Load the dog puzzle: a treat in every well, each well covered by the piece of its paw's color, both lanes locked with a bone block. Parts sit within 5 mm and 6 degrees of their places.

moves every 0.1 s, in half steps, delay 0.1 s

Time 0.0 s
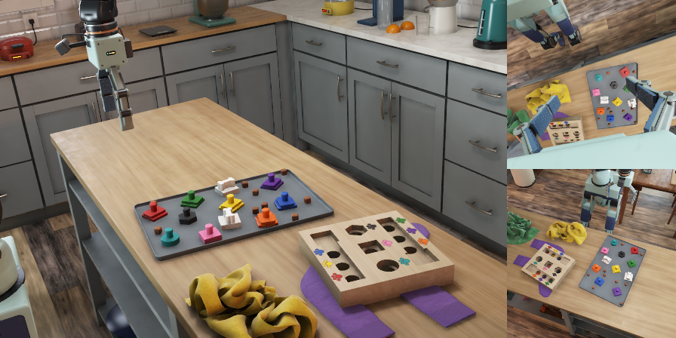C524 R417606562500600501457499590138e375521486

hold
B502502501
B506508503
B512517505
B517524507
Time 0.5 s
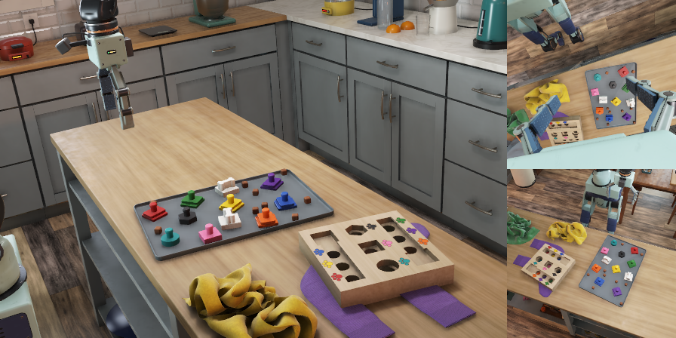C524 R417605565500600501456499590138e376521488

B520528508
B521530509
B521530509
B520528509
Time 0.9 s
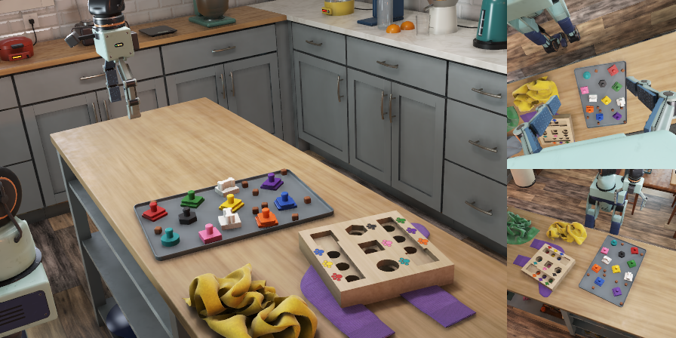C524 R417606582500600501454499589138e378521502

B516522507
B511515505
hold
hold
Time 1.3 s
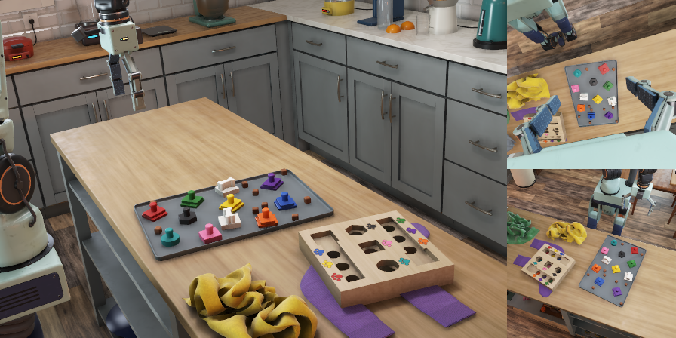C524 R417606594500600500452500588138e379521515

hold
hold
hold
hold
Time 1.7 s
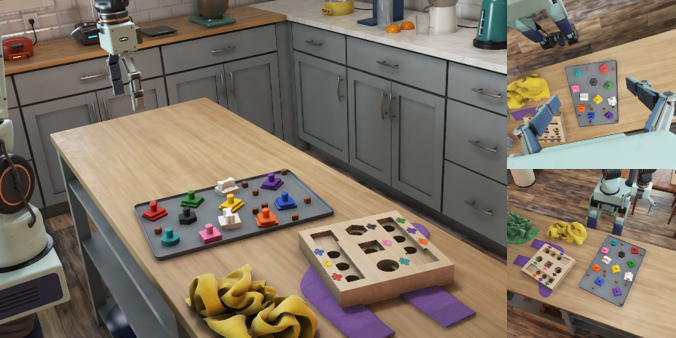C524 R417606593500600501452499588138e379521515

hold
hold
R500504506501502501500
R499508514504506502500
R499514525507510502500
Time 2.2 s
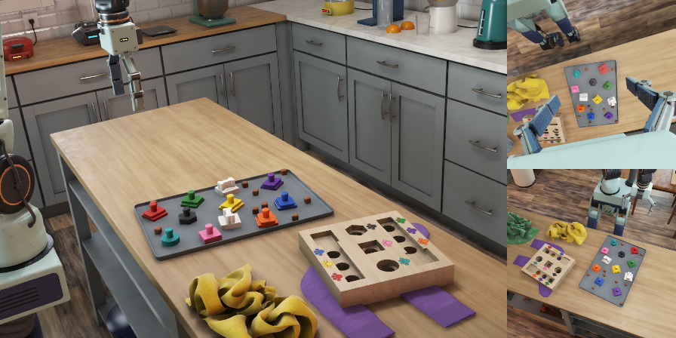C524 R416606594499600501454498589138e379521515

R498522537511516503500
R499528547513522505500
R500532557515526508500
R500536568519530509500e522506521
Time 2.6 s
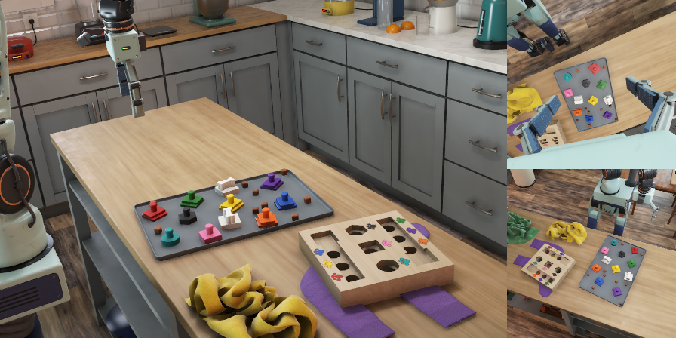C524 R416611603497599510467490594138e381522519

R501540575524538511500e527508521
R505542580525546515500e529510523
R509542587527550518500e531514526
R516540591529558523500e537516526
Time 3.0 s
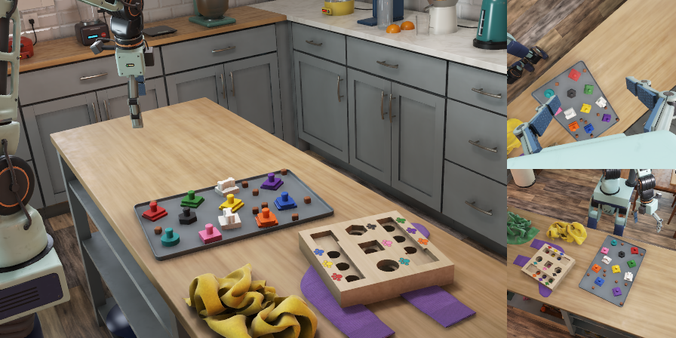C524 R417620620492596527498472596138e386524525

R523538590530564527500e541516525
R533538589534572531500e548520524
R546534583534576534500e553522519
R560530575532582538500e559526517
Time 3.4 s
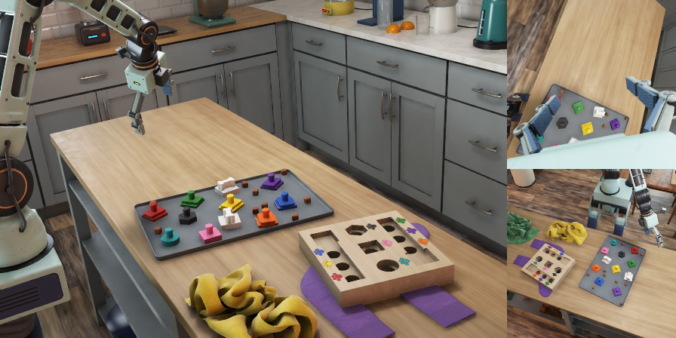C524 R423629639493585552551458575138e396528531

R573526566534586540500e563528513
R585522555535588541500e566532507
R593514540535588538500
R601508527535588536500
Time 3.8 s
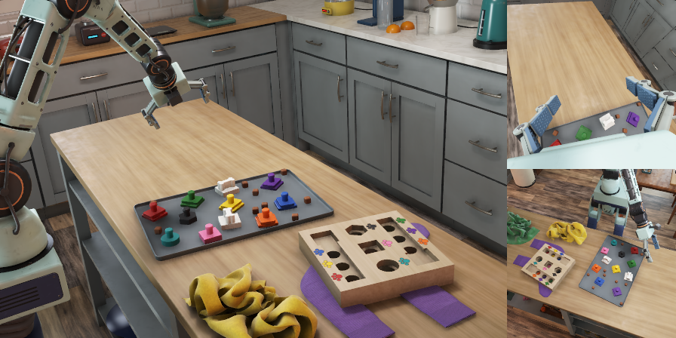C524 R440634653509570571594470517138e409534535

R600500517535582530500e562536497
R596490507534574520500e552534498
R586480500532568511500e541530503
R575472494527564506500e532528509
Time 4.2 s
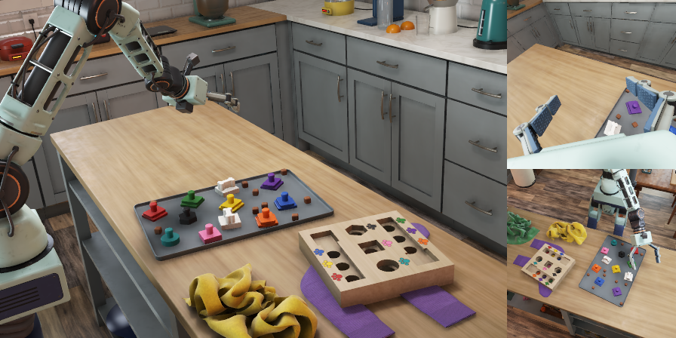C524 R461634656540556572589494455138e420542536

R563466489523558498500e525526513
R553464484519552494500e519526518
R543464479513550494500e519528521
R532470473510548496500e520532522
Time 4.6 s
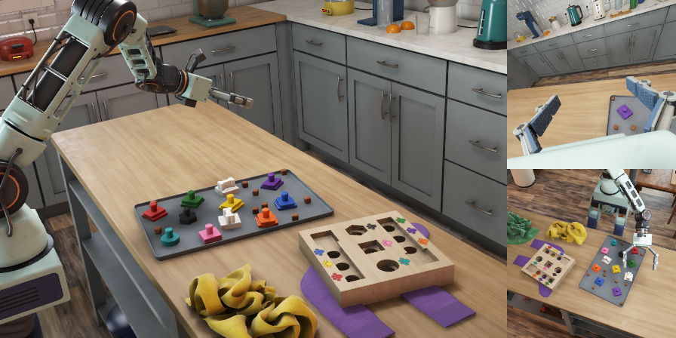C524 R475626652571545554559504419138e427549539

R527482467507548502500e524540524
R523500466502548509500e531552526
R519520464496544517500e537562526
R514536465493538525500e539564519
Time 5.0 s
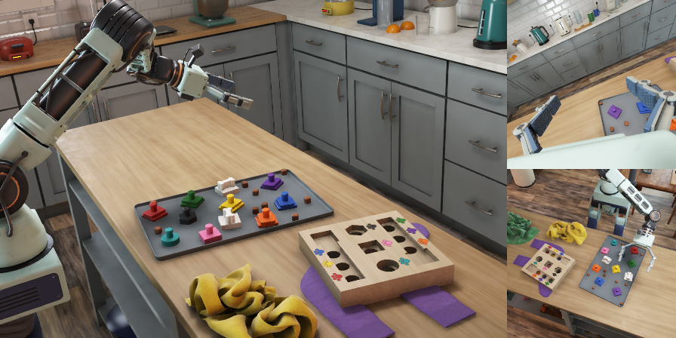C524 R479624646582548531530509405138e432556543

R510544466492532529500e538564512
R509548468493526531500e535562509
R507548472493520531500e531556504
R503544473493516531500e525550501
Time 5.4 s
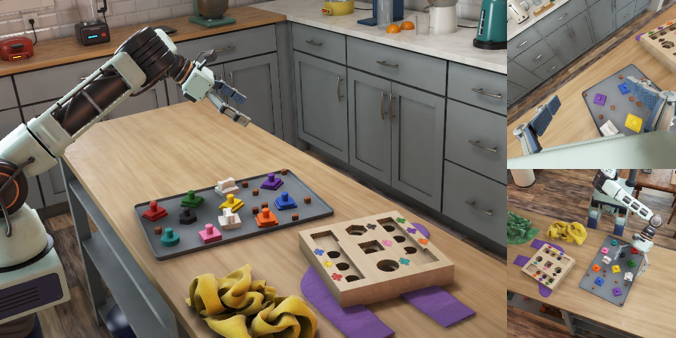C524 R482634638573568509506507400138e440570546

R500542476493514528500e521546500
R498538477495512524500e518540499
R498532480495510521500e514534498
R498524483496508517500e510528499
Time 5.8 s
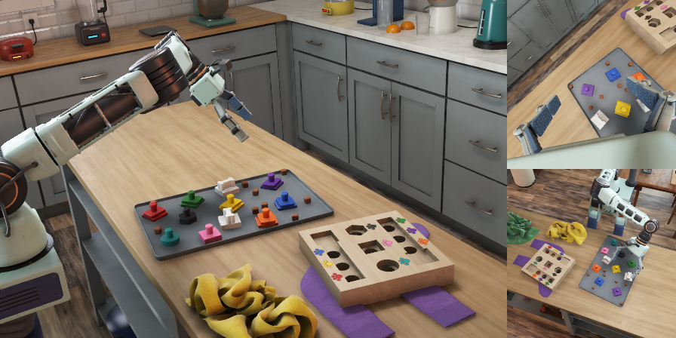C524 R481643633558582499495502400138e445580546

R498518489498506513500e507520499
R499510493498502510500
R500506494
hold
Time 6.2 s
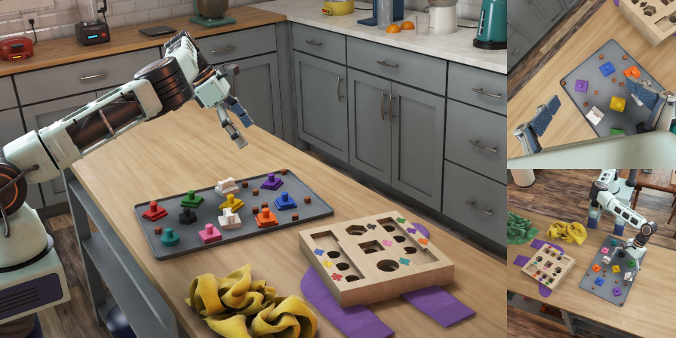C524 R481646630550587496492500400138e447585546

R499500501
hold
hold
R504514499500502500460
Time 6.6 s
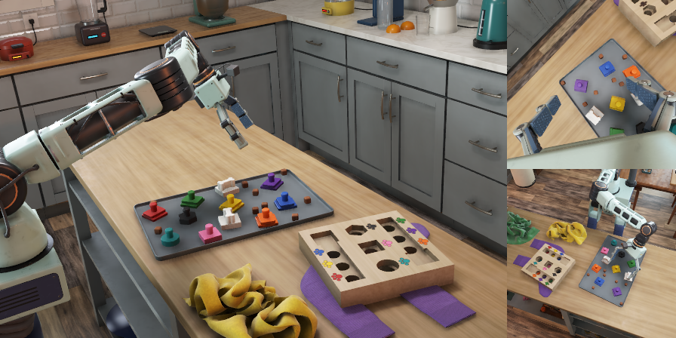C524 R481647630550587496492500400138e447585546

R506530497500502500460
R504548499500500500460
R503562500500500500460
R500570500500500500460
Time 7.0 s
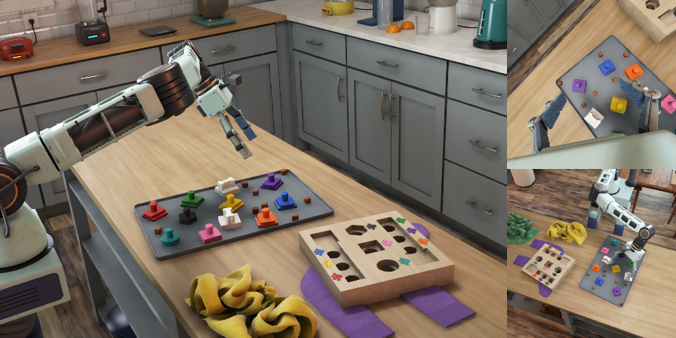C524 R482657630550587495491500400104e448590546

R500566500500500500460e508538500
R499558499500500500460
R500546500501500499460
R500534500501500499465
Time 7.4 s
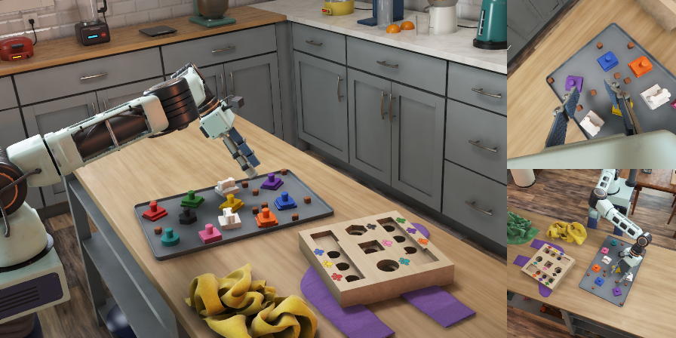C524 R482668630550587495490500400053e449595547

R500522500
R500512500
hold
hold
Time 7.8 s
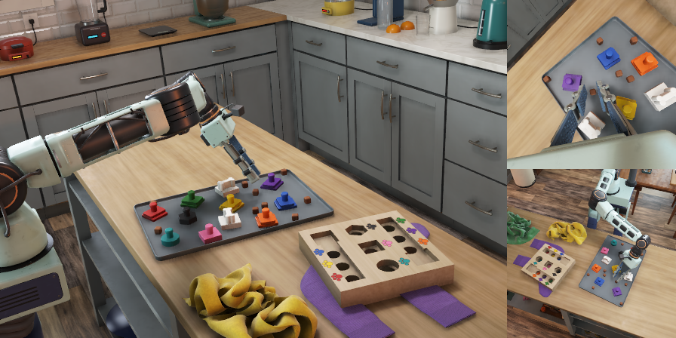C524 R482673630550586495490500400025e449598547

hold
R500514503500504500500
R500532506500506500500
R500540506
R499540501501502501500
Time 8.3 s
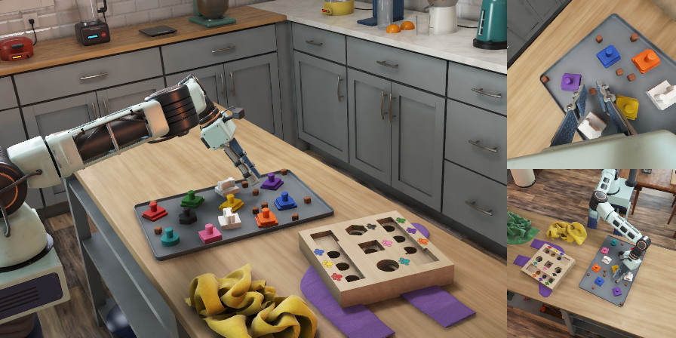C524 R482677631550586494488500401025e448601549

R500530500
R501520499500500500500
R500510500
hold
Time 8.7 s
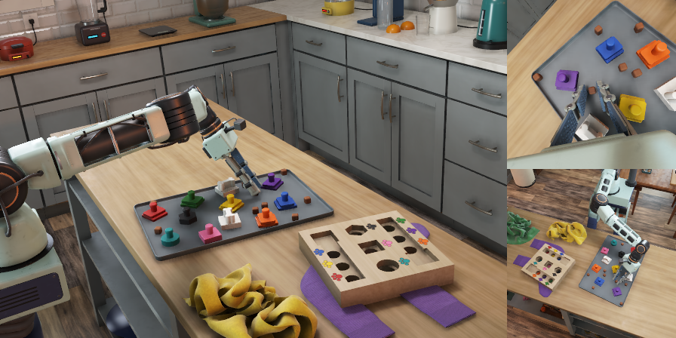C524 R482683631550587494487500401025e448603550

hold
R500498500500500500488
hold
hold
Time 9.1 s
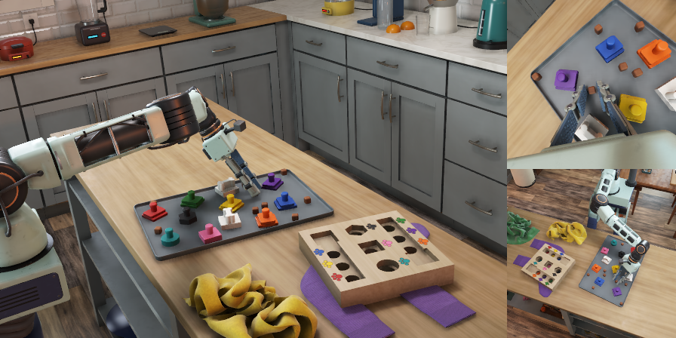C524 R482683631550587494487500401024e448604550

hold
R500498500
R500480500
R503458497
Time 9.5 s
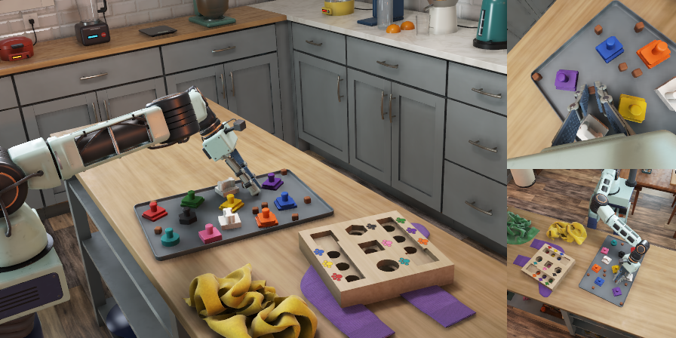C524 R482682631550587494487500401016e448603550

R512436486500496500500
R527430473499492501500e517462460
R547442454499490501500e527470440
R564464436500490500500e533478424
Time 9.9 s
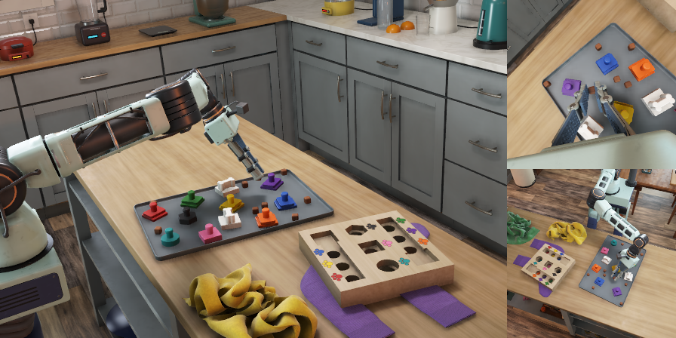C524 R486669627550587496491500400016e451596545

R573480428500490500500e532482417
R573492426499492501500e526490419
R573500426500492500500e524496422
R576502426500490500500e519498420
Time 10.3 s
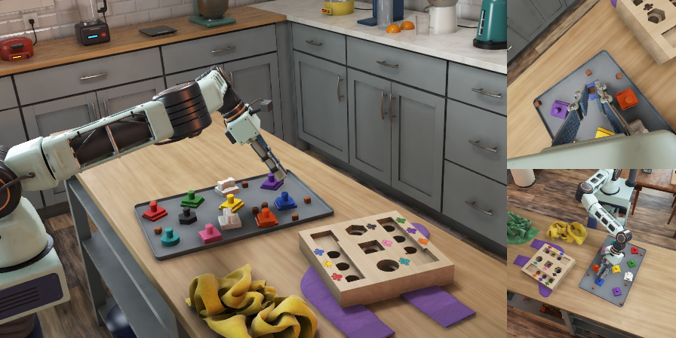C524 R502665611550587499499500400016e457593527

R574500427500490500500e515500424
R573500426500490500500
R574500424500490500500
R574500427500490500500
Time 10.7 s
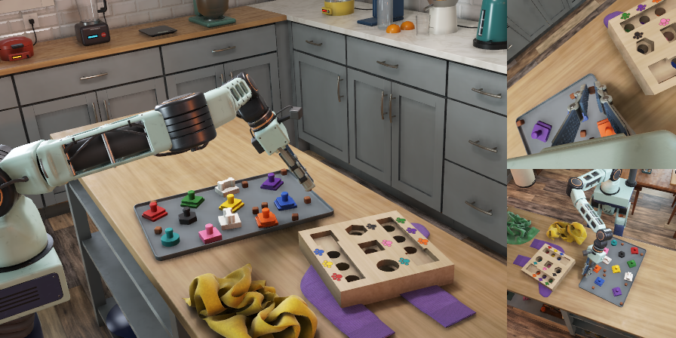C524 R518665594550587503507500400016e461592510

R574500427500490500500e503510438
R573500426500490500500e501512442
R576500423501492499500e501514448
R573502426501492499500e498514450
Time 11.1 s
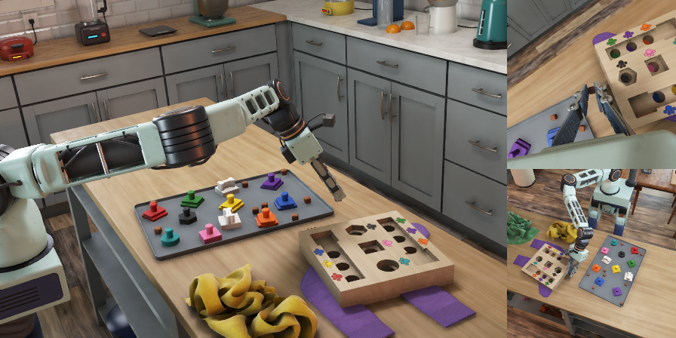C524 R535665578549587507514500401016e461594496

R573502426500490500500e499516460
R574500427499490499500e499516469
R570502431499490499500e498518474
R561504439500492500500
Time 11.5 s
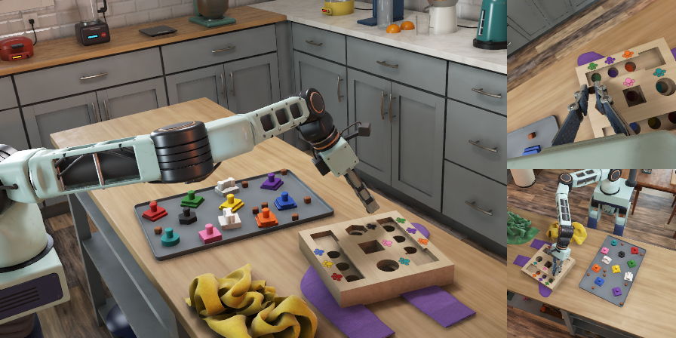C524 R553665560548587511522500403016e461598486

R551508449501494499500
R537512461500494497500
R525512474
R515512487
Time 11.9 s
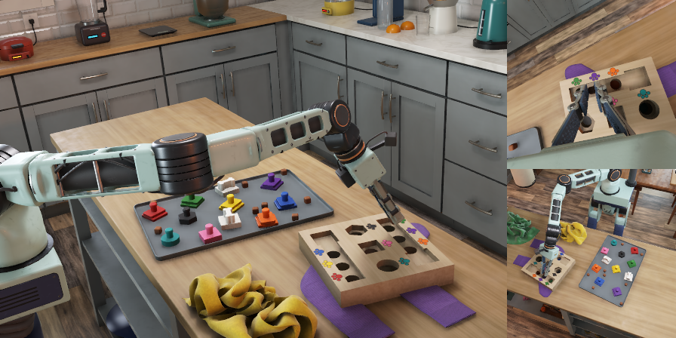C524 R562668550548586513526500404016e461602484

R504510496
hold
hold
hold
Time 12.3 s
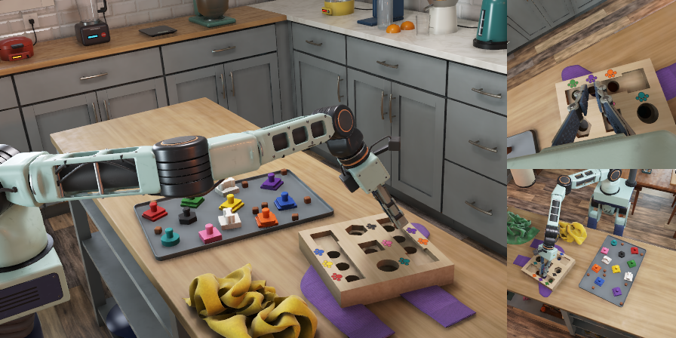C524 R562669550549586513526500403016e461602484

R501512499
R502524496499500501500
R502528496
R501526499
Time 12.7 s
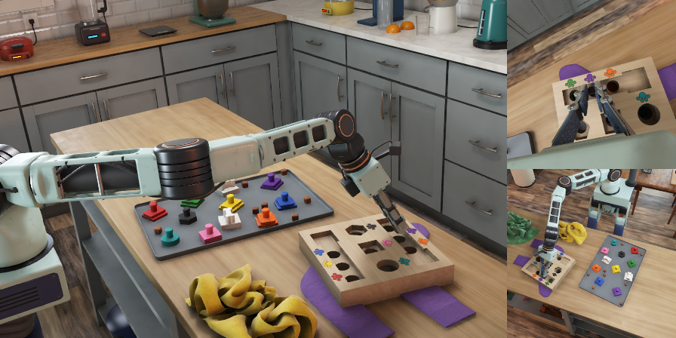C524 R563672549548587513526500403016e461604485

R499522501
R499514501500500500510
R500506500500500500504
hold
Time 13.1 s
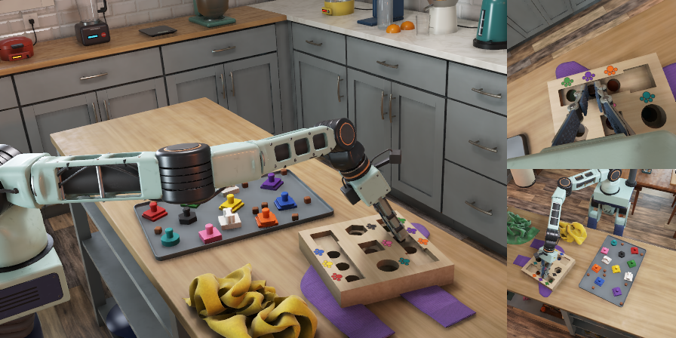C524 R563676549548587513526500403018e461606485

hold
hold
hold
hold
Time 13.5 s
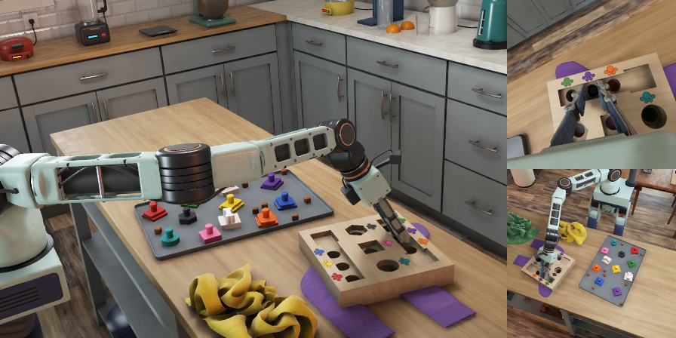C524 R563676549548587513526500403024e461606485

hold
hold
hold
R500478500500500500505
R497458506
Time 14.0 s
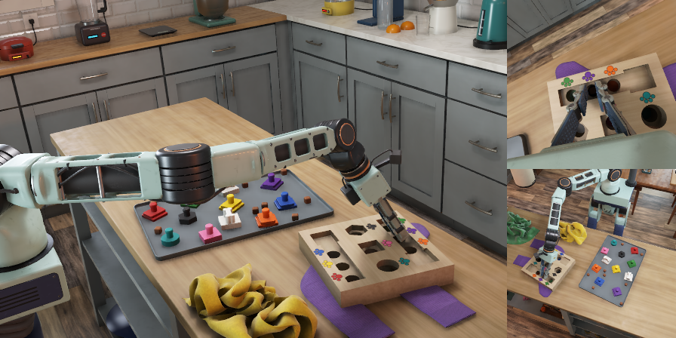C524 R563675549548587513526500403022e461605485

R481456533501498499500
R466470566e501482518
R455484587e503490533
R450494594500498497500e505492538
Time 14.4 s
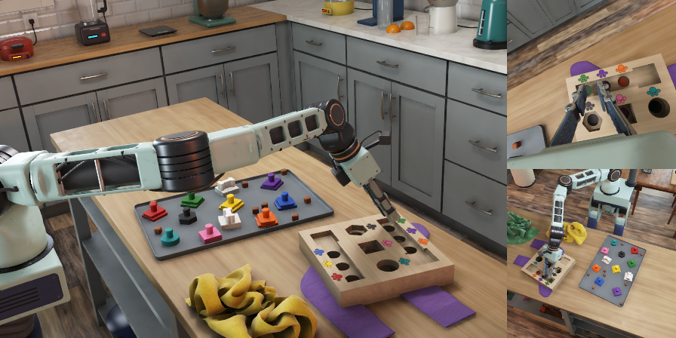C524 R557668559549586514527500404025e461601487

R449498595e504490543
R447500594501498499500e503490548
R447500597501498499500e502494552
R449500595e499500555
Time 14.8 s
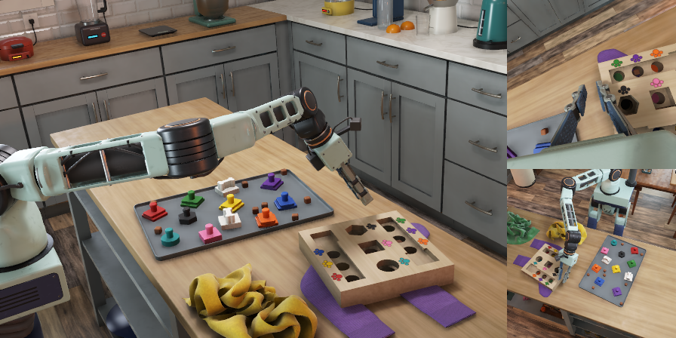C524 R546667580550585515528500404025e462599496

R449500595500498497500
R446500598
R449500595501498499500
R450500594501498499500
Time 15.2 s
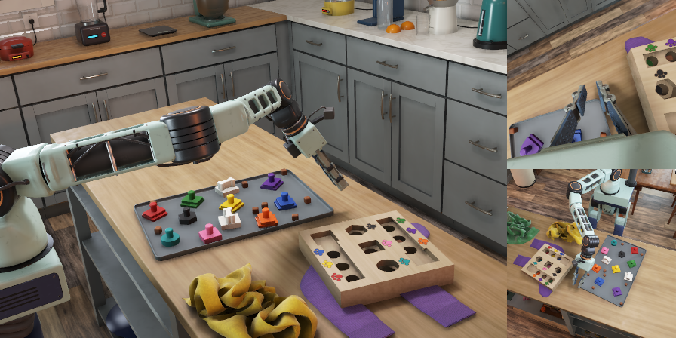C524 R534667602551585515529500404025e462598510

R449500595500498497500e485510570
R447498597500498497500
R447500597501498499500
R447500597503498497500
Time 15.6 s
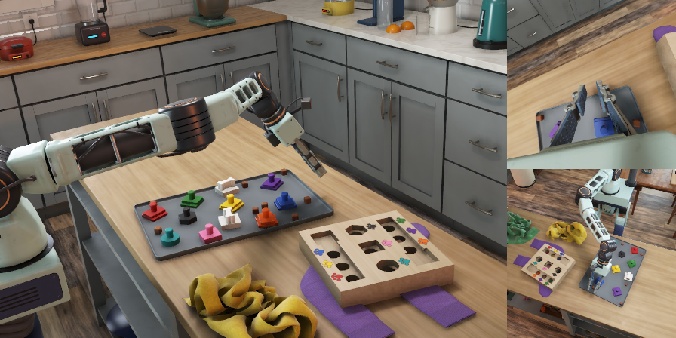C524 R522667625552584517531500405025e457600531

R447500597502498496500
R449500595
R452502590500498497500
R455504581
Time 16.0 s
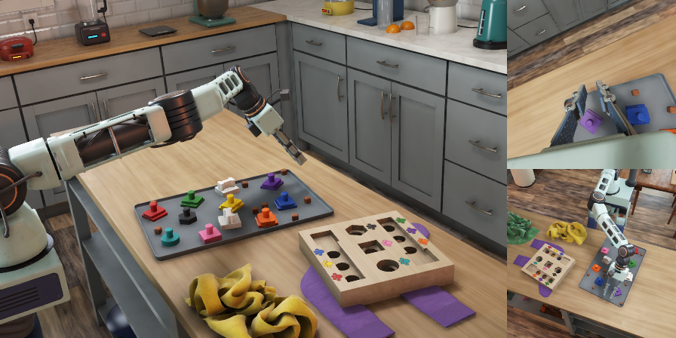C524 R512667644553583517532500405025e451601546

R463508566501498499500
R471510554
R484512533
R491514517501498499500
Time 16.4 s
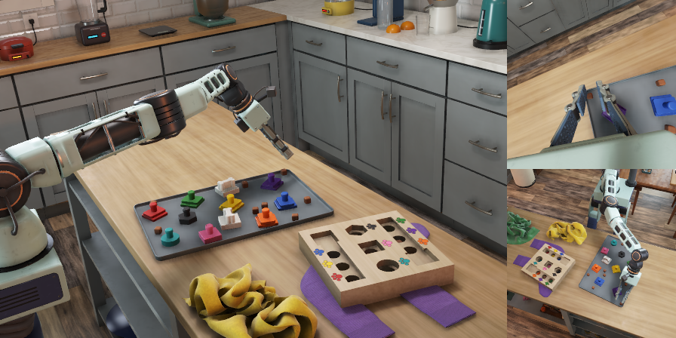C524 R504669658553583518533500405025e440605561

R497508506
R500502503501500499500
hold
R500500500
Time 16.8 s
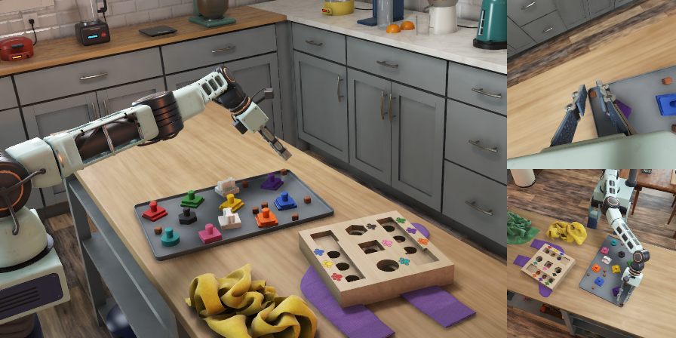C524 R503671659554582519533500406025e438606563

R500502500
R498514504
R497530508
R498540507
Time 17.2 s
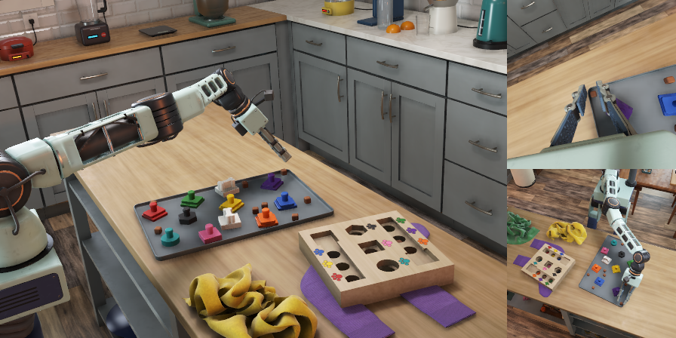C524 R503674660554582519533500406025e437608564

R498540504
R499532501
R500522500
R501510499
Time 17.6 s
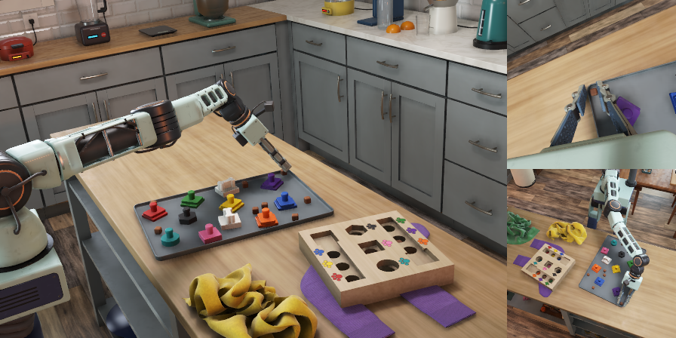C524 R503681661554582519533500406025e436612565

hold
hold
R500500500500502500488
hold
R500500500
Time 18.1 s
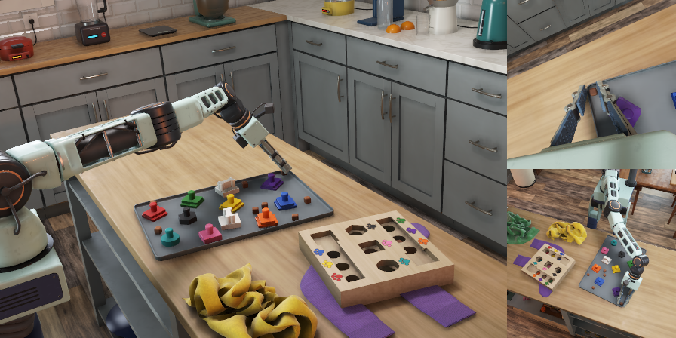C524 R503681661554582519532500405024e436612566

hold
R500494500
R500484500
R500472500
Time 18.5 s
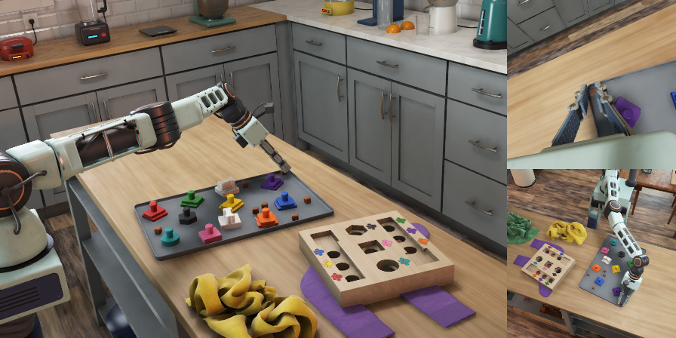C524 R503681661554582519532500405016e436612566

R500462500
R500458500
R500462500
R500476500
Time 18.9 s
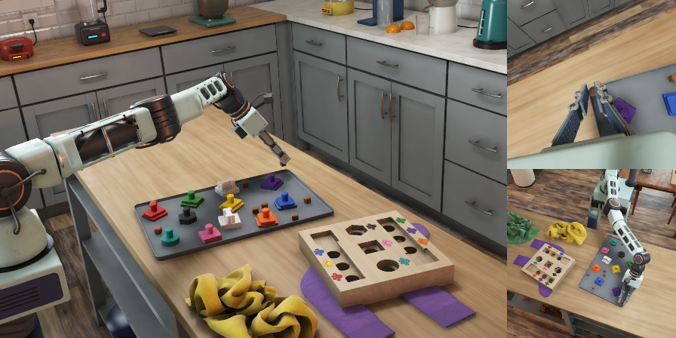C524 R503673661554582519532500405016e436608565

R500490500
hold
hold
R508486488
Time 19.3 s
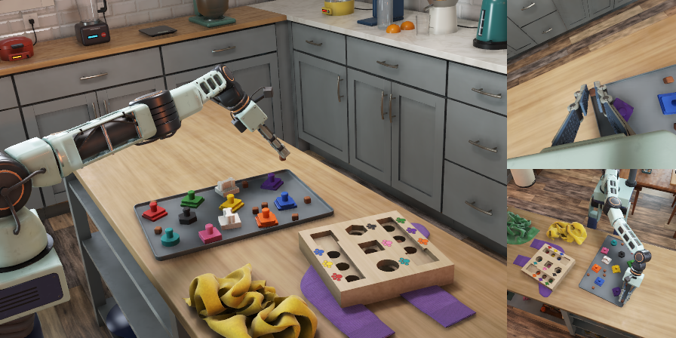C524 R503670660554582519532500405016e437606565

R515474472e530482465
R529474446e549482444
R538484425
R547490412500502500500
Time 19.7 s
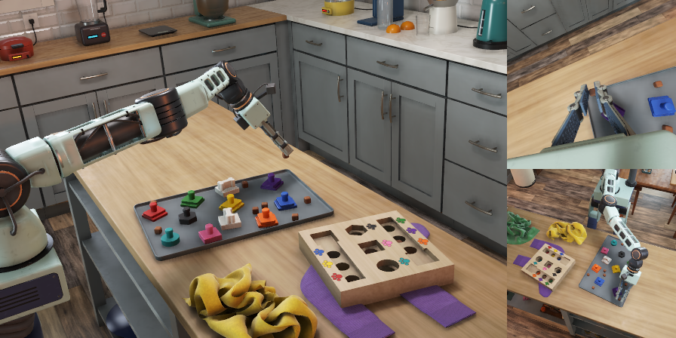C524 R506666654554582518532500405016e443603557

R548498405
R550500406
R550500403
R548500405499502501500e530492414
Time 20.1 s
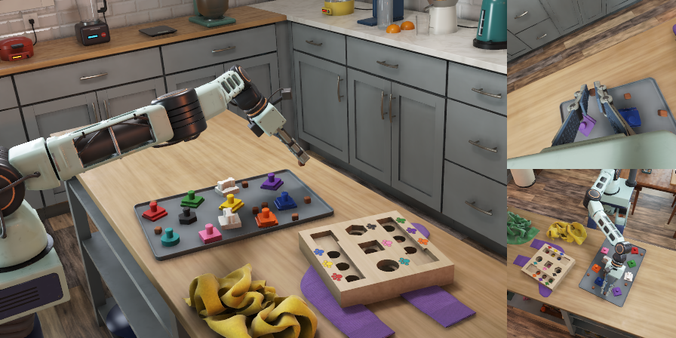C524 R517665634555582518531500405016e454598537

R550500406e524496416
R550502406e519498420
R550500406e515496424
R550500403500502503500e511496423
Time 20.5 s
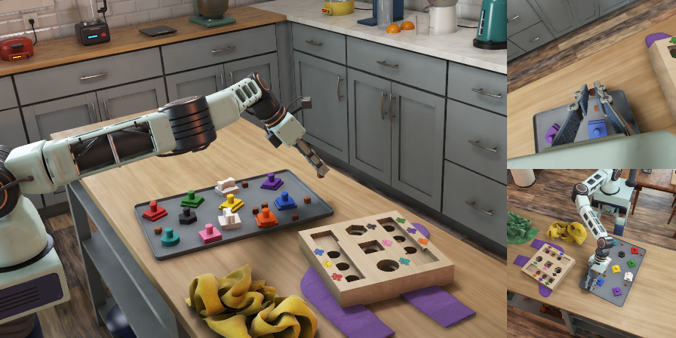C524 R527665613555582518531500405016e460597518

R550500403e508500425
R550502403500502500500
R550500406
R550500403
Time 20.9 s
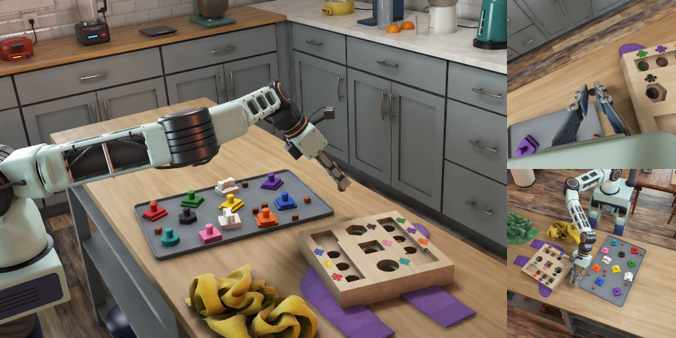C524 R538665592555582517530500404016e462597501

R548500407499502501500
R551500405e494510443
R551500405500502500500
R548502405
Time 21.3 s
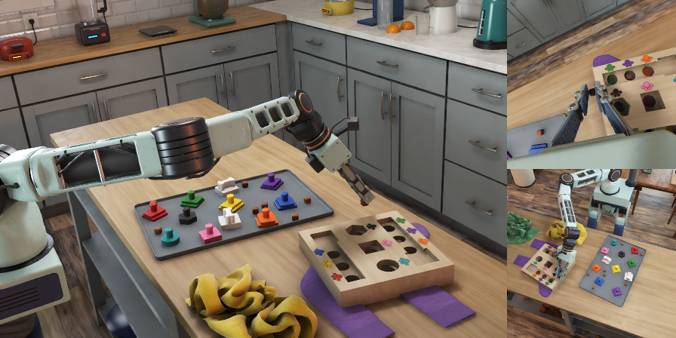C524 R551665568554582516529500404016e461598485

R548500407
R547502412499502499500
R541504420e494518467
R533508435500502500500e494522473
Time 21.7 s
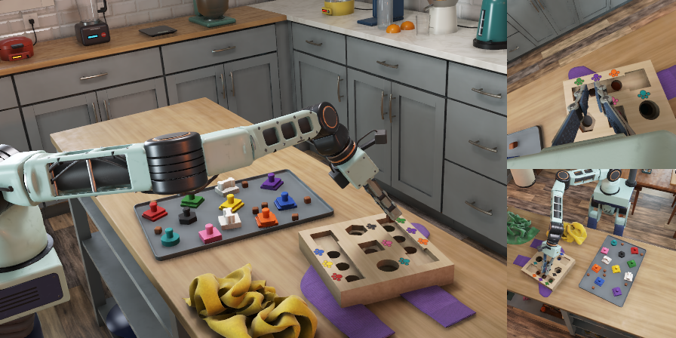C524 R560665550555582516528500404016e459598478

R526512449e496514484
R517514468
R509512483
R505508493
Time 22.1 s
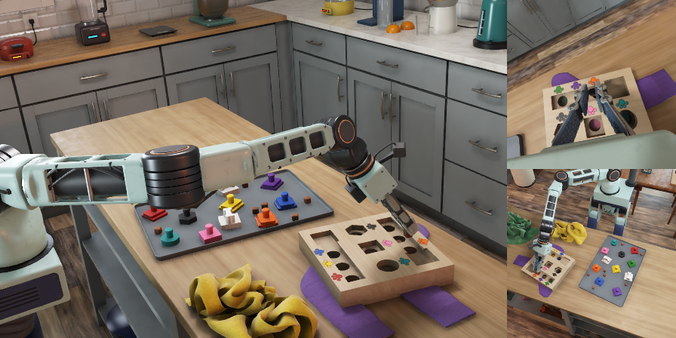C524 R566667538555582516527500404016e458602474

hold
hold
hold
R500512500
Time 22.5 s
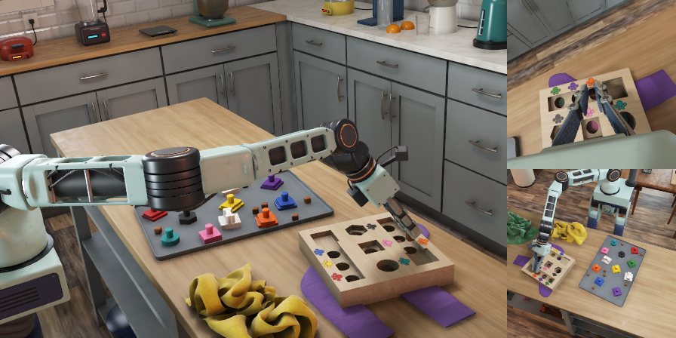C524 R567668537555582515527500404016e458603474

R499526499500502500500
R499532499
R499530501
R499526501
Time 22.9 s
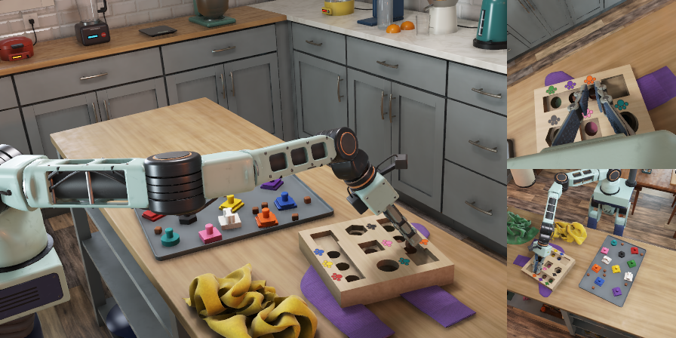C524 R566673537555582515526500403016e458605474

R500516500500500500504
R500506500
hold
hold
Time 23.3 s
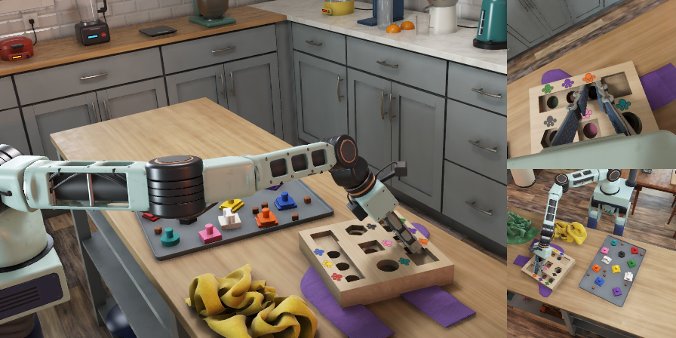C524 R566677537555582515526500403020e459606474

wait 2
R500480500500500500505
R496460504
R475458523500502500500
R450470546499506501500
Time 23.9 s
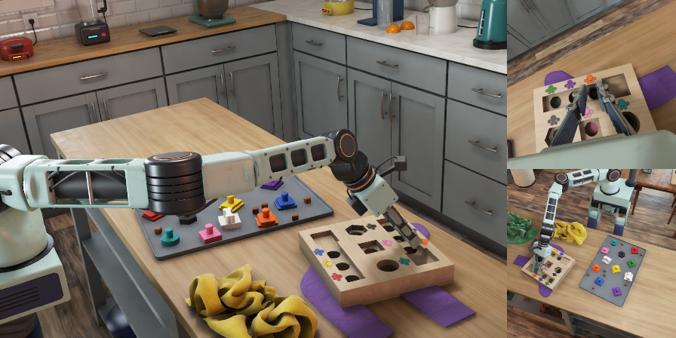C524 R566672538555582515526500403025e458604474

R433482563500508503500e500472508
R425492569500510503500e503476519
R423498570500510503500e504478526
R423500570498508504500e504482529
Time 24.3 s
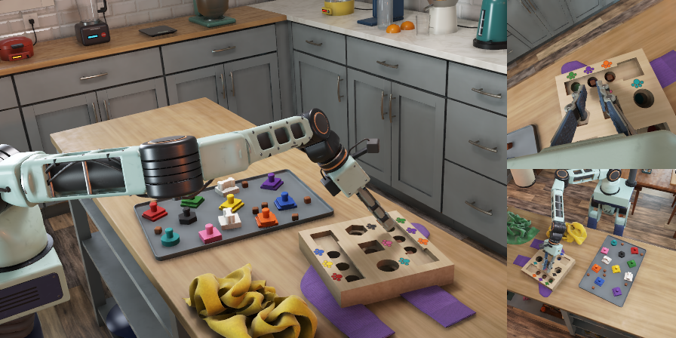C524 R552668550555583512521500402025e458597475

R422502571498508504500e507486537
R424500571500510503500e508486544
R423500570500510503500e508490547
R425500569500508503500
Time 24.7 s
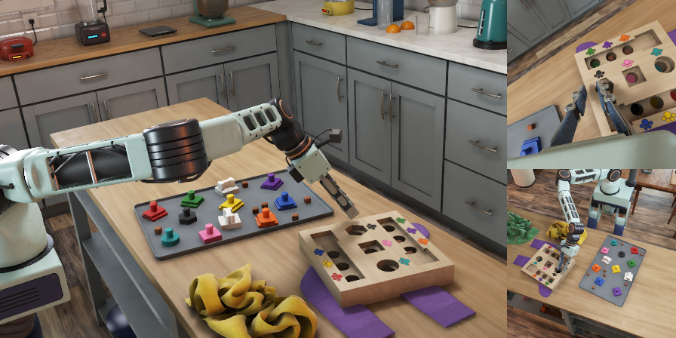C524 R533668568554584507513500401025e460593485

R423500570500508503500
R422500571498510504500
R422500571498510504500e503496565
R423502570500508503500e501502567
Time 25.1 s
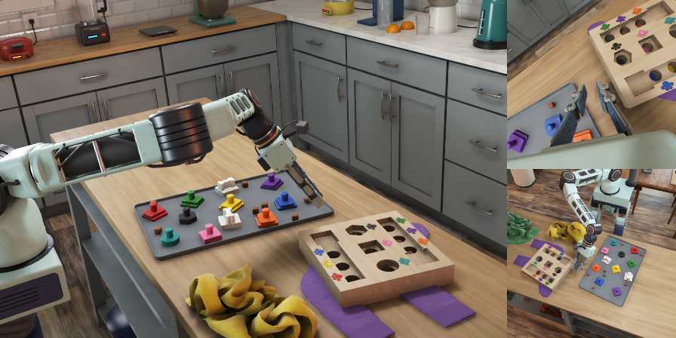C524 R518668581553585503507500400025e461591496

R422502571500508503500e498502572
R423500570500508503500e495504575
R429504567500508503500e492506572
R435506559500508503500e491510568
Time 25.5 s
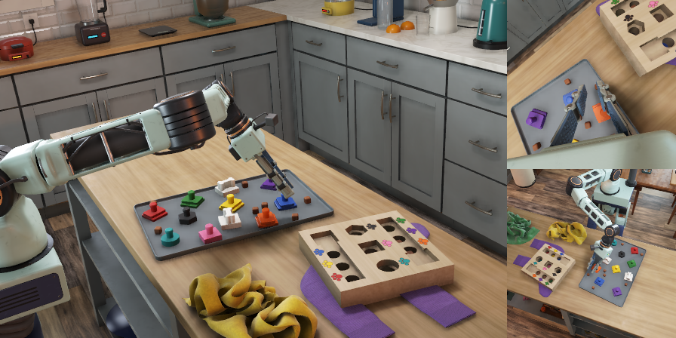C524 R501668597552585500500500400025e460591511

R447512548500506503500e490508558
R460516536501506501500e492512542
R478516520501504501500e496512525
R488516511
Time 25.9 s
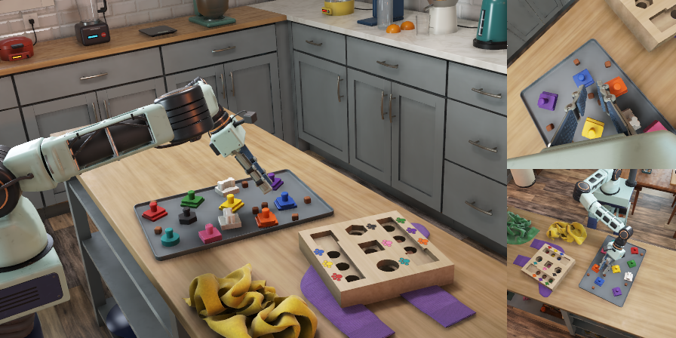C524 R489670608551586497495500400025e458593524

R496510504
R499504501
hold
hold
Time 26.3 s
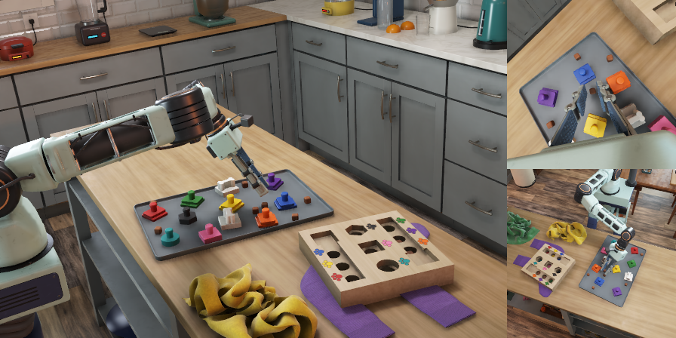C524 R488673609550587497494500400025e458595526

R503516503
R503532506
R501540504
R500538500
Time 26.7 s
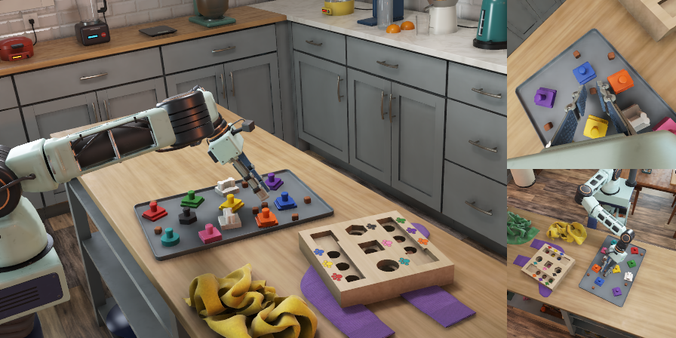C524 R488677610550587497494500400025e458596526

R500532500
R499520501500498500500
R500510500
hold
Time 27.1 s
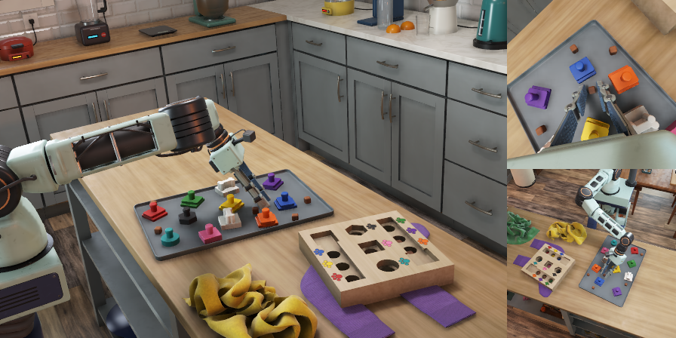C524 R488683610550587497495500400025e458600527

R500500500
R499500501500500500488
hold
hold
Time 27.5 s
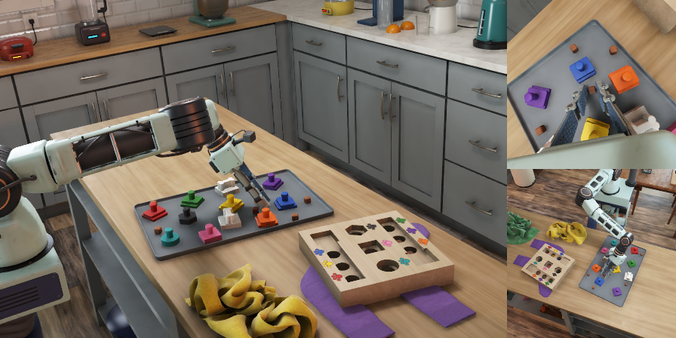C524 R488683610550587497495500400019e458600528

hold
R501496499
R501480499
R501460499
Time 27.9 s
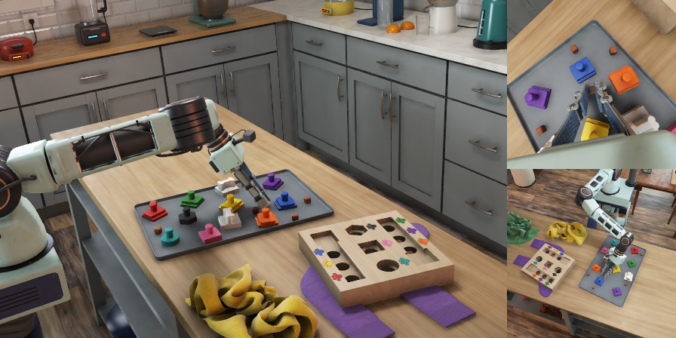C524 R488682610550587497495500400016e458600527

R512442492500498500500e501472480
R526434481500494500500e504470466
R551444464500492500500e508474449
R572464451500490500500e510482437
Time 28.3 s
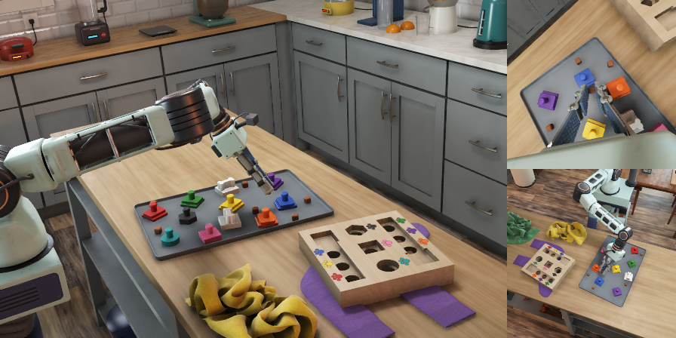C524 R494668606550586499499500400016e459592520

R580486446501490501500e510494434
R586494443500490500500e509502435
R583498443500490500500
R583500443500490500500
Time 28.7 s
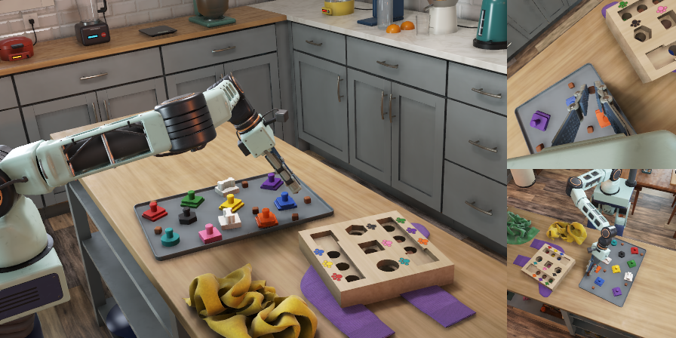C524 R510666595549587503506500400016e461592509

R585500442500490500500
R582502444500490497500
R583502443500490497500e502516458
R583500443500490500500e502522463
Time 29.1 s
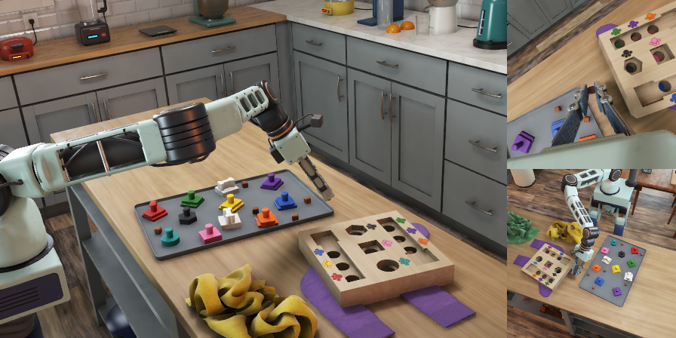C524 R531666581549587507515500401016e461594496

R582500444500490500500
R583500443501490499500
R575502448501490499500
R570504452499492499500
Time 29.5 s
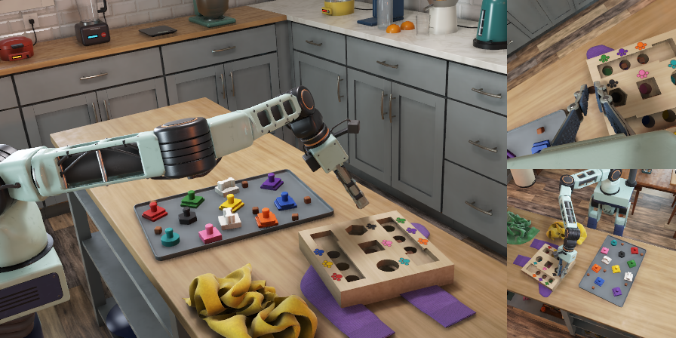C524 R549667568548587511522501403016e462598491

R556508463499494499500
R542512472499494499500
R526512481
R512512492501498499500
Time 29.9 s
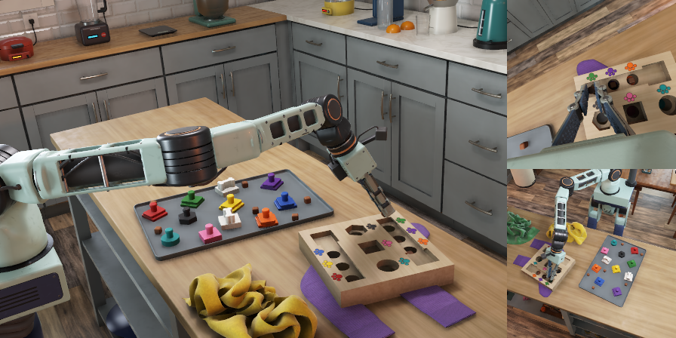C524 R558668562548587513526500404016e462601492

R504508499
hold
R500500500
hold
R500502500
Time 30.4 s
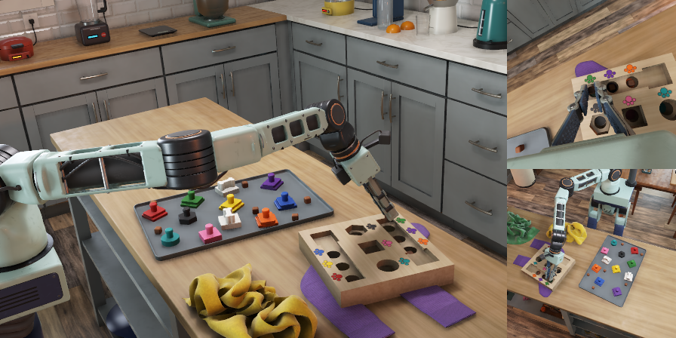C524 R559670561548587513527500404016e462602492

R499512501
R499524501
R499526501
R500518500500500500510
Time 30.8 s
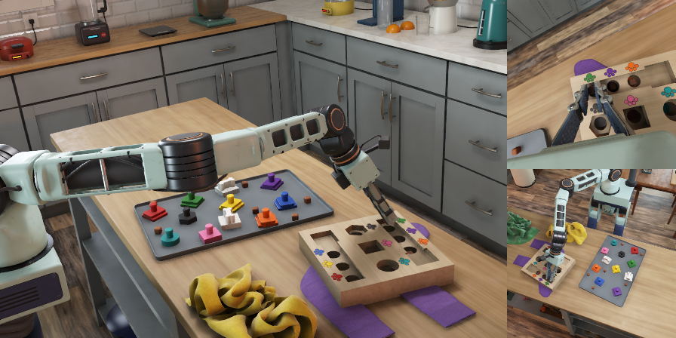C524 R559673561548587514527500404016e462604492

R499510499499500501504e499514499
Re500512500
R500500500500500500500
hold
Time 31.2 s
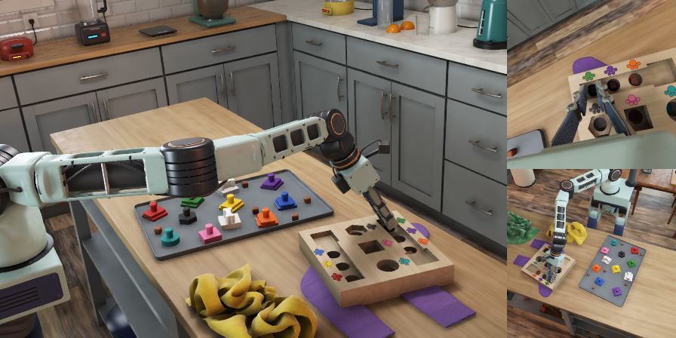C524 R559675561548587513527500404020e462606492

hold
R499482501500498500505
R491464505500494500500
R471464516500484500500
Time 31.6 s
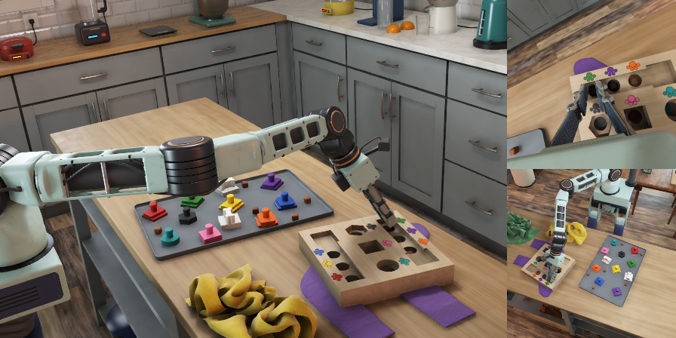C524 R558671562548587514529500404025e462604491

R449478527500472503500
R434488538500466503500
R430494542500464503500
R427498542498464504500
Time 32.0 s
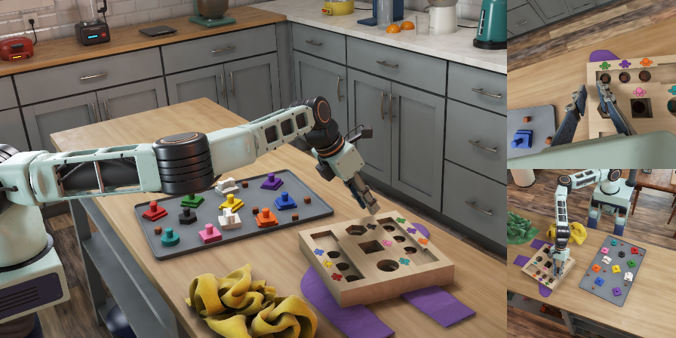C524 R547668568543587523547500412025e461602485

R429500541498464504500
R427500542500462503500
R427500542500462503500e499508490
R427500542497464503500e499514493
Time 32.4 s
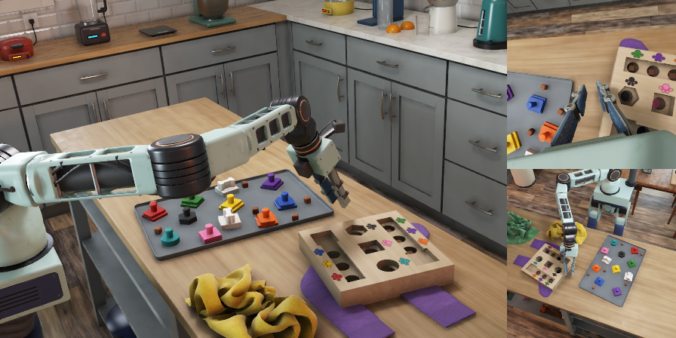C524 R529668579533588534572500431025e460601480

R426502543497464503500e501510501
R426500543500462503500
R429500541500464503500
R429500541497464503500
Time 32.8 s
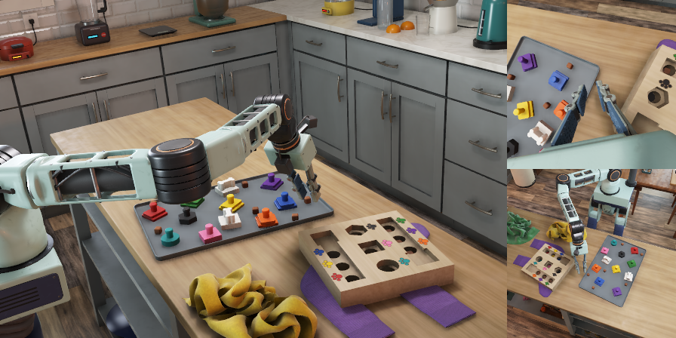C524 R515668587523589540587499451025e460602480

R429500541497464503500
R429500541499464501500e505512517
R427502539499464501500e506518522
R432506538499466501500e505510523
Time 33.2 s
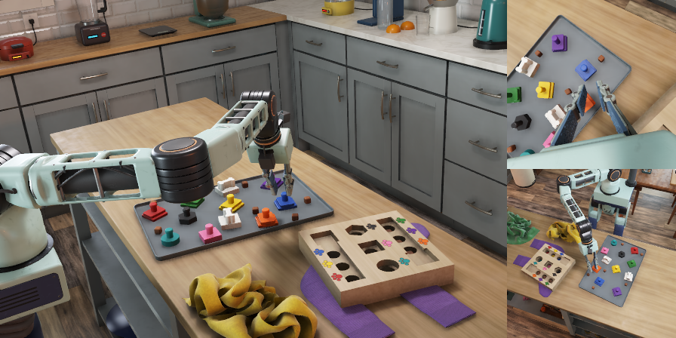C524 R499668596511590543597499476025e461603483

R437508535499468501500e503506521
R451510526499474501500e505512523
R464514520499480501500
R478518512499486501500
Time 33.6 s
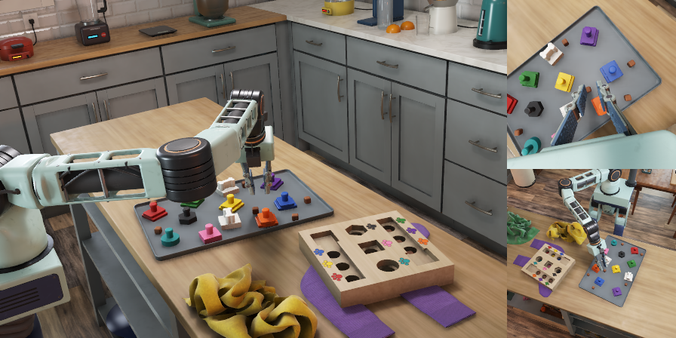C524 R486670603501591542600499500025e462606489

R490516507500490500500
R497508503
hold
hold
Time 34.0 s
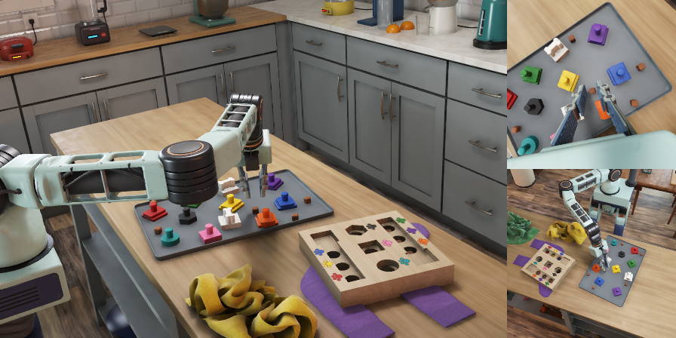C524 R484673604499591542600499504025e462608490

hold
R497516497
R496532496499498501500
R497540497
R499538501
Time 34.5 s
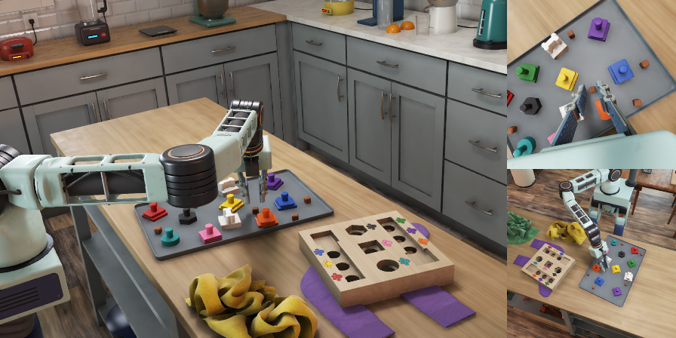C524 R484677603498591542600500505025e462609490

R500530500
R500520500
hold
R500502500
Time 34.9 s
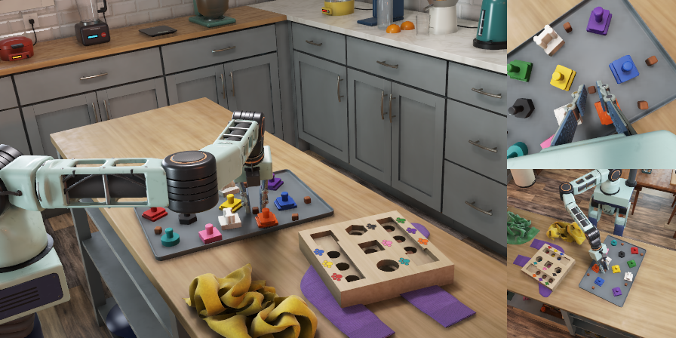C524 R484683604498591542600500505025e462612490

R500500500500500500488
hold
hold
hold
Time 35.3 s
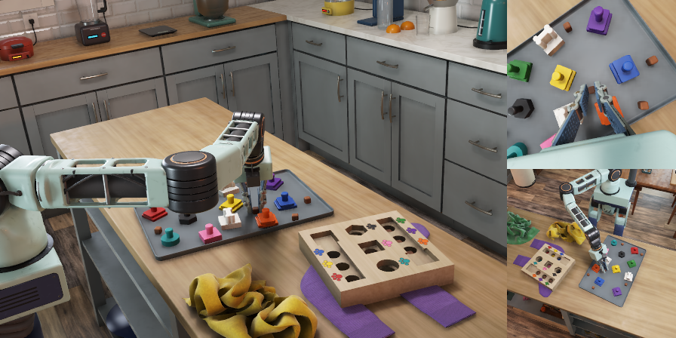C524 R484683604498591542600500505016e462612490

R500496500
R500478500e499496493
R503456497500502500500
R514438482500514500500
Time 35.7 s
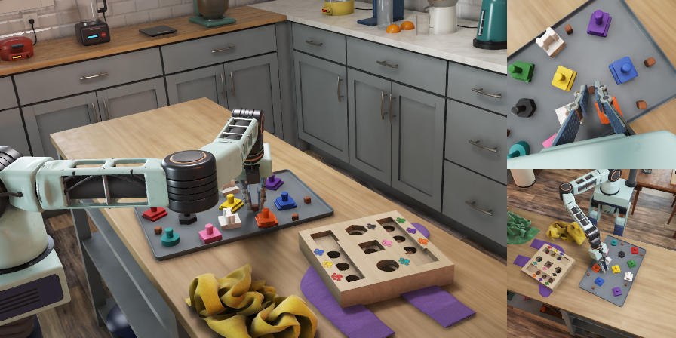C524 R484680604498591542600500505016e462612490

R529432466500526500500
R547448444500534500500e490466450
R562470425500536500500e487482441
R569488415500536500500
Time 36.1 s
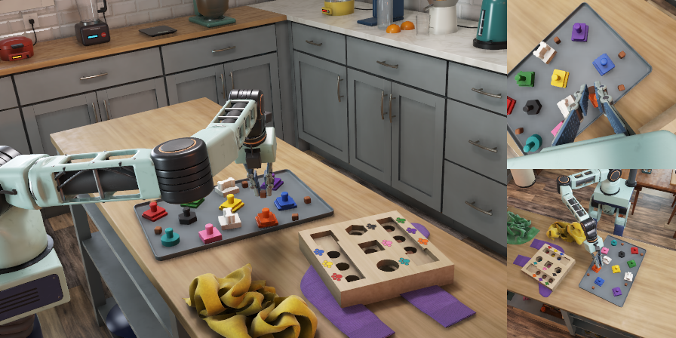C524 R491667594507591542599500484016e461604483

R569498413500538500500
R568500417500538500500
R569500415500538500500e482492454
R569500415500536500500e485496462
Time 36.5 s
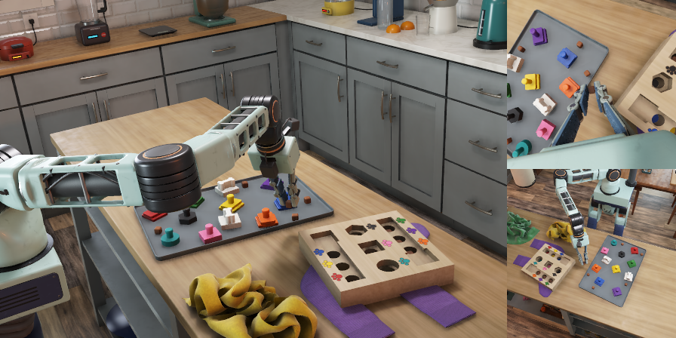C524 R507666575518590539590500457016e457601470

R569502415499536499500e485496465
R566500415497536500500e486496470
R568500414499538501500
R571500414500538500500
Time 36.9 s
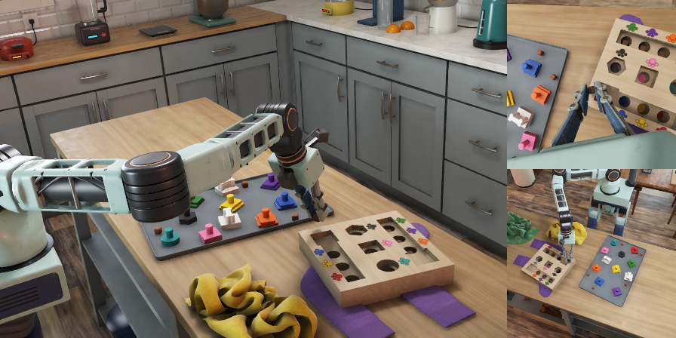C524 R521666556527591532575501434016e453600462

R571500414499538499500
R569500413499538499500e493494490
R566500415499536499500e496500493
R563502421499534499500e499504496
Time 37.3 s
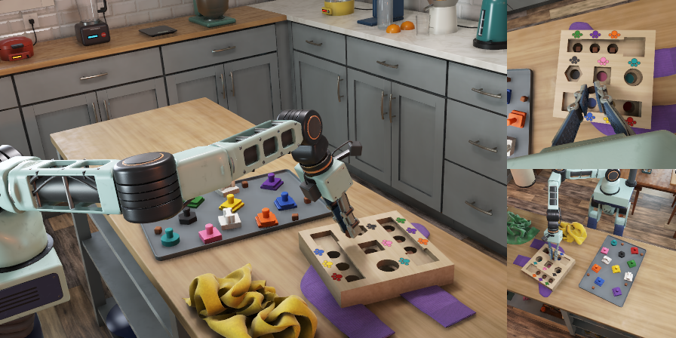C524 R538667535536591522550501414016e451599458

R560504426499534499500
R548510440499528499500
R536510454499522499500
R524512470499514499500
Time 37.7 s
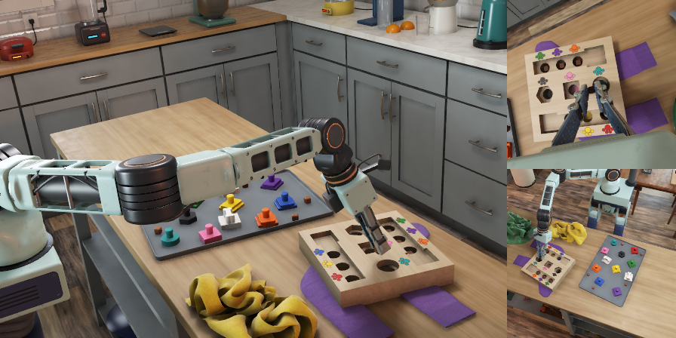C524 R548668522539591514532500405016e452599459

R513512485499508499500
R504510496
R500504500500502500500
hold
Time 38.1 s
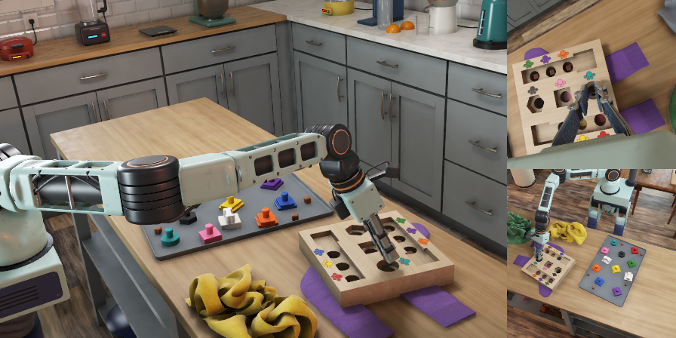C524 R551670519541591511527500404016e452600459

hold
R499508499
R499516499
R500516500
R500510500500502500510
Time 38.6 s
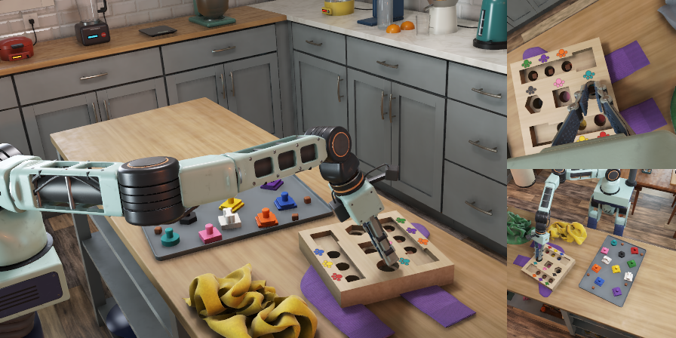C524 R551672519541591511527500404016e452601459

R500504500500502500504
R500502500
hold
hold
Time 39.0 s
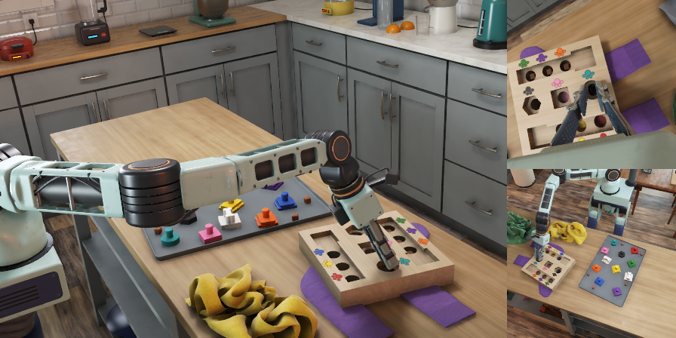C524 R551673519541591511526500403020e452601459

hold
R497486511500498500505
R490472525
R482474552
R474486575e510488529
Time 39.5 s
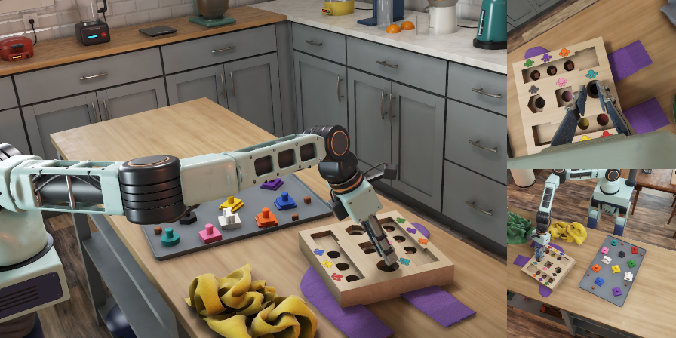C524 R550670521541591511527500404025e452599460

R467494589e514492536
R466496596500498500500e516494542
R464496600e519492550
R463502599e517496552
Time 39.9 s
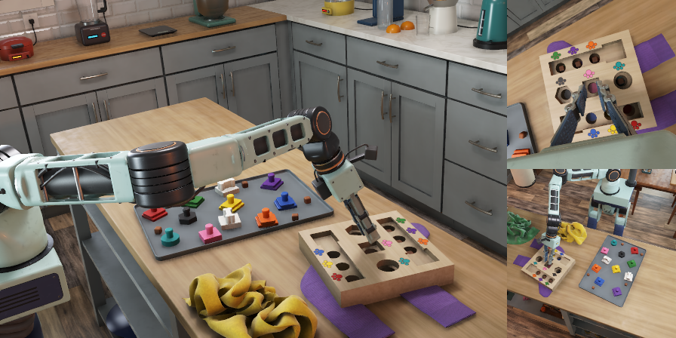C524 R543668540541591512527500404025e456597468

R464500600500498500500
R464500600
R464500597
R464500597500498500500e511502566
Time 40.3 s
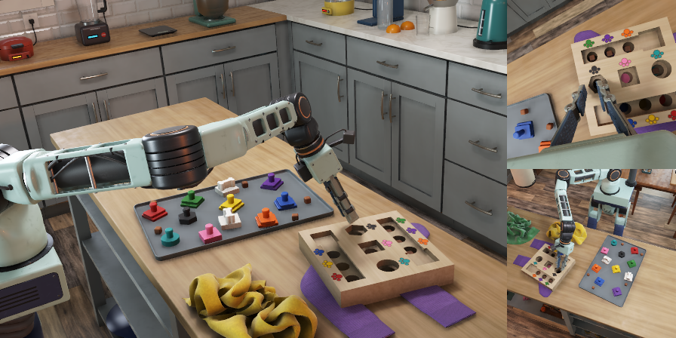C524 R534668565540591512528500404025e460595485

R464500597e509504570
R464502597e506504573
R464500597500498500500e504504575
R464502600e499506579
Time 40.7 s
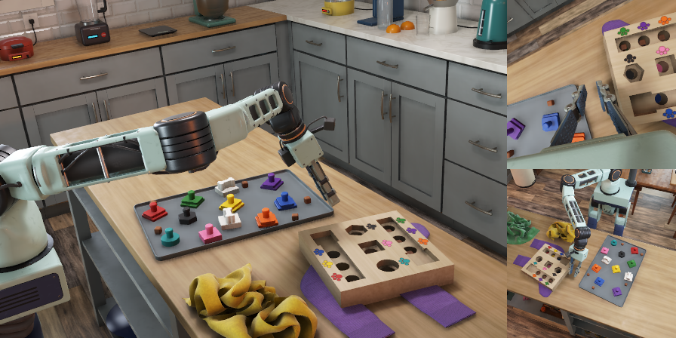C524 R528668584540591512529500404025e462596497

R467504592e496506579
R471506581501498499500e495510569
R476508568
R482512552
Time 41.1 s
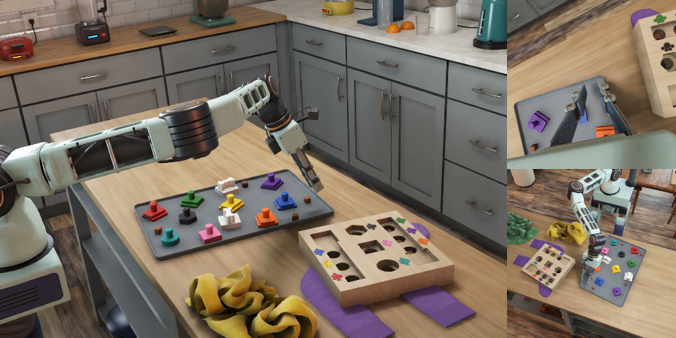C524 R520669604540591512530500405025e461597514

R489514532
R495516515
R497510506
hold
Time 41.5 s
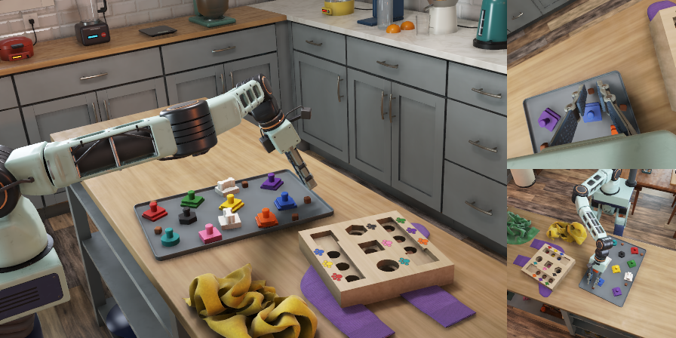C524 R517672612540591513530500405025e460599521

hold
hold
R497516506
R495532510
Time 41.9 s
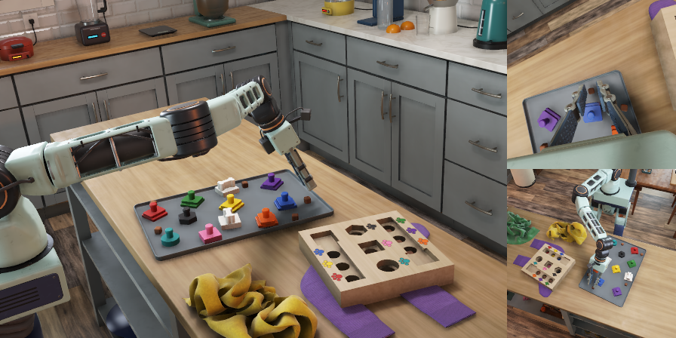C524 R517673612540591513530500405025e460600521

R495538507
R499536501
R499530501
R499520501
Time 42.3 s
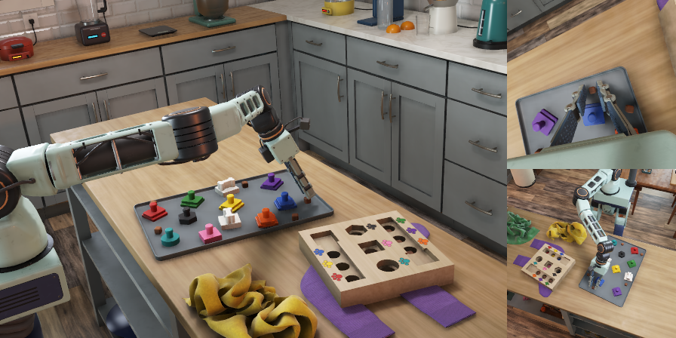C524 R517680613540591513530500405025e460603522

R500510500
hold
hold
R500498500500500500488
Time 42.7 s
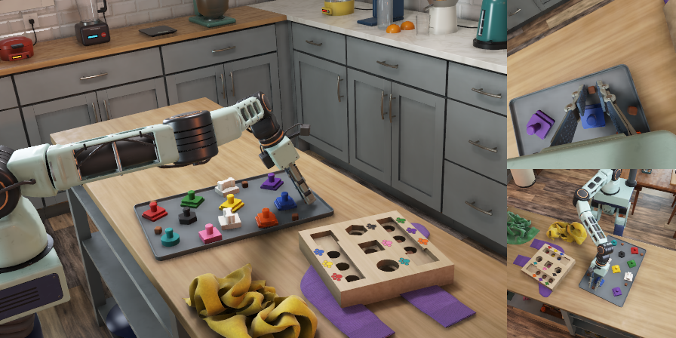C524 R517683613540591513530500405025e460604523

hold
hold
hold
R500498500
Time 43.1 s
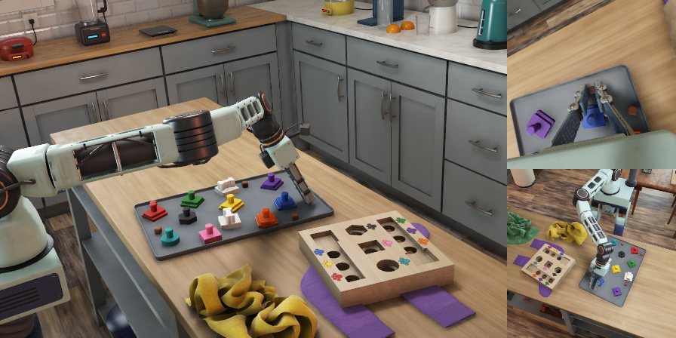C524 R517683613540591513530500405016e460604523

R500480500
R500458497
R507440480500502500500
R516434461e505470463
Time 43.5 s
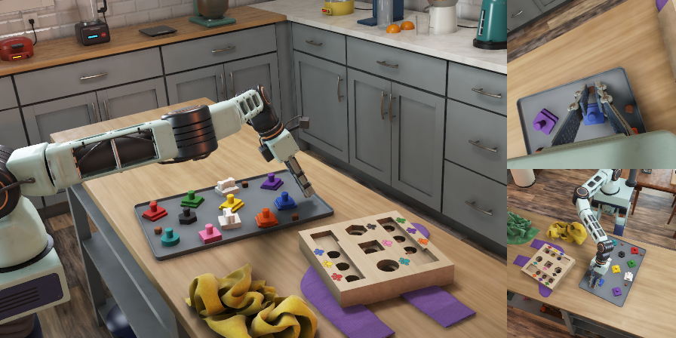C524 R517676613540591513530500405016e460602522

R529448433e508478441
R535472411e509482424
R539488403500502500500e507490418
R537496401
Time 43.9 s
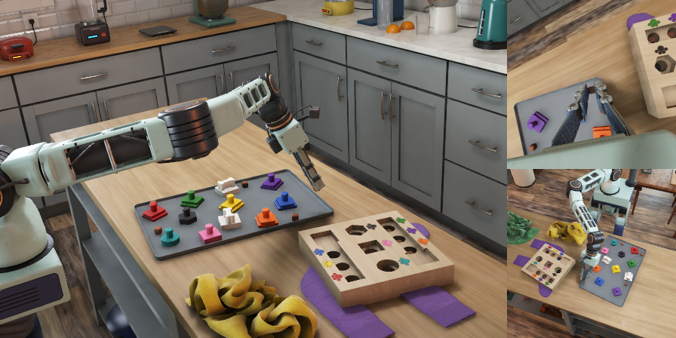C524 R524666594541590513529500404016e462596505

R539500400499502501500
R539500400
R539502400e494504427
R540500399500502500500e491508427
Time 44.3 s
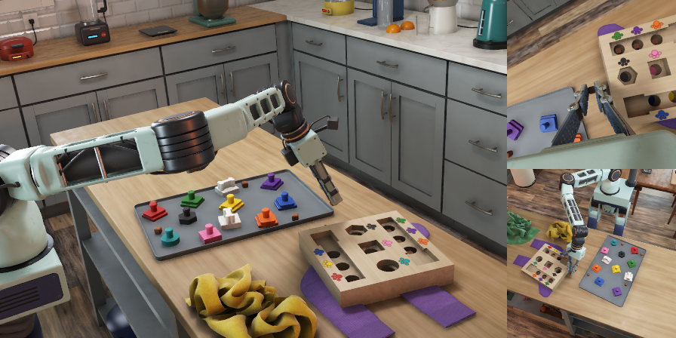C524 R531667575541591512528500404016e461595492

R540500399
R539500403
R535504408500502500500
R532506417
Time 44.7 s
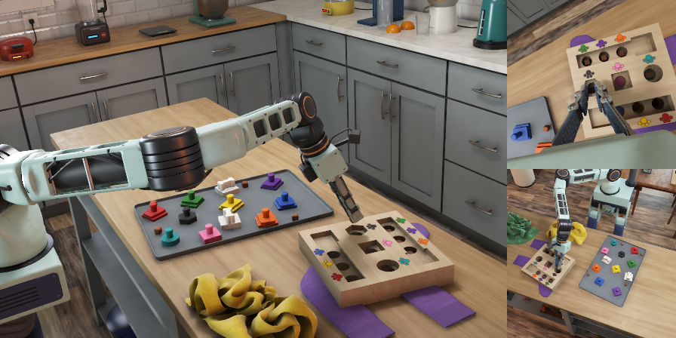C524 R540667553541591512528500404016e458596477

R527508432e492512467
R521510446e494514476
R513512467e496514484
R506514483499502499500e499510493
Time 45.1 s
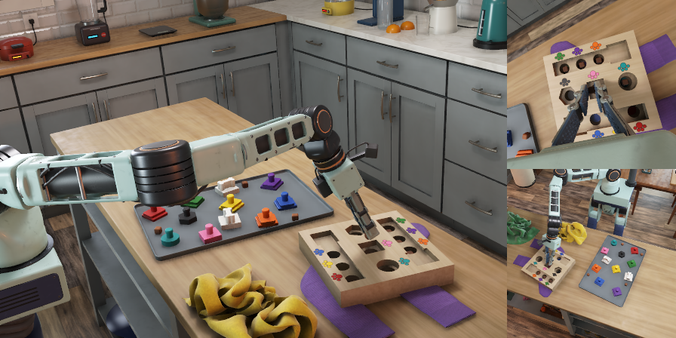C524 R545669539541591512527500404016e456598469

R503510494e501500501
Re500502500
R500498500
hold
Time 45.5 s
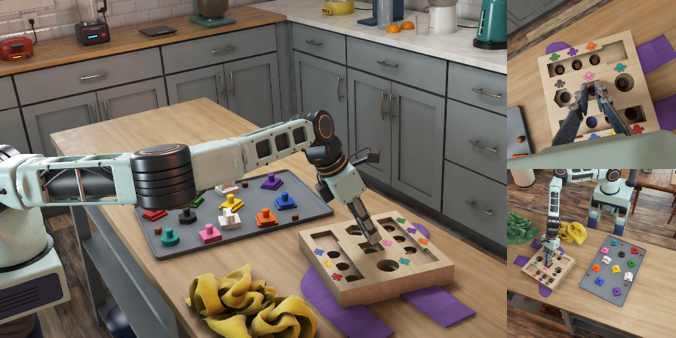C524 R546670538541590511526500403016e456599468

hold
hold
R499508501
R499516501
R499516501
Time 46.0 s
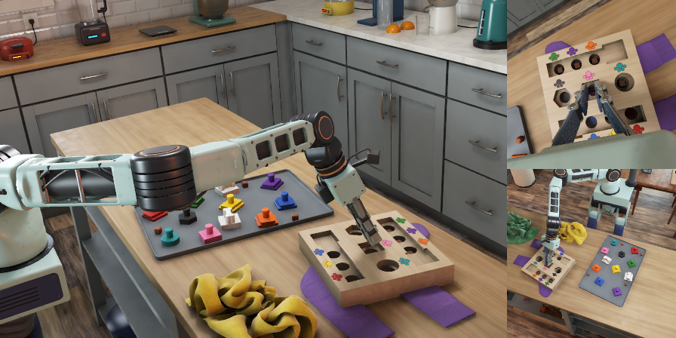C524 R546671538541591511526500403016e456599468

R500510500501500501510
R500506500501500501504
R500502500
hold
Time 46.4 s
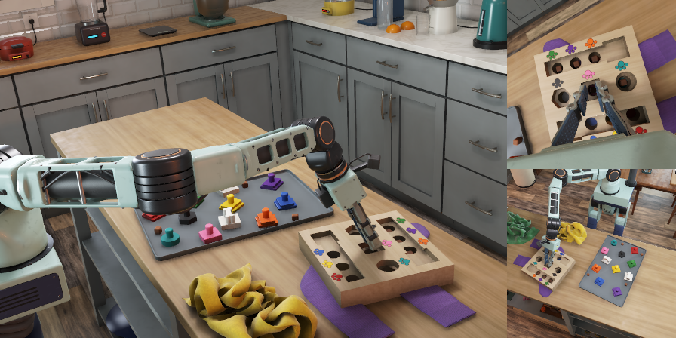C524 R546673538541591512526501404020e456601468

hold
hold
R492486510
R483474523
R468474548
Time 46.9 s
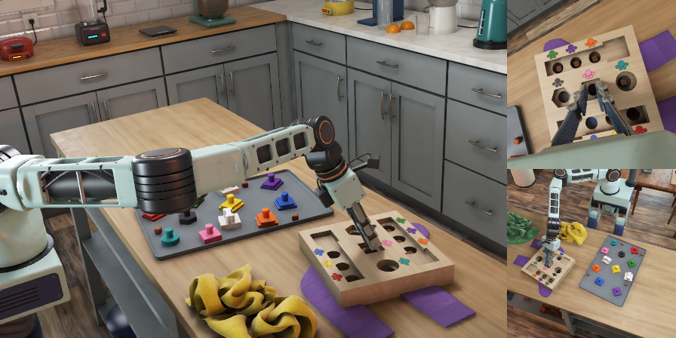C524 R545672538540591512526501403020e456600468

R456484570
R445494582
R441498586e512488543
R439500591500498500500e513496547
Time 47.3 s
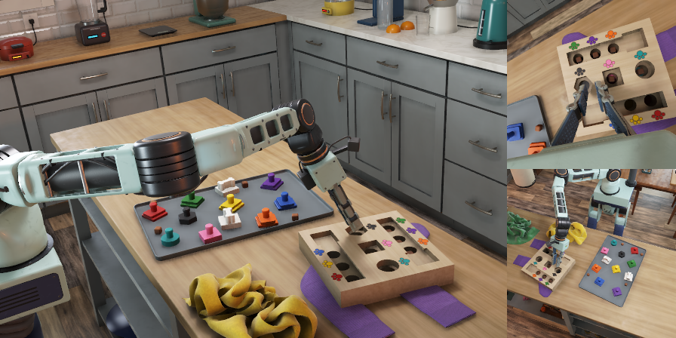C524 R534668555541591511526500403020e458595475

R440500592e513496553
R439500591e511492557
R439500588e510494559
R439500588e508496563
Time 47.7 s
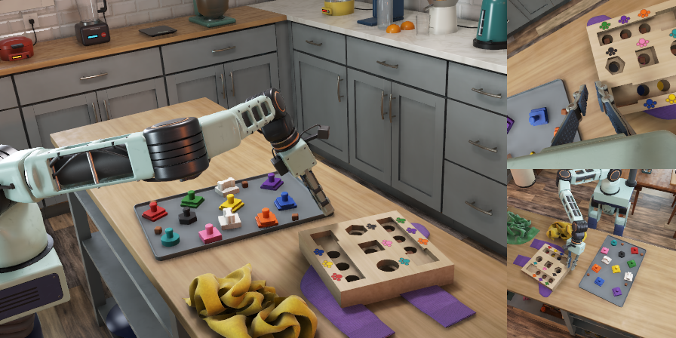C524 R523668572541591512527500404020e460593484

R442500588e507498570
R441500589e504498572
R441500589e501500575
R442500588500498500500e498504578
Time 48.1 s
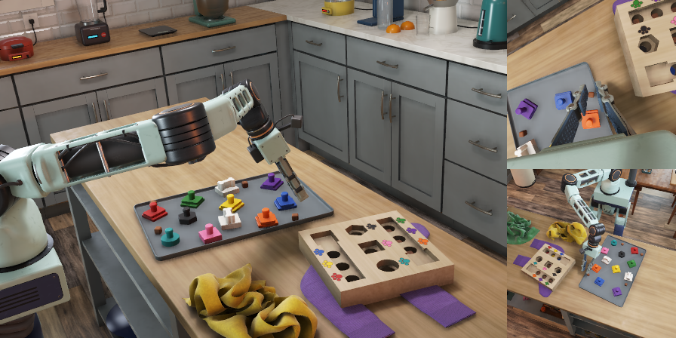C524 R509668592541591512527500404020e461593499

R439500591e493502582
R441500589e489502580
R441500589e485504584
R441500586e482512581
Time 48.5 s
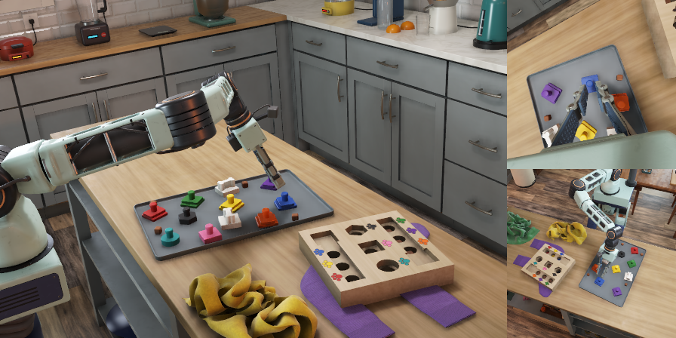C524 R495668614540591512528500404020e459593522

R439500591
R444502584
R450504575
R459508562
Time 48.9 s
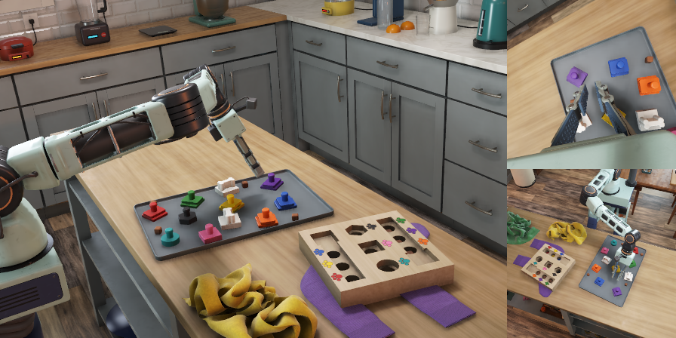C524 R483669631540591512528500404020e454595536

R469514547
R480516529
R489514515
R497508506
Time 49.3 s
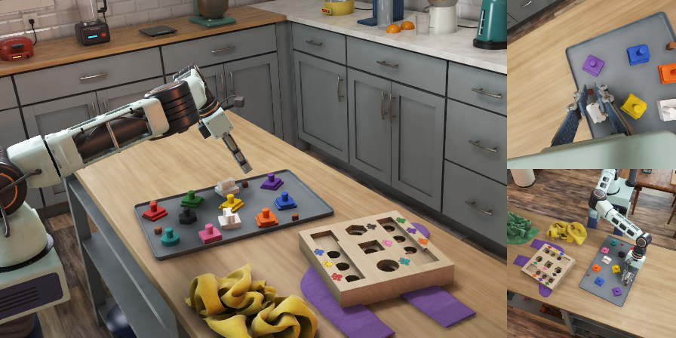C524 R476672643540591512528500404020e449598548

hold
hold
hold
R497514506
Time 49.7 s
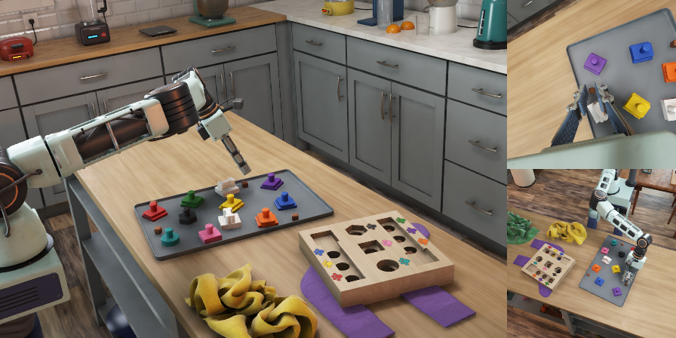C524 R475672643540591512528500404020e449598548

R494532508
R495542507499500499500
R499540501e498524507
R501530499e501520501
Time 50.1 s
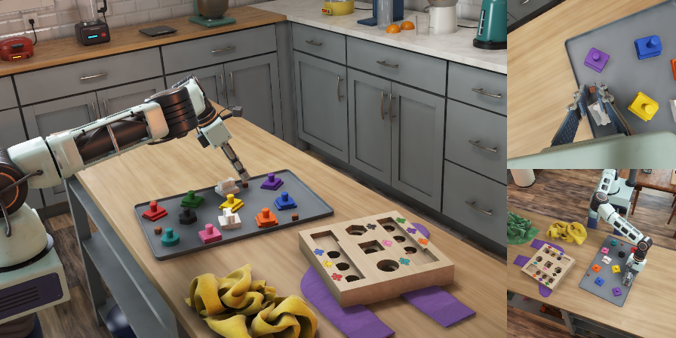C524 R475679644541591511528500404020e448601550

R501520499e503518497
R500510500e501510499
hold
hold
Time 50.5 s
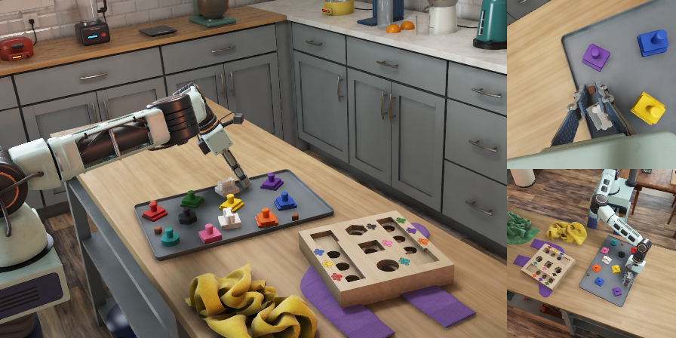C524 R475683644541591511528500404020e448604550

R500498500500500500493
hold
hold
hold
R500498500
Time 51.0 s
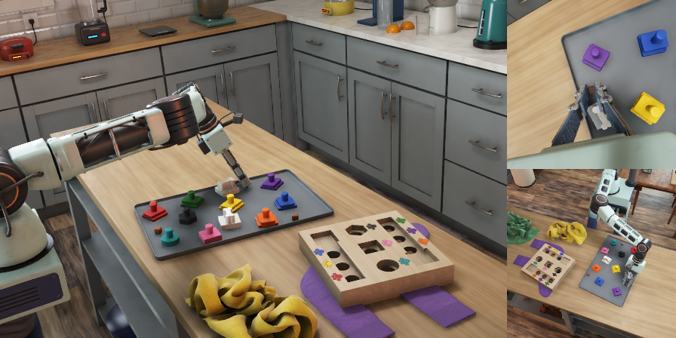C524 R475683644541591511528500404016e448604550

R500480500
R501458499
R506438492
R514430482
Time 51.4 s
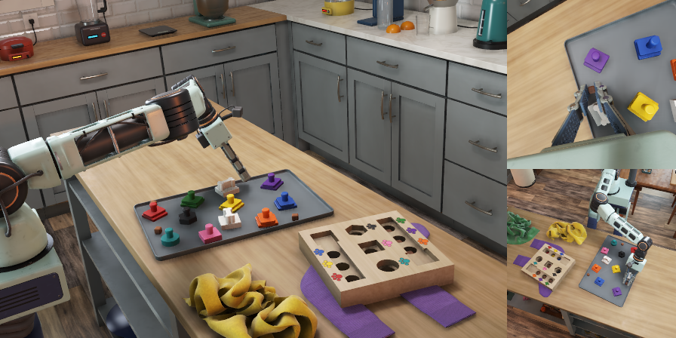C524 R475676644541591512528500404016e448602549

R533448456
R553470430
R563490418e536492418
R563496418
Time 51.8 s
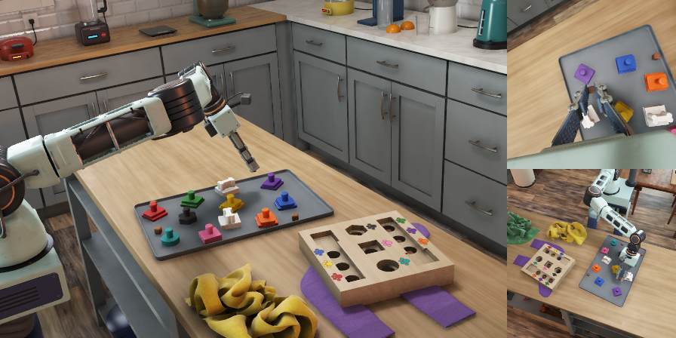C524 R483667633541590512528500404016e453594539

R562500417
R562500417
R562502417e518498424
R563500418499502501500e514502423
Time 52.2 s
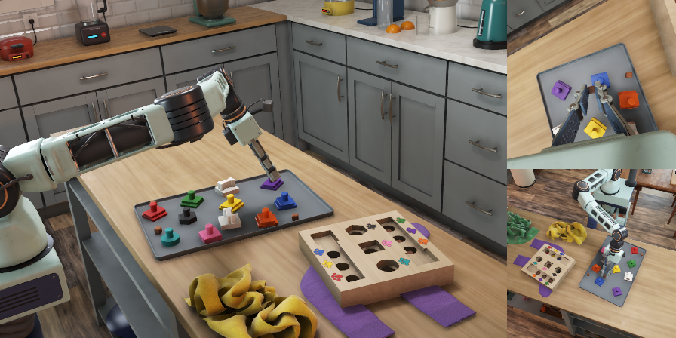C524 R497667614541590512528500404016e459593522

R562500419e509502427
R562500419e506502430
R563500418
R562500417500500500500
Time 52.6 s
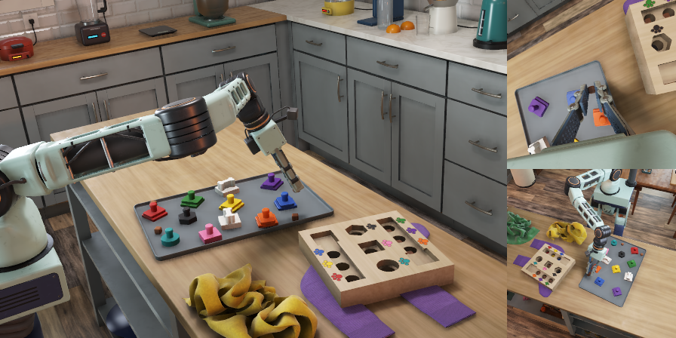C524 R511666596541591511527500404016e461593505

R562502417
R561500418e497508440
R562500419e497514446
R562502419
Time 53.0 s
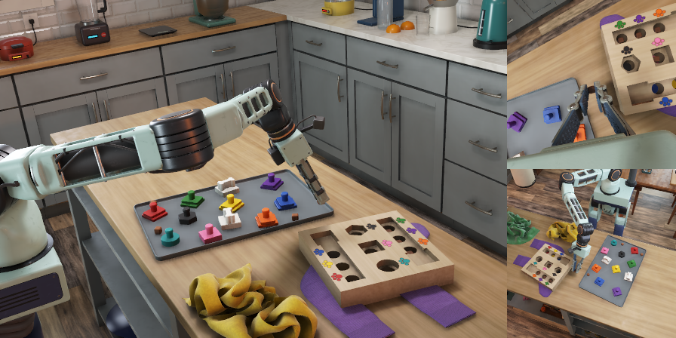C524 R525667578540591511527500404016e461593491

R557502426
R551504432
R541508447
R533512456
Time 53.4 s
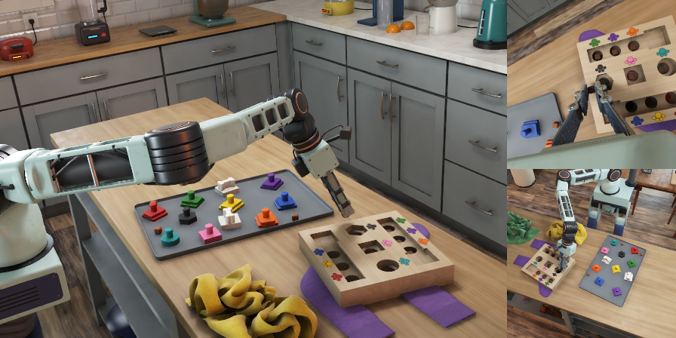C524 R537667562541591511527500404016e460595482

R520514474
R511512485
R503508494
hold
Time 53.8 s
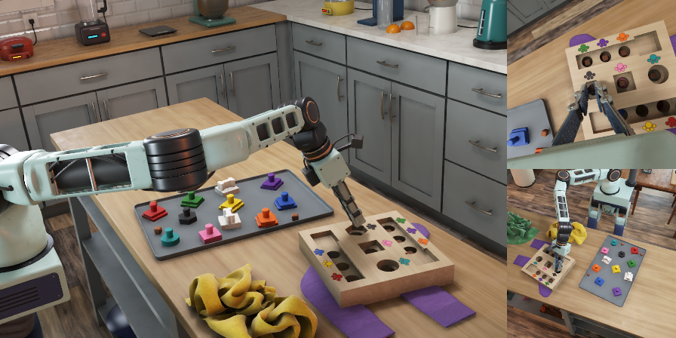C524 R541670556541591511527500404016e459597479

hold
hold
R500508500e501512499
R499514501
R499516501
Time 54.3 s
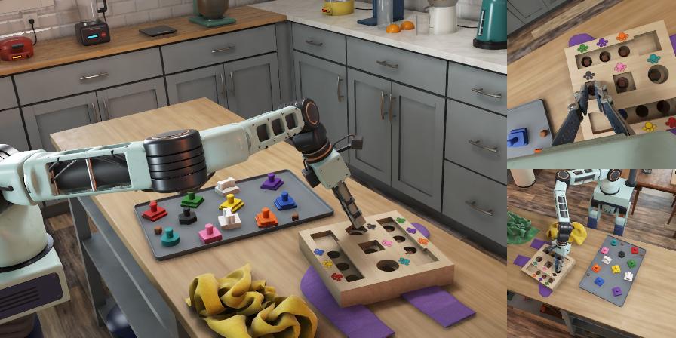C524 R540671556541591511527500404016e459599479

R499512501500500500504
hold
hold
hold
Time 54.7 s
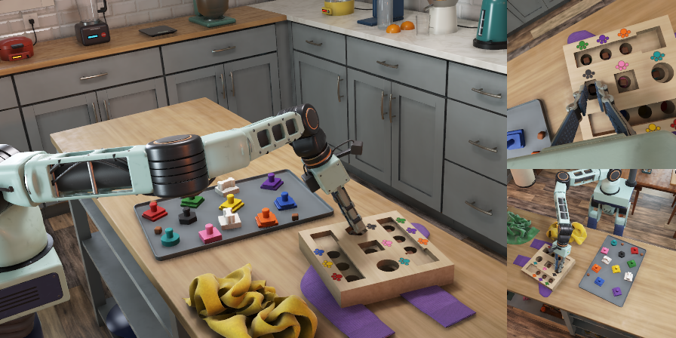C524 R540673557541591511527500404020e460600479

hold
hold
R497488503501494501505
R494478508500488503500
R484480518500480503500
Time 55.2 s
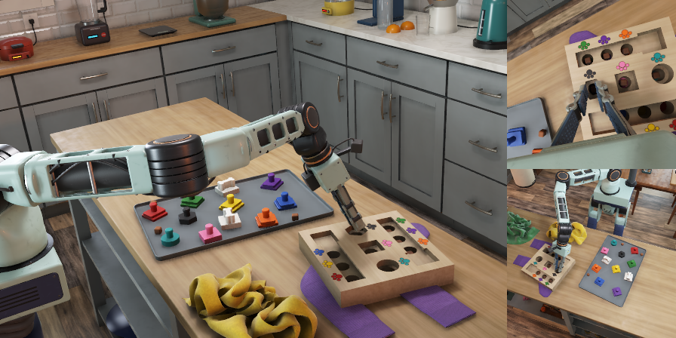C524 R540671557540591513530500405023e459599478

R474486531498470504500
R469492537498466504500
R467494541498464504500
R467498538497464506500
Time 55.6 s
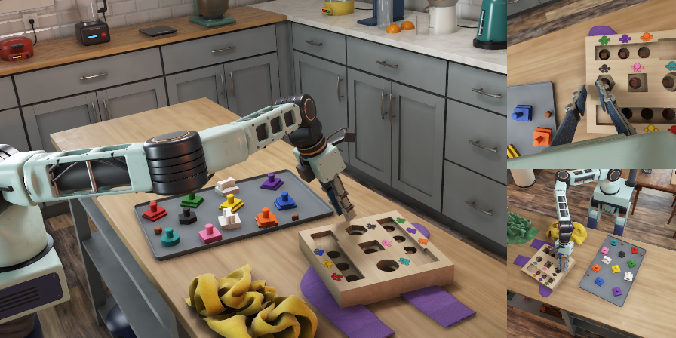C524 R534669564534592520551500414025e459598479

R467498538497464506500e505512514
R467500541496464504500e505514517
R466500539496464504500
R466500539497462503500
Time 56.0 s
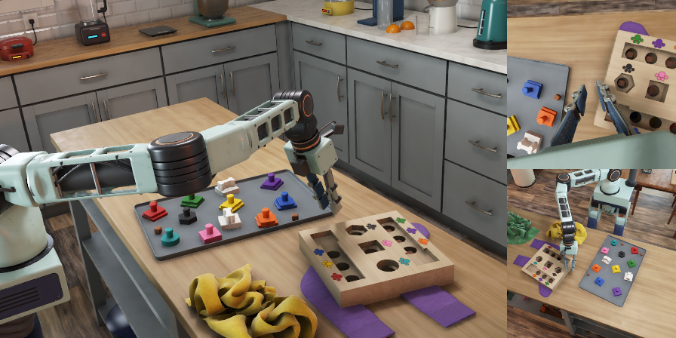C524 R526668574523594526575500434025e461600483

R467502538497464503500
R466502539496464504500
R466500539496464504500
R466502539496462504500
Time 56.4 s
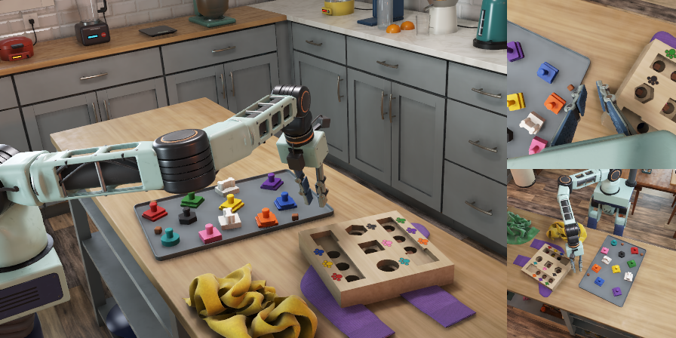C524 R519669581515595528589500454025e461601487

R469504537496464501500
R469506537496466501500
R471508534496468501500
R476512527496472501500
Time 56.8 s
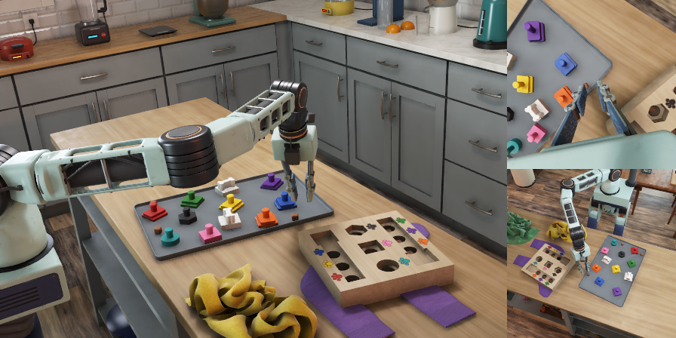C524 R512669589506596527598500480025e462602494

R485512519497480500500e501514518
R491512511499486501500
R496510504499490501500
R499506501
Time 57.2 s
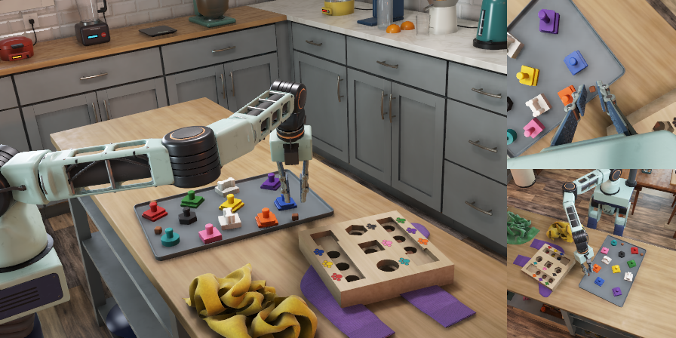C524 R509672593501597526600500495025e463605500

hold
hold
hold
R497516500
R496532498
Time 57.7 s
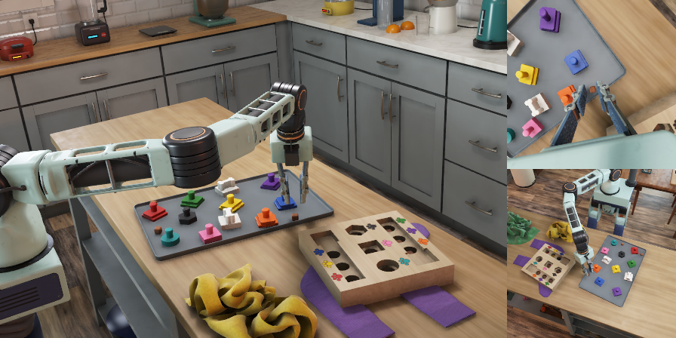C524 R509673593501597526600500495025e463605500

R497540500
R500538500
R500530500
R500520500
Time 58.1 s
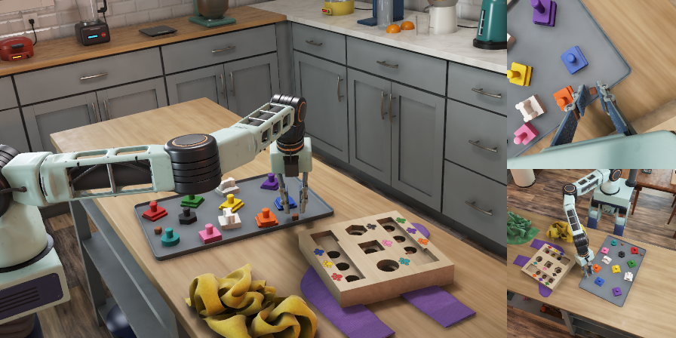C524 R508680593501597526600500495025e463609500

hold
R500502500
R500500500501500499488
hold
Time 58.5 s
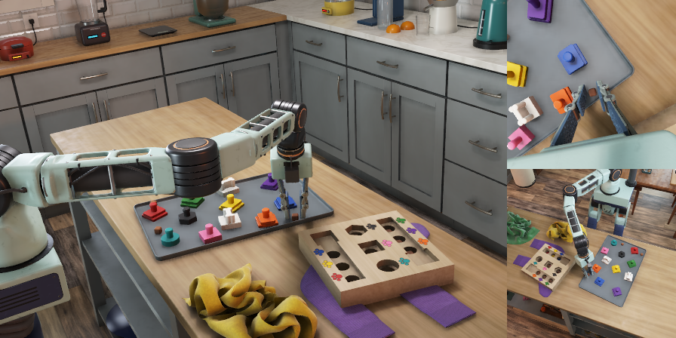C524 R508683593501597525600500495025e463610500

hold
hold
R500496500
R500480500
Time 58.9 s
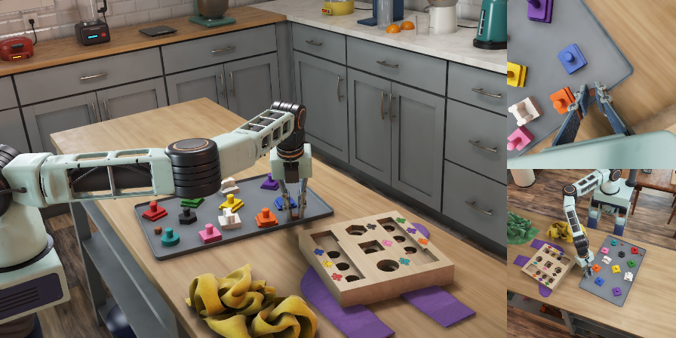C524 R508683593502597526600500495016e463610499

R500462497500504500500
R505446487500514500500
R510440472499524501500e497468476
R517448450499532501500e496474460
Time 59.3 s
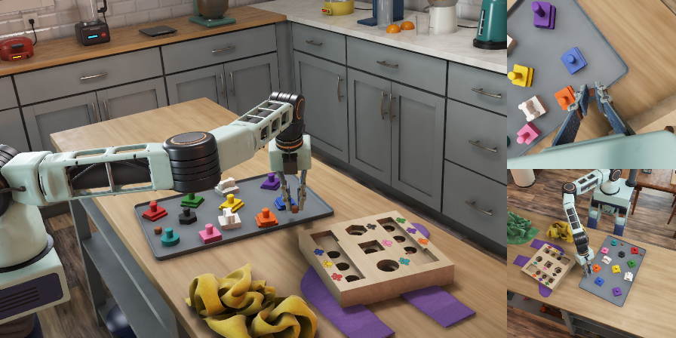C524 R509676592503597526600500490016e463606498

R521466434500534500500
R526482425500534500500
R528490421500534500500
R528496418500534500500
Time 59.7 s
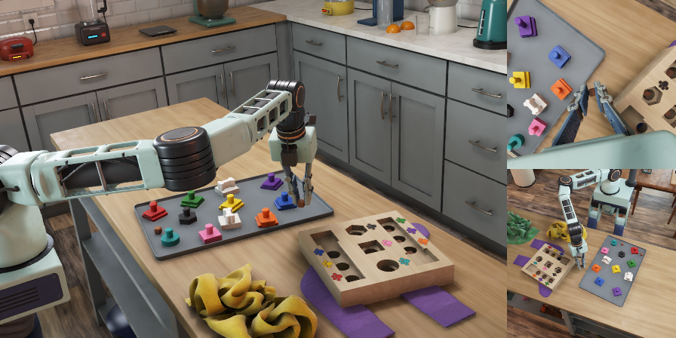C524 R513667579509597524594500466016e461600487

R527500416500534500500
R528500418499534501500e483496445
R526500419499534501500e485498454
R526502419499534501500e482496454
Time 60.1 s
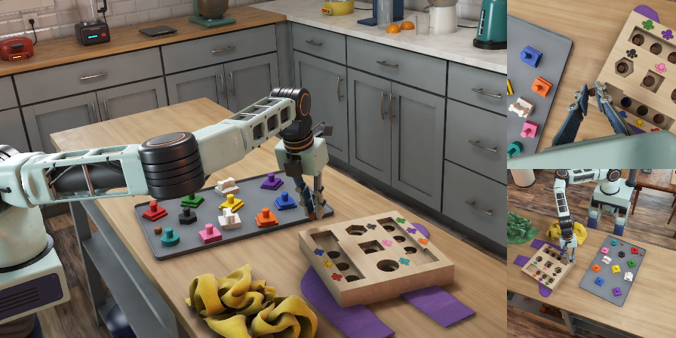C524 R520667558516597521580500440016e457598471

R526500419500534500500
R528500418500536500500
R526500419500534500500
R526500419497534500500
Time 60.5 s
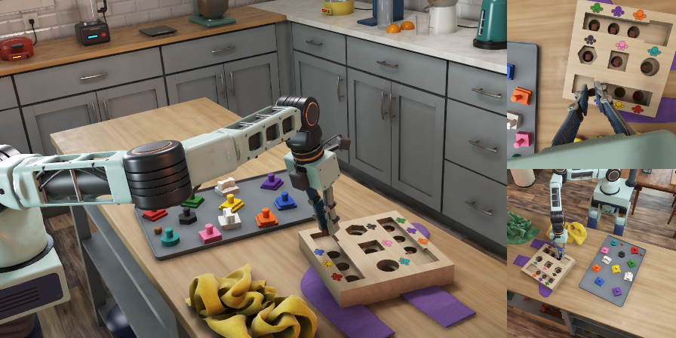C524 R525667542520597517563500423016e454596464

R526500419497534500500e484498471
R525504426500530500500
R523508433500528500500
R518508446499524499500
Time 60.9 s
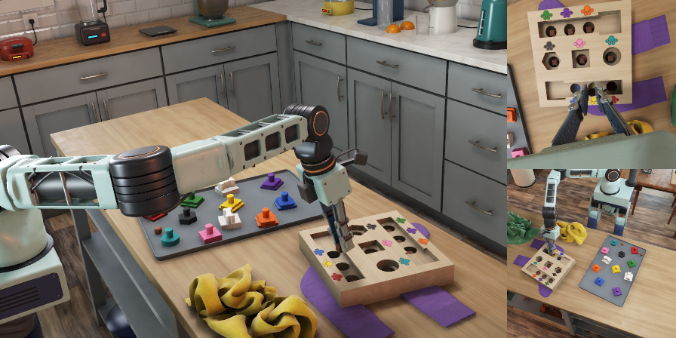C524 R531667525523597511542500409016e450596457

R513510458499518499500
R507512475500512500500
R505512487500508500500
R502508496
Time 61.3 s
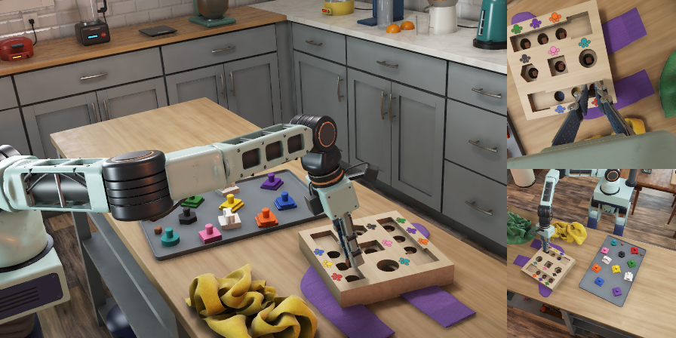C524 R534669515525597508529500404016e449596454

hold
hold
hold
R500512500
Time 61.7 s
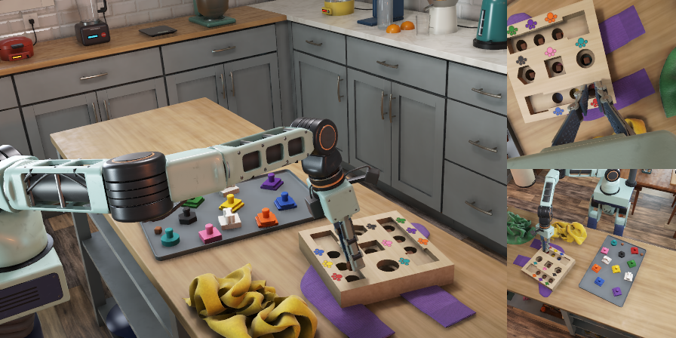C524 R534670515525597507527500404016e449596454

R500522500
R500522500
R501516501500500500504
hold
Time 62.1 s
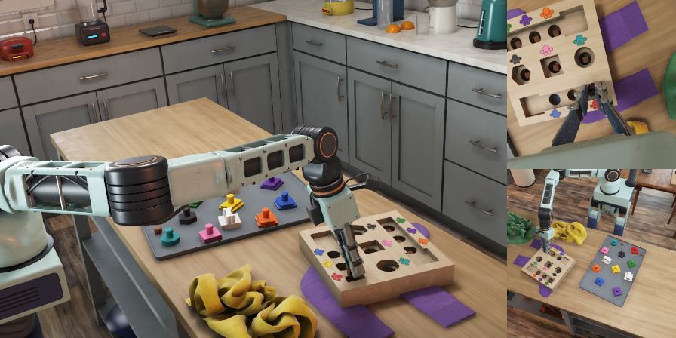C524 R534675514525597507527500404017e449598454

R500502500
hold
hold
hold
R496482504500502500505
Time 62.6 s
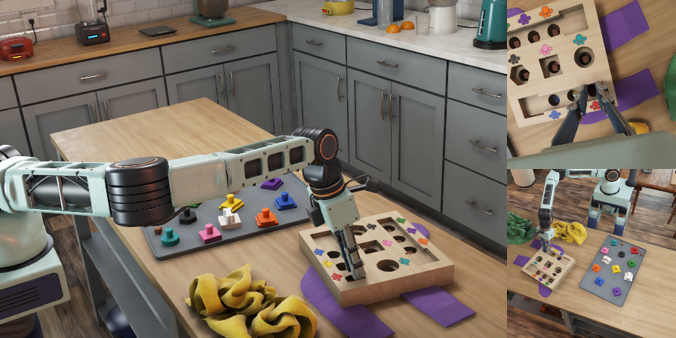C524 R534675514525597507527500404020e449598454

R487466509500504500500e494484497
R461468525501506499500e491480490
R436480539501508499500e487478485
R420490551500510500500
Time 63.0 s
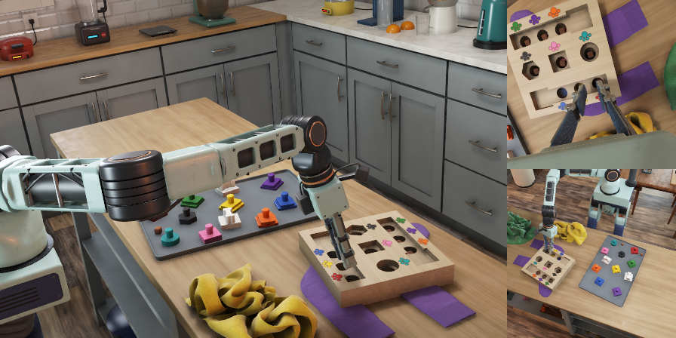C524 R528669519526596507524500403025e448595453

R415496555499510499500
R412498555501510499500
R409498558501510499500e500480508
R411500557500510500500e505484514
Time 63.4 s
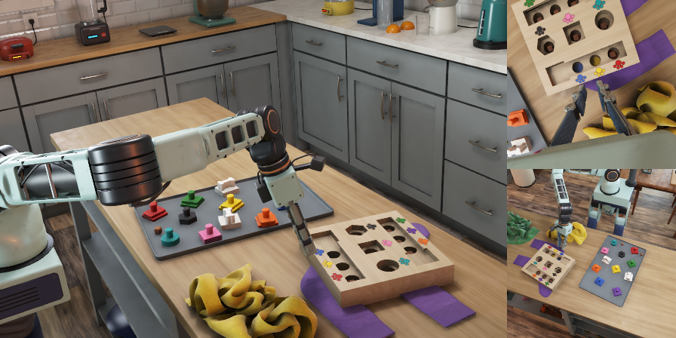C524 R509668530528596504516500401025e446588452

R412502558500512500500e510484523
R412500558500512500500e514482533
R409498558500510500500e515482538
R412500555500510500500e518484543
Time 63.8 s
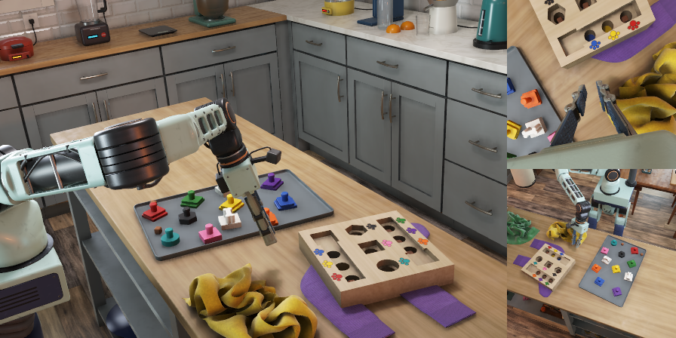C524 R489668543530595502508499400025e448584458

R411500557501512501500e520486552
R412500558500512500500e523484561
R412500558501510499500e522488569
R411500557500510500500e522490577
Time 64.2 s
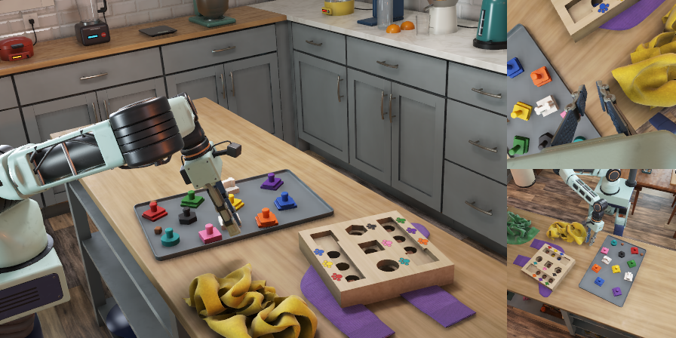C524 R467668558532595500498500400025e453580473

R411500557500510500500e520492587
R412500558500510500500e517492596
R412500555500512500500e512494600
R412500555500512500500e505498606
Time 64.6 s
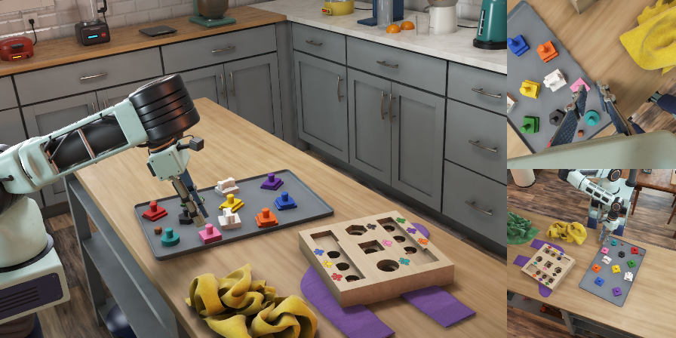C524 R447668570532595497490500401025e457578495

R415502555500510497500e499498606
R418504553501510499500e492502604
R427506548500508500500e488504594
R439510540500508500500e488510582
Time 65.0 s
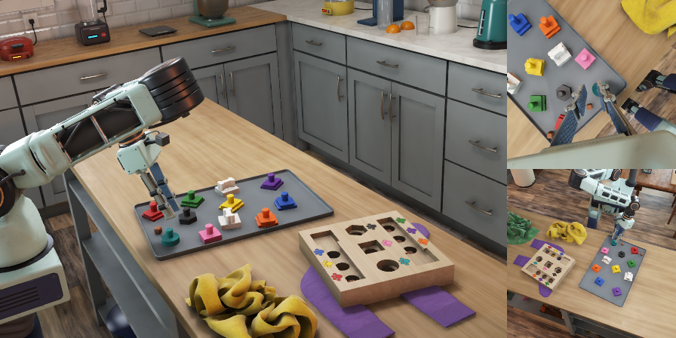C524 R432669581534594495483500401025e456578512

R452512530500506500500
R472514517
R485516508500502500500
hold
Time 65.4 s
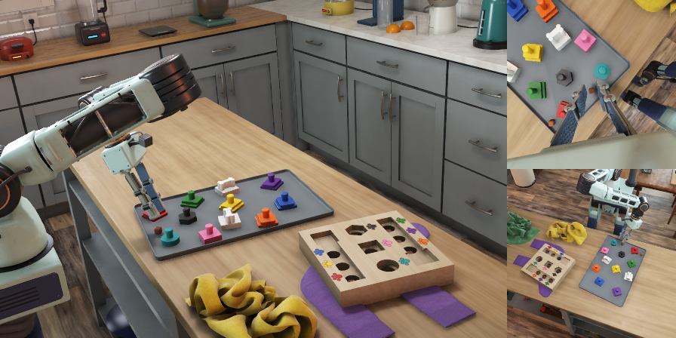C524 R423672586534594493479500402025e453579527

hold
R500500500
hold
R499504501
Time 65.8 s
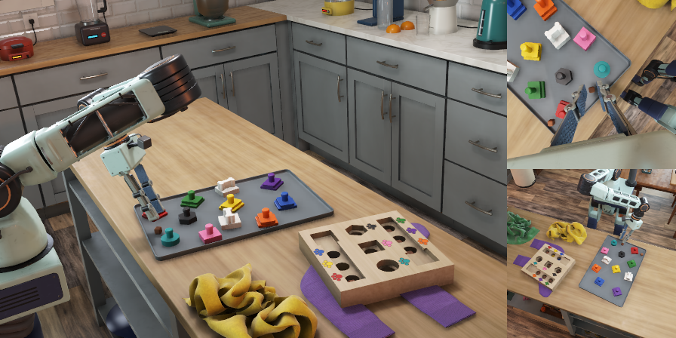C524 R422672586534594493479500402025e453580528

R498516504501502501500
R498530507
R500540506500502500500
R500542503e504528516
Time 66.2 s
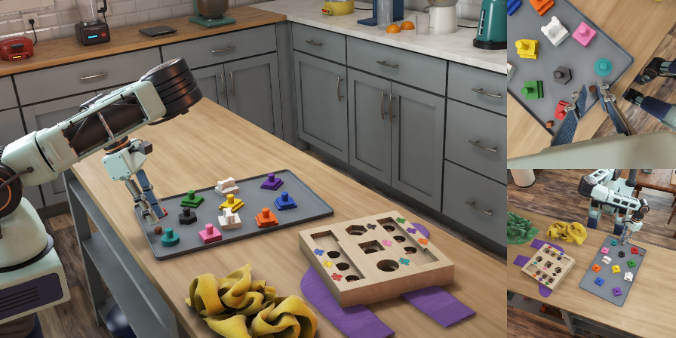C524 R422678588533594492477500403025e453583531

R500532500e504528510
R500520500e503514503
R499510499
hold
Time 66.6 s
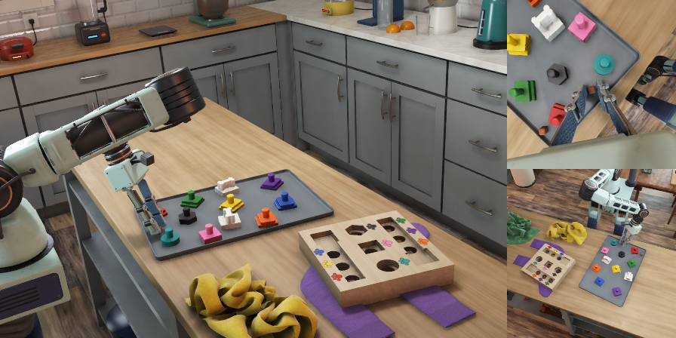C524 R422683588533594492477500403025e454587532

hold
R500500500500500500488
hold
hold
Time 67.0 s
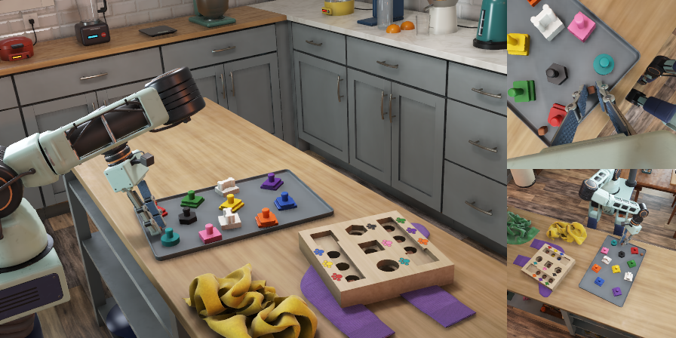C524 R422683588533594492477500403016e454587532

hold
R500496500
R500478500
R503458500
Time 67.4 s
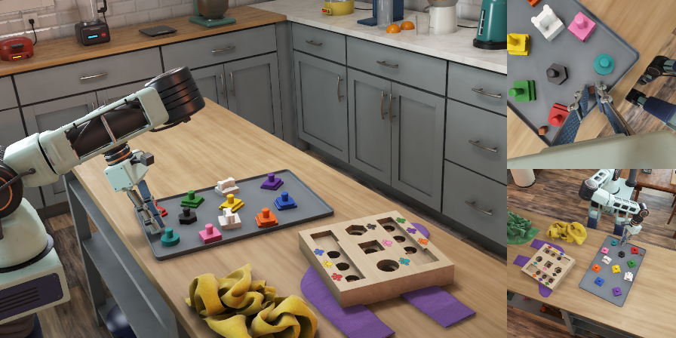C524 R422683588533594492477500403016e454587532

R513440494500498500500e500468470
R528432483499494501500e504464448
R552448468499490501500e511470423
R577468457500490500500e513482404
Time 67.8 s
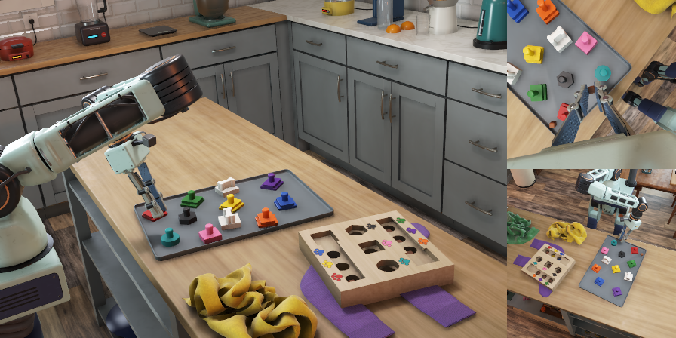C524 R426669585533594494481500402016e454579525

R590486450500490500500e514490390
R592496449500488500500e506496394
R592500449500488497500e502502398
R589500449500488497500e497506405
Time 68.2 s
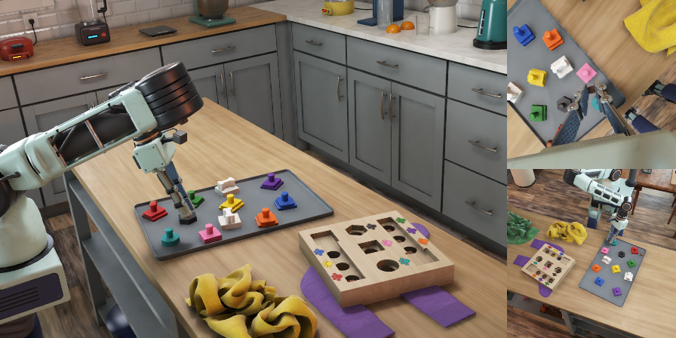C524 R446667574533594497489500401016e457577502

R590500448499488499500e492506408
R590500448500488500500e486506410
R589500449500490500500e483508418
R592500449499490499500e482508424
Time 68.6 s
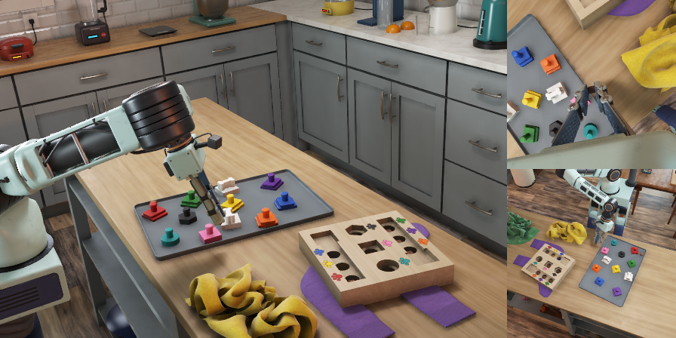C524 R466667562533594499498500400016e455578481

R592500449500488497500e482514433
R590500448501488499500e480514437
R590500448500488500500e481514447
R590502448499488499500e484516455
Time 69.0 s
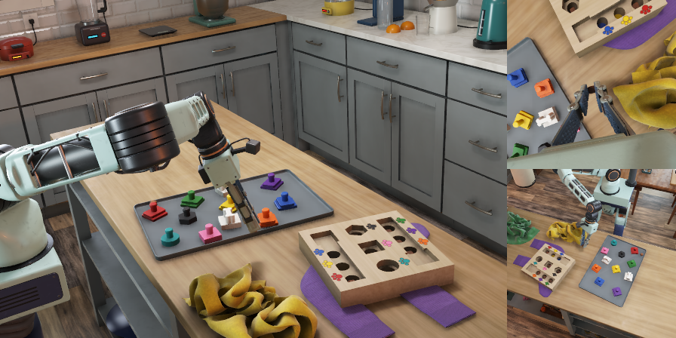C524 R485667551533594503507500400016e451581466

R592502449500488497500e486518461
R590500448500488497500e487518465
R589500449500488500500e493520477
R590500450500488500500e496520484
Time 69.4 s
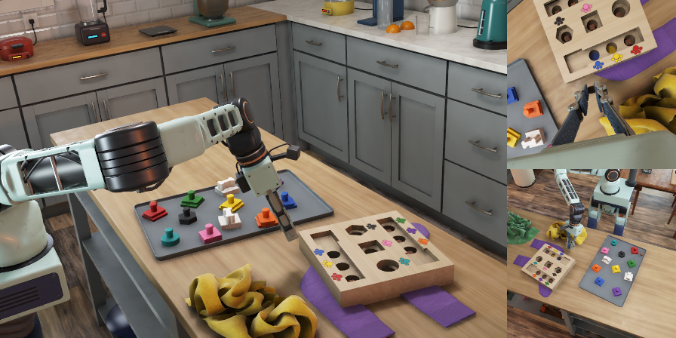C524 R508667538533594506517500402016e447587456

R584502453500490497500e499522487
R573506458500490497500e502522493
R561508463499492499500e504520499
R545512472499494499500e504520499
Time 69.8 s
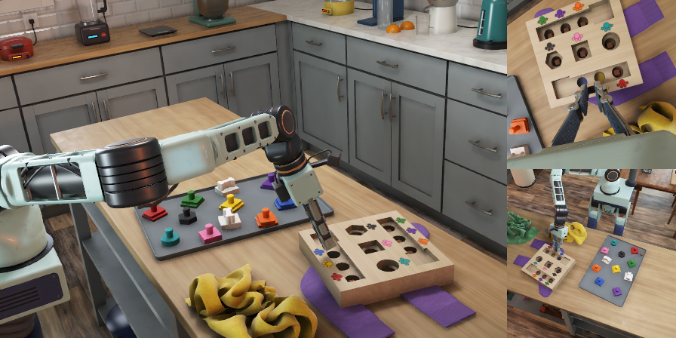C524 R523668529532594509524500403016e447590454

R531512483
R515512492499498499500
R506508497
hold
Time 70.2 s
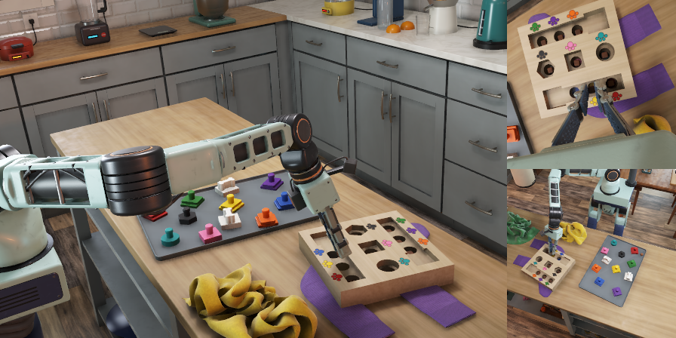C524 R529670526533594508527499404016e448594455

hold
hold
R499516501
R499532501503500500500
R501532501
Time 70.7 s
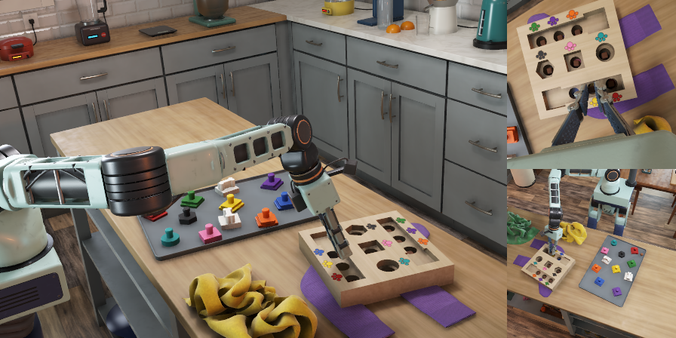C524 R529672526533594508527499404016e449594455

R500524500500500500510
R500512500500500500504
hold
hold
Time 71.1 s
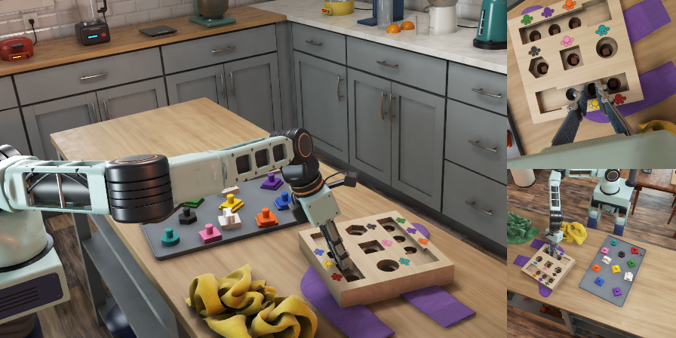C524 R529677526533594509527500404020e449597455

hold
hold
R500478500500498500505
R494458505
R469458525499492501500e496478501
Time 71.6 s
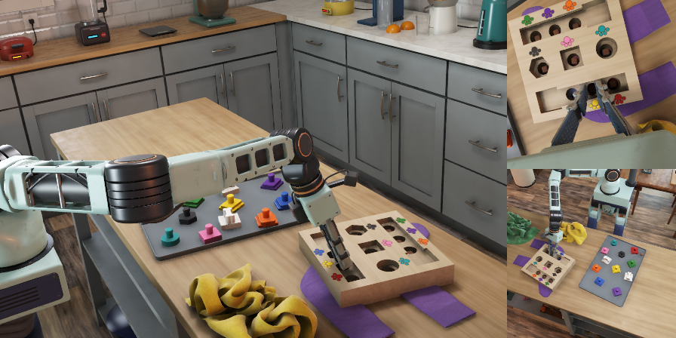C524 R529673526533594510527501404020e448594454

R442472550497486503500e497482503
R425482566498482504500e500484506
R419492571498482504500e505484514
R419498571498482504500e508488517
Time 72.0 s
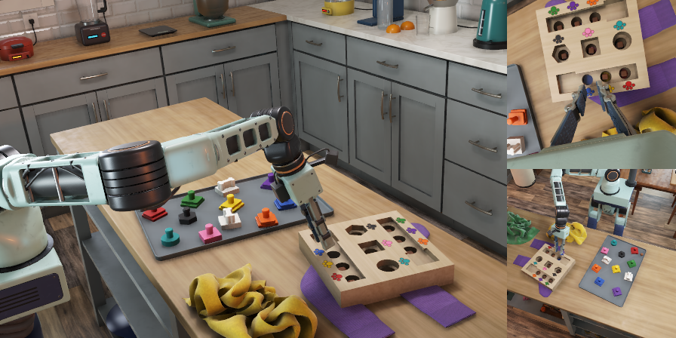C524 R518668536530595512536500407025e448591455

R416500574498480504500e512492525
R416502571500480506500e513492529
R416502571500480506500e514490533
R417500573498482504500e517494536
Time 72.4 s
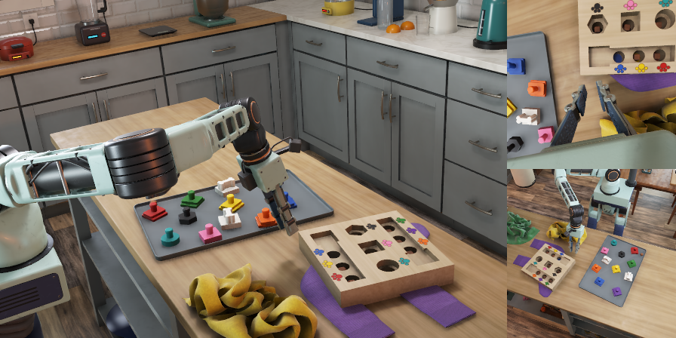C524 R500668552526595514549500413025e450589460

R417498573498482504500e519496545
R417500573498480504500e519496548
R416500571498480504500e519496553
R417500570498482504500e518498559
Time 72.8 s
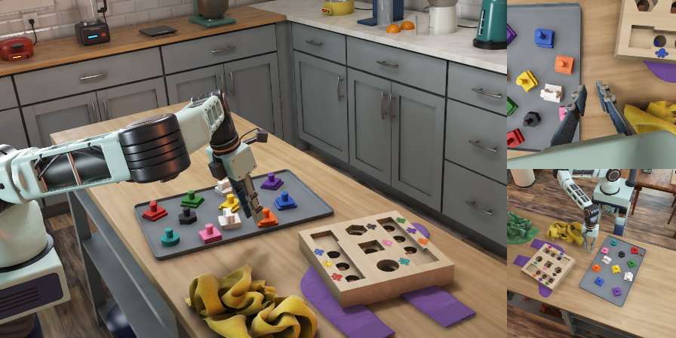C524 R479668570521596517563500422025e455587473

R417500573498480504500e517496566
R416500574497480503500e516498574
R416500571497482503500e515502573
R416500571498480504500
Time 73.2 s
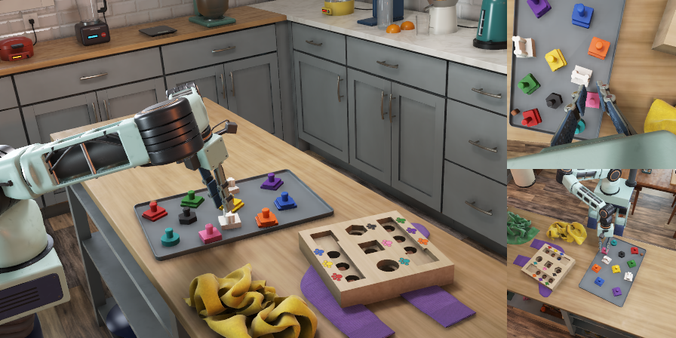C524 R463668584517597517572500431025e458586485

R416500571498480504500
R417500573499482501500e502500588
R417500573499482501500e497506592
R417500570497480503500e491506592
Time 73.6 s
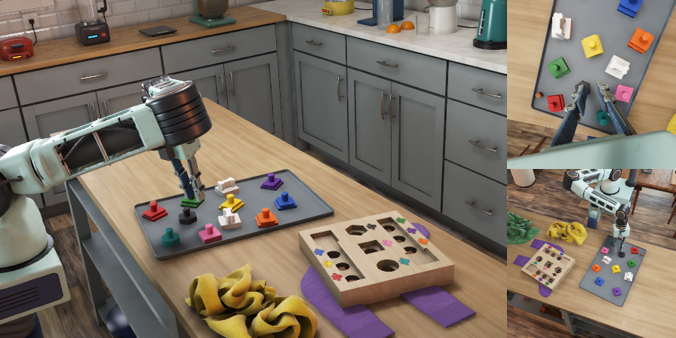C524 R444668600513598518581500442025e459586504

R417502570497480503500e487506590
R423504567497482503500e483508586
R429504562499484501500e479510581
R441506551500486503500
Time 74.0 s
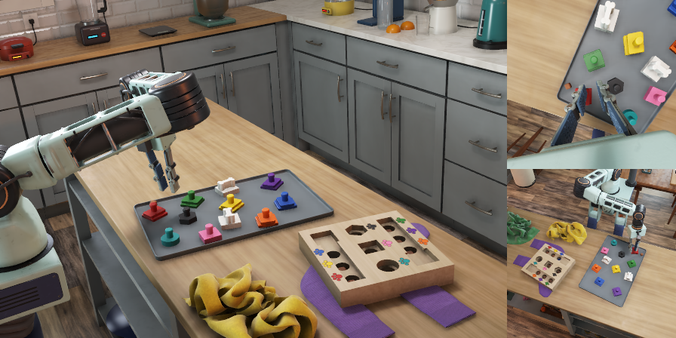C524 R426668615509598516589500454025e457587525

R453510540500488503500
R471514524500492500500
R484514512500496500500
R496508504
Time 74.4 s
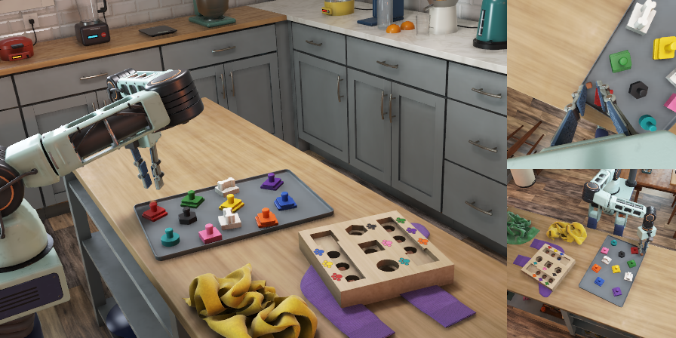C524 R415671624507599516593500463025e452589538

hold
hold
hold
R496516501500496500500
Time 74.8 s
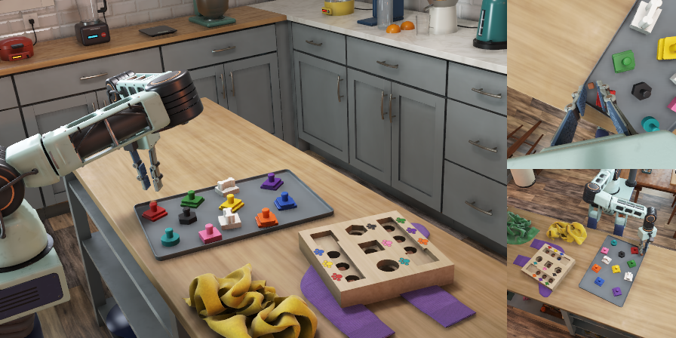C524 R415672625506599516593500463025e453590538

R493532501500494500500
R494540503e504526504
R497538500
R500530500
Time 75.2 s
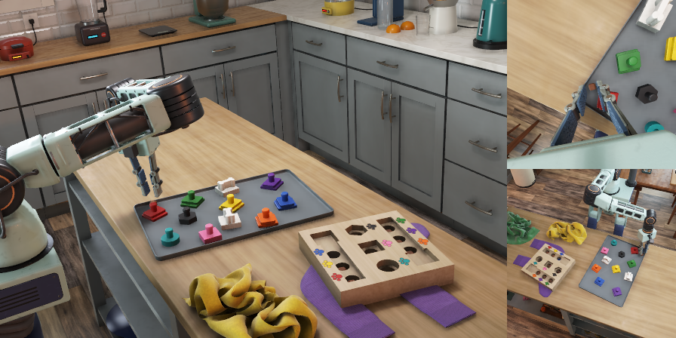C524 R414677625506599516594500465025e453593539

R500520500
hold
R500502500
hold
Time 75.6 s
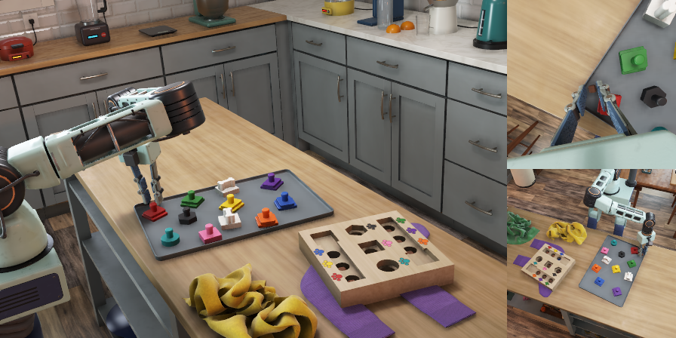C524 R414682625506599516594500465025e453595540

R501500499500500500488
hold
R500500500
hold
hold
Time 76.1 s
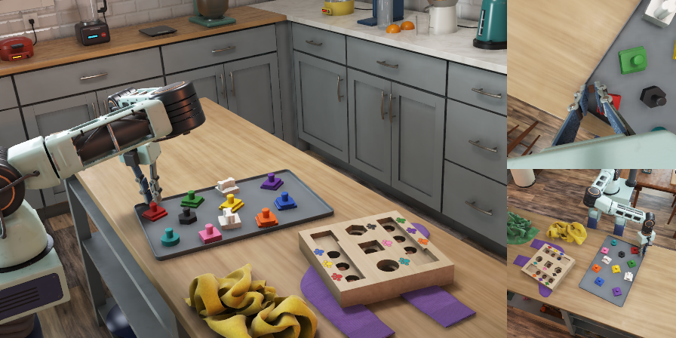C524 R414682625506599516594500465016e453595539

hold
R500488500
R500468500
R509448495500504500500
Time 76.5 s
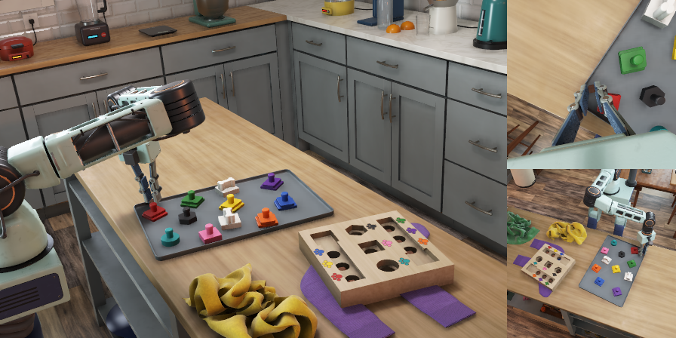C524 R414680625506599516594500465016e453595539

R525434483500510500500e507468469
R547438465500516500500e515470446
R568458447500518500500e520476427
R579478439500520500500e522486418
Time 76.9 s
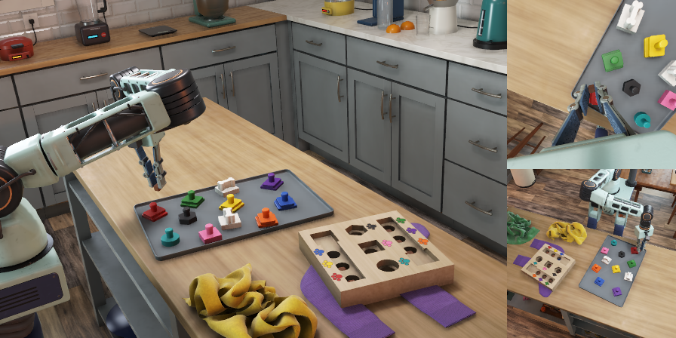C524 R421667619507598516590500457016e454588532

R585492436500520500500e520490415
R585500436499520501500e515496419
R588500433499520501500e512502418
R587500435499520499500e508500420
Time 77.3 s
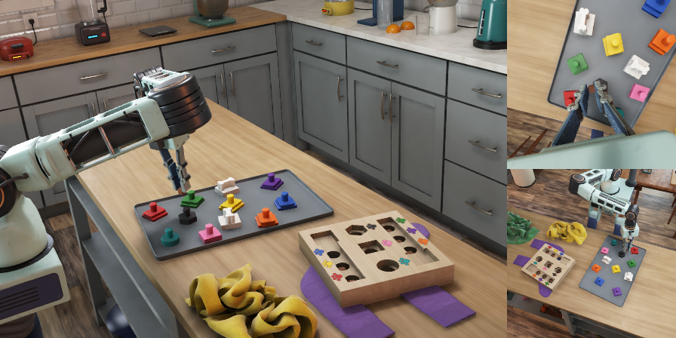C524 R442665603509598515582501442016e459586509

R584500435499520499500e502496425
R584500435499520499500e499498431
R585500436499520499500e497502435
R585502436500520500500e494502437
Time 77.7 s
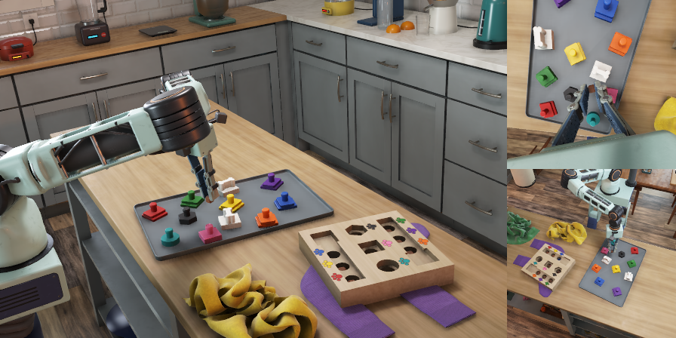C524 R459665590512598513573500432016e459586496

R585502436500520500500e493502442
R585500433499520499500e491504446
R587500432499520499500e491506451
R587500435499520499500e491504457
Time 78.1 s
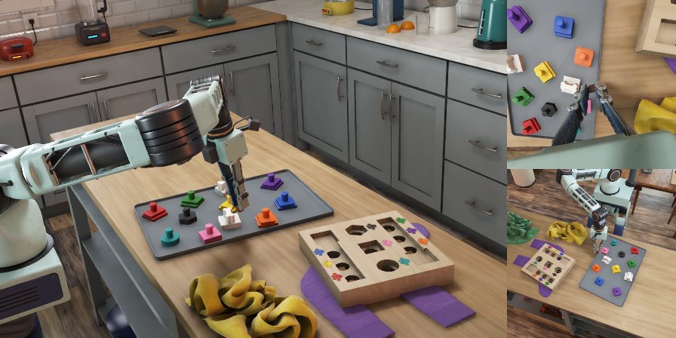C524 R478666576513598511562500422016e458587483

R585500436499520499500e492504464
R585502436500520500500e492506467
R587502435500520500500e492506470
R587500435499520499500e494506478
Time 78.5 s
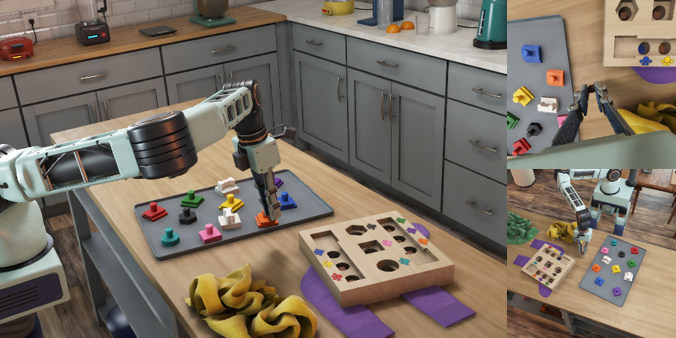C524 R497666561514599509549501413016e456588474

R585498433499520499500e496508484
R581502437499518499500e496512484
R578504440499518499500
R565506452499516499500
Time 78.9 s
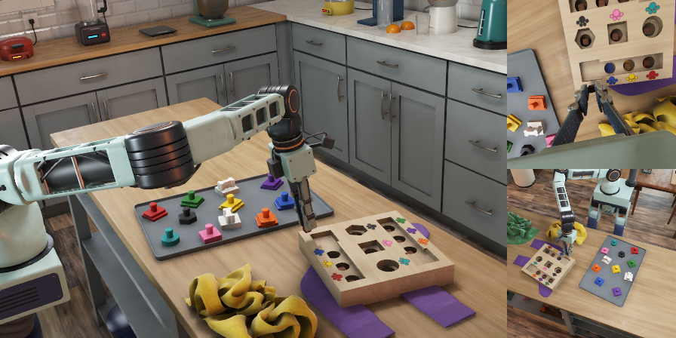C524 R515666547515599507536501407016e455591470

R551510461500512497500
R537512472500508497500
R524514481499506499500
R510512493499504499500
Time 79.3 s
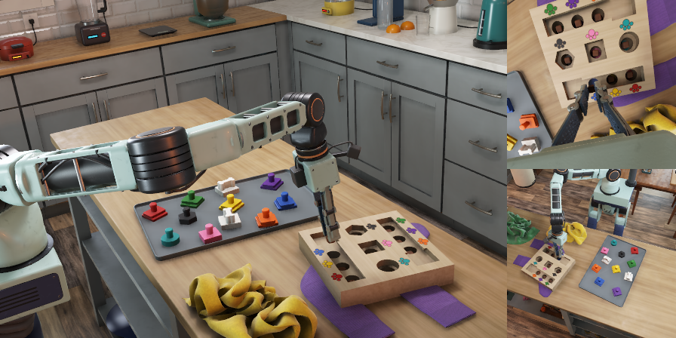C524 R526668539516598505528500404016e456593470

hold
hold
hold
R499512501
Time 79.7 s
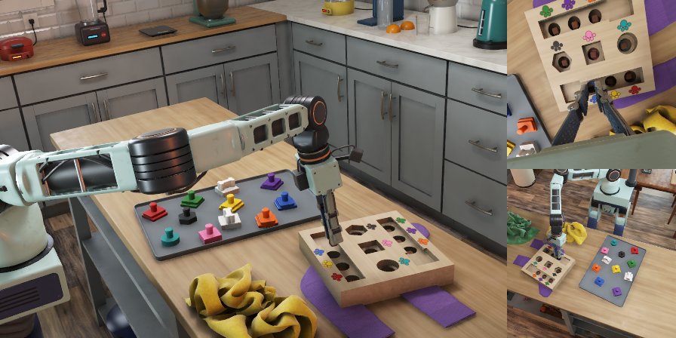C524 R526669538517598505527500404016e456593470

R497524503
R499532501500498500500
R500530500
R500522500
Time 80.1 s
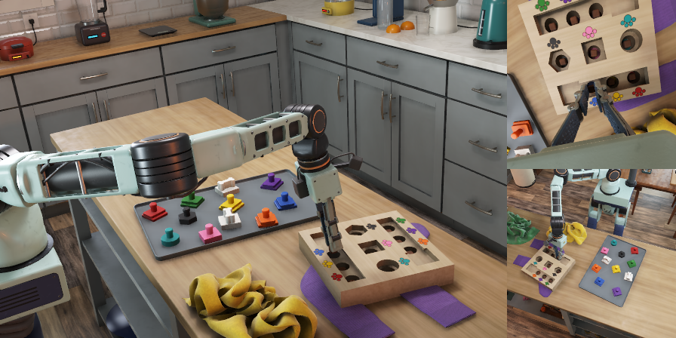C524 R526674538517598505528500404016e456595470

R499514501501500501504
hold
hold
hold
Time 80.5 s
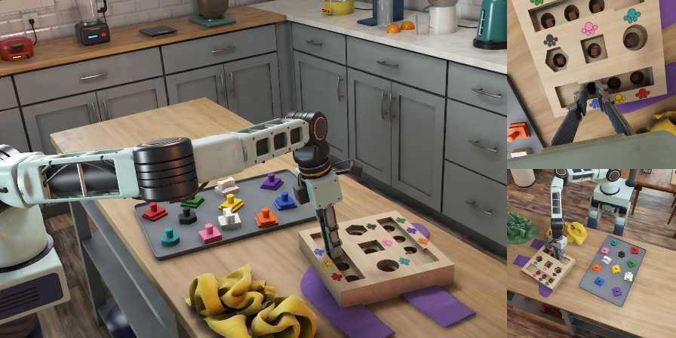C524 R526677539516599505528500404020e456597470

hold
hold
R500480500500500500511e499496499
R496460504e496488496
R475458526500496497500
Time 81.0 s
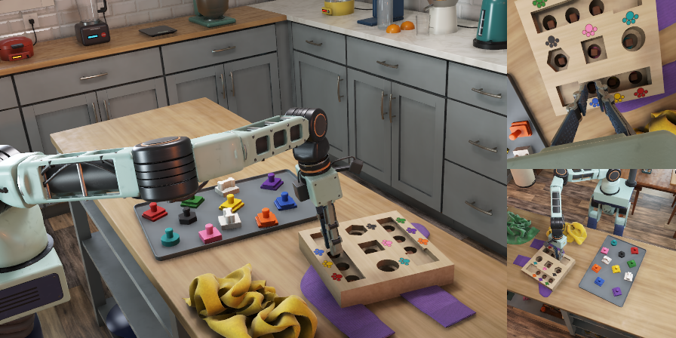C524 R526674539517598505528501404022e456597470

R450472549500492494500
R433482566502490493500
R426492573503490494500
R424498574503490494500e504492516
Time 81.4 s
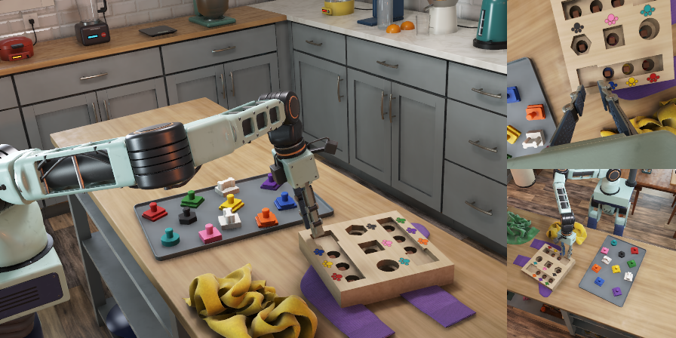C524 R514668550521598507533500406031e455591470

R423500576502488496500e506496522
R426500573502488496500e507492529
R424500574504490496500e507490531
R423500576504490496500e508490539
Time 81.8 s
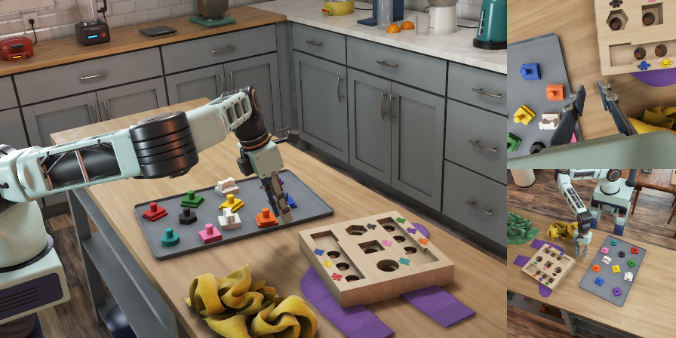C524 R498668566524597510541499409031e456589475

R424498574503488494500e509492546
R424500574503488494500e509494549
R424500574504490496500e509496554
R424500574504490496500e507496561
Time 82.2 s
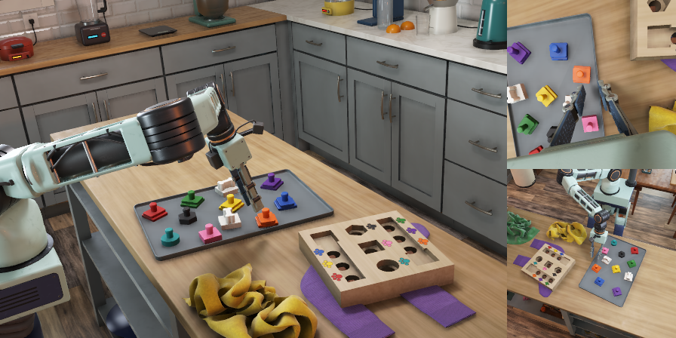C524 R481668583527595515548500412031e458586485

R424500574503488494500e505496565
R423500576503488494500e504498570
R424500574504490496500e499496574
R424500574504490496500e496500576
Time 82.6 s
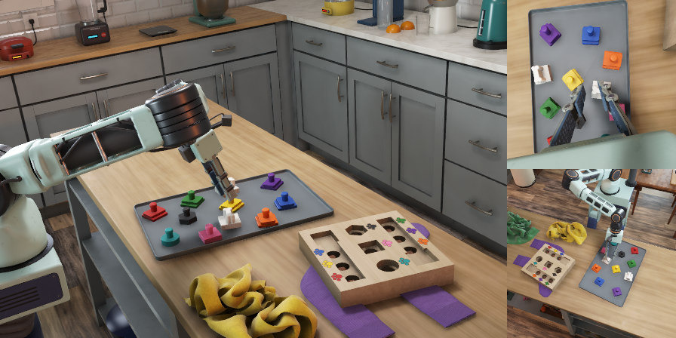C524 R464668600530593519555499417031e459586500

R424500574504488496500e494504576
R430502569504488496500e491504573
R435506562504490496500e488506570
R447510551504492496500e489508556
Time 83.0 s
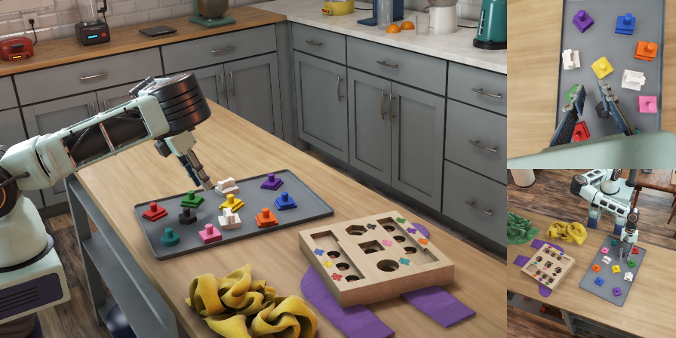C524 R448668615531592524562500421031e458586517

R460512539503494497500e491510543
R476514524503496500500
R487516512503498500500
hold
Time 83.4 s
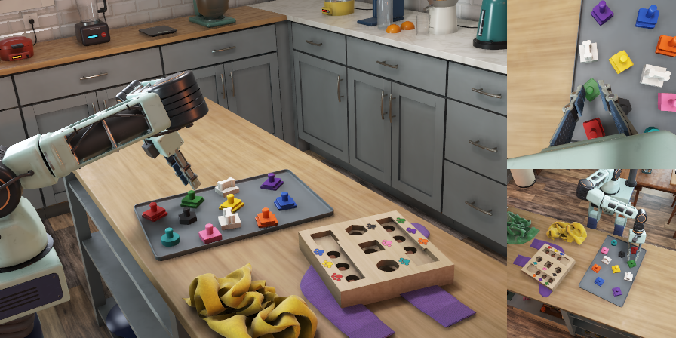C524 R440671623532591527565500424031e456587527

R499502501
hold
hold
R497512503
R494524505
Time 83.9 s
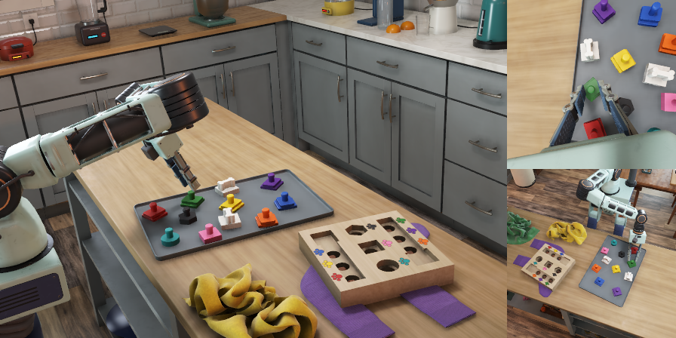C524 R440672623532591528565500424031e456588528

R497528506
R500526500
R500520500
R499516499
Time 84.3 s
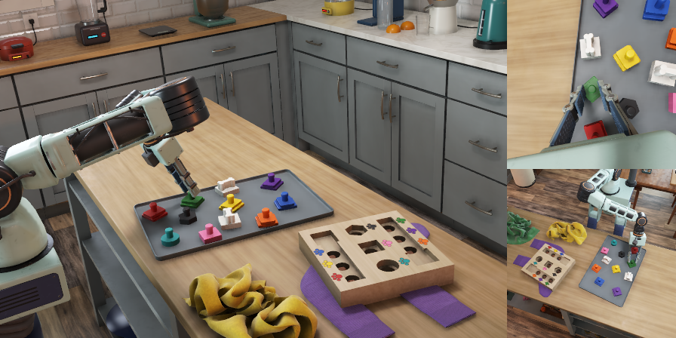C524 R439678624532591528565500424031e456591530

R500508500
hold
hold
R500500500500500500479
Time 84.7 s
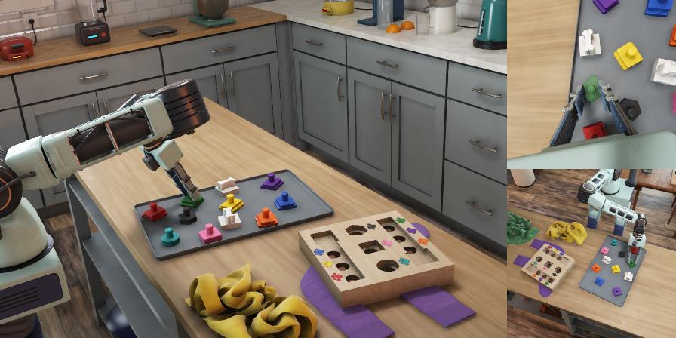C524 R439680624532591528565500424031e456592530

hold
hold
hold
hold
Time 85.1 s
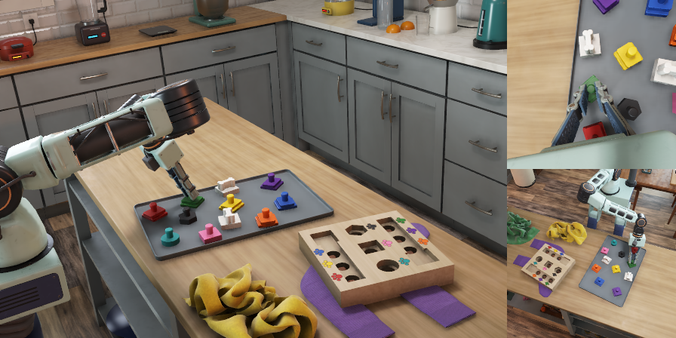C524 R439680624532591528565500424017e456592530

hold
R500488500500500500492
R500468500e497486497
R510446493500504500500e499476484
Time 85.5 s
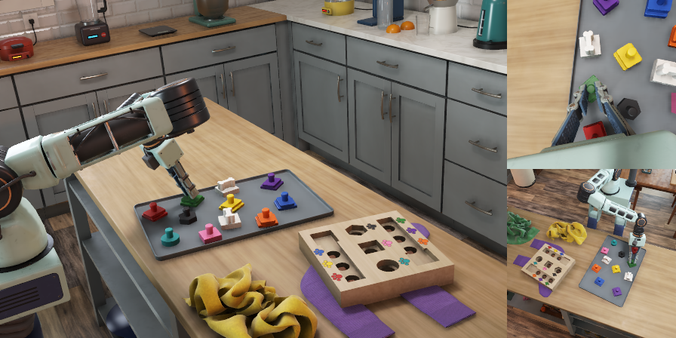C524 R439676624532591528565500424017e456590530

R524434481500510500500e500466473
R547436465501514499500e504464453
R566456451501516499500e509472435
R581476440501516499500e511484425
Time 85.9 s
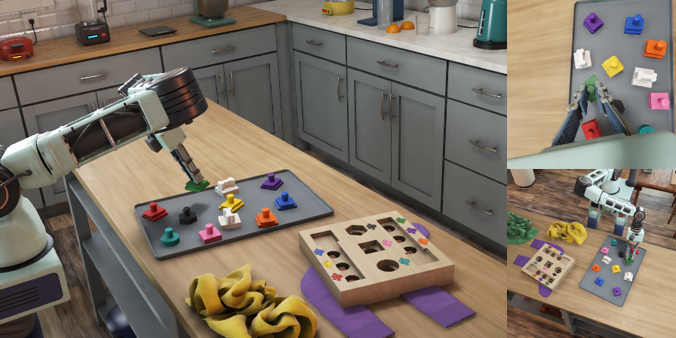C524 R449664617535590526557501418017e457583520

R587490435500516500500e511494425
R587496435501516499500e508498428
R585500436501516499500e505498431
R582502436500516497500e502500436
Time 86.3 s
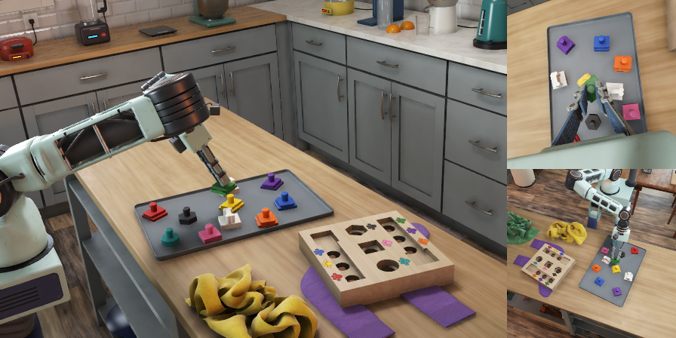C524 R465663604538590523548502413017e458583507

R584500437500518497500e500502438
R585500436501518499500e497502440
R585500436501516499500e496502445
R585500433500516497500e494504446
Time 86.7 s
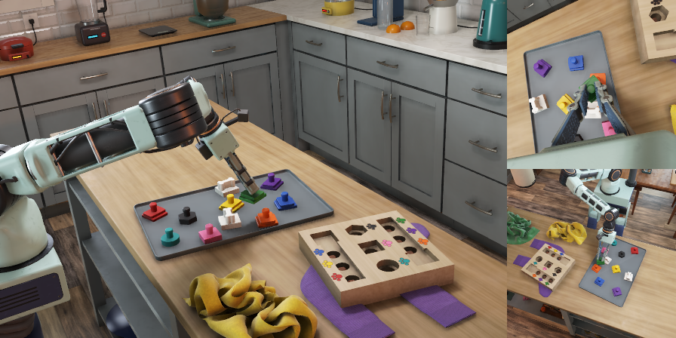C524 R484663590541589518537502407017e458583493

R585500433500516497500e494504452
R585500436501518499500e494506457
R584500437501516499500e493506463
R584502435500516497500e494508467
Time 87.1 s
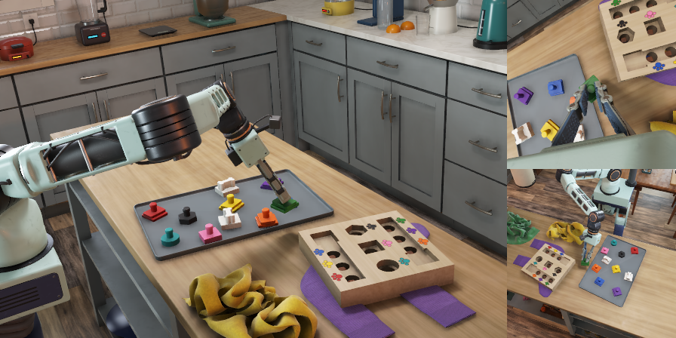C524 R503663576544589514525503403017e457584482

R585500433500518497500e496510471
R585500436500516497500e495508477
R585500436500516497500e497510481
R585500436502516496500e498512483
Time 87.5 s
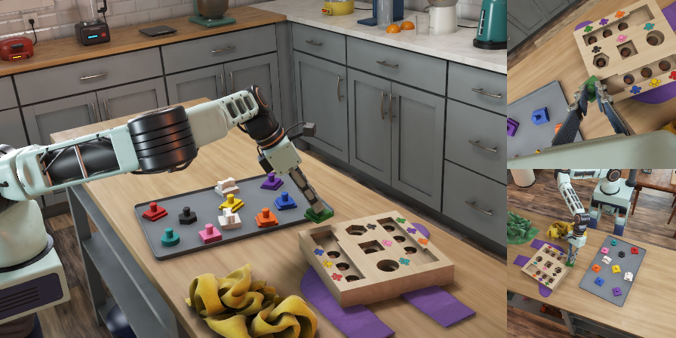C524 R521663561546588509513503401017e456586476

R584500435502516496500e501514489
R584500435500516497500e502516493
R584500437500516497500
R585500436500518497500
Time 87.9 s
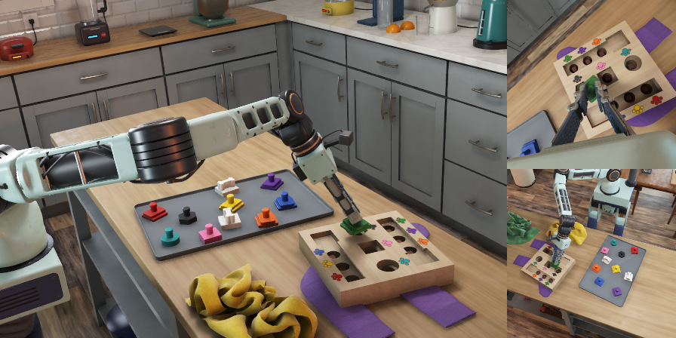C524 R540663547548588504501504400017e456590473

R585500436500518497500
R581500440500516497500
R573502444500514494500
R563508453500512494500e511528517
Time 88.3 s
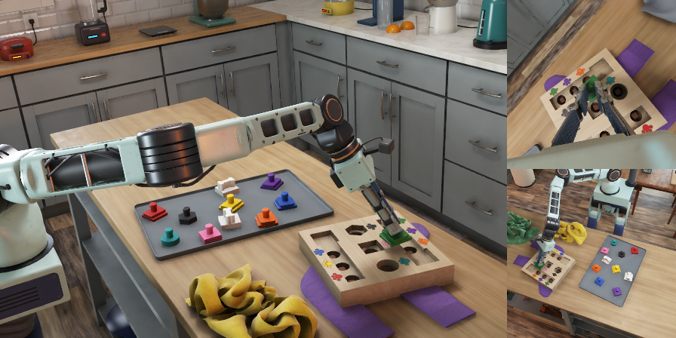C524 R558663533549587498488504401017e458593476

R550512463500510497500
R532514476499506499500
R516514488499504499500
R506512497
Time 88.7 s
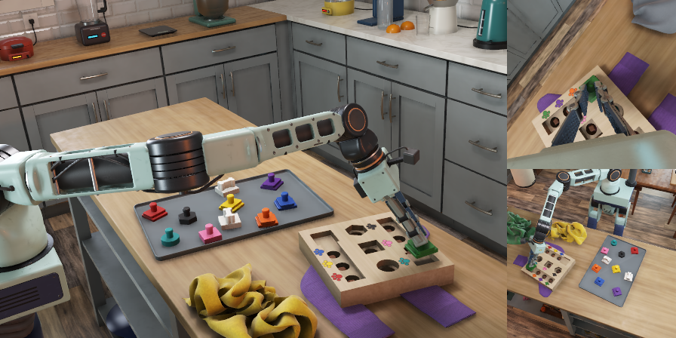C524 R568666525550586495482504402017e460598480

hold
hold
R499500501
hold
R500504500
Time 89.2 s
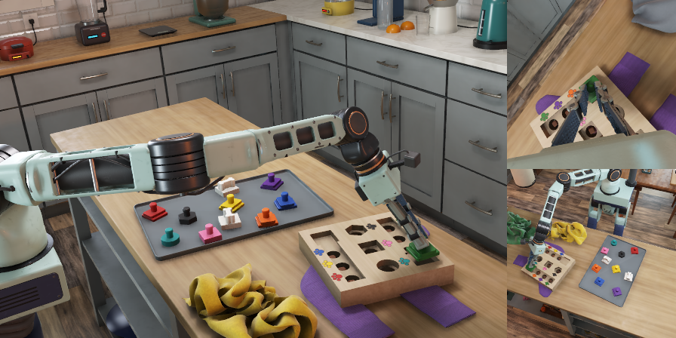C524 R568667525550586494481504402017e460599481

R501508501
R501510501
R499508501
R497506500
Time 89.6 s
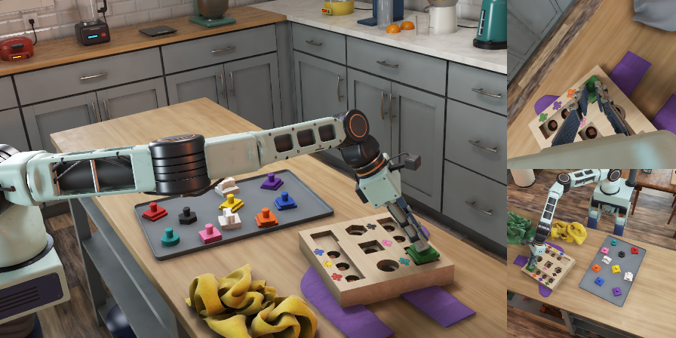C524 R568669525550586494481505402017e460600481

R496504498
R499506499498500504500
R503510500497500511500
R506514503497500514500
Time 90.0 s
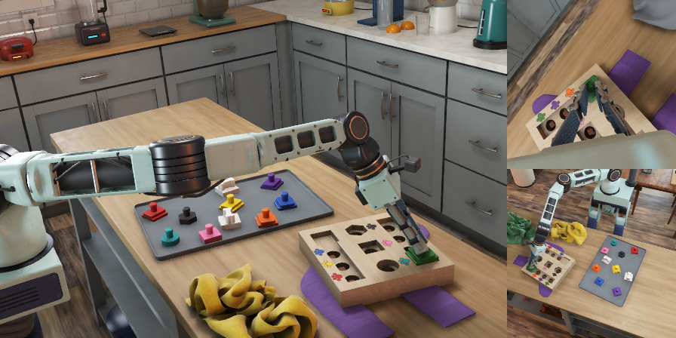C524 R568670525548587494481503402017e460601482

R504518502497500511500
R503514500
R501506501499500501500
hold
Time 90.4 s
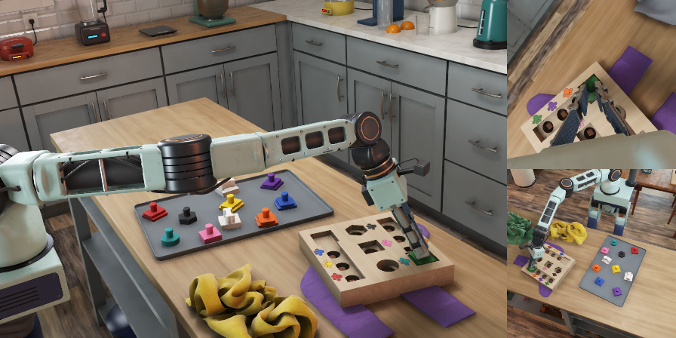C524 R569673525542590492481501402017e462604490

hold
R497504511
R492504527
R486502547
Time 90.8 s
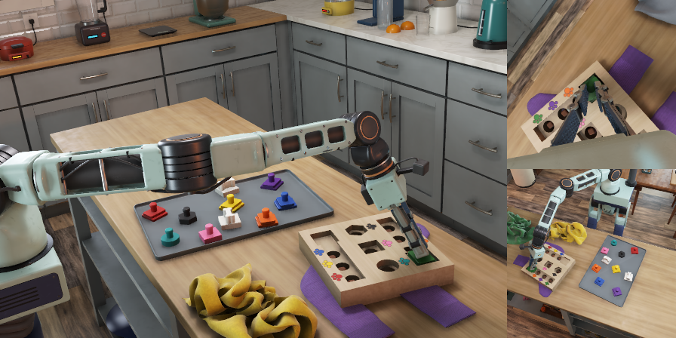C524 R568673527542590492481500402017e462604491

R483502564
R478502580
R475502588
R475502588
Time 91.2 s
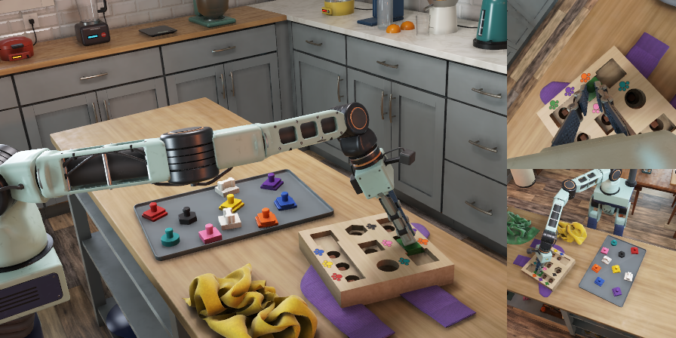C524 R564673541542590492481500402017e462603497

R478502582
R481502568
R485502552
R490502536
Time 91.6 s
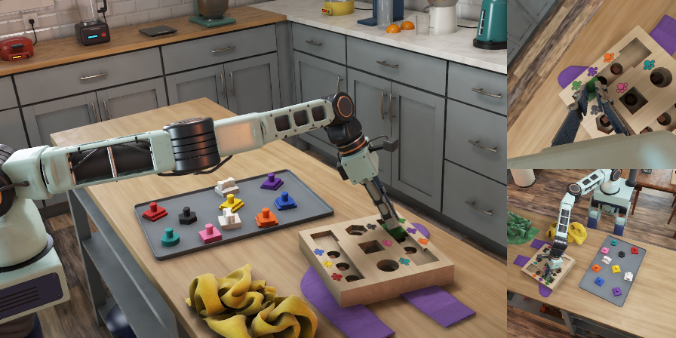C524 R560673558542591492481500402017e462603508

R493502525
R497502514500500500500
hold
hold
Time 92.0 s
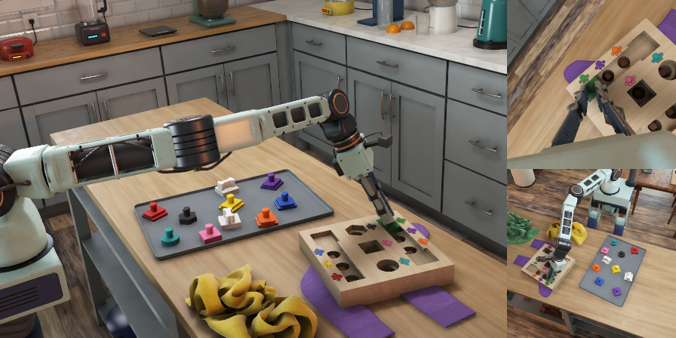C524 R559673562542590492481500402017e462603512

R499502501501500501510
R500502503501500501508
R500502503500500500500
hold
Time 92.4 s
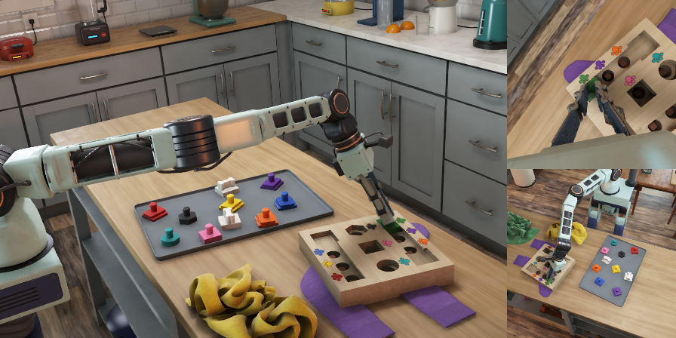C524 R559673562542591492481500402017e462603512

hold
hold
R500486497
R500466497
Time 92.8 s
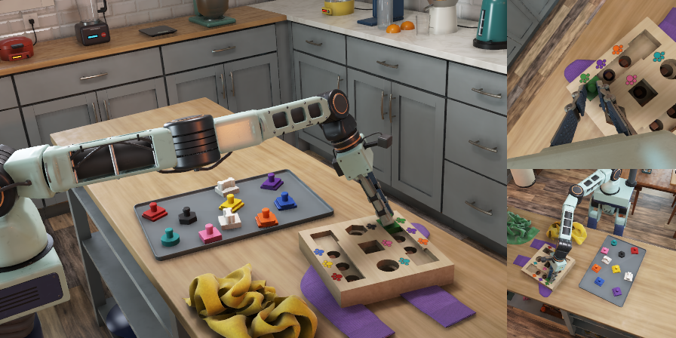C524 R558673563542591492481500402025e462603513

R492454510500500500506
R474454531500498497500
R455464555499496496500e496474496
R442480569497496494500e494482503
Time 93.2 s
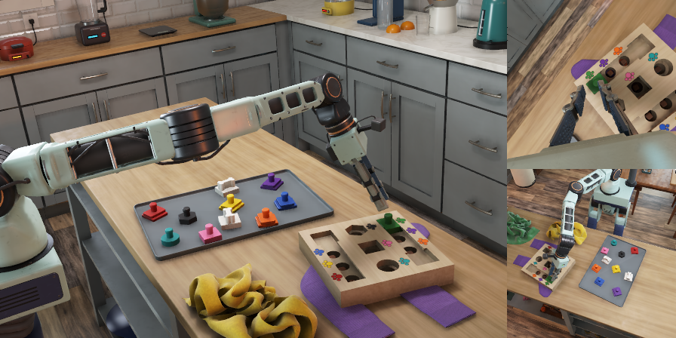C524 R553663569544590492482500402031e461596512

R434494582499496493500e495484515
R431498585499496493500e495488524
R431498582499494493500
R433500580499494493500
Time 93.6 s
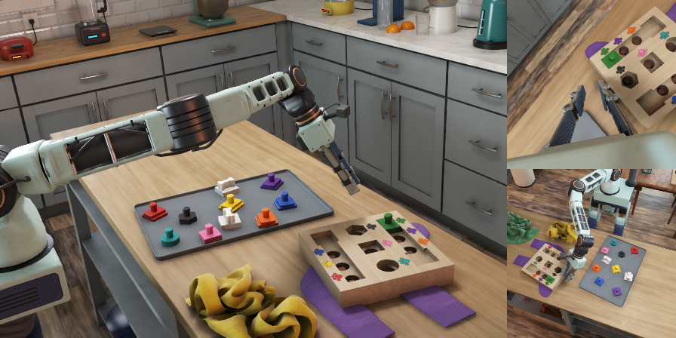C524 R540662585548587493485500401031e460594514

R433502580499496493500
R432500583500496494500
R432500583500496494500
R433500580499494493500
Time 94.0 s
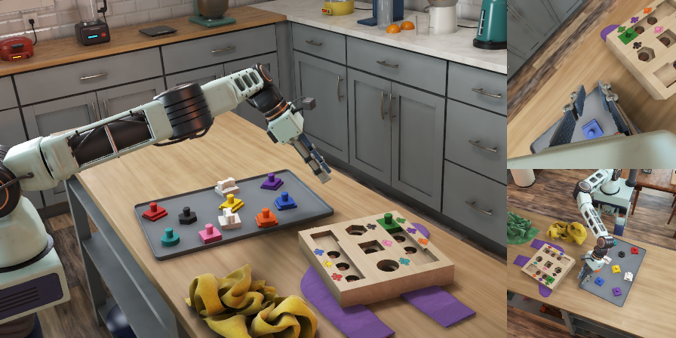C524 R525662603553584494489501401031e458592524

R431500582499494493500e480504559
R433500580499496493500e476508563
R432502583500496494500e471508567
R432502583499494493500e467508568
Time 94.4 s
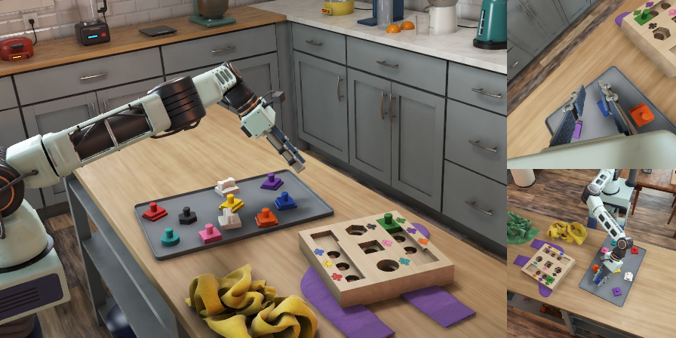C524 R510662621558581496492500400031e453592537

R435506578499494493500e466514566
R439516572500496494500
R451528559500496494500
R467540541500496494500
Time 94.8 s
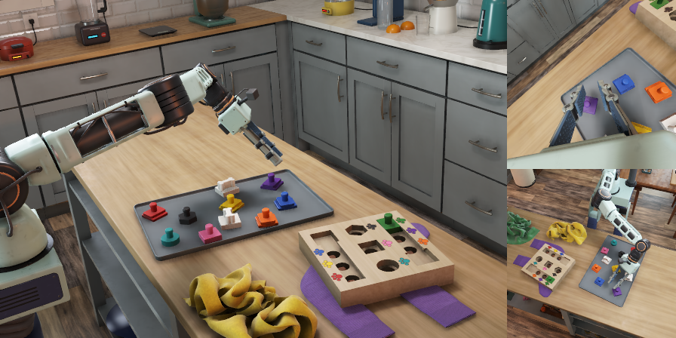C524 R496664638562578497496500400031e446595552

R482538525
R492530510500498497500
R497518503
R497508500
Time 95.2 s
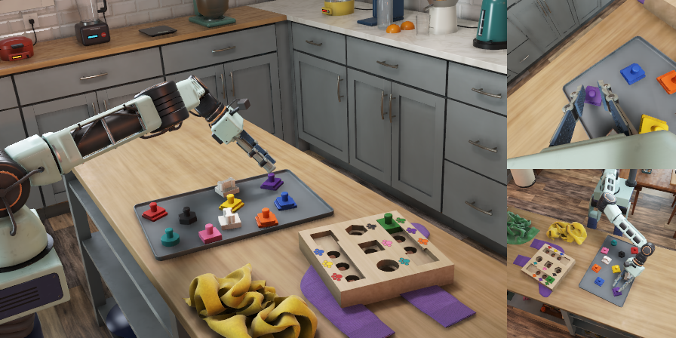C524 R493672642564576498497500400031e442600558

hold
hold
hold
R501512504
R501524507
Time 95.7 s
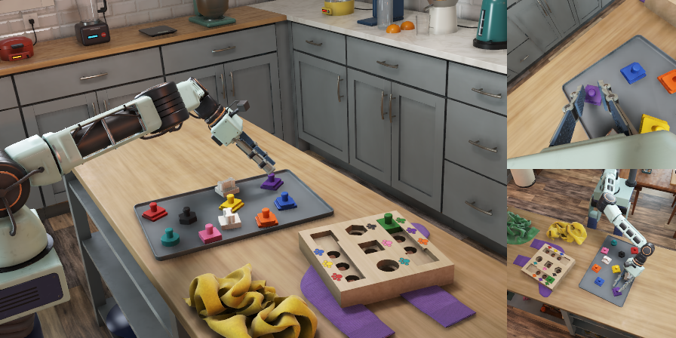C524 R492672642564576498498500400031e442600558

R500530506
R501526501
R500520500
R499514501
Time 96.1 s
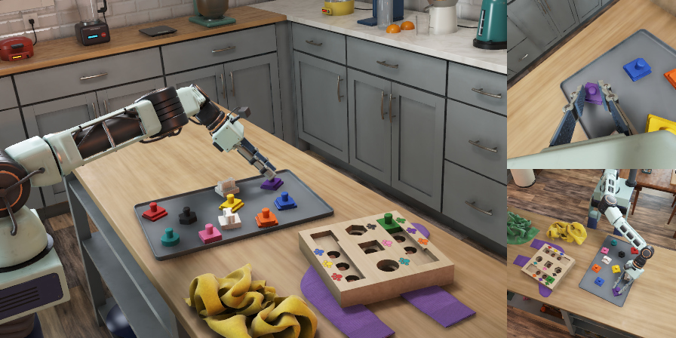C524 R493678643564576498497500400031e441604559

R499508501
hold
hold
R500498500500500500479
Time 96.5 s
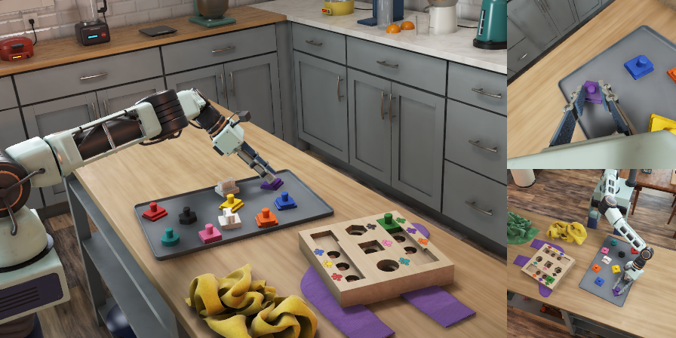C524 R493680643564577498498500400031e441605560

hold
R500500500
hold
hold
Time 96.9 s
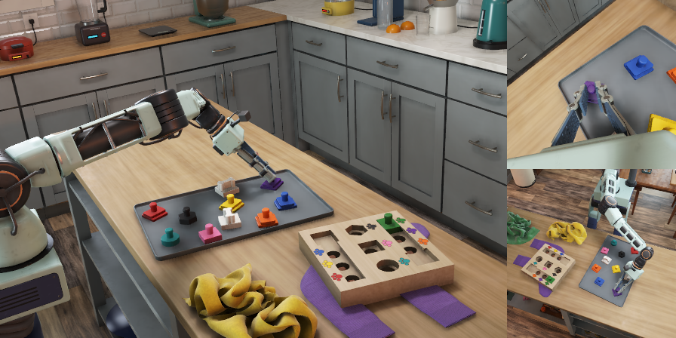C524 R493680643564576498498500400017e441605560

hold
R500496500500500500492
R500478497500496500500
R505456493500494500500
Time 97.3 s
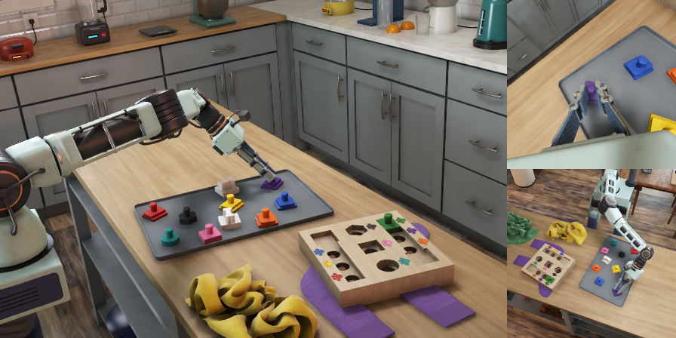C524 R492679643564576498498500400017e441604560

R512434481500492500500
R523426466500488500500
R540436442499486499500e544450417
R550456425499486499500e546458402
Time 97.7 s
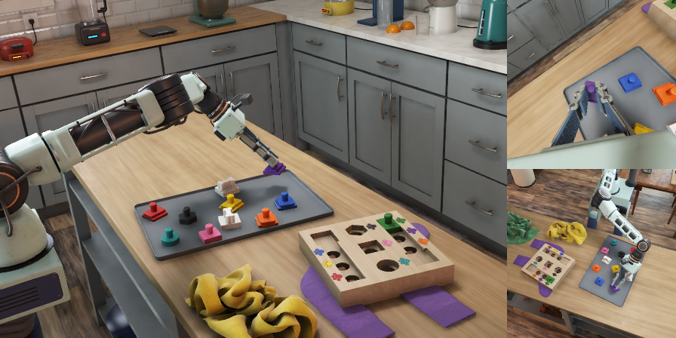C524 R496665637565576504506500400017e446595551

R556478413499486499500e543468396
R558492409499486499500
R560500408500486500500
R558500409500486500500
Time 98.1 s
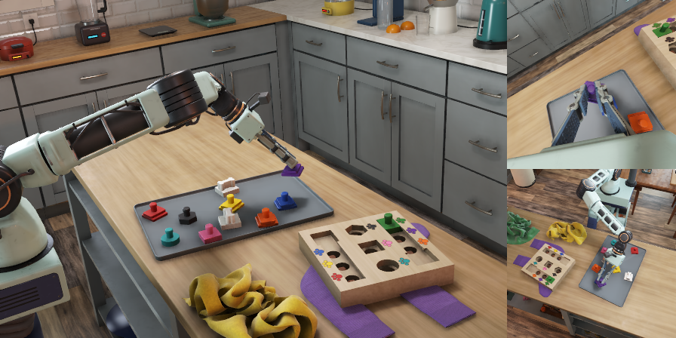C524 R510660615565575512519499402017e457586523

R558500409499486499500e516492396
R560500408499484499500
R558500409499484499500
R558500409499486499500
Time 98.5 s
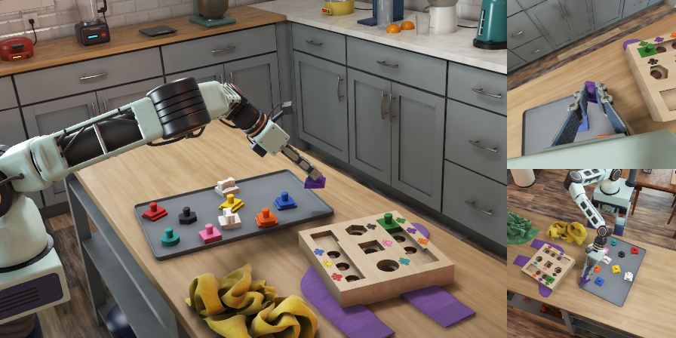C524 R521660598565574518529498404017e459584505

R560502408500486497500
R557502411500486497500e490504412
R558500406500486497500e486506413
R558498409501486499500e482506421
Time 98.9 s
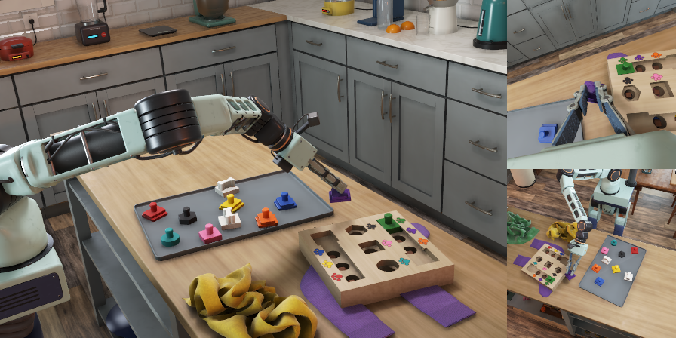C524 R534661578564573525539497408017e457583485

R558500409500484497500e482508430
R558500409500484497500e482508438
R558500409500486497500e483512445
R558500409499486499500e485526448
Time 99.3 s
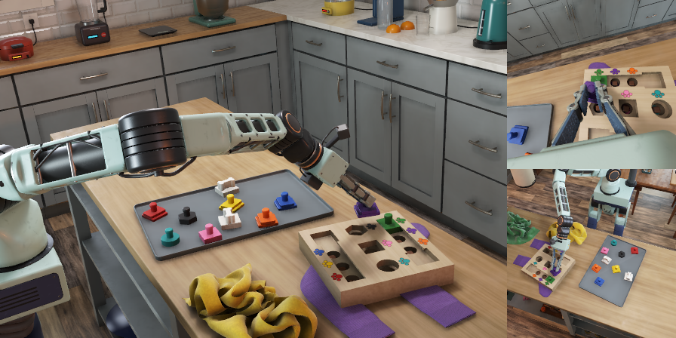C524 R547660557561572533550497413017e453585469

R558500409499486499500
R559502411500484497500
R556506413500486497500
R550510422500486497500
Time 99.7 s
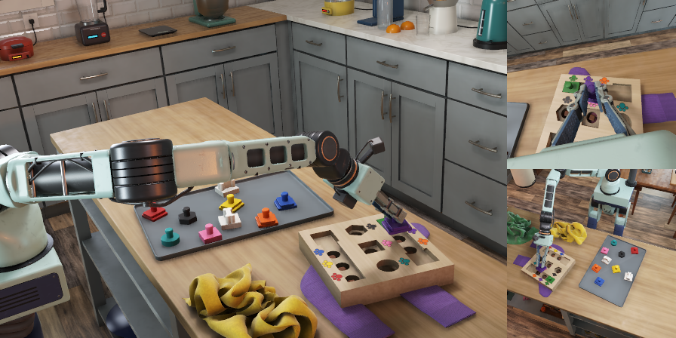C524 R561661535558571540560496420017e450595457

R538518438500488497500
R529524455500492497500
R517524474500494497500
R508520488499496499500
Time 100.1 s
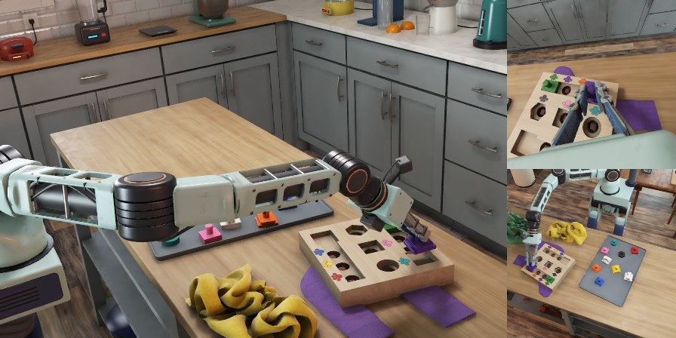C524 R568665524556570545566496425017e450607455

R503512494
hold
hold
hold
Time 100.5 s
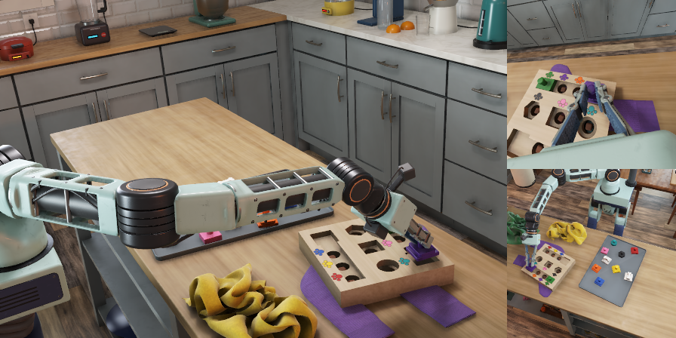C524 R568667524556570545566495425017e450608455

R500506500
R501510499
R501510499
R499506499
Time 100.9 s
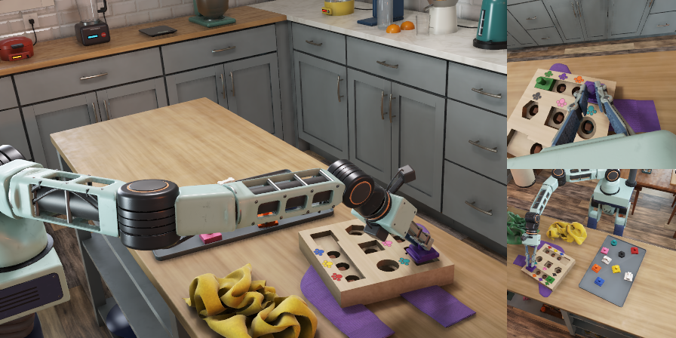C524 R569669523556570545566496425017e451609456

R499506499
R499506499500500503500
R500508500497500508500
R504510502495500513500
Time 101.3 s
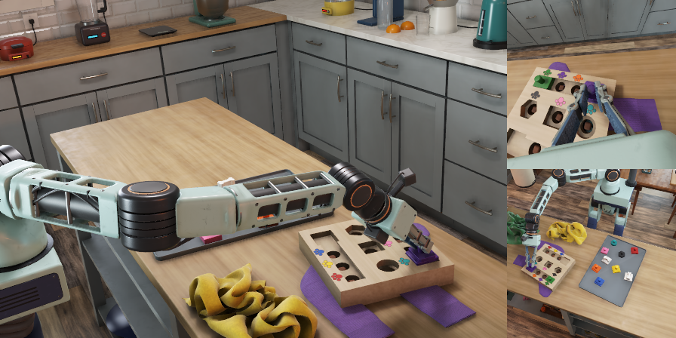C524 R568670523554571544566496425017e451609456

R504514502495500513500
R504518502498502510500
hold
R500504500499500501500
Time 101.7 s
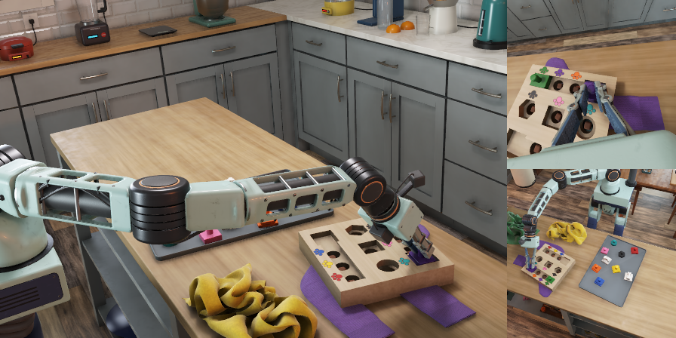C524 R569673523549576543566500425017e454610462

hold
hold
R497502511
R493502525
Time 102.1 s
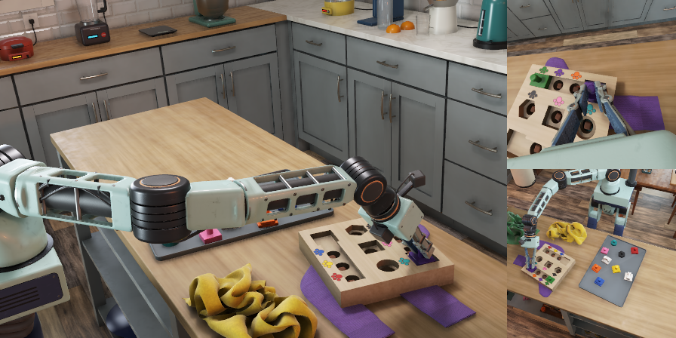C524 R569673524548577542566500425017e454610462

R488502543
R485502557
R483502567
R481502571
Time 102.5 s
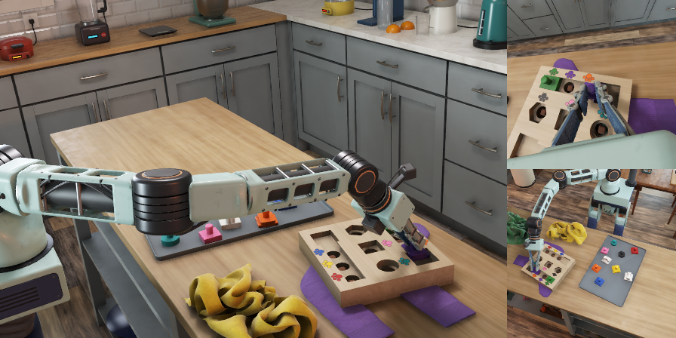C524 R566673533548577542566500425017e455608464

R483502564e506498519
R486502553e506496519
R491502538
R495502524
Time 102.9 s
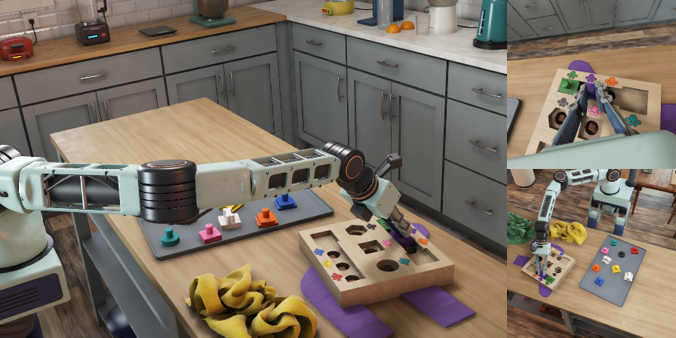C524 R563673546548577542566500425017e457605469

R498502513
hold
hold
R501502501500500500510
R501502501500500500508
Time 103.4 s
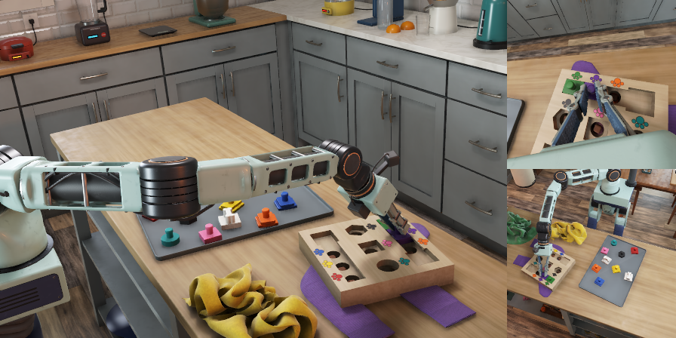C524 R562673548548577542566500425017e457605470

hold
hold
R499488499
R500470500
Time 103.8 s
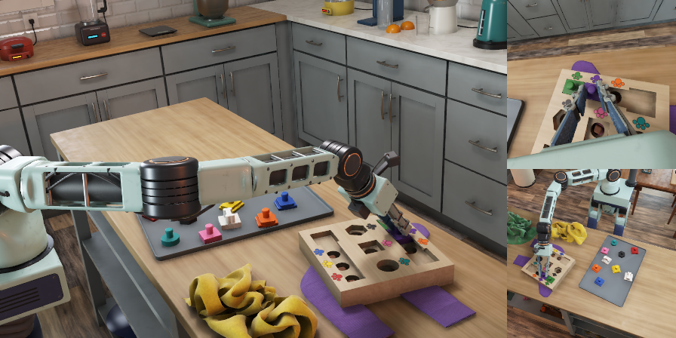C524 R562673549548577542566500425025e457604470

R491454505500504500506
R471450516499512501500
R446462530497520503500
R426480543497526506500
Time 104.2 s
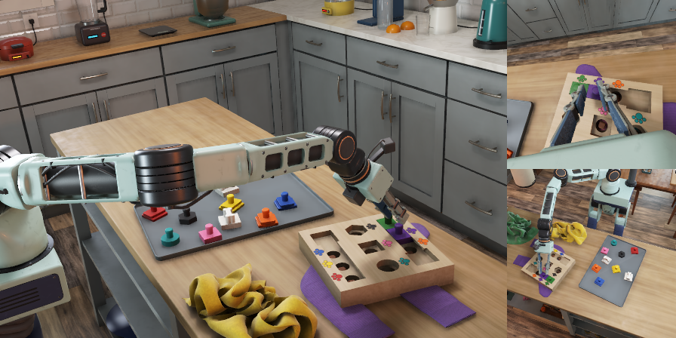C524 R559664550550577540563500422031e456597469

R416494550497530506500e487418531
R411498551497532506500e491432541
R413500550498532507500e494444546
R414500551498532507500e496456552
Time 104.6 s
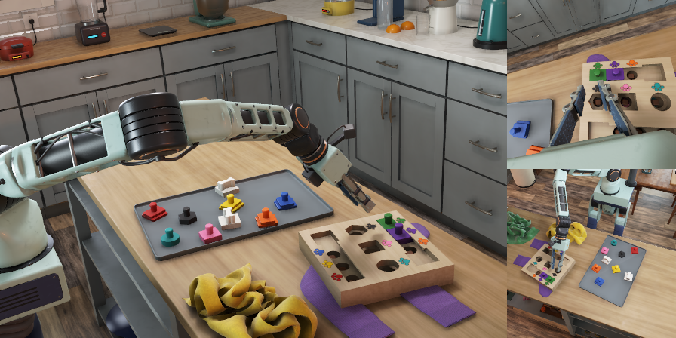C524 R542662561555579527545500411031e453579475

R413500553498532507500
R413500550498530507500
R413500550498530507500
R413500550500532506500e501488569
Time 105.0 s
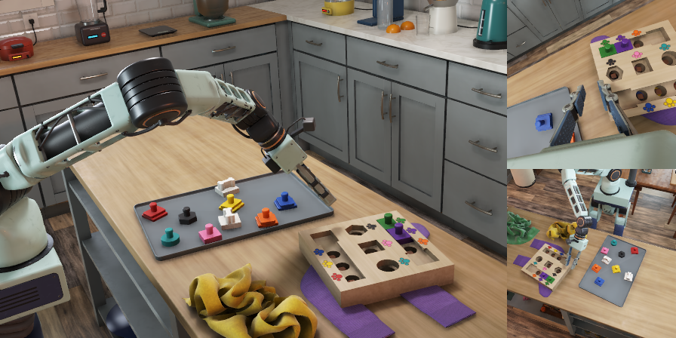C524 R522662572556582513523500403031e453570488

R413500553500532506500e501494572
R413504550498530507500e499498576
R417510548498528507500e499504576
R426518543500526506500
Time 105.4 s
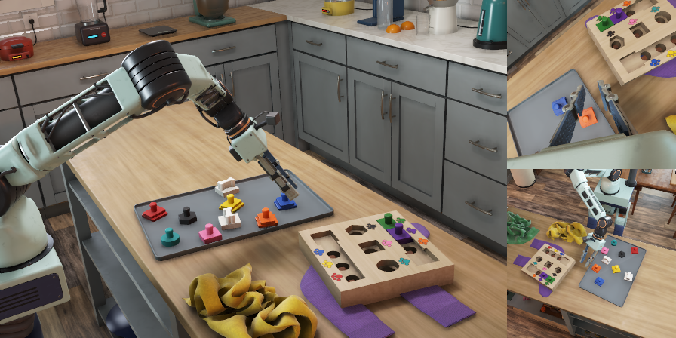C524 R503662583554584500499500400031e452568504

R439530534501524504500
R458538525501520504500
R475536514501514504500
R488530505500510503500
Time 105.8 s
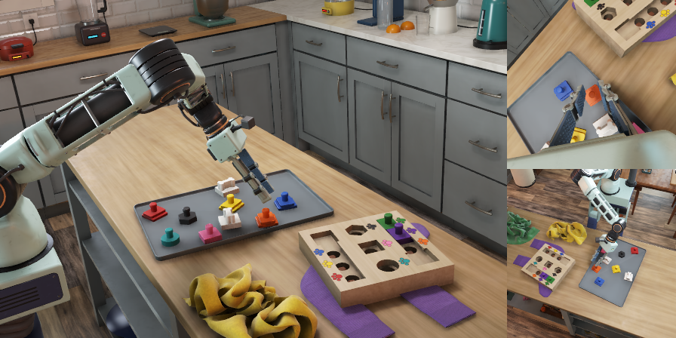C524 R489668591550586491482500402031e453571517

R497518503
hold
hold
hold
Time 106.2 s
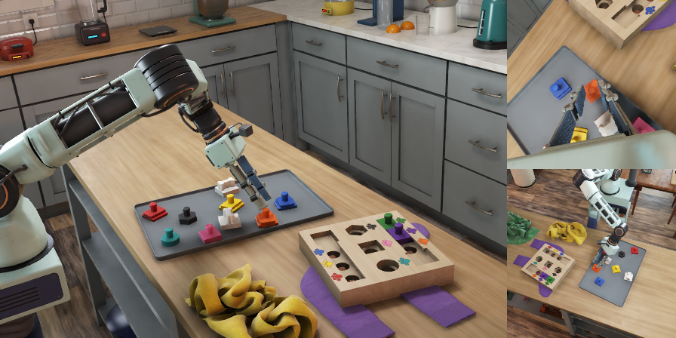C524 R488672592549586488477500403031e453574521

R501518501
R501536504
R501538504
R500526503e507520505
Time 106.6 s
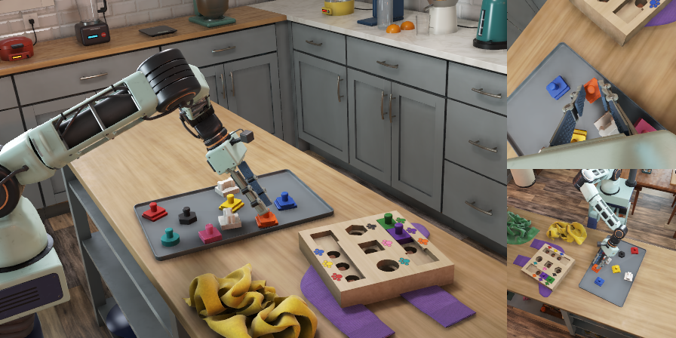C524 R488677592549587488477500403031e454576522

R500512500
hold
hold
R500500500500500500479
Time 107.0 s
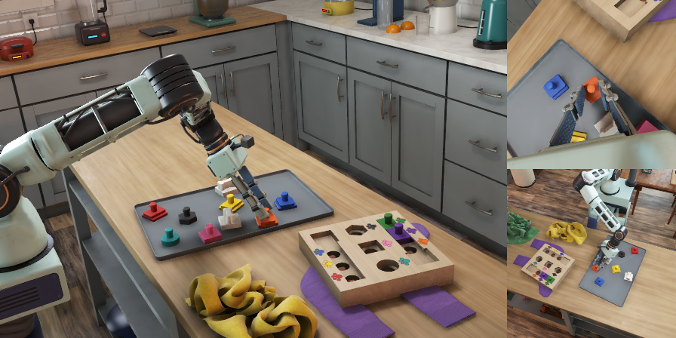C524 R488680592549586489477500403031e455579523

hold
hold
hold
hold
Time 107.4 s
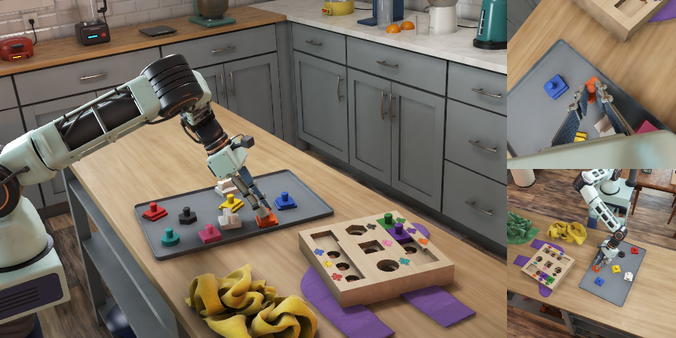C524 R488680592549586489477500403017e455579523

hold
R500488500500500500492
R500468500
R509446492
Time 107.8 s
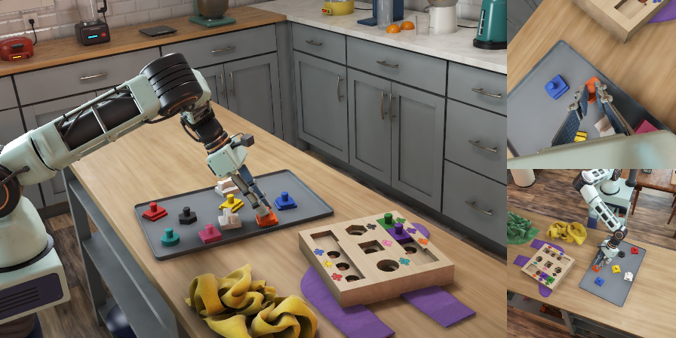C524 R488678592549586489477500403017e454578522

R525430480501500499500
R544436462e494464449
R563454445500498497500e500478438
R578478434e504492436
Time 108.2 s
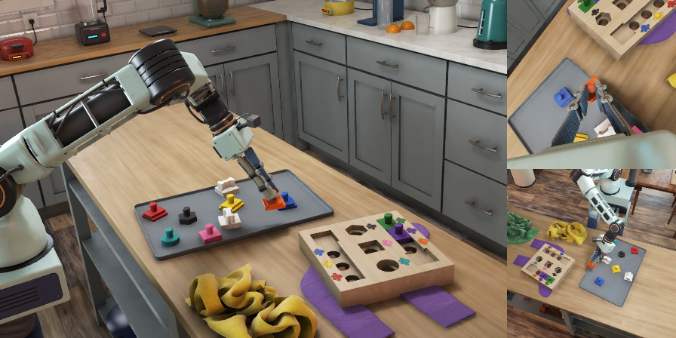C524 R495664586550586489478501403017e453571515

R584490432500498497500
R582498433502496496500
R581500432
R583500427500498497500
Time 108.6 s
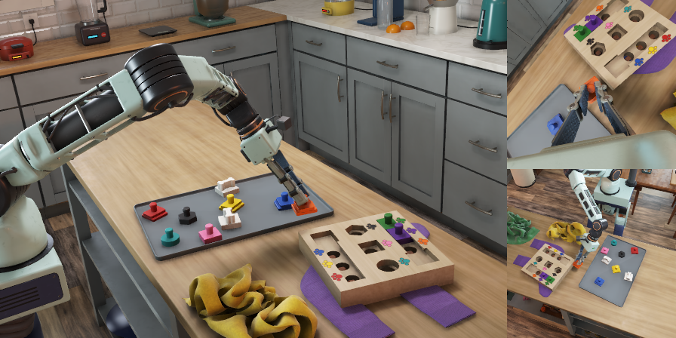C524 R513662571552585491480502402017e453569502

R584500429500498497500e504514451
R581500432502498496500e505518452
R583500430500498494500e503518456
R583500430502496496500e503520462
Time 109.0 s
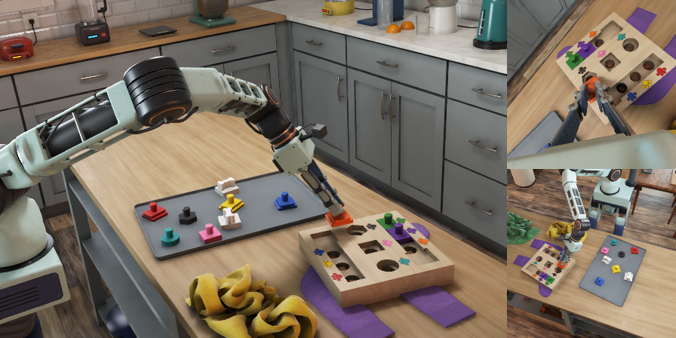C524 R532662556553584492481503402017e454572491

R582500433502496496500e504524466
R583500430
R583500430499498496500
R577502436
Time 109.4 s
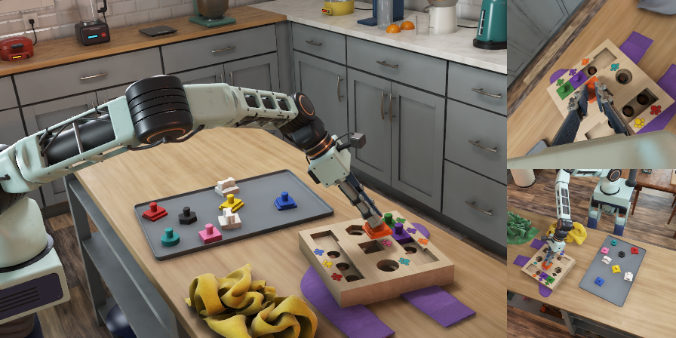C524 R550662540555583494483503401017e455577483

R572504440502498496500
R562508446502498496500
R549512458
R534514475500498497500
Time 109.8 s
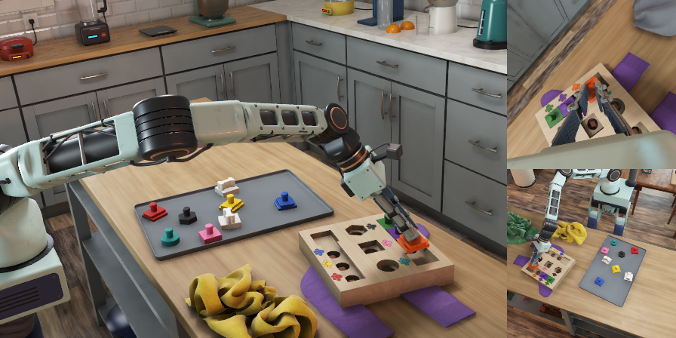C524 R565664527557582495485504401017e457584481

R515516489
R504512496
hold
hold
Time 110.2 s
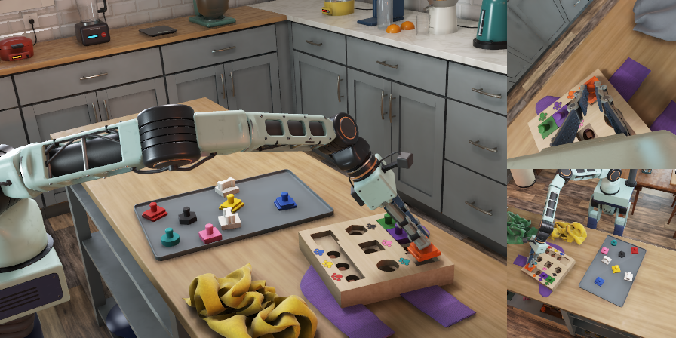C524 R568667524558582495486504401017e458588480

hold
R498506504
R497514506500498500500
R497514503
R499508499
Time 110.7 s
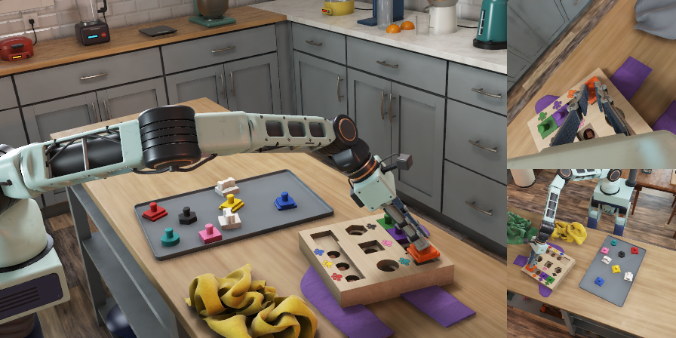C524 R568668525558582496486504401017e458588481

R499504499
R497504500499500501500
R500508500498500507500
R504512502495500513500
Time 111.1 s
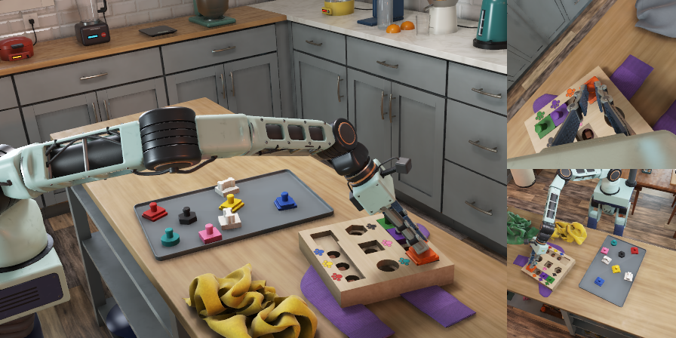C524 R568670525557582496487504401017e458589481

R506516500495500513500
R503516503497500508500
R501508501
R500504500
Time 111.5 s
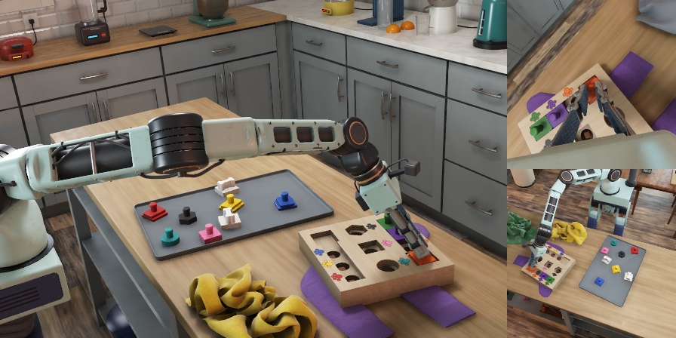C524 R569672525550586493487500401017e460593486

R500504500
hold
R500504503
R498504510
R495504518
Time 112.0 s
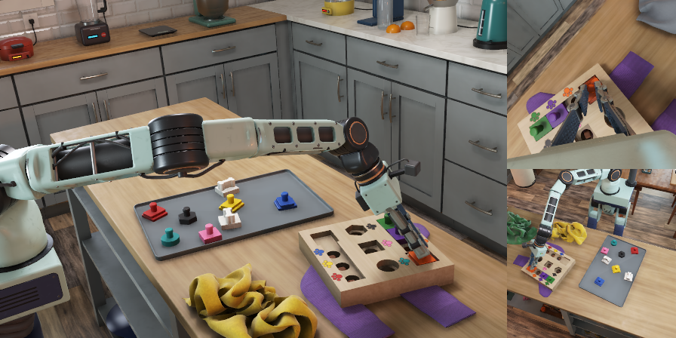C524 R569673526550586493486500401017e460593486

R491502532
R488502541
R487502545
R488502538
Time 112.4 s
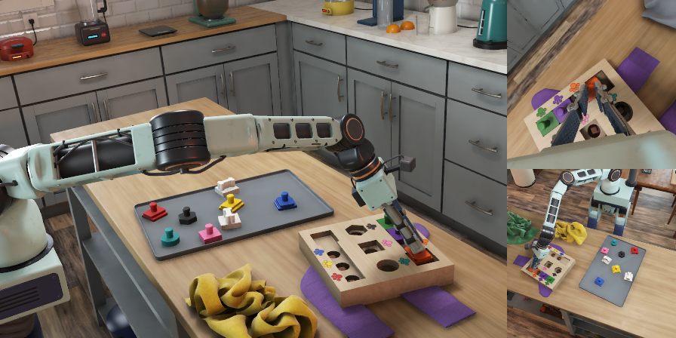C524 R567673532550586493486500401017e460593489

R493502525
R495502518
R498502510
hold
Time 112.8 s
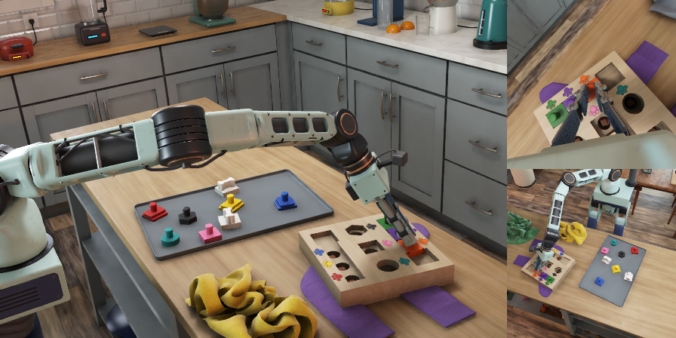C524 R565673538550586493487500401017e461592493

hold
R501502501501500501510
R501502501501500501508
hold
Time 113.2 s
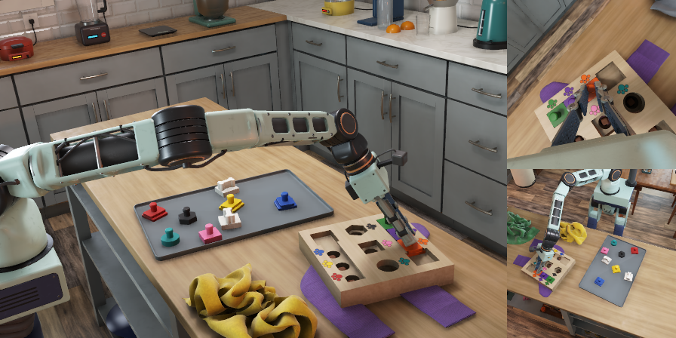C524 R565673538550587494486500401020e461592493

hold
R499488499e500500494
R500468500
R486456502499500501506
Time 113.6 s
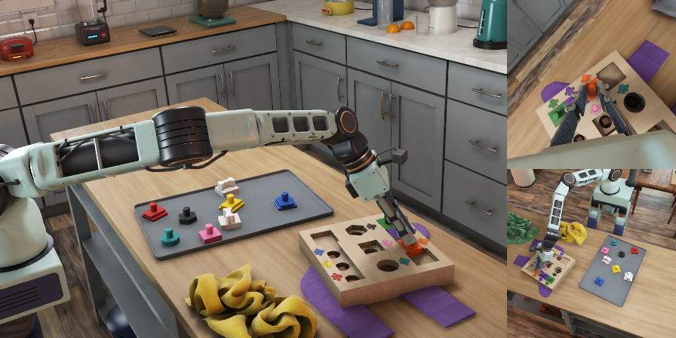C524 R565671538550587494487500401025e461593493

R460452509500502503500
R433462518501504504500
R411480524501504504500
R400494526500504506500
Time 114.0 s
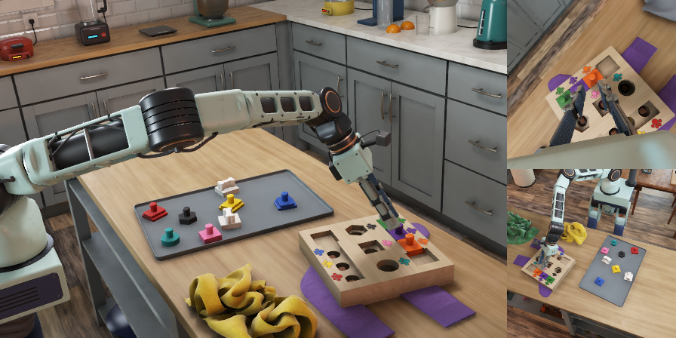C524 R554662541548587493485501401031e458584489

R395498528501504507500
R395500528501506507500e482464486
R395500528500506508500
R397502529501504510500
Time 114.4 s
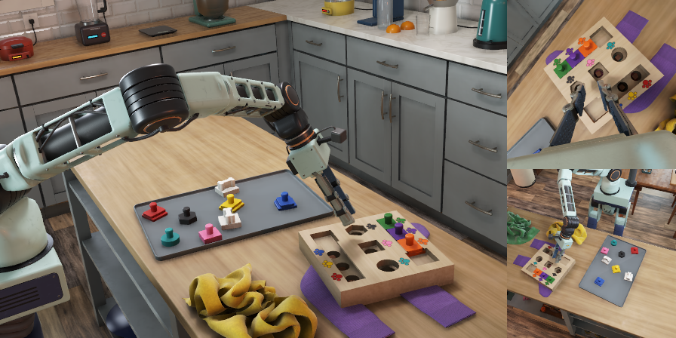C524 R528662548544589492481500402031e452571484

R397500529502504509500
R397500526501506507500
R397500529501506507500e487474509
R395502530501504507500e490480509
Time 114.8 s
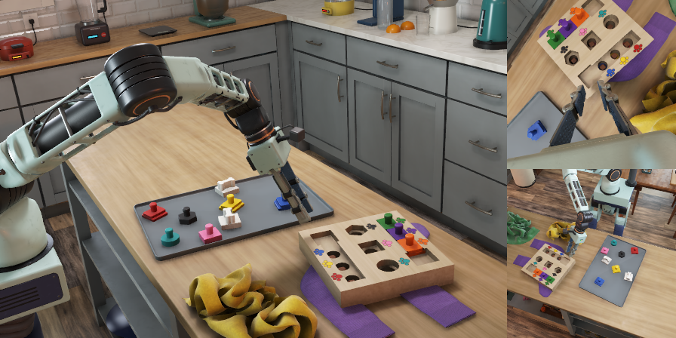C524 R509662553540591491478500402031e449565485

R398502528501504507500e490480512
R397500529501504507500e489478518
R395500530501504507500e490480522
R395500530501504507500e492482527
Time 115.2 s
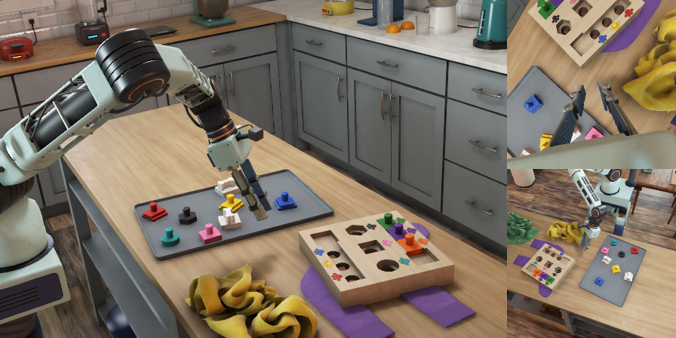C524 R483662561536593491475500403031e446559489

R398500528501506507500e493484528
R397500529502506509500e493486531
R397500529502504509500e493488534
R400500529501504507500e495490539
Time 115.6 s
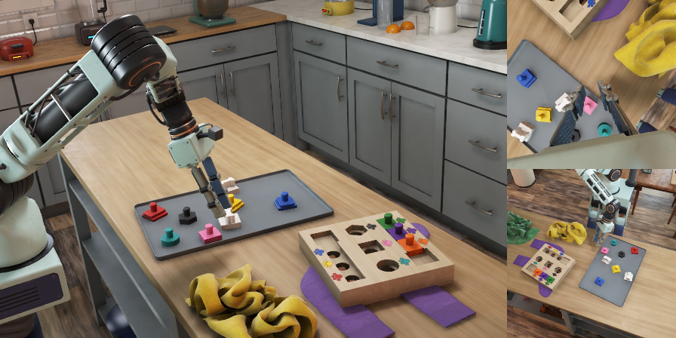C524 R463662566532594491472501404031e444556494

R395502530501504507500e495492545
R400508529501504507500e498496548
R407518525501504507500e500504551
R427528521501504504500e506512548
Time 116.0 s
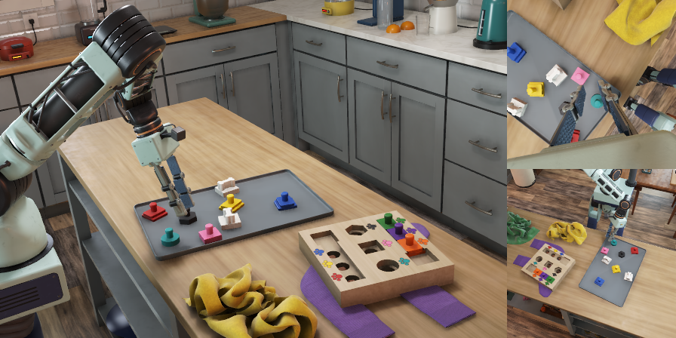C524 R438664573527596491468500405031e443554507

R448538512501504504500
R469538507501502504500
R486530505501500504500
R496518501
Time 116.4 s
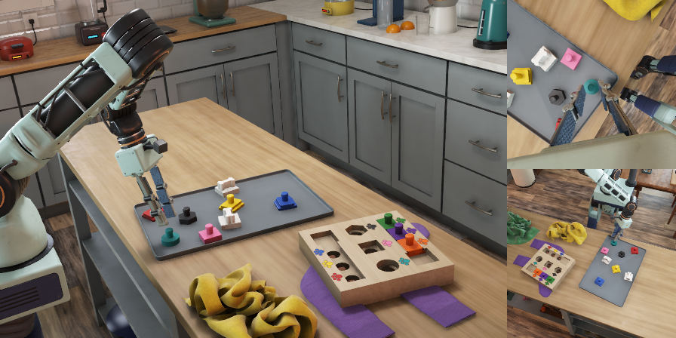C524 R430671575525596491467500406031e445558514

R500508500
hold
hold
hold
R503512503
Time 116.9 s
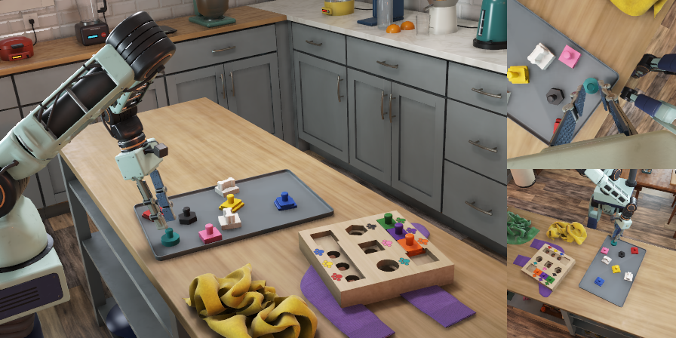C524 R430672575524597491467500406031e445558514

R503524506
R501530504
R500528503
R500520500
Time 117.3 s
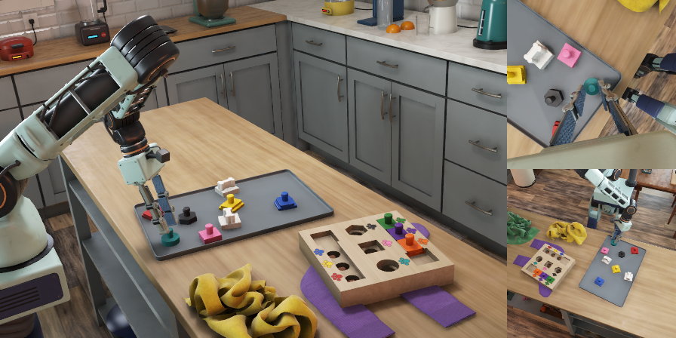C524 R431677576524597491467500406031e447561517

R500514500
hold
hold
R500500500500500500479
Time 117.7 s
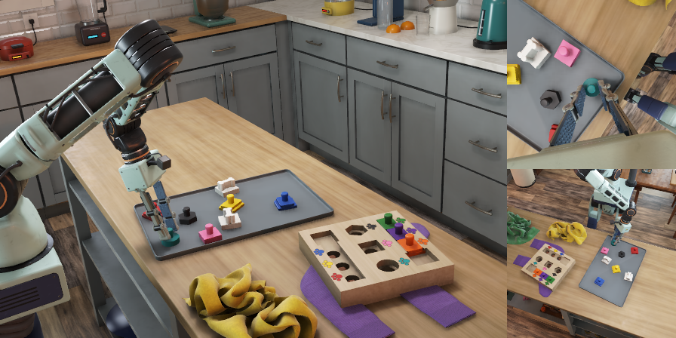C524 R431680576524597491467500406031e447563518

hold
R500500500
hold
hold
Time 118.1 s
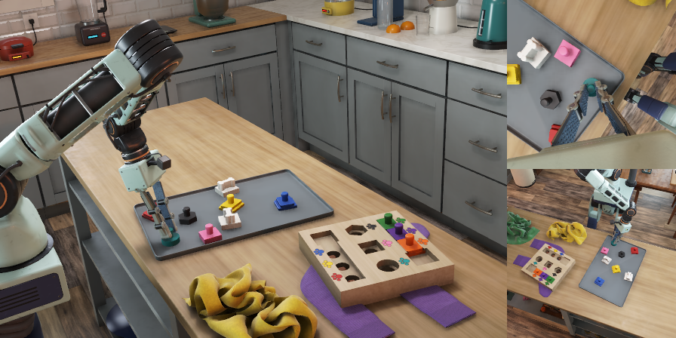C524 R431680576524597491467500406018e447563518

hold
R500496500500500500492e503504494
R500478500e498492489
R503458497e488476478
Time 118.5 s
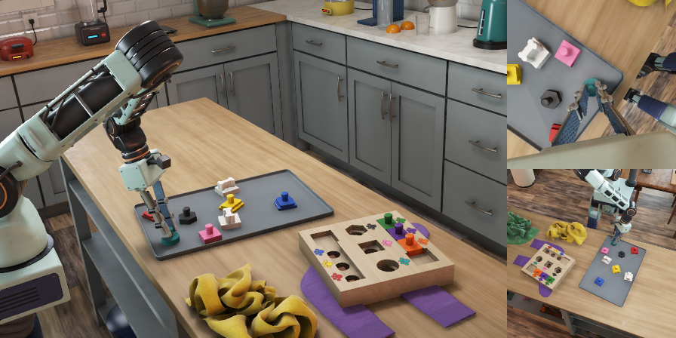C524 R431678576524597491467500406017e447562517

R520438490499498499500e484462458
R543432479500498497500e482462438
R569448469500496497500e487472426
R587470459499496499500e494488425
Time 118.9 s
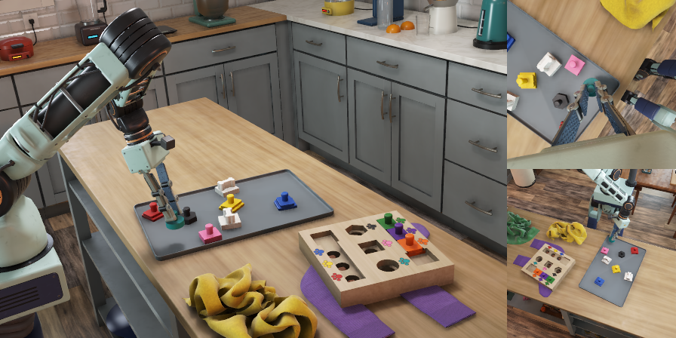C524 R439665572526596492469501405017e444555505

R597486455497496497500e498498429
R601496454499496496500e500504435
R600500452500494494500e500508441
R598500454499494496500e500510446
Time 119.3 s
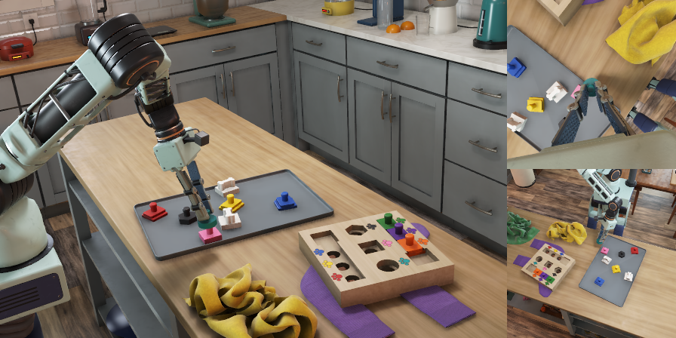C524 R458663563527596492472500404017e444555493

R598500454499496496500e499514452
R598500454499496496500e501516456
R600502452500496494500e501516459
R597502455500496494500e502518463
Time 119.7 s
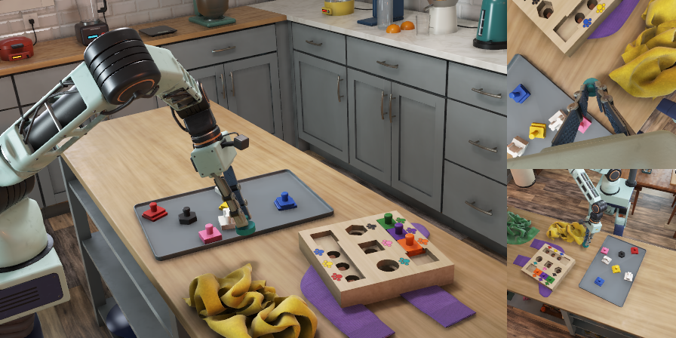C524 R483664551530595493476500403017e444559479

R598500454499494496500e503520468
R596500454499494496500e504522472
R597500455500496494500e507524475
R597500455500496494500e511528479
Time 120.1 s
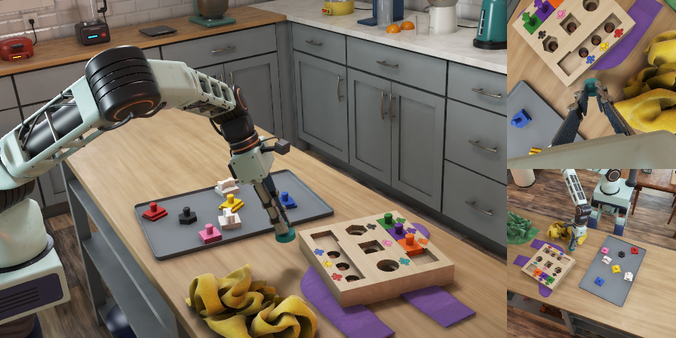C524 R502664542533594493479500402017e445563474

R597500455499496496500e511528485
R598500454499496496500e513532488
R598500454500494494500e513532491
R597500455500494494500e514534495
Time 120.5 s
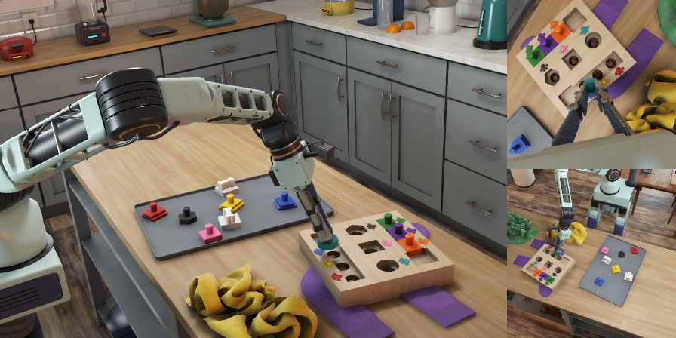C524 R524664532535594494482501402017e448570470

R590502459499496496500e517538501
R582504463499496496500
R568508471
R555510477500498494500
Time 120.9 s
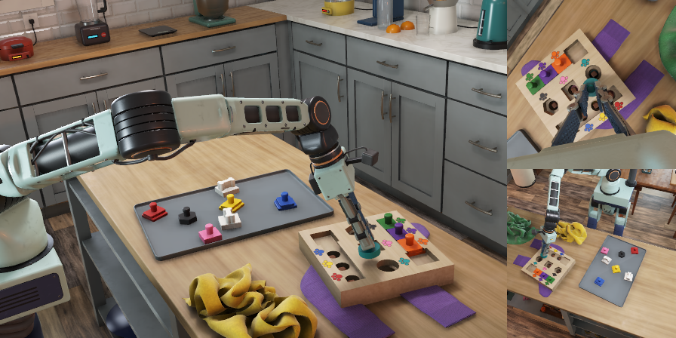C524 R545665521537593495486501401017e452580471

R535512487
R517512495500498497500
R507508499
hold
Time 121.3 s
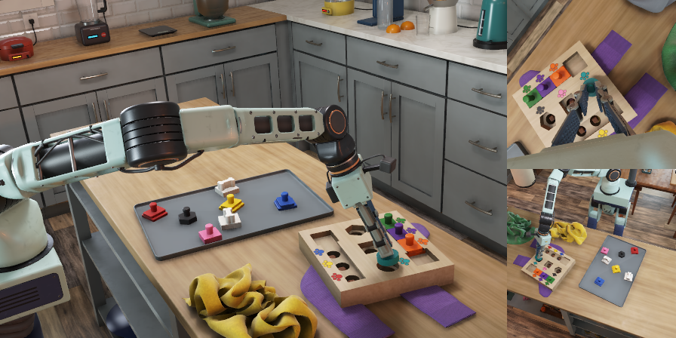C524 R550667520539592496487501401017e454583472

hold
R500506500
R500512500
R497512500
R497508500
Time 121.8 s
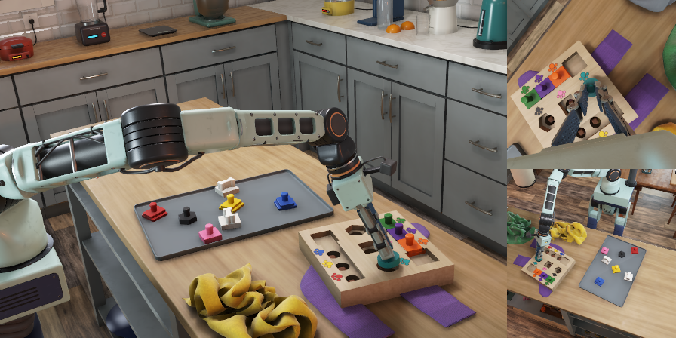C524 R550668519539592496487501401017e454584472

R497504500
R497504500
R500506500500500503500
R501508499500500506500
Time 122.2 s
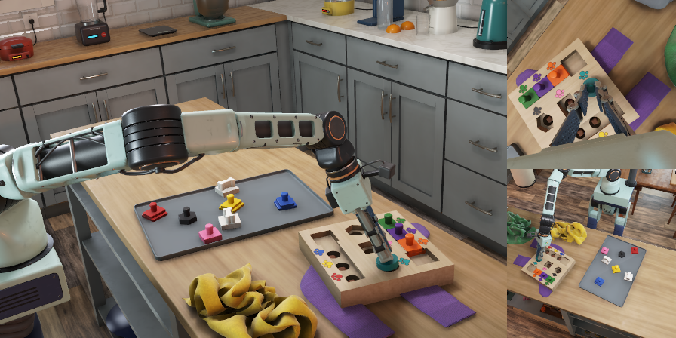C524 R549670520539592496487501401017e454584471

R506510500501500513500
R506512500501500516500
R506514500501500516500
R506512500499500511500
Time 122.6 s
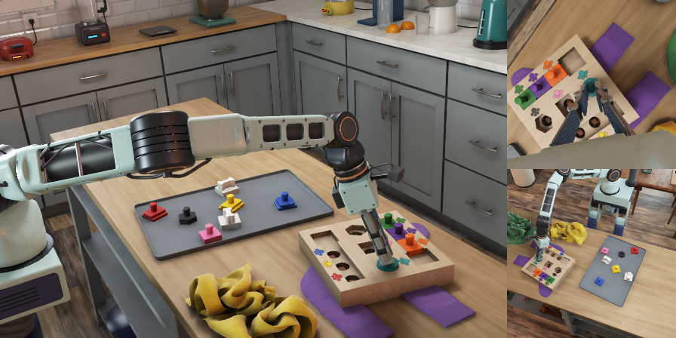C524 R550672519529595496487500401017e457590477

hold
hold
hold
R500504500501500501510
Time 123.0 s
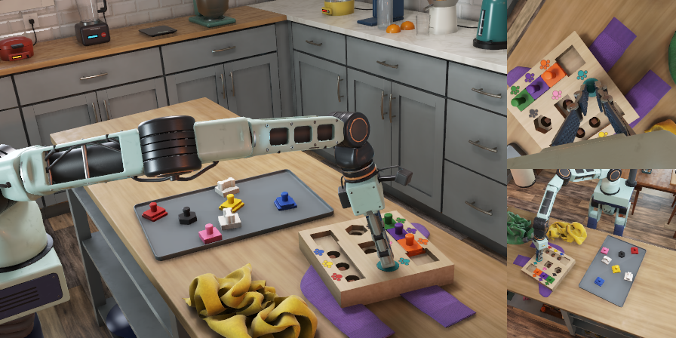C524 R551673519526596496487500401017e458591478

R500504500501500501508
hold
hold
R500490500
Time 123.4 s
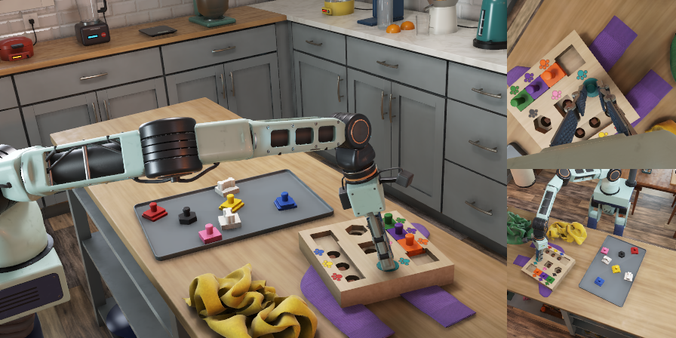C524 R551673519525597497487500401025e458592478

R500470500
R490454507499502499506
R467452520499504499500
R442462534500506497500
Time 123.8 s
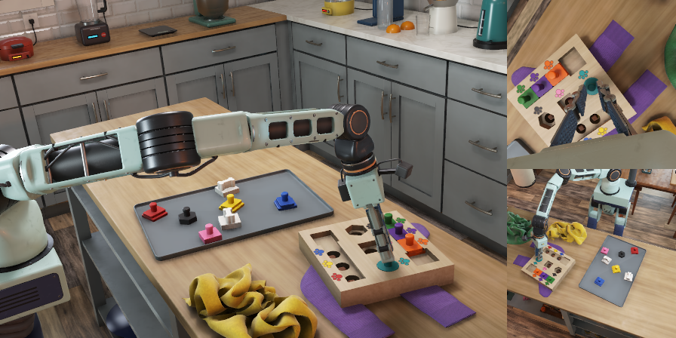C524 R549666521526597496486500401031e456585477

R424480545499508496500e477452478
R413492550499508496500
R410498552500508497500
R408500554500508497500
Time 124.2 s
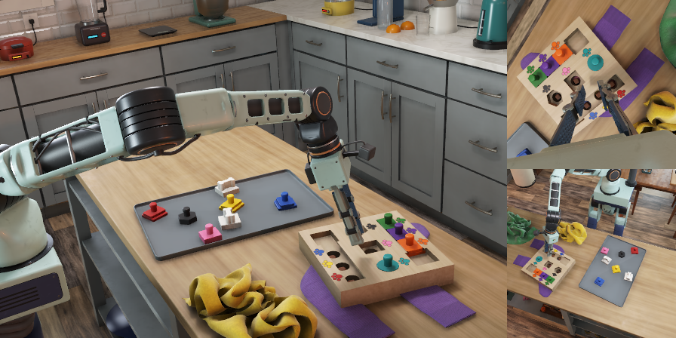C524 R534662529529596494481500402031e452577474

R410500552499508499500
R411500554499508499500e488470516
R411500554500508497500
R413500553500508497500
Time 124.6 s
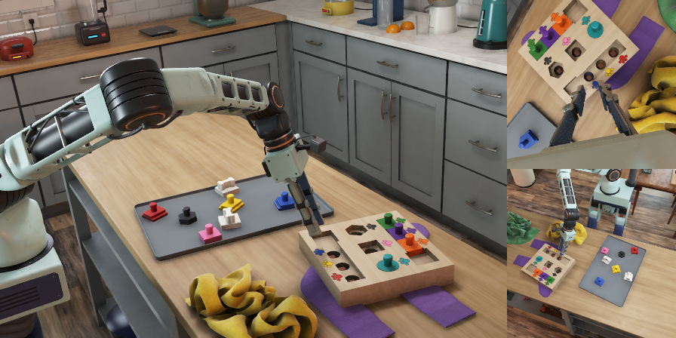C524 R514662541532594492475500403031e448568476

R410498555499508499500
R410500555499508499500e497476541
R413500553499508499500e498482542
R410500552499508496500e498482551
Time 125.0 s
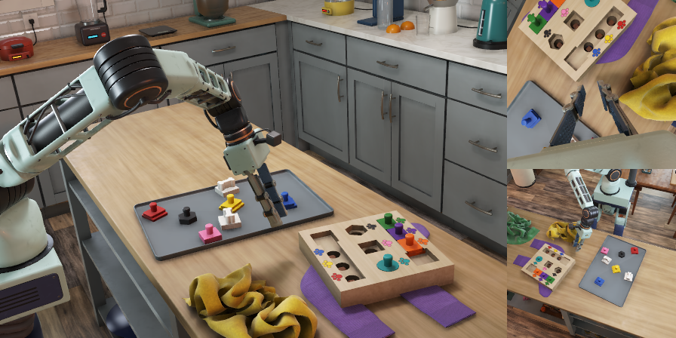C524 R495662553534593489470500405031e446561484

R410500552499508496500e497484557
R411500551499508499500e499488561
R413502553499508499500e498494566
R416508550497508497500e498498569
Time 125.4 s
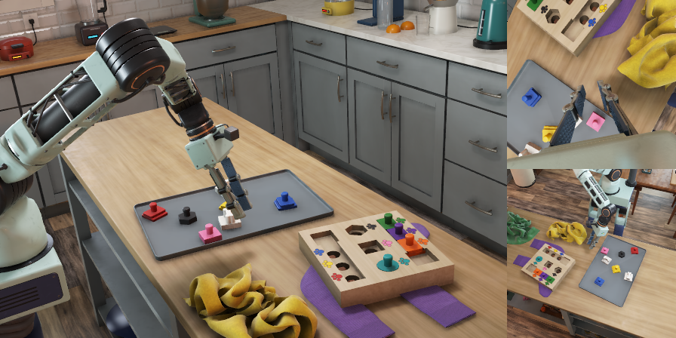C524 R474662564536592486464500407031e446557497

R421516547497506497500e499506571
R434526538499506499500e504514564
R458536525499506499500
R475536514
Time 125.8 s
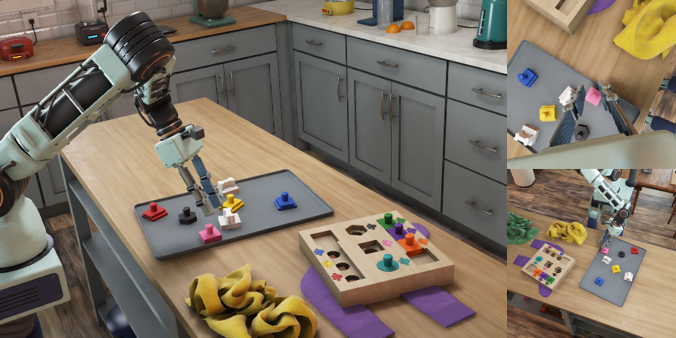C524 R457666574538591483459500409031e446558512

R488530508500502500500
R496518501
hold
R500502500
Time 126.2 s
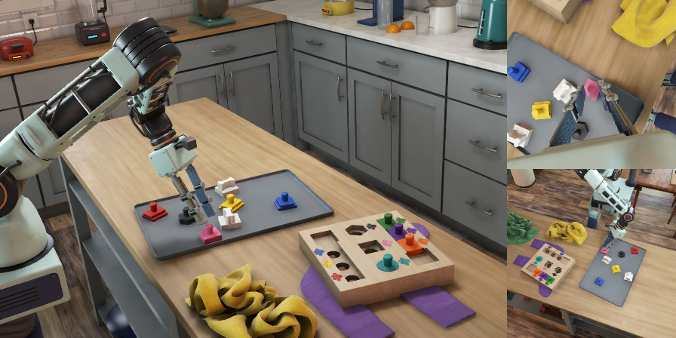C524 R454672577538591481457500410031e447562518

hold
hold
R503510503
R503522506
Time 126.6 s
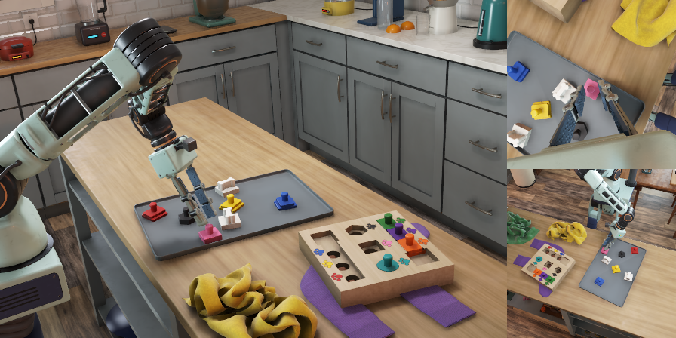C524 R454673577538591482457500410031e447562519

R503530506
R500528503
R499520501
R499514499
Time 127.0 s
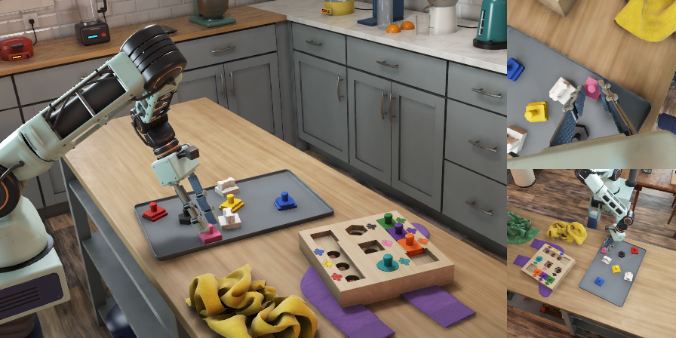C524 R454679578538591482457500410031e449566521

hold
R500502500
hold
R500500500500500500479
hold
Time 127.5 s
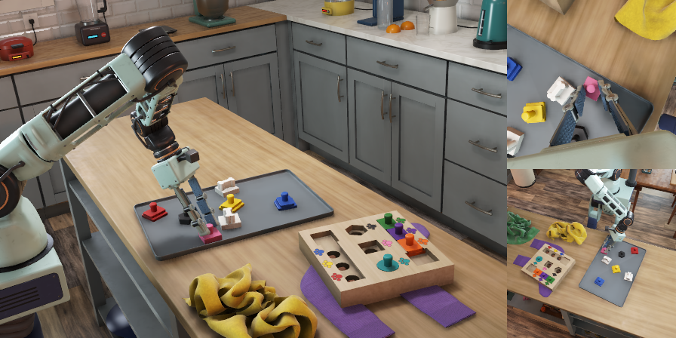C524 R454680578538591482457500410031e449566522

hold
hold
hold
hold
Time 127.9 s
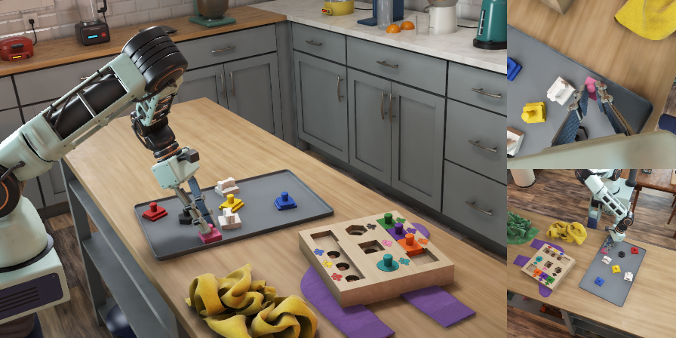C524 R454680577538591482457500410017e449566522

R500490500500500500492e502498493
R500470500e496486484
R509450495e488472478
R522434491499502499500e483462469
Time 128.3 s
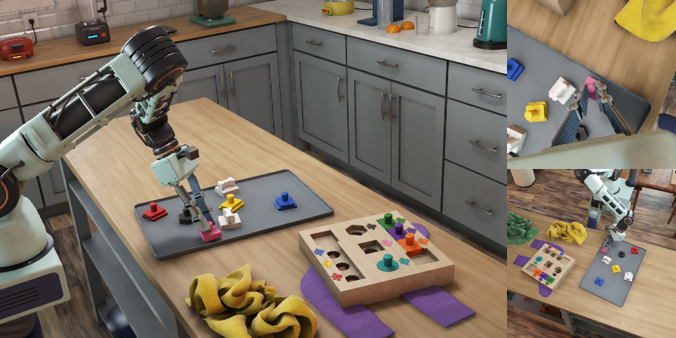C524 R454676577538591482457500410017e448563519

R545438481499504496500e485466460
R571456471499504496500
R589476465499504496500
R594490461497504497500
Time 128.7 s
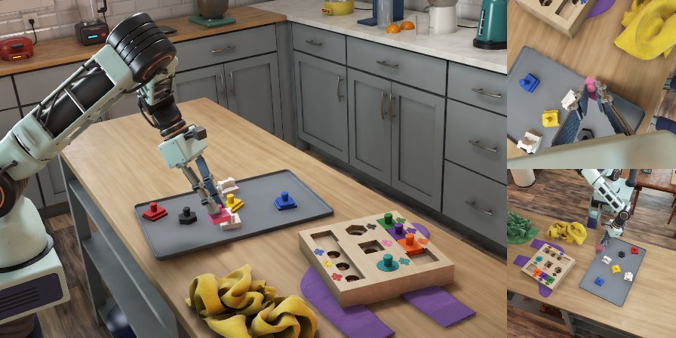C524 R464665573539590481455500411017e446558511

R594496461499504496500e510510464
R594500461499504496500e513514467
R594502461499504496500e511514474
R597500461497504494500e510516478
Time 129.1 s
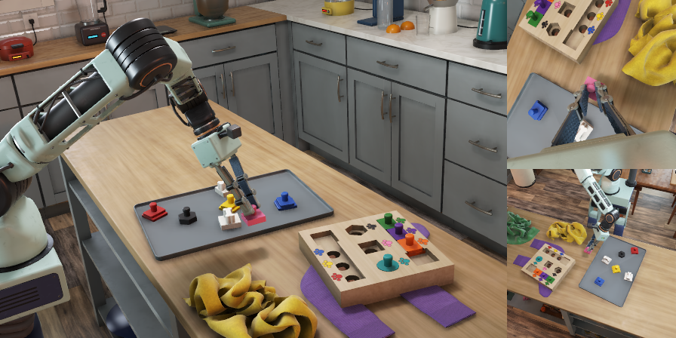C524 R484663565540589478452500412017e448560503

R594500461497504494500e511518479
R594500461500504494500
R594500461500504494500
R592500462497504494500
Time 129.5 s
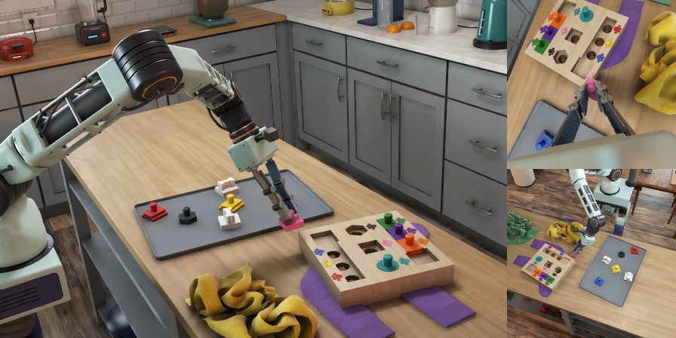C524 R505663556542587476449500414017e450564499

R594500461
R592500462497502494500e516532494
R588502463497504494500
R581504467499504496500
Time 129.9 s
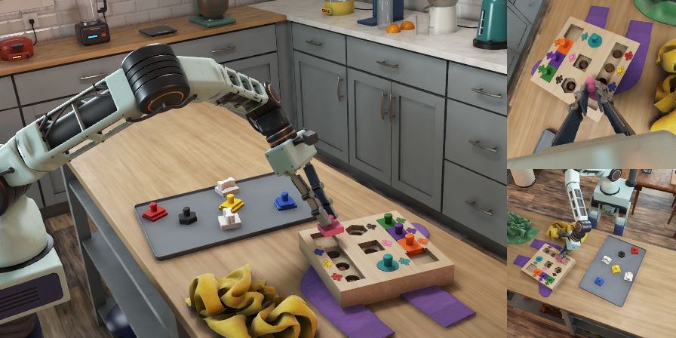C524 R526663547544586473447500415017e453570497

R569506475499502496500
R553508478
R540510485499502496500
R522512491
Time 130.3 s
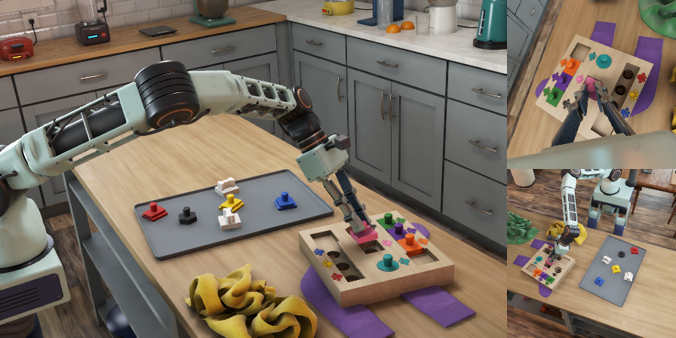C524 R542665540544585471445500417017e456577498

R509512498
hold
hold
hold
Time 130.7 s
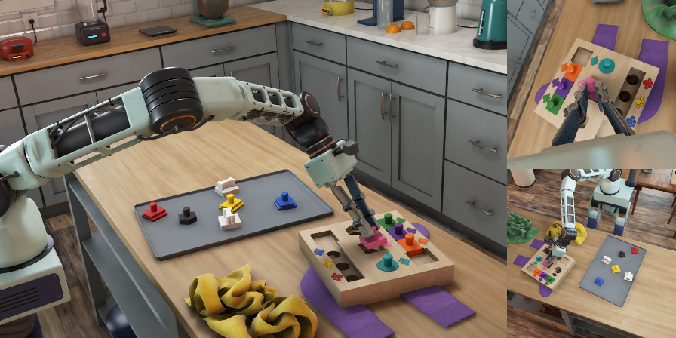C524 R545667539546584470444501417017e457579499

hold
R499506501
R497512503
R496512504
R497508503500498500500
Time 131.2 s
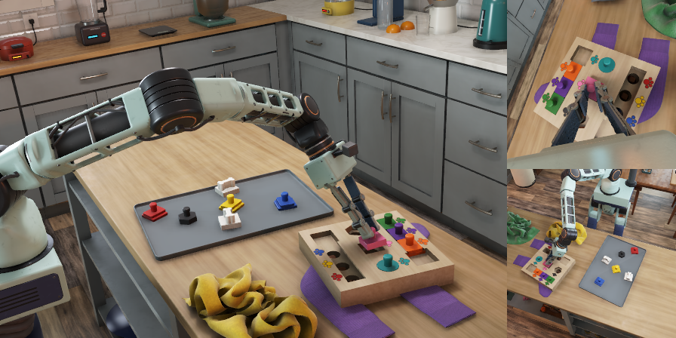C524 R545668539546584470444501417017e457579499

R496506501501498501500
R497504500503500503500
R501508499505500509500
R504514499508500515500
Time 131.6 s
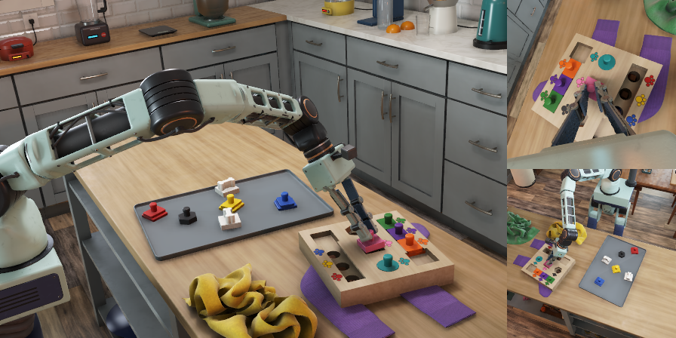C524 R544670540544585472445501417017e458581498

R506518497508500515500
R504518499507500510500
R501512499503500506500
R500504500501500501500
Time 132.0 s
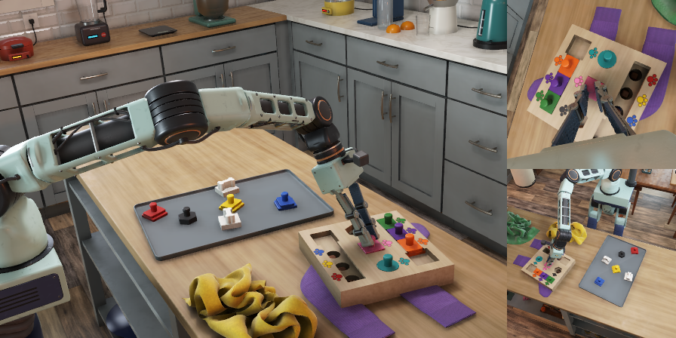C524 R545673539536590477445500417017e459585498

hold
hold
R500504500500500500510
R500504500500500500508
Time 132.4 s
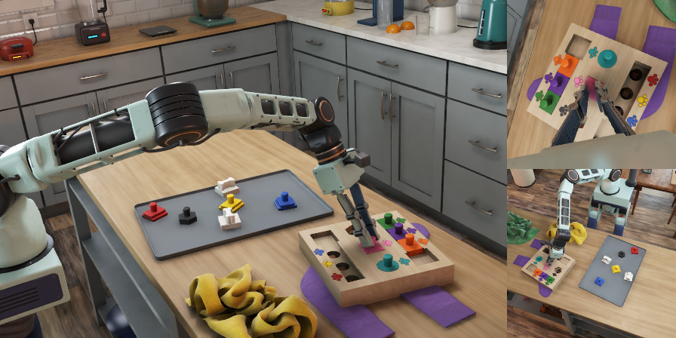C524 R545673539536591477445500417017e459585498

hold
hold
R500488500
R500470500
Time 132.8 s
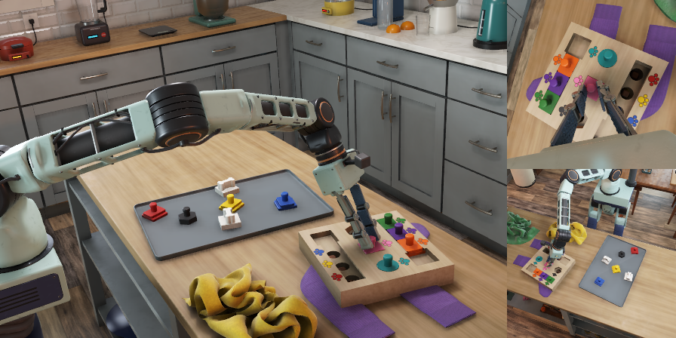C524 R545673539536591477445500417025e459585498

R488454505500500500506
R468452518500498500500
R442462534499494501500e485460489
R423480546499492501500
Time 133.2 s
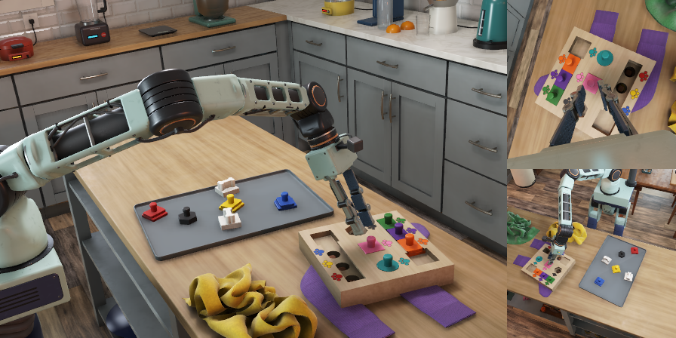C524 R538663543536590478447500415031e456577496

R413492550500492500500
R411498551501492501500
R410500552500492503500
R410500552500492503500e488478514
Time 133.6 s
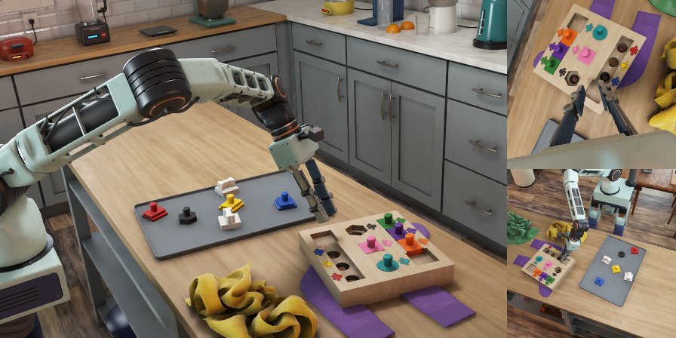C524 R518662555538590480452500412031e453568497

R411500551501492501500e491482517
R410500552500492500500e490480522
R408500554499492501500e490482528
R410500552500492503500e490484531
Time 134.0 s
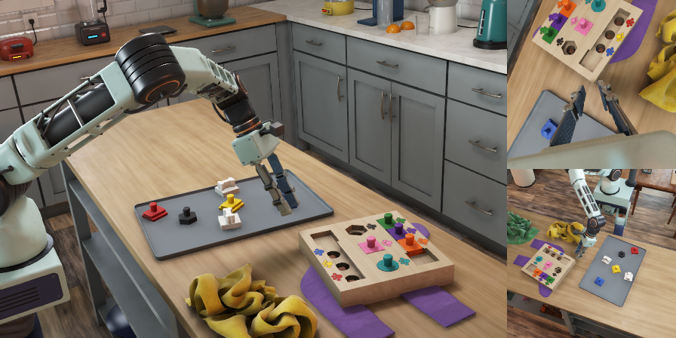C524 R501662565539590482457501410031e451565500

R411500551500494503500e490486534
R411500551501492501500e491490538
R413500553500492500500e491492541
R411500551499492501500e491494546
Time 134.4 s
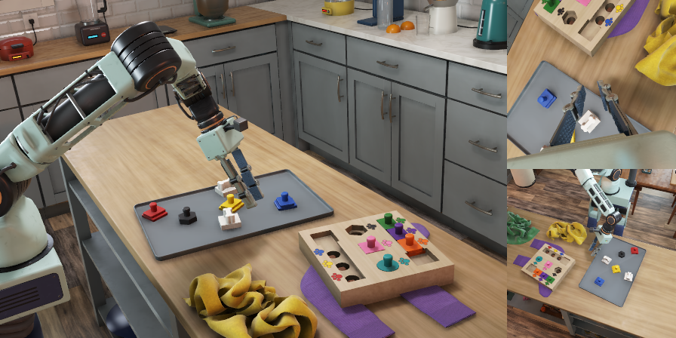C524 R481662576540590485463501407031e448561507

R410500552500492503500e491496549
R410500552501492501500e489498550
R410502552500492500500e486500556
R410502552500492500500e484504560
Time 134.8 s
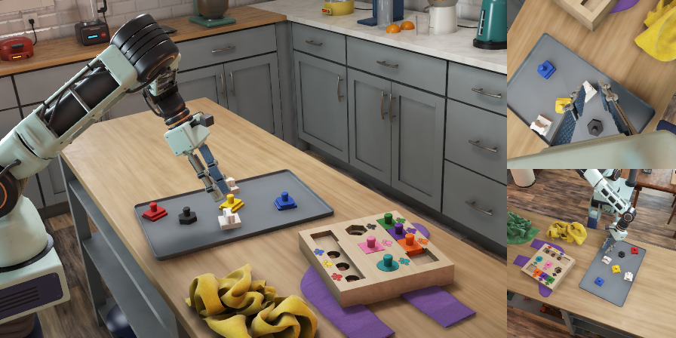C524 R459662589541590487469500405031e445560521

R413508550500492503500
R421518544500492503500
R436528537500494500500
R456536526500496500500
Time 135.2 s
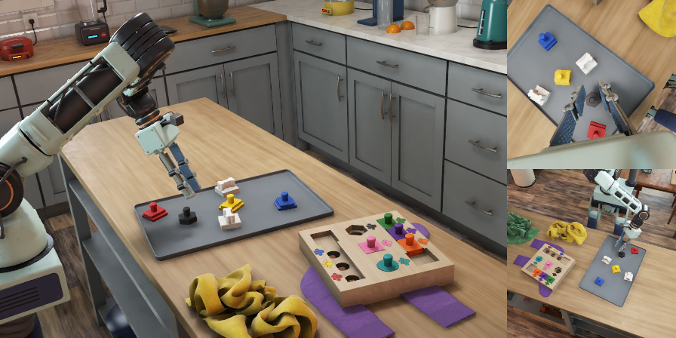C524 R443665598541591489474500403031e442562531

R474536516501496501500
R490530507
R496518501501498501500e508516503
hold
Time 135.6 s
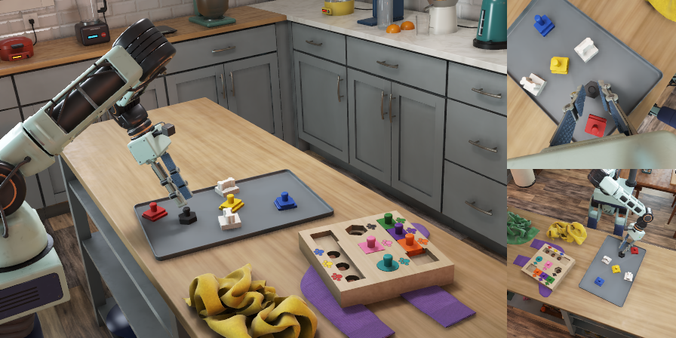C524 R438672601541591490476500403031e442566539

hold
hold
hold
R501518501
R501536504
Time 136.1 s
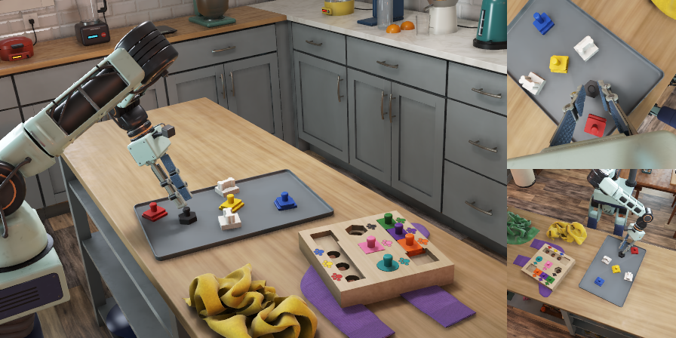C524 R438673601541591491477501403031e443568539

R501536504
R500526500
R500512500
R500504500
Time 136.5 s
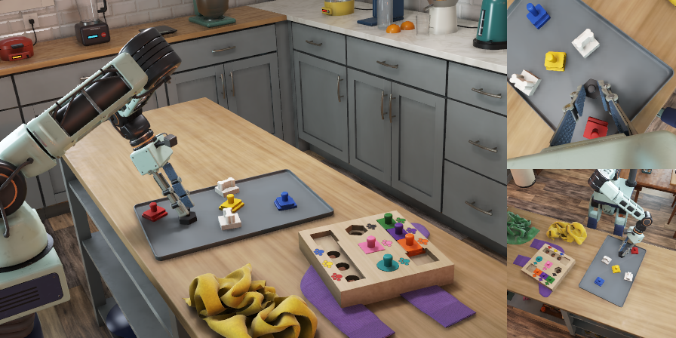C524 R438679602541591490476500403031e443571541

hold
R500500500500500500479
R500500500
hold
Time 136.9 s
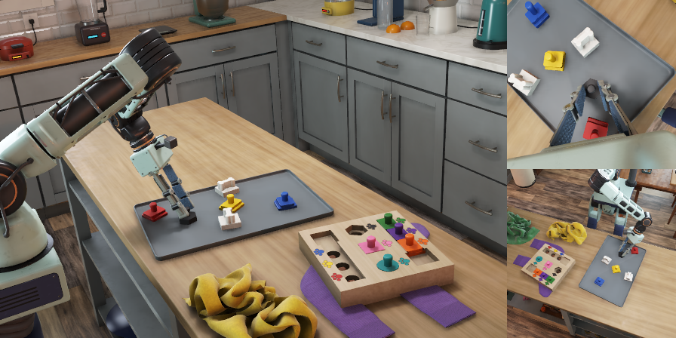C524 R438680602541591491476500403029e443571542

hold
hold
hold
R500496500499500499492
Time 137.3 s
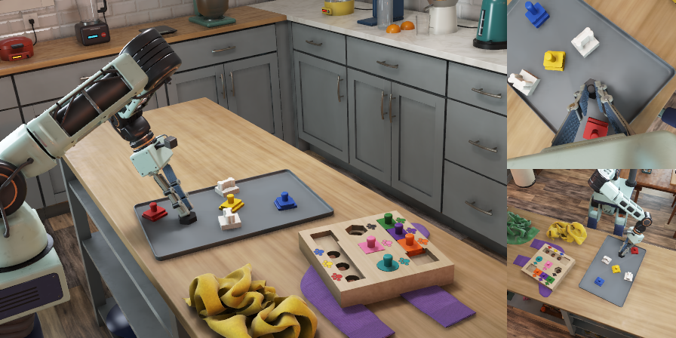C524 R438680602541591491476500403017e443571542

R501478499
R509456498
R529440487499500499500e500466462
R551434478e504464448
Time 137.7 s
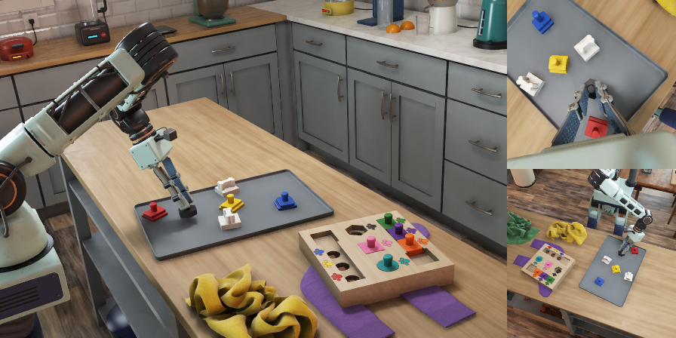C524 R439673601542590490477500403017e442568540

R574448468499500496500e509468438
R591470460e511480438
R598488457499498496500e514490438
R600496455499498496500e515496446
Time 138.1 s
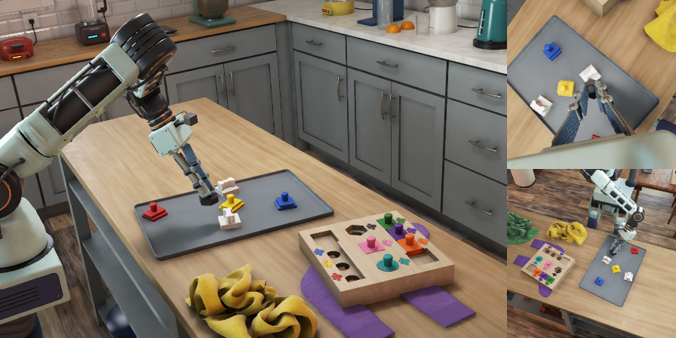C524 R459664593544589490477500403017e445561524

R601500457499500496500e515500448
R601500457499500496500e514504453
R601500457499500496500e512506454
R598500457500500494500e510508458
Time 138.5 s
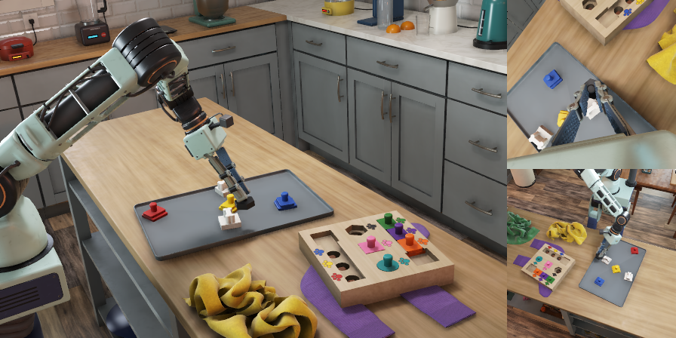C524 R481663583546588489477499403017e448562513

R600500455e512510459
R600500458499498496500e510510464
R601500457499498496500e511514468
R598500457500500494500e511518471
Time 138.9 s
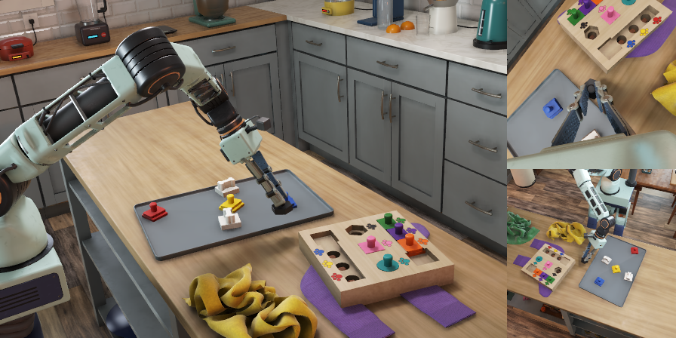C524 R501663574548587489478499402017e450564506

R598500457500500494500e511520474
R598500457499500496500e512524478
R595502459499498496500e514526482
R588504463500498494500e513526485
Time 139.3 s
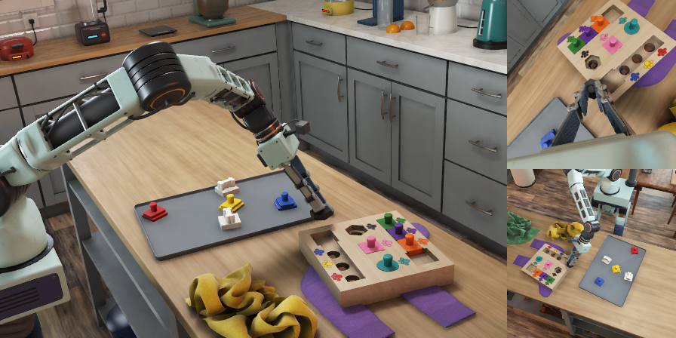C524 R526664563551585488478499402017e454570500

R568508471500500494500
R554510476499500496500
R533512486
R517512495
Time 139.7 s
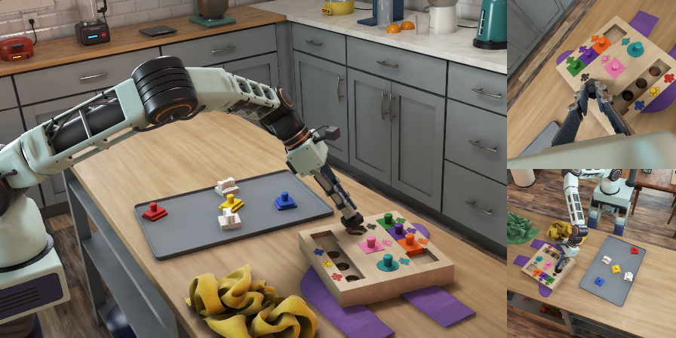C524 R537665558552584488478499402017e455574499

R507508499
R501502499
hold
hold
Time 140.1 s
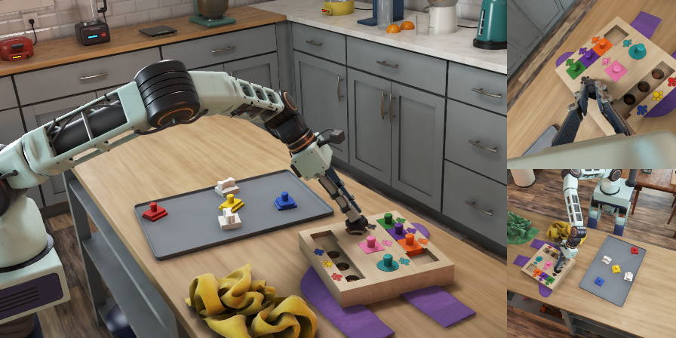C524 R539667558553584488478500402017e456576499

R500506500
R499510499
R499512499
R499508501
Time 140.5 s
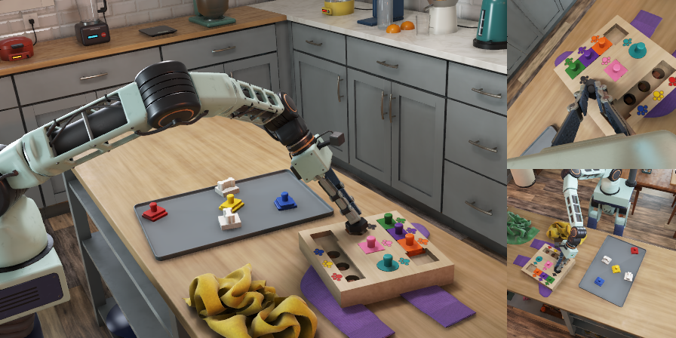C524 R539668557553584488478499402017e456576499

R497506503
R497504503500500503500
R500508500504500510500
R504514499505500517500
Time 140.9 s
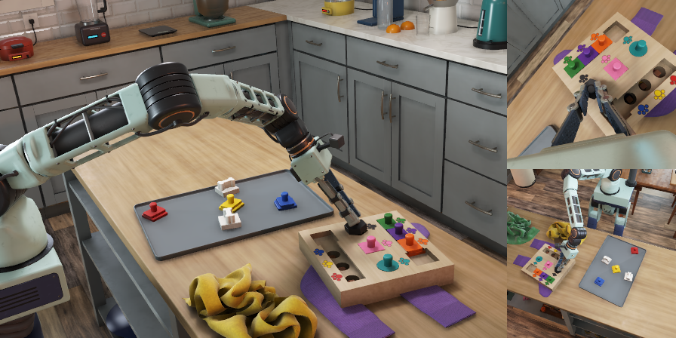C524 R538669558551585488478499402017e456577499

R506518497505500517500
R504518499502500511500
R501510499501500504500
R500506500501500501500
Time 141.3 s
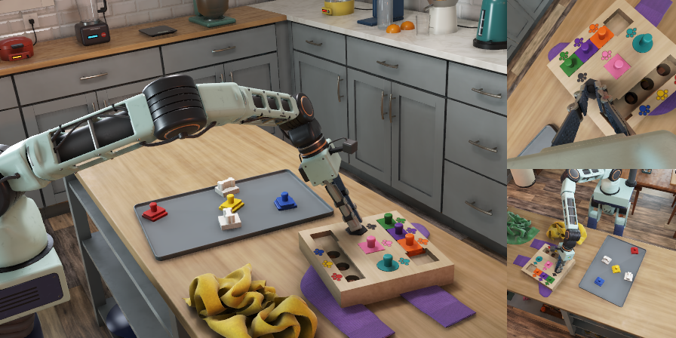C524 R540673557542590491478500402017e458582499

hold
hold
R499504501500500500510
R499504501500500500508
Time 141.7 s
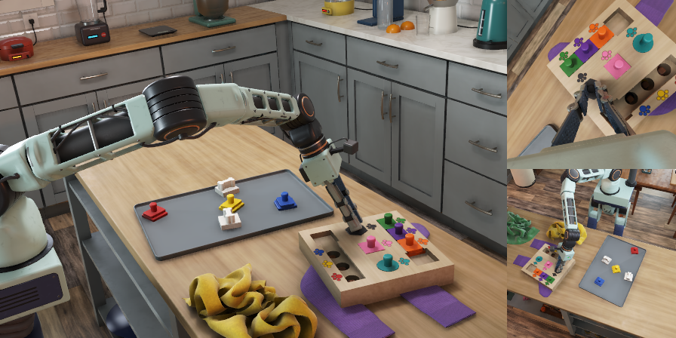C524 R540673557542591491478500402017e458582499

hold
hold
R501488499
R501468499
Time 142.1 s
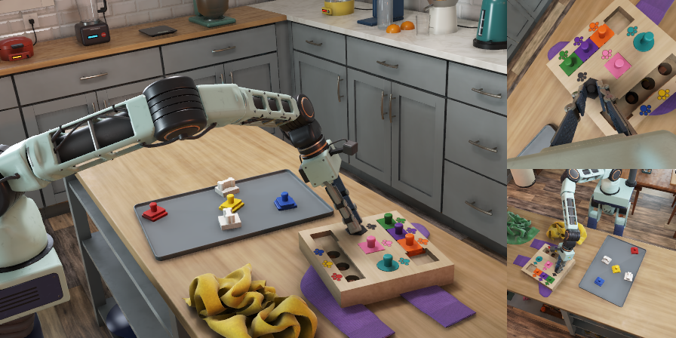C524 R539673557541591491478500402025e458582499

R487454504500500500506
R464452514500498500500
R438462527500496500500
R419480536499494501500e485464495
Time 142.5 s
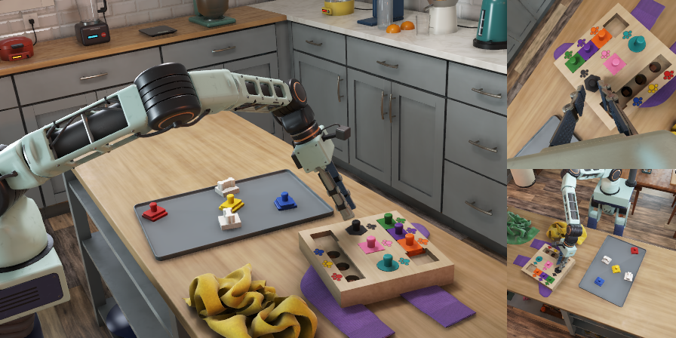C524 R532663560542590492480501402031e455574497

R407494541499494501500e486470499
R405498541500494500500
R405498541500494500500
R405500541500494503500
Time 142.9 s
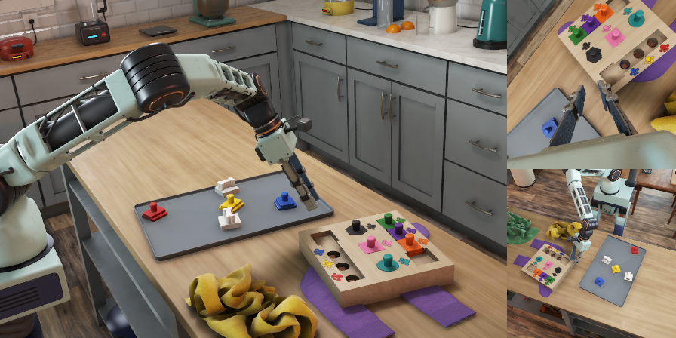C524 R514662568543590494484500401031e452568497

R403502542500494503500
R403500542499494501500e489482521
R405500541499494501500
R405500541501494501500
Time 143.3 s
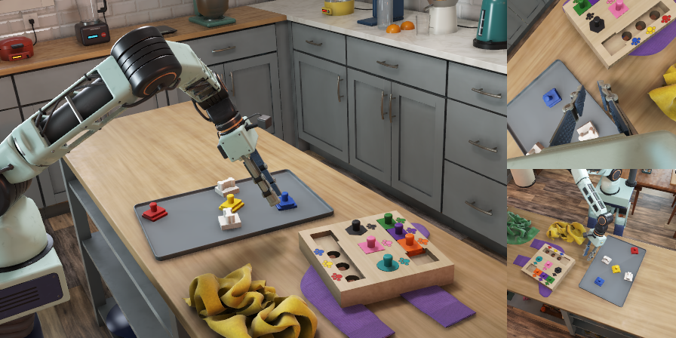C524 R490662578543590496490500401031e449561503

R405500541501494501500
R403500542500494503500
R406500542499494501500e491494541
R405500541499494501500e491496543
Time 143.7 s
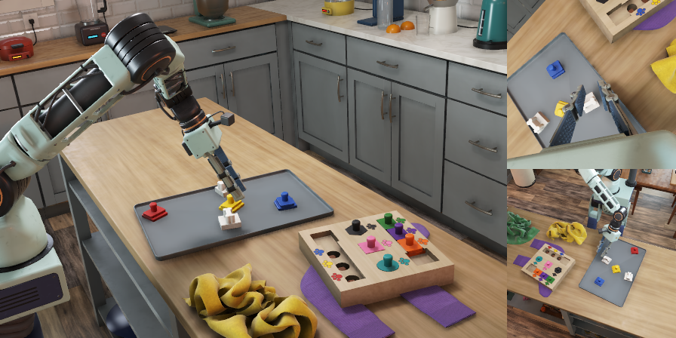C524 R471662586543590498494500400031e446558509

R403500539499494501500e488496549
R405500541501492501500e485496552
R405500541501492501500e483498553
R406500539500494500500e482502560
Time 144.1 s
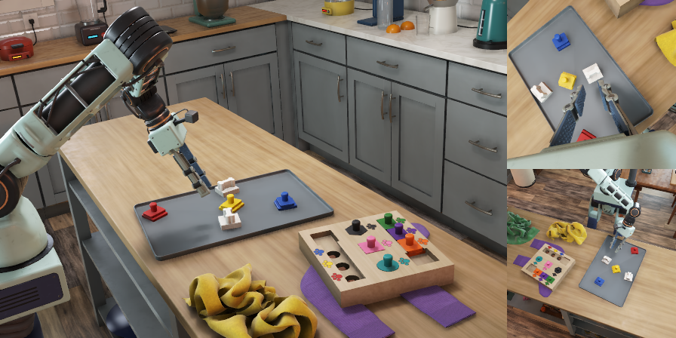C524 R450662595543590500499500400031e443557520

R405502541499494501500
R406502542499494501500
R412508540500494500500
R416518536501494501500e479520563
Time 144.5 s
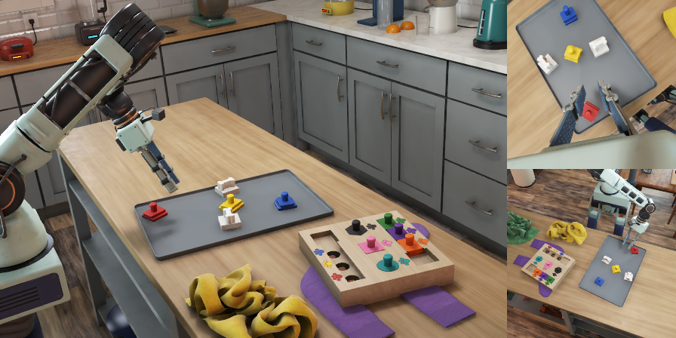C524 R429662605543590501504500400031e438558534

R432528527501496501500
R452536519501496501500
R471536513
R488530505500498500500
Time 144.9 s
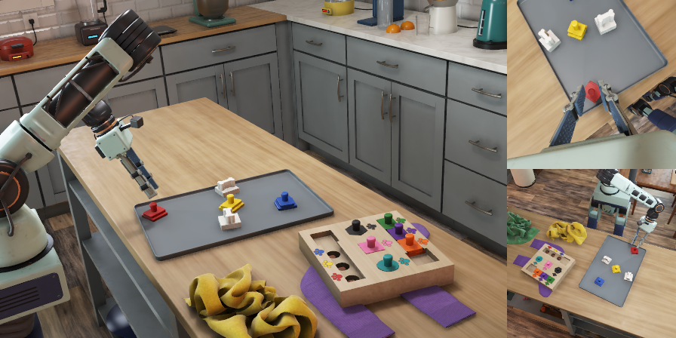C524 R416669610543590503507500400031e434562547

R497518503500498500500
R500508500
hold
hold
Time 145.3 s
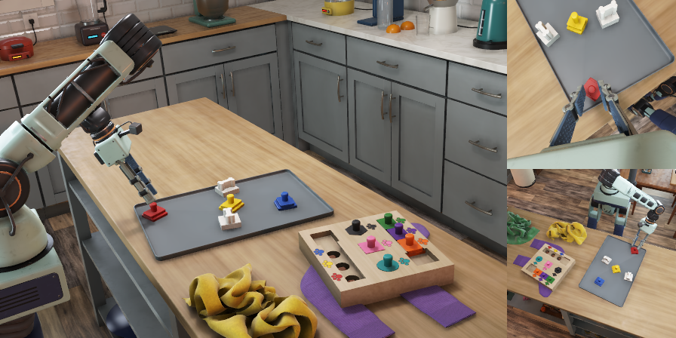C524 R415672610543590503508500400031e433565550

hold
R500518503
R498536504
R498538504e508528515
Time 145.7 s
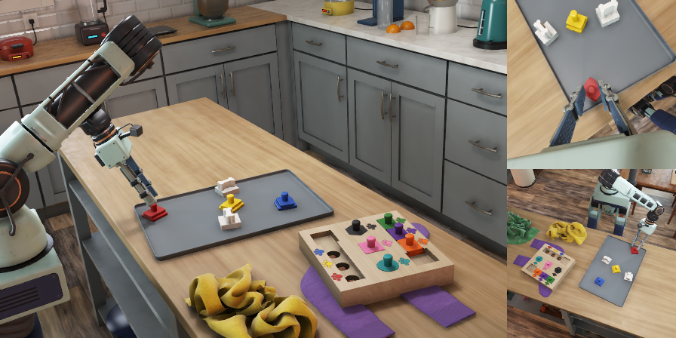C524 R415675611543590503508500400031e433565551

R500526500
R501512499
hold
hold
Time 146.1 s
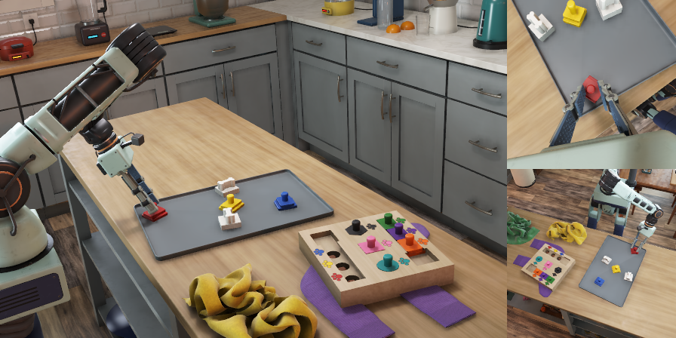C524 R415680611543590503508500400031e434570553

R500500500499500501479
hold
hold
hold
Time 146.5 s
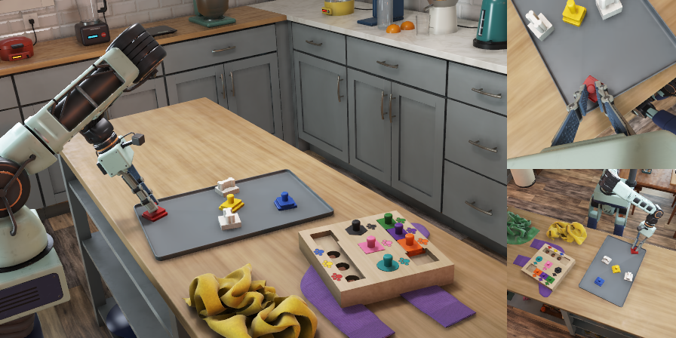C524 R415680611542591503508499400018e434570553

hold
hold
R500496500501500499492
R500480500
R501460499500496500500
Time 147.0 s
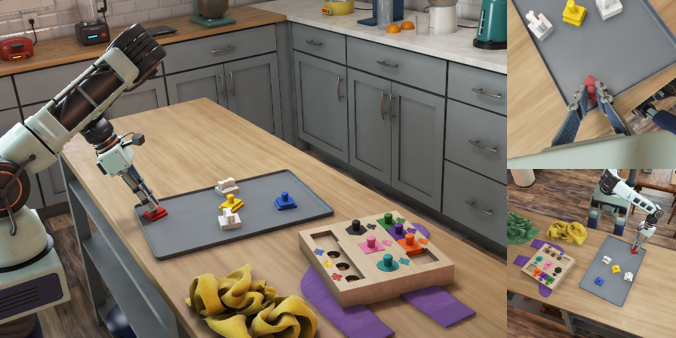C524 R415680611542591503508500400017e434570553

R516442491499490501500
R535434482499484499500e514454436
R560448467499480499500
R579466456499478499500
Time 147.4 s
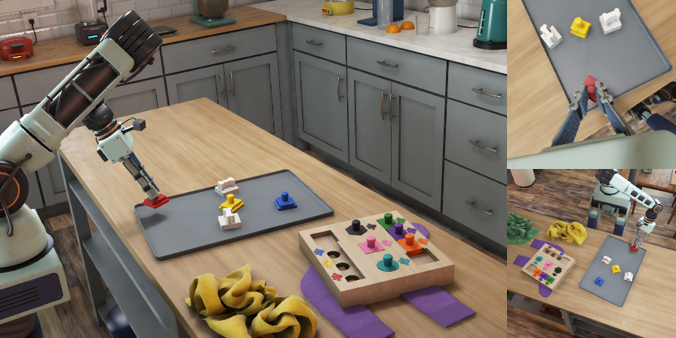C524 R420667608542590507517500401017e437559539

R587484450499476499500
R587494450497476497500e527486402
R589500449497478497500e526494404
R587500450499478499500e516494404
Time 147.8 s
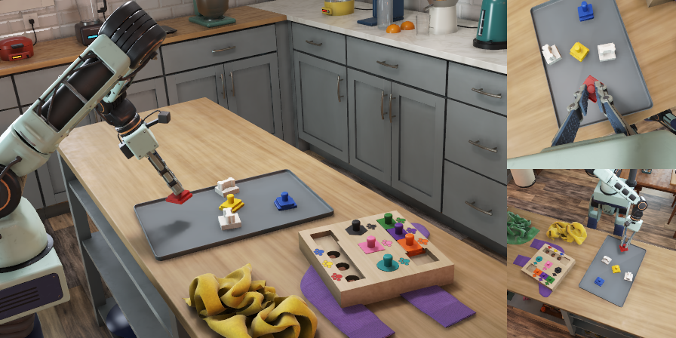C524 R437663598542590513533498406017e441555522

R587500450500478497500e510494404
R586500449499478496500e506498405
R589500449499476496500
R589500449500476497500
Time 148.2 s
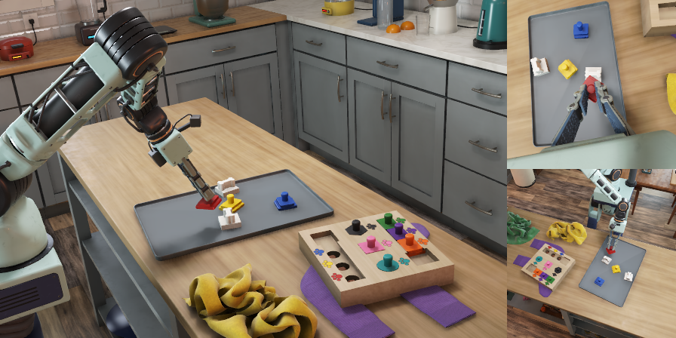C524 R459664586540589520550497414017e444555496

R590500448500478497500
R589500449500478497500e497516422
R587500450500476497500e499524428
R589500449499476496500e498526432
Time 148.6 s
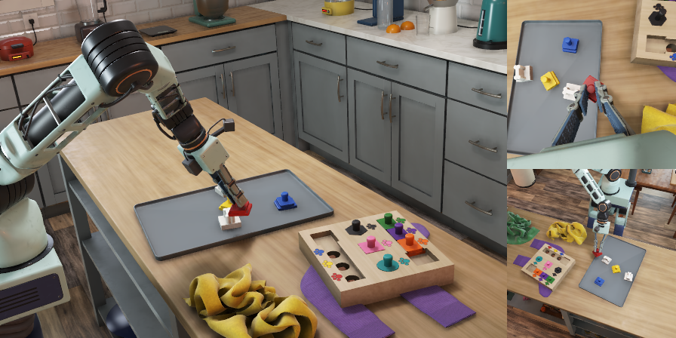C524 R476664576538589526563496422017e443557482

R587500450499476496500e500532438
R587500450500476497500e503540441
R590500448500476497500e505548444
R589502449500478497500e508558449
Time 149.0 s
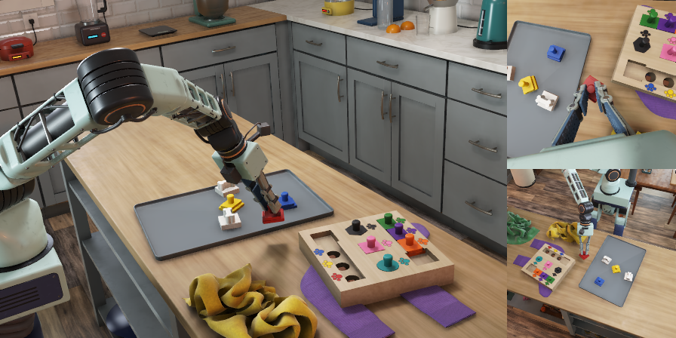C524 R496663565534588533576494435017e443564468

R582504453499478496500
R571504459499480496500
R560508465500484497500
R545512472500488497500
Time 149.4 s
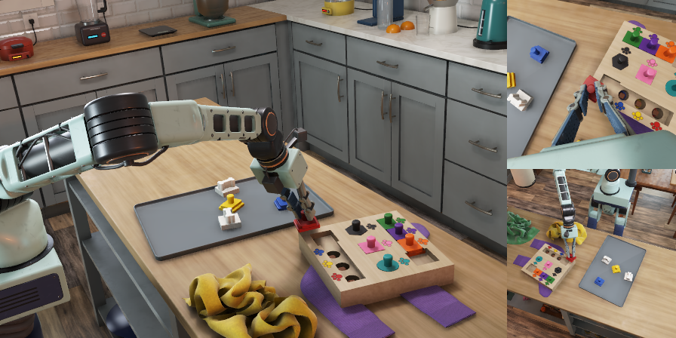C524 R514664554530588538585493449017e445577459

R531512483500490497500
R513512494
R504508499499498499500
hold
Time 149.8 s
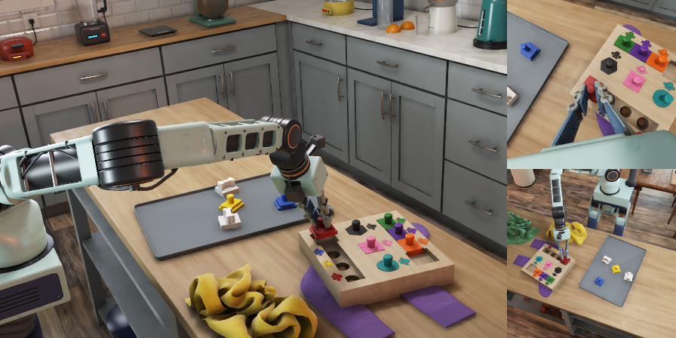C524 R521667550528587540589493455017e447584457

R500500500
hold
hold
R501506499
R503510497501502501500
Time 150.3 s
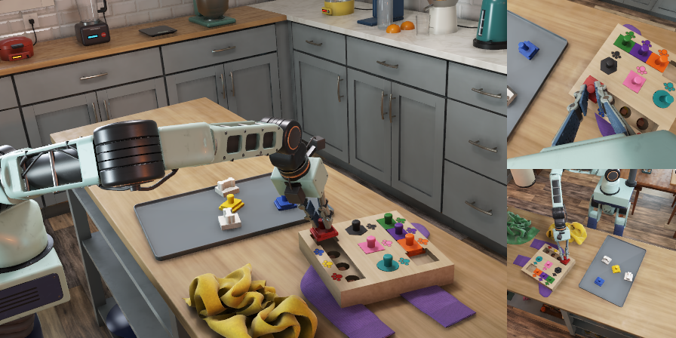C524 R521667550528587540589492455017e447584457

R503510497
R500508497500500500500
R497506500
R497504500500500503500
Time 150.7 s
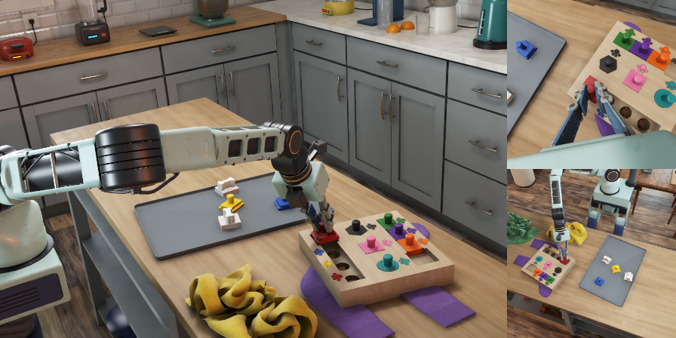C524 R521669549528587540589492455017e447585457

R501508499497500508500
R504512502495500513500
R506516503498500513500
R504516502498500510500
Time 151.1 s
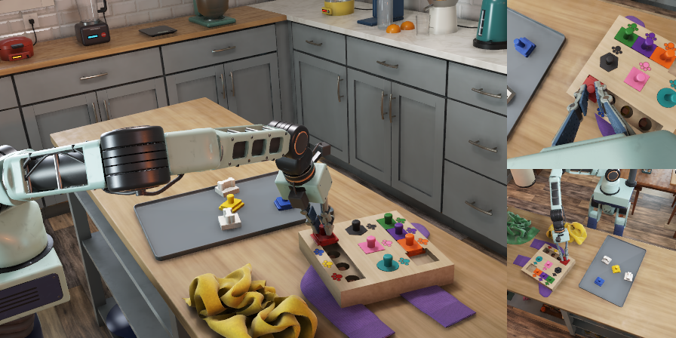C524 R522671549523589538589497455017e449587459

R501510499
R499504501
hold
hold
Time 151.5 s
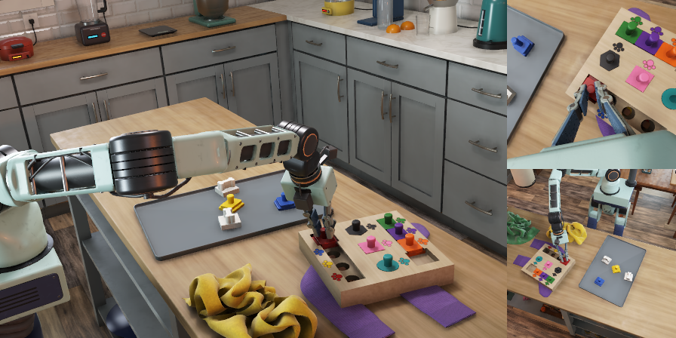C524 R522673549519591538589500455017e451589461

R503504489
R507504475
R514504453
R517504436
R522504420
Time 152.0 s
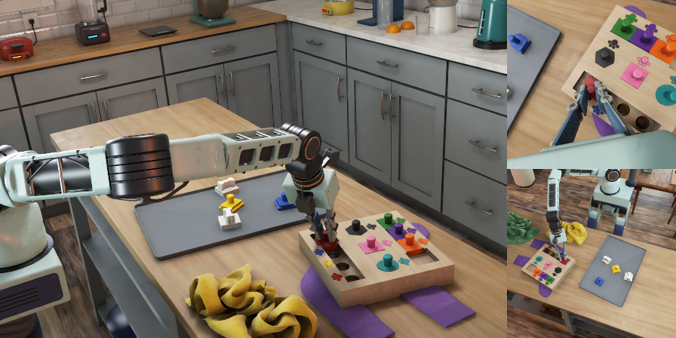C524 R524673544519591538589500455017e449590458

R524502411
R526502409
R522502418
R519502434e487518477
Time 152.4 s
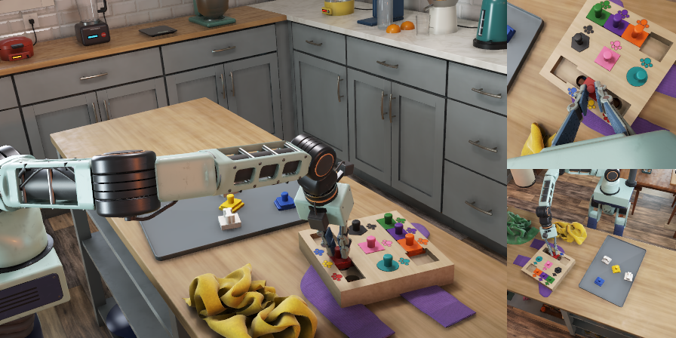C524 R529673524519590538589500455017e444594448

R515502446
R512502459
R508502473
R503502489
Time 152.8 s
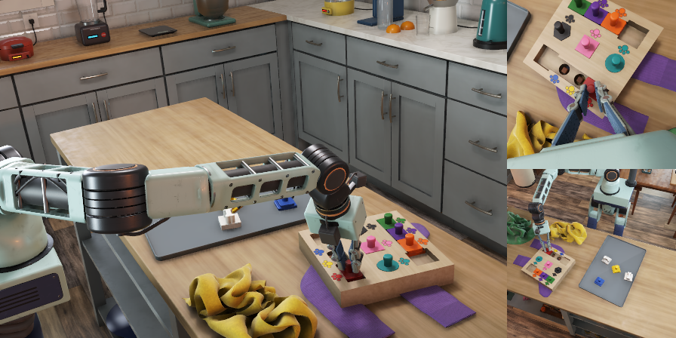C524 R532673513519591538589500455017e443596446

R500502497
hold
hold
R500502500500500500510
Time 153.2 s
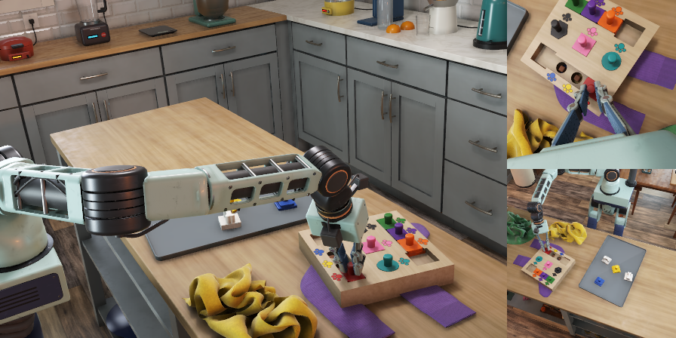C524 R532673513519591538589500455017e442596445

R500502500500500500508
R500502500
R500500500
R500488500
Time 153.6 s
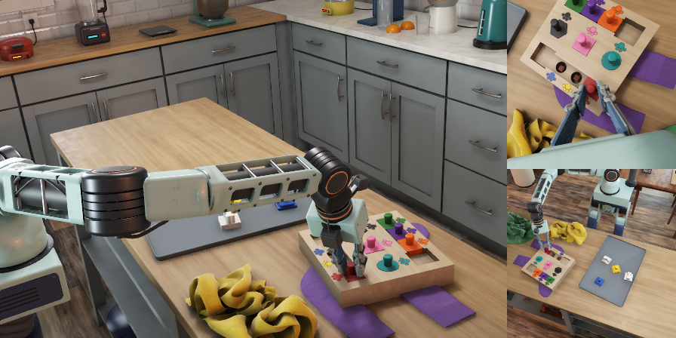C524 R532673513519591538589500455025e442597445

R500470500
R494456511500504500506
R480452532499508501500
R465462554499512501500
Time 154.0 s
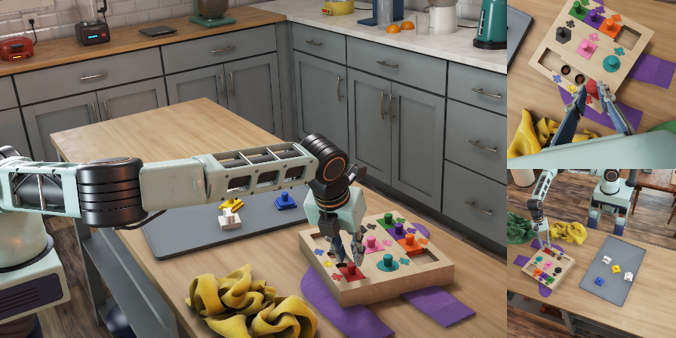C524 R531666514520591538588500453028e442593445

R453478573499516501500
R447492581499518501500
R444496587499518501500
R444500584499518501500e507450540
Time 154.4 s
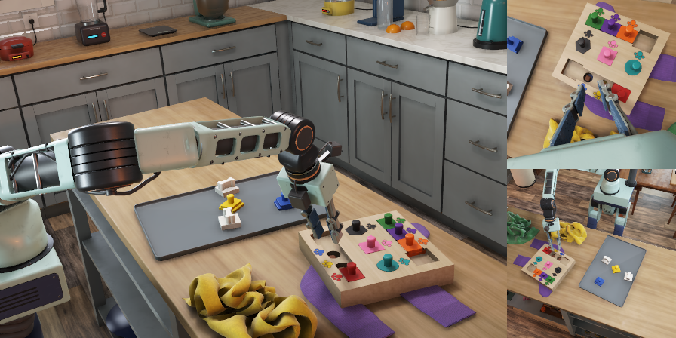C524 R521662531523591533582500443031e440581449

R444500587499520501500e509452549
R444500587499520501500
R444498587499520501500
R442498585500520503500
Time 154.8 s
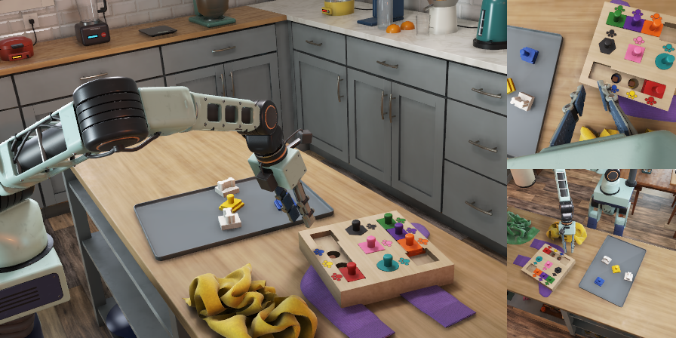C524 R508662549527592528573499431031e442570460

R444500584500518503500
R444500584499518501500e511470577
R445500585499518501500
R444500587500520503500
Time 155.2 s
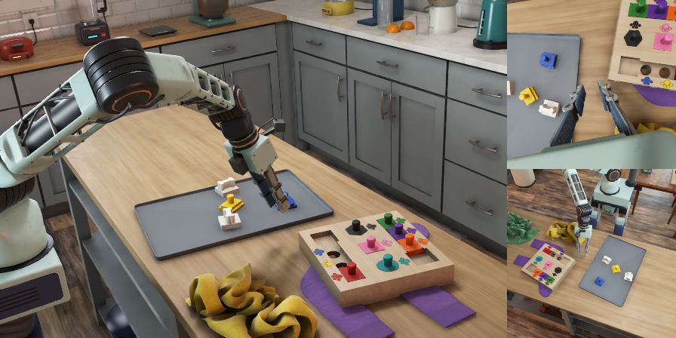C524 R496662568530592523562500422031e444560476

R445500585500520503500
R444500587499518501500
R444498584499518501500
R442500585500520503500e503506587
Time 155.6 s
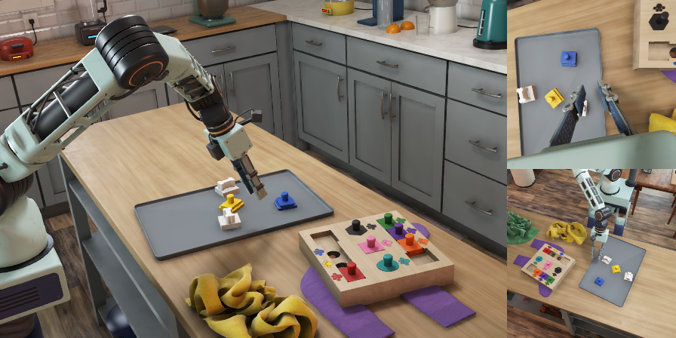C524 R483662587532593518550500414031e445556496

R444502584500520503500e503512587
R447510581499518501500e499516588
R453518573500516500500
R460528560501514501500
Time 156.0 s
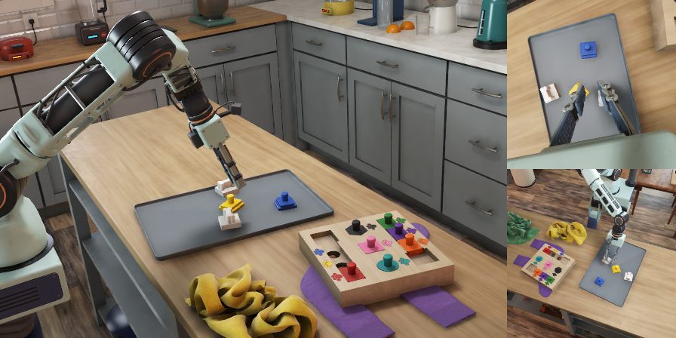C524 R471664605533594513537500407031e445558516

R473536541501510501500
R483536523500508500500
R492530510500506500500
R500518503
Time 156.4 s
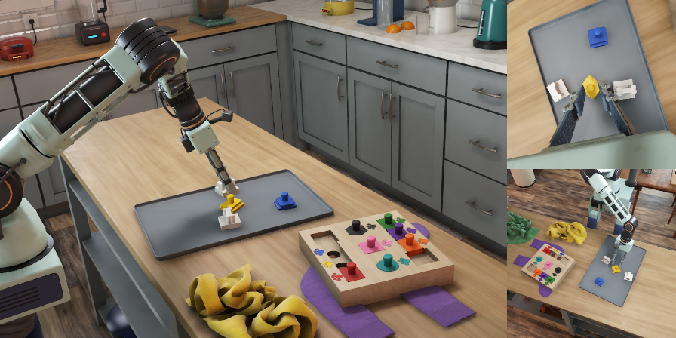C524 R466671614533594510529500404031e445564529

hold
hold
hold
hold
R500518503
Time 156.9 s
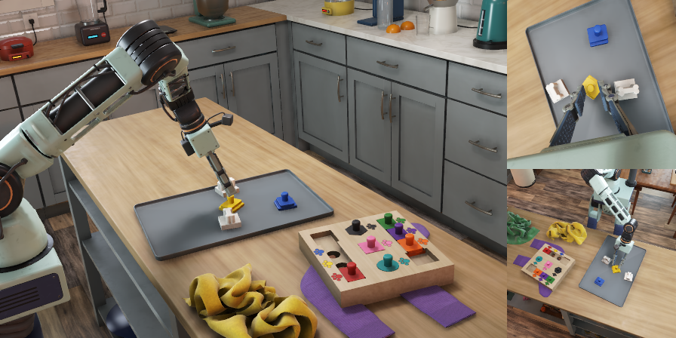C524 R466673614533594510529500404031e445565530

R498534507
R500536506
R500524503500502500500
R500512500
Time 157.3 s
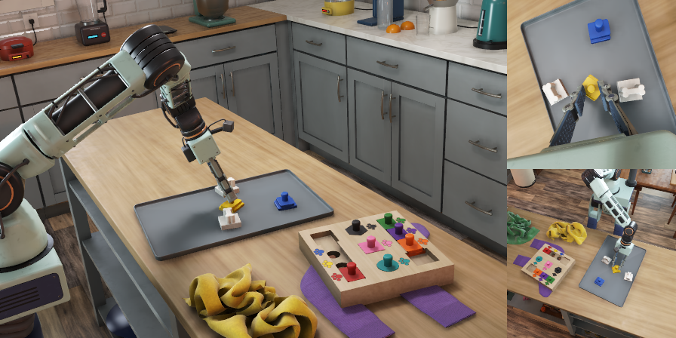C524 R466678615533594510529500404031e446568532

R500504500500500500500
hold
R500500500500500500479
hold
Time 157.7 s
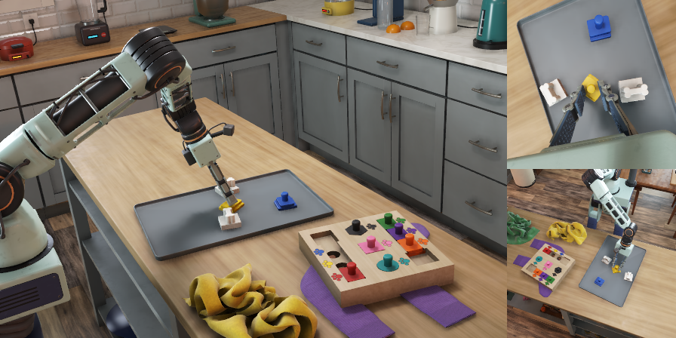C524 R466680615533594510528500404031e446569533

hold
hold
hold
hold
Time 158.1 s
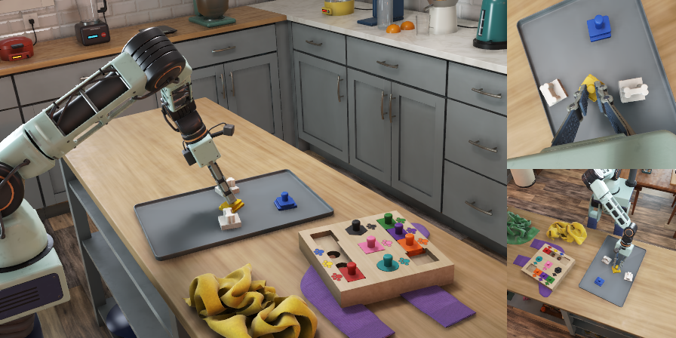C524 R466680615533594510528500404017e446569533

R501496499500498500492
R503478497500494500500
R506456492500488500500e500480473
R519438477499482499500e501468450
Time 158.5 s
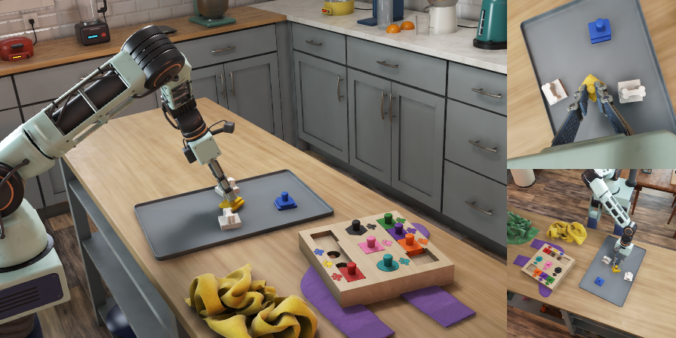C524 R466676614533594511531500405017e446568532

R536434459499478499500e499462431
R551450440499474499500e503470417
R564470425497472497500e507482407
R570488420500474497500e510494407
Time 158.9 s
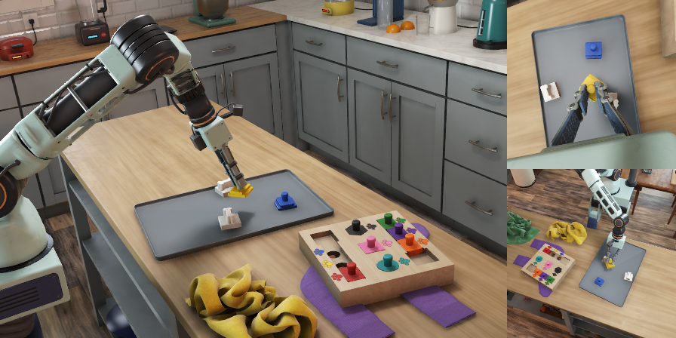C524 R475664604532593516548498412017e446560517

R572498418500474497500e509502408
R570500417499472496500e507510410
R572500416499472496500
R572500418500472497500
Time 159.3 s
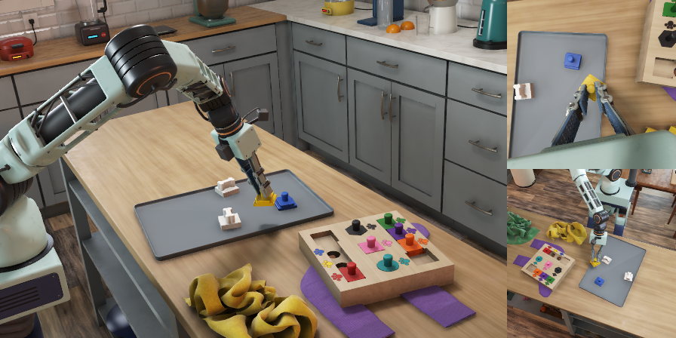C524 R493663583531593522567496426017e448561492

R572502418500472497500
R572500418499474496500
R570500417499472496500e501546421
R565504422500474497500
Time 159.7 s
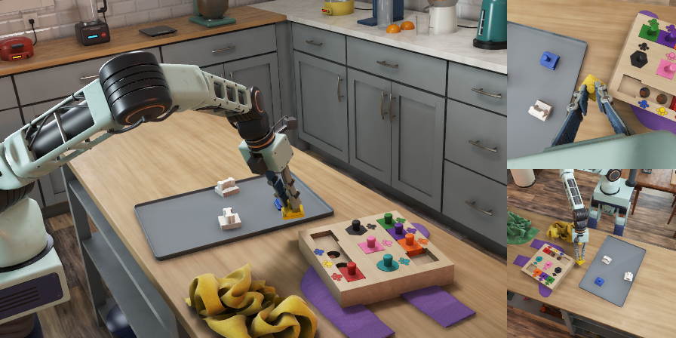C524 R507663567528592527579494439017e448566478

R561506428500476497500
R551508443500480497500
R540512455499484496500
R525514471500490497500
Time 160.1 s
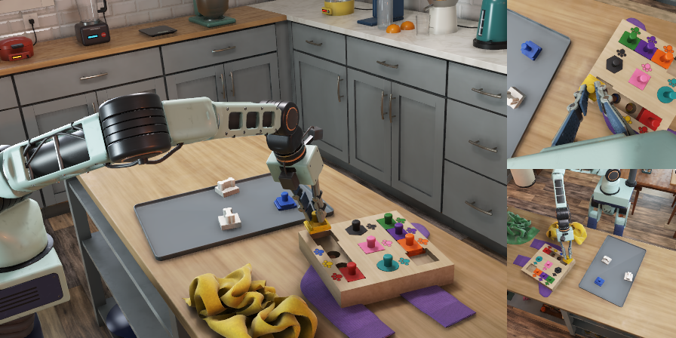C524 R519665552524592532588493453017e449577465

R512512486500494497500
R505508493
hold
hold
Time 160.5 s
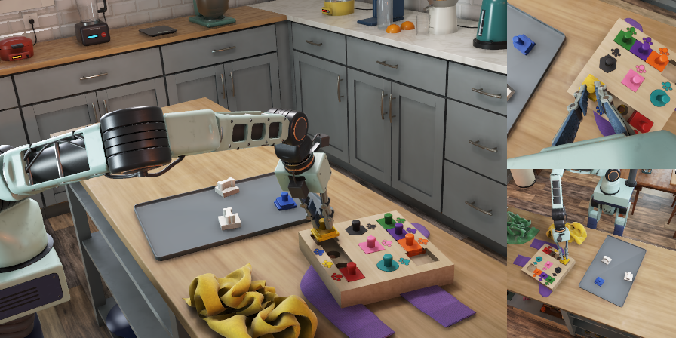C524 R522667549524591533590492457017e449581462

hold
R501506501500498500500
R499510501
R499510501
R499508499
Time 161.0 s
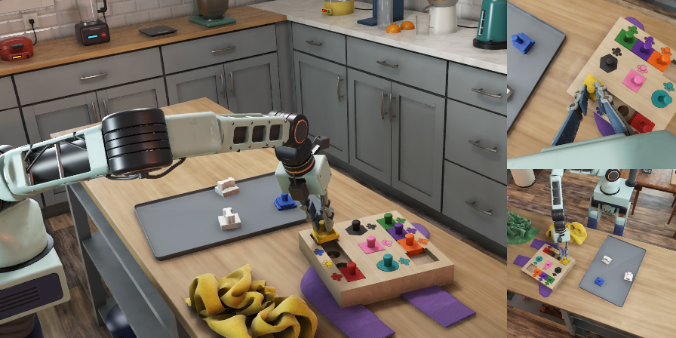C524 R522669550524591534590492458017e449582462

R499506499500500503500
R497504500498500504500
R500508500497500508500
R504512502497500511500
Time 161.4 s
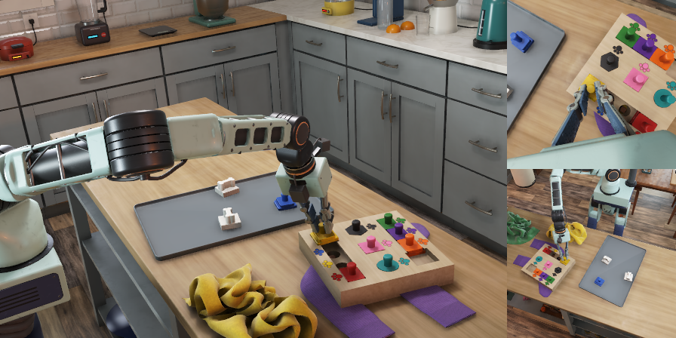C524 R521670549522592533590494458017e450583463

R504518502497500511500
R504516502497500508500
R501510501
R500504500
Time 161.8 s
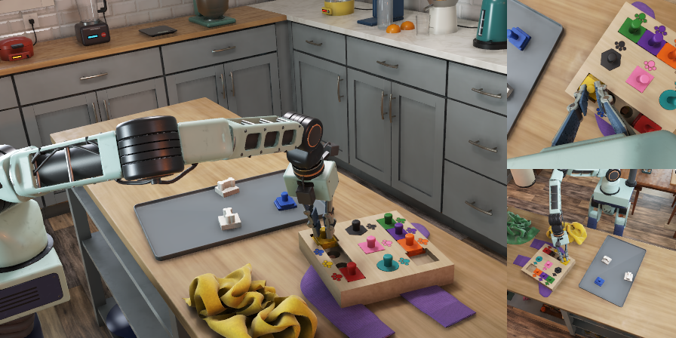C524 R522673550515594531591500458017e453586466

hold
hold
R502504487
R507504475
R512502454
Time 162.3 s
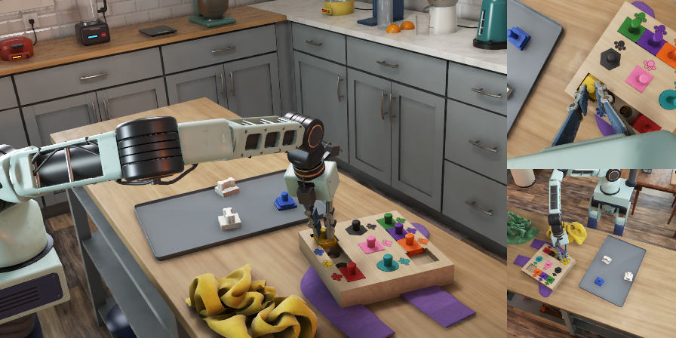C524 R522673549515594531591500458017e453587466

R517502441
R519502432
R520502430
R519502437
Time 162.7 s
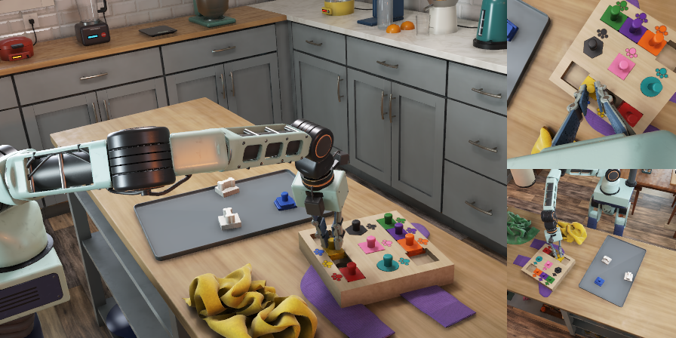C524 R526673536515594531591500458017e450588460

R515502448
R510502464
R507502475
R502502487
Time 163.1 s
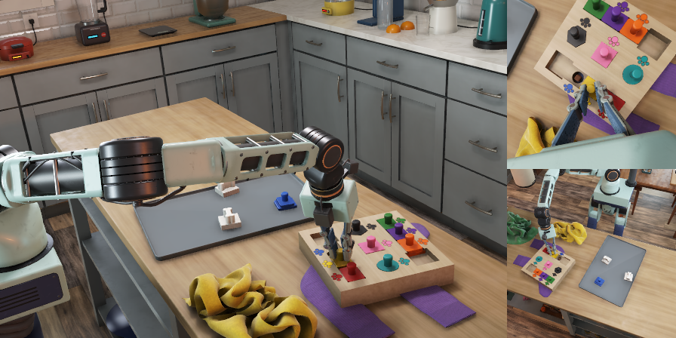C524 R529673525515594531591500458017e448590455

hold
hold
R501502499499500501510
R501502499500500503508
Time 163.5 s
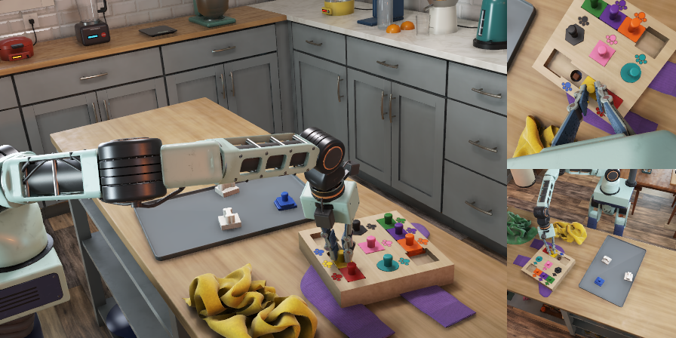C524 R529673525514594531591500458020e448590455

hold
hold
R500496503
R501480501
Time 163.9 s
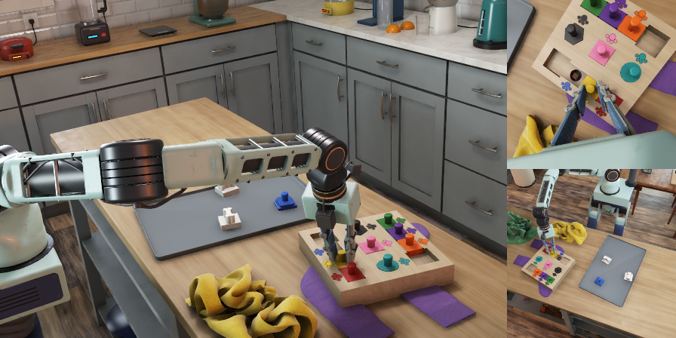C524 R529673525514594531591501458025e448590455

R498460504499500499506e494488497
R492452524501498499500e496478504
R483456550504496499500e501476513
R478472577504496499500e507482523
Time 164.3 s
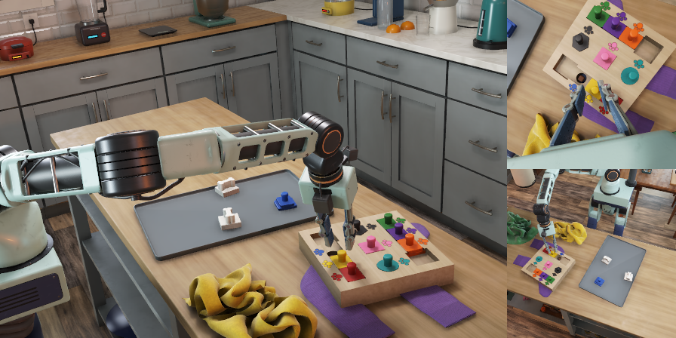C524 R528665528514594532591500459031e447587456

R471486596504494499500e514492530
R468496602506494497500e518496535
R470500601506494497500
R468500599506492497500
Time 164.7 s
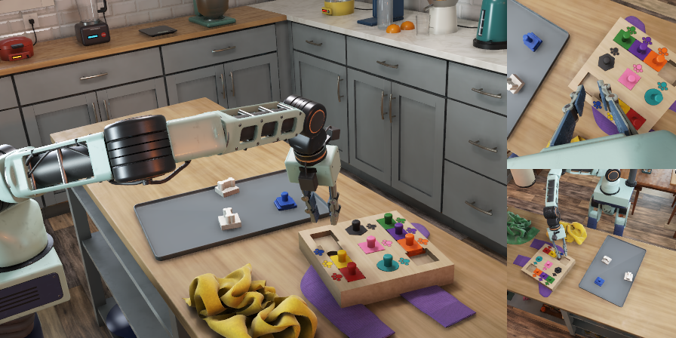C524 R522662549514592536593500462031e450584462

R468500599506494497500
R468500599506494497500
R468500602506494497500
R470500601506494497500
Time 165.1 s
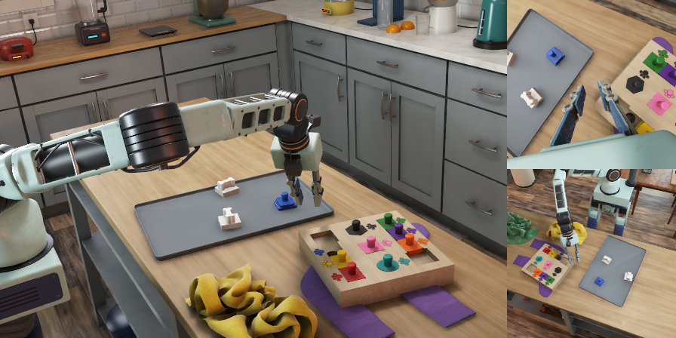C524 R515662571514591540594500467031e454583472

R468500599506492500500
R470500601507492499500
R471504599506494497500
R472512591506494497500
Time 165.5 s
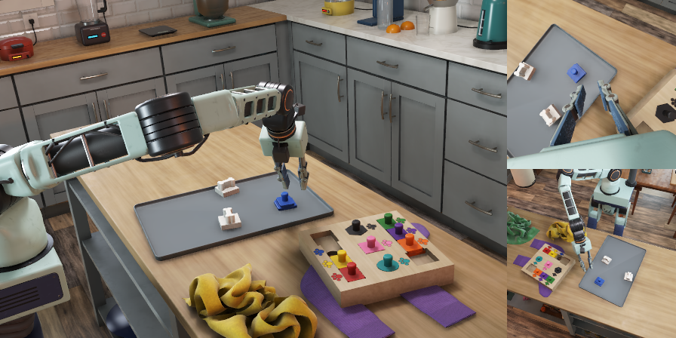C524 R507662596512589545596500473031e458584489

R475522580504496499500
R480532559504496499500
R485536540504496499500
R495532518
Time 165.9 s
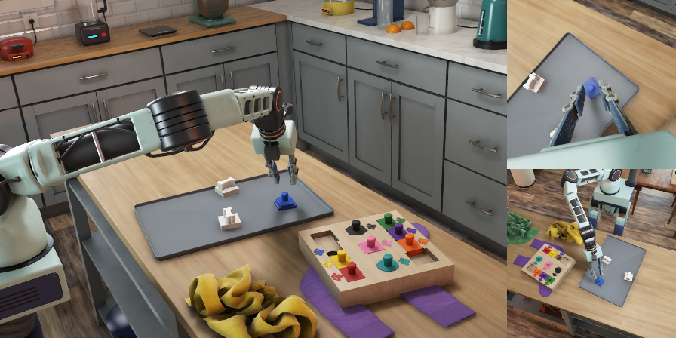C524 R503668609511588547597500476031e460587497

R498524507503498500500
R500512500
R501504499
hold
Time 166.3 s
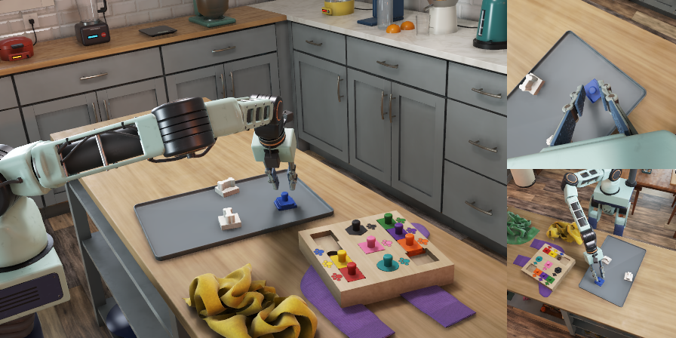C524 R503672611511587549597501477031e461591499

hold
R499518499
R499536499
R497536500
R499524501
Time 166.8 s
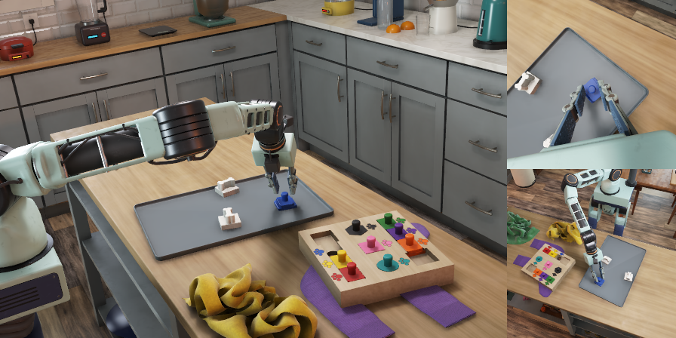C524 R503676611511587548597501477031e461593499

R500512500
hold
hold
R500500500499500499479
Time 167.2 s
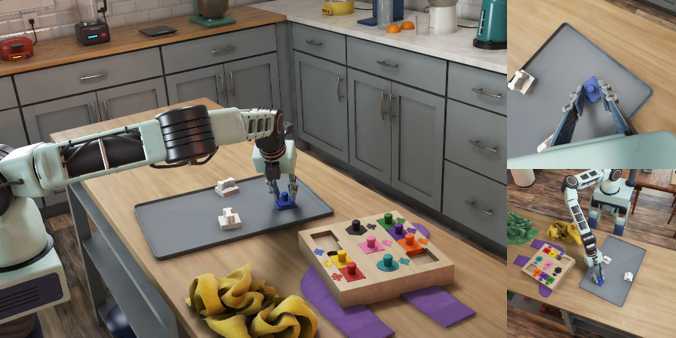C524 R503679611511587549597501477031e461594499

hold
hold
hold
hold
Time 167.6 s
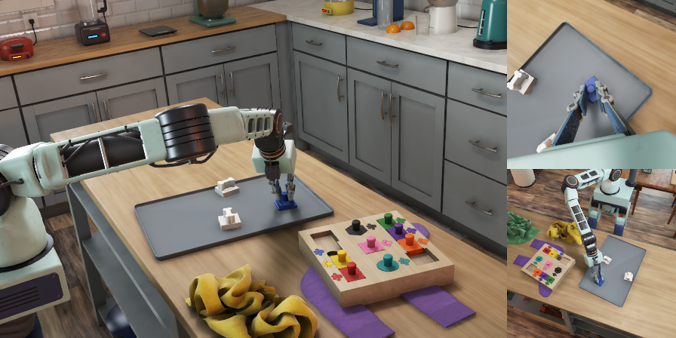C524 R503679611512587548597500477018e461594500

hold
R500496500501500499492
R500480497e499496490
R502462493
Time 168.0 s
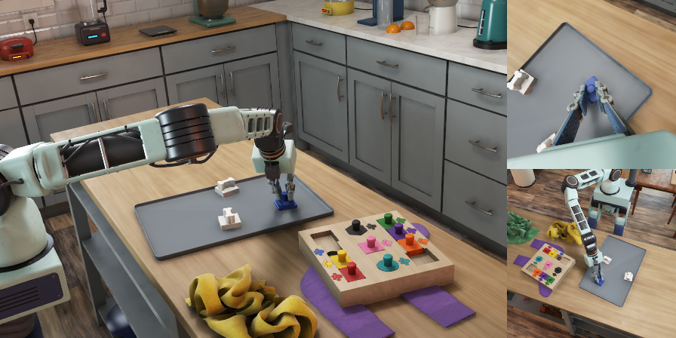C524 R503679611512587548597500477017e461594500

R508444476501500499500
R515438460
R520448436500498497500
R525466418500498497500
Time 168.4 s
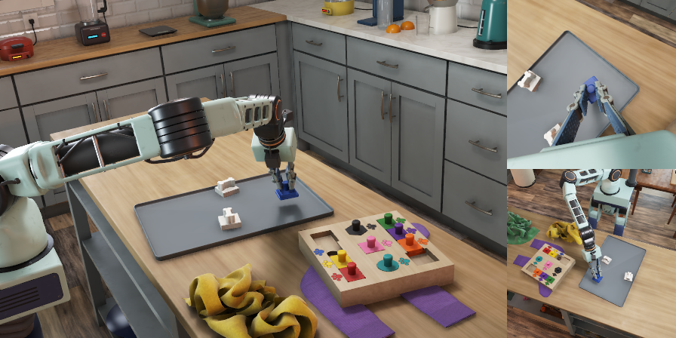C524 R504668606513586549597498477017e460588493

R530482408502498496500
R530494405502498496500
R528500406500498497500
R530500405500498497500
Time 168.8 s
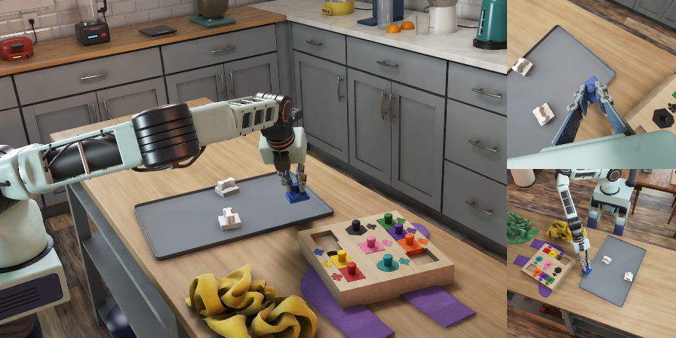C524 R511663584516585550597495478017e455587473

R530502405500498497500
R530502405500498497500
R527502413502500496500
R523506425e480524451
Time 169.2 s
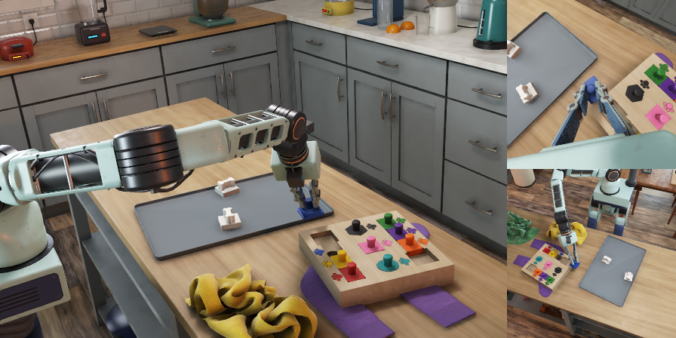C524 R518663563517584551598492479017e450590459

R520510439500498497500
R516512453
R508512471
R505512485
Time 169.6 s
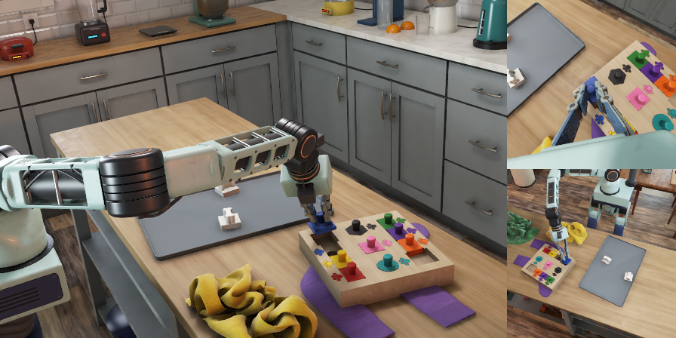C524 R521665551518584552598491480017e448594453

R503508494
hold
hold
hold
R500506500
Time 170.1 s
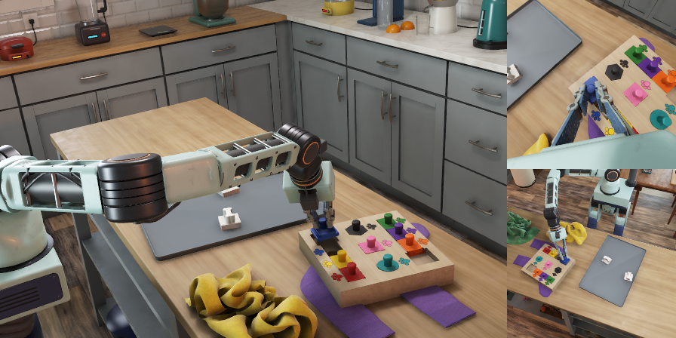C524 R522667549518584551598491480017e447595452

R500512497
R500512497
R499508499
R497506500
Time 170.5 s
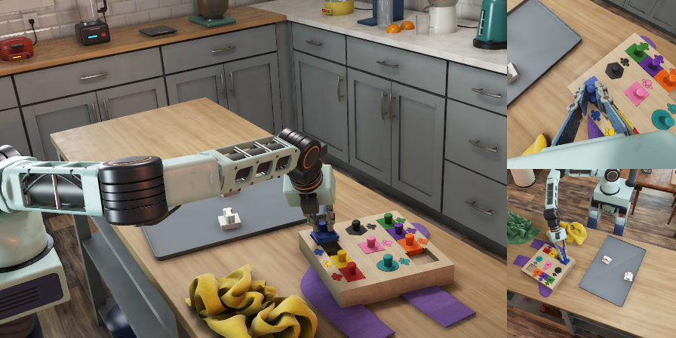C524 R522669549518584551598491480017e447596452

R497506500500500503500
R501508499498500507500
R504512502497500511500
R503516503497500511500
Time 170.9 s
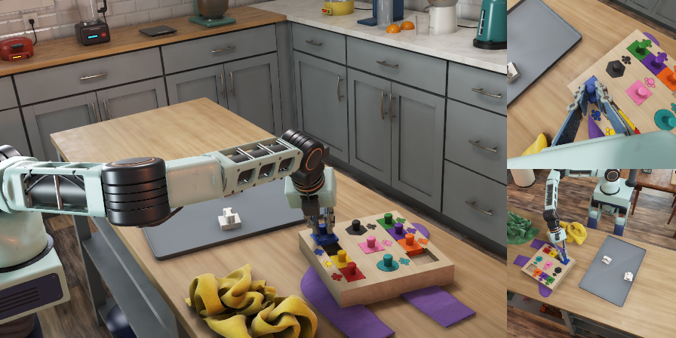C524 R522671549514585550598496480017e449598454

R503516500497500508500
R503510500498500507500
hold
R500504500
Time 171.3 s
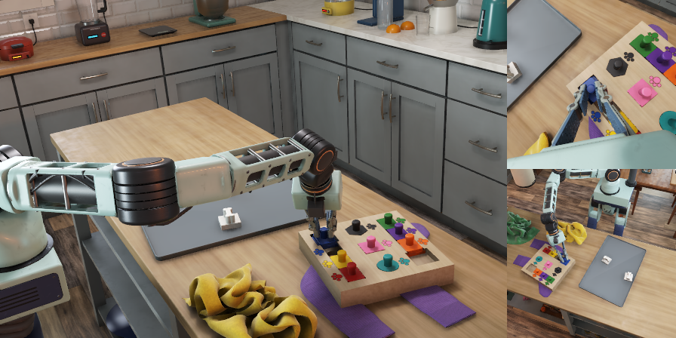C524 R522673549509587549598500481017e451599457

hold
R500504497
R503504486
R508504471
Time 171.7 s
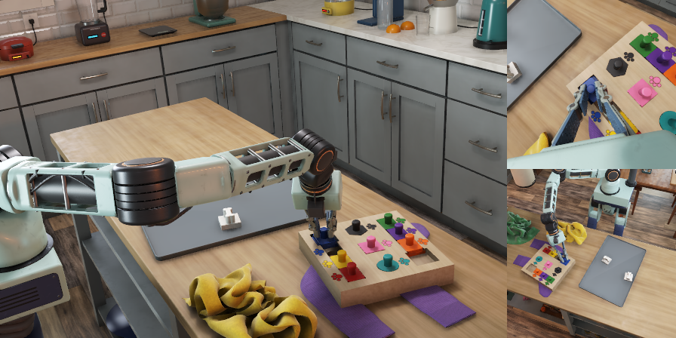C524 R523673548510586549598500481017e450599457

R514502453
R515502446
R512502454
R509502468
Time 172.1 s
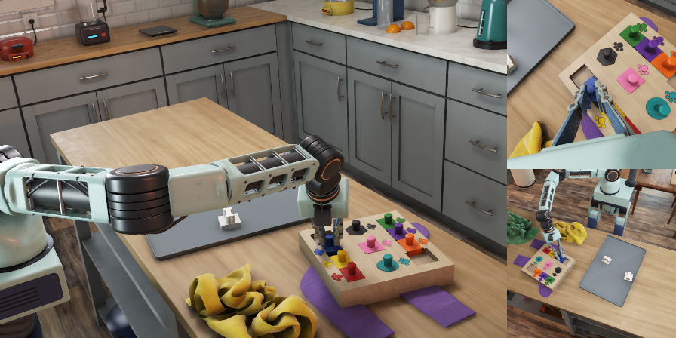C524 R525673539510586550598500481017e449601453

R504502483
R502502493
hold
hold
R501502499500500500510
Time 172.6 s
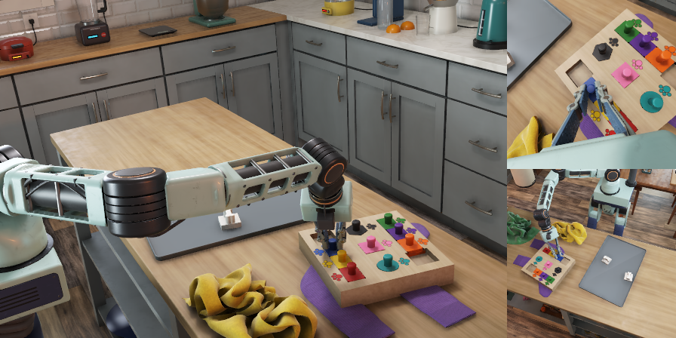C524 R526673536510586549598500481017e448601452

R501502499500500500508
hold
hold
R499488501
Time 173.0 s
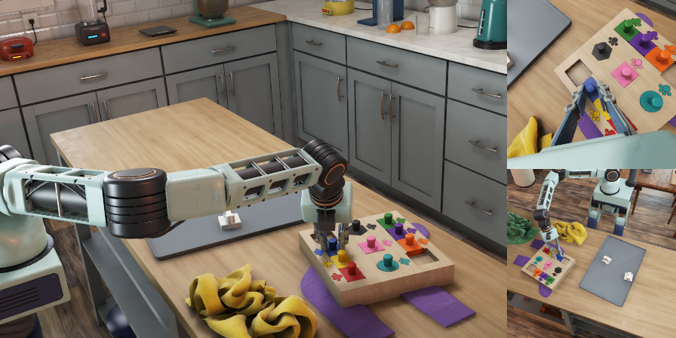C524 R526673536510586549598500481025e448601452

R500468500
R492454512500498500532
R477452537500492500500
R462464565500486500500
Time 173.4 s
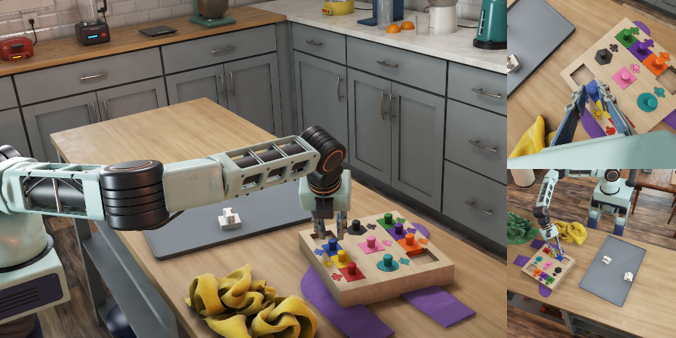C524 R525666538509586550598500482029e447598452

R452480581500482500500
R446494589500482500500
R446500592500482500500
R443500592500480500500
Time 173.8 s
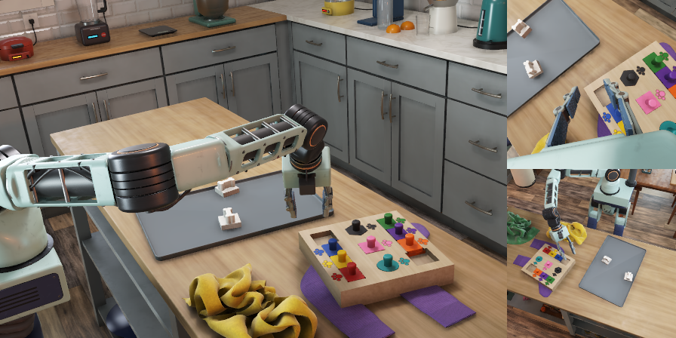C524 R514662556503587550600500495057e450594458

R443500595500480500500
R446500592500482500500
R445500591500482500500
R445500591501482501500
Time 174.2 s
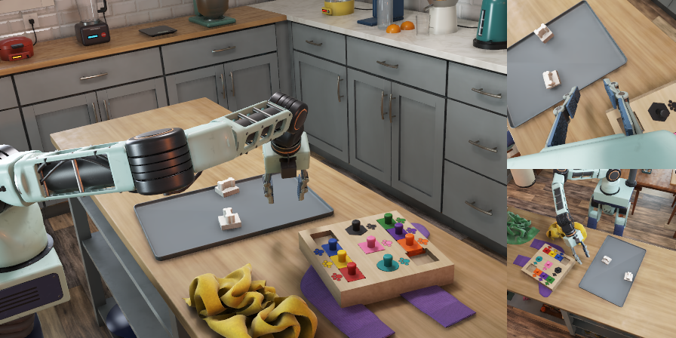C524 R502662577496587549600500509057e455593469

R443500592501480501500
R445500591500480500500
R443500592501482499500e517512569
R443500592501482499500
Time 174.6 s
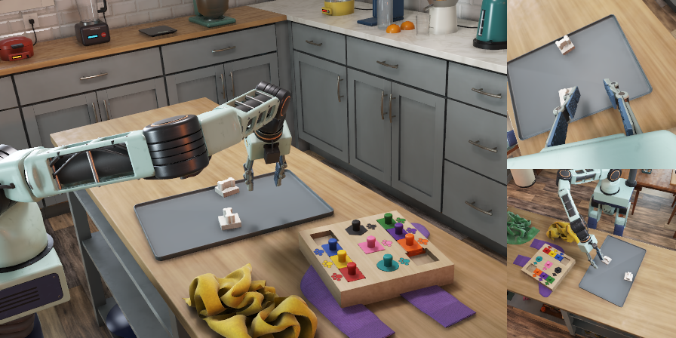C524 R489662597488587548597500524057e459593483

R443500592501482501500
R446500592500482500500
R445502591500482500500
R448506588501482499500
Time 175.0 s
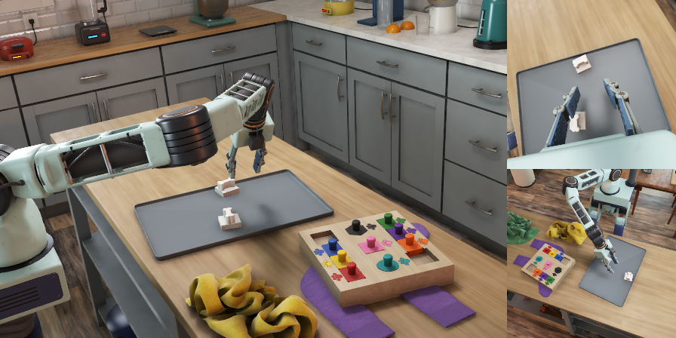C524 R477662618481587546593500538057e462595501

R452514581501482499500
R459524567500484500500
R469536550501488501500
R483536529503492500500
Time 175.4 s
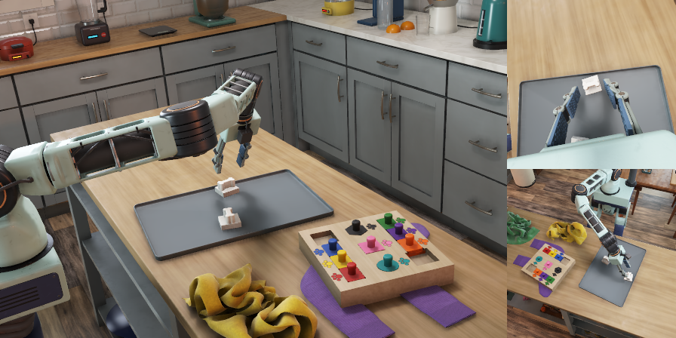C524 R467666635475587543587501549057e460599519

R492528512501494499500
R496518504
hold
hold
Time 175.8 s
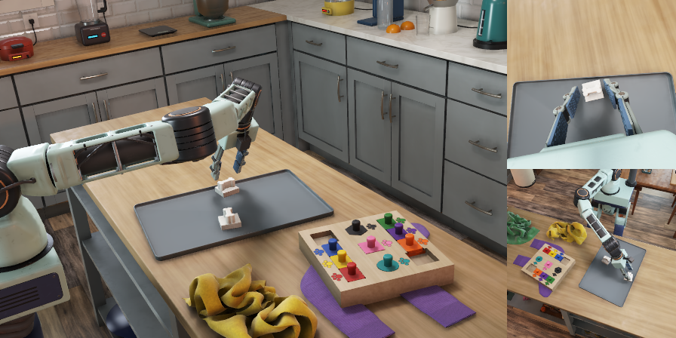C524 R465672638474587542585500553057e460603524

R501500499
hold
R499510499
R496526498
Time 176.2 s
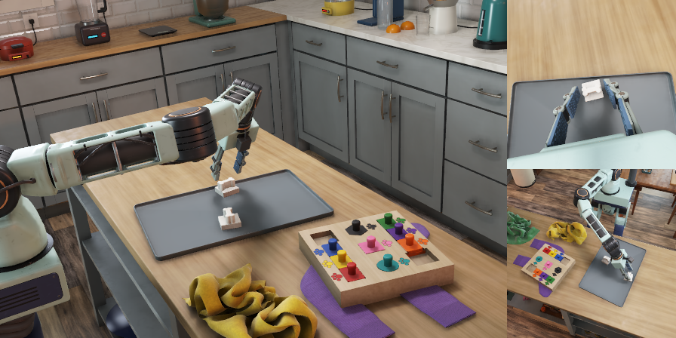C524 R465672637474587542585500552057e460603524

R496536498
R499532499
R499518499
R500508500
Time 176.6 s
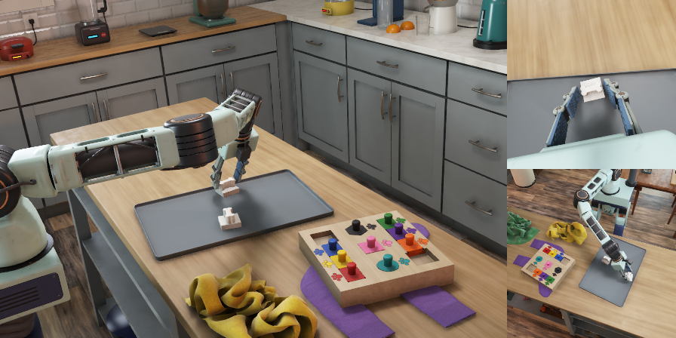C524 R465679637474587542585500552057e460606523

hold
R500500500
R500498500500500500478
hold
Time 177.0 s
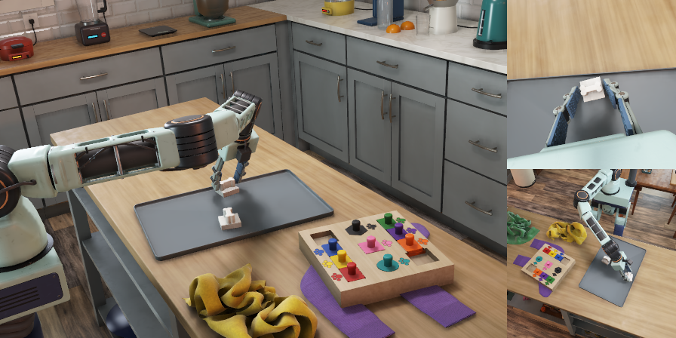C524 R465679637474587542585500552057e460607523

R500500500
hold
hold
hold
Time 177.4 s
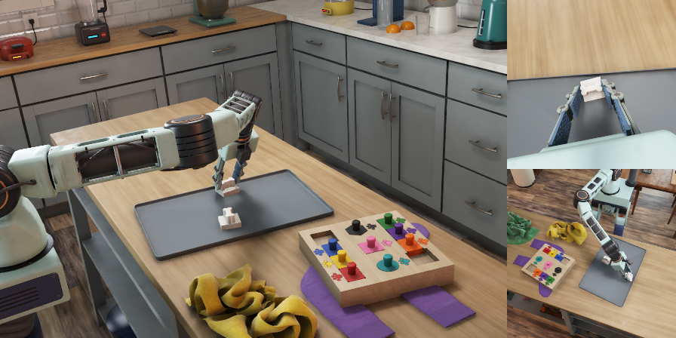C524 R465679637474587542585500552046e460607523

R500490500
R500470500500502500500
R504444496500510500500
R512424489501520501500
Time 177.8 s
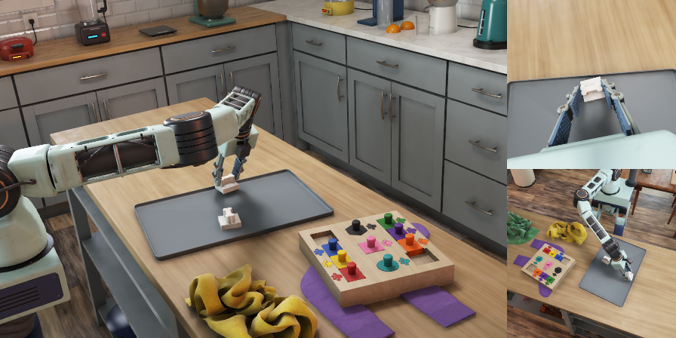C524 R465675637475587543586500551045e460605523

R528422472501528501500
R546434450503532500500
R561454434503534500500
R569476427503534503500
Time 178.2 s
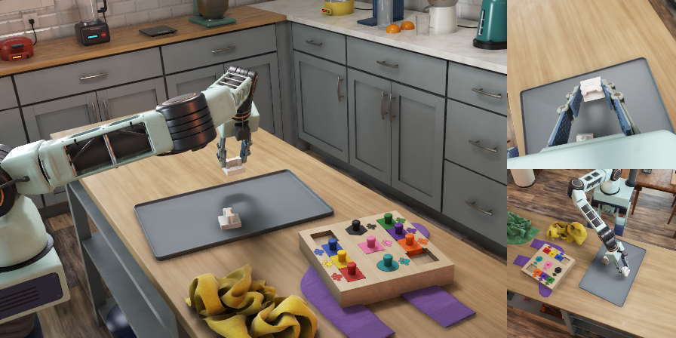C524 R474658627486586549596499528045e461591508

R573492426501534501500
R572500424501534501500
R572500421500534500500
R573500423501534499500e490490436
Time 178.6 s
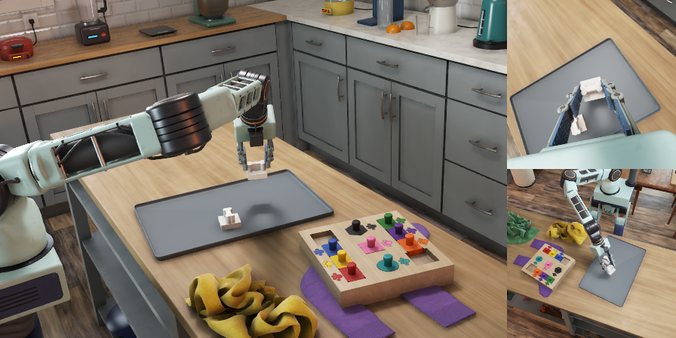C524 R488658612497585553600500505045e460588495

R573500423501534499500e489488443
R573500423500534500500
R573500423501536499500
R572500421501536499500
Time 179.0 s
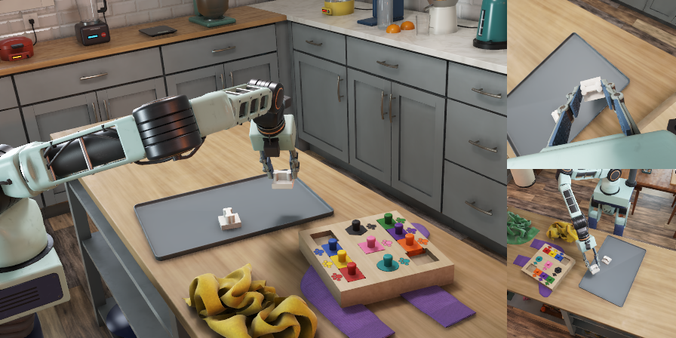C524 R506658593513584552597500475045e456583480

R572498421501534499500
R573500420501534499500
R573500423501534499500
R574500421501534499500
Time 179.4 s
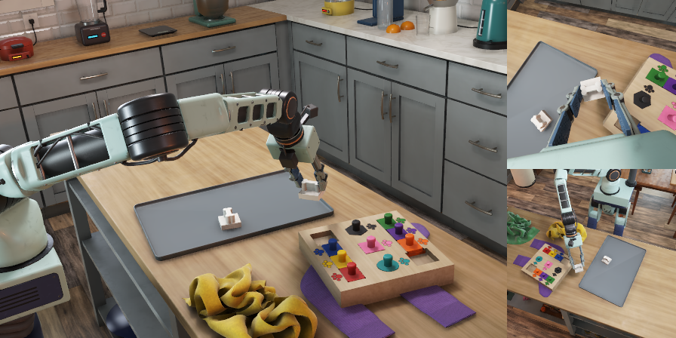C524 R520658577525583549589500454045e453581474

R572500421501534499500
R572500421500536497500
R572500421500536497500
R572500421501534499500
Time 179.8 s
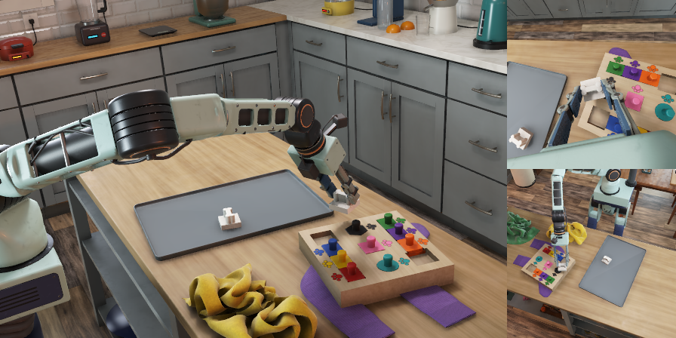C524 R536657560538583541573500432045e451578470

R570500423501534499500
R572500421499534499500
R573498423499534496500e504504507
R572500424500536497500
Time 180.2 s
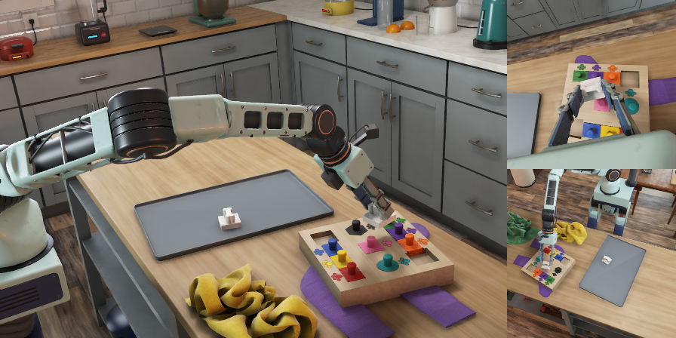C524 R552657542548582531554500416045e451577469

R569506424500534497500
R563510429500532497500
R546524447500524497500
R525538471499514499500
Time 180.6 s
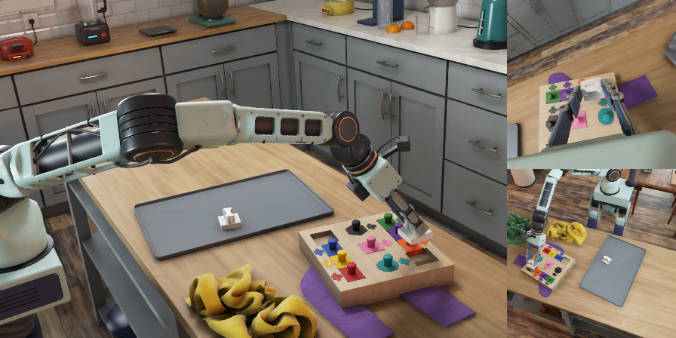C524 R567660525556581518530501405045e453582472

R509540492499506499500
R501530499
R500516500
R500506500
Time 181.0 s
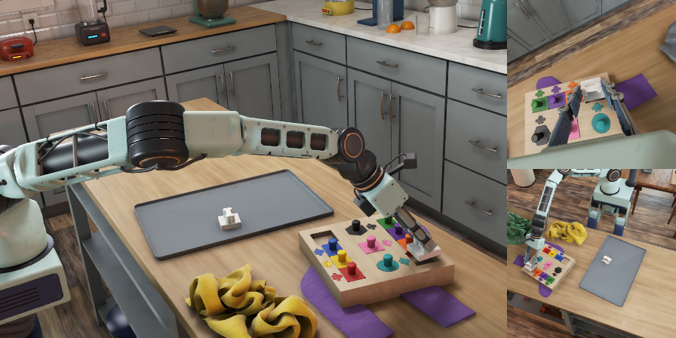C524 R568667524557581516527500404045e455584474

hold
hold
R499504501
R497508503
R497508503
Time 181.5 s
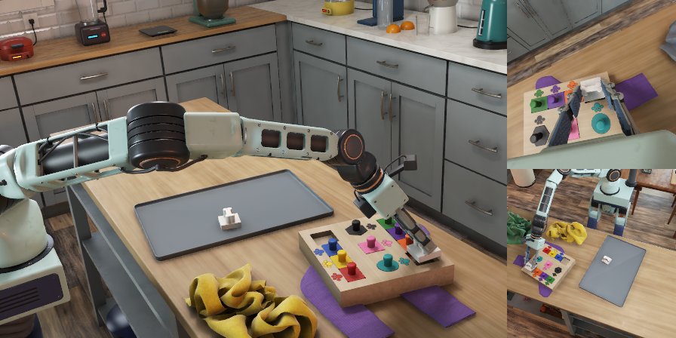C524 R568667524557581516527500404045e455585474

R496506501
R497506500
R499506499500502503500
R501508499497502508500
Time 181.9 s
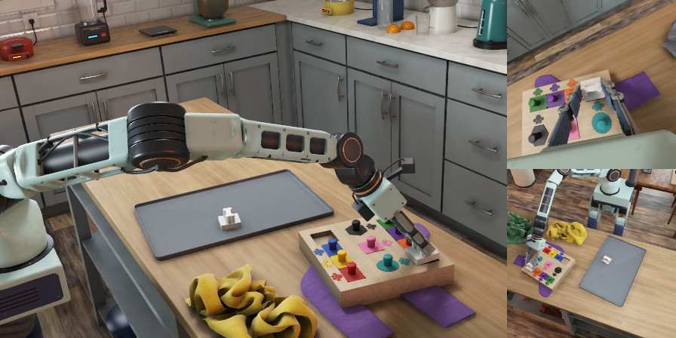C524 R568669524557581516527500404045e455585474

R504512502495500513500
R504516504497500511500
R504516502498500507500
R503508500498500504500
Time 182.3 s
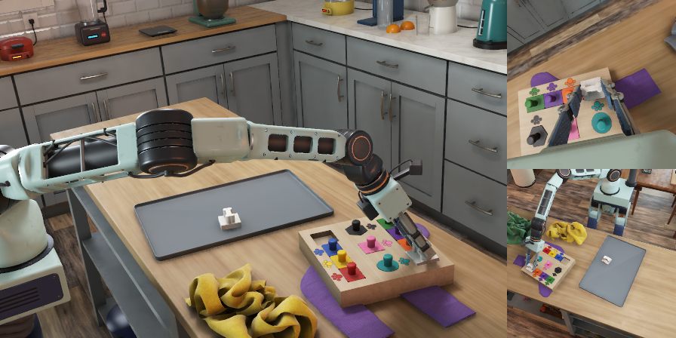C524 R568672525550585514527500404045e457589477

R500506500
hold
hold
R500506500500500503510
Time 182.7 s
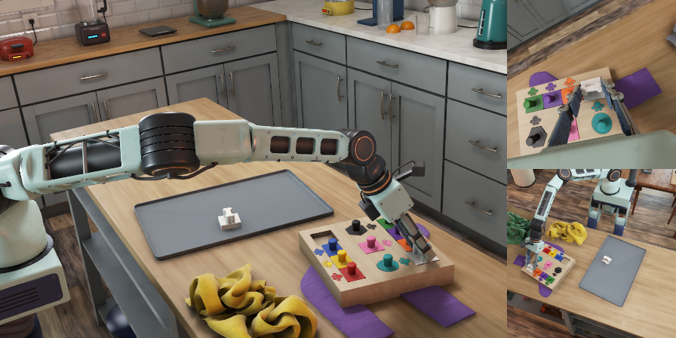C524 R569672525549586513527500404045e458590479

R500506500500500503508
hold
hold
R500486500
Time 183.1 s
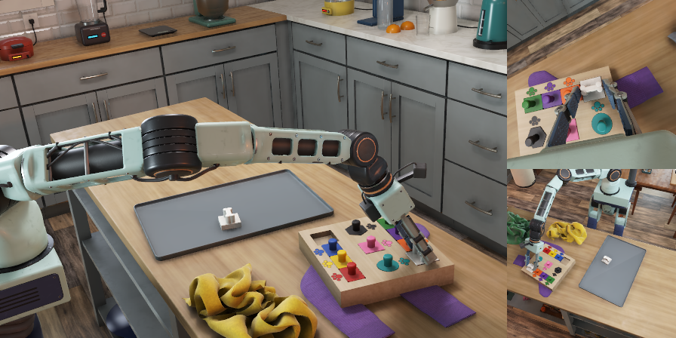C524 R569673525548587514527500404054e458591479

R500466500
R485454508500500500503
R458456525499500501500
R431468543498502504500
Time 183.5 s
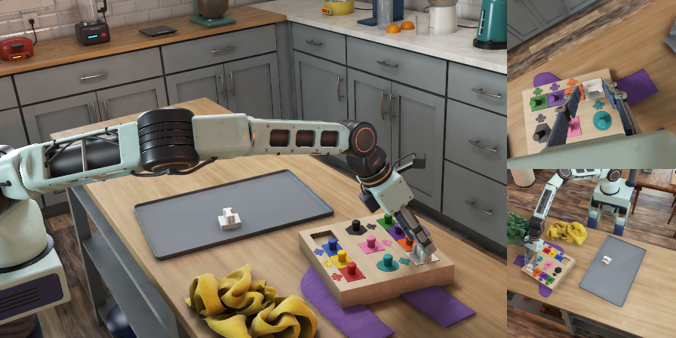C524 R568667525548587514527500404055e457587478

R417484554498502507500
R411494560498502507500
R407500561498502507500
R405500562498502510500
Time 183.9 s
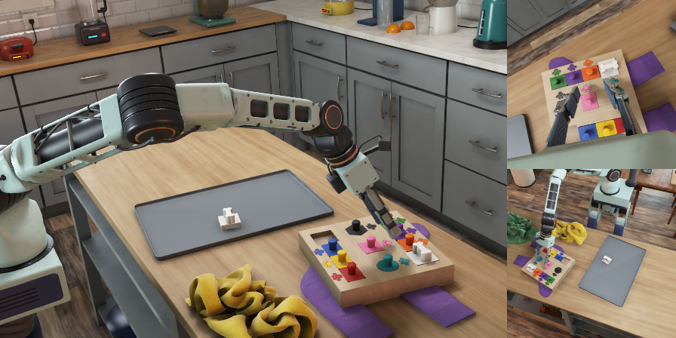C524 R551662536545588512525500403057e452573479

R407500561498500510500e485462519
R408500562498500507500e486466521
R409500561498502507500e485466528
R409500561500502508500
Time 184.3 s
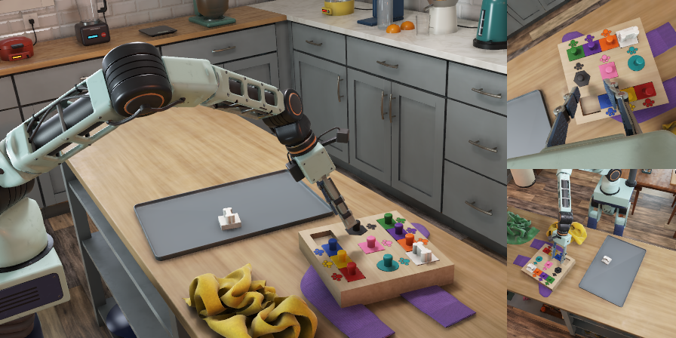C524 R530662550541591510524500403057e448563483

R408500559500502508500
R407500561500502508500
R408500559497500508500
R411500560497500508500
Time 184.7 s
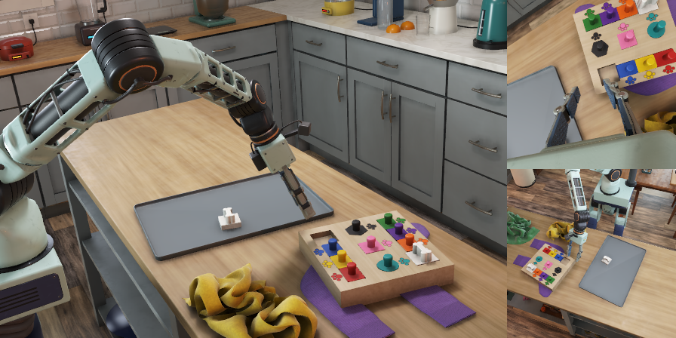C524 R509662563536593509523500403057e444556491

R409502561498502507500e494486538
R409500558498502507500
R408500559500502508500
R412506558500502508500
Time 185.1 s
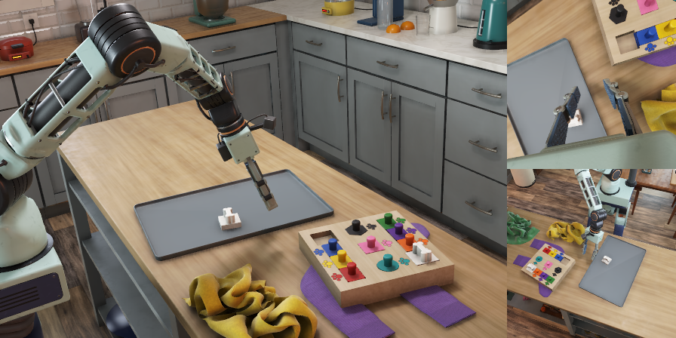C524 R489663577532595507522499402057e442552501

R417512554498500507500
R431522546500500506500
R449532533500502506500
R467536520
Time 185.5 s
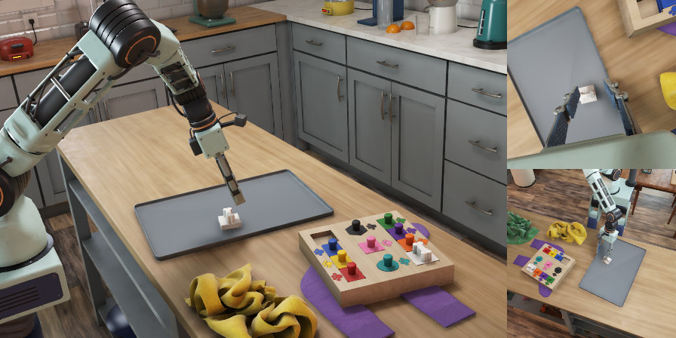C524 R471665589528596506521500402057e441551511

R485530511500500503500
R494520503
Re506510497
hold
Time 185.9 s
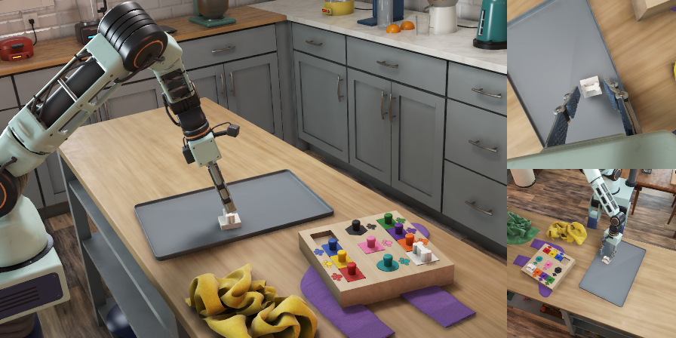C524 R467672591526597505520500402057e442554516

hold
hold
hold
R498512504
R495524507500498500500
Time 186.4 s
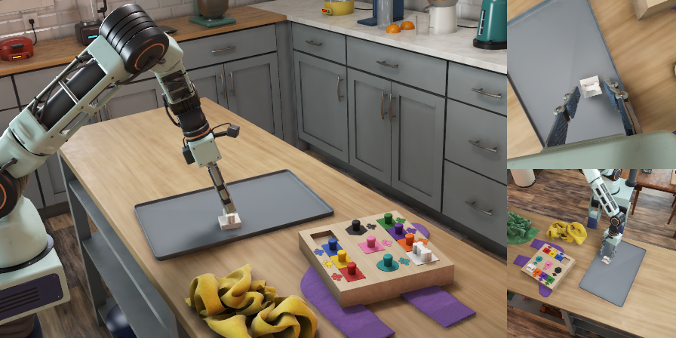C524 R467672591525597505520500402057e443555515

R497530506
R497530503
R500524500
R500514500
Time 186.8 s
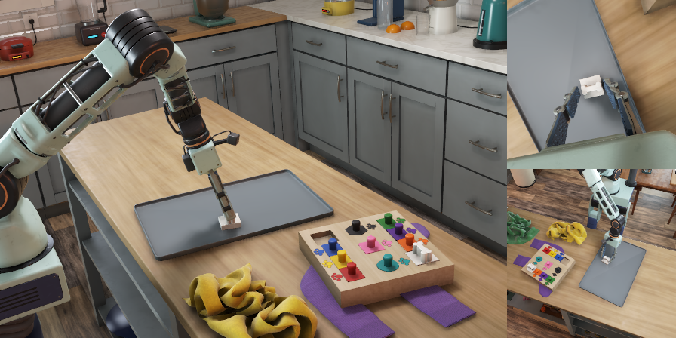C524 R466678592525597505521500402057e444558518

R500506500
hold
hold
R500500500500500500479
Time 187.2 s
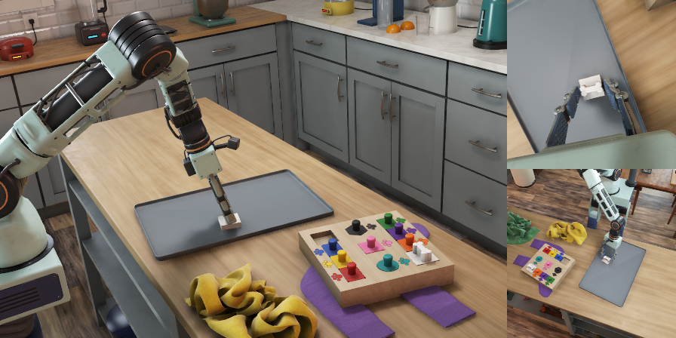C524 R466680592525597505521500402057e445559519

hold
hold
hold
hold
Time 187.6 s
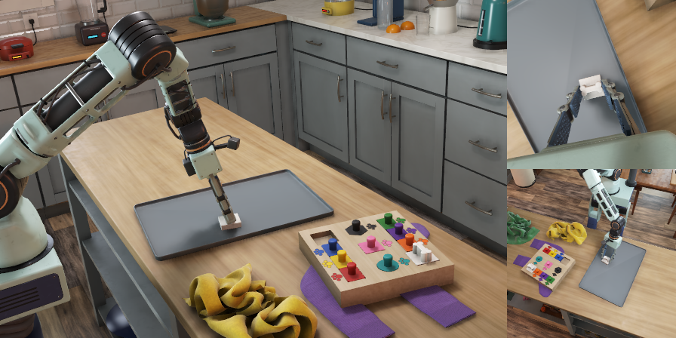C524 R466680592525597505521500402046e445559519

hold
R500488500
R501470499
R507446493500498497500
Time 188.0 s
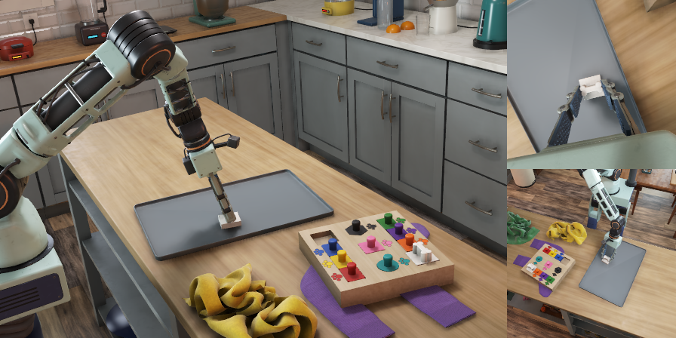C524 R466677592525597506521500402045e444557518

R516428488e480464464
R532422476500500497500e482466454
R554430461500498497500
R569450448500498497500
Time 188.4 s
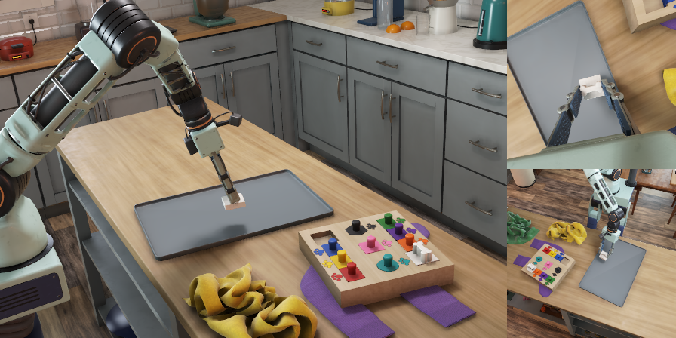C524 R471662588528596506522500402045e441551511

R575476443502498496500
R584490440
R582498439502498496500
R585502436500498494500e512518451
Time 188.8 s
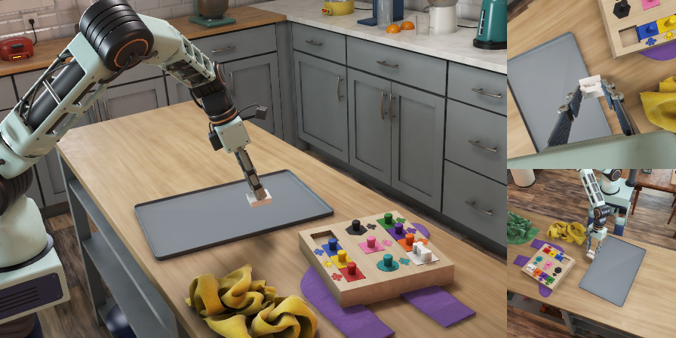C524 R488657576529595507524500403045e440549499

R585502436500498494500
R582500439
R582502439502498496500
R576506441
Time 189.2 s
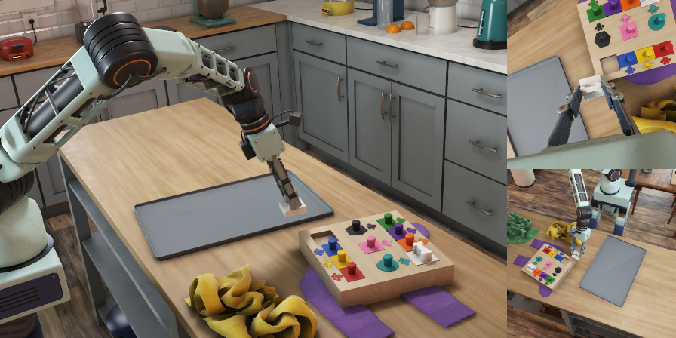C524 R507657562532594509525500403045e442554489

R570512447500498494500
R554522461
R529536479
R510538491
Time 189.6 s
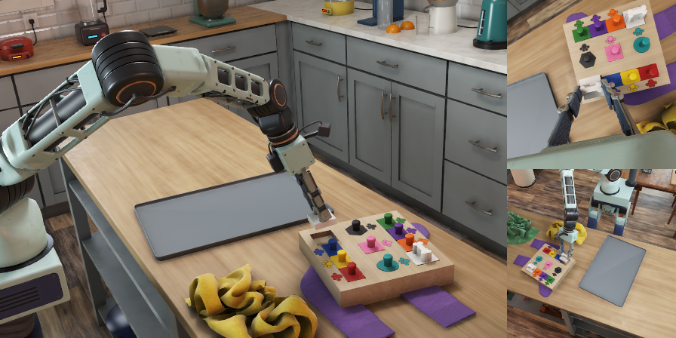C524 R521661551534594510527500404045e445560483

R501530499
R499516501
hold
R499500501
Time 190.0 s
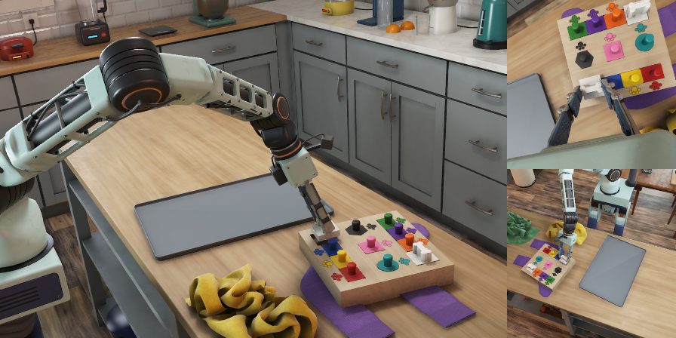C524 R521667551535593509527500404045e447563483

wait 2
R500506500
R497512500
R497512500e503508494
R497506500
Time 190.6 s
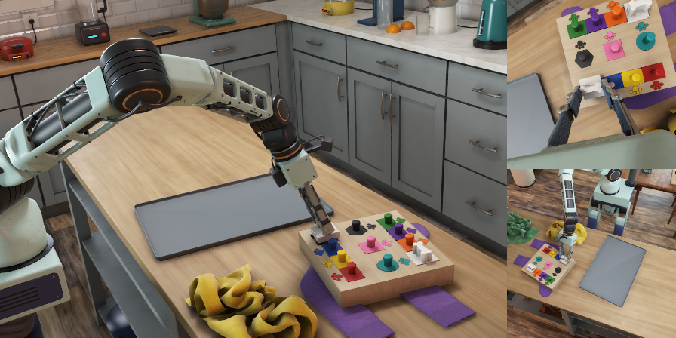C524 R521668551535593509526500404045e448563483

R499504499
R497504500500500503500
R501508501498500507500
R504512502498500513500
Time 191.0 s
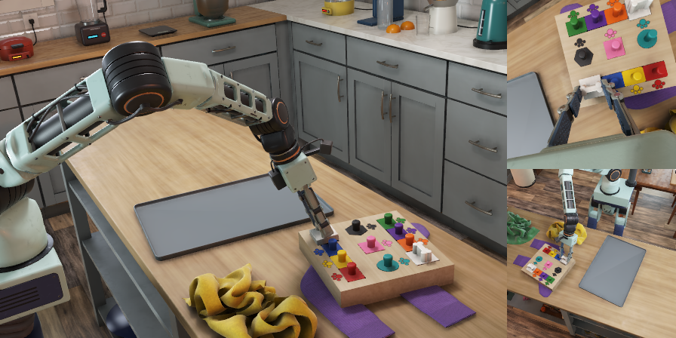C524 R521669551534594509527500404045e448564483

R504518502497500514500
R503518500497500508500
R503510500498500504500
hold
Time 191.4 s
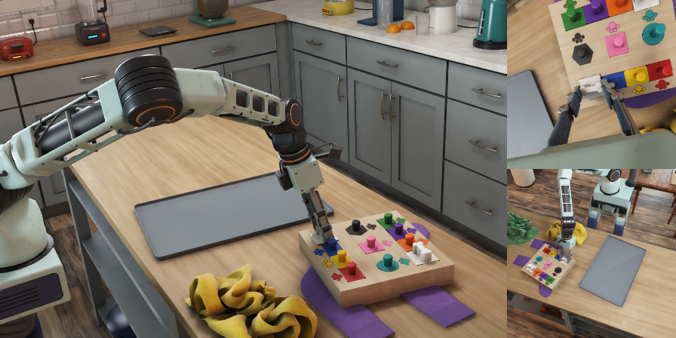C524 R521673551526596507527500404046e452570485

hold
R500504500500500500510
R500504500500500500508
hold
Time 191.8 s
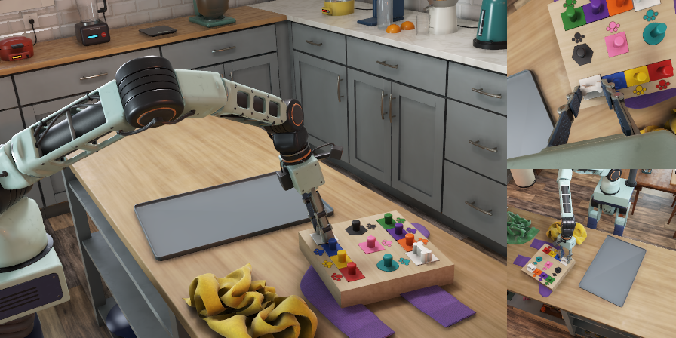C524 R521673551525597507527500404047e452570485

hold
R500496500
R501480499
R501458499500500500540
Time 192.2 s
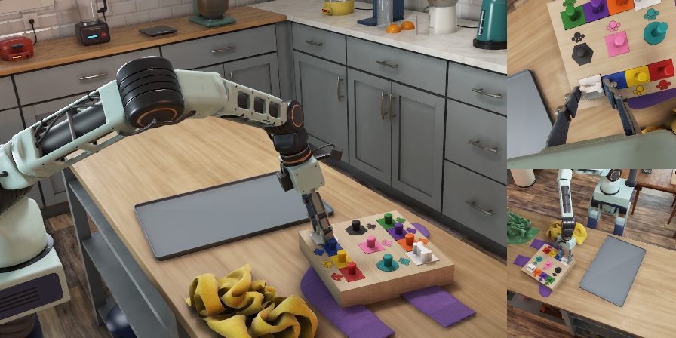C524 R522673551525597507527500404054e452570485

R500434500500500500540
R497420500500500500540
R493406495500500500540
R485402492500500500540
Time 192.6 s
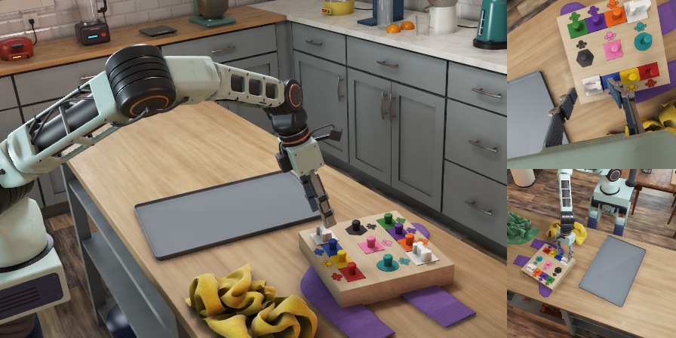C524 R521657551525596507527500404085e447562483

R468406489500500500540
R451420485499500501532
R434450479e449454468
R422480474
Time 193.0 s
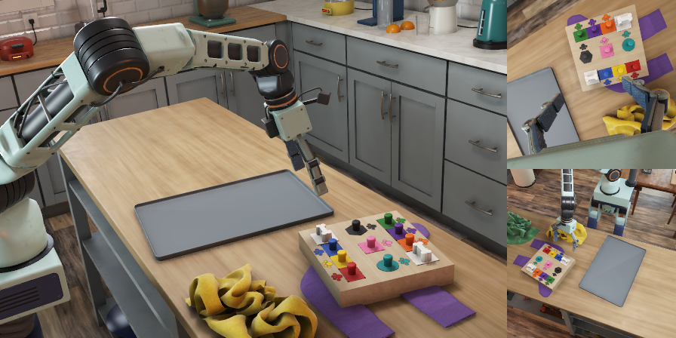C524 R514640549526596507527500404133e439553480

R428500474
R441508480
R461516487
R476518492
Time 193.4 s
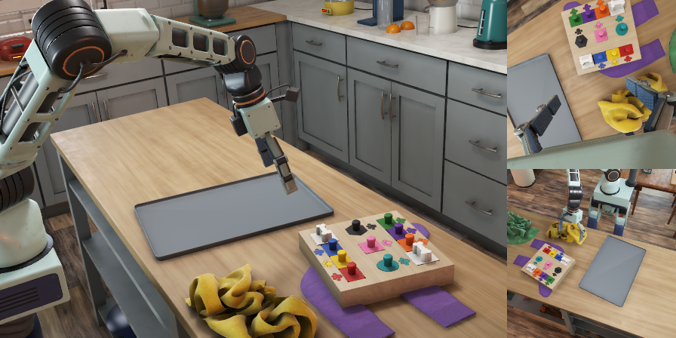C524 R499638544526596507527500404137e428544474

R490512498
hold
hold
hold
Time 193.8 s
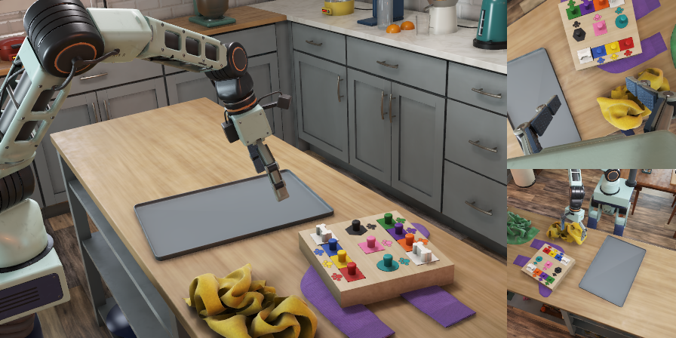C524 R496641543525597507527500404138e427544473

hold
hold
hold
hold
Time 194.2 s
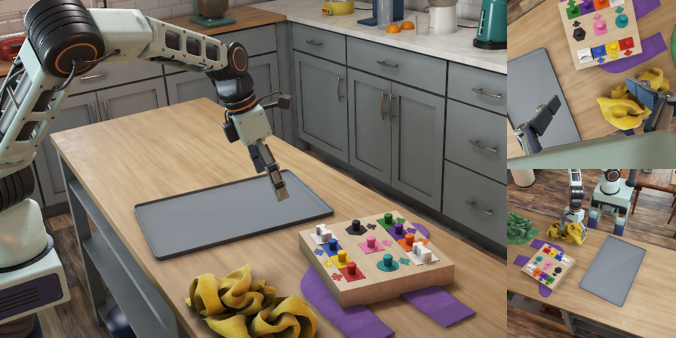C524 R496641543525597507527500404138e427544473

hold
hold
hold
hold
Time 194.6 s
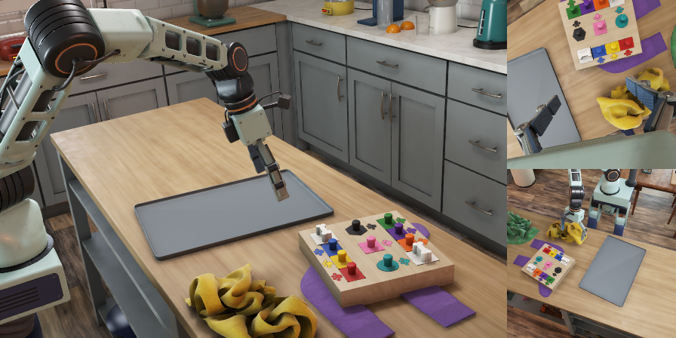C524 R496641543525597507527500404138e427544473

done
